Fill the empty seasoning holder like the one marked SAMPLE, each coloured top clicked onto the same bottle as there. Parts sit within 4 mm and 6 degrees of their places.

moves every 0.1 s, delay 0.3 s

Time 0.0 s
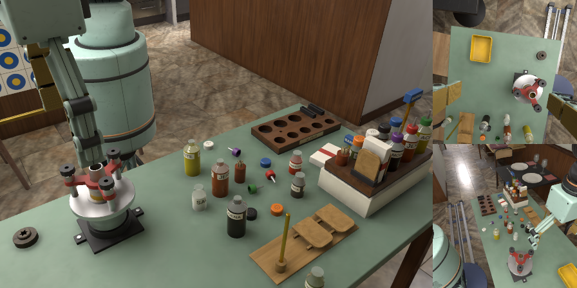C535 R444577368500600500443500582176e429408450

hold
B498500500
B492500500
B483500500
B474500500
B466500500
B459499500
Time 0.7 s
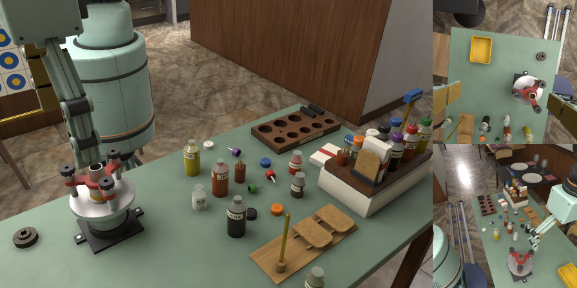C535 R442577367500600500443500582176e428408449

B452499499
B447500499
B441500500
B438499500
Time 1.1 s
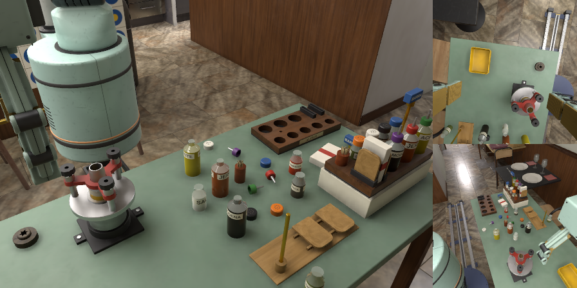C535 R430577358500600500443500582176e417408441

B435499500
B433500499
B432499500
B433499500
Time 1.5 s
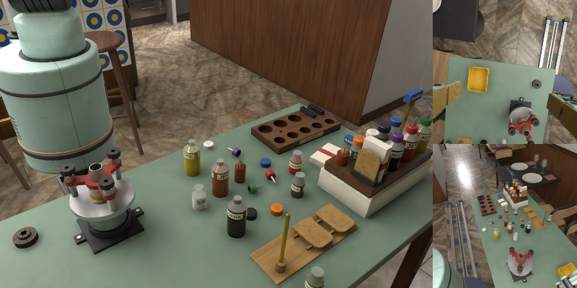C535 R409577343500600500443500582176e397408427

B435500500
B438499499
B441499499
B446500500
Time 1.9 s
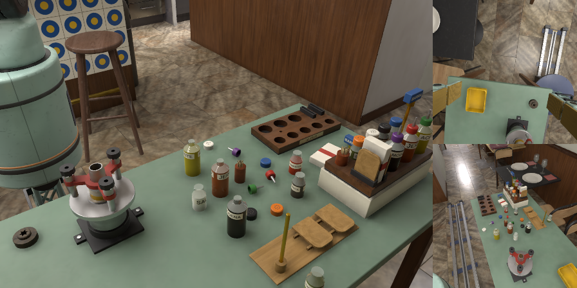C535 R385577326500600500443500582176e373408410

B451499500
B458499500
B465500500
B473500500
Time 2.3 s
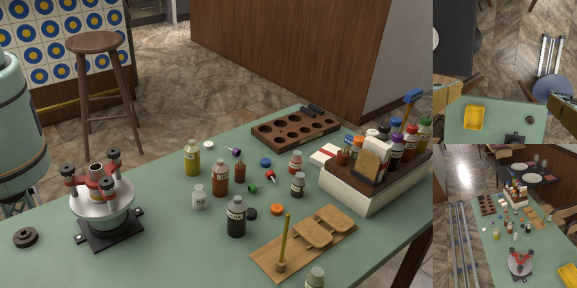C535 R364576312500600500443500582176e352408395

B481500500
B490500500
hold
hold
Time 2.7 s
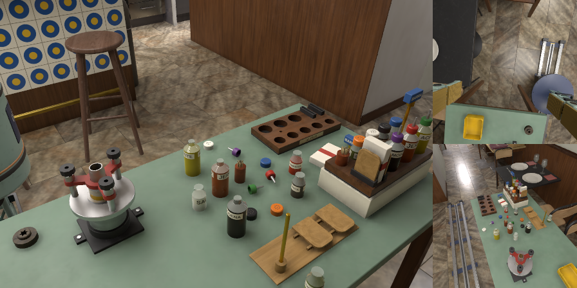C535 R353577303500600500443500582176e339408386

hold
hold
hold
hold
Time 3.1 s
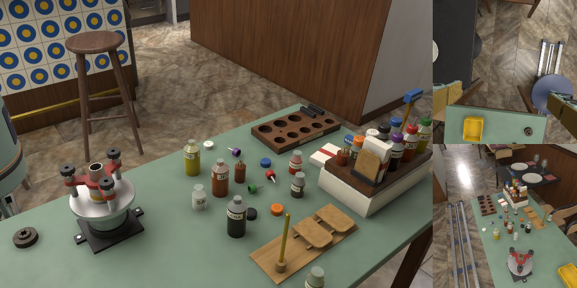C535 R352577303500600500443500582176e337408385

R508494507500499500460
R519490515500499500460
R532492526500498500460
R541500532500497500500
R547506537501496500460
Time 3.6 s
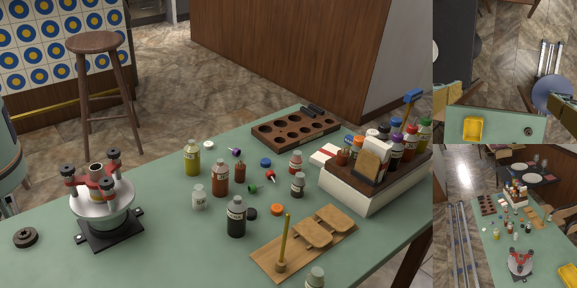C535 R353576304500600500443500582176e338408386

R549508539501496499460
R550511540501495499460
R550512540501495498460
R550512540502495498460
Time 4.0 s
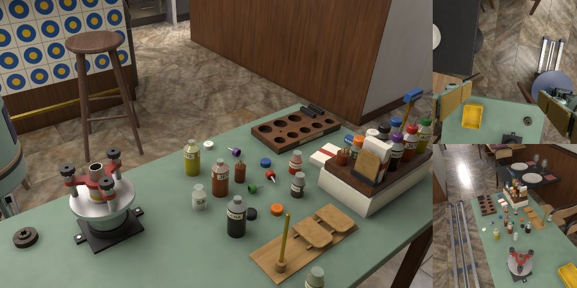C535 R369575317499600499439500580136e346404394

R550512540502495498463
R550512540502495498500
R550512540502495498500
R550512540502494498500
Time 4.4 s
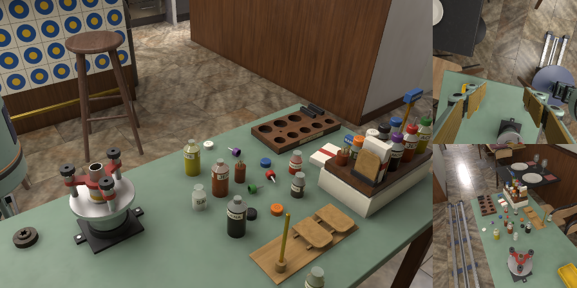C535 R390580334498600499434500575078e357403401

R550512539502494498500
R550512540502495497500
R550512540502495497500
R550513540502494498500
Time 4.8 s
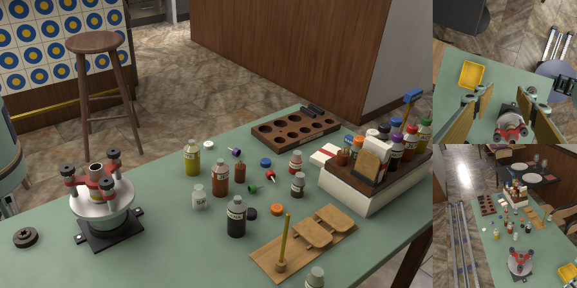C535 R412585351498600499428499570056e370405406

R551513540502494498500
R550512540502494497500
R550512540501495497500
R551512540501495498500
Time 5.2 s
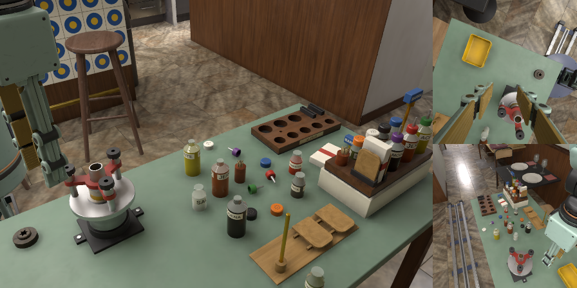C535 R433590368498600499423499564056e384408412

R551513540502494498500
R550515539502494498500
R549518538502495498500
R547525537502495497500
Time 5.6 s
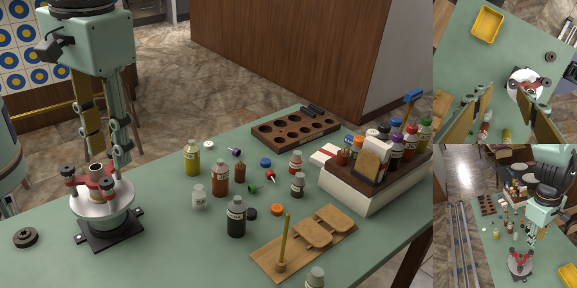C535 R454595385498600498418499558056e399412420

R544532535502496497500
R538542529502496497500
R531549524501496498500
R522551516501496498500
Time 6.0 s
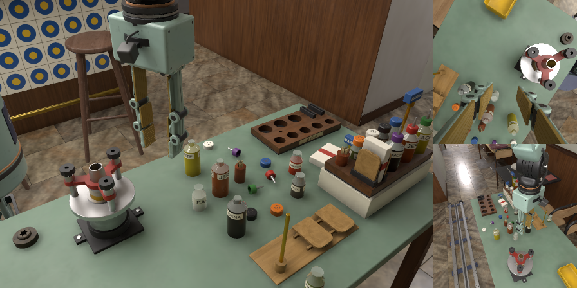C535 R474603402498600499414499551056e415420427

R512547510501497497500
R506538503501498497500
R502528500
R501516500
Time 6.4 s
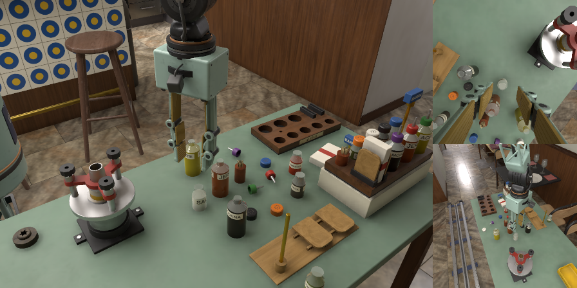C535 R487622412497600499411498546056e433435430

R500509500
hold
hold
hold
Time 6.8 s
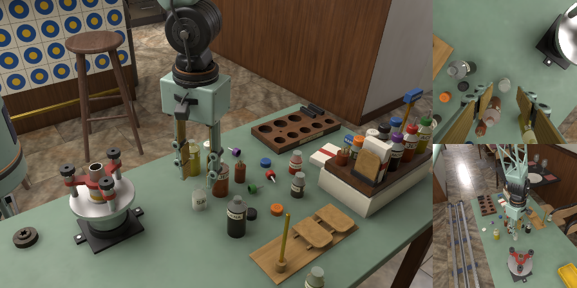C535 R489634413499600500410499544056e441443428

hold
R500507499
R499515499
R499528500
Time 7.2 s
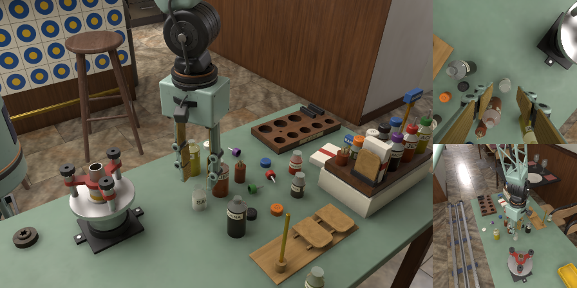C535 R489635413500600500410500544056e441444428

R500534500
R501527500
R500514500
hold
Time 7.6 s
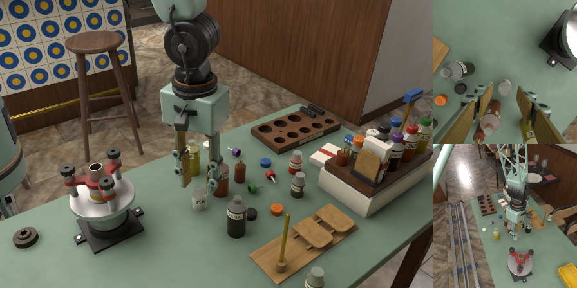C535 R489641413500600500410500544056e445448427

R500501500
hold
R500500500500499500460
R500500500500499500460
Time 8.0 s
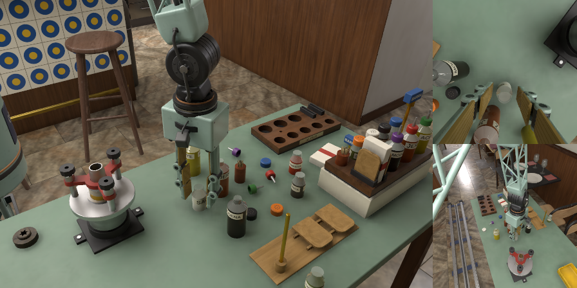C535 R489649413500600500410500544056e449454425

R500500500500500500460
R500500500500500500460
R500500500500500500461
hold
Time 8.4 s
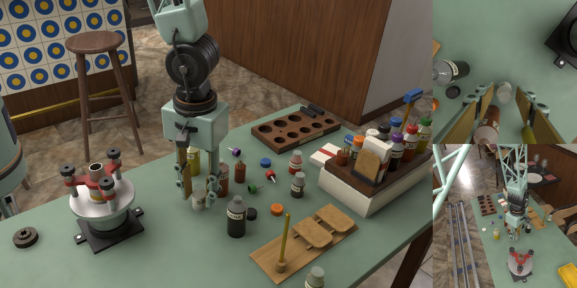C535 R489649413500600500410500543045e449454425

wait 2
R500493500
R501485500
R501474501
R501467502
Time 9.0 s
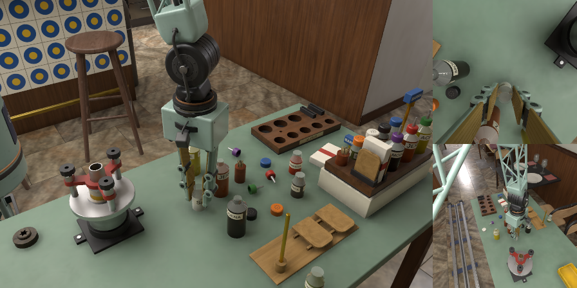C535 R489649413500600500410500544032e449454426

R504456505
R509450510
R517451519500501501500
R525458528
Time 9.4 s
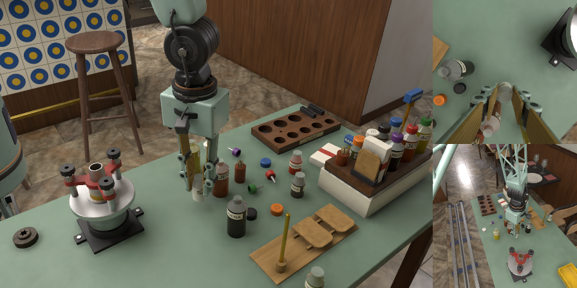C535 R489639414500600500410501544032e444446428

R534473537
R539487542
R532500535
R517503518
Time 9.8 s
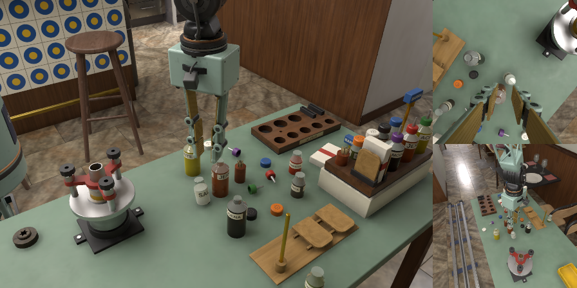C535 R496619421501600499410501545028e435434437

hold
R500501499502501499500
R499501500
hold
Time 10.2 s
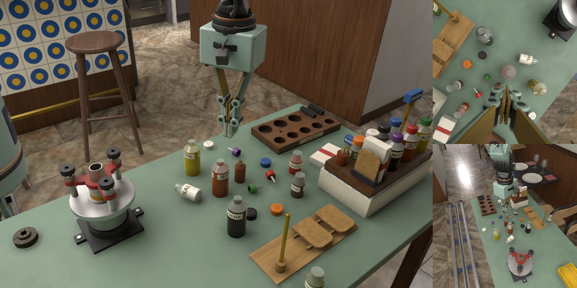C535 R508616434499600498410500544000e439437446

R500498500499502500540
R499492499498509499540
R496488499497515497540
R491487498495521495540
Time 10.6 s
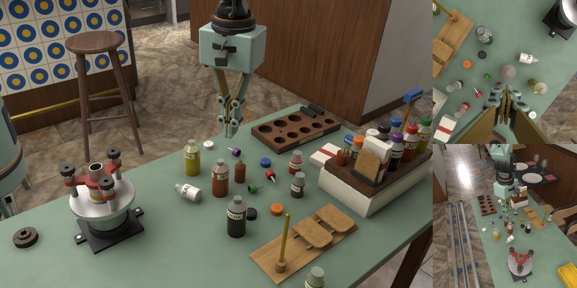C535 R508616434499600500411500545000e439437445

R488489497495524494535
R488492497495523494500
R487494496496522494500
R488497497496522495500
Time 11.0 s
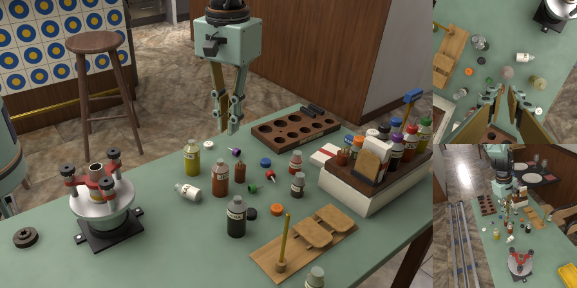C535 R506612433503600495422505563022e435432448

R489497497497520495500
R490499497498518495500
R490499497498518494500
R490499497497517494500
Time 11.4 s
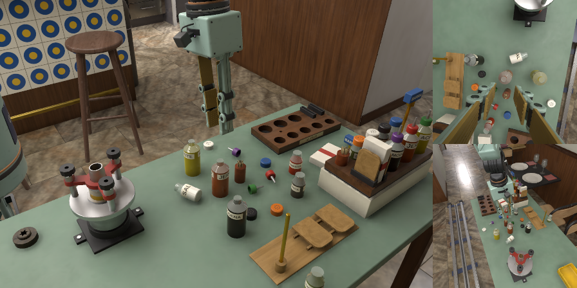C535 R500609432510599487449516584043e429426451

R491499498498516495500
R492500497498516495500
R491500497499516494500
R491500499499515494500
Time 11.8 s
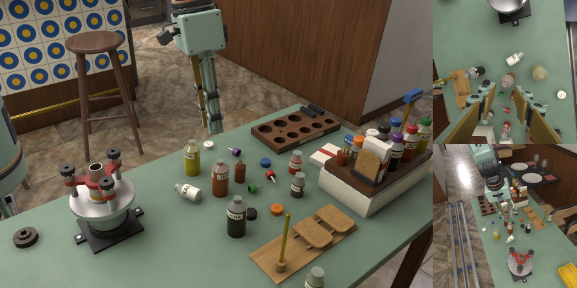C535 R496609431515597481474522594043e426424453

R491501498499514494500
R492502498499514494500
R492502498499514494500
R492501497499513494500
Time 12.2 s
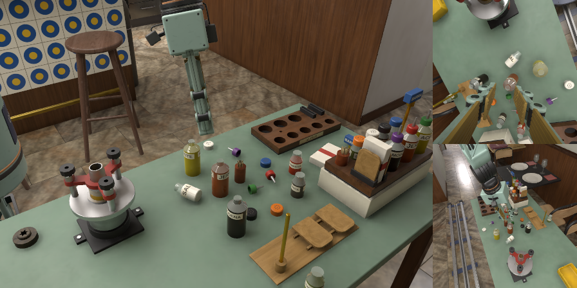C535 R492609430518595476498525597043e424422455

R492503497499513494500
R492505497500513494500
R492506498500513494500
R492506498500512494500
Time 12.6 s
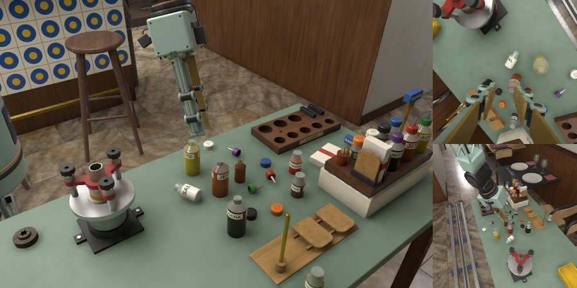C535 R489609429521594472517525595043e424422457

R491508498500512494500
R488520497500509495500
R485532496500506497500
R486539496500504498500
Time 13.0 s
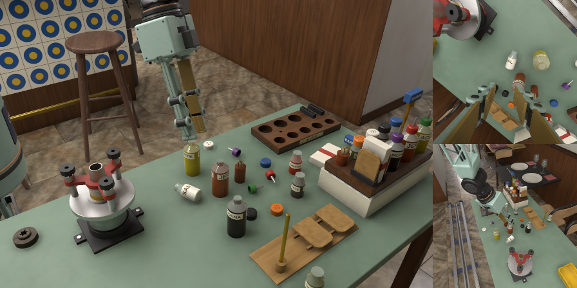C535 R486611428525591467539522589043e425423458

R489543497
R494542499
R497534500
R498522500
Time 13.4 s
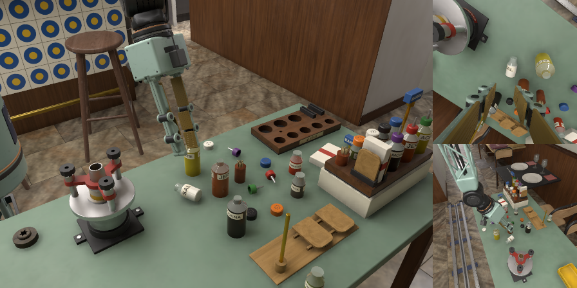C535 R480623426526590465549519585043e435431457

R499512500
R500507500
hold
hold
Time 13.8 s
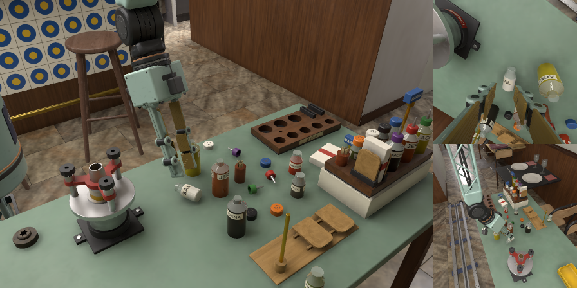C535 R478638426526590464550519585043e447444457

hold
R500506499
R501514499
R501525499
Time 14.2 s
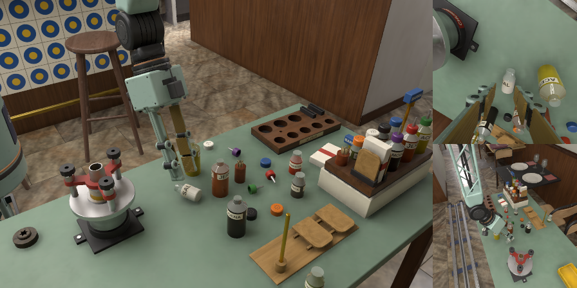C535 R478640426526590464550519585043e448446456

R500531500
R501525500
R500514500
R499504500
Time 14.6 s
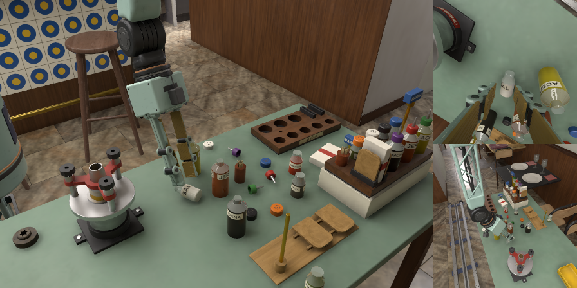C535 R478645426526590465550519585043e453451456

hold
hold
R500500500500500500460
R500500500500500500460
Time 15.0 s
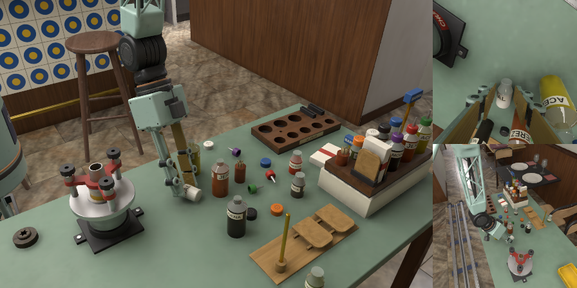C535 R478653425526590464550519585043e458459456

R500500500500500500460
hold
R501500500500500500467
hold
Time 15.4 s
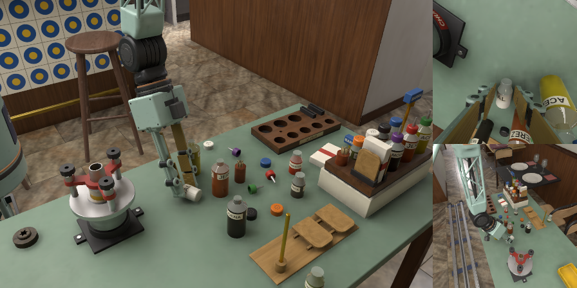C535 R479653425526590464550519585042e458459455

R500500500
hold
hold
R500494500
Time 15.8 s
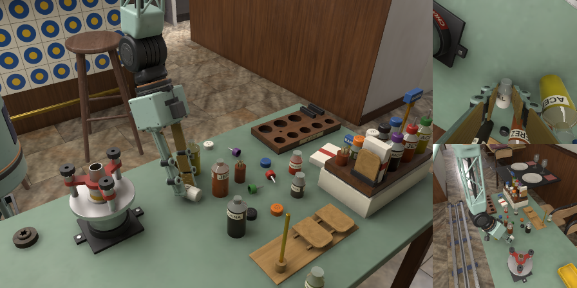C535 R479653425526590464550519585032e458459456

R500486500499499500500
R500477500497492501500
R501471501495484502500
R503465502493478502500
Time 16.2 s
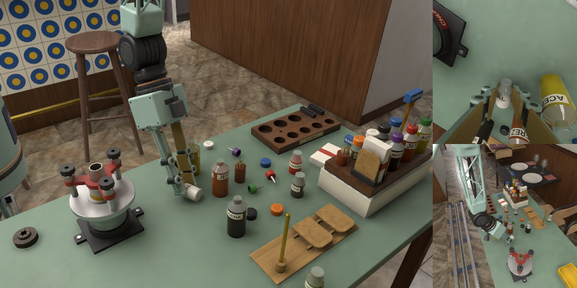C535 R479651425526590464549519585032e457458456

R504461504491475503500
R507462506489473504500
R511464509487472503500
R515468512486471503500
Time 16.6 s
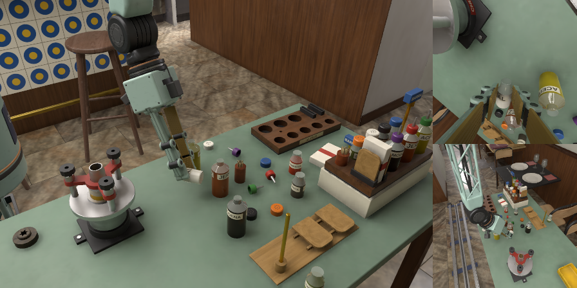C535 R479638426533588465526528593032e450447456

R518472515485471503500
R521479517485472503500
R524485519485472503500
R525490520484472502500
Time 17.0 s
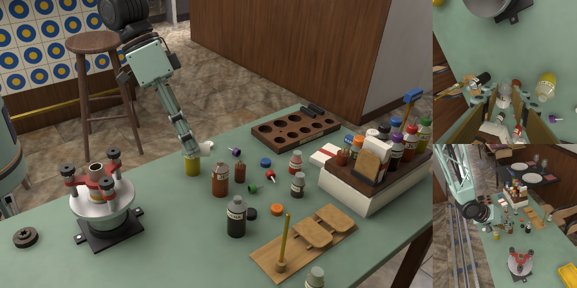C535 R484623431543583465484545588032e439436460

R525496521483472502500
R525501521482473502500
R525504521481474502500
R524505521480474501500
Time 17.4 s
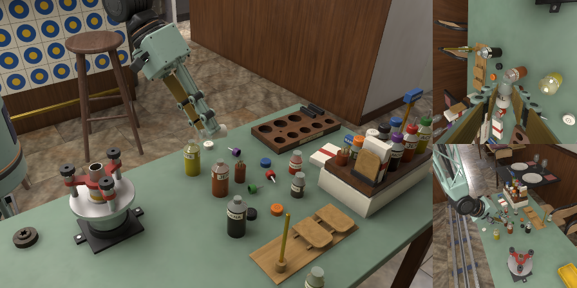C535 R493617438552578466453560565032e437433466

R524507520480475501500
R524508520480476501500
R524509520479476502500
R524509521477476502500
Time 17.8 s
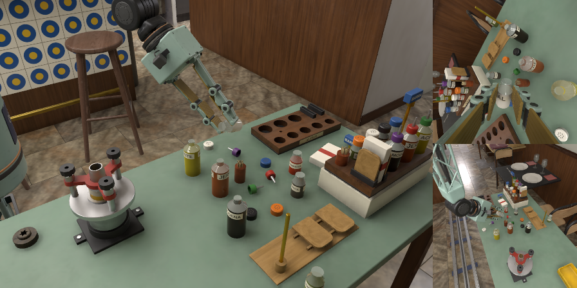C535 R505618448563570468431570517032e443440474

R525509520477477501500
R525509521477478500500
R525509521476479500500
R527511522475479500500
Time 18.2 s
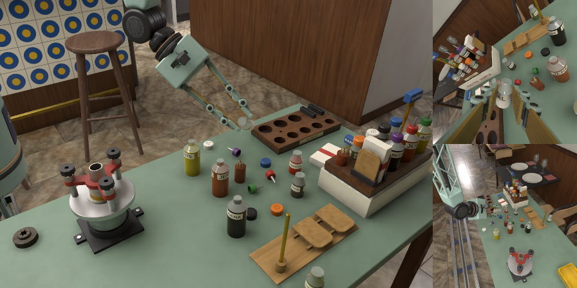C535 R516622457572562470431565469032e451450481

R527512523475480501500
R528514524474481500500
R528515525474481500500
R527517523476483499500
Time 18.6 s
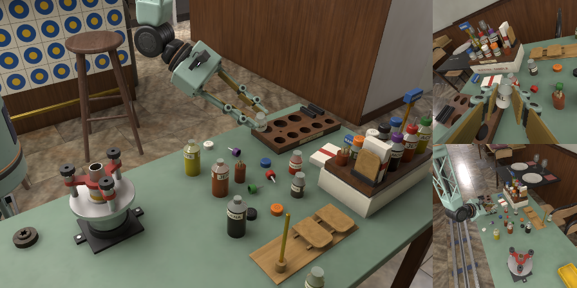C535 R527627466580553472446544428032e458462488

R524518519479486499500
R516518514485490499500
R509517508490494500500
R503512503496496500500
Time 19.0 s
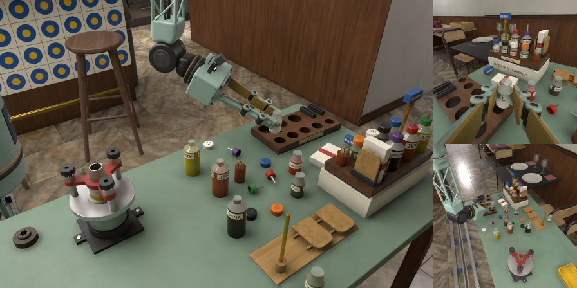C535 R539633476586544475467512406032e465476496

R501508500499498500500
hold
hold
hold
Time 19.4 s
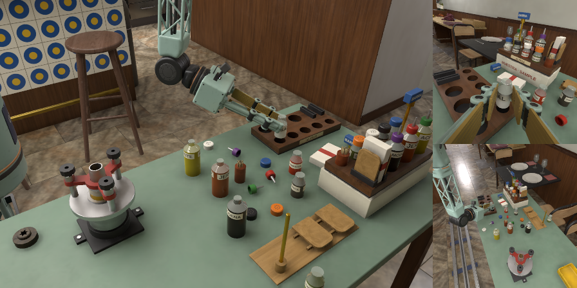C535 R542640479589540477475500403032e469487500

R500504500
R500507499
R500509499
R499509500
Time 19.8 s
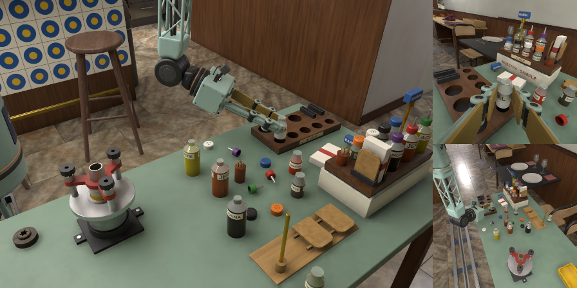C535 R542640479589540477475500403032e470488499

R499511500
R500512500
R500512500
R500508500
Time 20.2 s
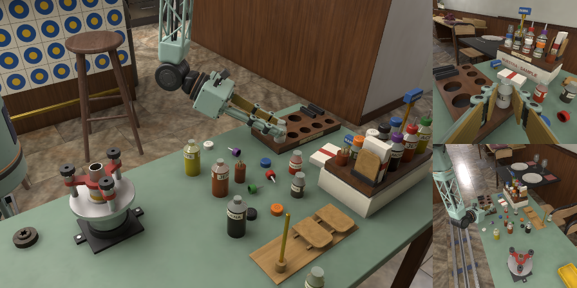C535 R542644479589540477475500403032e471491499

R500504500
hold
hold
R499502500500500500516
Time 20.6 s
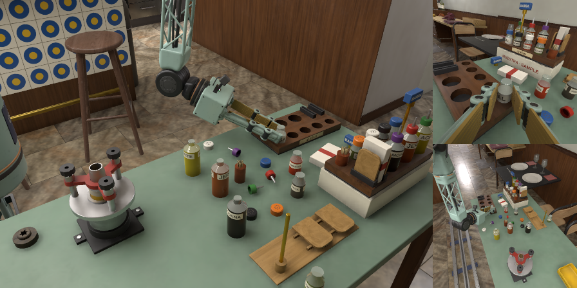C535 R542648479589540477475500403032e473496500

hold
hold
hold
hold
hold
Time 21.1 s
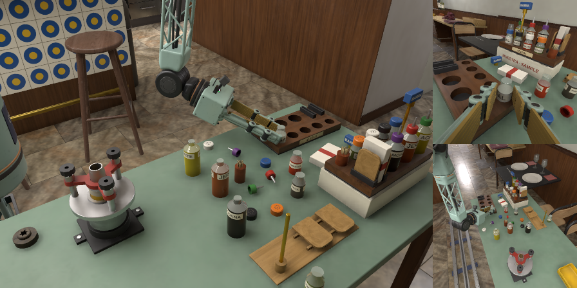C535 R542649479589540477475500403042e473497500

R498497501
R494492502
R491485502503501500508
R491478502507503500500
R494472501513506501500
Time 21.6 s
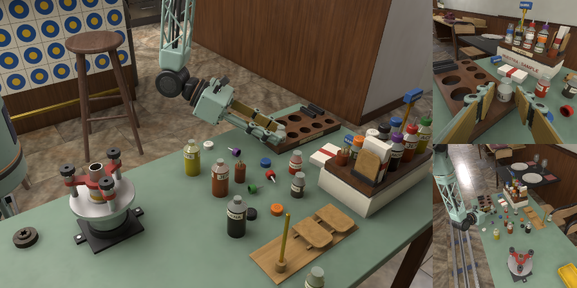C535 R542648479589540477475500403048e473497500

R500467499520510501500
R506465496526513502500
R512465497529515502500
R518469499529516502500
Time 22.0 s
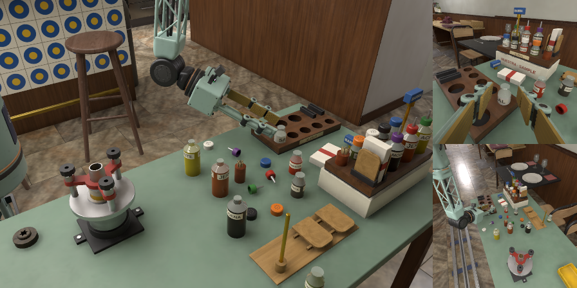C535 R538640480588542478471510405056e469486500

R524476502529517503500
R528482503528518503500
R529486504528519503500
R529490506527520503500
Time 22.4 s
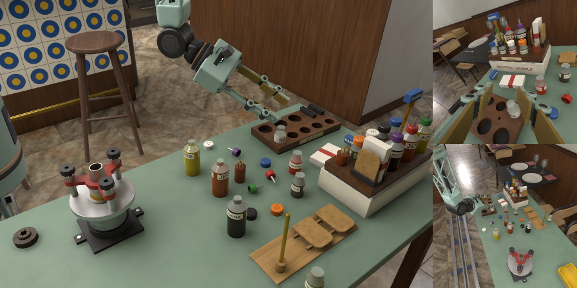C535 R543625479582552479452545425056e458464494

R529492507526520503500
R530493508526521503500
R529495506525522502500
R526496505522520502500
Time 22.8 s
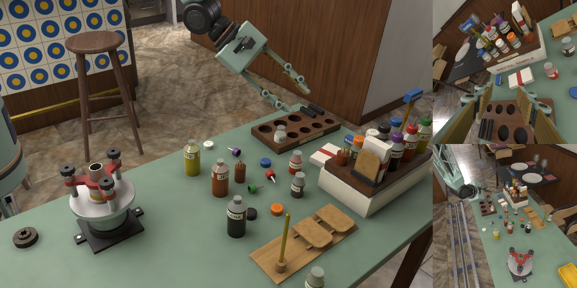C535 R555619480574564480433566465056e453455490

R521497505518517502500
R519497504516516502500
R517498503514514501500
R515499502511512501500
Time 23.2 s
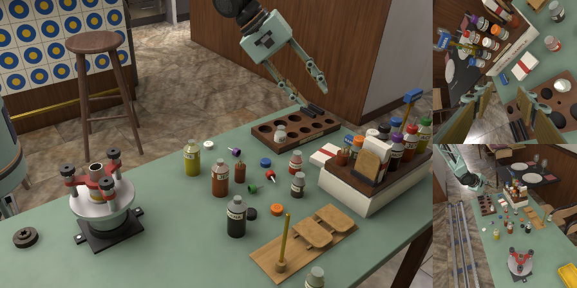C535 R566617483566573482427568509056e453454488

R513498501510511501500
R513498502509510501500
R512499502509510501500
R512499501509511501500
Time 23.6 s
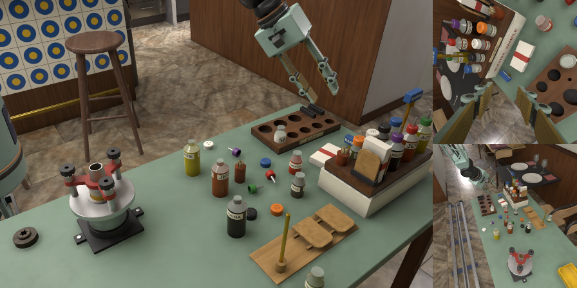C535 R575616485559579484432559543056e454456486

R512499499508511501500
R512499498508511501500
R512498499508511501500
R511499497509513502500
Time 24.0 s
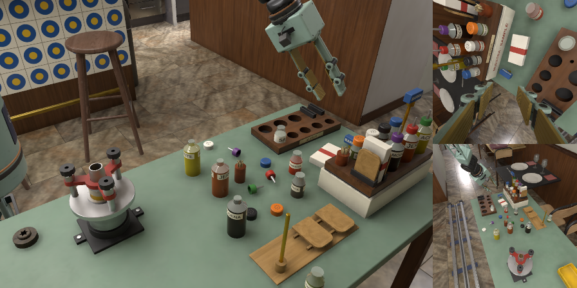C535 R580616486555582486439551561056e456458485

R504500489512518503500
R496501481516524503500
R487501477517527504500
R482502478516528505500
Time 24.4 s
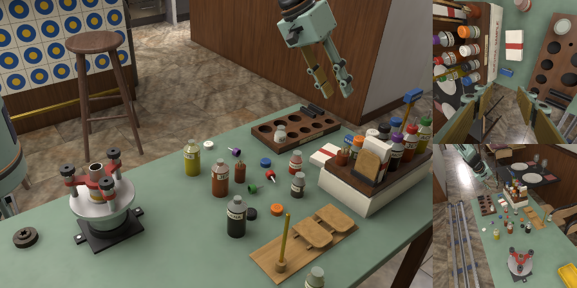C535 R585615485550586486450541576056e458461484

R479502479515529505500
R478502479514530506500
R477502479513531507500
R477504479512530507500
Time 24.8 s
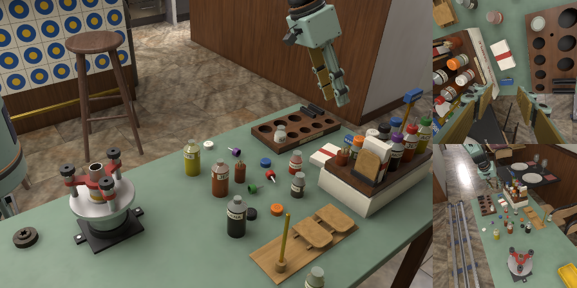C535 R581616476540591489483519597056e459461477

R476504479511531507500
R475504478511531508500
R475505478509531508500
R475507476508532509500
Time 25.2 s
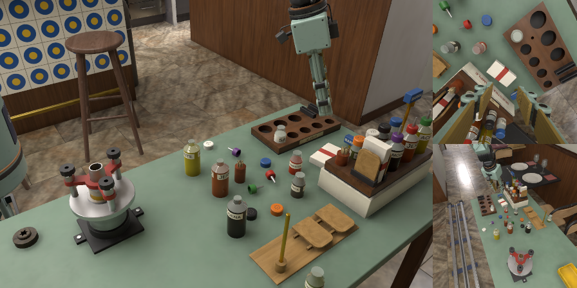C535 R571617467529595493527499596056e458459470

R476511475507532509500
R478516473506532509500
R485523478505529508500
R493527485503525507500
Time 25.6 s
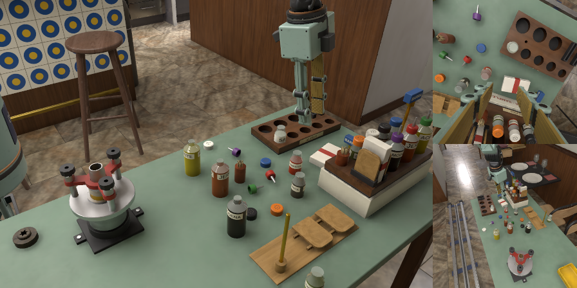C535 R561619458516599496569492572056e458458462

R498527493501519506500
R500521498501513504500
R500514499500506502500
R500509499
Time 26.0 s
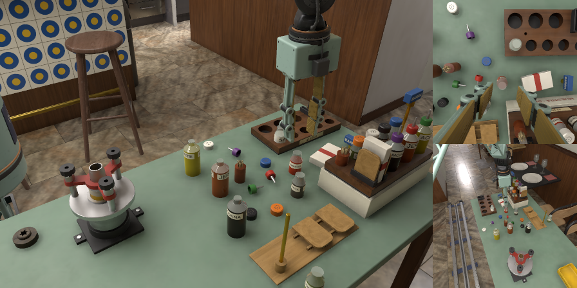C535 R554628449504600500593496536056e462465455

R500504500500500500500
hold
R500500500
hold
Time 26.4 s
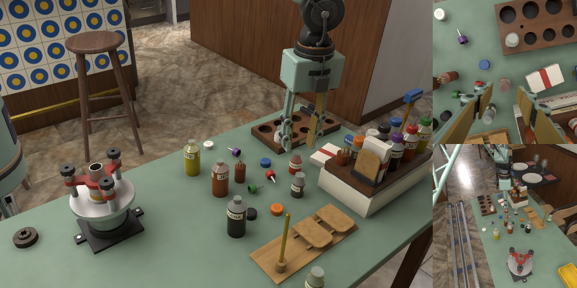C535 R554635448500600500597500524056e466472454

R500501500
R500506499
R499513499
R499525499
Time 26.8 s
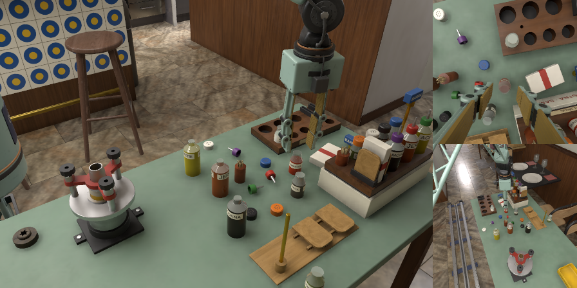C535 R554635448500600500597500524056e466472454

R500534500
R501529500
R500515500
R500504500
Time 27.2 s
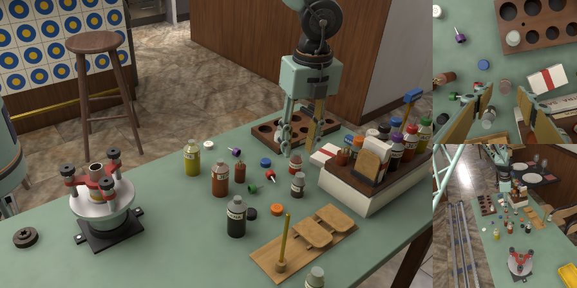C535 R554641448500600500597500524056e468476454

hold
hold
R500499500500500499460
R500500500500500500460
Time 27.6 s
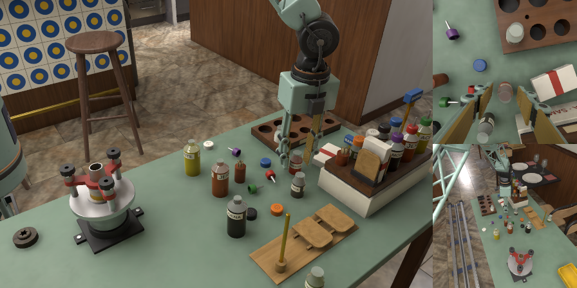C535 R554649448500600500597500524056e471481453

R499500500500500500460
R500500500500500500460
R500500500500500500490
R500500500500500500490
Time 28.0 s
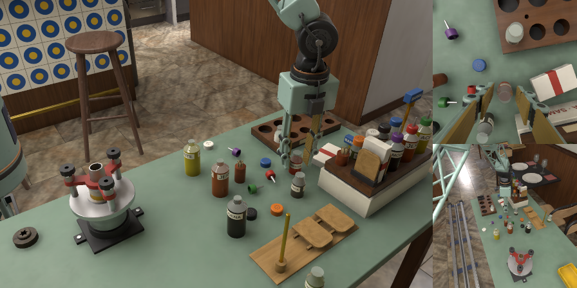C535 R554649448500600500597499524051e470481454

R500500500500500500490
hold
hold
hold
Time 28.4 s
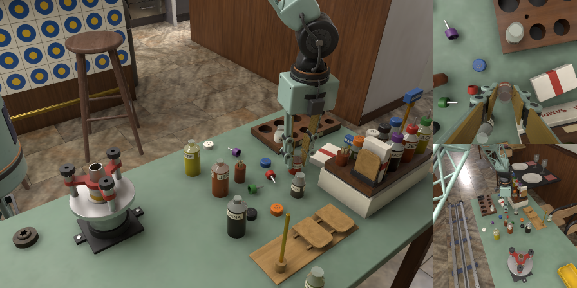C535 R554649448500600500597500524032e470481454

hold
R500494500
R500488501500499500500
R502481508500495500500
R506479516500490501500
R510479528499484501500
R514481539499479500500
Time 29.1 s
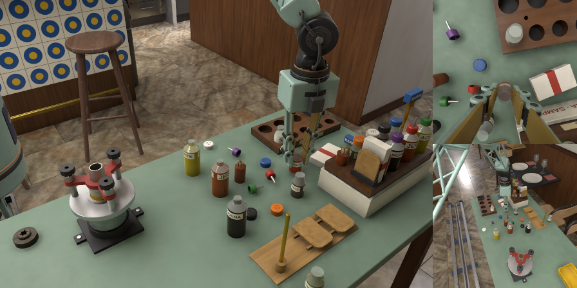C535 R554647448501600500597499525032e470479454

R516485546500475500500
R517488548500473500500
R517492549501472500500
R517494549501473499500
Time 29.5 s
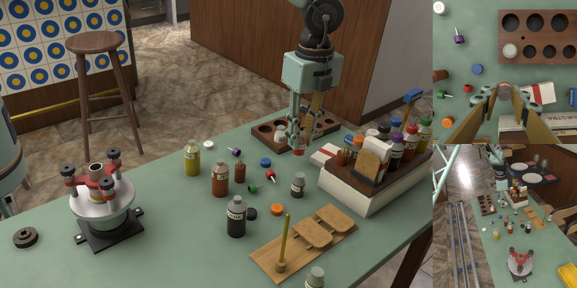C535 R558638459500600500589500545032e468476461

R516499544501477499500
R514504537501482499500
R509510524502488499500
R504513513502494499500
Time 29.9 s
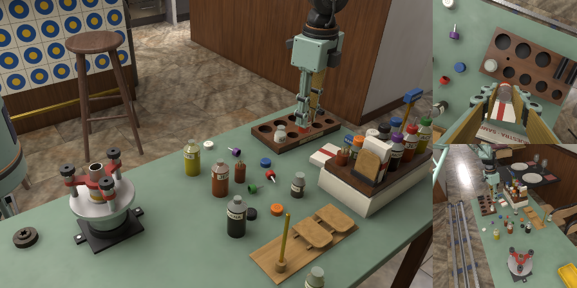C535 R565634480499600499563501577032e470480474

R502511504502498499500
R501506501
R500503499
hold
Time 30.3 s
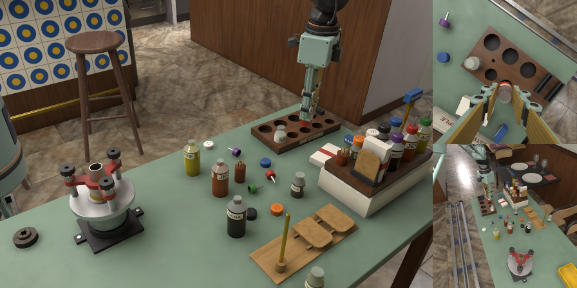C535 R569637491499600499547501588032e472487481

hold
hold
R500504500
R500507500
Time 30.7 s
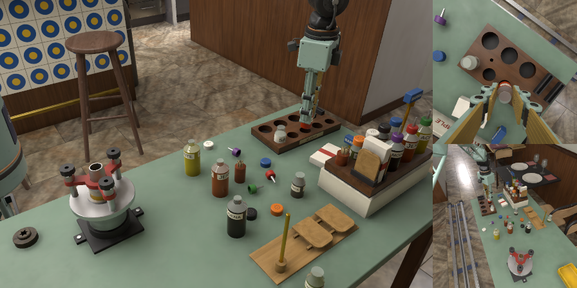C535 R569639492500600501547499588032e473488480

R500509500499500499500
R500509500
R500510500
R500512500
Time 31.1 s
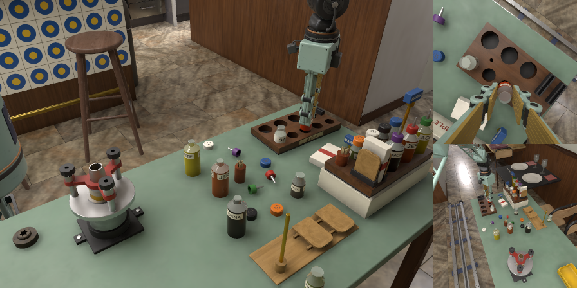C535 R569641492500600501547500588032e473489480

R500511500
R500508500
R500504500
R500501500
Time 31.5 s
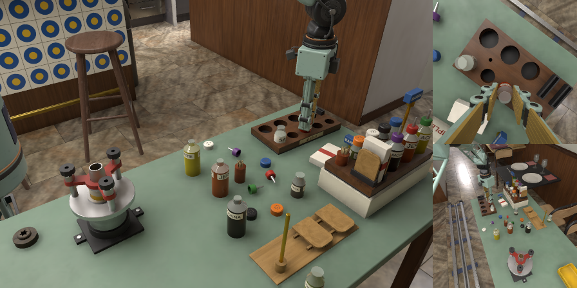C535 R569645492500600500547500588032e474491481

hold
hold
R500501500500500500516
hold
hold
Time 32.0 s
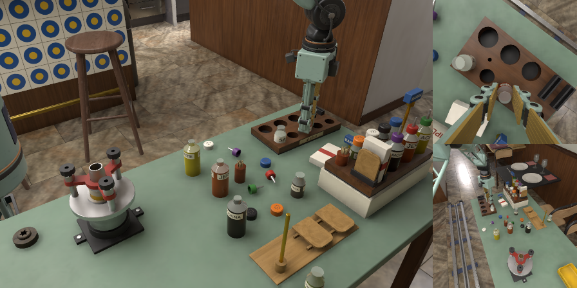C535 R569648492501600500547500588032e475492481

hold
hold
hold
R500496500
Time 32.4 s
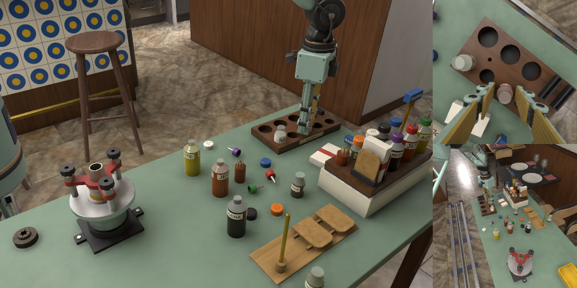C535 R569648492501600500547500588049e475493481

R500490500
R500482499500500500507
R499474498
R497467492500501501500
R494464480500502501500
R492468466500502501500
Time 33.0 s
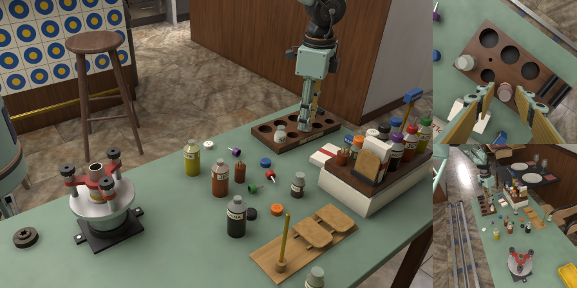C535 R569644491501600500547500588049e474490481

R488476453500503501500
R486485446500504501500
R485492443500503501500
R484497443500502501500
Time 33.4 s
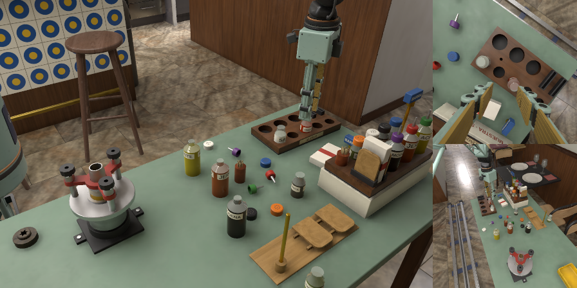C535 R568631486501600500548500588056e469478476

R484500442
R484502442
R485503443
R486506447
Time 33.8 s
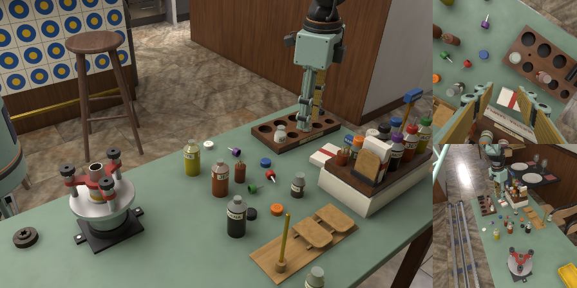C535 R561626460501600501552499585056e465470461

R487511453
R491515466
R495517480
R498515492
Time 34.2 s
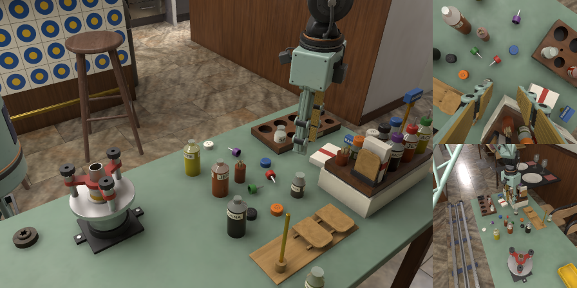C535 R554627435501600501553499585056e463468446

R499511498
R500506500
hold
hold
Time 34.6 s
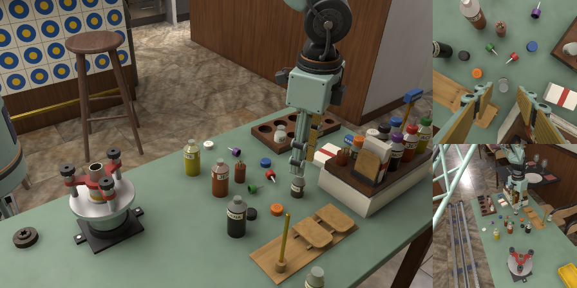C535 R552634425500600501553499585056e464471439

hold
R499506499
R499514499
R499527499
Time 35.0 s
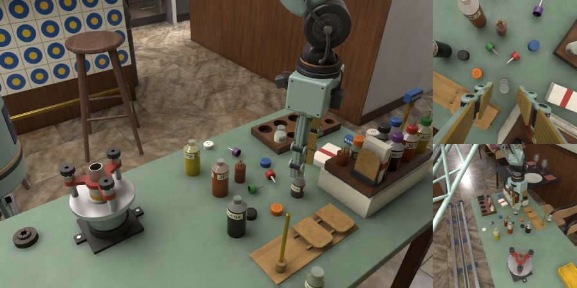C535 R552635425500600500553500585056e464472440

R500534500
R500528500
R500514500
R500503500
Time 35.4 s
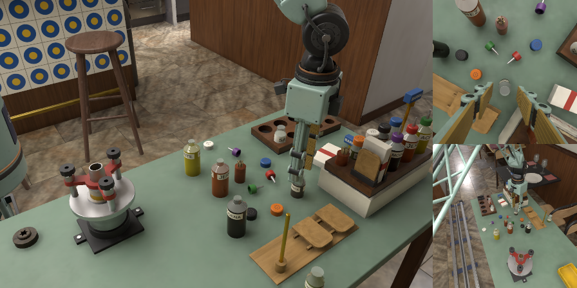C535 R551641425500600500553500585056e466476439

hold
hold
R500499500500501500460
R500500500500501500460
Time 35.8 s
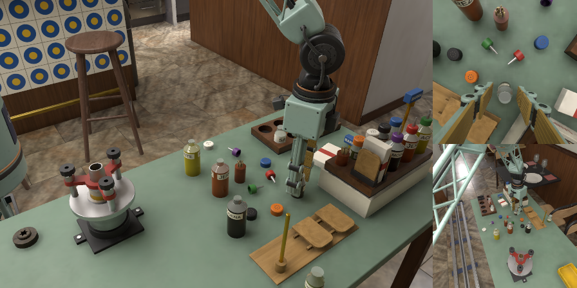C535 R551649425500600500553500585056e469481439

R500500500500500500460
R500500500500500500460
R500500500500500500460
hold
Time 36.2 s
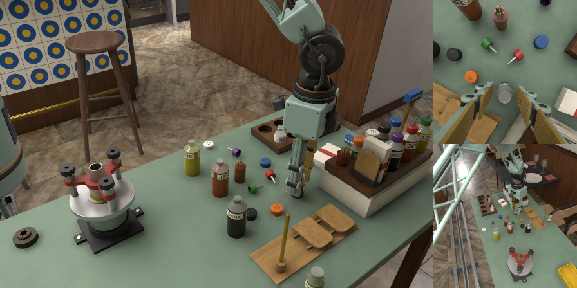C535 R551649425500600500553500585053e469481439

hold
hold
R500494500
R500486502500501500500
R501478511500507500500
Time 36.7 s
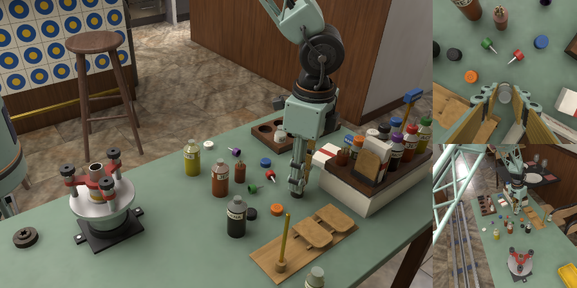C535 R551649425500600500553500585032e469481439

R503474522500513501500
R505473536500520501500
R506472547500526501500
R506476553500531500500
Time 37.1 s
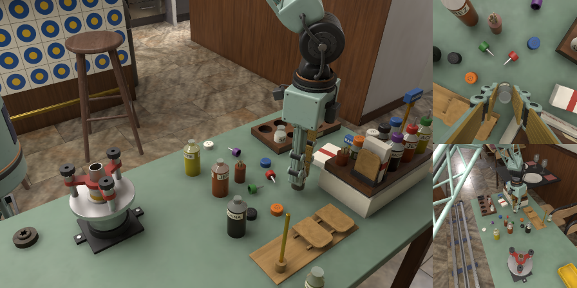C535 R551644426501600500557499582032e467477440

R507477555500533500500
R506479555501534500500
R506483555501534500500
R507490557501534500500
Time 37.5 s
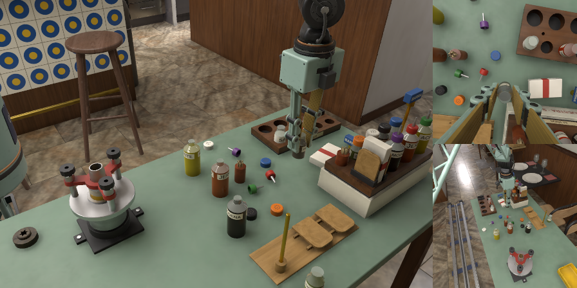C535 R554631448501600499586500550032e465470453

R507499557501533500500
R506515547501528500500
R504528534501523500500
R503531518502516499500
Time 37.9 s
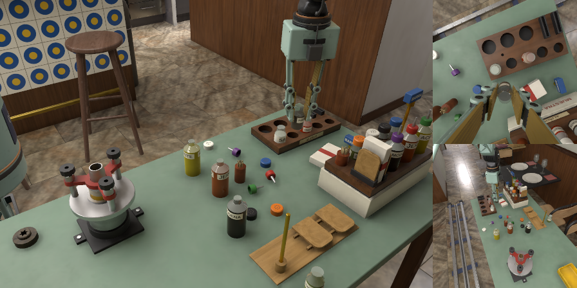C535 R557625472500600499600500502032e463467468

R501525506502509499500
R499515500502504498500
R500509499
R500503499500500500500
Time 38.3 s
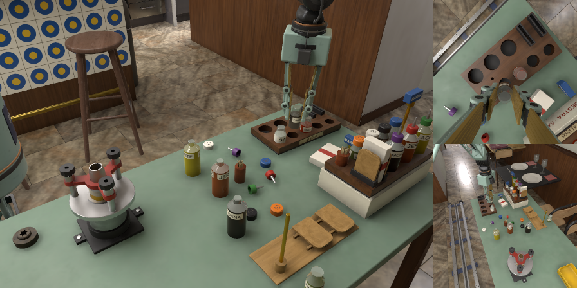C535 R558635485499600498596501472032e467475478

R501501499
hold
hold
R499504500
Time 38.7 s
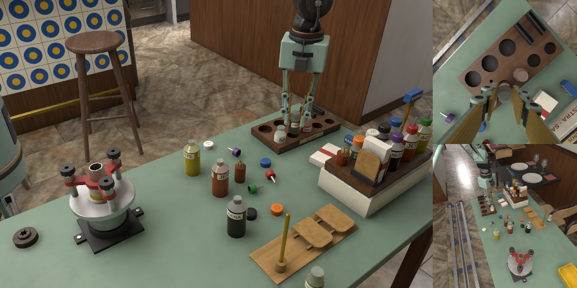C535 R558639485500600500595500470032e468477477

R499507500
R499510500
R500509500
R500511500
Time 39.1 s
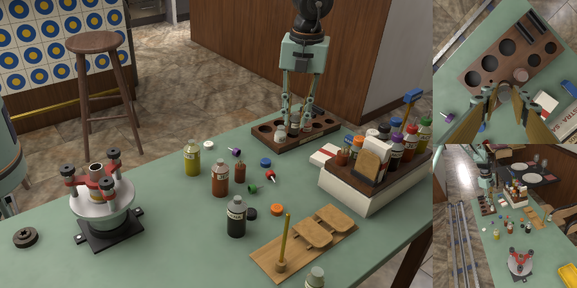C535 R558640485500600500595500470032e469478477

R500512500
R500511500
R500508500
hold
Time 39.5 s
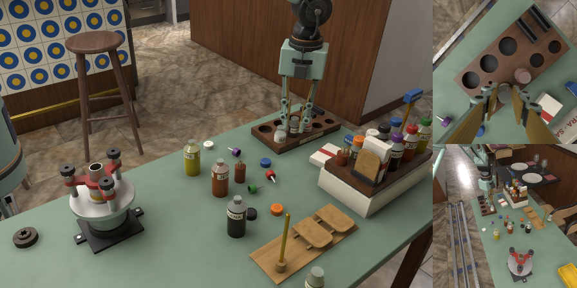C535 R558645485500600499595500470032e470481477

hold
hold
R500501500500500500516
hold
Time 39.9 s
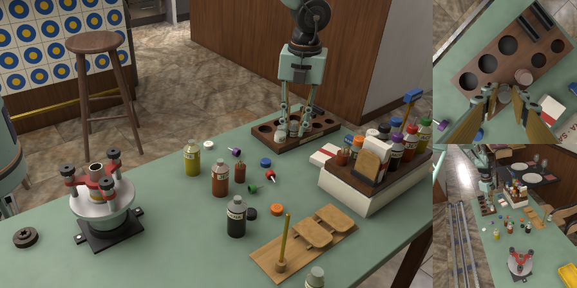C535 R558647485500600500595500470032e471483477

hold
hold
R500496500
R500490500
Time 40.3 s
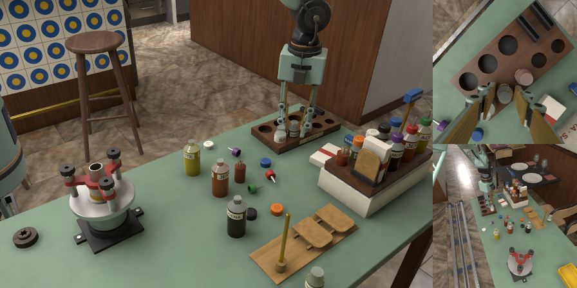C535 R558648485500600500595500470048e471483477

R499481499500500500503
R498472498
R492467491
R481467480
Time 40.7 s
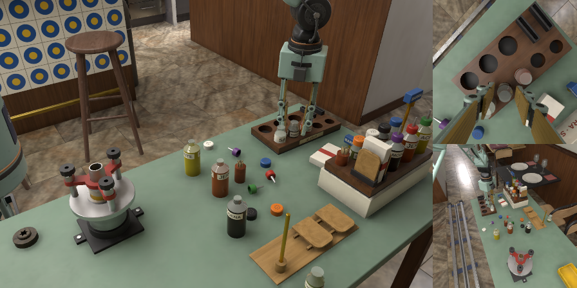C535 R558645485500600500595500470048e471482477

R470473468
R462481459
R458490455
R457496454
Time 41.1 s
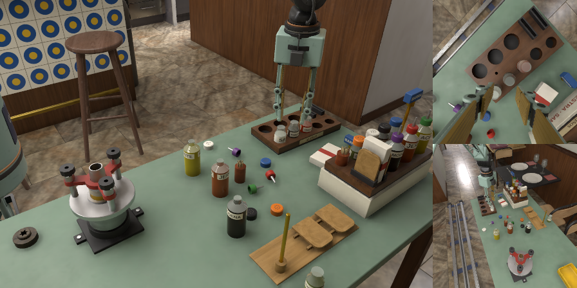C535 R553632479501600499595499470051e465470475

R456499454
R456502454
R459505457
R464509462
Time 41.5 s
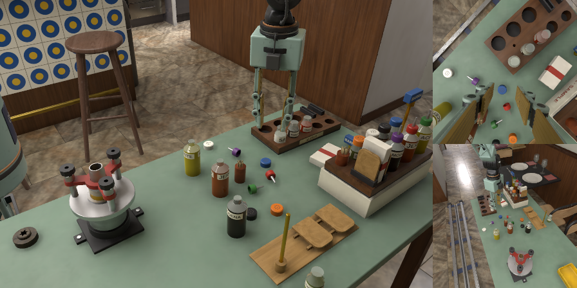C535 R535628460502600500595498470051e456456463

R473513471
R483516482
R492515492
R498511497
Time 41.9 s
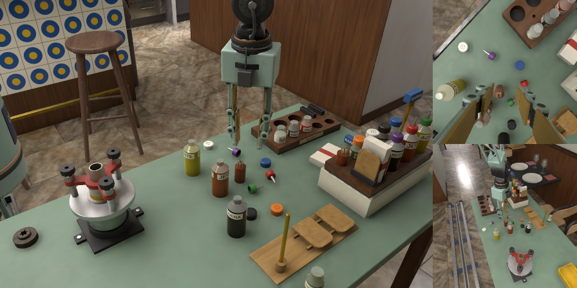C535 R518630442502600500595498470051e450449451

R500506499
hold
R500501500500500500500
R500500500
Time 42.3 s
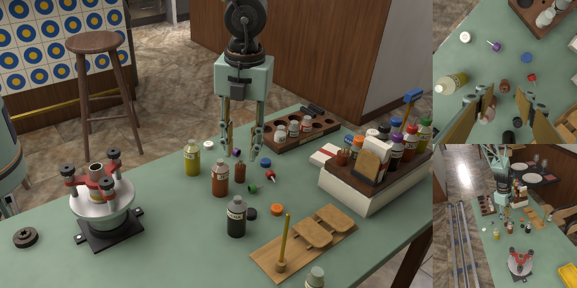C535 R515635439501600500595500470051e452451447

hold
R500503500
R499510499
R499520499
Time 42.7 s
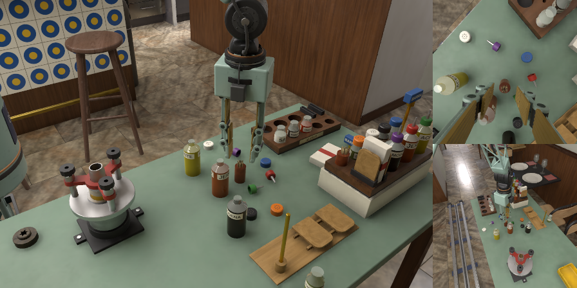C535 R515636439500600500595500470051e452452447

R500530499
R501529500
R500519500
R500507500
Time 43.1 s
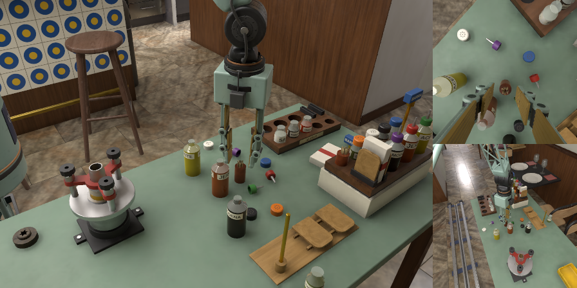C535 R515642439500600500595500470051e454454447

R500502500
hold
hold
R500500500500500500460
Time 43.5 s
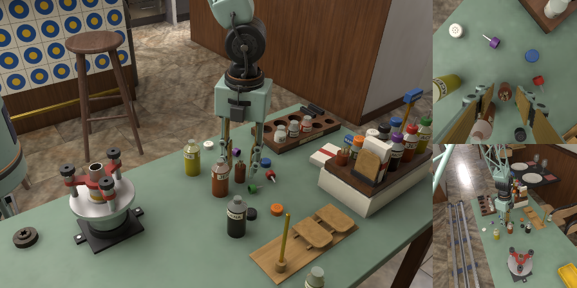C535 R515649438500600500595500470051e458461446

R500500500500500500460
R500500500500500500460
R500500500500500500460
R500500500500500500467
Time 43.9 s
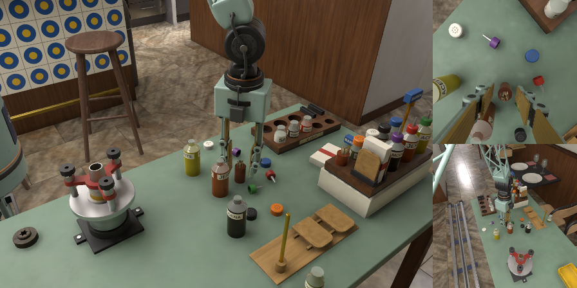C535 R515649439500600500595500470051e458461446

hold
hold
hold
R500493500
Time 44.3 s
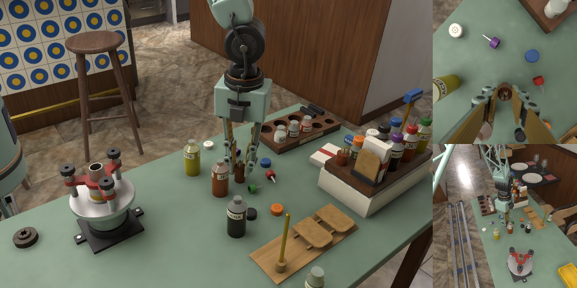C535 R515649439500600500595500470028e458461446

R500485500
R502474502
R508467506500499500500
R517464515500498501500
R528465524500498501500
R537473533500498501500
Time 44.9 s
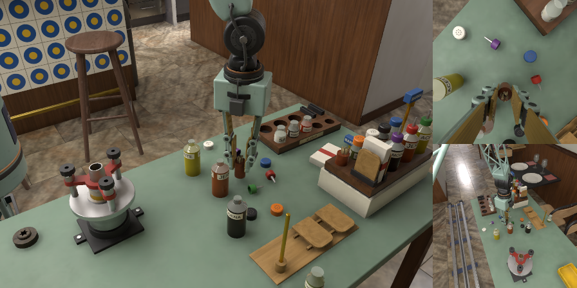C535 R515645439501600500595499470028e455456447

R544481538500497500500
R548490541500497499500
R549496542500497499500
R549499542501497498500
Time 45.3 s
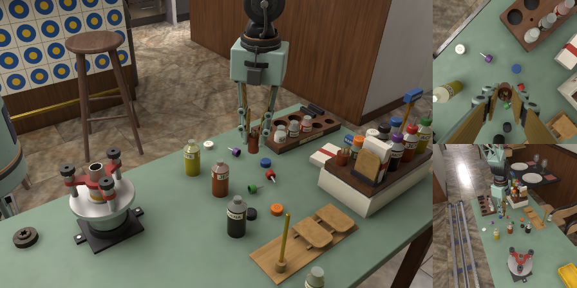C535 R526628448500600500596500472028e453452454

R548500542501496498500
R549500542501496497500
R550501542501497497500
R549503542501497498500
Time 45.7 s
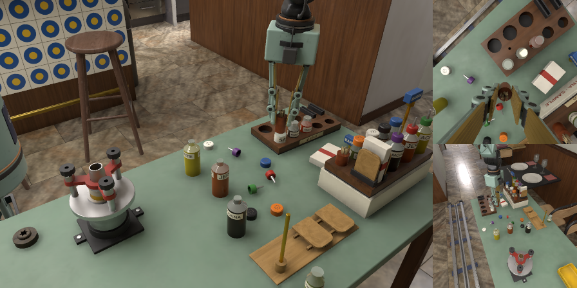C535 R546625466498600499597502477028e460462466

R549504541501497498500
R548507541501497497500
R546511539501497497500
R541519535
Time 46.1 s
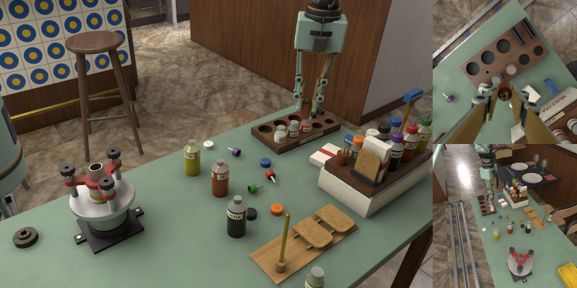C535 R567624483498600499598502482028e469478476

R533526528501498497500
R522527518
R511524508501499497500
R504517502
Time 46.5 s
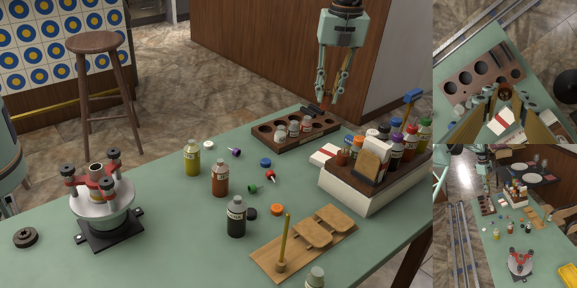C535 R585628500497600499599502485028e478503485

R501511500
hold
R500502500
hold
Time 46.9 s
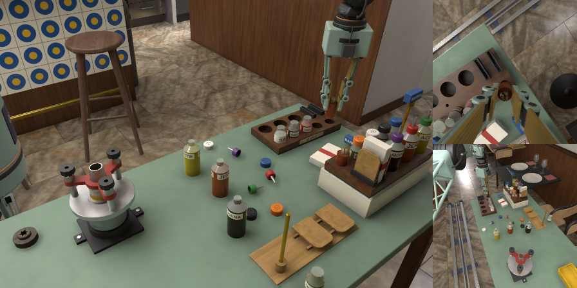C535 R591637505499600499599501487028e481516488

hold
R500504499
R501508499
R501510500
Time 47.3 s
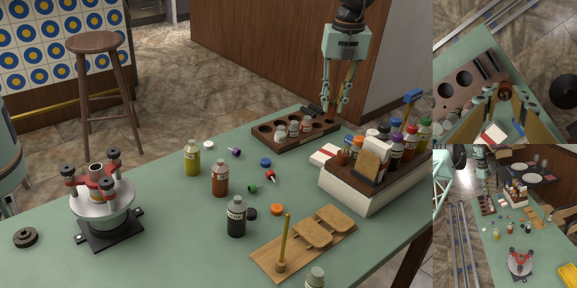C535 R591639505500600500599500487028e481516488

R500510500
R500511500
R500512500
R500511500
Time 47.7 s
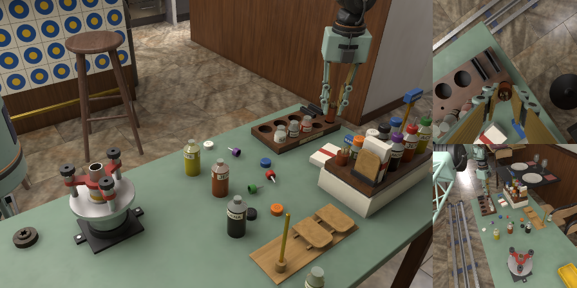C535 R592641505500600500599500487028e481519488

R500508500
R500504500
R500502500
hold
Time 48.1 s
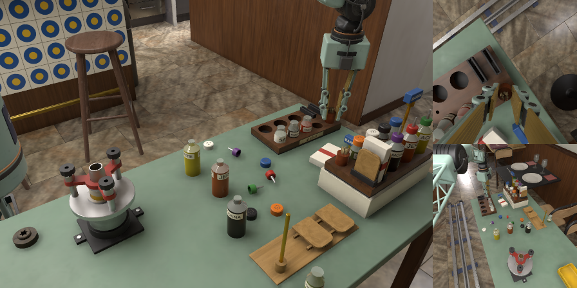C535 R592646505500600500599500487028e482522488

hold
R500501500500500500516
hold
hold
hold
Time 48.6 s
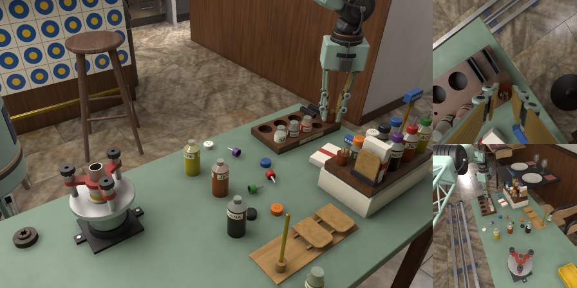C535 R592647505500600500599500487028e482522488

hold
hold
R500496500
R500490500
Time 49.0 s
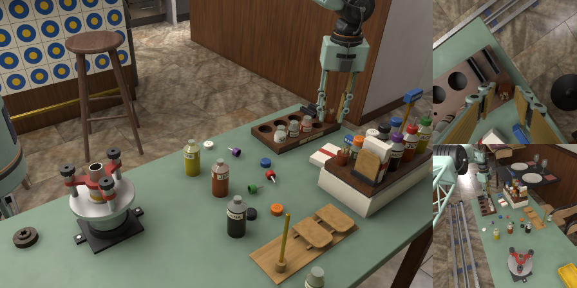C535 R592648505500600500599500487044e482522488

R500480499500500500512
R499471499500499500500
R497463493
R495457483500498500500
R492456470500497501500
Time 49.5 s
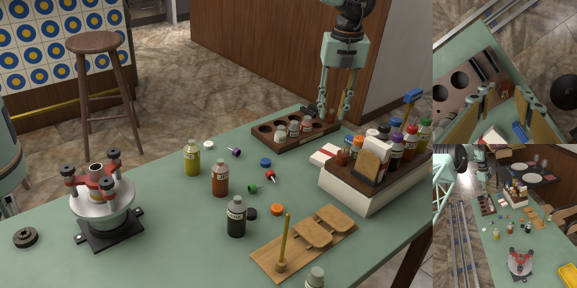C535 R592645505500600500599500487044e481519488

R487460458500497501500
R484468449500497501500
R482475443500496501500
R482481442500496502500
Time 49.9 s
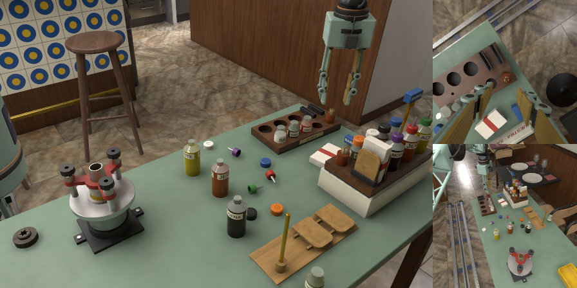C535 R590626498501600500599499490056e478503484

R482486441499496502500
R482487440499496502500
R482487440499495501500
R482488439499495501500
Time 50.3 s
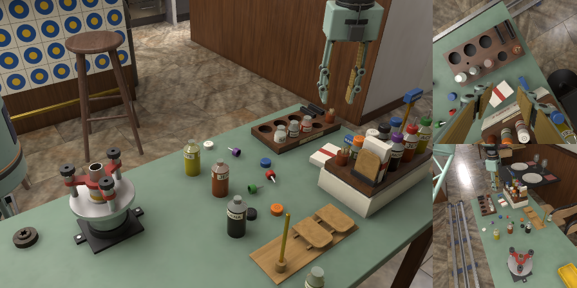C535 R582615474502600500600498495056e472485470

R481488440499496501500
R482488440499496501500
R482487440499495501500
R482488439499495502500
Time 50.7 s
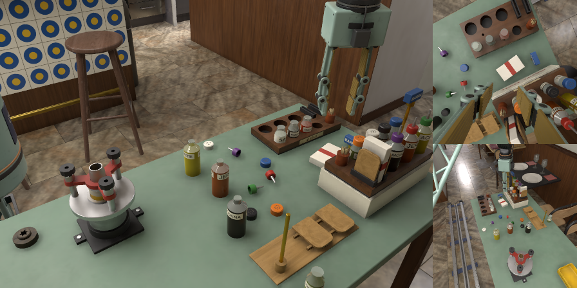C535 R575609448501600500600499503056e467474455

R482489440499495502500
R482488440499495501500
R481487440499495501500
R481488440499496501500
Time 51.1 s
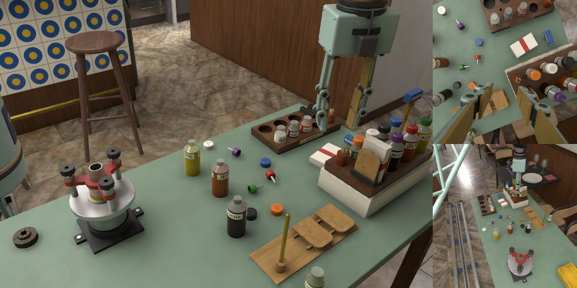C535 R567604422501600501600499510056e462467440

R482489440499496501500
R482492440499496500500
R482498439499496500500
R483511442499496501500
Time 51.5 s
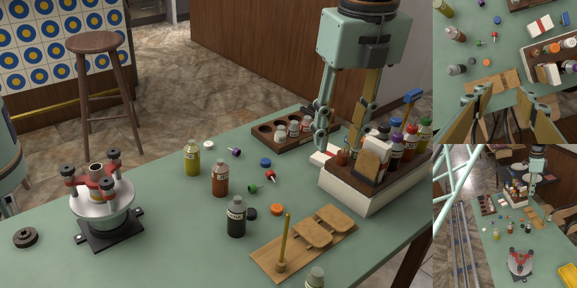C535 R559599396501600501599499517056e456464426

R484526447499496501500
R487542457499496500500
R491553469498496500500
R494556480498497500500
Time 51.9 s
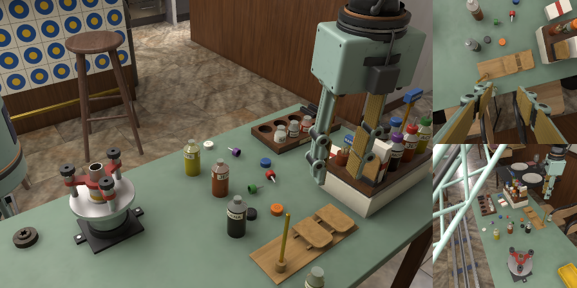C535 R551598371501600501597499523056e452465411

R497553490498497500500
R498544495
R500533499
R501521501499499499500
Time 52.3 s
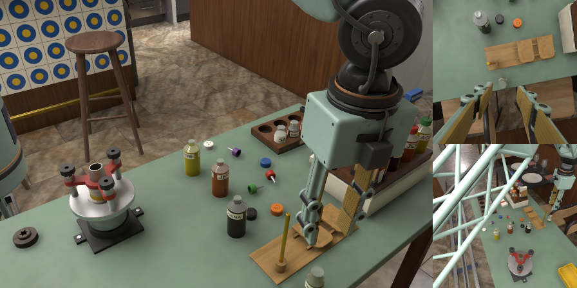C535 R547619356500600501596500529056e454477400

R500512502
R500506501
hold
hold
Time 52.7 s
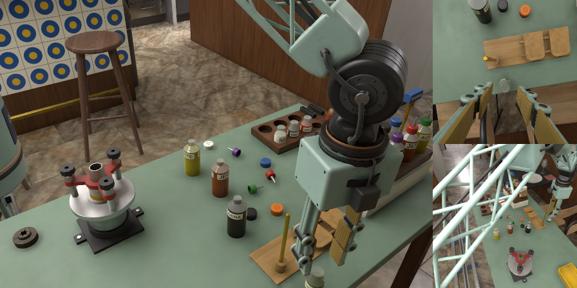C535 R546634355500600501595500531056e457485398

hold
hold
R500506499
R500514499
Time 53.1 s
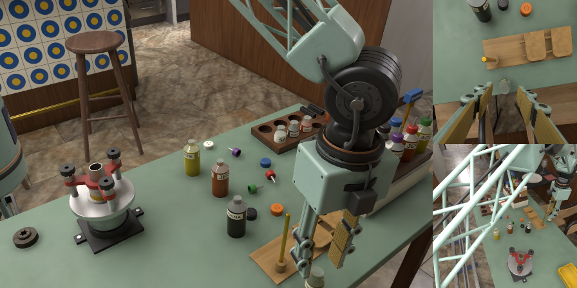C535 R546635355500600500595500531056e458486398

R500527499
R500534500
R500529500
R500515500
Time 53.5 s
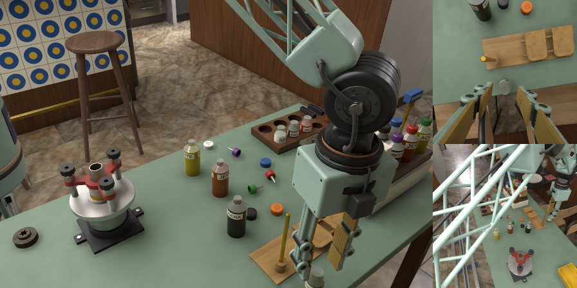C535 R546638355500600500595500531056e458487398

hold
hold
hold
R500500500500500500460
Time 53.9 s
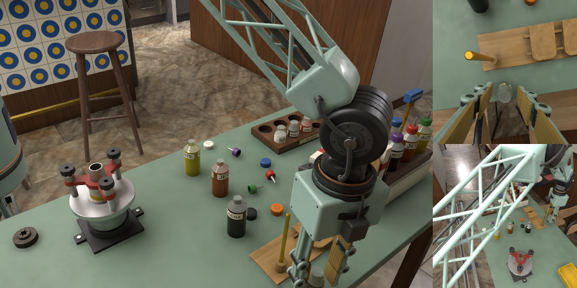C535 R546649355500600500595500531056e461495397

R500500500500500500460
R500500500500500500460
R500500500500500500460
R500500500500500500467
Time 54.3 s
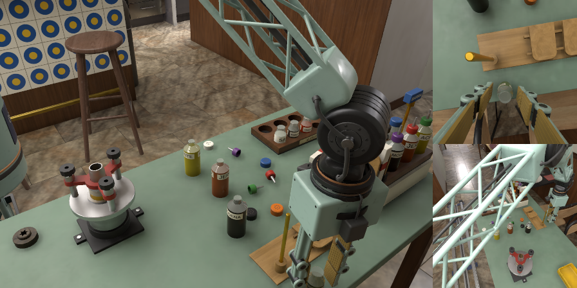C535 R546649355500600500595500531055e461494397

hold
hold
hold
R500494500
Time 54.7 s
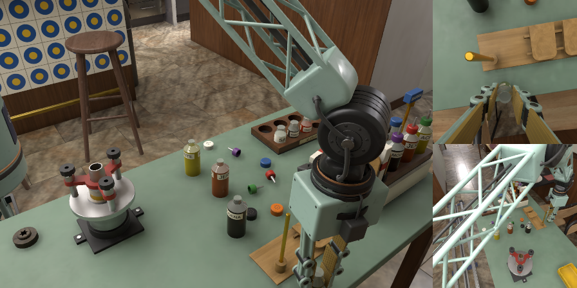C535 R546649355500600500595500531032e461494397

R500485500
R500473501500497500500
R501464502500493501500
R502454506500489501500
R502448511500487501500
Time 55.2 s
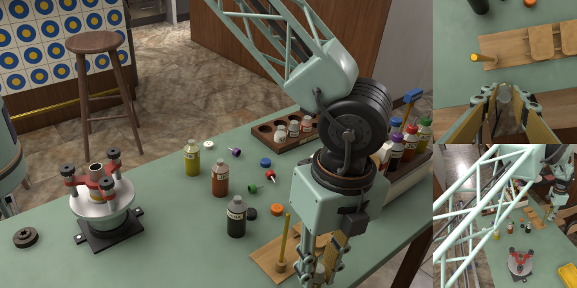C535 R546645355501600500595499532032e460492397

R504444520500485501500
R507446529501483501500
R510456541501481501500
R512468551501480501500
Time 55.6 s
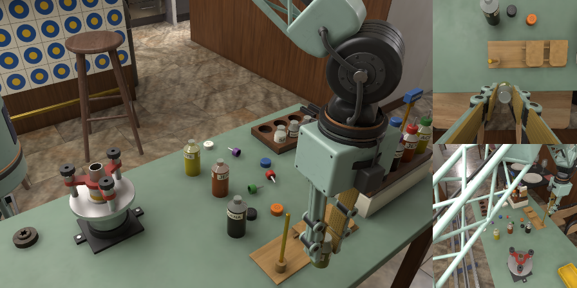C535 R547625358501600499588499547032e456480401

R515482558500479501500
R515493561500479501500
R515502562501479501500
R515505562501478501500
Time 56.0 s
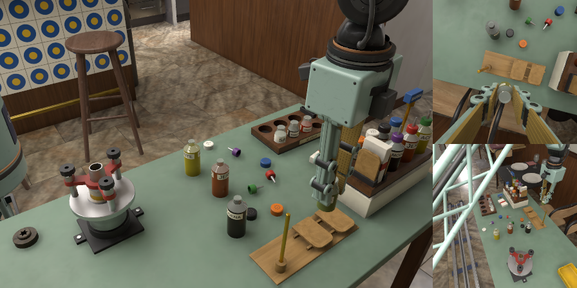C535 R551607377501600500571500570032e454467412

R515506561501478500500
R515506562501477500500
R514505562501477499500
R515505562502477499500
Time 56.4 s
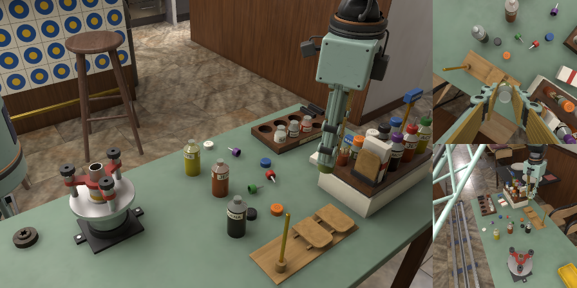C535 R558608403499600499545501590032e458466428

R515506562502478500500
R515506561501478500500
R515506562501478500500
R514505562501478499500
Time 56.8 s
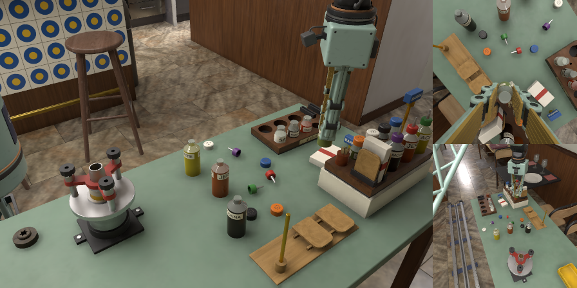C535 R564610430500600499512501599032e462467443

R515506561501479499500
R515507561501480499500
R515509561501480499500
R514514560502481499500
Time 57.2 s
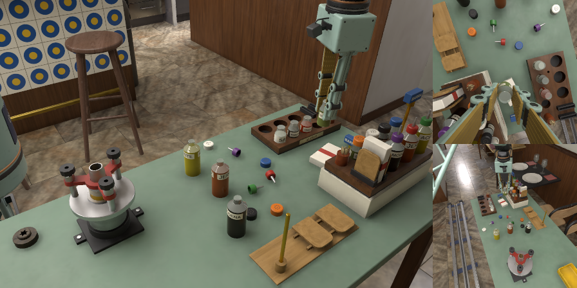C535 R570613456499600499478501598032e466472458

R514521557502482499500
R513529552501484499500
R510537540501486499500
R507539527501489499500
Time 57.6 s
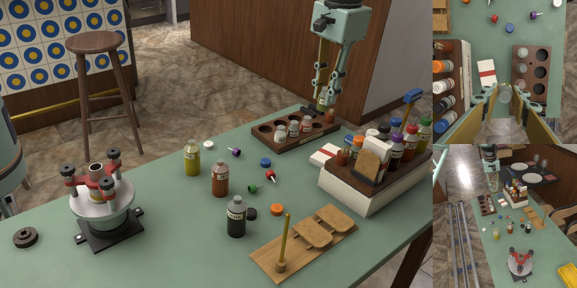C535 R576618482499600499451500587032e470481473

R504534512502492498500
R501525504502495498500
R499514500
R500509499
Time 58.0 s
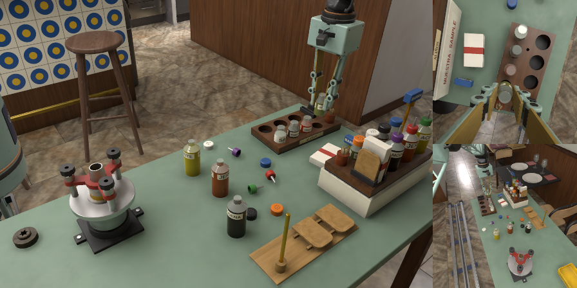C535 R580633498498600499435500576032e475496484

R500504499500500500500
hold
hold
hold
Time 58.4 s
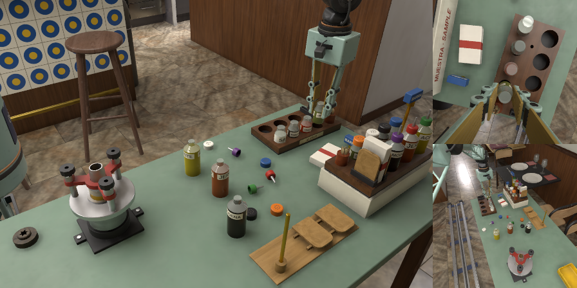C535 R580639499500600500433500574032e476499485

R501503500
R501506500
R500509500
R500509500
R500510501
R500512500
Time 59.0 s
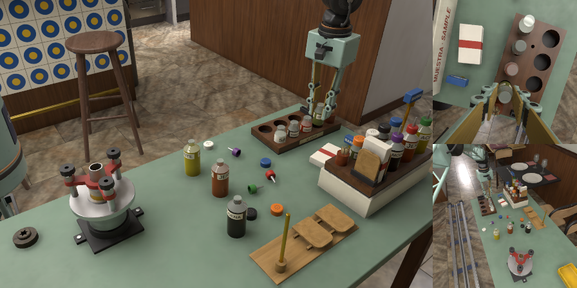C535 R580640498500600500432500574032e477500485

R500511500
R500509500
hold
R500501500
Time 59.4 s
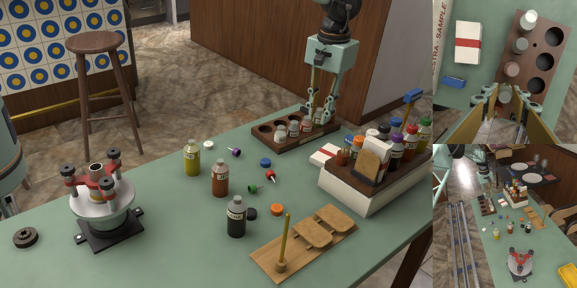C535 R580645499500600500432500574032e478503485

hold
hold
R500501500500500500516
hold
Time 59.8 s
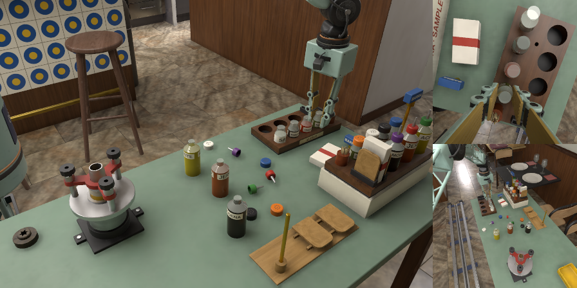C535 R580647499500600500432500574032e478505485

hold
hold
hold
hold
R500496500
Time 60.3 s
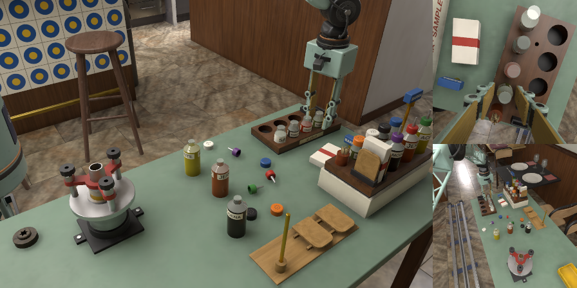C535 R580648499500600500432500574048e478505485

R500491500
R499483500500500500505
R499476499
R493471493
R483470484
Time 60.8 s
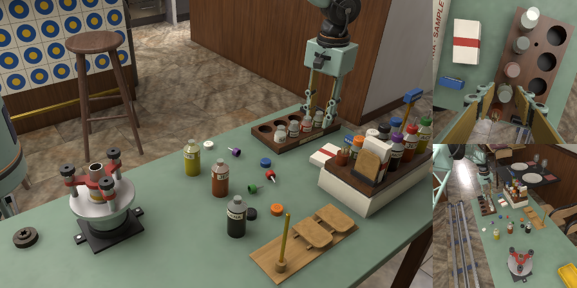C535 R580646499500600500432500574048e478504485

R472475474
R465483467
R460492463
R459497462
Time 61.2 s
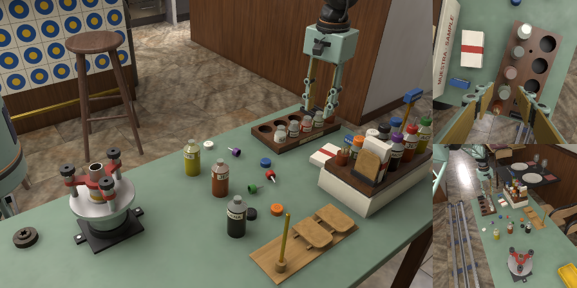C535 R577635495501600500432500574053e474492483

R459501462
R459505461
R459508462
R460512463
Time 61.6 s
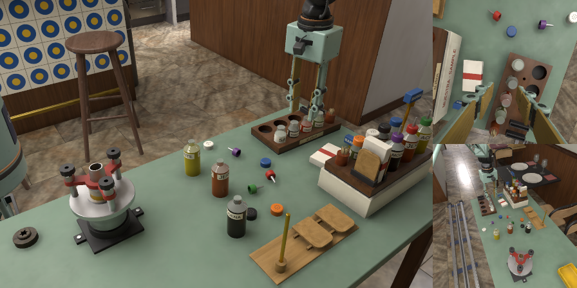C535 R563630483502600501432501574053e466473474

R465518467
R473524473
R482526482
R490523492
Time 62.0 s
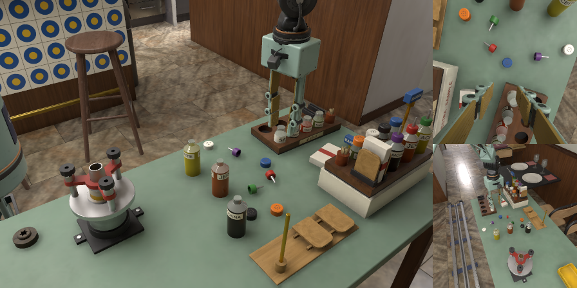C535 R543633464502600501432501574053e461463464

R497517498
R499511499
R500506499
hold
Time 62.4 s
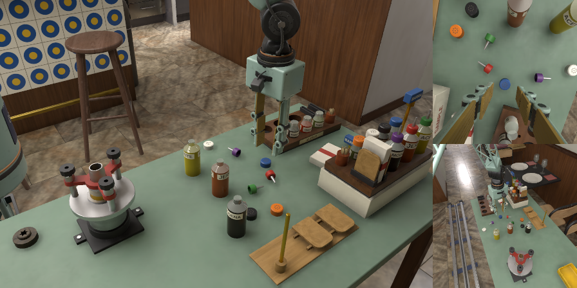C535 R535643456501600501432500574053e462465458

hold
R500506500
R500512499
R500517499
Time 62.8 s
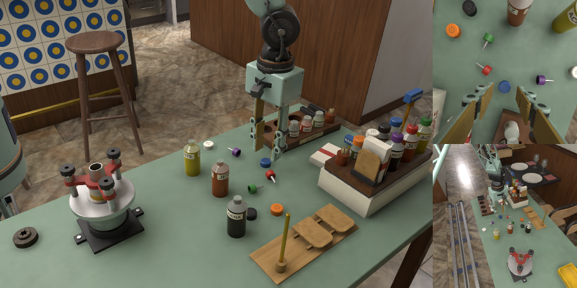C535 R535646456500600500432500574053e464467459

R500516499
R500513500
R500509500
hold
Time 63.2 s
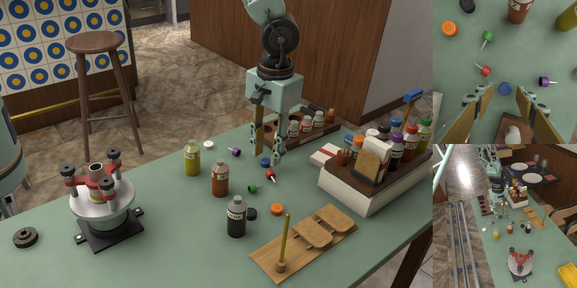C535 R535651456500600500432500574053e465470458

hold
hold
R500500500500500500460
R500501500500500500460
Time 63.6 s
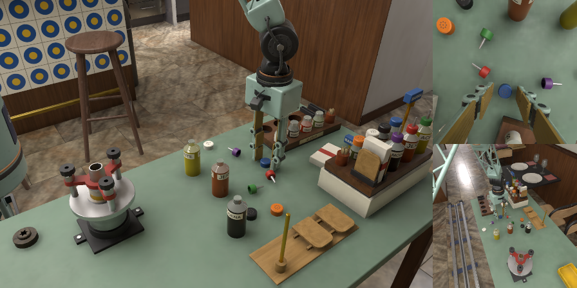C535 R535654456500600500432500574053e467473458

R500500500500500500460
R500500500500500500460
R500500500500500500468
hold
hold
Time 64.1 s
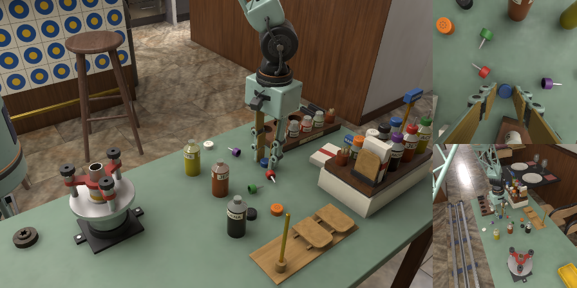C535 R535655456500600500432500574039e467473458

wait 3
R500495500
R500488500
R502480504
R505475509
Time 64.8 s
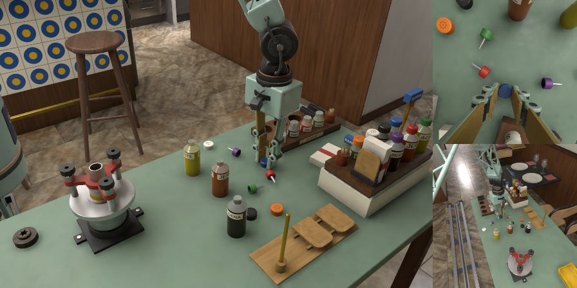C535 R535655456500600500432500574029e467473458

R509471516
R514468523
R517467529
R519469532
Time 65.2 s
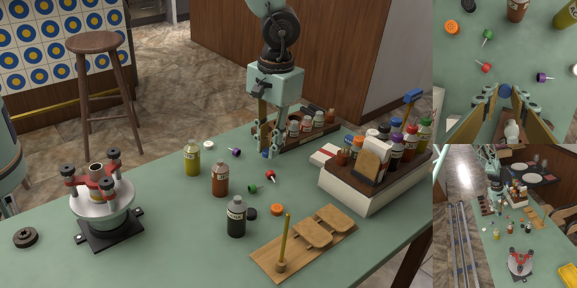C535 R536646458500600500432500574029e464468460

R519476532
R516484529
R511498519
R506509509
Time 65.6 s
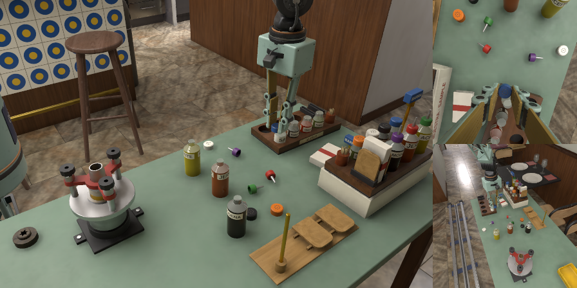C535 R543632471500600500432500574029e461463467

R503512503
R501508501
hold
hold
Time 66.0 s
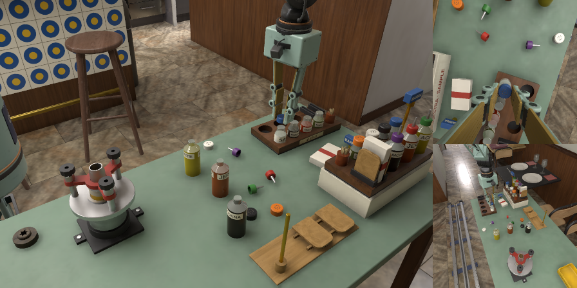C535 R547632478499600500432500574029e462465473

hold
hold
R499504500
R499507500
R500507500
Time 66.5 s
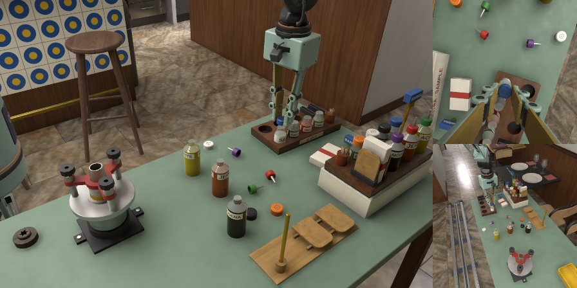C535 R548633478500600500432500574029e463466473

R500505500
R500504500
R500504500
R500504500
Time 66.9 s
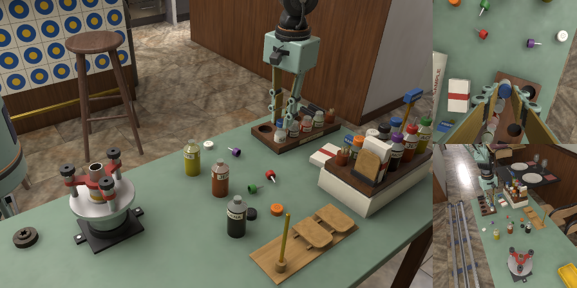C535 R547635478500600500432500574029e464468473

R500504500
hold
hold
hold
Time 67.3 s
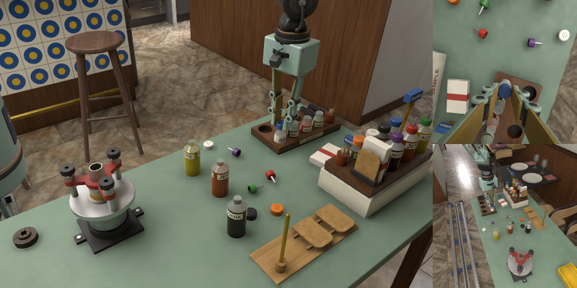C535 R547637478500600500432500574029e464469473

R500505500
R500511500
R500513500
R499516500
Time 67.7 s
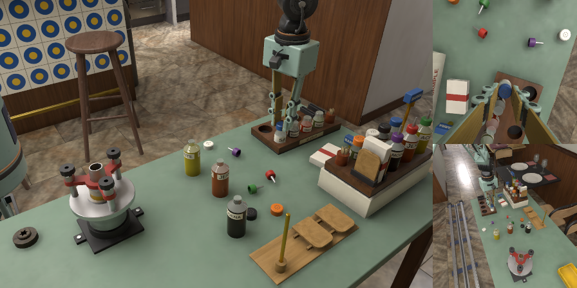C535 R547637478500600500432500574029e464469473

R499516500
R499512500
R499503500
R499494500
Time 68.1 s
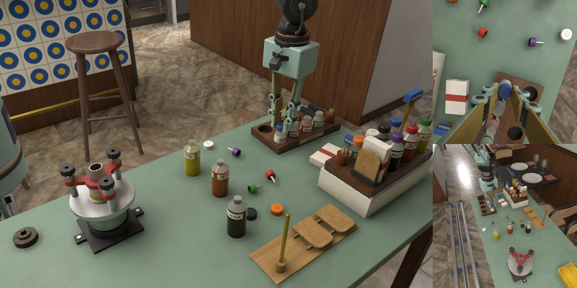C535 R547639478500600500432500574030e465470473

R500488500
R500486500
R500492500
hold
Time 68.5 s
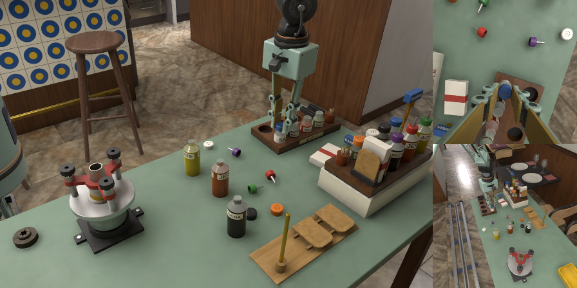C535 R547639478500600500432500574029e465470473

hold
hold
R500508500
R500516500
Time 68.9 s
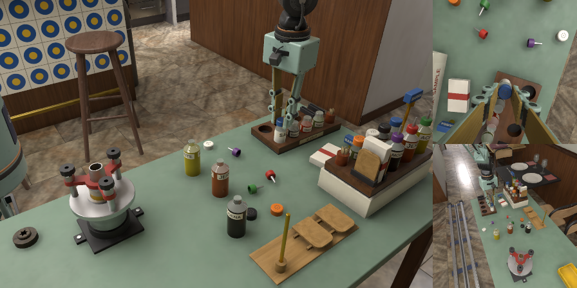C535 R547635478500600500432500574029e463467473

R500516499
R500509500
R500505500
R500505500500500500515
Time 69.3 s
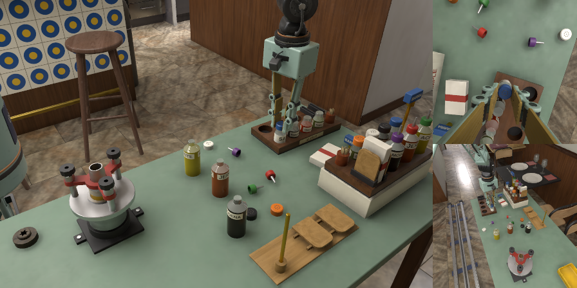C535 R547640478500600500432500574029e465470473

hold
hold
hold
R500498500
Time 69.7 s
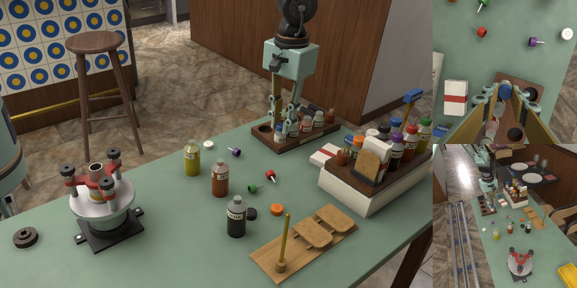C535 R547640478500600500432500574029e465471473

R500494500
R500488500500500500509
R497479500
R492475500
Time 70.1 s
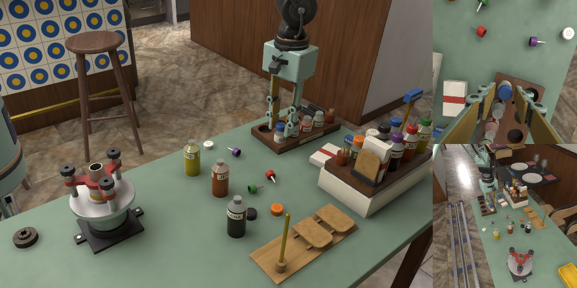C535 R547641478500600500432500574044e466471473

R478477500
R464483500
R453493500
R447502499
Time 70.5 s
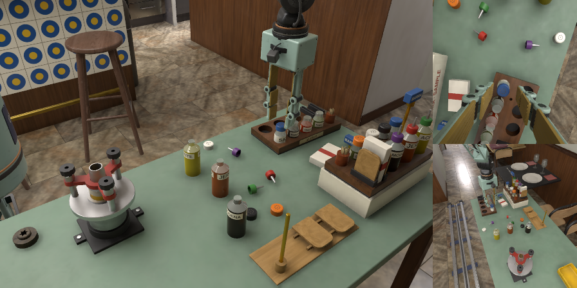C535 R545632478501600500432500574053e462465472

R445510499
R446513500
R447515500
R449518500
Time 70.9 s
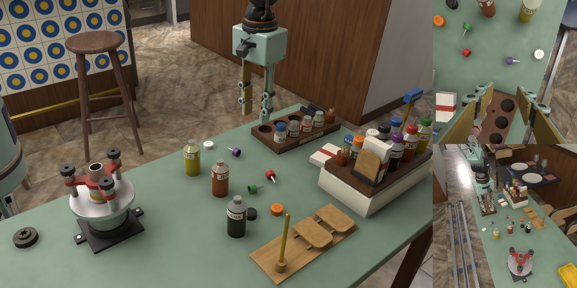C535 R524630477502600500432501574053e453452472

R455520500
R463520500
R476519500
R488517500
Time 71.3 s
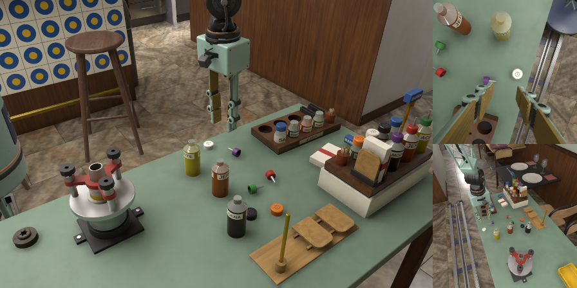C535 R505636477502600500432501574053e449447473

R496513500
R499508500
R500503500
hold
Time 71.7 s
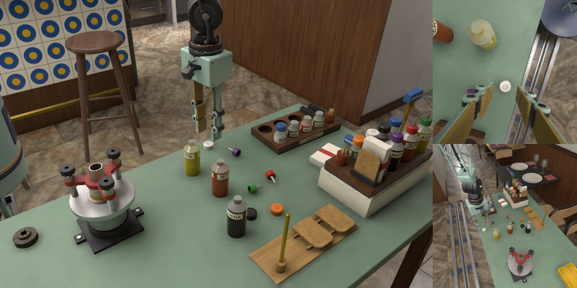C535 R493645477501600500432500574053e451449474

hold
R501506500
R501513500
R501517500
R500516500
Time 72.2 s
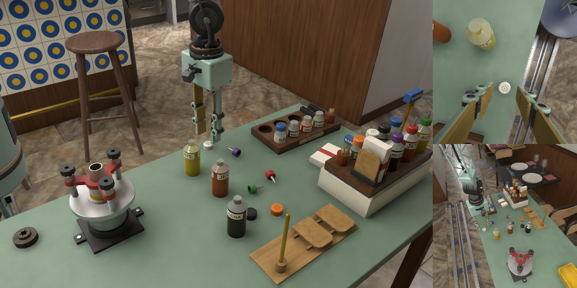C535 R493646477500600500432500574053e452451474

R500512500
R500509500
hold
hold
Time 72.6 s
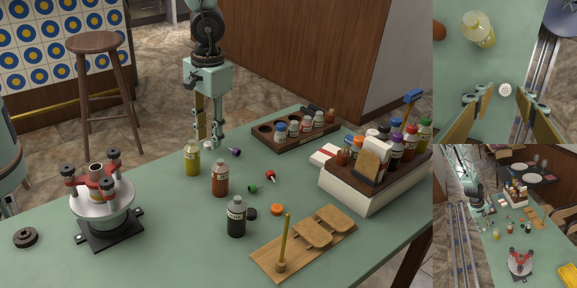C535 R493652477500600500432499574053e456456474

hold
R499500500500500500460
R499500500500500500460
R500500500500500500460
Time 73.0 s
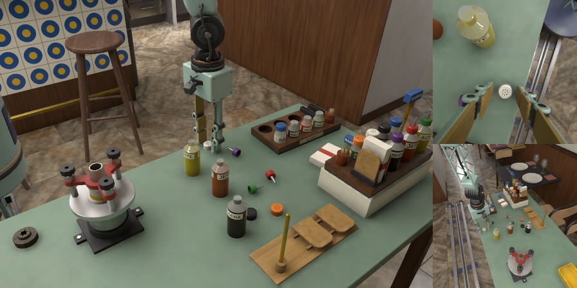C535 R494655477500600500432500574053e457458474

R500500500500500500460
hold
hold
hold
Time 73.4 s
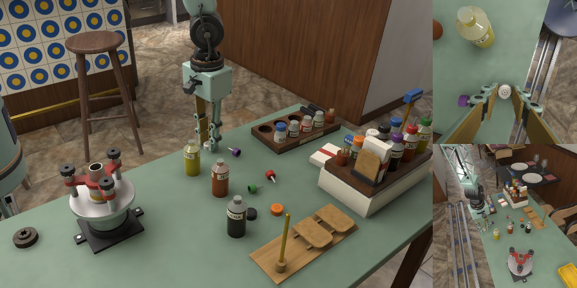C535 R493655477500600500432500574030e457458474

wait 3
R501494500
R502487500
R507477501
R515472503
R529470505
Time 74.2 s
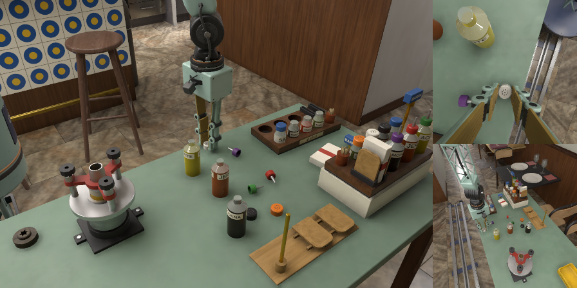C535 R493654477500600500432500574029e457457474

R541473507
R551477509
R556481511
R560485511
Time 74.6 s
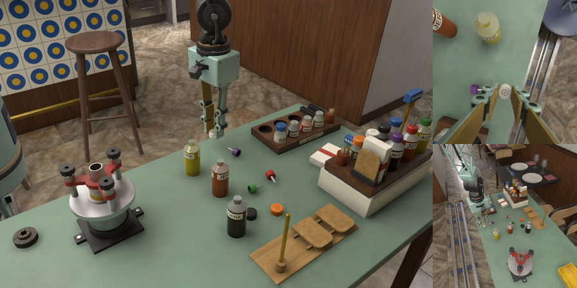C535 R500643478500600500432500574029e452450474

R561488511
R560489511
R560490512
R560492512
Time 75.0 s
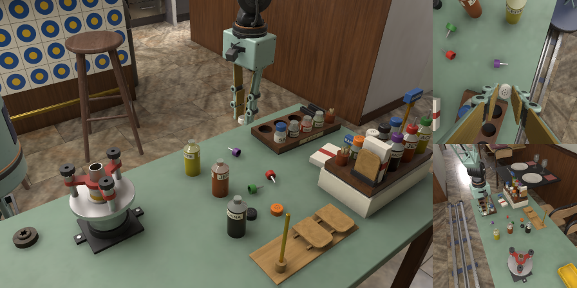C535 R523634483498600500432499574029e455454476

R560494512
R555498510
R547503509
R533510506
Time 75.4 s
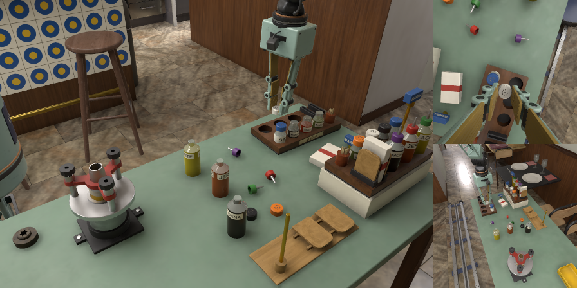C535 R548629487497600500432498574029e462466478

R519513504
R508512502
R502508501
R500505500
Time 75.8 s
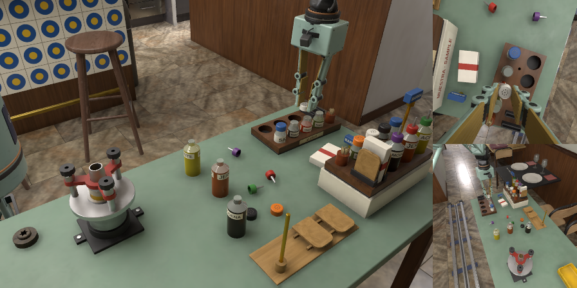C535 R567629491497600500432498574029e470482480

hold
hold
R500503500
R500507500
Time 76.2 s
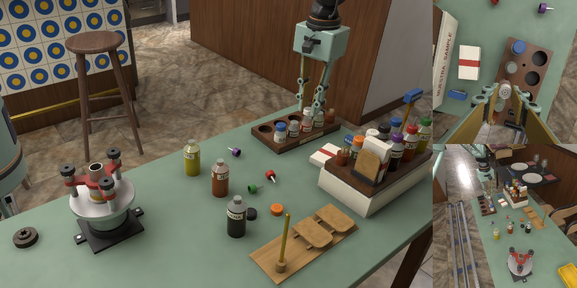C535 R569633492500600500432500574029e471484480

R500508500
R500505500
R500503500
R500503500
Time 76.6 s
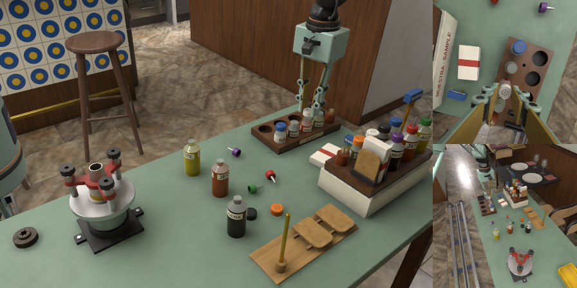C535 R569634492500600500432500574029e472485480

R500504500
R500504500
hold
hold
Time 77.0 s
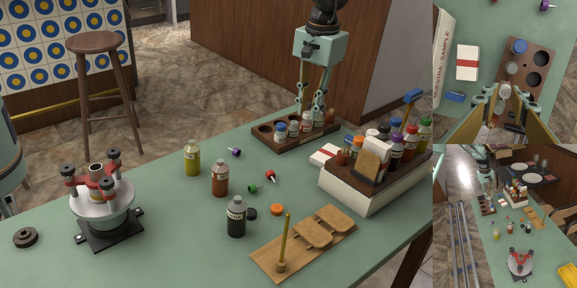C535 R569636492500600500432500574029e472486481

hold
hold
R500506500
R500511500
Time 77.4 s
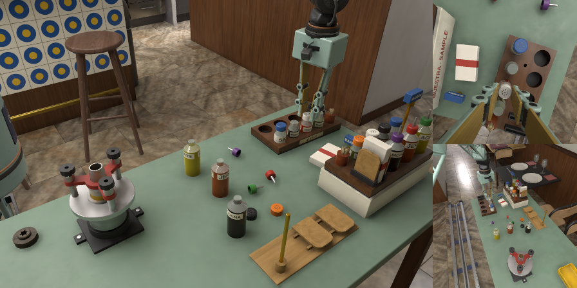C535 R569637492500600500432500574029e472487481

R500513500
R500516500
hold
R500513500
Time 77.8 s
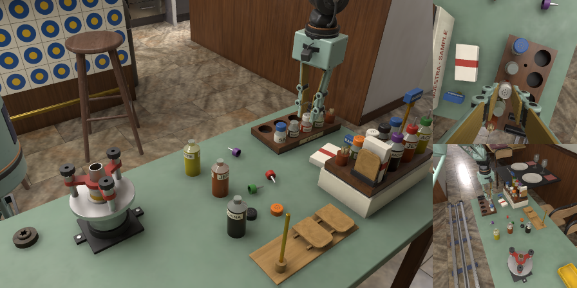C535 R569638492500600500432500574029e473487481

R499503499
R499495499
R499489500
R500485500
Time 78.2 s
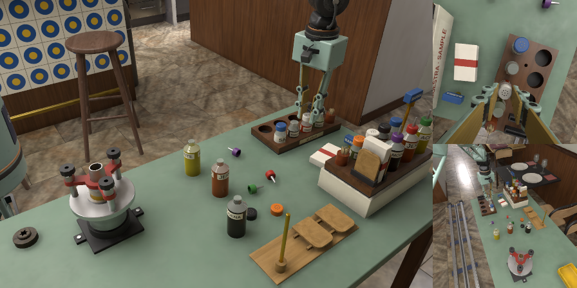C535 R570639492500600500432500574030e473488481

R500491500
R500497500
hold
hold
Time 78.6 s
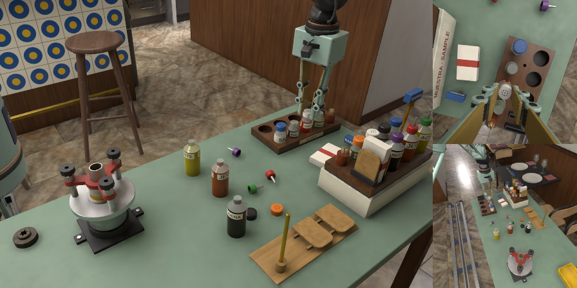C535 R569635491500600500432500574029e472485480

R501506500
R501512500
R500513500
R500507500
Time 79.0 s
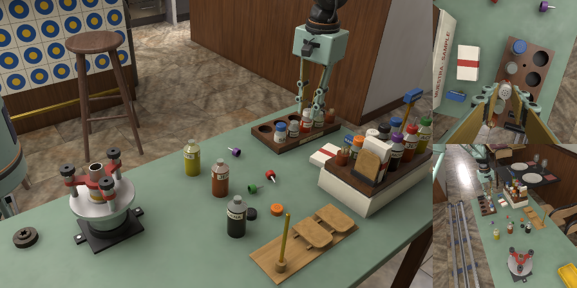C535 R569635491500600500432500574029e472485480

hold
R500502500500500500515
hold
hold
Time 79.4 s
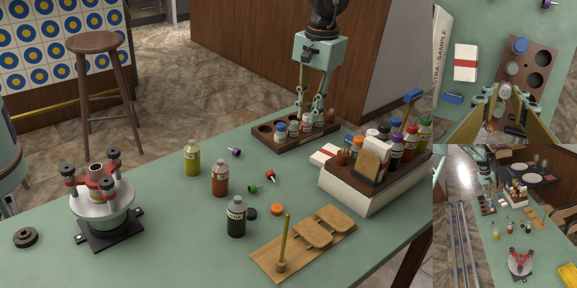C535 R569639492500600500432500574029e473488481

hold
R500498500
R500494500
R499488499500500500508
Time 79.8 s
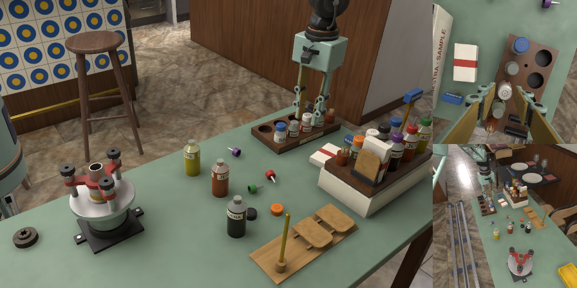C535 R569640492500600500432499574045e473488481

R496482493
R491480485500501500500
R484483472
R478490462500502500500
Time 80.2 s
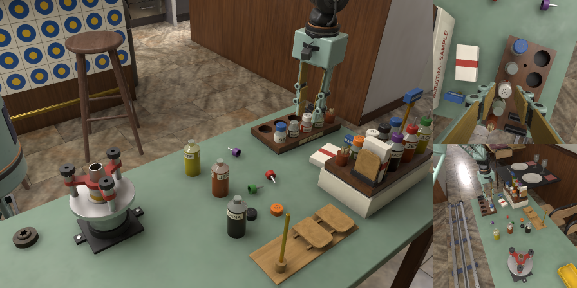C535 R569636491500600500432500574045e472486480

R474495454500503501500
R471497450500503501500
R471499448500503501500
R470500448499503501500
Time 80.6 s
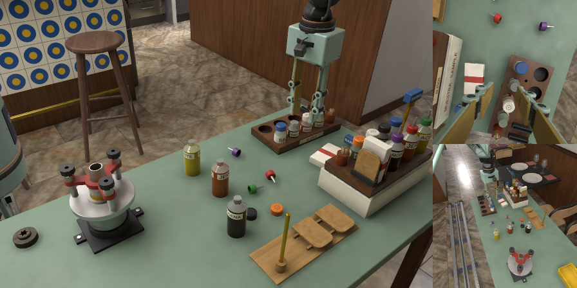C535 R562630478501600500434500575053e468475474

R470501449499503502500
R470502449499503502500
R471502448499503501500
R470501449499503501500
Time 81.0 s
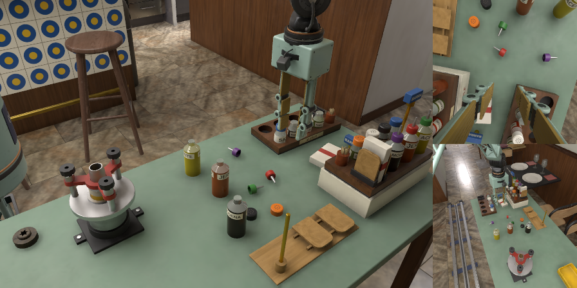C535 R549630456502600501438500578053e462465460

R470502449499503502500
R471505449499503502500
R471509450499503501500
R472513452499503501500
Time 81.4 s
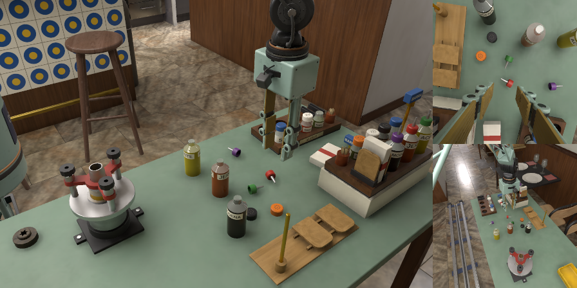C535 R536631434501600501441500581053e457459446

R476519458
R482524468499502501500
R489525482
R496521492498501501500
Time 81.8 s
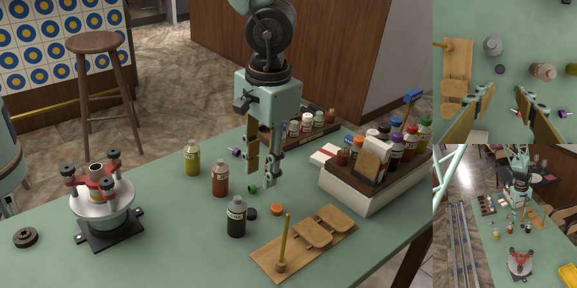C535 R524635413501600501445500583053e453457432

R499514498
R500509500
hold
hold
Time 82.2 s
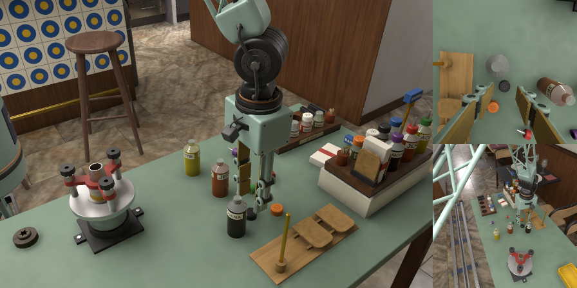C535 R520644406500600501446499584053e455463424

hold
hold
R500506499
R500513499
R500517500
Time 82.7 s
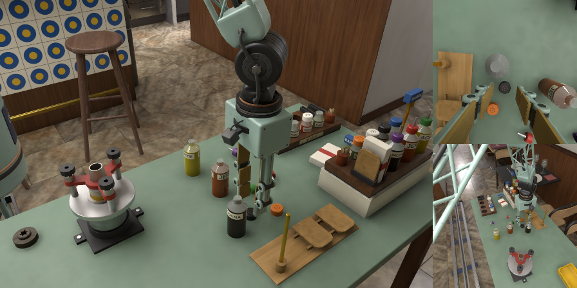C535 R520646406500600500446500584053e456464425

R500516500
R500512500
R500509500
hold
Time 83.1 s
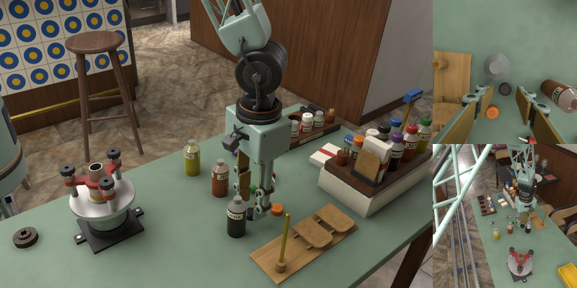C535 R520650405500600500446500584053e458467424

hold
hold
R500500500500500500460
R500501500500500500460
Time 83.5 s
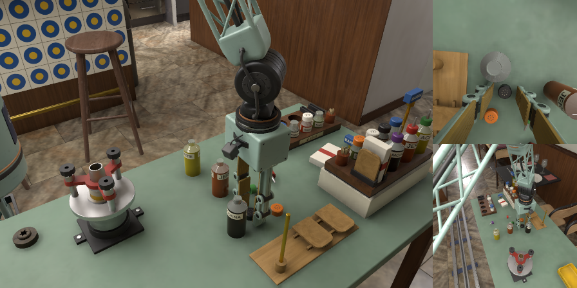C535 R520655406500600500446500584053e459470424

R500500500500500500460
R500500500500500500460
hold
hold
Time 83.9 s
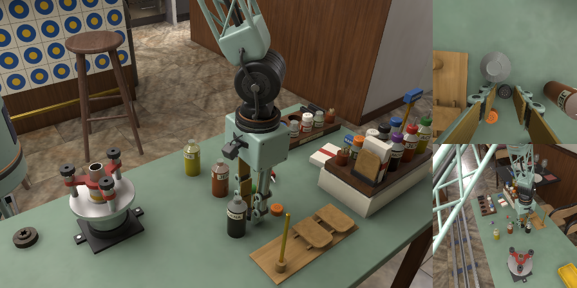C535 R520655406500600500446500584033e459470424

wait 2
R500494500
R501487502
R505481510
R510480519500499500500
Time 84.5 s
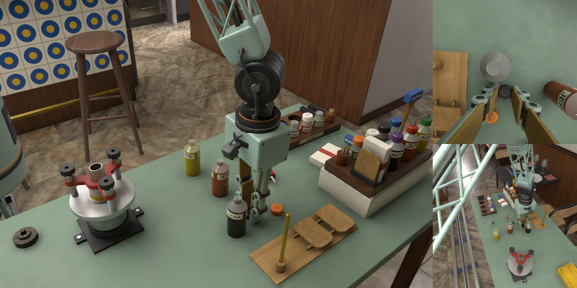C535 R520655406500600500446500584030e459470424

R515480531500498501500
R519480540500497501500
R523483546500497500500
R524484549500497500500
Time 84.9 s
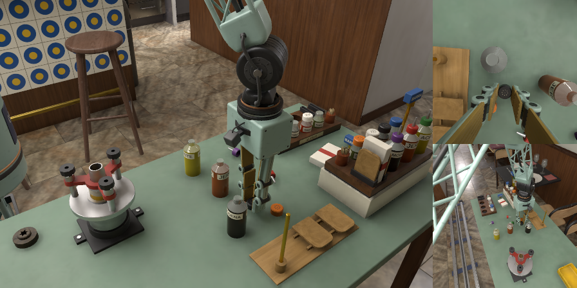C535 R522648410501600500446500584030e458465427

R525485550501497500500
R525486551501496499500
R524487550501496499500
R524487551501496499500
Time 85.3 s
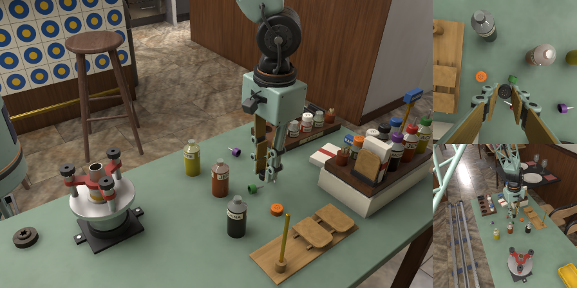C535 R531640428499600499442501582030e459463442

R525488550501497499500
R525488550501497500500
R524489550502497500500
R524491550502497499500
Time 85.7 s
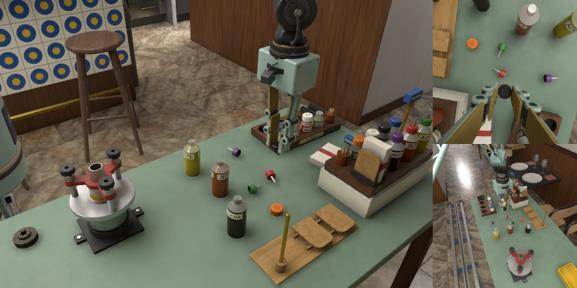C535 R541634450500600498438501578030e461463456

R522496546501497499500
R519500539
R513507526501498499500
R507512515
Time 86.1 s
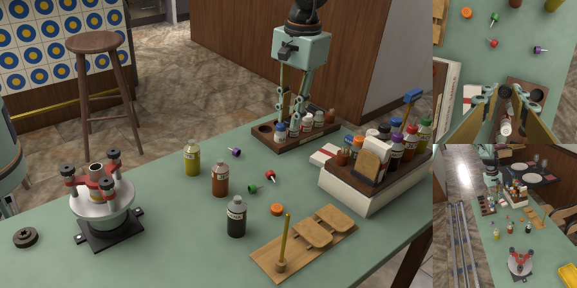C535 R552629472499600499435500576030e463467469

R503512505
R501508501
hold
hold
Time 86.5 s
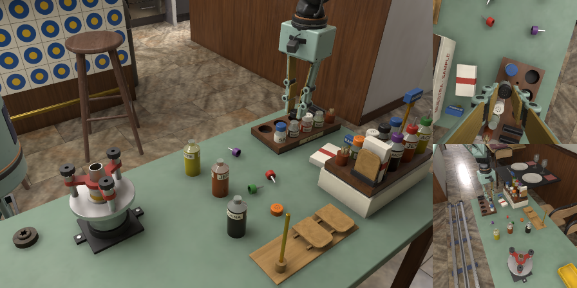C535 R558631484499600499432500574030e466473477

hold
R500503499
R499507499
R499508499
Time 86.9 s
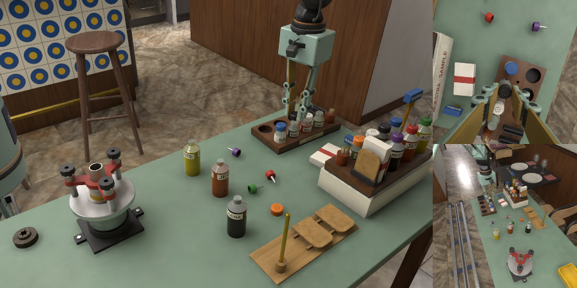C535 R558633485500600500432500574030e467474477

R500505500
R500503500500500499500
R500503500
R500504500
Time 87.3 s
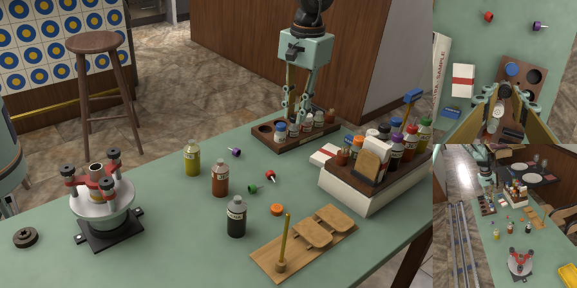C535 R558636484499600500432500574030e468476477

R500504500
hold
hold
hold
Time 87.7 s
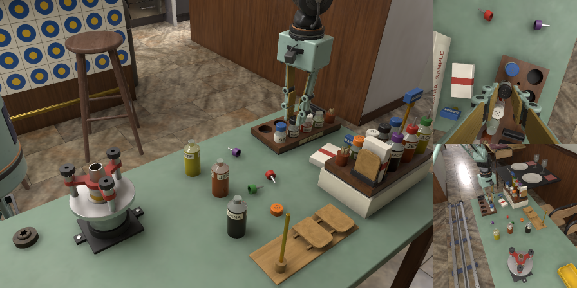C535 R558637484500600500432500574030e468476477

hold
R501505500
R501510500
R500513500
R499516500
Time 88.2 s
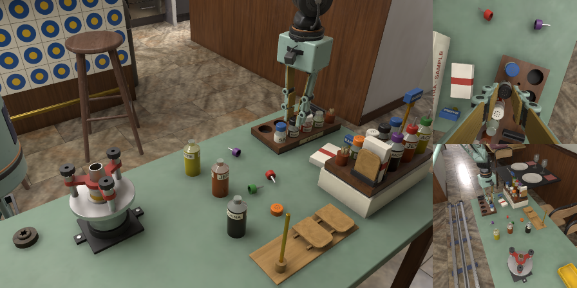C535 R558637484500600500432500574030e468476477

R499516500
R499513500
R499503499
R499495499
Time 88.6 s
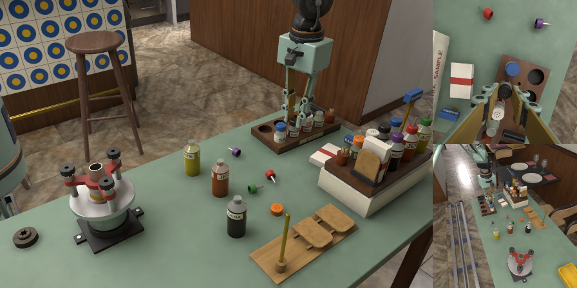C535 R558639485501600500432501574030e469478477

R499489500
R500485500
R500490500
R500497500500500501500
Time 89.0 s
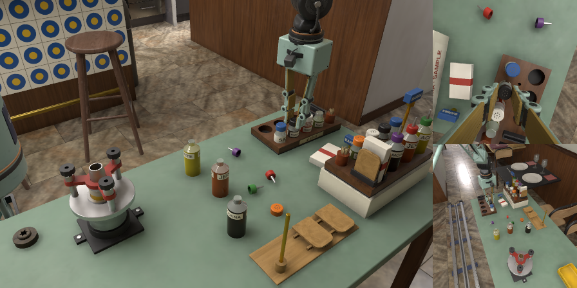C535 R558639484501600500432501574030e468477477

hold
hold
hold
R500507500
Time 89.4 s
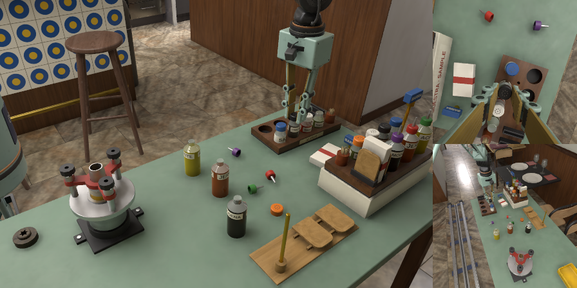C535 R558635485500600500432500574030e467475477

R500513500
R500513500
R500507500
hold
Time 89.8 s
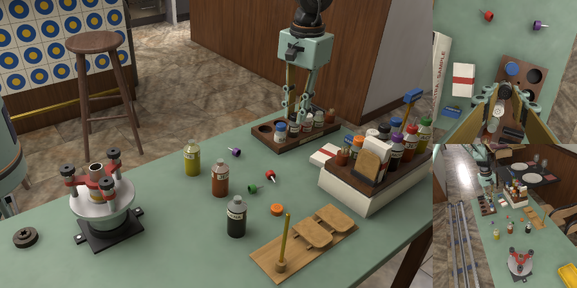C535 R558636485500600500432500574030e468476477

R500502499500500500515
hold
hold
hold
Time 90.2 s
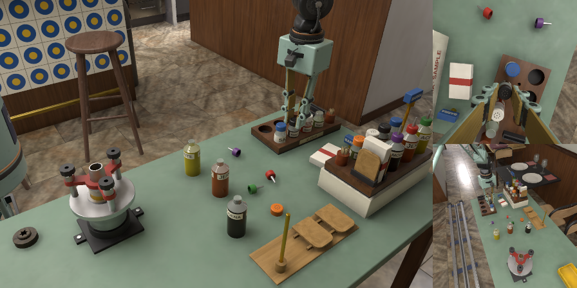C535 R558639485500600500432500574030e469478477

R500499501
R500493501
R499486499500500500508
R498477495
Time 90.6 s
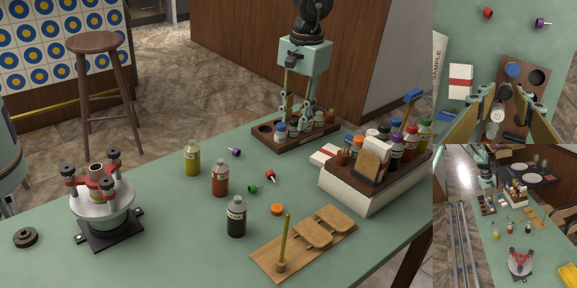C535 R558640484500600500432500574045e469478477

R497473488500501500500
R492477473500502500500
R488485457500503501500
R484495446500503501500
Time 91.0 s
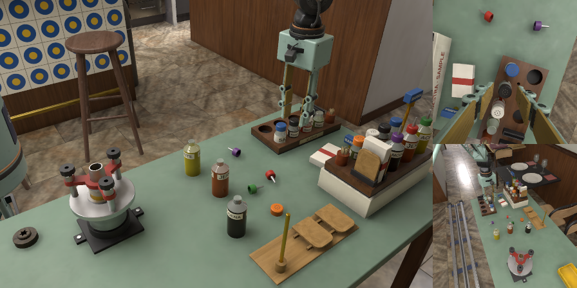C535 R558634484500600500432500574053e467474476

R483502441500504501500
R483507440500504500500
R483511440500504501500
R482512441499504501500
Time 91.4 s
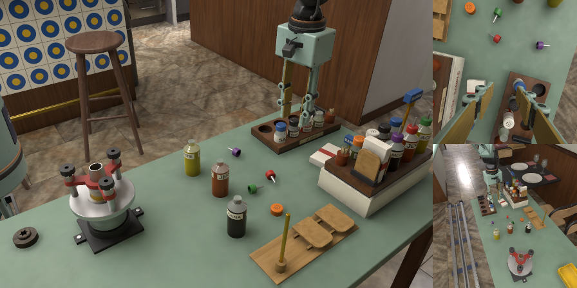C535 R554627470501600500435501576053e463466466

R483512441499504501500
R483514442499504500500
R484516443499504500500
R485518449499504501500
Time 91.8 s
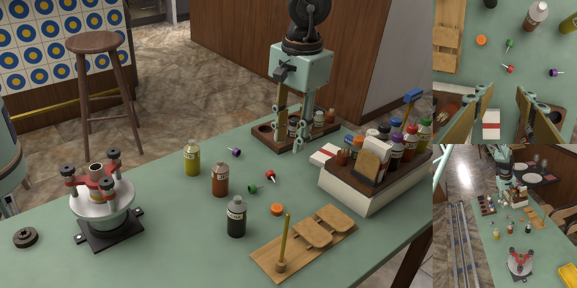C535 R546632442500600501440500580053e461464450

R487518458498503501500
R492519472
R496517485498501500500
R499513495
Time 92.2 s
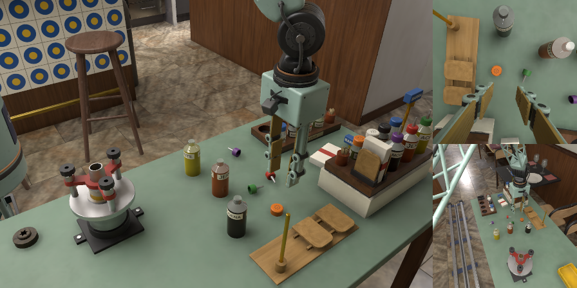C535 R539638417500600502445499583053e460467434

R499508499
hold
hold
hold
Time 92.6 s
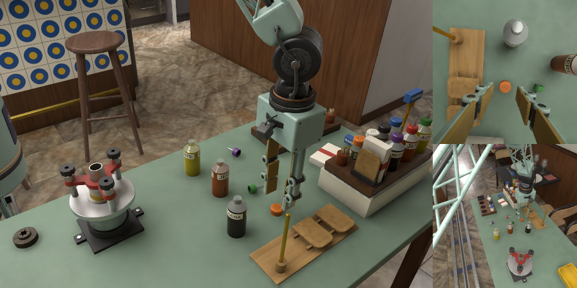C535 R536645409500600501446499584053e462472428

R501506500
R500513499
R500517500
R500516500
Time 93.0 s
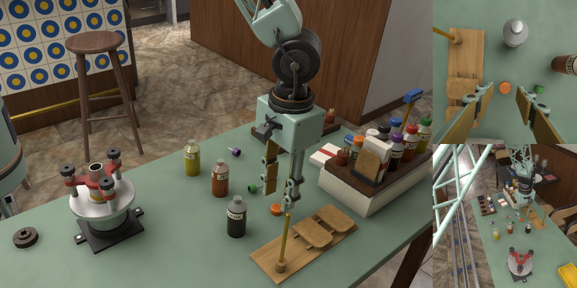C535 R536646409500600500446500584053e462472429

R500513500
R500509500
hold
R500502500
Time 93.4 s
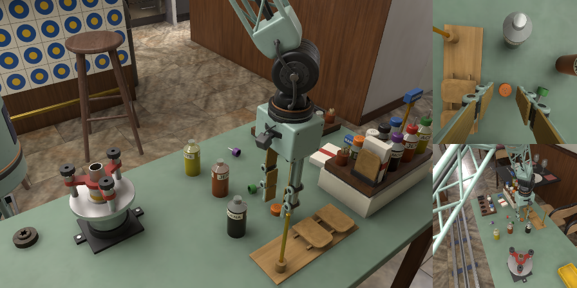C535 R536652409500600500446500584053e464476428

hold
R500500500500500500460
R500500500500500500460
R500500500500500500460
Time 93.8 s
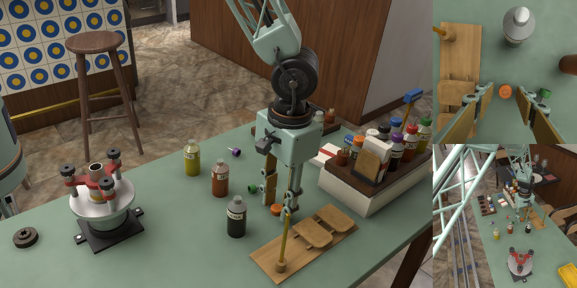C535 R536655409500600500446500584053e465478428

R500500500500500500460
R500500500500500500470
hold
hold
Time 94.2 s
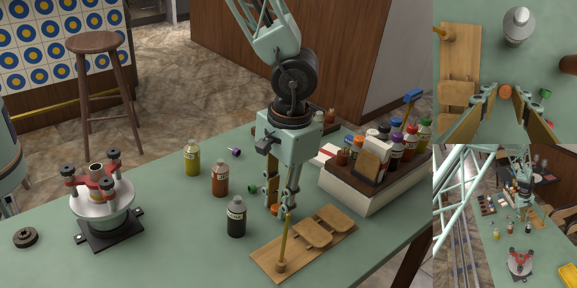C535 R536655409500600500446500584030e465478428

hold
R500493500
R501486503
R506480512500499500500
R512479524
R518480537500498501500
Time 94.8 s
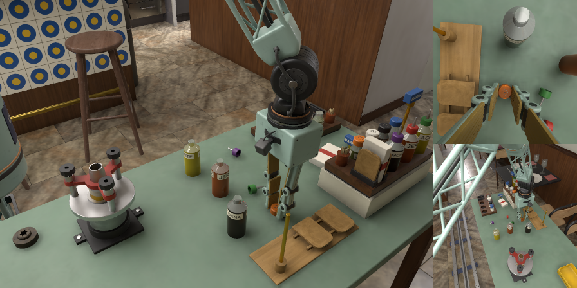C535 R536654409500600500446500584029e464477428

R522481546500497500500
R526483552500497500500
R527484555500497500500
R529486556501497500500
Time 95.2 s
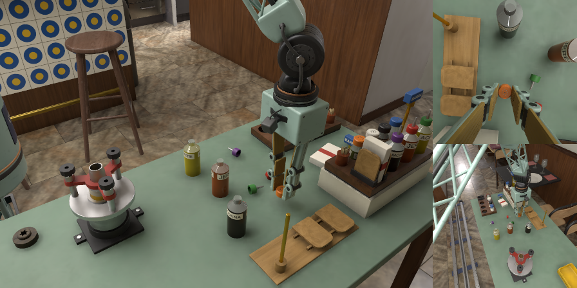C535 R541645418500600500445500584029e464473435

R529487557501497499500
R528487556501496499500
R528488557501496499500
R528488557501496499500
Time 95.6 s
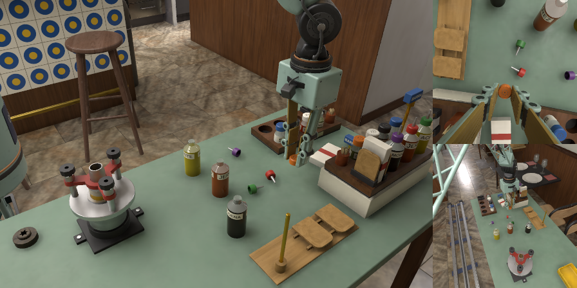C535 R552638442499600499441501581029e467474451

R529488557501497499500
R529489557501497499500
R528492555501497499500
R525495551501497498500
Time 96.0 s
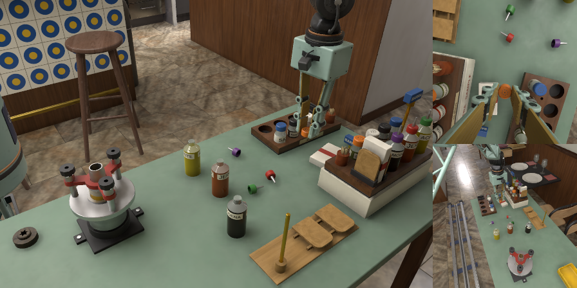C535 R564632466499600498437500578029e470478466

R522500544
R515508530502499498500
R509513516502499499500
R504512506
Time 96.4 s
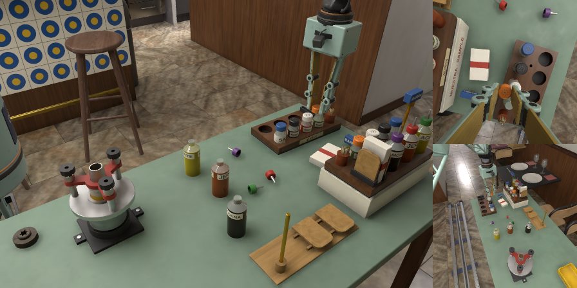C535 R576628490499600498434501575029e473488480

R502508501
hold
hold
R500500500
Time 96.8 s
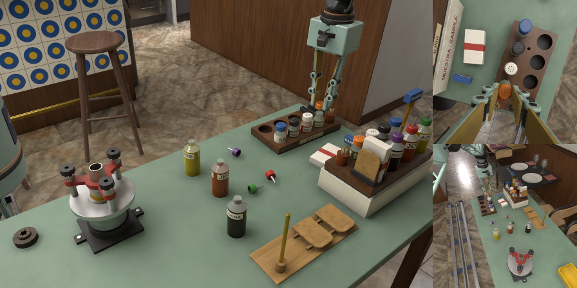C535 R580632499499600499433500574029e475496485

hold
R500501500
R500503500
R500506500
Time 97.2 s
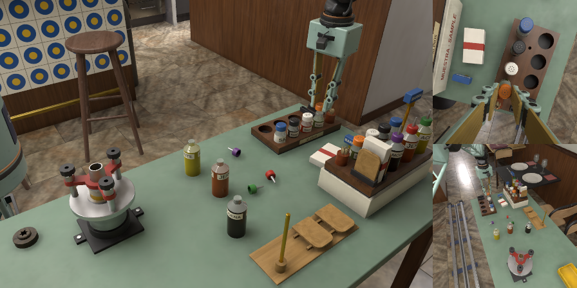C535 R580633499500600500433500574029e476496485

R500507500
R500506500
R500505500
R500504500
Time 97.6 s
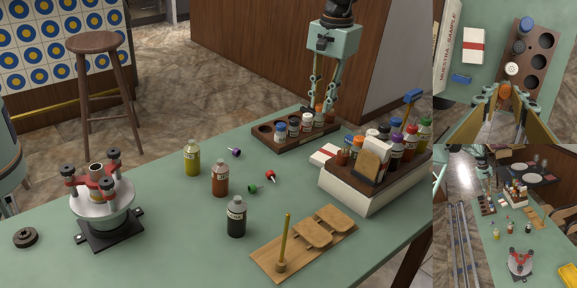C535 R580634499500600500433500574029e476497485

R500504500
R500504500
hold
hold
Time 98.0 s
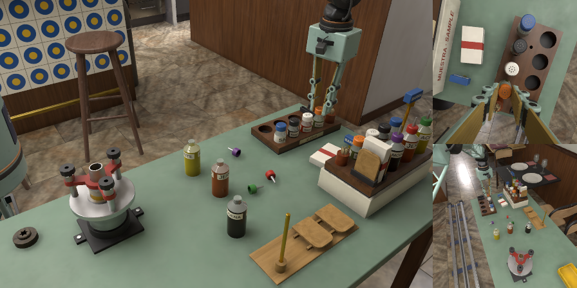C535 R580637499500600500433500574029e476498485

hold
hold
R500505500
R500510500
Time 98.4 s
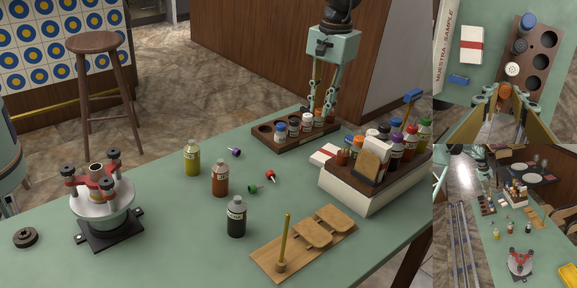C535 R580638499500600500433500574029e476499485

R500513500
R500517500
R499517500
R499514500
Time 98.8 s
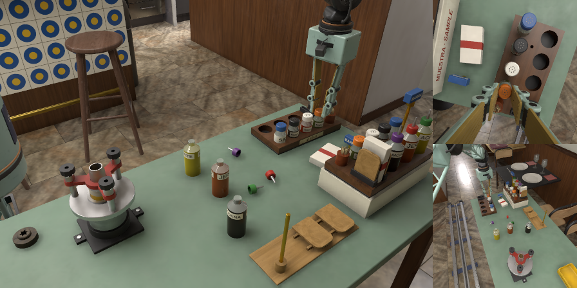C535 R580638499500600500433500574029e477499485

R499505500
R499496500
R499490500
R500485500
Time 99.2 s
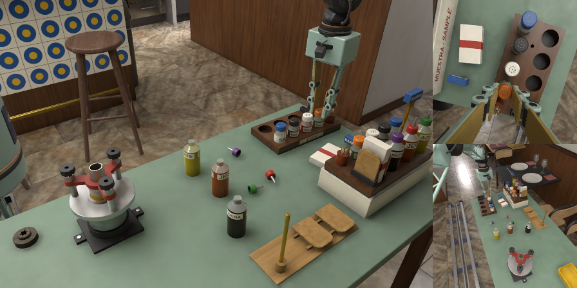C535 R580639499500600500433500574029e477500485

hold
R500497500
hold
hold
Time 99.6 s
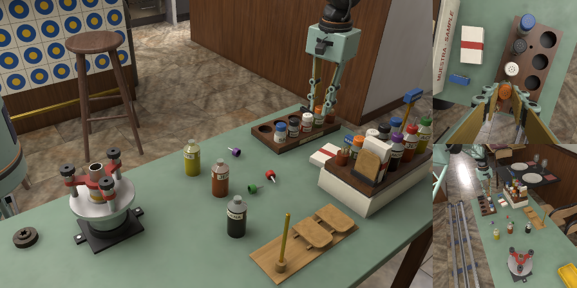C535 R580636499500600500433500574029e476497485

hold
R500507500
R500512500
R501513500
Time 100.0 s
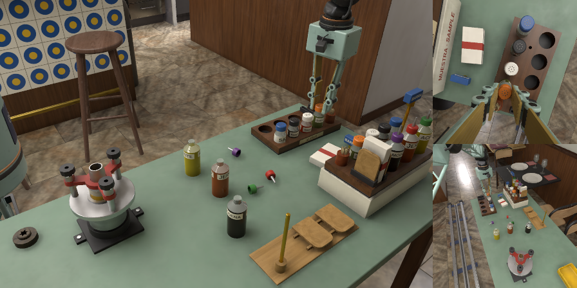C535 R580635499500600500433500574029e476497485

R500507500
R500502500
R500502500500500499516
hold
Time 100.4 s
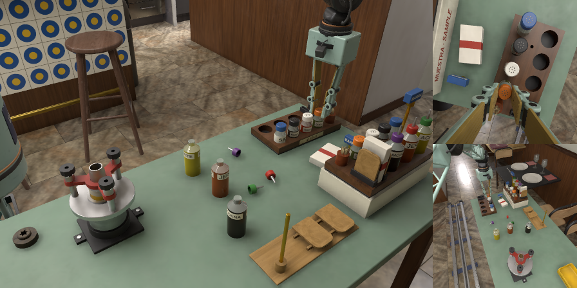C535 R580639499499600500433500574029e477500485

hold
R500501500
R500498500
R500493500
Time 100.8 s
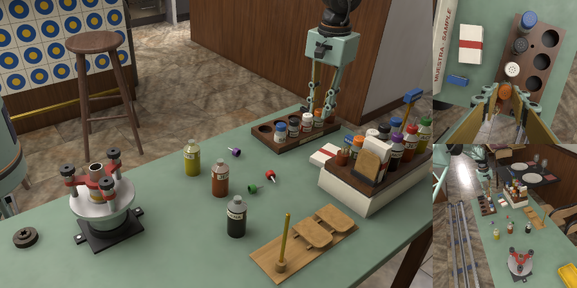C535 R580640499500600500433500574037e477500485

R499487499500500500521
R494480495
R487478488500501501500
R476479478500503501500
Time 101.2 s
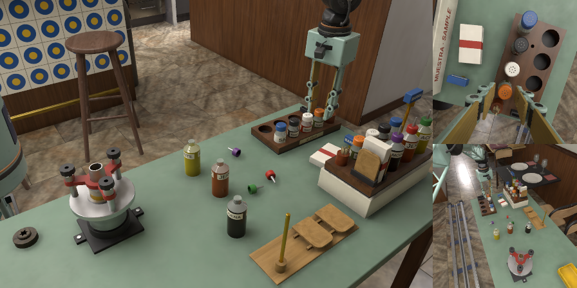C535 R580639499500600500433501574045e476499485

R466483469500504501500
R459487463500504501500
R457489460500504501500
R455491458500505502500
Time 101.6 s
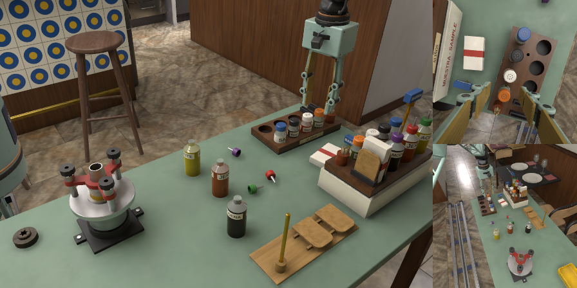C535 R575630494501600500434501575066e472487482

R454491458500505502500
R454493458500506502500
R454493458499506503500
R455493458499506503500
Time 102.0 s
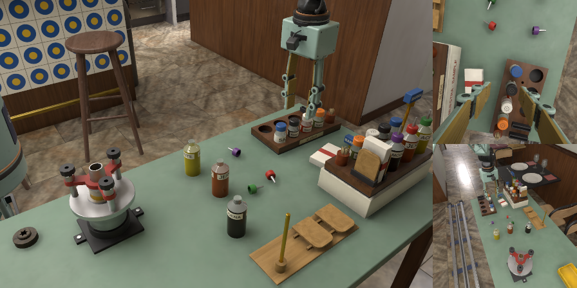C535 R557626477502600500439501579066e463467472

R455493459499505503500
R454493458499505502500
R454494458499506502500
R454496458500505503500
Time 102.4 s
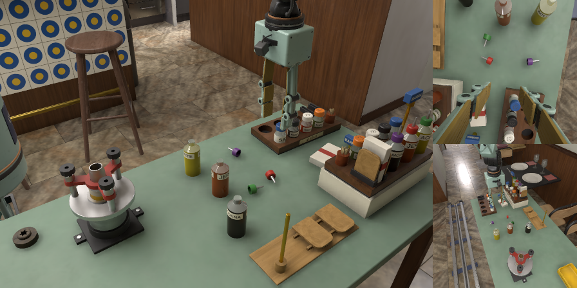C535 R537623459502600500446501584066e454453461

R455497458500505503500
R460501462499504502500
R466505469499503502500
R477510478499502503500
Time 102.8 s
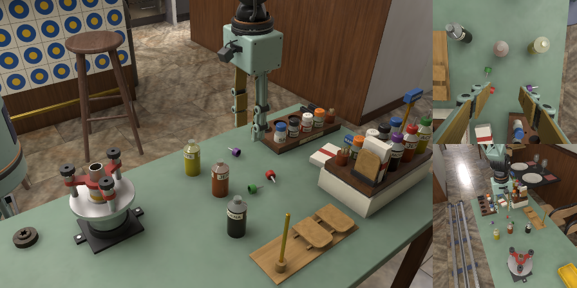C535 R518620442502600501453501588066e444442450

R487514487
R495513495499501502500
R499508499
R500503500
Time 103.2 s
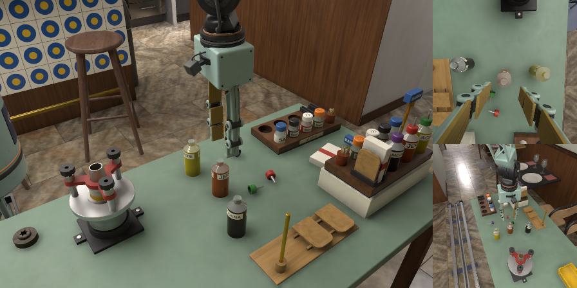C535 R503621428502600501457500590066e439438440

hold
hold
hold
R500507499
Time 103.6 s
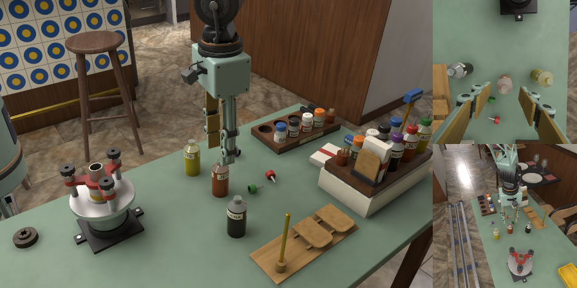C535 R502625427500600500458500591066e441440439

R500514499
R500522499
R500526500
R500525500
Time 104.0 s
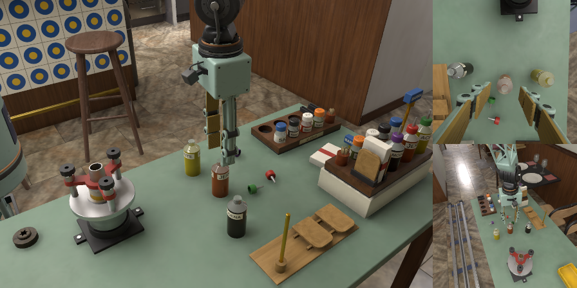C535 R502626427500600500458500591066e442441439

R500522500
R500514500
R500509500
R500504500
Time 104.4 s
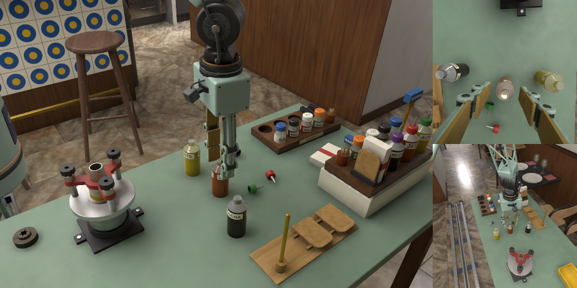C535 R502637426500600500458500591066e447448438

hold
hold
R500500500500500500460
R500500500500500500460
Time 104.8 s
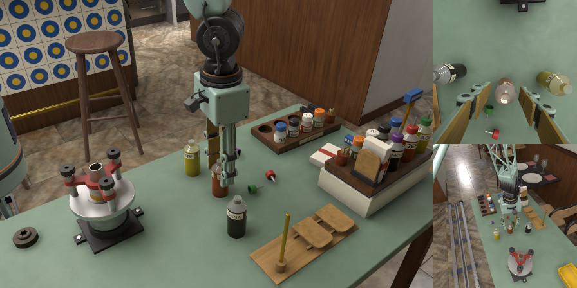C535 R502641426500600500458500591066e450451437

R500500500500500500460
R500500500500500500460
R500500500500500500460
R500500500500500500490
R500500500500500500490
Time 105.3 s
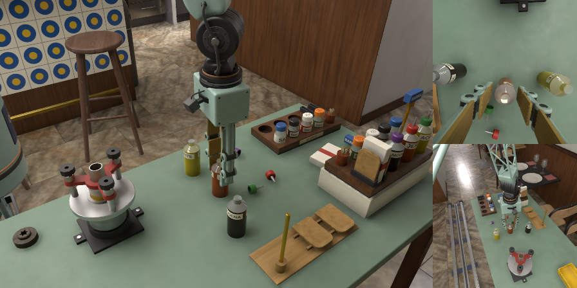C535 R502641426500600500458500591050e450451437

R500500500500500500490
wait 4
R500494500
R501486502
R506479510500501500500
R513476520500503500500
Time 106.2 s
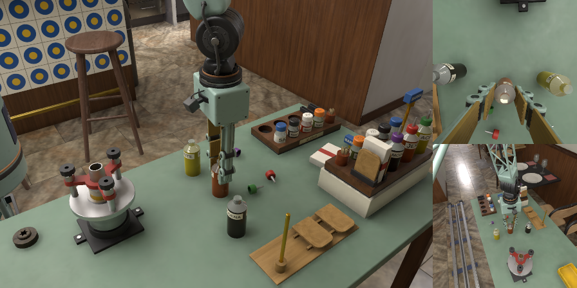C535 R502641426500600500458500591043e450451437

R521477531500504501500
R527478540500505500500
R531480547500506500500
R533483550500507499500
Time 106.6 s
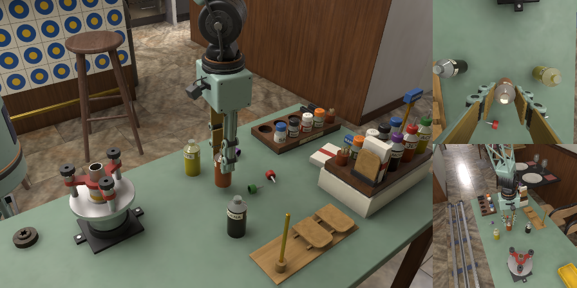C535 R504635429501600500459500591043e447446441

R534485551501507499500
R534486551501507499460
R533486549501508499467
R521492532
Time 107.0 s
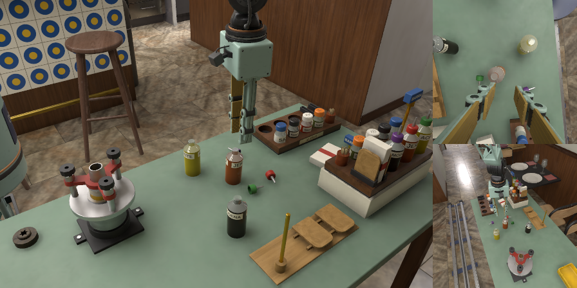C535 R517624450499600499468501595043e448445456

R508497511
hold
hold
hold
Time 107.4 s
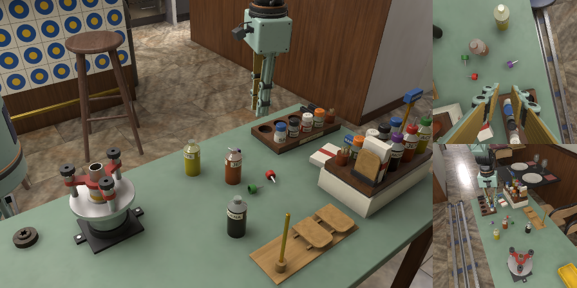C535 R530619469499600498478502597021e450448468

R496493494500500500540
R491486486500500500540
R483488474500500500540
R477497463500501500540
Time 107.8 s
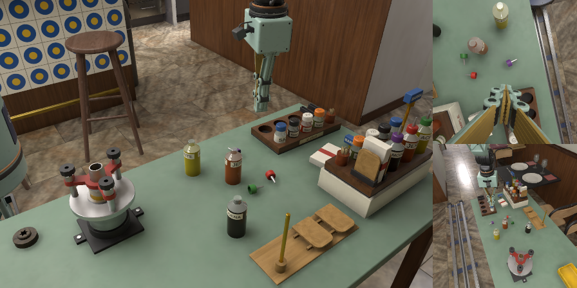C535 R530619469500600499478501597000e450447467

R473505458501501500540
R472508456501501501540
R474512461500501501531
R479515468
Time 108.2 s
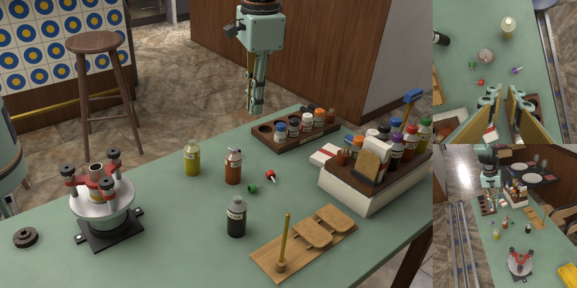C535 R523615459501600499478501598020e445442461

R486515479
R493515489
R498513496
R499508499
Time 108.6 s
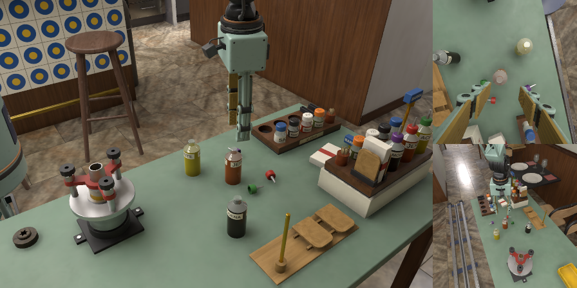C535 R512620442501600501479499598066e443440450

hold
hold
hold
hold
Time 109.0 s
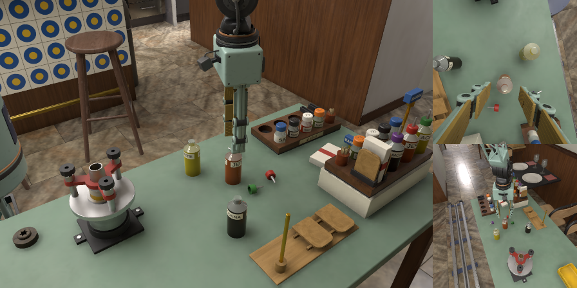C535 R511625439500600500479500598066e445443448

R500506500
R500514499
R500523499
R500527500
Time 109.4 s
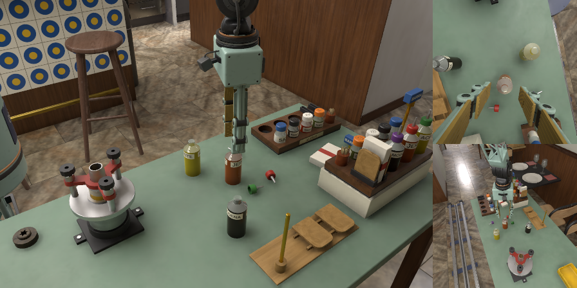C535 R511625439500600500479500598066e445443448

R500526500
R500521500
R500514500
R500509500
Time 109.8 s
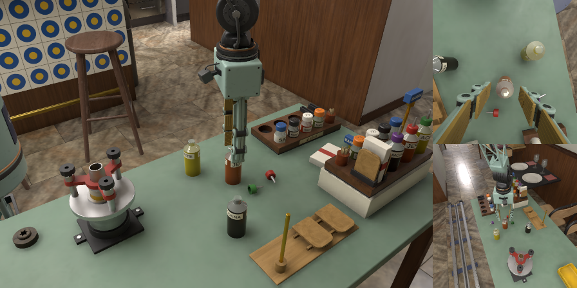C535 R511634439500600500479500598066e450449447

R500505500
hold
hold
R500499500500500500460
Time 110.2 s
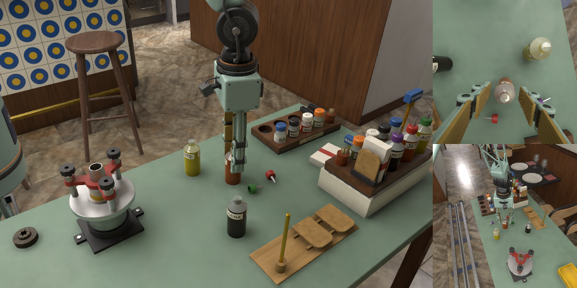C535 R511641439500600500479500598066e453453447

R500500500500500500460
R500500500500500500460
R500500500500500500460
R500500500500500500460
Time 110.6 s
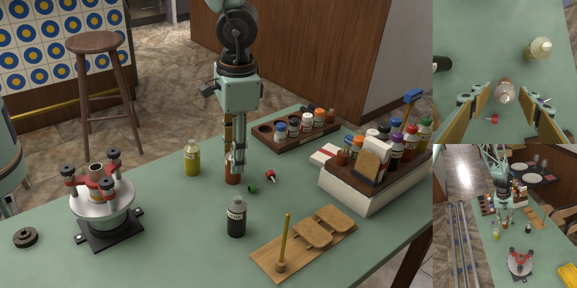C535 R511641439500600500479500598065e453454447

R500500500500500500490
R500500500500500500490
R500500500500500500490
hold
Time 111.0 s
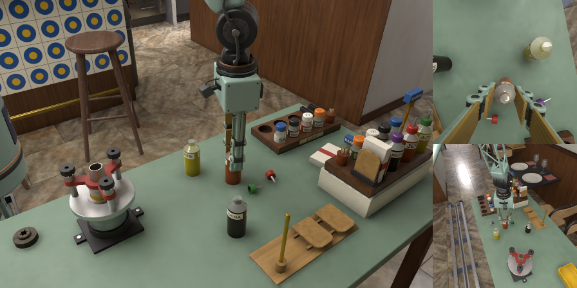C535 R511641439500600500479500598042e453454447

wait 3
R500493500
R501486501
R505477508500501500500
R511473517500503500500
R518471529500505501500
R525473539500506500500
R530477545500507500500
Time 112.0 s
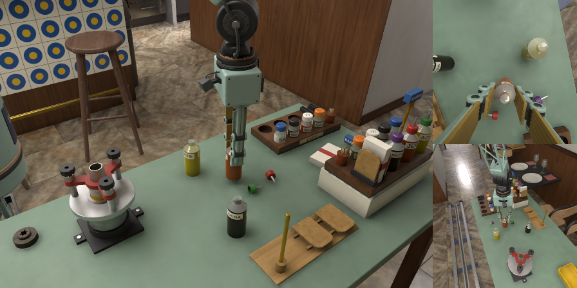C535 R511636440501600500480500598042e451450448

R532479549500508500500
R533482550501508499500
R534484552501508498500
R534486552502508498500
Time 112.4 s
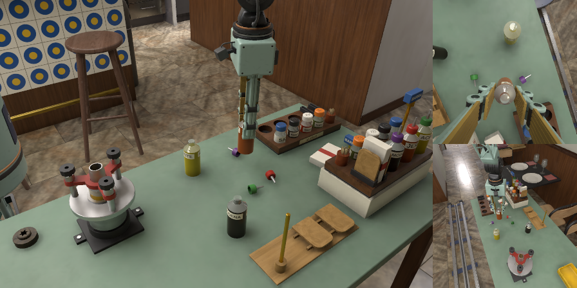C535 R521625455499600499489501599042e449447459

R534489552502509499500
R534497551501509499500
R533506550501508498500
R526521540501506498500
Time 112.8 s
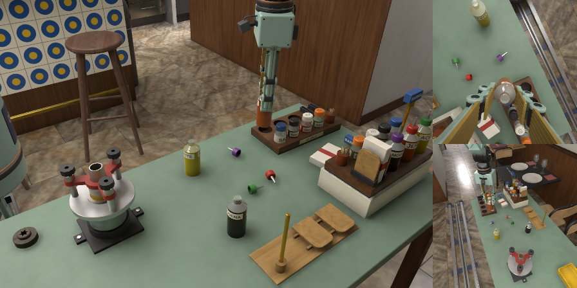C535 R535617477499600499501501600042e452450473

R517530527501504498500
R510531513502503497500
R504524505502502498500
R500515500
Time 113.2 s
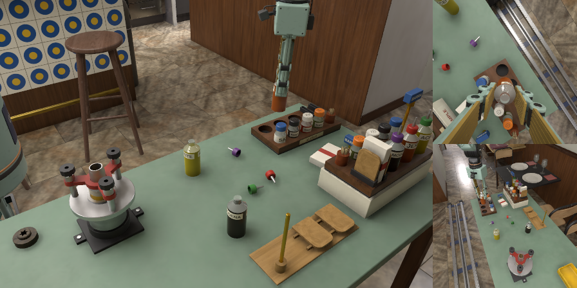C535 R549619498498600498513502599042e459462485

R500509499
R499504499
hold
hold
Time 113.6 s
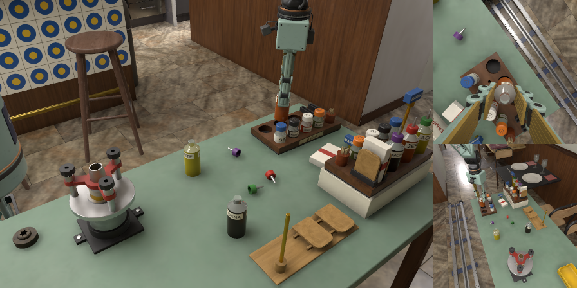C535 R551630502499600500516500599042e463469487

hold
R500503500
R500506499
R500508499
R500508500
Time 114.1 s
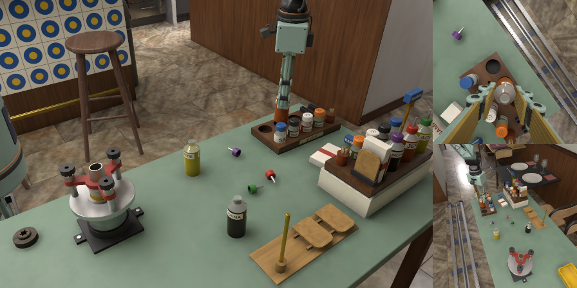C535 R551631501500600500516500599042e463470487

R500510500
R500512500
R500510500
R500508500
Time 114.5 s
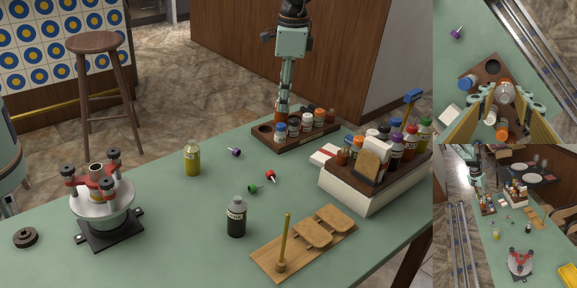C535 R551635501499600500516500599042e464472487

hold
hold
hold
hold
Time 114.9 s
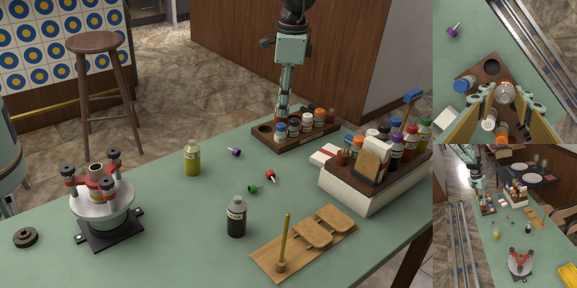C535 R551639501499600500516500599042e466475487

R500501500500500500516
hold
hold
hold
hold
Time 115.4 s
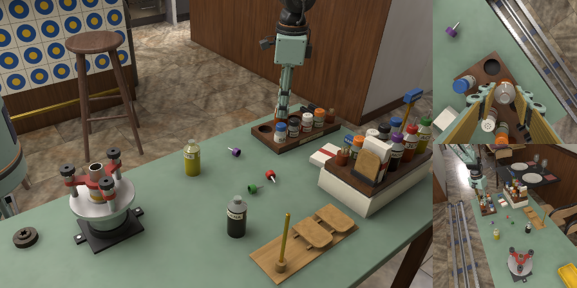C535 R551640501499600500516500599042e466475487

hold
R500499500
R500493500
R499486500500500500508
R499476500
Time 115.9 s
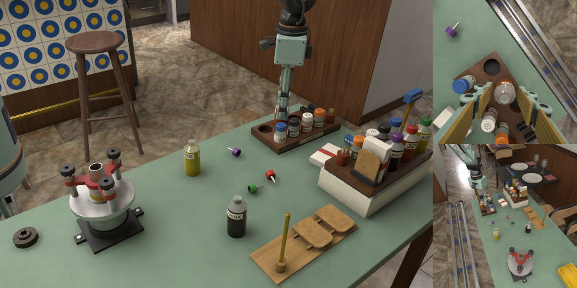C535 R551640501499600500516500599058e466475487

R497470498
R486467489500501500500
R474468479
R463475471500502500500
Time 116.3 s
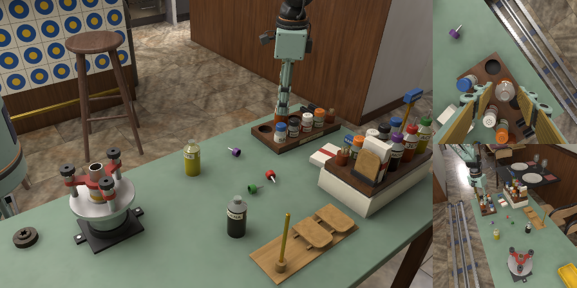C535 R551636501500600500516500599058e464471487

R456483466500502501500
R452490462500502502500
R452494461500503502500
R451497462499503502500
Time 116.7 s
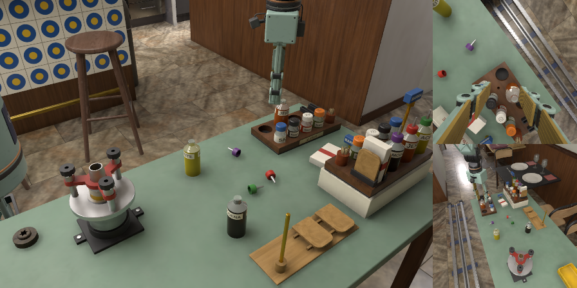C535 R541621494501600500518500598066e455456482

R450498461499502502500
R451498462499502503500
R451500461499503503500
R452502462
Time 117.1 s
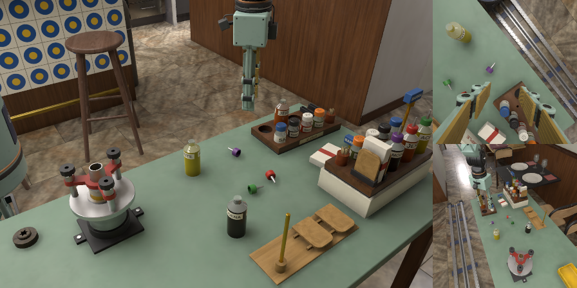C535 R523618479502600501521499598066e445442472

R452503462499502502500
R456506465499502502500
R463509472
R475513481499501503500
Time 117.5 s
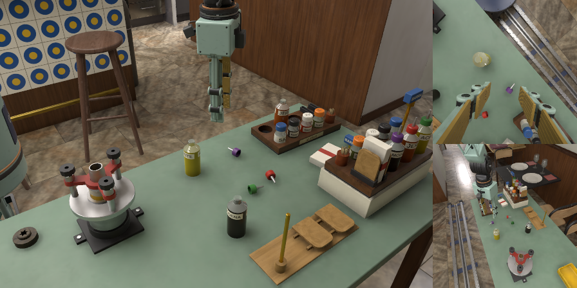C535 R500618461502600501525499597066e436433462

R487515489
R495513496
R499508499
R500503500
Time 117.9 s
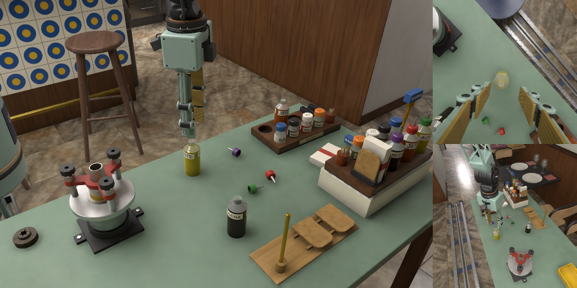C535 R485621450502600501527499596066e433430453

hold
hold
hold
R501507499
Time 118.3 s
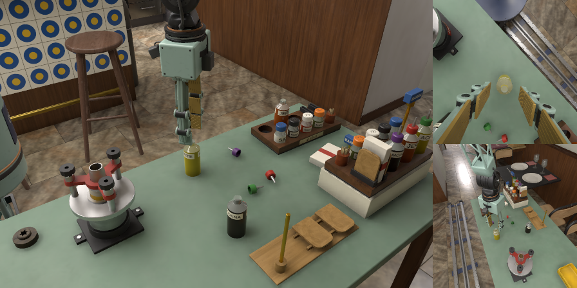C535 R483625448500600500527500596066e436432452

R501514499
R500523499
R500526500
R500526500
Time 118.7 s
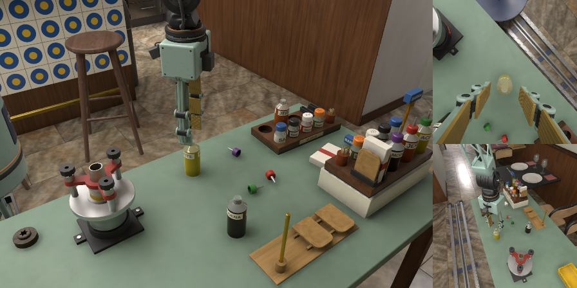C535 R483626448500600500527500596066e436433452

R500521500
R500514500
R500509500
hold
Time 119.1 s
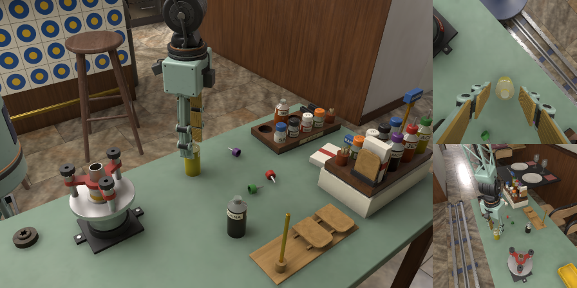C535 R483637447499600500527500596066e444441452

R500501500
hold
R500501500500500500460
R500500500500500500460
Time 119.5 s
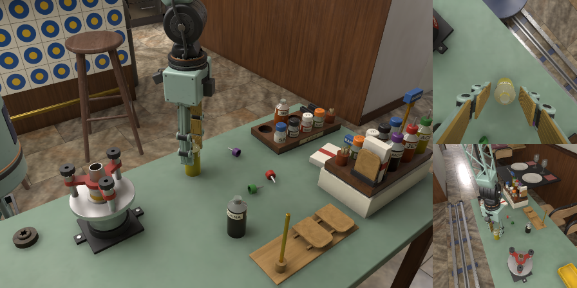C535 R483641447500600500527500596066e447444451

R500500500500500500460
R500500500500500500460
R500500500500500500460
R500500500500500500490
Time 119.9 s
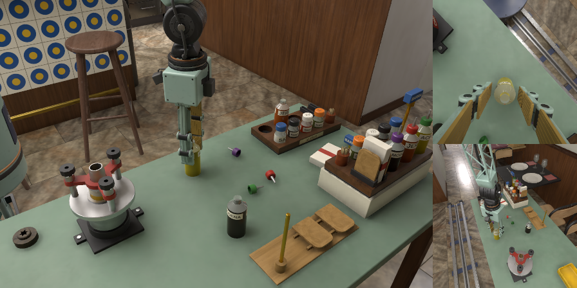C535 R483641447500600500527500596055e447444451

R500500500500500500490
R500500500500500500490
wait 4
R500494500
R501487501500499500500
R509481507500493500500
R519479515500486500500
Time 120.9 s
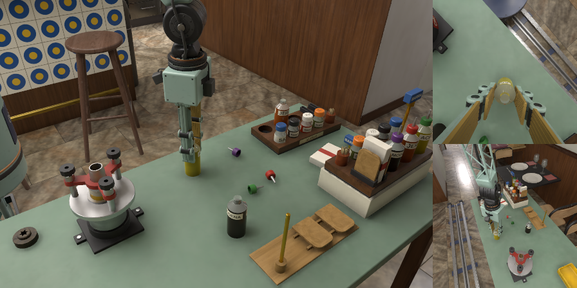C535 R483641447500600500527500596042e447444451

R529481524500479500500
R535484530500474500500
R539488532500470499500
R539491531500468499500
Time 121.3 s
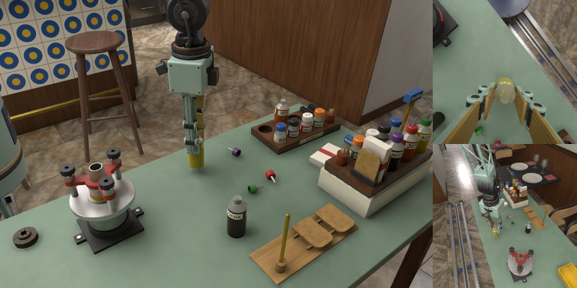C535 R487634450500600500517500599042e443440454

R537493531501468498500
R537494531502468498500
R537494530501468498500
R538494530501468499500
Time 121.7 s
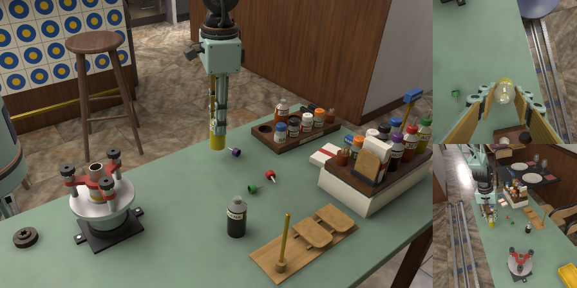C535 R503629463498600499474501597042e445442464

R539496532501468499500
R540497533501468498500
R538501532501472498500
R534504528501477498500
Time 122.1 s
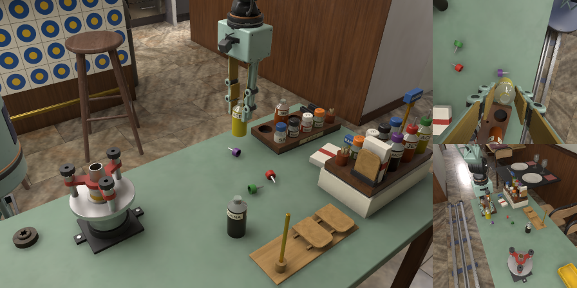C535 R518626477498600499432500574042e449447473

R524510519501484498500
R514513511501490498500
R506511504
R501507501501499498500
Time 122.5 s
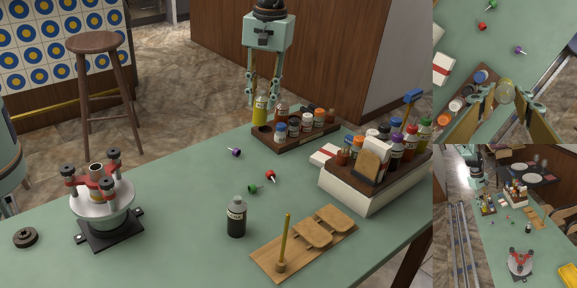C535 R534626490498600499408499539042e455456481

hold
hold
hold
R500503500
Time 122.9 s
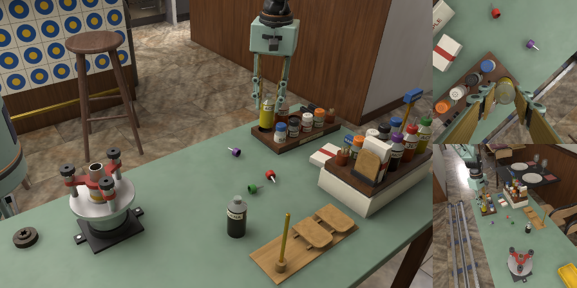C535 R538631493500600499405500530042e458460483

R500507500
R500509500
R500509500
R500510500
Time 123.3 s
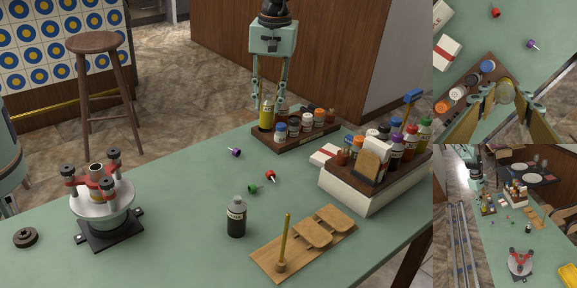C535 R538631493500600500405500530042e458461483

R500511500
R500510500
R500508500
hold
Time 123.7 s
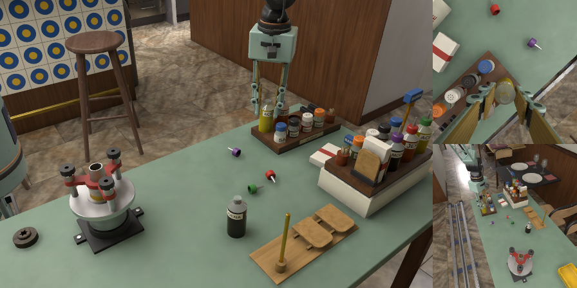C535 R538636493500600500405500530042e460463483

R500501500
hold
hold
R500501500500500500515
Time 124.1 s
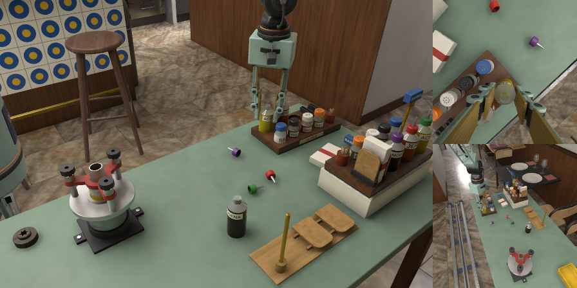C535 R538640493500600500405500530042e461466483

hold
hold
hold
R500496500
R500490500
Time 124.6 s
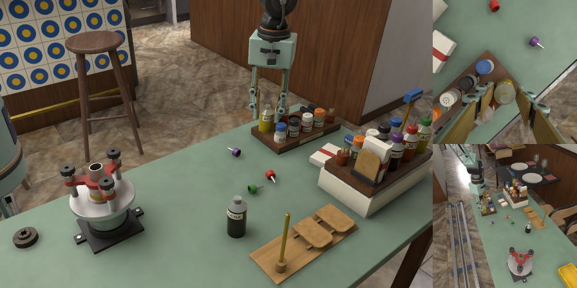C535 R538640493500600500405500530057e461466483

R499482499500499500509
R499474497
R496472485500499501500
R491476468500497501500
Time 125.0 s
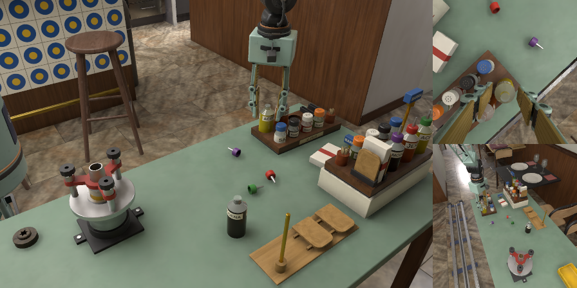C535 R538637493500600500405500530057e461465483

R487484453500495501500
R485488445500495500500
R484491442500494500500
R483493441500493501500
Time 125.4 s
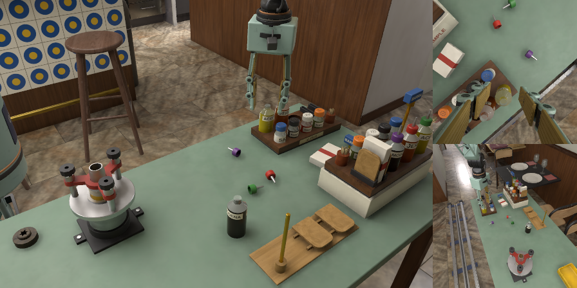C535 R536627484500600500404501526066e456456478

R484494440499493501500
R484494441499493501500
R484495441499493501500
R484495440499493501500
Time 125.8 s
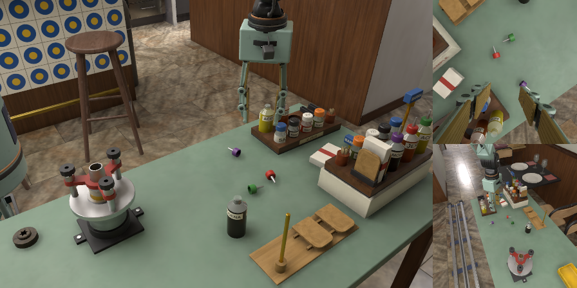C535 R529623459501600501401501517066e451449463

R484495440499493501500
R483495441498493501500
R483497441498493501500
R484498441498494501500
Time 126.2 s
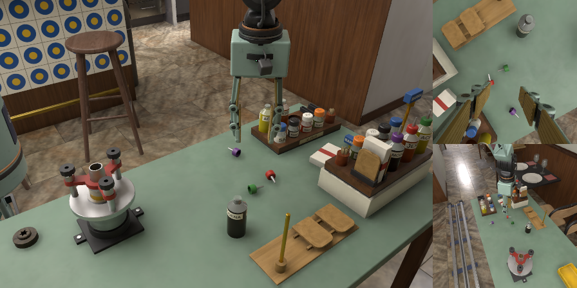C535 R522620433501600501400501506066e447445446

R485501443499495501500
R486504450499495501500
R490509462
R494513477498498500500
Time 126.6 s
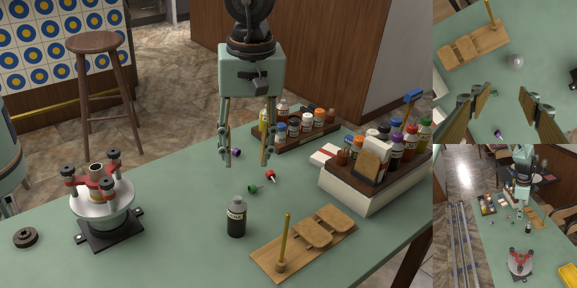C535 R515619408501600501400501496066e442444431

R497514489
R499510497
R500505500
hold
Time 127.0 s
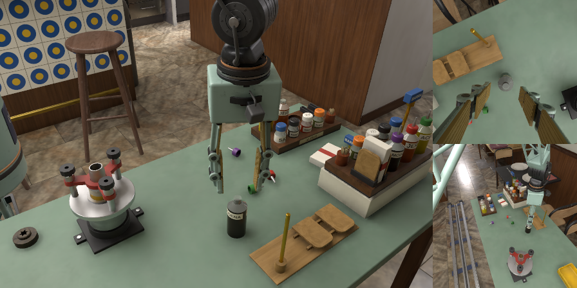C535 R511623394500600502400500491066e441446419

hold
hold
R500507500
R500514500
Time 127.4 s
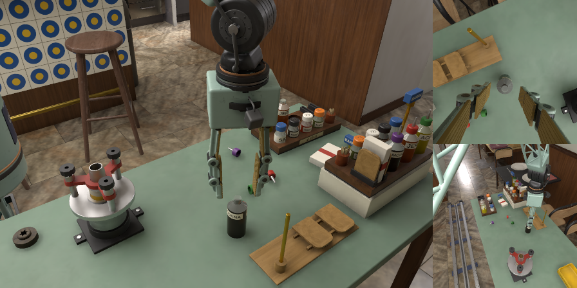C535 R511625393500600500400500491066e442448419

R500523500
R500526500
R500525500
R500521500
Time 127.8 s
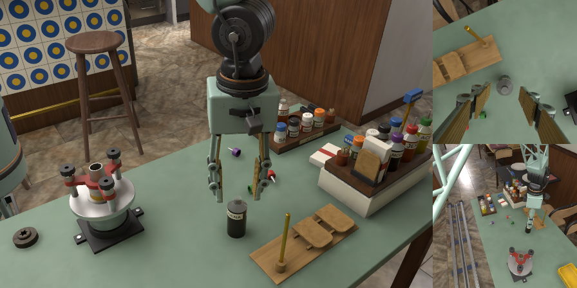C535 R511629393500600500400500491066e443450419

R500515500
R500510500
hold
R500500500
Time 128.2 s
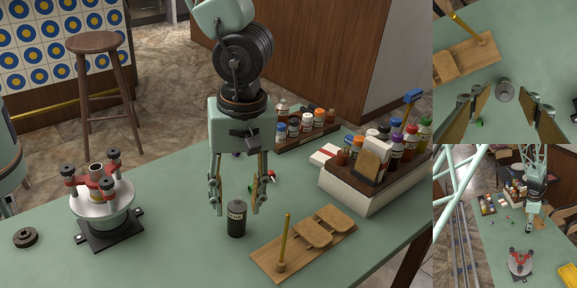C535 R511639394500600500400500492066e448457417

hold
R500500500500500500460
R500500500500500500460
R500500500500500500460
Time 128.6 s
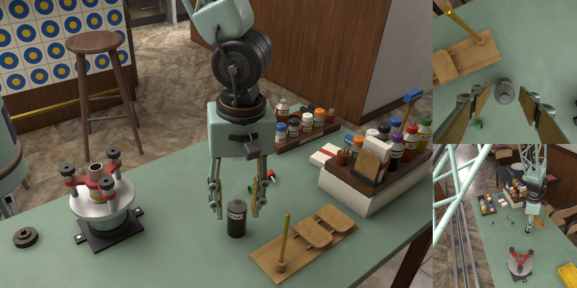C535 R511641393500600500400500492066e449458417

R500500500500500500460
R500500500500500500460
R500500500500500500490
R500500500500500500490
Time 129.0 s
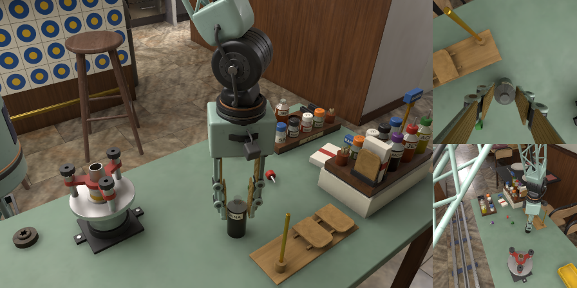C535 R511641393500600500400500492043e449458417

R500500500500500500490
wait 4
R500494500
R500486501
R503476506500504500500
R506470513500508500500
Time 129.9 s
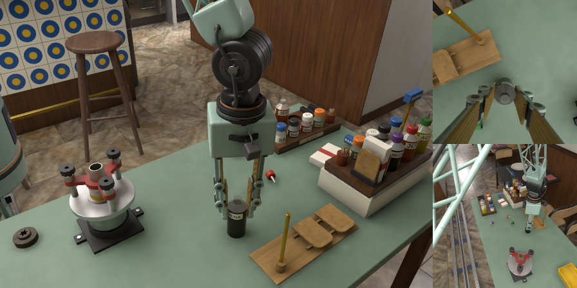C535 R511641393500600500400500492042e449458417

R512468525500511501500
R517469537500514501500
R523475547500516501500
R524479552500518500500
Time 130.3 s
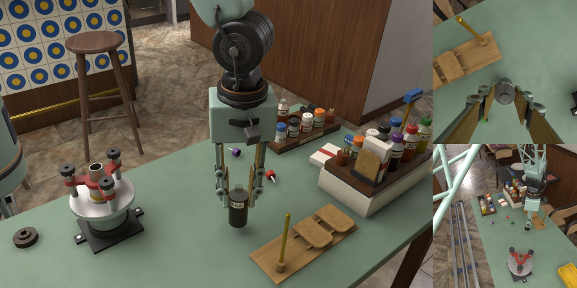C535 R512634395501600500400501496042e446452420

R525484553501520499500
R525485554501522499500
R525487554501522499500
R525487554501522500500
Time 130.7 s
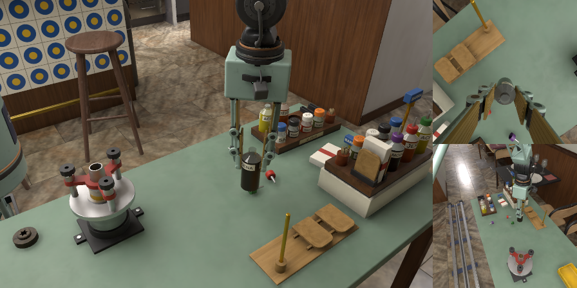C535 R521621415499600499402500521042e446447434

R526488554502523499500
R525488554502524499500
R525488554501524499500
R525487554501523499500
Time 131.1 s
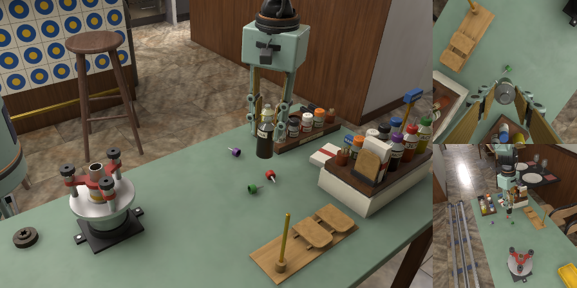C535 R531615438499600499415500552042e449447449

R525488554501523499500
R525488554501523499500
R526489555501523498500
R526491555501523498500
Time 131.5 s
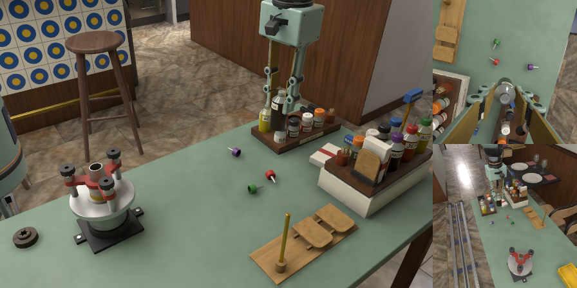C535 R542610461499600499438500579042e452450463

R525499554501522499500
R525507553501520499500
R523523547501519498500
R519535540501518498500
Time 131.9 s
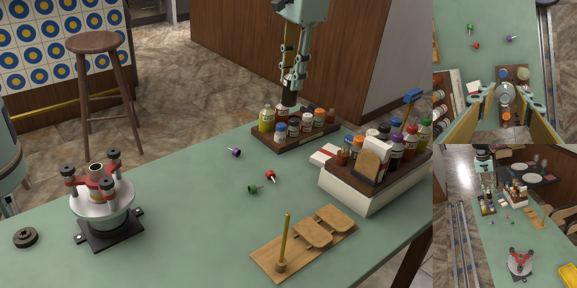C535 R553605485499600499469501595042e456456477

R513544527502515498500
R507544514502512498500
R503535504502509498500
R501525501501506498500
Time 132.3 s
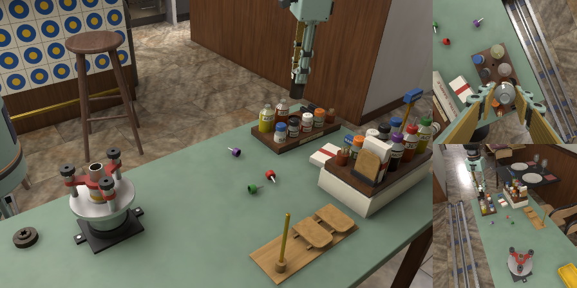C535 R562613506499600499499501600042e463470489

R500514499
R499508499
R499503499
hold
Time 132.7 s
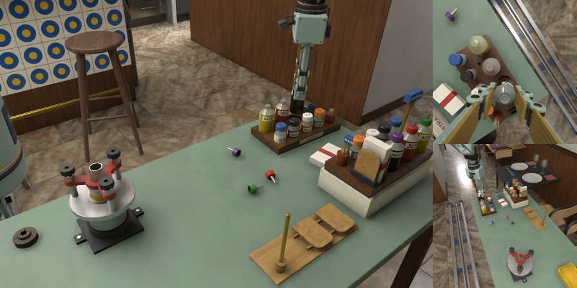C535 R564629510500600500513500599042e468480491

hold
hold
hold
R500503500
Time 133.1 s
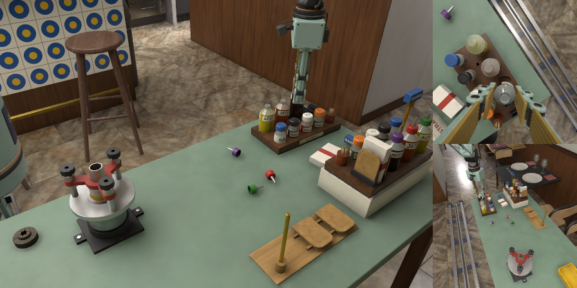C535 R564631510500600500513500599042e468480492

R500506500
R500508500
R500508500
R500510500
R500512500
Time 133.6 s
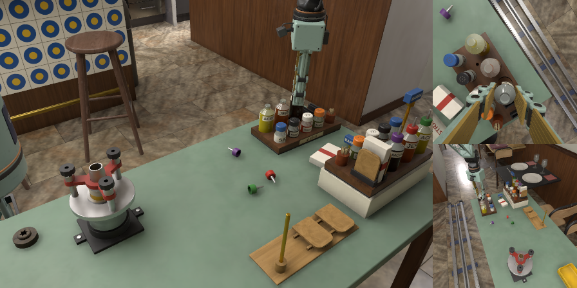C535 R564633510500600500513500599042e468481492

R500511500
R500508500
R500504500
hold
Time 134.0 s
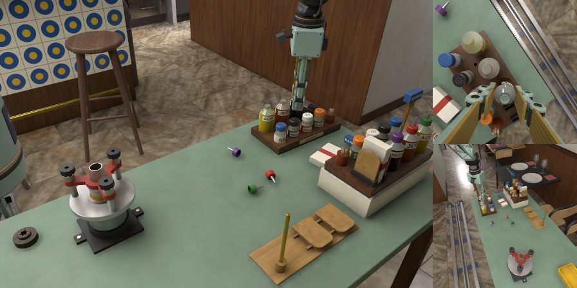C535 R564638510500600500513500599042e470484492

hold
hold
R500501500500500500515
hold
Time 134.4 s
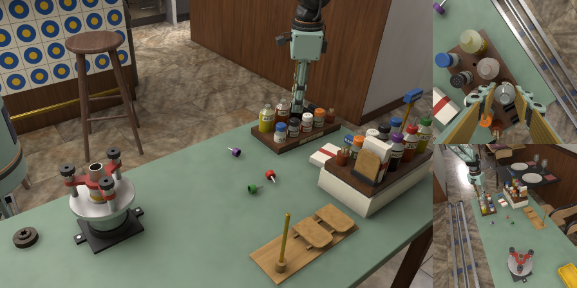C535 R564640510500600500513500599042e470485492

hold
hold
hold
hold
R500496500
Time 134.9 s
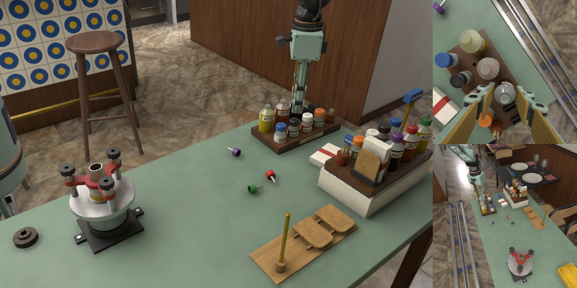C535 R564640510500600500513500599054e470486492

R500490500
R500481500
R499474500
R495467496
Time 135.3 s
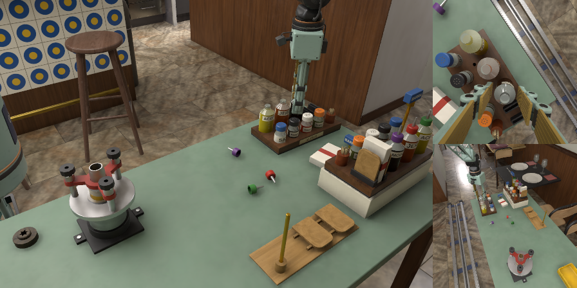C535 R564639510500600500513500599057e470485492

R488460491
R477461482
R465469473
R457480466
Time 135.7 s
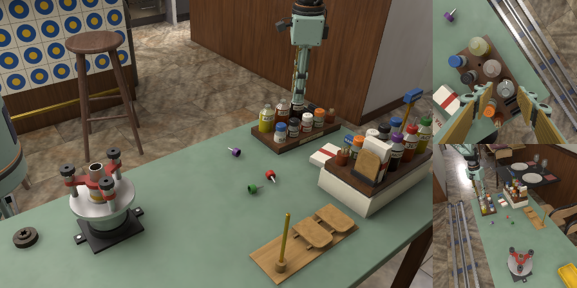C535 R563627509501600500513500599057e467478491

R454489464500500502500
R452496463499503503482
R452500463498509503500
R452505464497515503500
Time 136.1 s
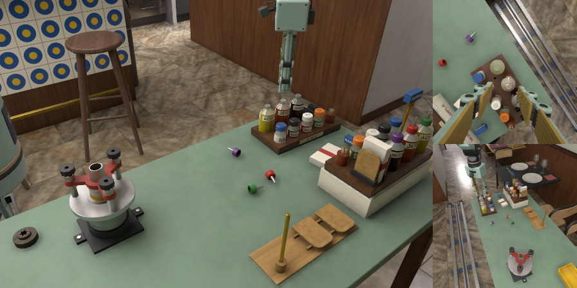C535 R548615497502600500513499599057e456458484

R454512464495519503500
R458524467494522503500
R463536472494523503500
R473544478494521502500
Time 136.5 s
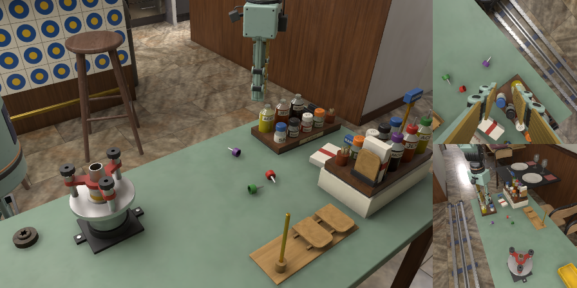C535 R527616481502600498528501596039e447445476

R483546486495517501500
R491540494496513501500
R496530498497508501500
R500519500498504500500
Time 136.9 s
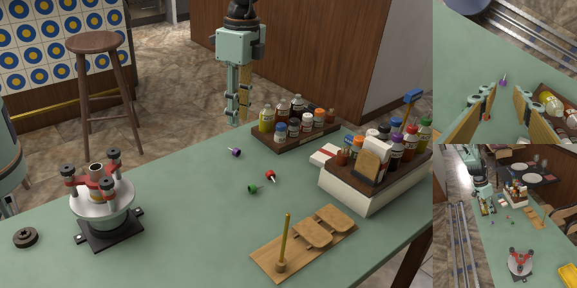C535 R514631470499600492557508582039e449447473

R500511500
R500506500
hold
hold
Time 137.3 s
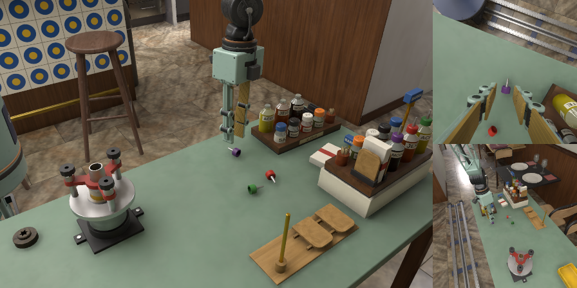C535 R512642469497599489565511575039e456456474

hold
R500507499500501500500
R500514499500503500500
R500521499
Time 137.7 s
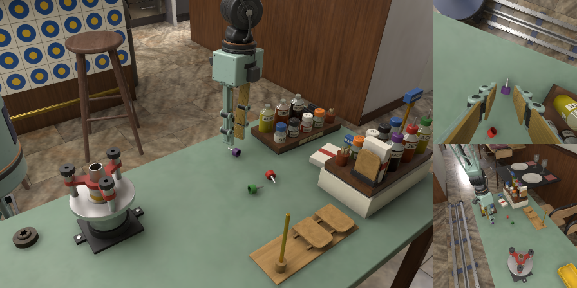C535 R512643469497599489565510575039e456457474

R500522500
R500518500
R500512500
R500504500
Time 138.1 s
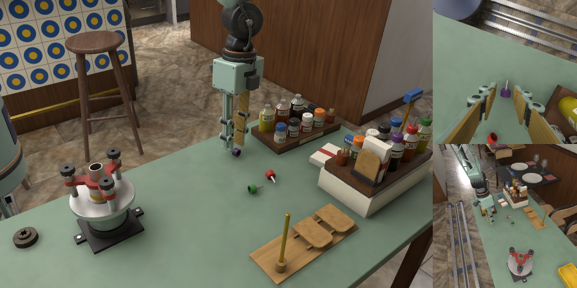C535 R512649469496599489567511573039e459461474

hold
hold
R500500500500500500461
hold
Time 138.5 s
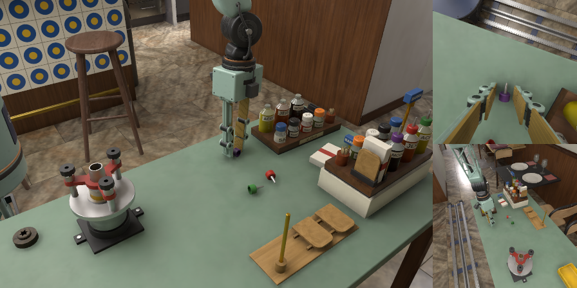C535 R512654469497599489567511573039e462465474

hold
hold
hold
hold
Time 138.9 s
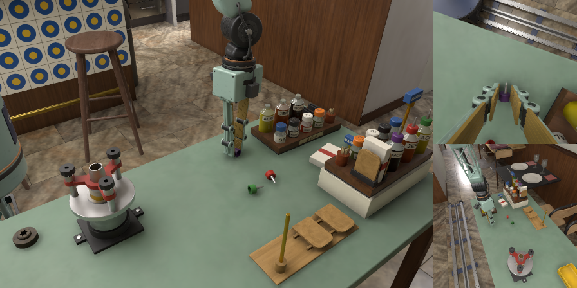C535 R512654469497599489567511573024e462465474

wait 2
R500493500
R500486500499498500500
R501477500496492500500
R502473501492485501500
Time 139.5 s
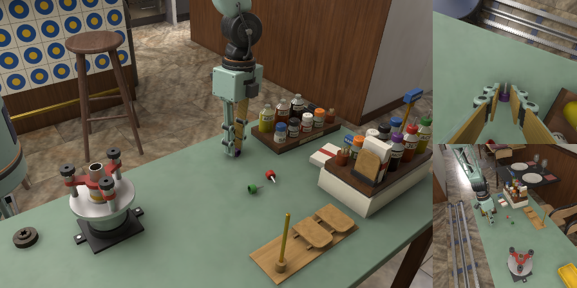C535 R512654469497599489567511573023e462465474

R503468503488480502500
R507466506485476503500
R511466509483474505500
R514469512482473506500
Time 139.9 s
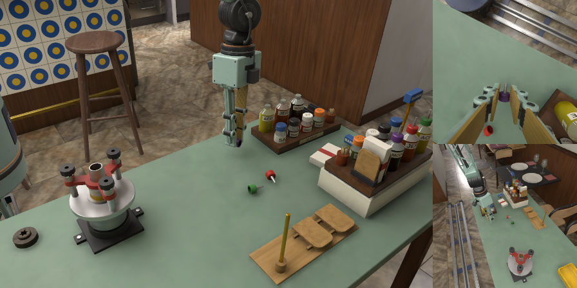C535 R513644469499598482555516582023e457459477

R517473514481472508500
R519477516480473509500
R521482518480474510500
R521485519480475511500
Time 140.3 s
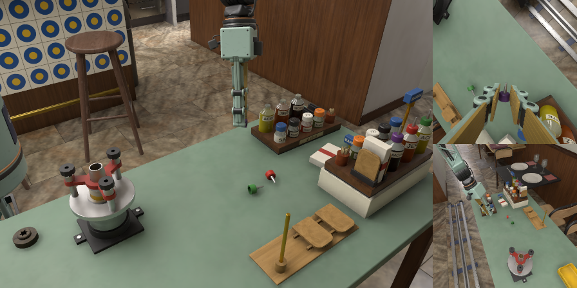C535 R517630473503592461519537591023e452453490

R522488519480475512500
R523491520479476513500
R523493520479478515500
R523495521479479516500
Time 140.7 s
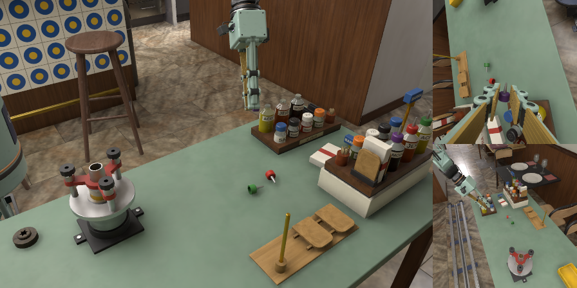C535 R526622480507580440478559577023e452459506

R523498520479480517500
R524498521478480518500
R525499522477482519500
R524500522477483520500
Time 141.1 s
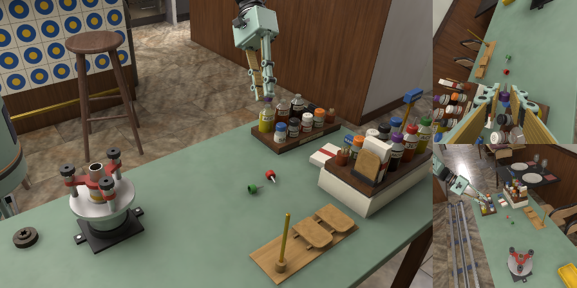C535 R534619488511566425446567551023e455473521

R525501522477485520500
R526501523477486521500
R527502524477488522500
R528503525476489522500
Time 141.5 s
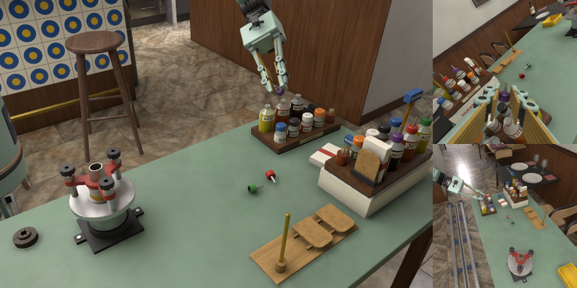C535 R545618498515543411416553511023e459494534

R527506524478491520500
R524509522480492517500
R517513515484494513500
R509515508488495508500
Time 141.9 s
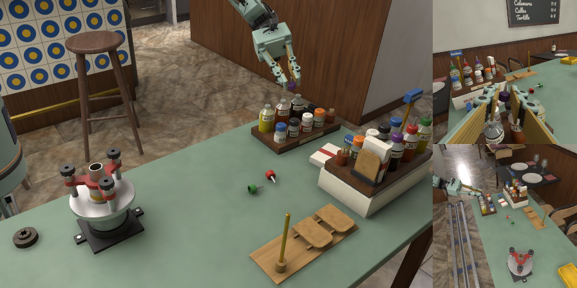C535 R557619508517521404403521487023e463522543

R504513503493496504500
R501509501
hold
hold
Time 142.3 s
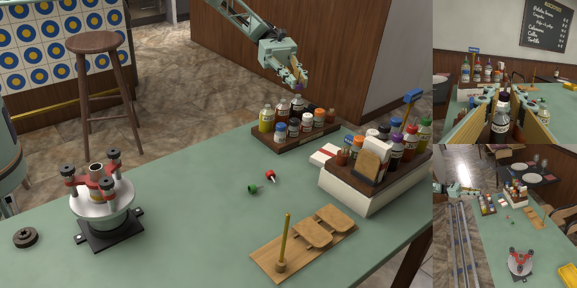C535 R563624514520506402402501480023e463549547

hold
R500504500
R500508500501500500500
R501508500
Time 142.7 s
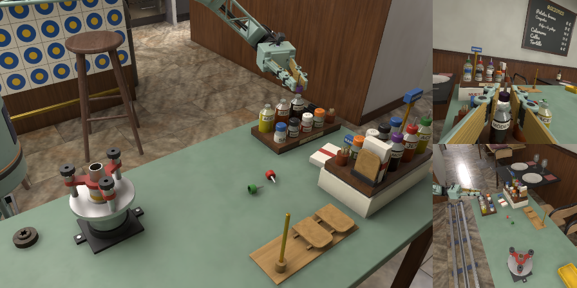C535 R563625514522505403402500478023e463551547

R500506500
R500505500
R500504500
R500503500
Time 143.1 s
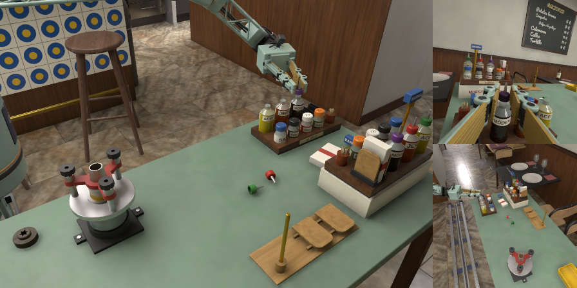C535 R563627514521506402402500479023e463553547

R500503500
hold
R500501500
hold
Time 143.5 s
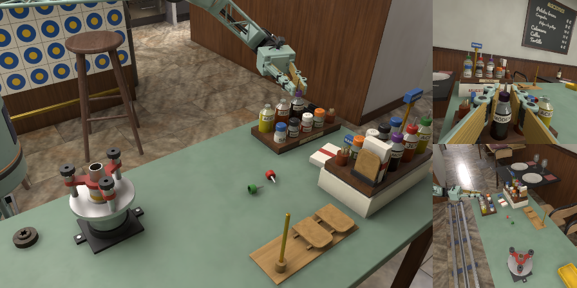C535 R563629514522506403402500478023e463555547

hold
R500505500
R500509500
R500510500
R500511500
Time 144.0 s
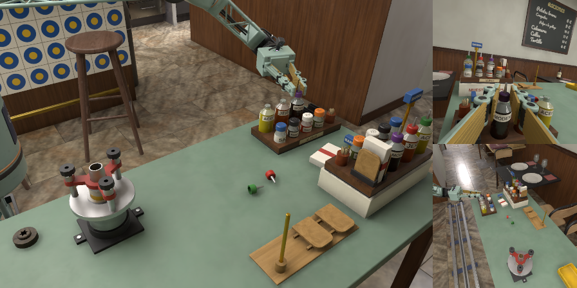C535 R563630514522506403402500478023e463555547

R500511500
R500510500
R500503500
R500497500502500501500
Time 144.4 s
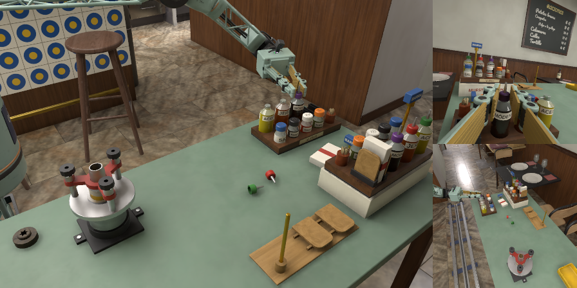C535 R563631514522504402402501478023e463559547

R500491500
R500487501
R500491500
R499497500
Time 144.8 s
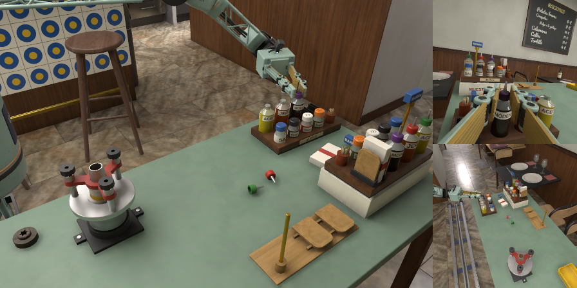C535 R563631514522505403403500478023e463557547

hold
hold
hold
R500504500
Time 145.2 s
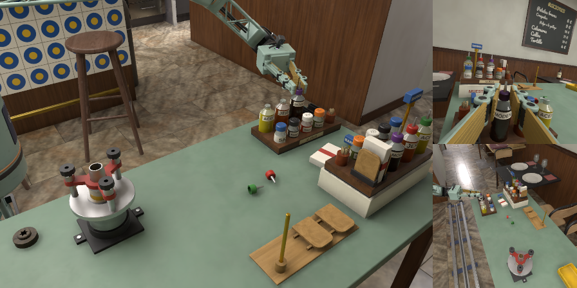C535 R563628514522506403402500478023e463553547

R500508500
R500509500
R500506501
hold
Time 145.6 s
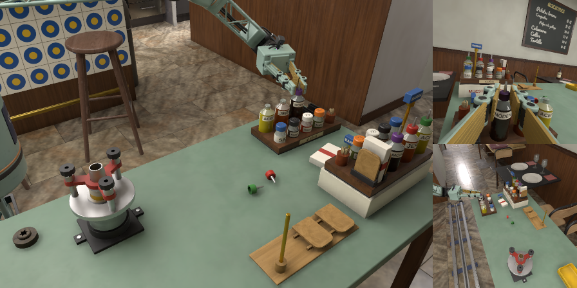C535 R563629514522506403402500478023e463553547

R500501500500500500516
hold
hold
hold
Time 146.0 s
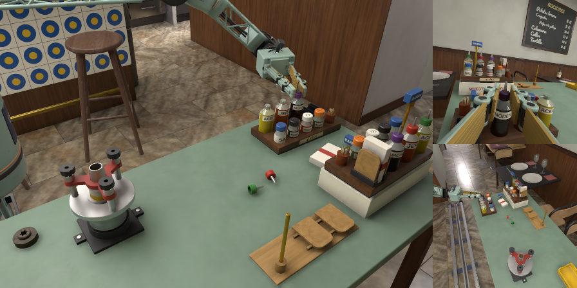C535 R563631514522505403402500478023e463557547

R500499501
R499496504
R498492508500500500539
R498485511
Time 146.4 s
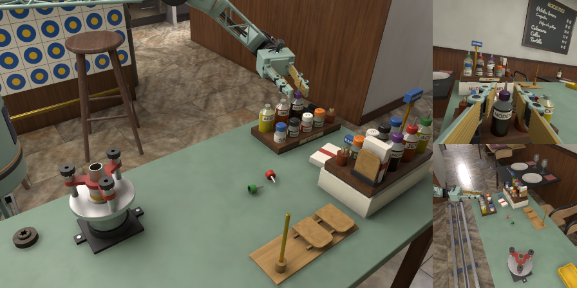C535 R563631514522506403402500478039e463557547

R498478510
R499468506
R499464501
R500468499
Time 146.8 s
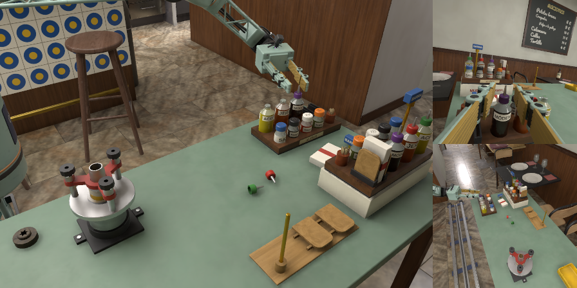C535 R563628517522505403402500478044e462555549

R500478499
R501488500
R500492500
R500497500
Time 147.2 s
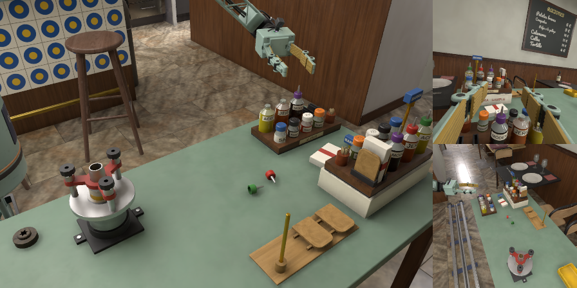C535 R562613518522506403403500478078e461541550

R500499500
hold
hold
B502500500
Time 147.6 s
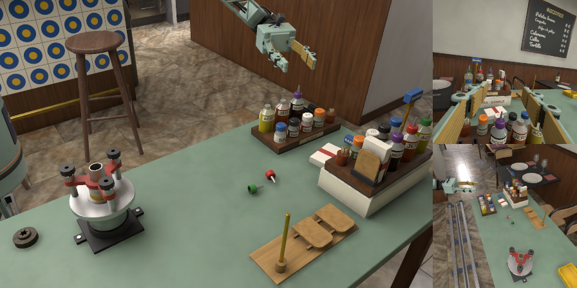C535 R562610518522506403402500478078e461538550

B510500500
B521500500
B532500500
B542500500
B550501500
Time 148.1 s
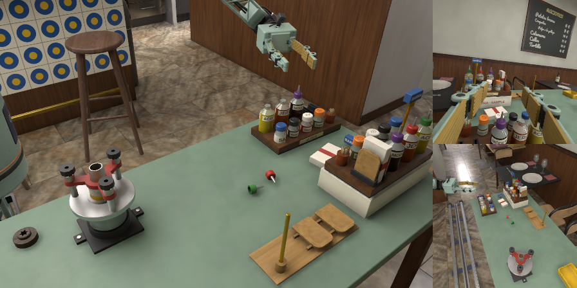C535 R563610519522506403402500478078e462538550

B556501499
B561501499
B563501500
B563500500
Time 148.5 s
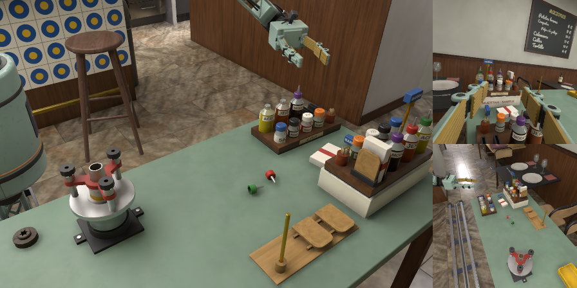C535 R577610529522506403402500478078e476538560

B561501500
B557501500
B552500500
B545501500
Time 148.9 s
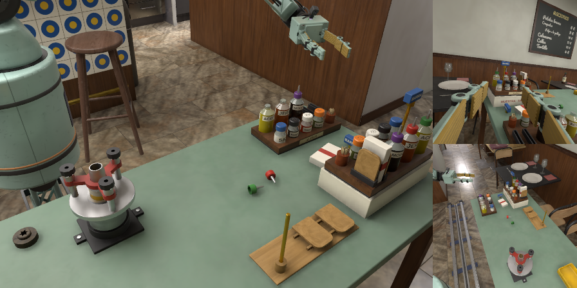C535 R599610544522506403402500478078e498538575

B535501500
B525500500
B515500499
hold
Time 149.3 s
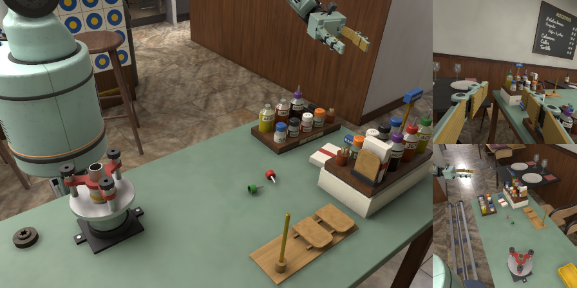C535 R618610557521506402402500479078e517539588

hold
hold
hold
hold
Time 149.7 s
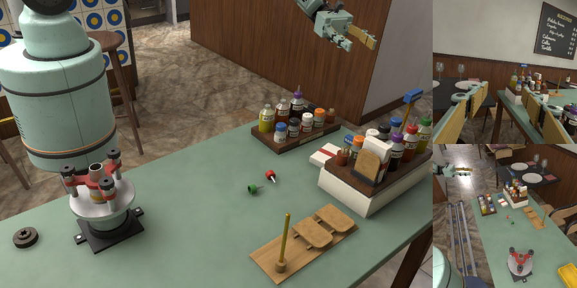C535 R624610561521505402402500479078e523539593

R498490493502501501484
R495481484505501503500
R489481467508502505500
R484490454511503507500
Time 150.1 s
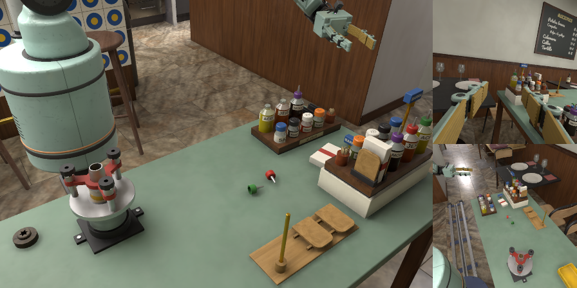C535 R623610561521505402402500479078e522539593

R482495444514504509500
R480496440516505509500
R480498438517506510500
R480499439518505511500
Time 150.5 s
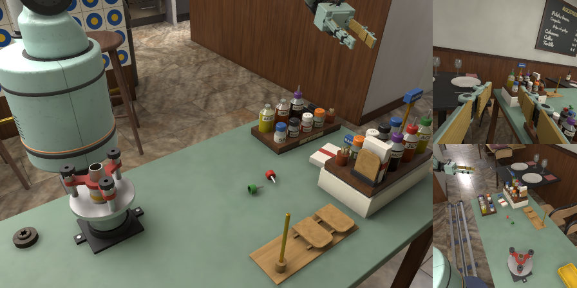C535 R620604548520515403402496479062e523516586

R480499439519505511500
R479497439520504511500
R481498439521504511500
R480498439521503511500
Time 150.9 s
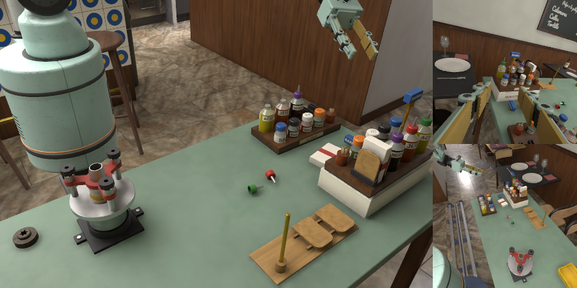C535 R611603523513537408403486481062e523489567

R480498440521503511500
R480498440521502510500
R481498440522501510500
R480498439522501509500
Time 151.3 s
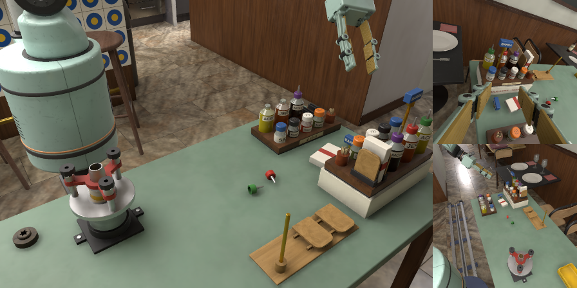C535 R603603496503561421405477479062e520467543

R480498439522500509500
R481498440522500509500
R482498441521500508500
R481498442521499507500
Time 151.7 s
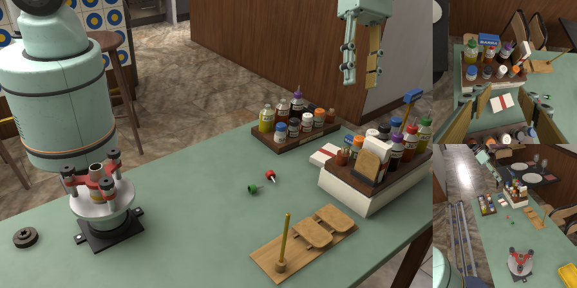C535 R595602474493579439408471473062e515453515

R480498442521499506500
R480499440521499506500
R480499439521498506500
R480499439520498505500
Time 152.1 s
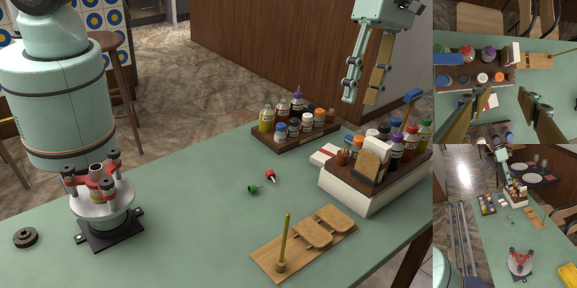C535 R586601445482593470413470461062e510449486

R481501440519499504500
R482507443519499504500
R485525456518498504500
R490544472517499503500
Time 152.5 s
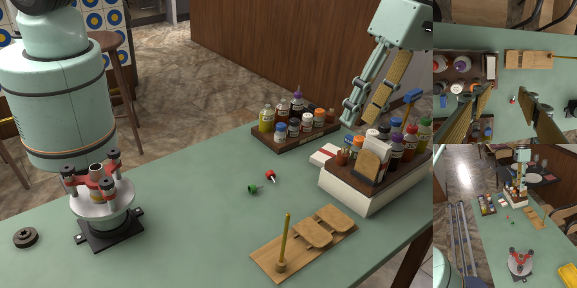C535 R578600420474597499416477451062e507455458

R494556486515499503500
R496558492513499502500
R498556497512499501500
R499553499511499501500
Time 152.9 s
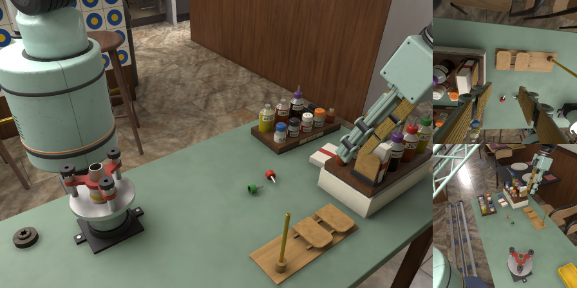C535 R572609400470592525418488445062e508475433

R499545499509500501500
R500535500506500500500
R500523501503500499500
R500513501
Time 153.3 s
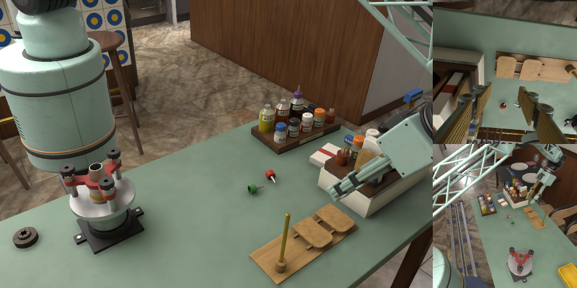C535 R571632398467585541419496442062e514503421

R500507500
hold
hold
R500499500500500500500
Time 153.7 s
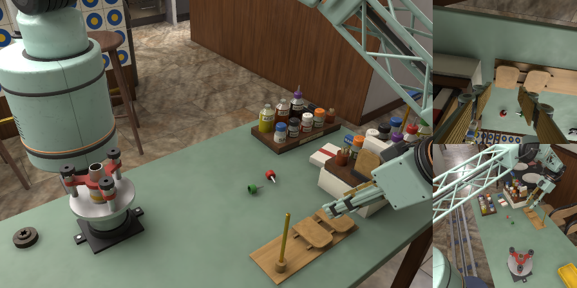C535 R571643398466582547419500441062e515515417

hold
hold
R499507500
R499514500
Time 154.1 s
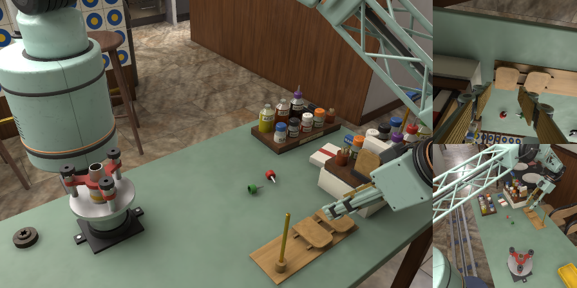C535 R571644398467582546419500442062e515515417

R499517500
R500515500
R500512500
R500509500
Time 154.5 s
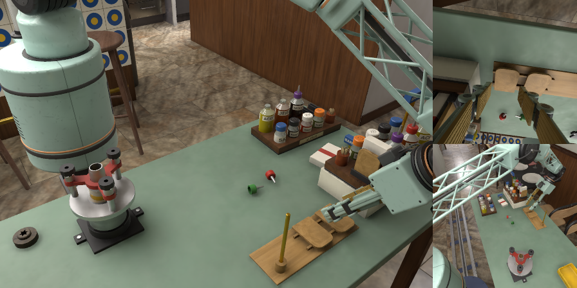C535 R571647398466582546419500441062e515517417

R500505500
hold
hold
R500500500500500500460
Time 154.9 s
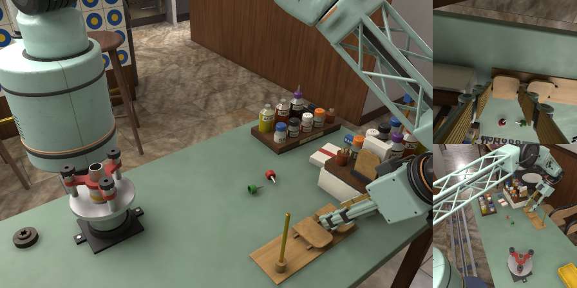C535 R570652398466582547419500441062e516521416

R500500500500500500460
R500500500500500500460
hold
R500500500500500500460
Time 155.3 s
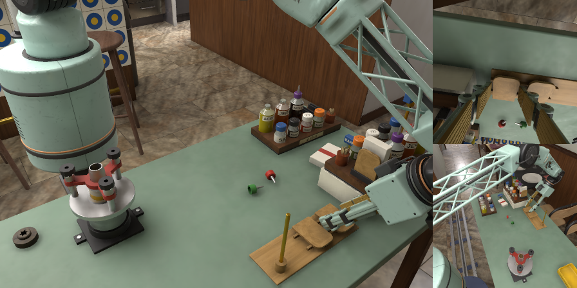C535 R571652398466582547419500441062e516522416

R500500500500500500490
R500500500500500500490
R500500500500500500490
hold
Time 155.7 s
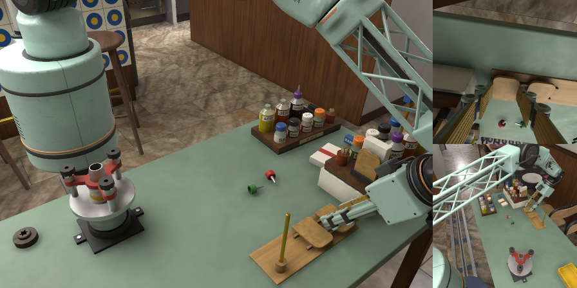C535 R571652398467582547419500441054e516522416

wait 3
R500494500
R500485500
R500473500497502502500
R500464501495505504500
R500454503492506506500
R500446505491508507500
R500440509489509508500
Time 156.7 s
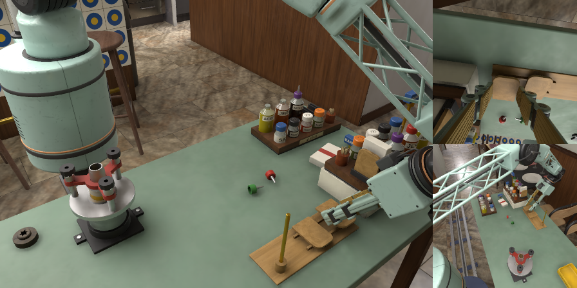C535 R570647398467582546418499443054e515516417

R501438513487510509500
R502440521486512510500
R502444530485513510500
R502454541485513509500
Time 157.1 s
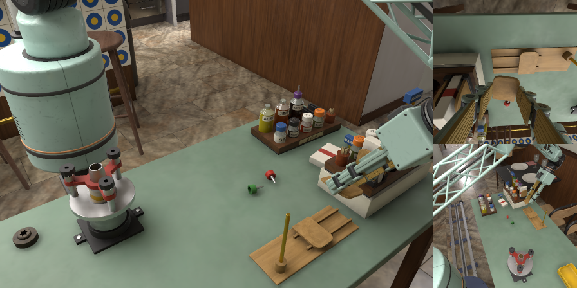C535 R570625400465585539412485455054e513496424

R503465551484513509500
R504482558483514508500
R504496562483515508500
R504506564482516506500
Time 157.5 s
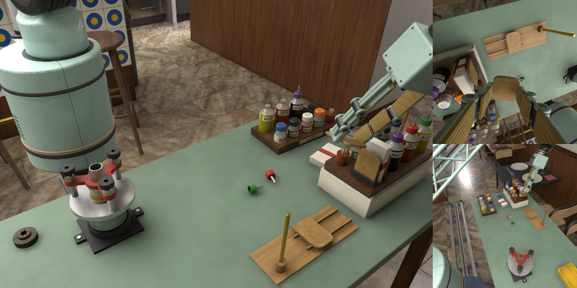C535 R571601412461588526408467478054e511473440

R505510563482516505500
R504510563482515504500
R504512563482515503500
R504512563482516501500
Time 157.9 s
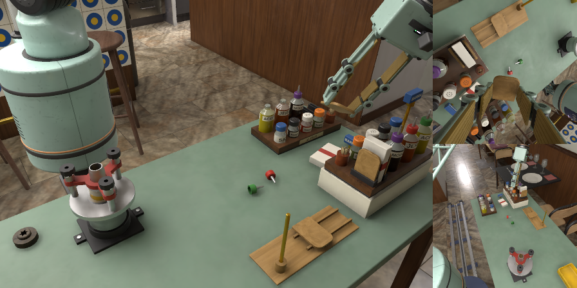C535 R572598438457589512411455510054e513462462

R504511562482516500500
R503511562483515500500
R504512562484514500500
R504516561484513499500
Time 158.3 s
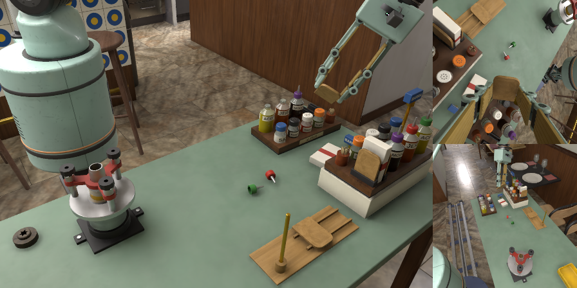C535 R574603465454589496419459542054e518460484

R504520560484513498500
R503527557485513497500
R503533551487511497500
R502539538489509497500
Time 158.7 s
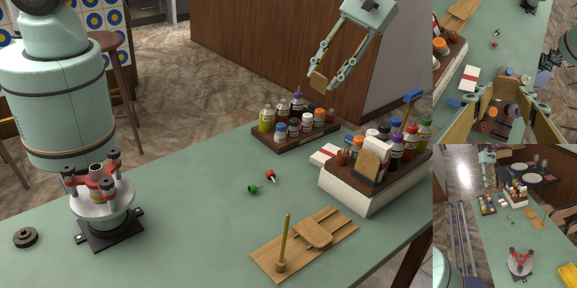C535 R575608491452586483430474567054e522464507

R501540526491508497500
R501534512494506497500
R501525504497503498500
R500516500
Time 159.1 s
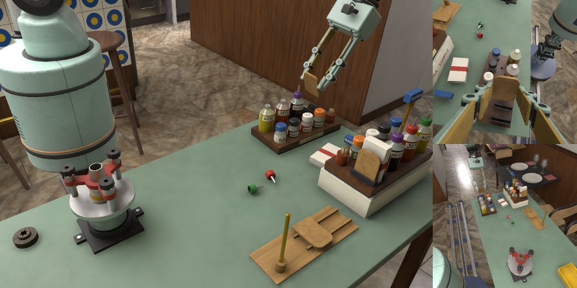C535 R577622513451583472442493581054e528476526

R500509500501501499500
R500503500
hold
hold
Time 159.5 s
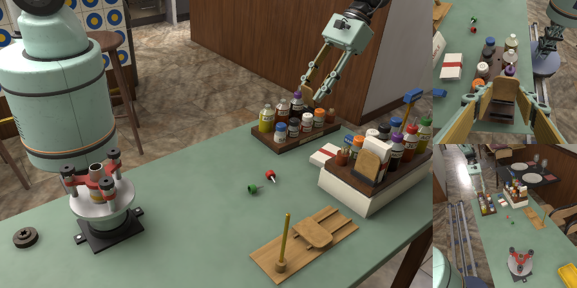C535 R577633517451581469446500584054e532485530

hold
hold
R501503500
R501507500
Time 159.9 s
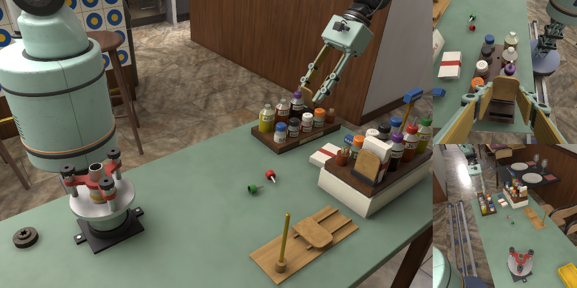C535 R577634517452582470447500585054e532485530

R501508500
R500507500
R499504499
R498502498
R499501499499500501500
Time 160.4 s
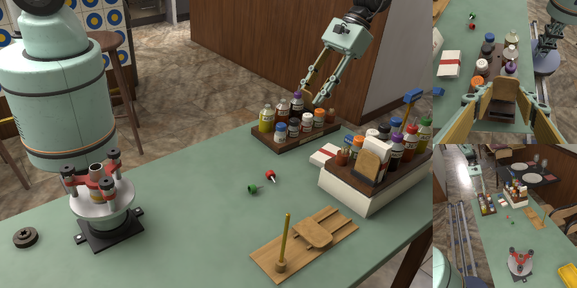C535 R577637517451582470447500585054e533487530

R501502501497500503500
R504503503494500509500
R506504504491500514500
R507505505490499516500
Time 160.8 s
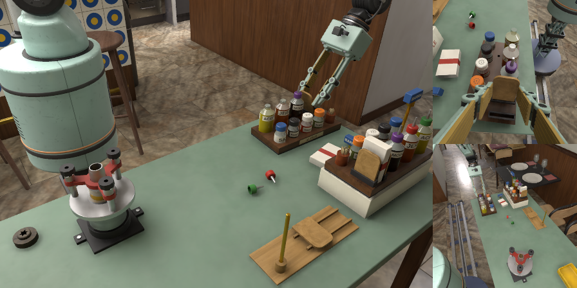C535 R577638516451582469447500585054e533487530

R507506505490499515500
R505505503492499511500
R503505502494500508500
R501503501
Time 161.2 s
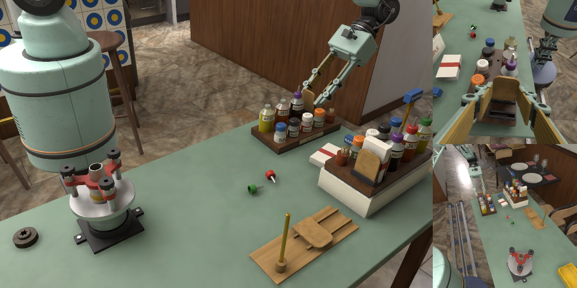C535 R579639518439569462447499585054e539507534

hold
hold
hold
R500502500
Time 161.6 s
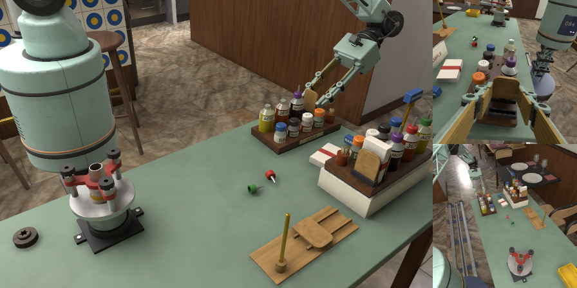C535 R581641519431558457447500585054e542526537

R500504500
R500505500
R500505500
hold
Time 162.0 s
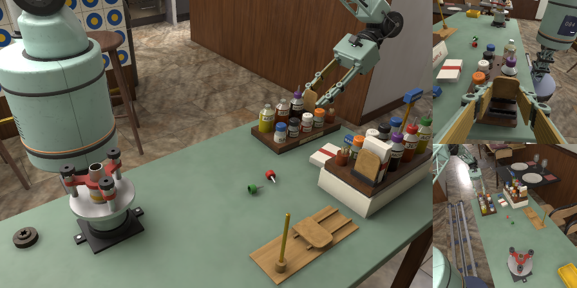C535 R581641519431558457447500585054e543526537

hold
hold
hold
R500501500499500500510
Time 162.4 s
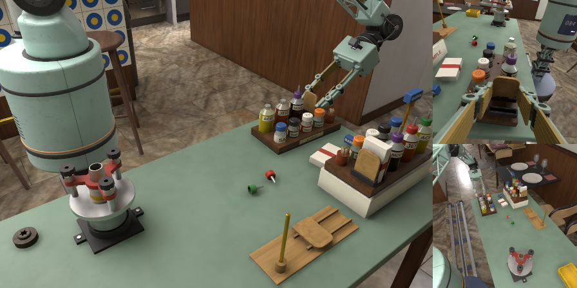C535 R581643519431558457447500585054e543528537

hold
hold
hold
R500499501
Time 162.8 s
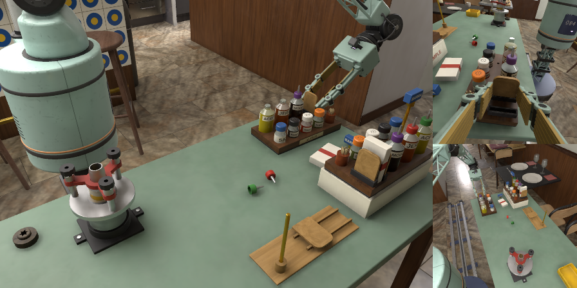C535 R581643519431558456447500585054e543528537

R503494502
R506488504501500500507
R507480504502499501500
R506472501504498501500
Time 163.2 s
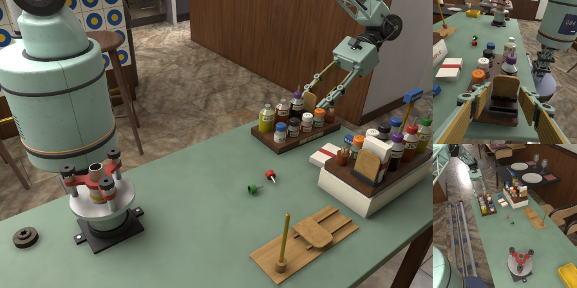C535 R581643519431558456447501585065e543528538

R502463491508498501500
R497457478513497502500
R492460463516496503500
R490467452518495502500
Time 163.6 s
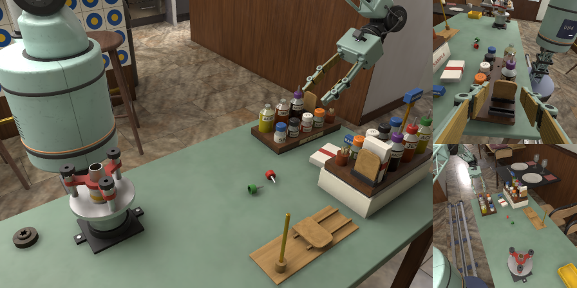C535 R583635520431558457445497584072e542524538

R488475445520494502500
R487481442521493501500
R488487440521493501500
R488490440522492500500
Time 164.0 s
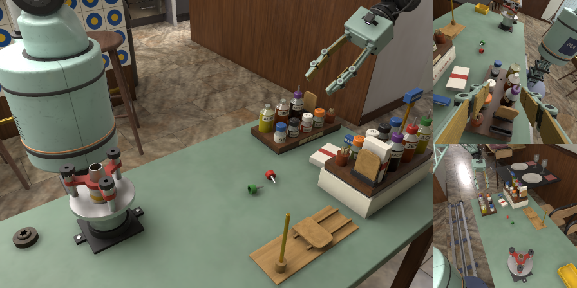C535 R581619506432565466440478577072e539501524

R488492439522491499500
R487491440522490498500
R487492440522489497500
R487492440522489496500
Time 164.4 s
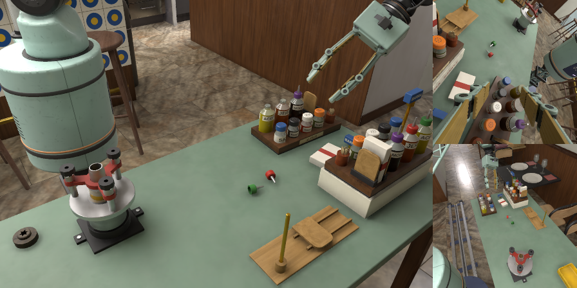C535 R575613481434573481433455559072e533485501

R487491440522488495500
R487491440522488494500
R487492440522488493500
R487493440521488492500
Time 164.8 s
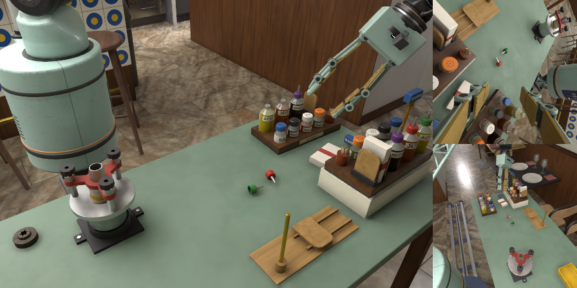C535 R570609455439579497424442530072e526476478

R487493441520487491500
R487494441519487491500
R488502441518488491500
R488512443517489490500
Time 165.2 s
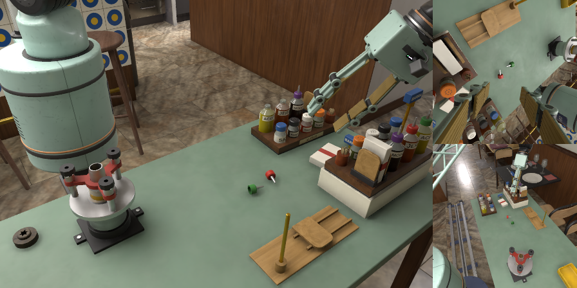C535 R564606429446583514416446496072e517472455

R488526448516489490500
R490538455515489489500
R493551467514490489500
R495556478512491489500
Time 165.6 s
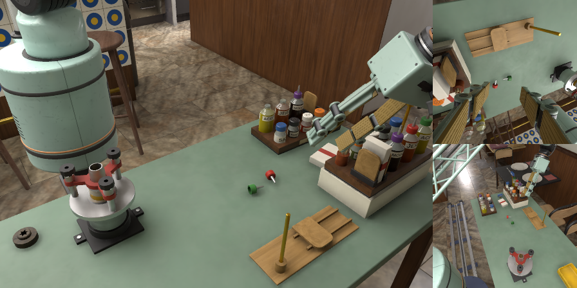C535 R559606404454584529413464468072e509477433

R498555488510492490500
R499549494507493492500
R500538498504496494500
R500527500502498496500
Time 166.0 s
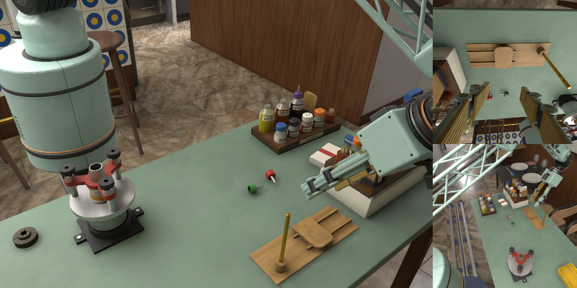C535 R556625389462583542415487449072e507495415

R500516500501499497500
R501510501
hold
hold
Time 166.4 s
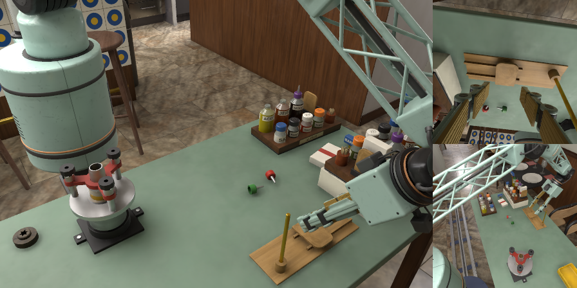C535 R555642387466581547418499442072e507508409

hold
hold
R499507500
R499513500
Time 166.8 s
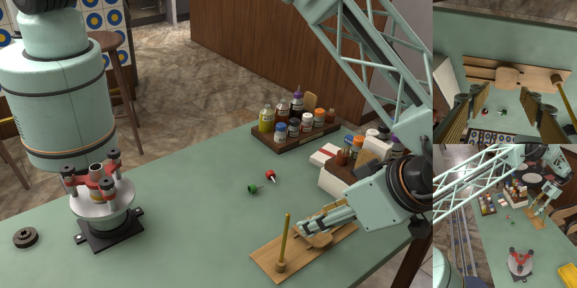C535 R555644387467582547419500442072e507509409

R499516500
R500515500
R500512500
R500510500
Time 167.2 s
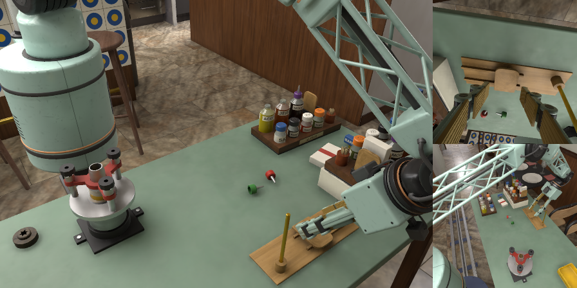C535 R555647387467582547419500442072e507511408

hold
hold
hold
R500500500499500500460
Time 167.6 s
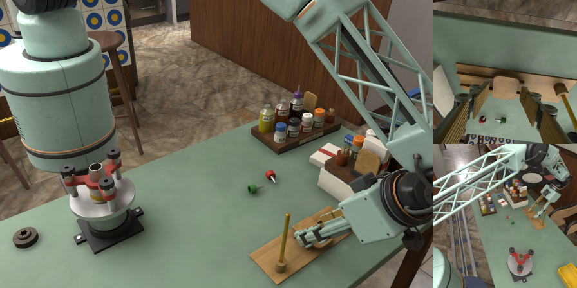C535 R555652387466582547419500442072e508515408

R500500500499500500460
R500500500500500500460
R500500500500500500460
R500500500500500500490
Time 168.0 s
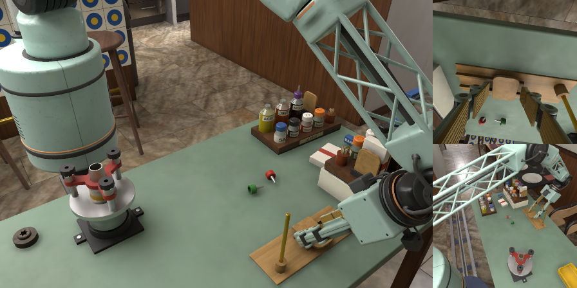C535 R555652387467582547419500442071e508515408

R500500500500500500490
R500501500500500500490
hold
hold
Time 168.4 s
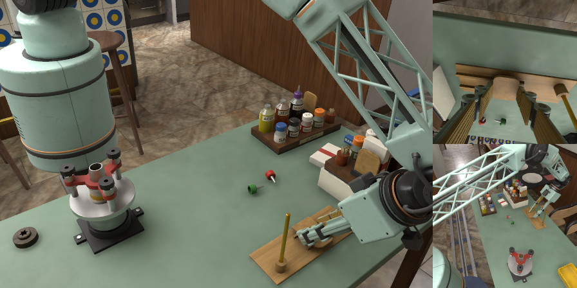C535 R555652387467582546419500442054e508514408

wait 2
R500494500
R500486500
R500475500498501501500
R500466502496504503500
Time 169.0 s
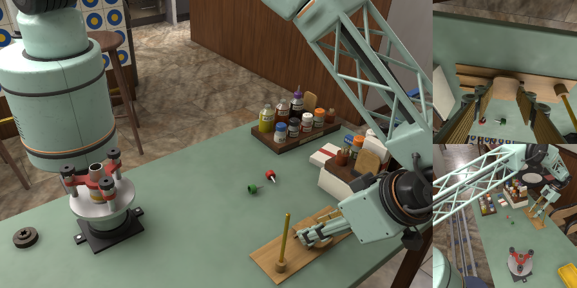C535 R555652387467582547419500442054e508514408

R501456505493506506500
R502449509491507507500
R504446516490508508500
R505446524489509509500
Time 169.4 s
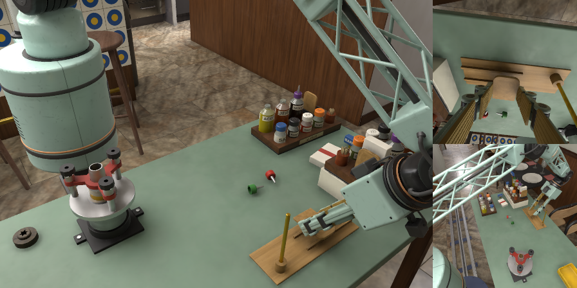C535 R555643387467583545417497444054e507506410

R508453535487511509500
R510461545487512509500
R512474552486512509500
R513485556486512508500
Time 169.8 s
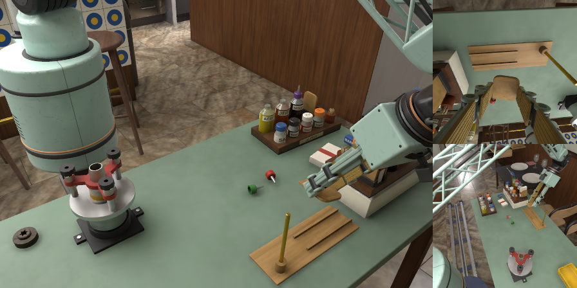C535 R556621394464586536411481457054e506484421

R514495559485513508500
R514499560485514507500
R514502560484514505500
R513502559484514504500
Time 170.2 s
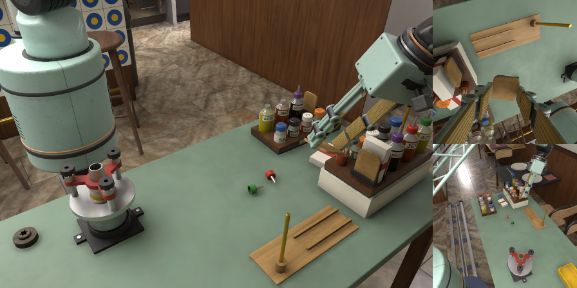C535 R561609415460588524409464480054e508468441

R513502558484515503500
R514502559484515503500
R513503560483515503500
R513503559483514502500
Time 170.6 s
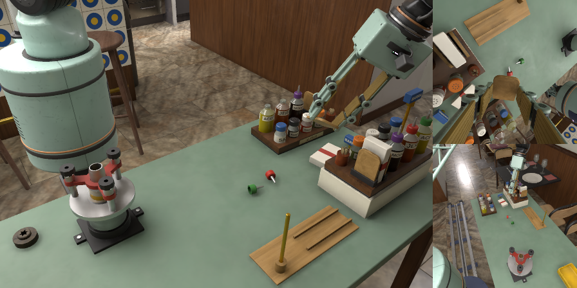C535 R567609440456589511411455509054e514463462

R513503559484514501500
R513502558485514500500
R514503559485514499500
R514504559484513499500
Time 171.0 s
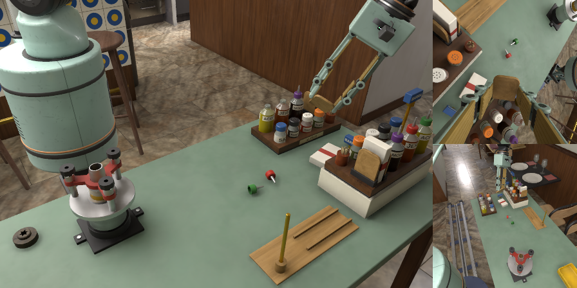C535 R572610466454589497418459540054e520463484

R513508558485512499500
R513512558486512498500
R512519555487511498500
R511527550487510497500
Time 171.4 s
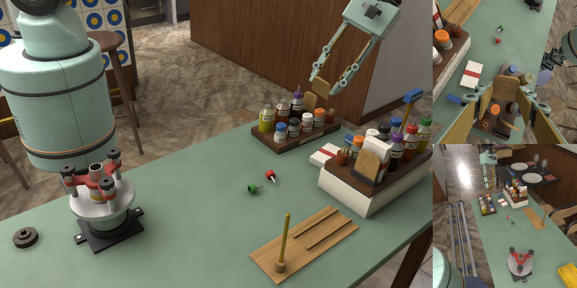C535 R578611491453587485429472564054e524467505

R509535538489509497500
R506537525492507497500
R503533512495505498500
R501525504497503498500
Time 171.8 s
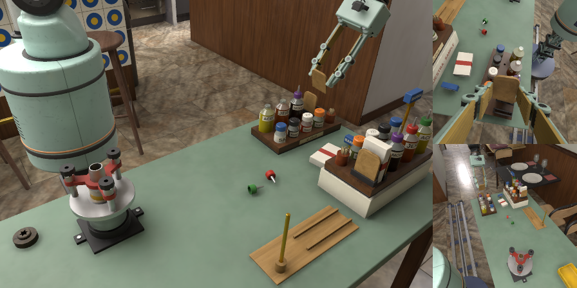C535 R583619515451584474440490579054e530479525

R500515500
R500508499
hold
hold
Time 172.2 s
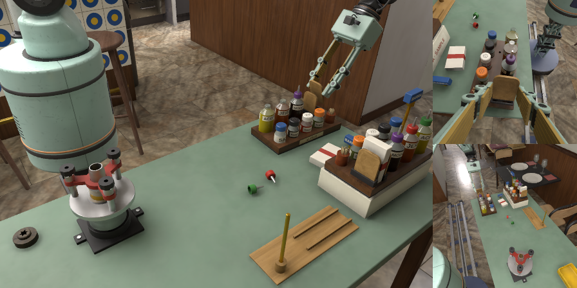C535 R585633522451581469446500584054e534492533

R500500500
hold
hold
R500503500
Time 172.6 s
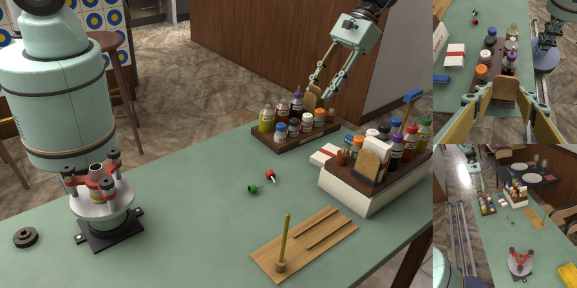C535 R585635522452582469446500584054e534492532

R501506501
R501508501
R500507500
R498504499
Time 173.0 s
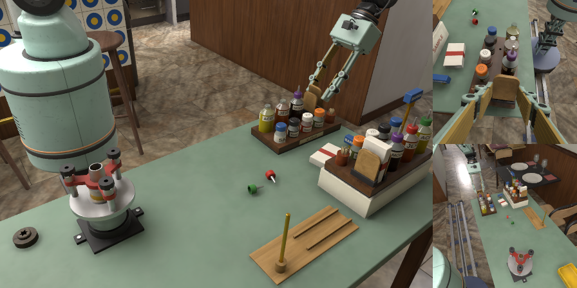C535 R585635522452582470446500584054e534492532

R498501499
R499501499499500501500
R502502501497500504500
R504503503494500509500
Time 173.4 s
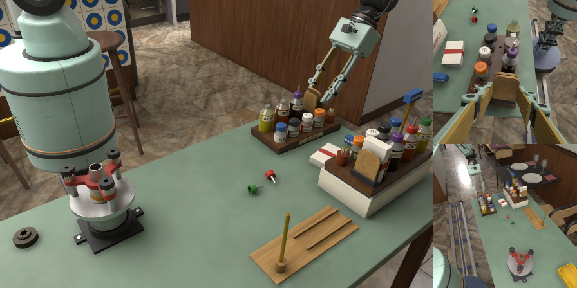C535 R585638522452582469446500584054e535494533

R507504503492500513500
R507505503491500514500
R506506504490500514500
R505505504491500512500
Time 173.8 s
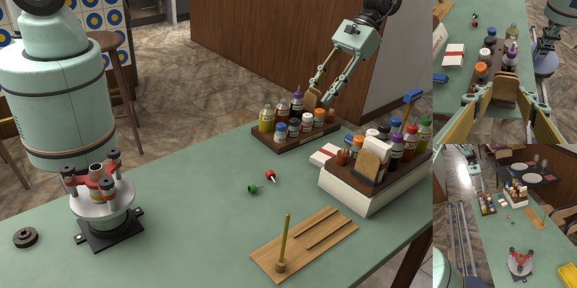C535 R586638522445576466446500584054e537501534

R503505503493499509500
R501504501496499506500
R500502501
hold
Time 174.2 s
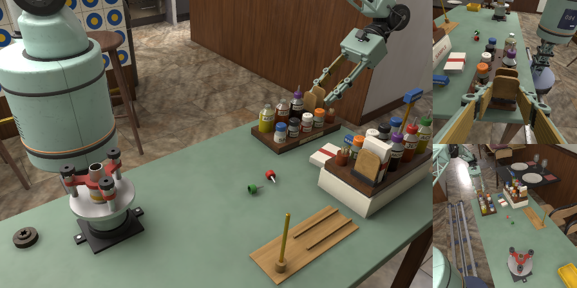C535 R589640524433561458447500585054e543530539

hold
hold
R500502499
R500505499
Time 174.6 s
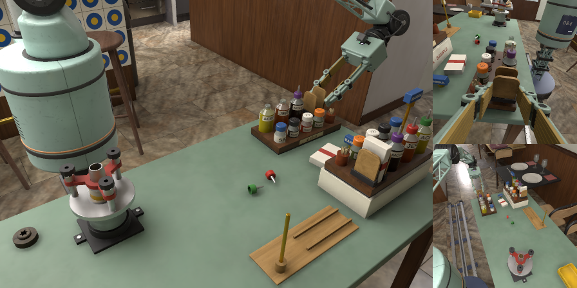C535 R589641524431557456446500584054e543540540

R500506500
R500505500
hold
hold
R500501500500500500515
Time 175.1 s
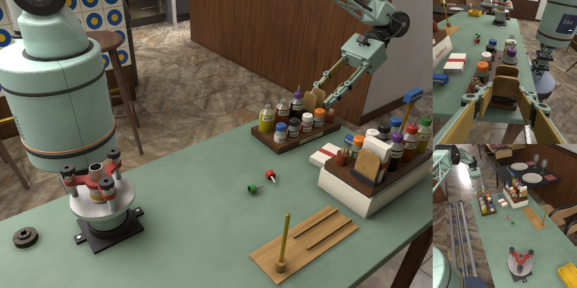C535 R589642524431557456446500584054e544541540

hold
hold
hold
R499499500
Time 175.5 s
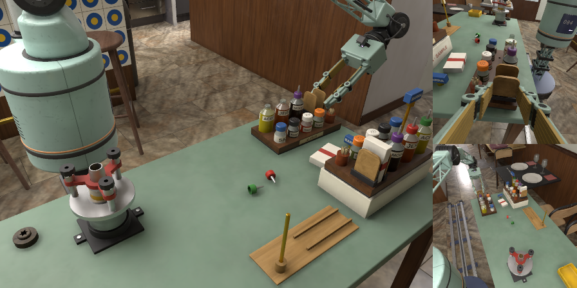C535 R589643524431557456446500584054e544542540

R498494499
R497486498
R498476498
R498468497
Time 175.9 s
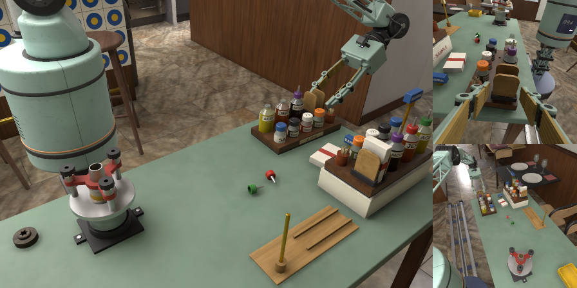C535 R589643524431557456446500584070e544542540

R499458494
R500451489
R500449478500501500500
R500453466500501500503
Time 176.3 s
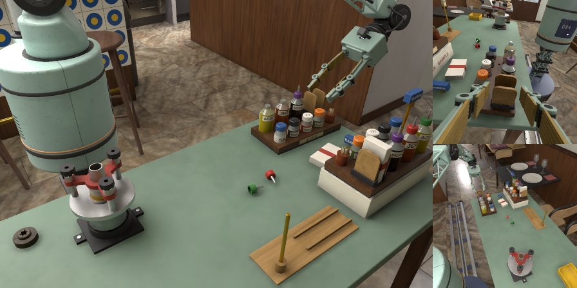C535 R588634523431557456446500584070e543532540

R501464454500501500503
R501477448498502499500
R501490455491508493500
R501497468484515485500
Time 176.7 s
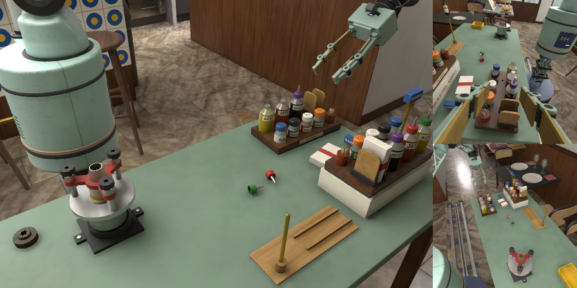C535 R588613514431558456446500584071e541513534

R501501476480518481500
R501504479481519481500
R501505481482520481500
R501505482482520480500
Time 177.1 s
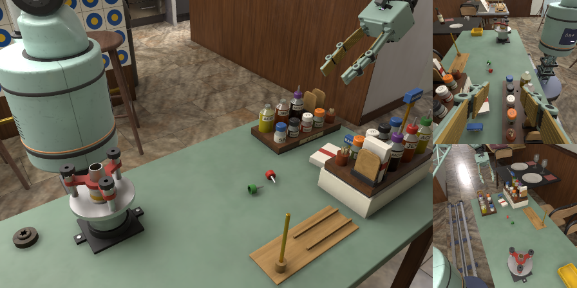C535 R588607495433561458458516590073e539503521

R500507483483521480500
R501508484484521480500
R501510485485522481500
R501510488485523481500
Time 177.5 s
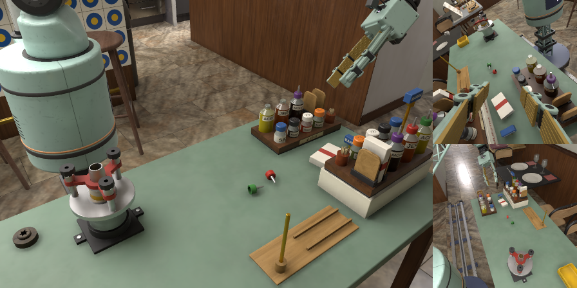C535 R588609487438567459495548587073e537495516

R501512488486523481500
R500512489486523481500
R500513490487524481500
R501514492488525481500
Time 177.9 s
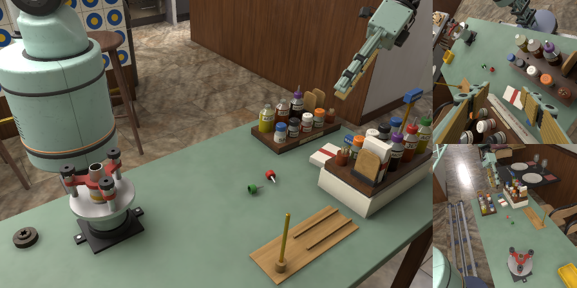C535 R589613480445574462537563568073e535488511

R501515492488525482500
R501516493489525483500
R501516494490526483500
R500516495490527482500
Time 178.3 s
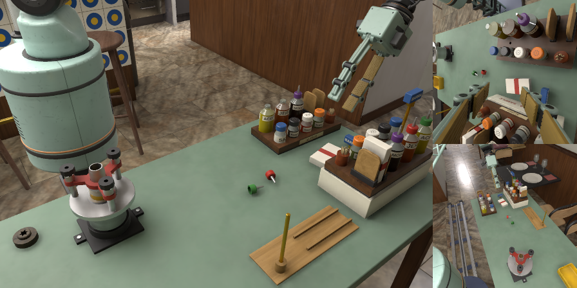C535 R589619476453580464573559534073e533483507

R500517496490527483500
R500518497491527483500
R501520497492527483500
R500520497493527484500
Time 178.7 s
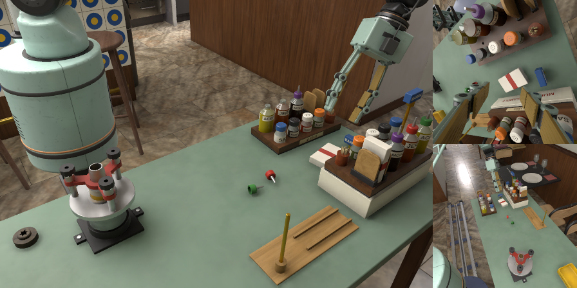C535 R589626473460586468591540492073e531480503

R500519498494525486500
R501519499496522488500
R501516500497517491500
R501513500498511494500
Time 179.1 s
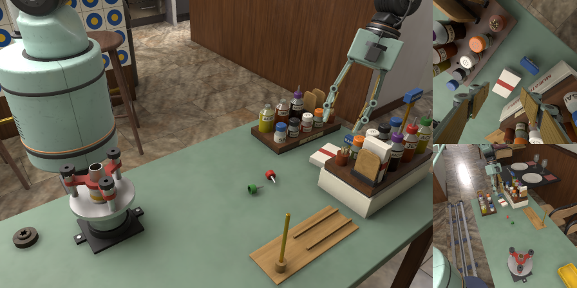C535 R589635472468590471586515451073e530478501

R500509500499505496500
R499506500
R499503500
hold
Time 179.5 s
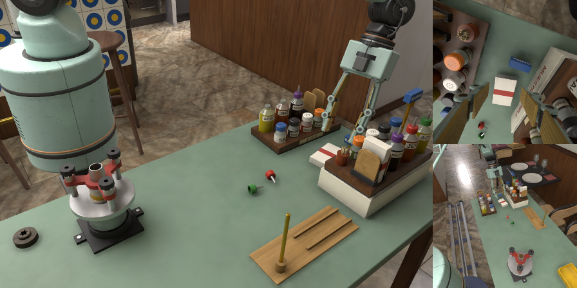C535 R589641472472592473572502431073e531479499

hold
R500506500
R500514499
R500520499
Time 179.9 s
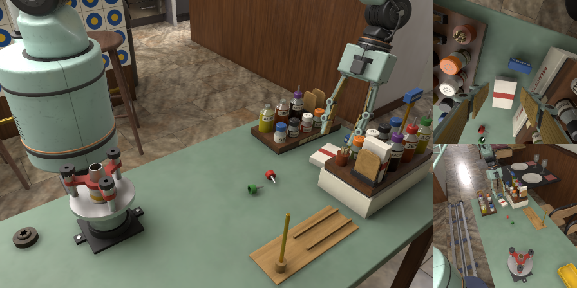C535 R589644472474593473571499429073e531479499

R500521499
R500517500
R500511500
hold
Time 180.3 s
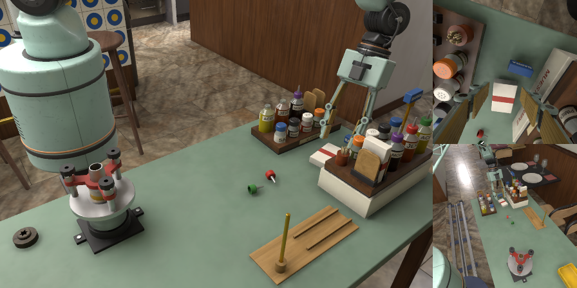C535 R589649471474593473571500429073e532482499

R500501500
hold
R500500500500500500482
hold
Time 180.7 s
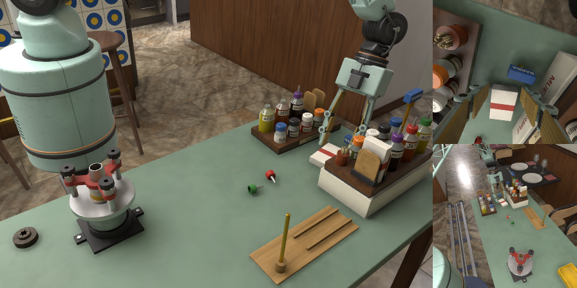C535 R589654471474593473571500429073e534486499

hold
hold
hold
hold
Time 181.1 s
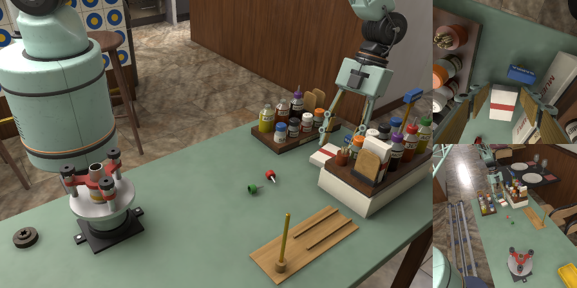C535 R589654471474593473571499429066e534486499

R500494500
R500486500501500499500
R500475501503501497500
R500467501504501493500
R500458501506501490500
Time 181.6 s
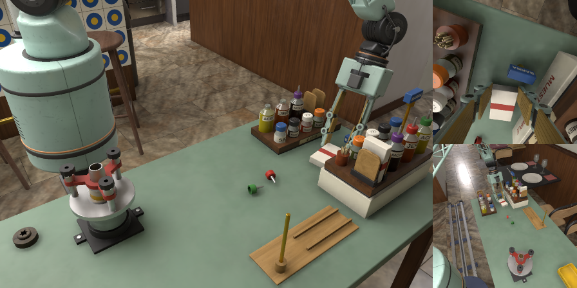C535 R589654471474593473571500429057e534486499

R499452502508502488500
R500449503510502486500
R500448506511502485500
R501448509512502484500
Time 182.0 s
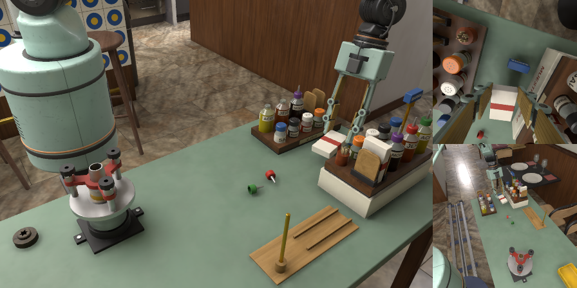C535 R589640472483596478570496429057e526470496

R504450511513502484500
R506454513513502485500
R509464514512502487500
R511474515510502489500
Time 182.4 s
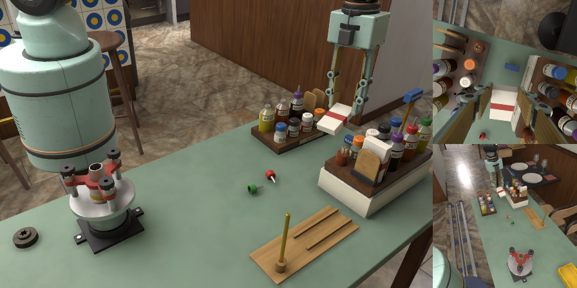C535 R589621474502599490567491426057e508445491

R512477515509501490500
R511478516509501490500
R512483516509501490500
R514488517508501491500
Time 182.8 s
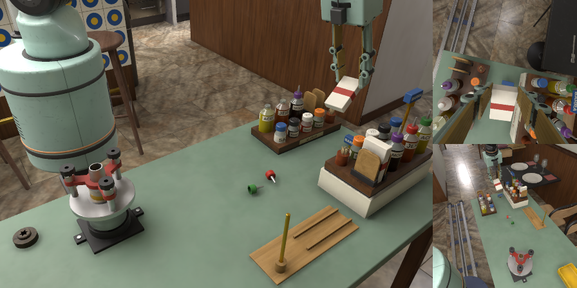C535 R592602481525597507562489423057e494431488

R515489518508500492500
R514489518508500491500
R511491518508501491500
R506494518508501492500
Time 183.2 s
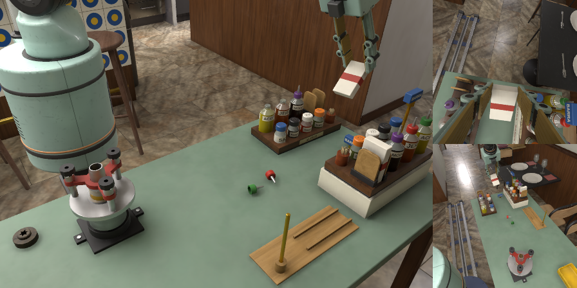C535 R597594487539591516559489420057e490427488

R502497519507500493500
R501498518507500493500
R500498519507500492500
R499497518507500492500
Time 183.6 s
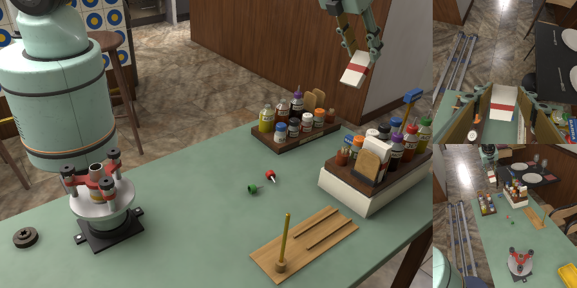C535 R601590495549584524557491418057e489426488

R490499516507500492500
R478502513508500491500
R471503511509500490500
R468505512511500489500
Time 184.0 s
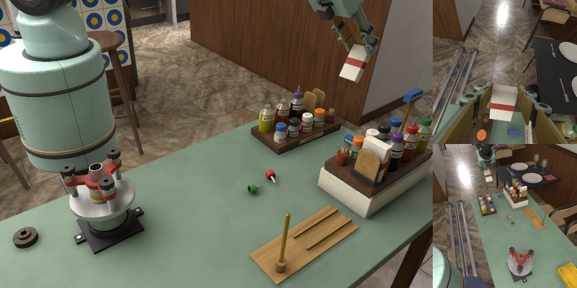C535 R601589503558576531556492417057e489426488

R463511515512499488500
R459517515513499488500
R468523515512499489500
R481528514510499490500
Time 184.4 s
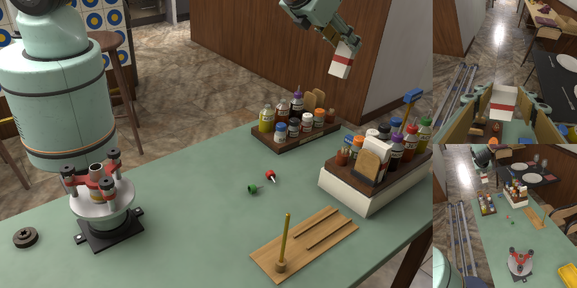C535 R592590508567565537554493416057e490428485

R491530511509498493500
R496526507507498495500
R498519503505498497500
R499512502
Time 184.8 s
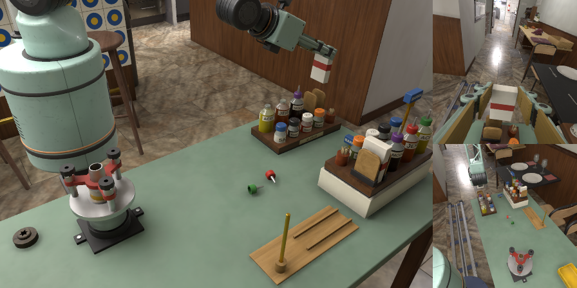C535 R577599514577545545552497414057e504444478

R499505500
R500502500
hold
hold
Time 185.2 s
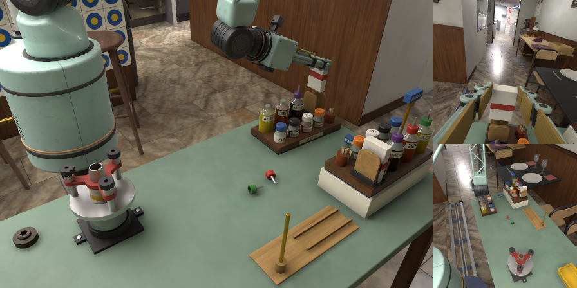C535 R575608516579538549553500415057e514458473

hold
R500504500
R500510500
R501518500
R501523500
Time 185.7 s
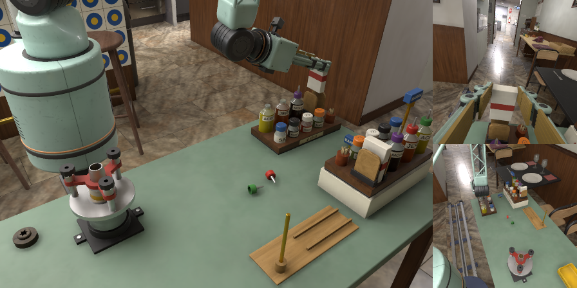C535 R575608516578538550553500415057e514458473

R501526501498500502500
R502525502497500505500
R504520503496501507500
R506515503495501507500
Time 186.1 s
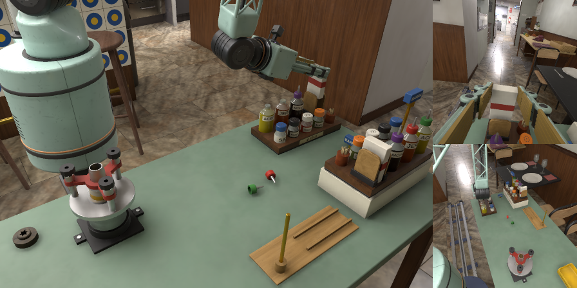C535 R576615516578538550553500416057e519465471

R503510503
R501506501498500502500
hold
R501500501
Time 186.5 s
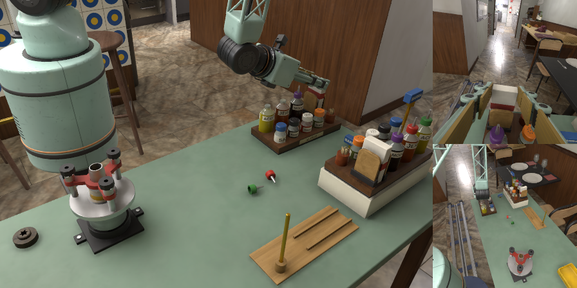C535 R578624517575546548553500415057e521468475

R502500501
R501501501
R499502500501500498500
R496503498503500496500
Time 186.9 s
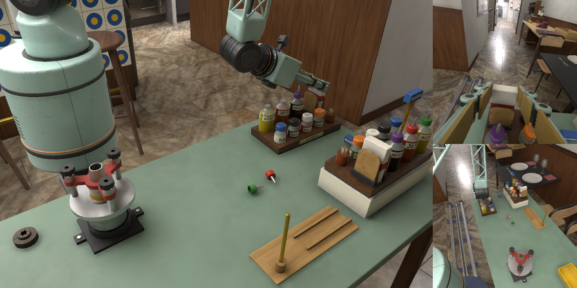C535 R578626517574548547553500415057e521468476

R494505496504500494500
R493505495505500493500
R496504496
R498502499502500498500
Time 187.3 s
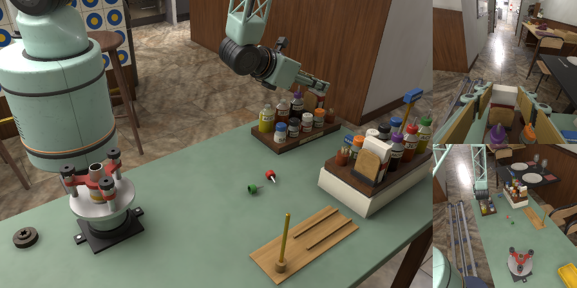C535 R578627517576545547553500415057e523471475

hold
hold
hold
hold
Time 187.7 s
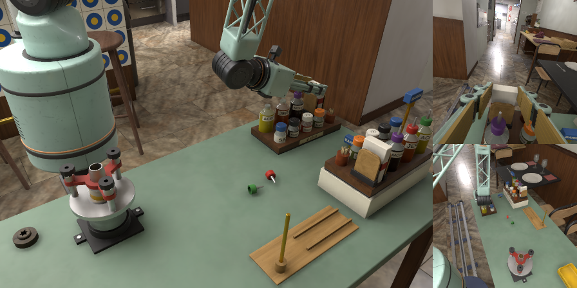C535 R576628516578538549553500415057e526479470

R500503500
R500505500
R500506499500500499500
R500504499
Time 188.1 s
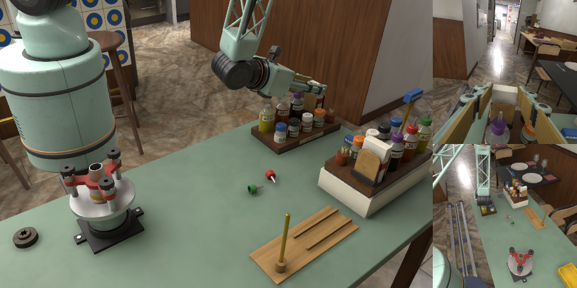C535 R576628516578538549553500415057e526479470

R500502500
hold
hold
hold
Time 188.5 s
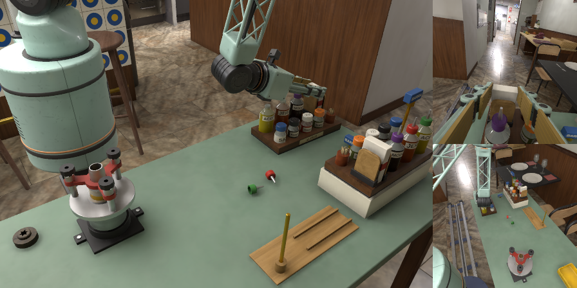C535 R576630516579537549553500415057e527482469

R500501500500500500515
hold
hold
R500500500
hold
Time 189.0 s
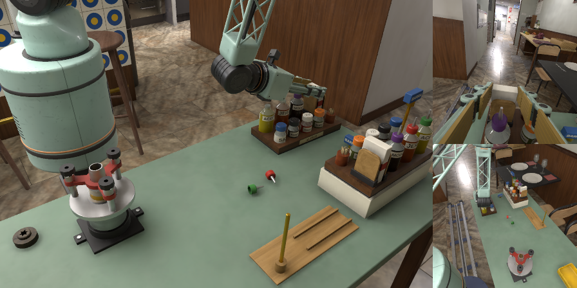C535 R576630516579537549553500415057e527482469

hold
R498497499
R494492496
R492486494498499500475
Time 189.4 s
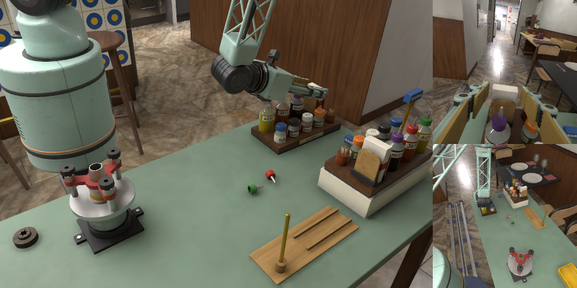C535 R576630516579537549553500415072e528482469

R492480495493497499500
R494475496486493496500
R496471496480489494500
R496470493476486493500
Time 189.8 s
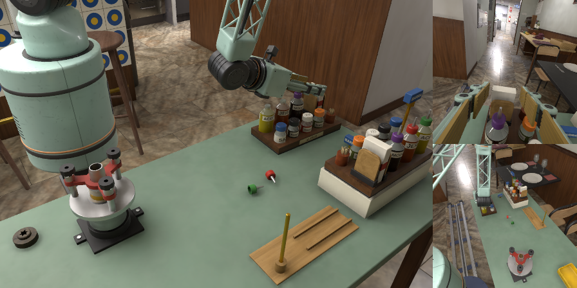C535 R573626514578538549554497416065e525479468

R495470490473484493500
R493474484472482493500
R492480480472481493500
R491487477472481492500
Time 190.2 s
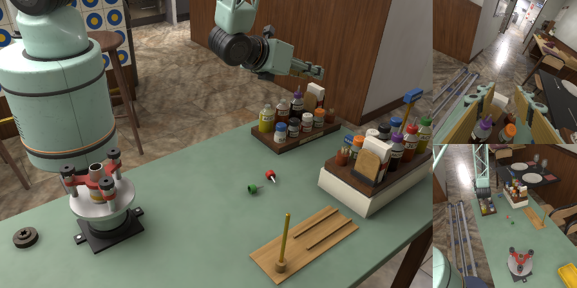C535 R571614512574546549565467431047e515460469

R489493477473480493500
R489498476474479493500
R489502476475478493500
R490505476475477493500
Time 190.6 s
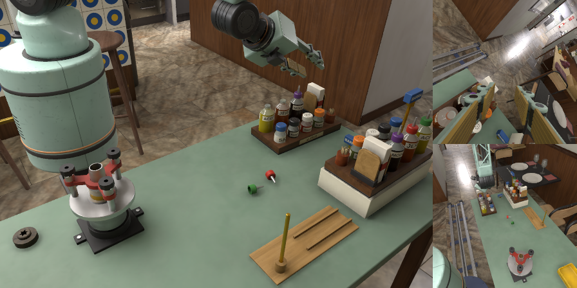C535 R567606503567557547573437472047e500442468

R490508477475477494500
R490509478476476494500
R491509479477475494500
R491509479478475495500
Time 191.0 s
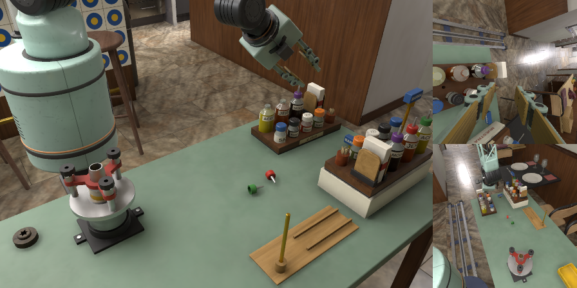C535 R562608492559567545565427521047e492436463

R491510480478475495500
R490511480479474495500
R490511480480473495500
R491511480481472496500
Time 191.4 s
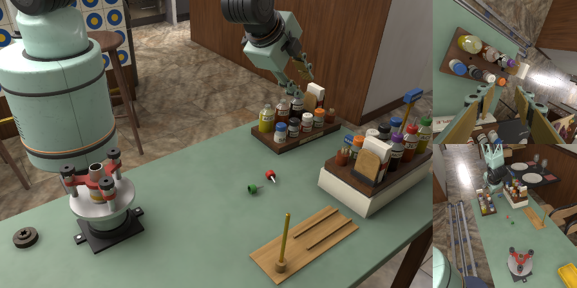C535 R558611483550576542541436565047e488434461

R491511480482471496500
R491511480482470496500
R490511480483471497500
R491511480484471497500
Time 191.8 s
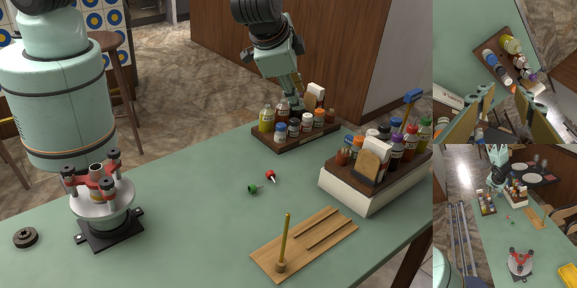C535 R554616475540583538503457590047e487433458

R491511479485469498500
R490511479486469498500
R490511479487469498500
R490512478488468498500
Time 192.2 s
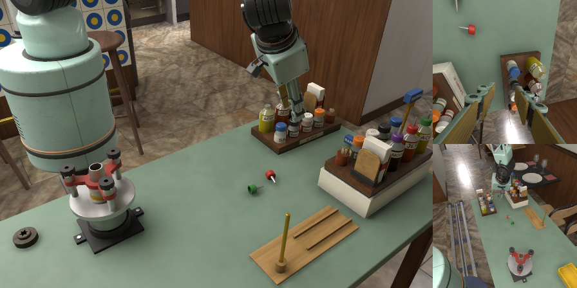C535 R550621466529590534459480589047e488435456

R490513478489467499500
R489514478490467500500
R488515478491468500500
R488516477492467500500
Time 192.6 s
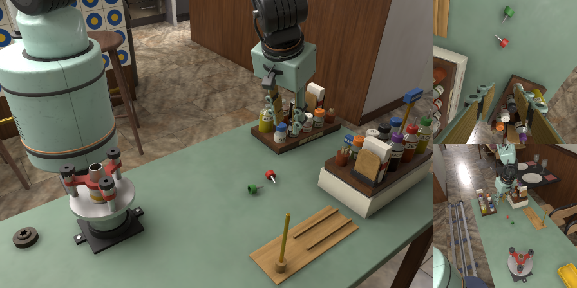C535 R547625457519594529425495566047e489437454

R488517476492467501500
R489519476493469501500
R489519480495472502500
R492519485496477502500
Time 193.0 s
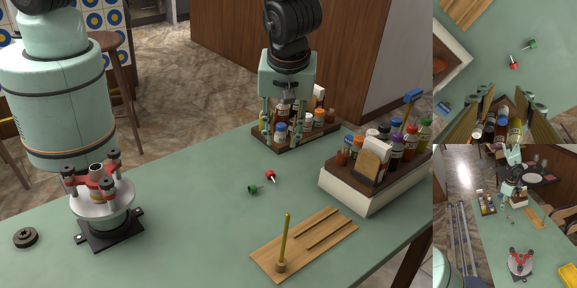C535 R541632446506597523401503516047e492442450

R495517491497484502500
R497513497498491501500
R499510500
R499506501
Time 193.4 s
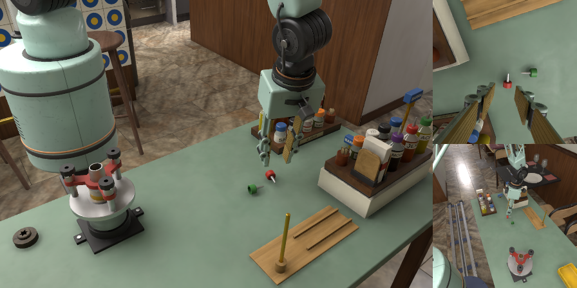C535 R538640437497598518403501477047e496449446

hold
hold
hold
hold
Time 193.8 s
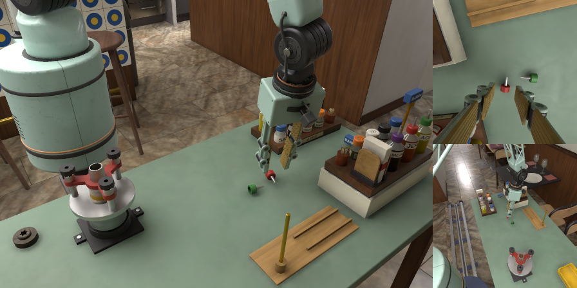C535 R537644437495598517404500472047e499452445

R499506500500502500500
R499513500500504500500
R499522499
R500524499
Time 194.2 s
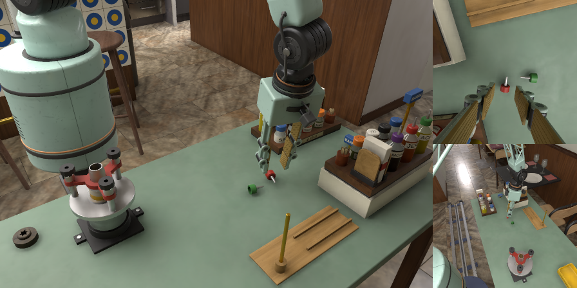C535 R537644437495598517404500472047e499452445

R500519500
R500511500
R500504500
hold
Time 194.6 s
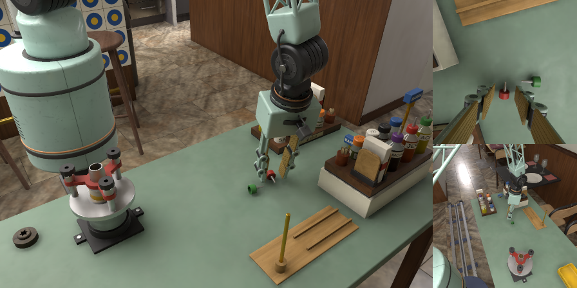C535 R537653437495598517403500475047e503458443

hold
R500499501500500500460
R500500500500500500460
R500500500500500500460
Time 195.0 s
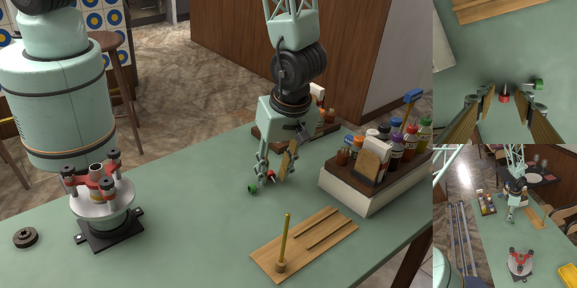C535 R537655437496598517403500475047e504461442

R500500500500500500460
R500500500500500500472
hold
hold
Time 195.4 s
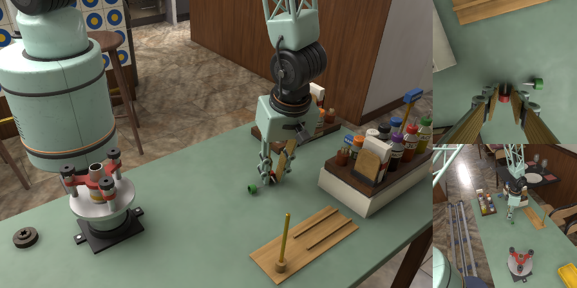C535 R537654437496598517403500475024e504461442

hold
R500493500
R500485500499500500500
R500474501496500499500
R501466502493500497500
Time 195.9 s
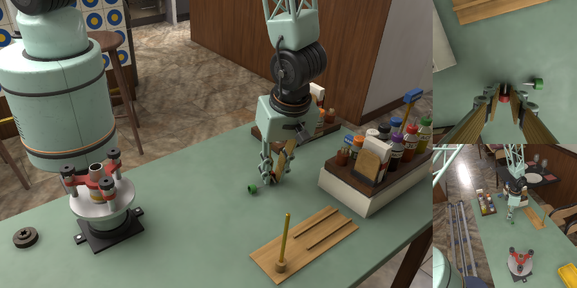C535 R537654437496598517403500475023e504461442

R503456507490499496500
R507451510487499496500
R513459513487499497500
R518471513489499497500
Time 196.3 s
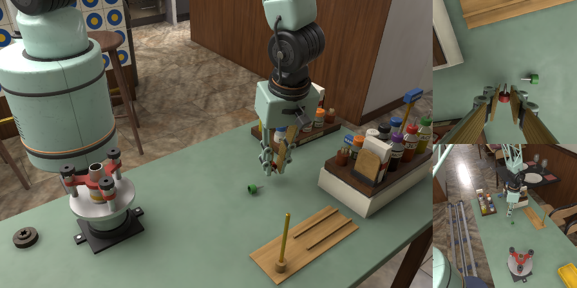C535 R537645437499599512403502475023e499451448

R520479512490499498500
R521480511491499497500
R524485510490499496500
R525491509491499496500
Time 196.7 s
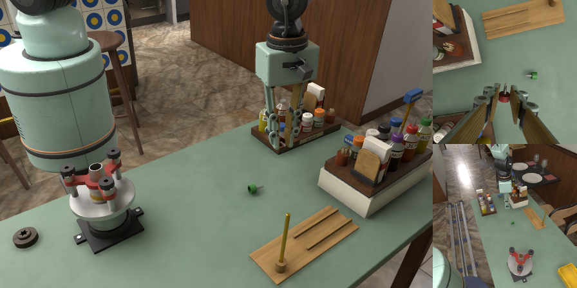C535 R542627442505600495404504474023e492435464

R527492509491499496500
R526491508490499496500
R528492508489499496500
R532493509488499495500
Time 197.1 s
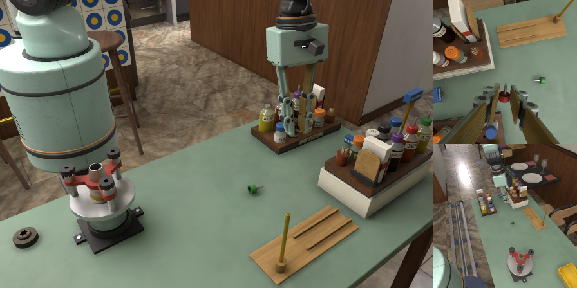C535 R551621446510598482404504472023e493432476

R534494510487499495500
R538495512485499494500
R547495517482499493500
R548496526478499492500
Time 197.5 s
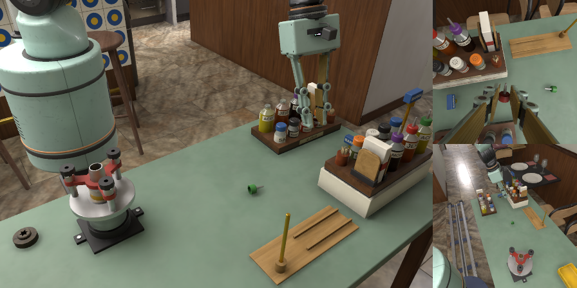C535 R563617450515594468405505470023e497434487

R533498537477498492500
R512499545476498491500
R485499547476498491500
R465501545477498492500
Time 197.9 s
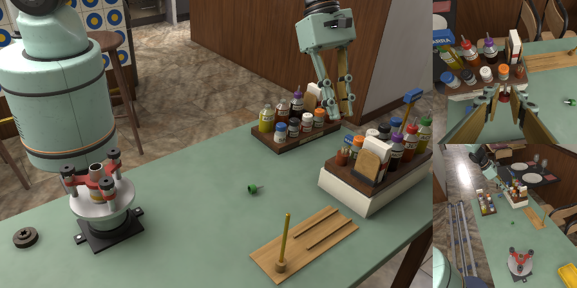C535 R581616458522583448406505468023e506442504

R451501541477499494500
R448502538478501495500
R448504537479503496500
R451504538480503496500
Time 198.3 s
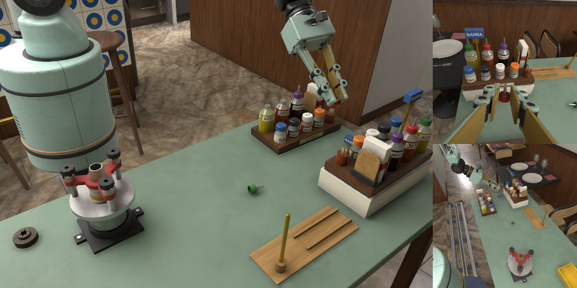C535 R578615477534559426407506463023e513453532

R460508537482503497500
R470511535485503497500
R482515524490503498500
R492517513494502499500
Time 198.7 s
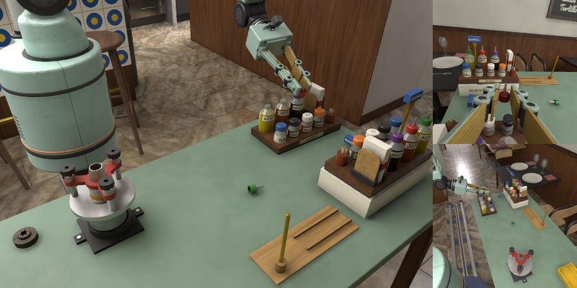C535 R558616494539534414408503460023e515470562

R498515503
R498509501
R498504499
R499501499
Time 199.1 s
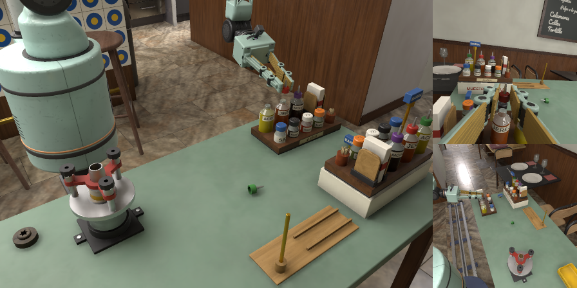C535 R550622505538518409408501462023e516488581

hold
hold
hold
hold
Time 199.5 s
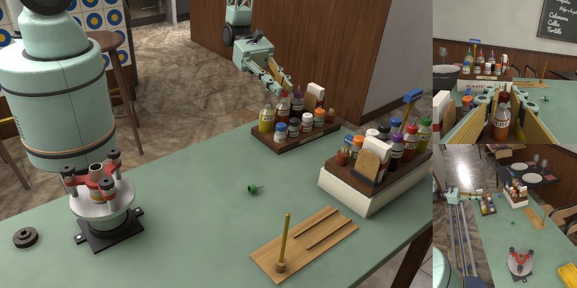C535 R550624505538518409408501462023e517491582

R500504500
R500508500
R500508500
R500506500
R500504500
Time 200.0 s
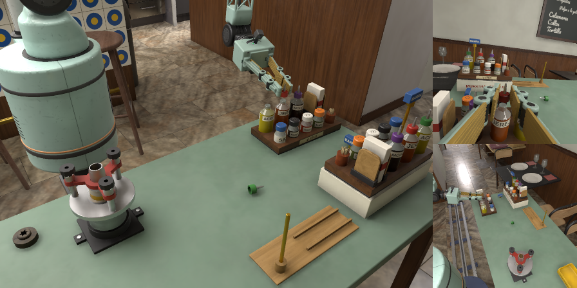C535 R550625505537518409407500462023e517491581

R500503500
R500503500
R500504500
hold
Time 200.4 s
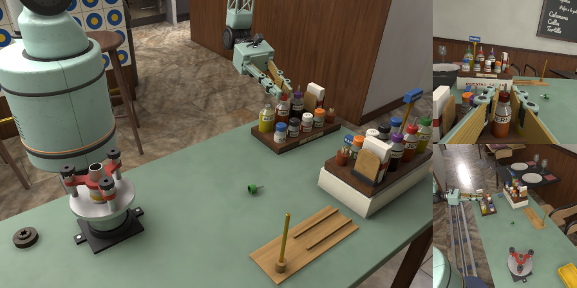C535 R550628505537518409407500462023e518494582

hold
hold
hold
R500505500
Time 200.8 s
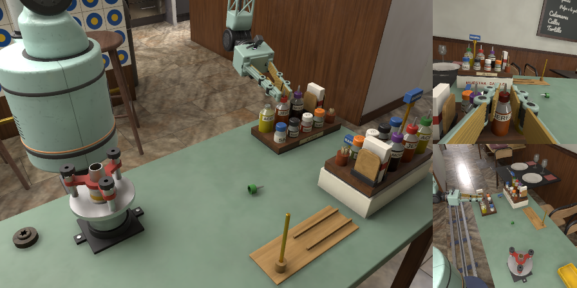C535 R550629505537518409407500462023e518496582

R500509500
R500510500
R500511500
R500511500
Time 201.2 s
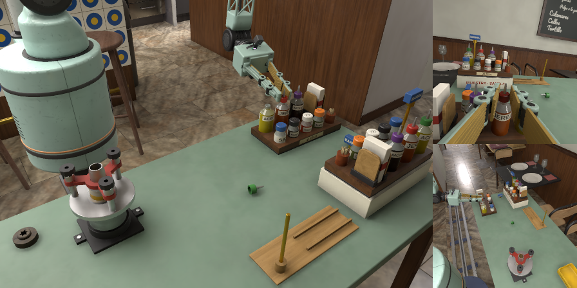C535 R550629505537518409407500462023e518496582

R500507500
R500501500
R500495500
R500489500
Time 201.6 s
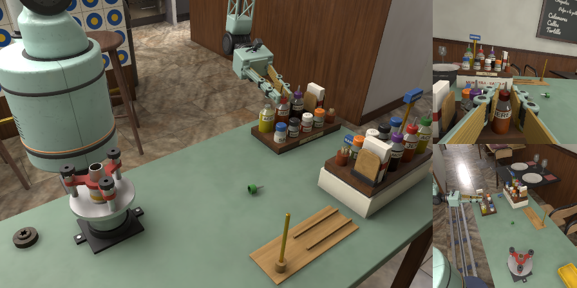C535 R550631505538516409408501462024e519500583

R500487500
R500491500
hold
hold
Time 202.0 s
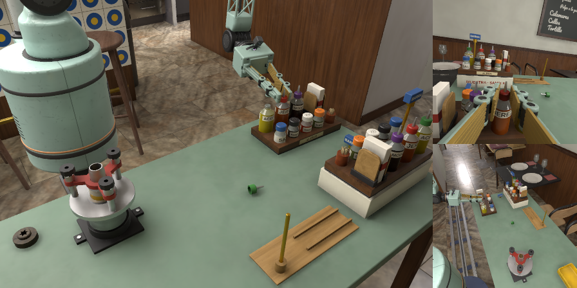C535 R550629505538518409408500462023e518495582

hold
hold
R500505500
R500511500
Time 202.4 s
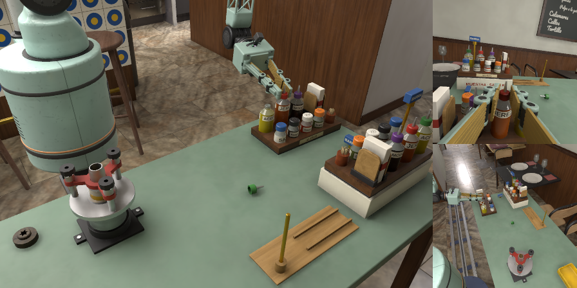C535 R550627505537518409407500462023e518493582

R500511500
R500507500
hold
R500501500500500500516
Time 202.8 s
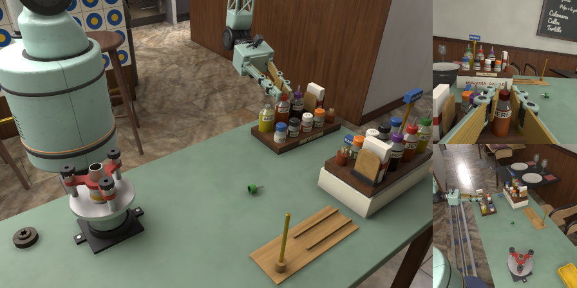C535 R550628505537518409407500462023e518496582

R500501500
hold
hold
hold
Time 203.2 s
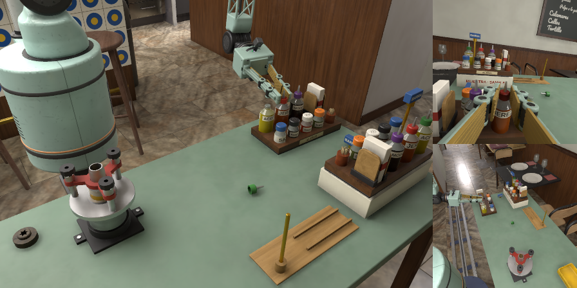C535 R550631505537518409407500462023e519498583

hold
R500499501
R498496505
R496492509501500500507
R496486509504501496500
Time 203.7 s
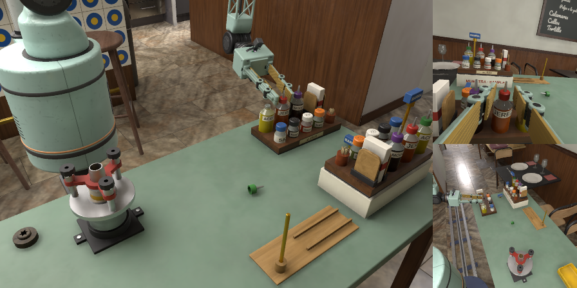C535 R550631505537518409407500462040e519498583

R497481506507503491500
R497478500511506486500
R497477494515508481500
R496479485518509478500
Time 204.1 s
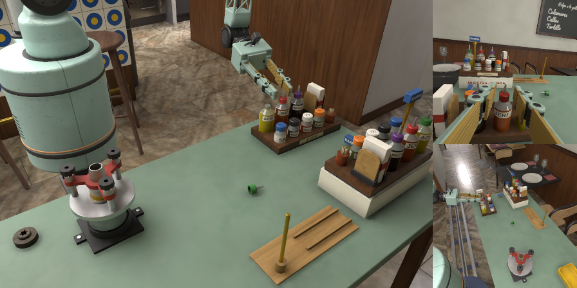C535 R548627508538519409407506463045e516494585

R495483480519511476500
R494488478520513476500
R494493477519514477500
R494497477518515477500
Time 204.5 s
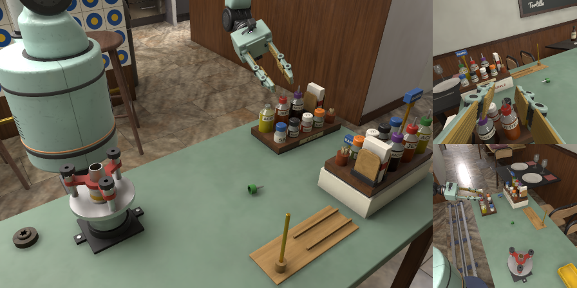C535 R547618504535530411411540479047e511477578

R494500478518515477500
R494501478518516477500
R494503478518518478500
R495504479518519479500
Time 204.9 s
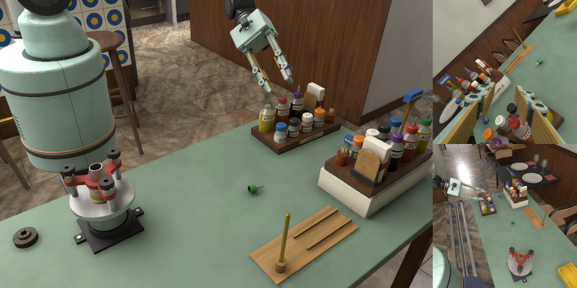C535 R544615496530542414427568507047e509462564

R495504480517519479500
R494504480517520479500
R494506481516521480500
R495506481516522481500
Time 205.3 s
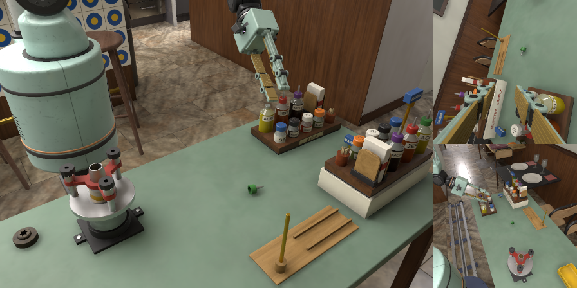C535 R542616486525555421464581546047e508453550

R495506482515522482500
R495505481515523482500
R495506481515524482500
R495507481515525483500
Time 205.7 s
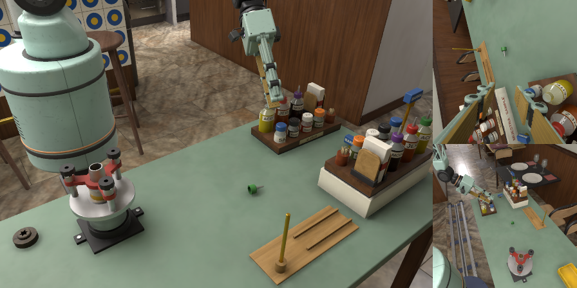C535 R540619477519567428506572569047e507446536

R495506481514526484500
R495505482513527485500
R495506482512527486500
R495506481512527486500
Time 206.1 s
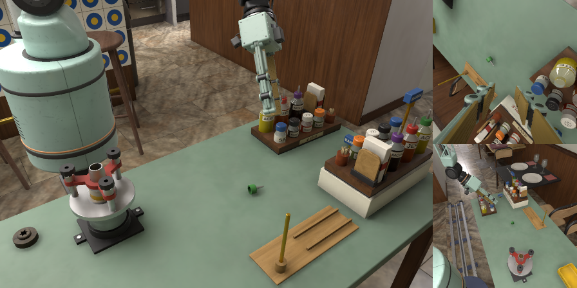C535 R537622469513577437550550571047e505441522

R494506481512528487500
R494506481511529488500
R495507481510529489500
R495507481510529489500
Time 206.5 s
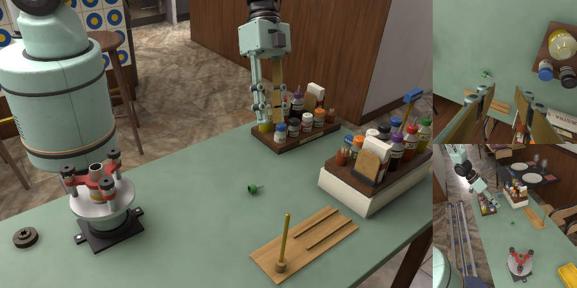C535 R535624461507585447583524550047e503438508

R495507480510530490500
R494507480509531492500
R495508480508531493500
R494508480508531493500
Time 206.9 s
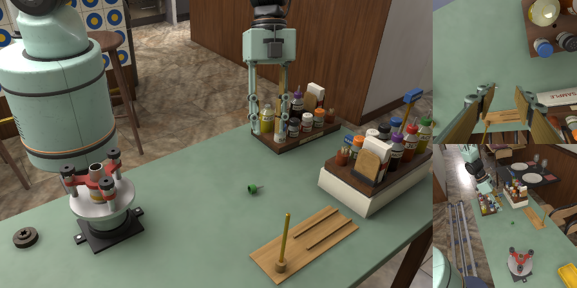C535 R533627453501591459599504510047e500436494

R494508479507531494500
R494509478507531496500
R494510478506532496500
R494511477505533497500
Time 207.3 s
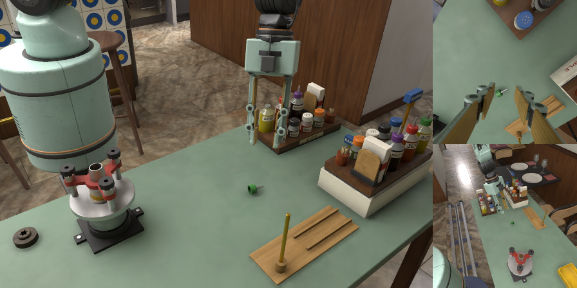C535 R531630444494596471593494463047e499437480

R494512477505532498500
R494515479505529500500
R495515482503525500500
R497514489502518500500
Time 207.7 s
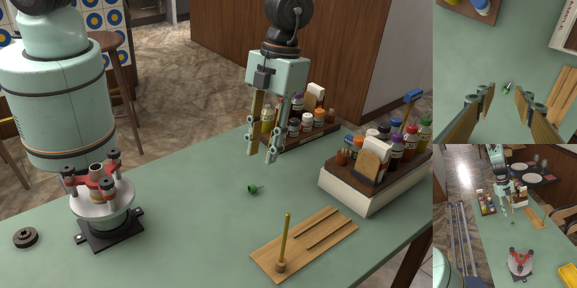C535 R528635435488598484564495423047e498441465

R498512494501512500500
R499509498
R499507500
R500504500
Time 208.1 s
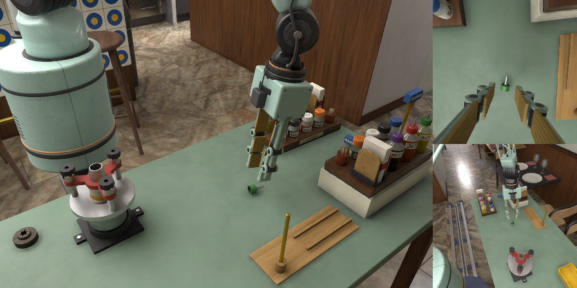C535 R526641428484599494535500406047e499448453

hold
hold
hold
R499506500500497500500
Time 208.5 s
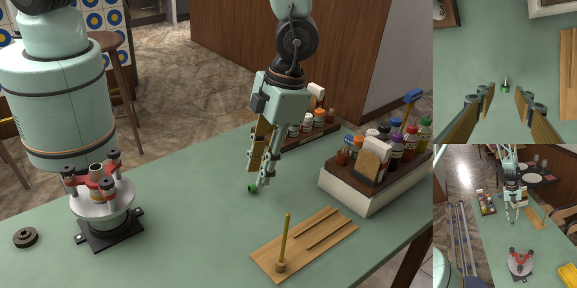C535 R526644428484598494533500406047e501451451

R499513500500495500500
R499521500
R499524500500499500500
R500520499
R500511500
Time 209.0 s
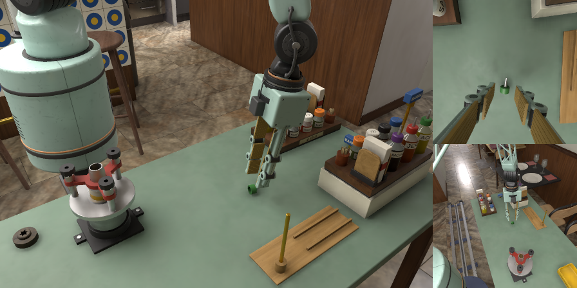C535 R526646428484599494537500407047e502452451

R500503500
R500501500
R500500500
R500500500500500500460
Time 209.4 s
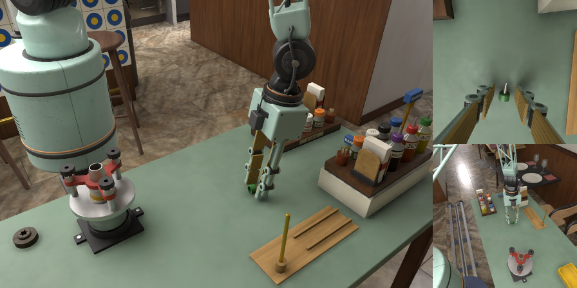C535 R526654428484598494537500407047e506459449

R500500500500500500460
R500500500500500500460
hold
R500500500500500500463
R500500500
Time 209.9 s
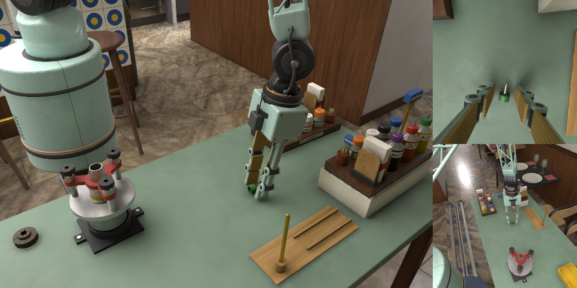C535 R526655428484598494537500407047e506459449

hold
hold
R500493500
R500487501501499500500
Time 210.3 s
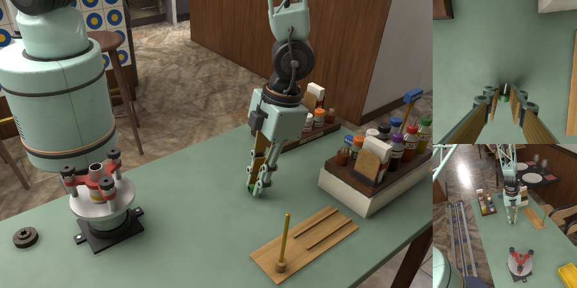C535 R526654428484598494537500407024e506459449

R501482506505495501500
R502482511510492502500
R504482516514490502500
R505484520517489502500
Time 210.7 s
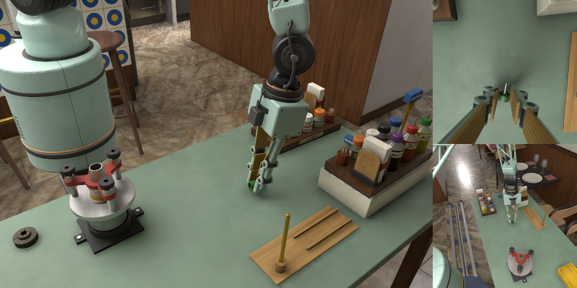C535 R526651428484599494539501408023e505457450

R505486522518488501500
R506486524521486500500
R506485527524485499500
R507485529526484497500
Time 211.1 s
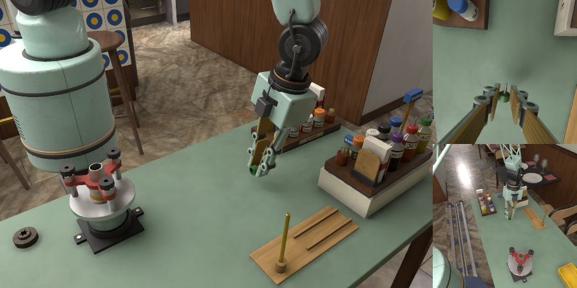C535 R527644434481598507551516415023e501453449

R507485530529483495500
R507484530530484494500
R507485530531485492500
R507486531531485490500
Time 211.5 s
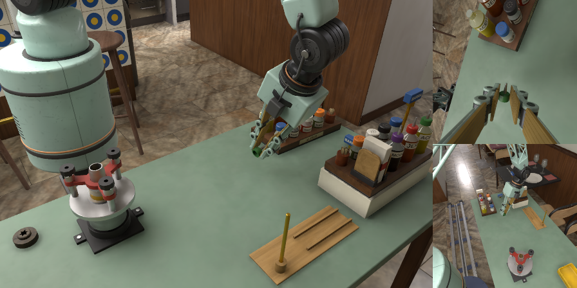C535 R530637447477591535570540441023e501455445

R507486530531487488500
R508487531531488487500
R507487532531490486500
R508487533531492485500
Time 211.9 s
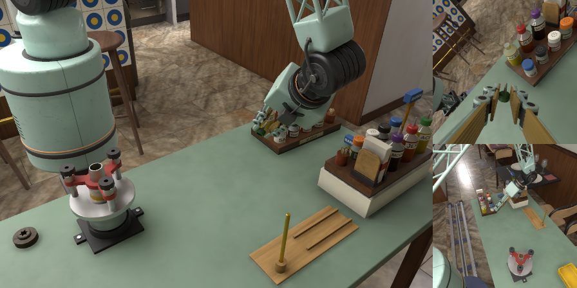C535 R533630460475574563586547479023e503464437

R508487534531493484500
R508488535529495484500
R508491535526497485500
R507496529522499487500
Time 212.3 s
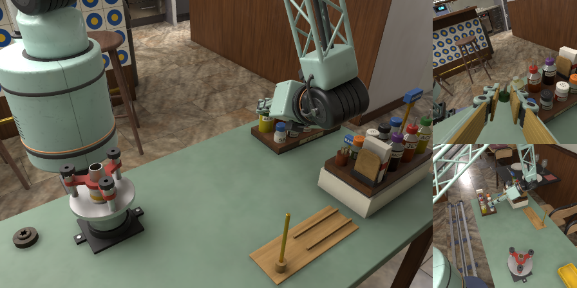C535 R535625472475551582594533508023e509477431

R505505521516500491500
R502510512510501495500
R501509506
R500506501501501499500
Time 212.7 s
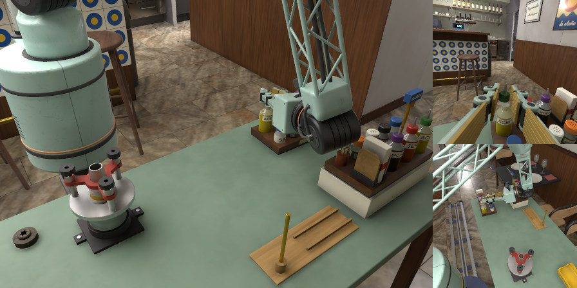C535 R539621487477523595597504522023e516492431

hold
hold
hold
R500504501
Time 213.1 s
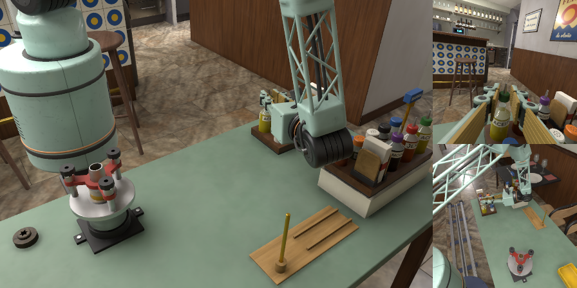C535 R539624489479517596598500521023e519500430

R500508501
R500508501
R500506500
R500504500
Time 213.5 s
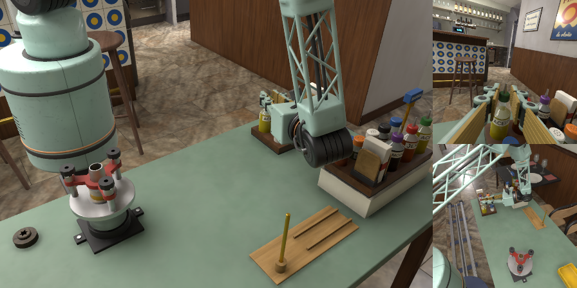C535 R539625489479518596598500522023e519500430

R500504500
R500504500
R500503500
R500502500
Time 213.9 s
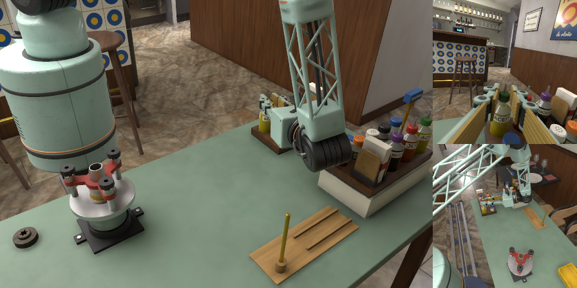C535 R539628489479518596598500522023e519503430

hold
hold
hold
R500505500
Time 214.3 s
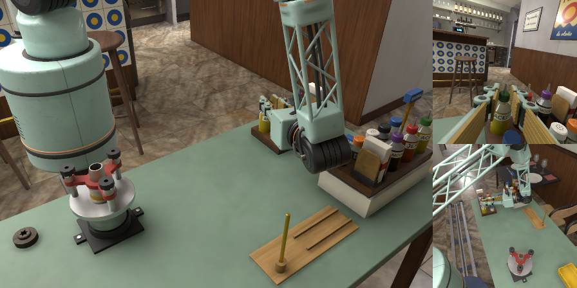C535 R539629489479518596598500522023e520504429

R500509500
R500510500
R500512500
hold
R500507500
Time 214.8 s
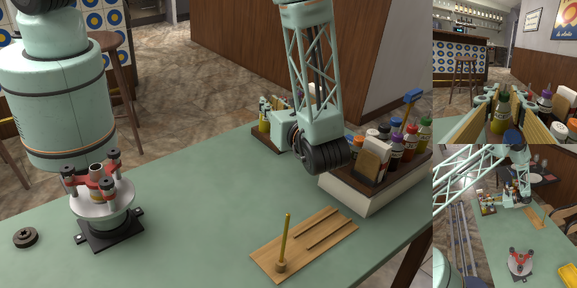C535 R539630489479517596598500522024e520506429

R500500500
R500494500
R500489500
R500487500
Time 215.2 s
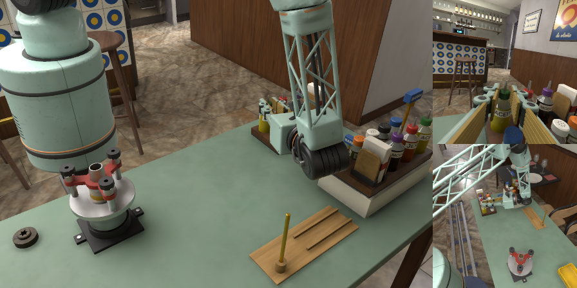C535 R539631489479516596598500522024e520508429

R500492500500500500500
hold
hold
hold
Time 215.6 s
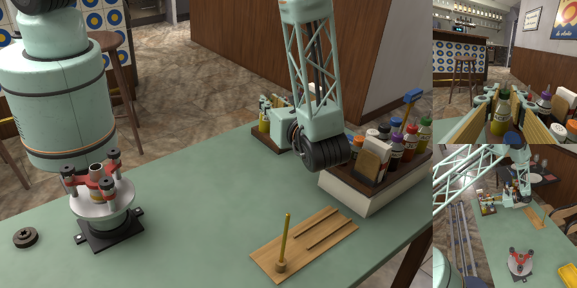C535 R539628489479518596598500521023e519502430

R500502500
R501504499
R501505499
R500505500
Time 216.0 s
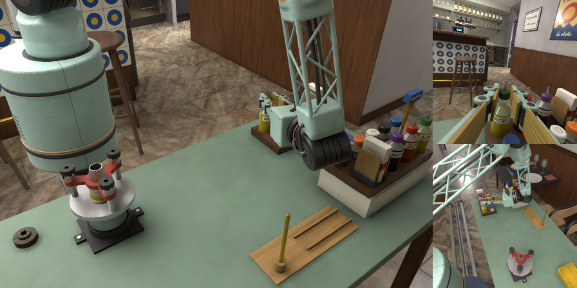C535 R539627489479518596598500521023e519502430

R499504501
R500503500
R500503500
R500503500
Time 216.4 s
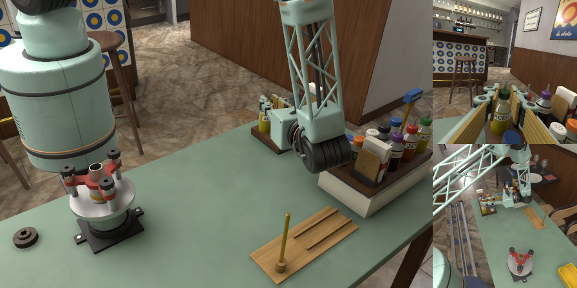C535 R539629489479518596598500521023e520504429

R500504500
hold
hold
hold
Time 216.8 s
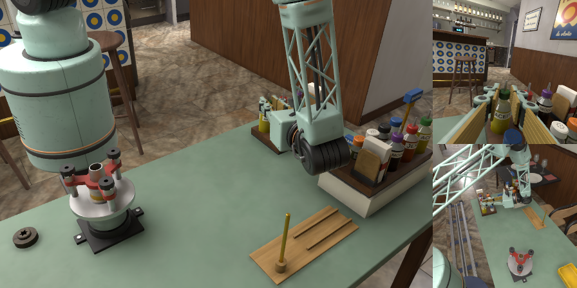C535 R539630489479518596598500521023e520505429

R500501500
R500502500500500500516
hold
hold
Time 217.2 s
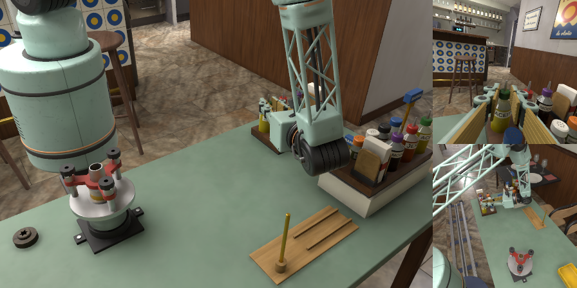C535 R539631489479518596598500521023e520505429

hold
hold
hold
R500499500
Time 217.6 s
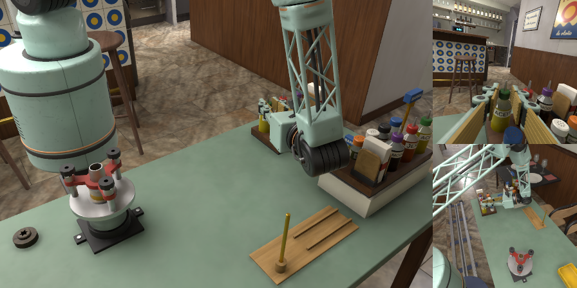C535 R539631489479518596598500521034e520506429

R500494500
R500488500
R500485500
R500487499
R500492500
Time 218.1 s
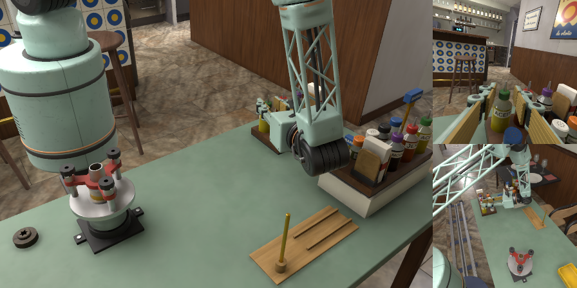C535 R539630489479518596598500521040e520505429

hold
hold
R500500500501500500471
hold
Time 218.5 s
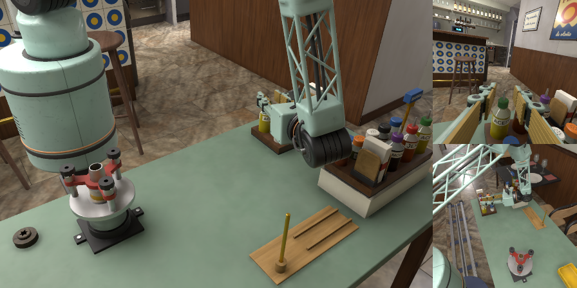C535 R539625489479518596598500521040e518500430

R500500499500500500500
hold
hold
hold
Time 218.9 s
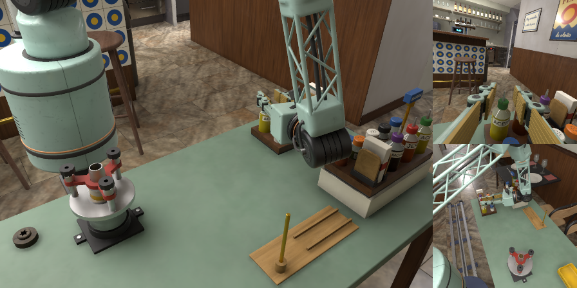C535 R539625489479518596598500521037e518500430

R500501501
R500504501
R501508500
R501509499
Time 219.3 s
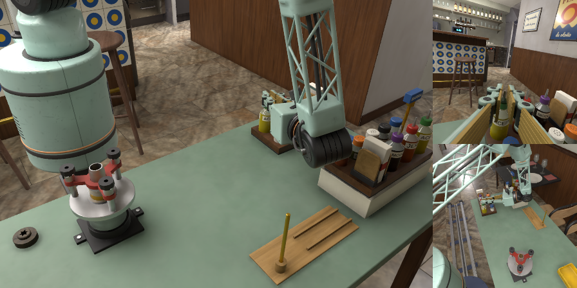C535 R539625489479518596598500521011e518500430

R500509500
R500511500
R500513500
hold
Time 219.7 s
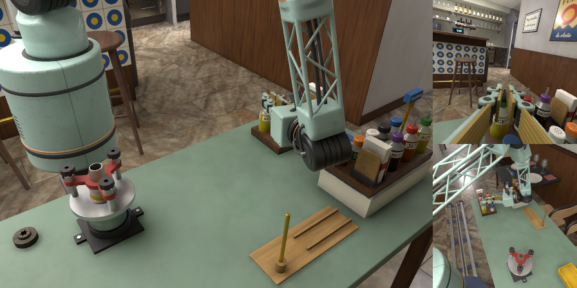C535 R539626489479517596598500521011e519502429

hold
R500508500
R500503500
R500498500
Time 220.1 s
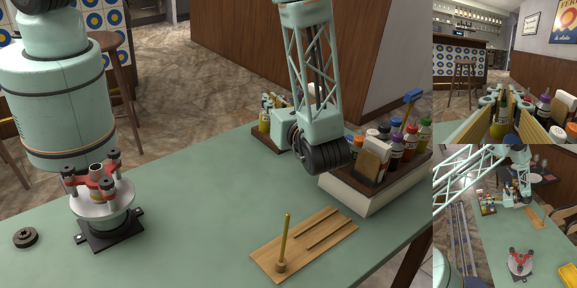C535 R539627489479514597598500521011e520505429

R500494500497500499529
R500494500
hold
hold
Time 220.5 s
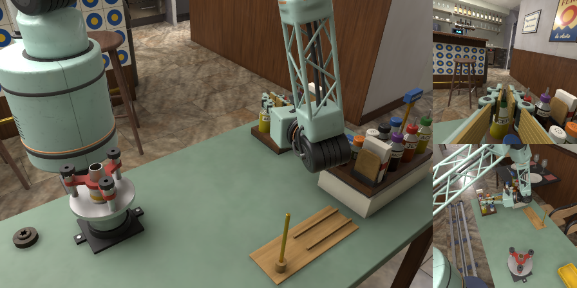C535 R539626489479516597598500521011e519503429

hold
hold
hold
R500504500
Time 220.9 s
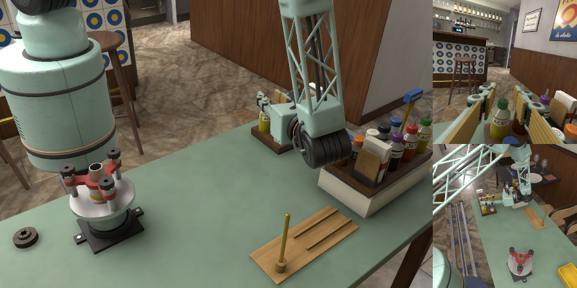C535 R539625489479518596598499521040e518500430

R500509501
R500512501
R500512501
R500508500
hold
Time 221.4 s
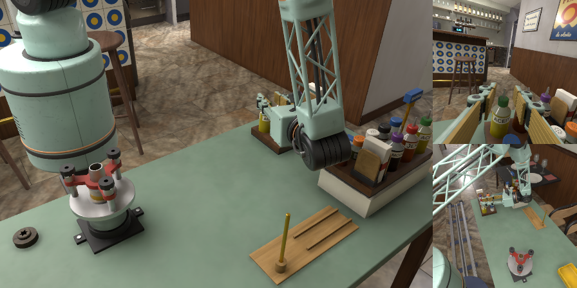C535 R539627489479518596598499521040e519502429

hold
R500500500499500500460
hold
hold
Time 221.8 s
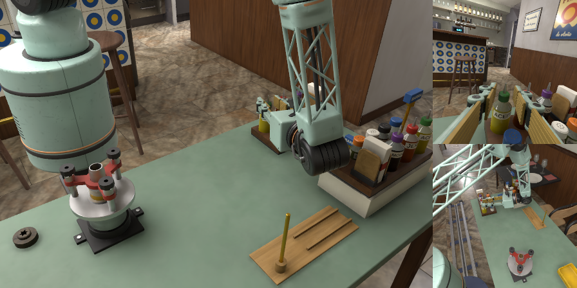C535 R539630489479517596598499521040e520505429

hold
hold
hold
hold
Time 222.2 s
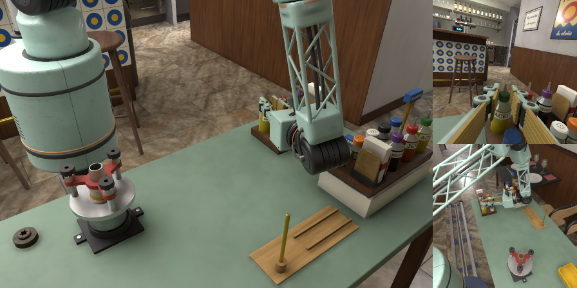C535 R539630489479518596598500521024e520505429

R500499500
R500498500
R500494500
R500490500
R500492500
R500496500
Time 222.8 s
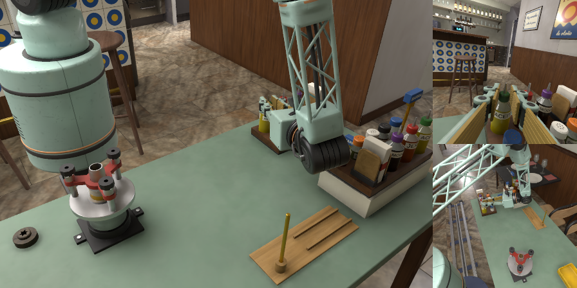C535 R539629489479518596598500521023e520504429

hold
hold
R500505500
R500509500
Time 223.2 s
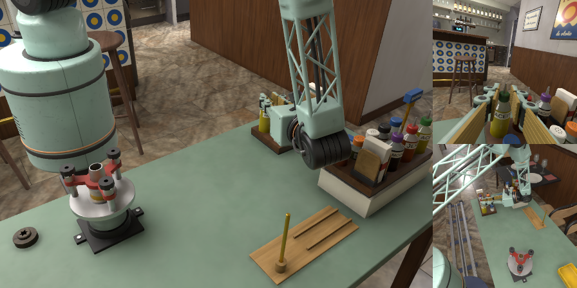C535 R539627489479518596598500521023e519501430

R500509500
R500506500
R500503500
R500502500500500500516
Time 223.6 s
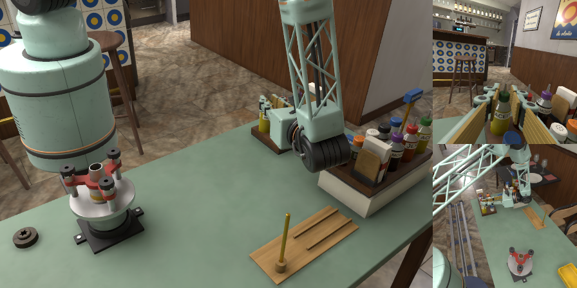C535 R539629489479518596598500521023e519503430

hold
hold
hold
R500499499
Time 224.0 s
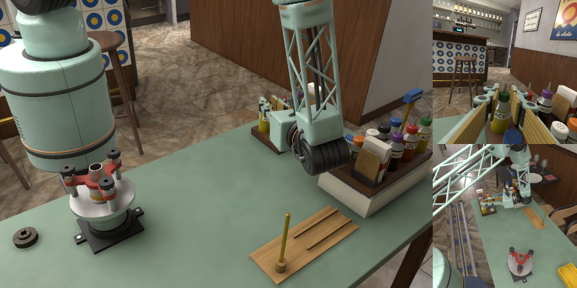C535 R539630489479517596598500521025e520505429

R501496495
R502491490499500500490
R502485484497500500500
R501480478495500499500
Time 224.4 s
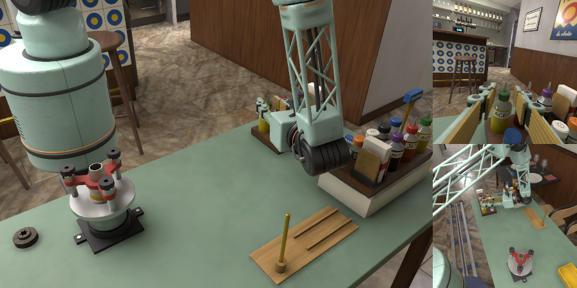C535 R539630489479517596598500521040e520505429

R499479467492500498500
R497481456488500497500
R496484447484500497500
R496487443482499496500
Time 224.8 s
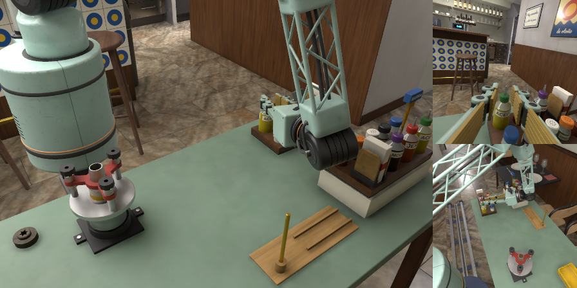C535 R540623481479523595598500521030e516499427

R496489441480499496500
R496491439478499496500
R496491439476499496500
R496491439475499495500
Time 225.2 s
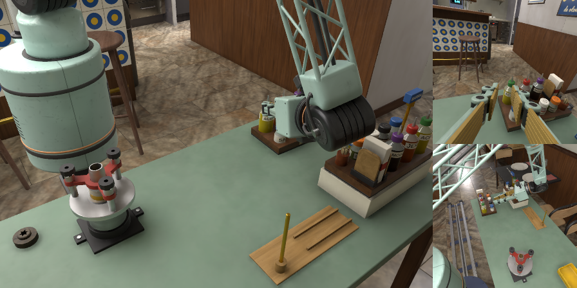C535 R538617458482545588598499520030e504481421

R496491439475499495500
R496491439475499495500
R497491439475499496500
R496491439474499496500
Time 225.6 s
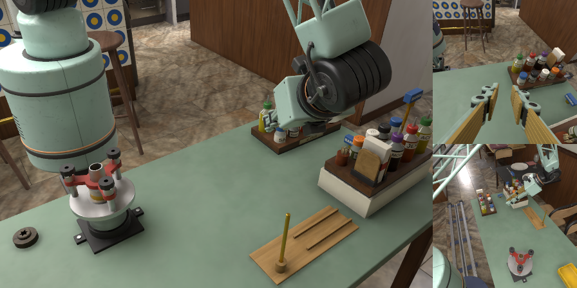C535 R536613432487571569598499520030e492463421

R496491438475499496500
R496491439476499496500
R497493438477499496500
R497495440478499497500
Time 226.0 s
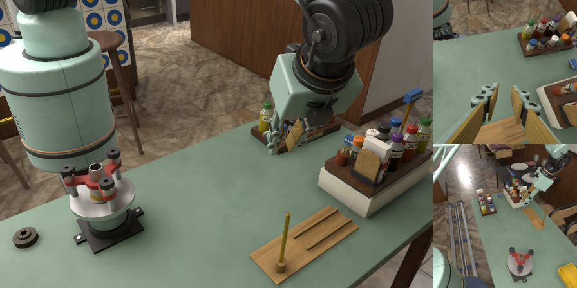C535 R535609406492590542598499520030e481449424

R497498444481499497500
R497503454484500497500
R498509468488500498500
R499513482492500500500
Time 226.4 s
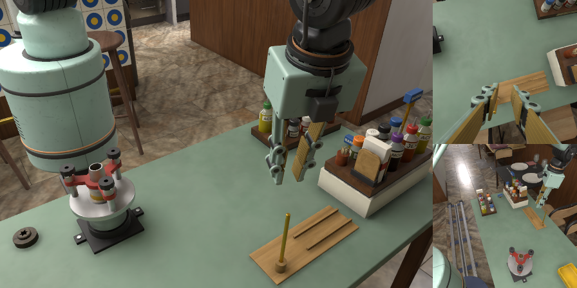C535 R533606380498599515598499521030e473441425

R500512492495500500500
R500509498
R500504501
hold
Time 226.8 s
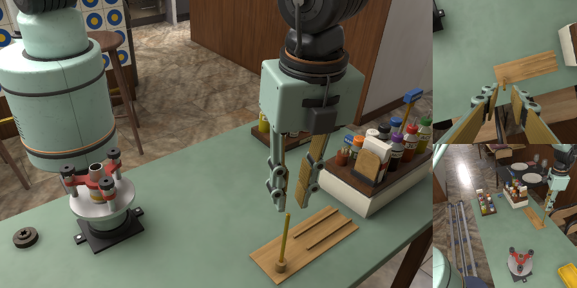C535 R532609368500600503598499521030e472441424

hold
R500500500
R500501500
R500507499
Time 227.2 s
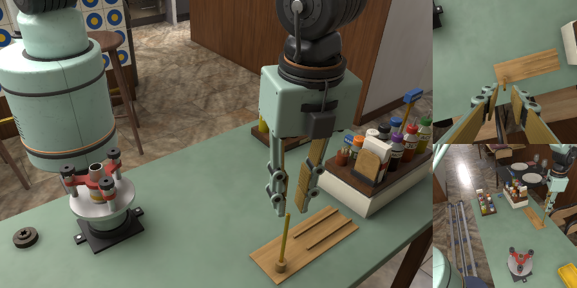C535 R532611368500600501598500521030e473442424

R499514499
R500522499
R500526500
R500529500
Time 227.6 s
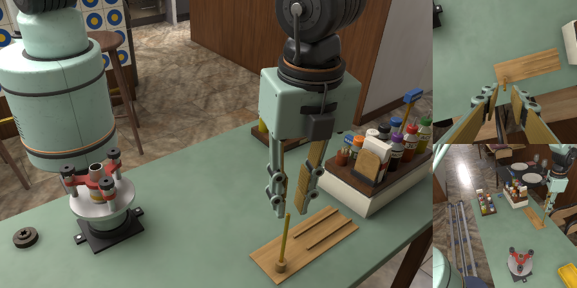C535 R532613367500600500598500521030e473442423

R500527500
R499519501
R500511500
hold
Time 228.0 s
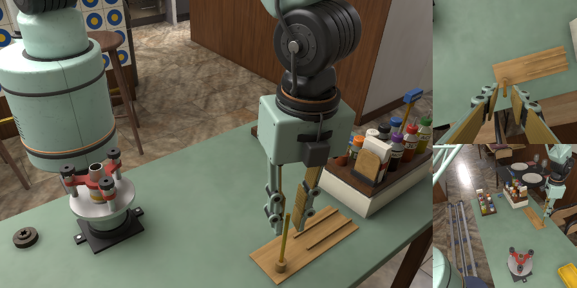C535 R532624367500600501598500521030e477449420

R500501500
R500500500499500500470
R500500500
hold
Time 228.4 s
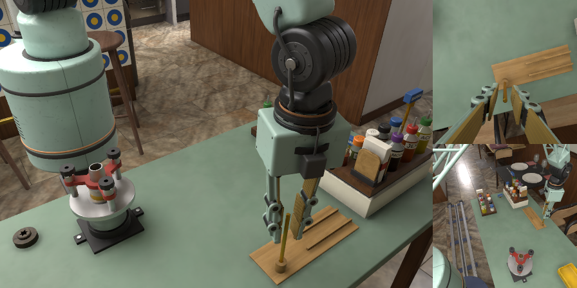C535 R532629367500600501598500521030e479452418

hold
hold
hold
hold
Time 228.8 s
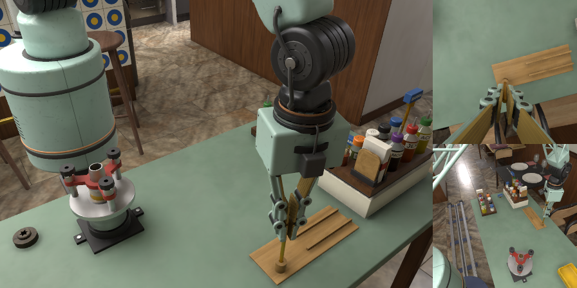C535 R532629367500600500598500521007e479452418

hold
R500493500
R500486501
R500475503
R502470509501499500500
R504472526501498501500
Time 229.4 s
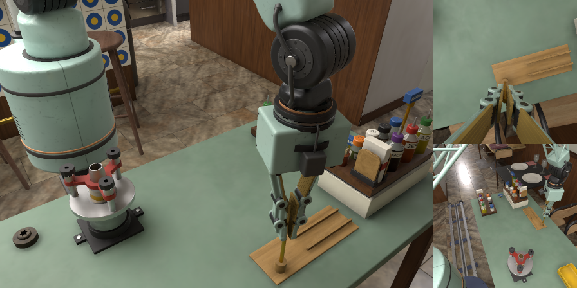C535 R532627367500600500598500521006e478451418

R507478543500497501500
R508484555500496501500
R508485559501496501500
R509488560502496500500
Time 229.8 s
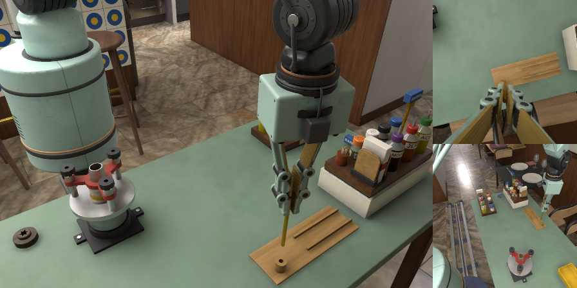C535 R533616375501600500597499523006e475443425

R509490560502495500500
R508490561502495501500
R509490561502495501500
R509490561502495501500
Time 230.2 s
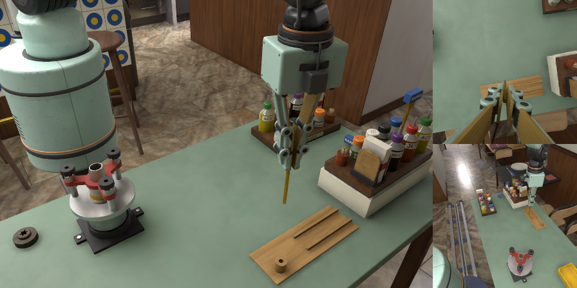C535 R537610400501600498596500529006e476433441

R509490560502494500500
R509490561503494500500
R509490560503495500500
R509491561502495500500
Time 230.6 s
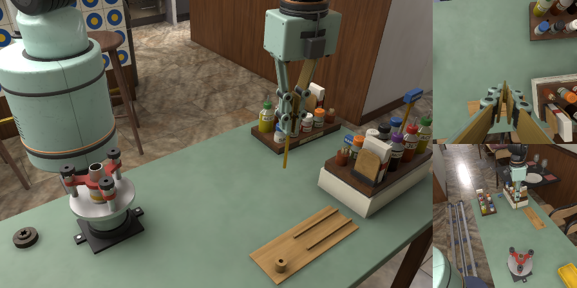C535 R540606423500600498594500535006e478426458

R509491561502495500500
R510493561502495500500
R510497561502495501500
R510505560502495501500
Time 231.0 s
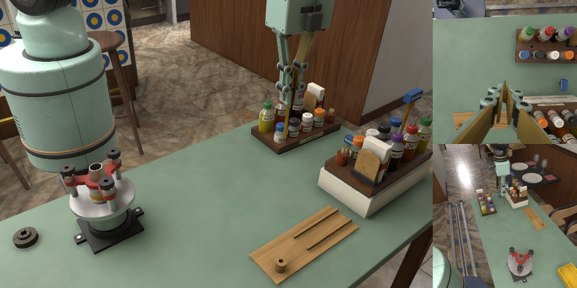C535 R544601452501600498590500544006e478421474

R509514557502496500500
R507526545502496499500
R505533531503497499500
R503531516503498500500
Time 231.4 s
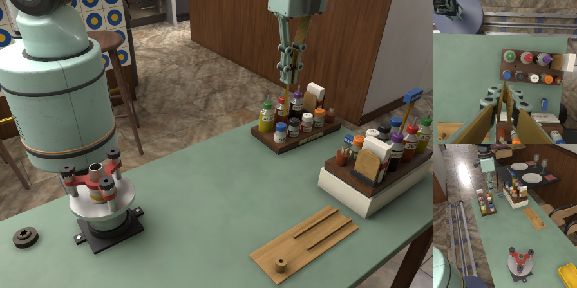C535 R548601478500600498587501550006e481420489

R501525505
R501516500
R500509499
R500503500
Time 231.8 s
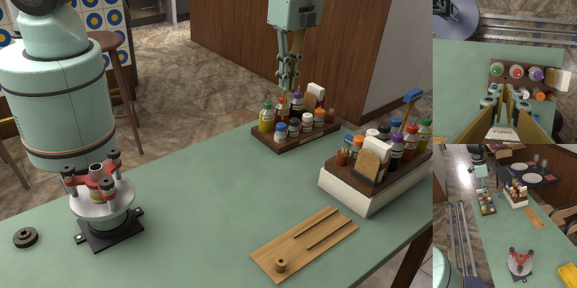C535 R550613490500600499584501554006e490426497

hold
hold
hold
R500507500
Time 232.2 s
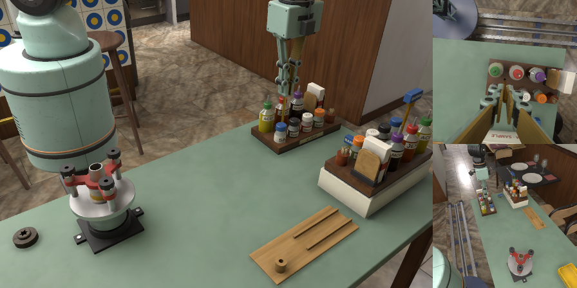C535 R550617489500600500585500553006e493429496

R499513500
R500514500
R500511500
R500509500
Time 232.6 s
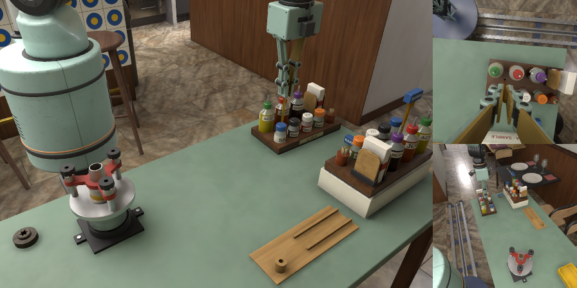C535 R550619490500600500585500553006e494430496

R500509500
R500509500
R500510500
R500510500
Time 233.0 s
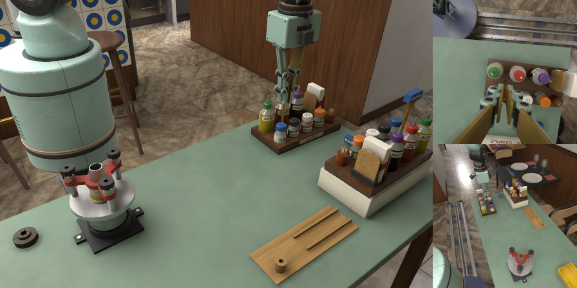C535 R550624490500600500585500553006e497433495

R500507500
hold
hold
hold
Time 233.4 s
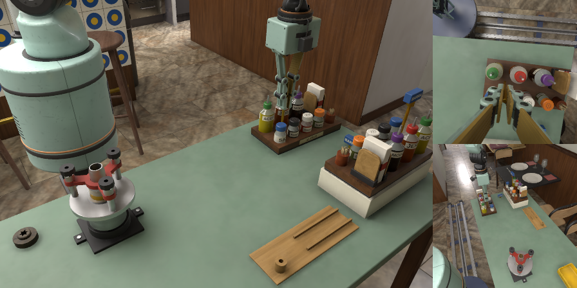C535 R550628490500600500585500553006e500436495

hold
R500501500500500500516
hold
hold
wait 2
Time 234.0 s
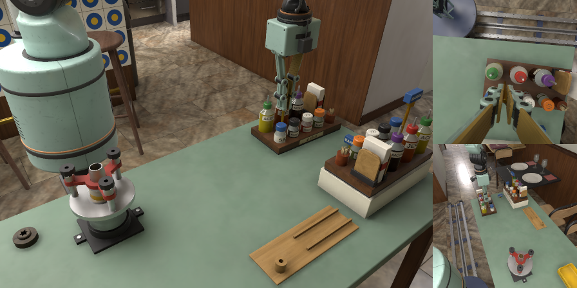C535 R550628490500600500585500553006e501437495

hold
R500499500
R500495500
R500489500
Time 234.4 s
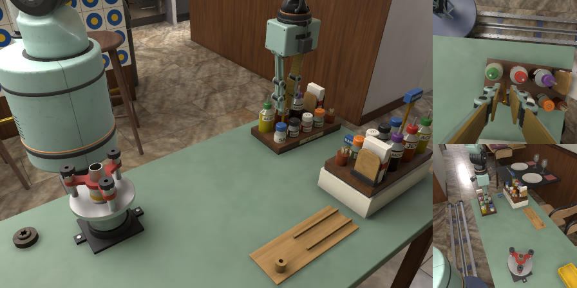C535 R550629490500600500585500553022e501437495

R500479500
R500471500
R500468500
R500471500
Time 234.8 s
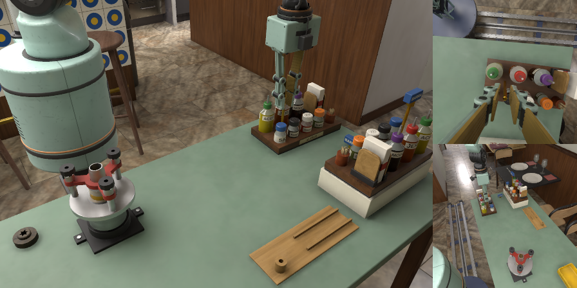C535 R550627490500600500585500553022e499435495

R500481500
R500490500
R500497499
hold
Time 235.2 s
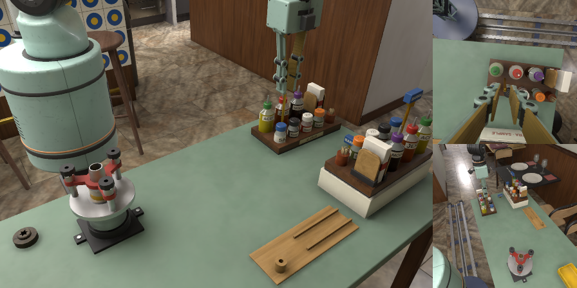C535 R550613490501600500585500553022e491427496

hold
hold
R510496498500500500518
R521493495
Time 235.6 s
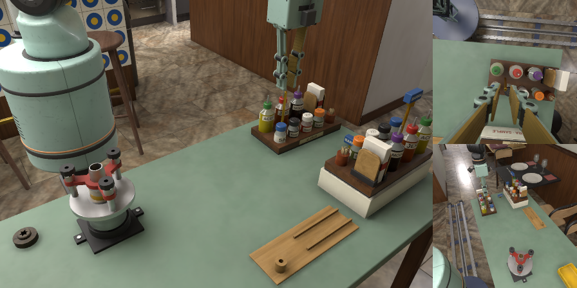C535 R550611489500600500585500553022e489425496

R534500491
R544511488
R550519487
R551521487500499499500
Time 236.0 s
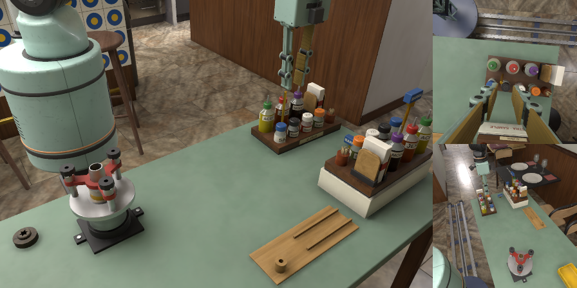C535 R556609488500600500585500553040e489426496

R551523487
R550527487
R548531487
R545533488
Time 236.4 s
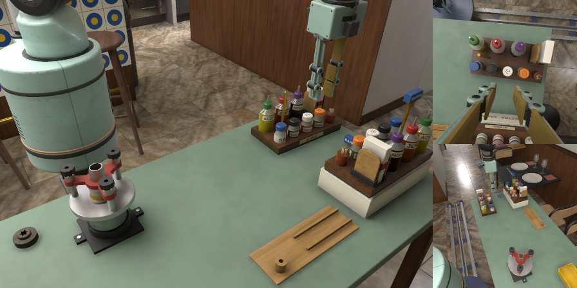C535 R577617482498600500584501554040e502439492

R536535490
R526535493
R515530497
R507523499
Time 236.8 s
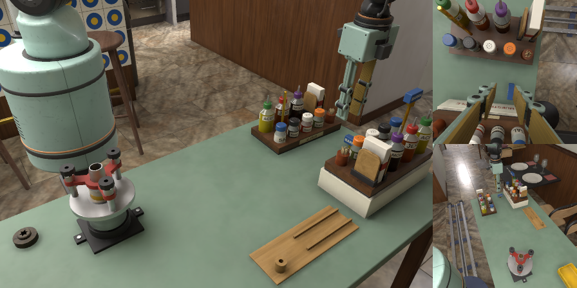C535 R596630477498600500584502554040e517457489

R501514500
R500508500
hold
hold
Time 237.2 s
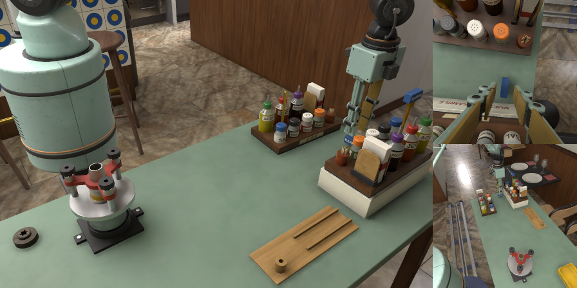C535 R602641476499600500584501554040e524469487

hold
R499506500500498500500
R499513499500497500500
R500516499
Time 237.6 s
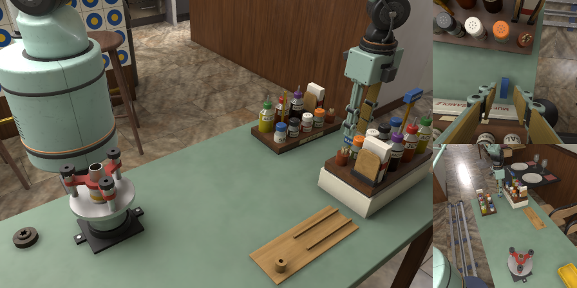C535 R602643476500600500584500554040e525470487

R500514500
R500511500
R500509500
R500505500
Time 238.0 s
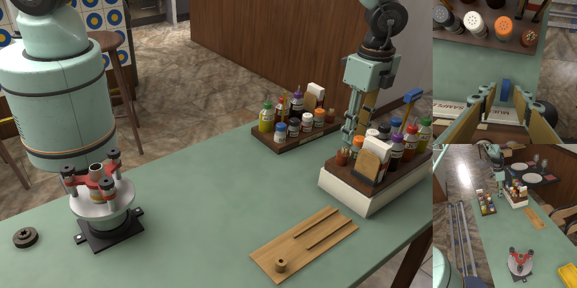C535 R602647476500600500583500556040e526472487

hold
hold
R500500500500500500460
R500500500
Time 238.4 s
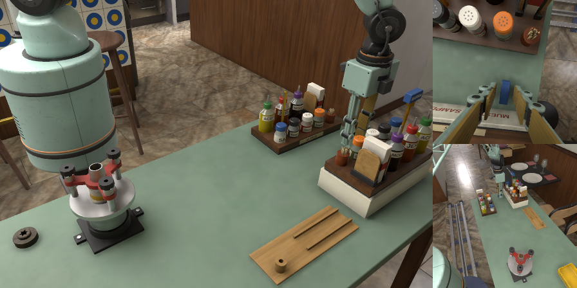C535 R602651476500600500583500556040e527475487

hold
hold
hold
hold
hold
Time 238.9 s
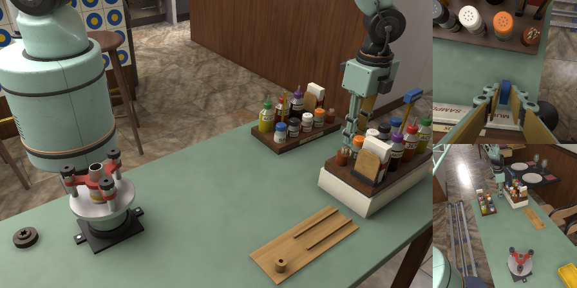C535 R602651476500600500583500556017e527475487

hold
R500494500
R499486500500498500500
R493477502500492500500
R485472504500486500500
R476467506500479501500
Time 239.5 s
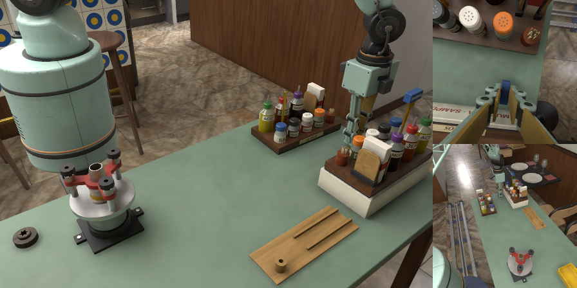C535 R602650476500600500583500556016e527474487

R470465508500474501500
R467465509500470502500
R466467509500469502500
R466469509500468503500
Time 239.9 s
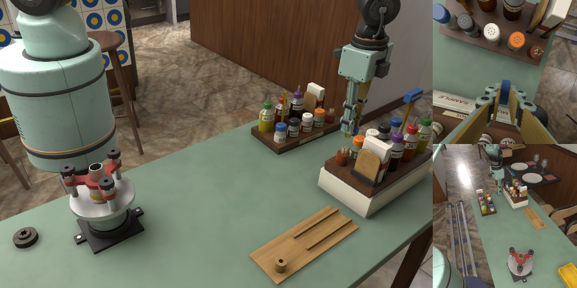C535 R596639477502600500570499572016e520463488

R466471509500468503500
R466471509500468503500
R465472509500468502500
R463471510500468502500
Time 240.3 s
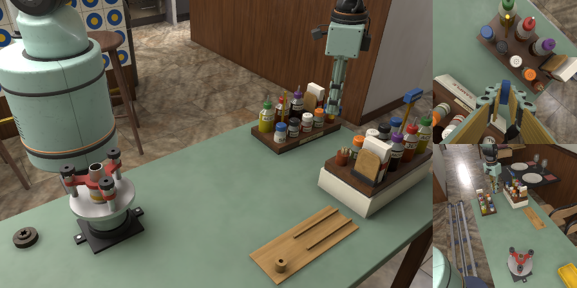C535 R582624481502600500531500595016e509446491

R462471511500469502500
R462473511500472503500
R464479510500476503500
R473491507501483503500
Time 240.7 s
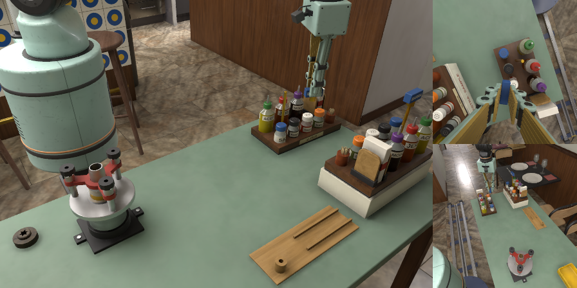C535 R566612485503600500483501599016e496432494

R483502504501489502500
R493508501
R498507501
R501504500500500501500
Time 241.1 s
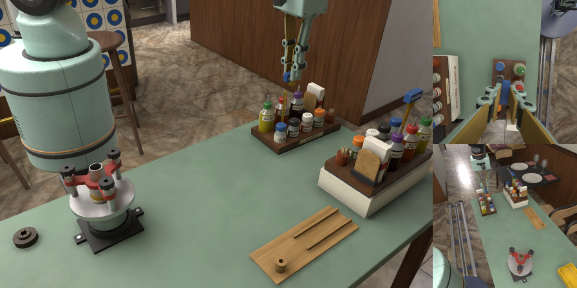C535 R552603489502600500450501587016e484421496

hold
hold
hold
hold
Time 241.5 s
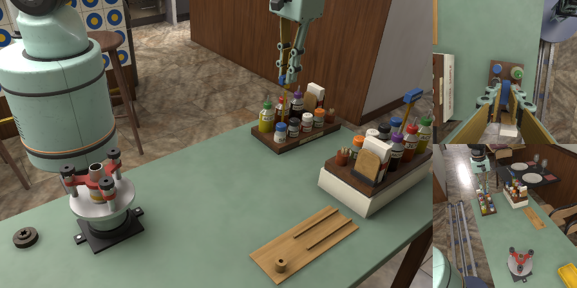C535 R550606489500600500447500585016e485423496

R500503500
R500506500
R500508500
R499507500
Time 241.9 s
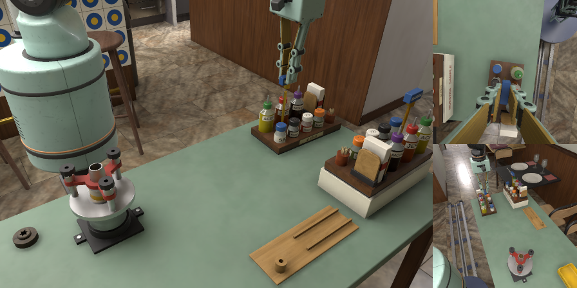C535 R550606489500600500447500585016e486423496

R500507500
R500506500
R500504500
hold
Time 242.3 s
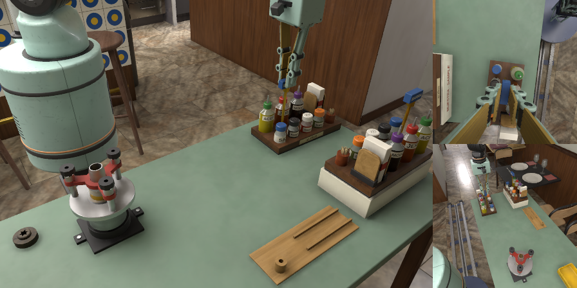C535 R550609489500600500447500585016e488424496

hold
R500502500
R500505500
R501506500
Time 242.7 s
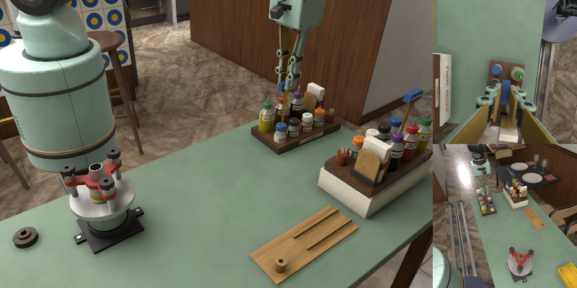C535 R550611489500600500447500585016e489425496

R500504500
R500502500
hold
hold
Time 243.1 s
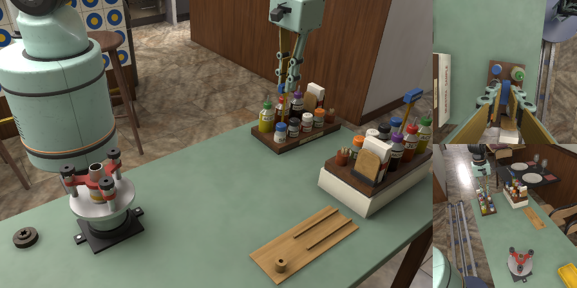C535 R550613489500600500447500585016e490426496

R500500500500500500515
hold
hold
hold
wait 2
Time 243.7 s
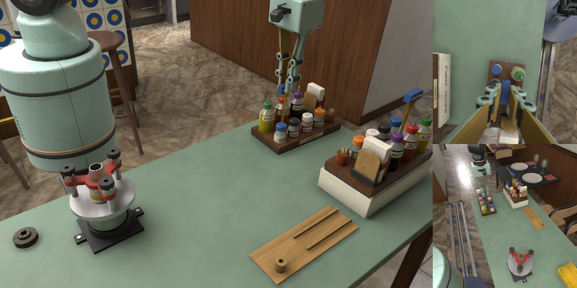C535 R550613489500600500447500585018e490427496

R500499500
R500495500
R500488500500500500540
R500479500
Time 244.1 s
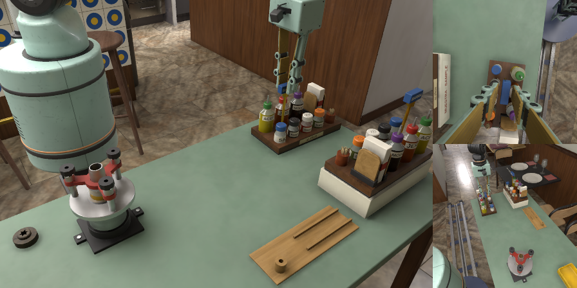C535 R550613489500600500447500585032e490427496

R500472500
R499466500
R500463500
R500469500
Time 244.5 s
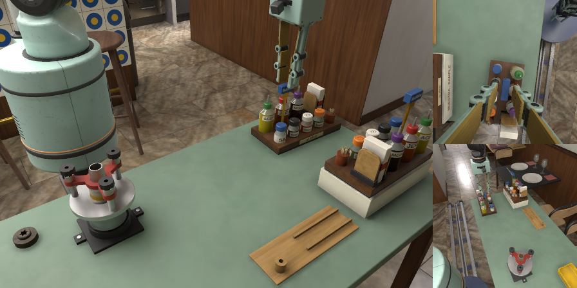C535 R550606489500600500447500585041e487424496

R500478500
R501488500
R501492500
R500497500
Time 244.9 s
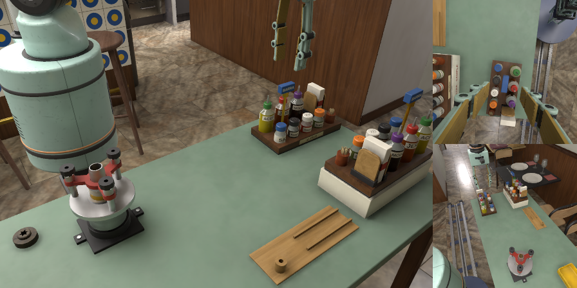C535 R550592489501600500447500585072e477416497

hold
hold
hold
hold
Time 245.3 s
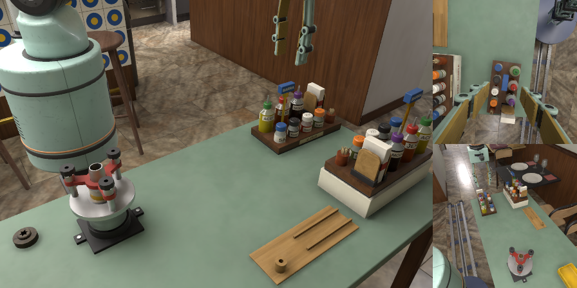C535 R550589489500600500447500585072e474414497

hold
hold
hold
hold
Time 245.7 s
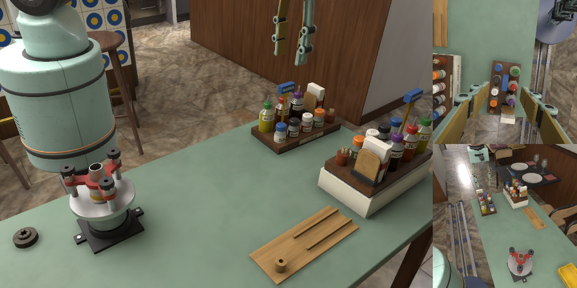C535 R550589489500600500447500585072e474414497

hold
hold
hold
hold
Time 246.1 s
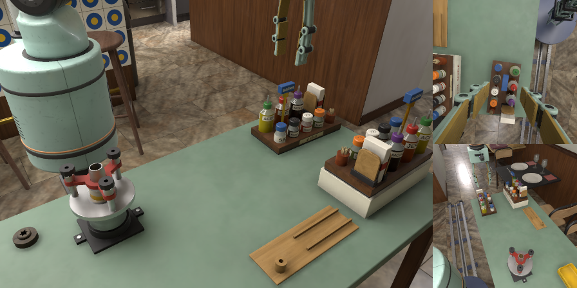C535 R550589489500600500447500585072e474414497

done
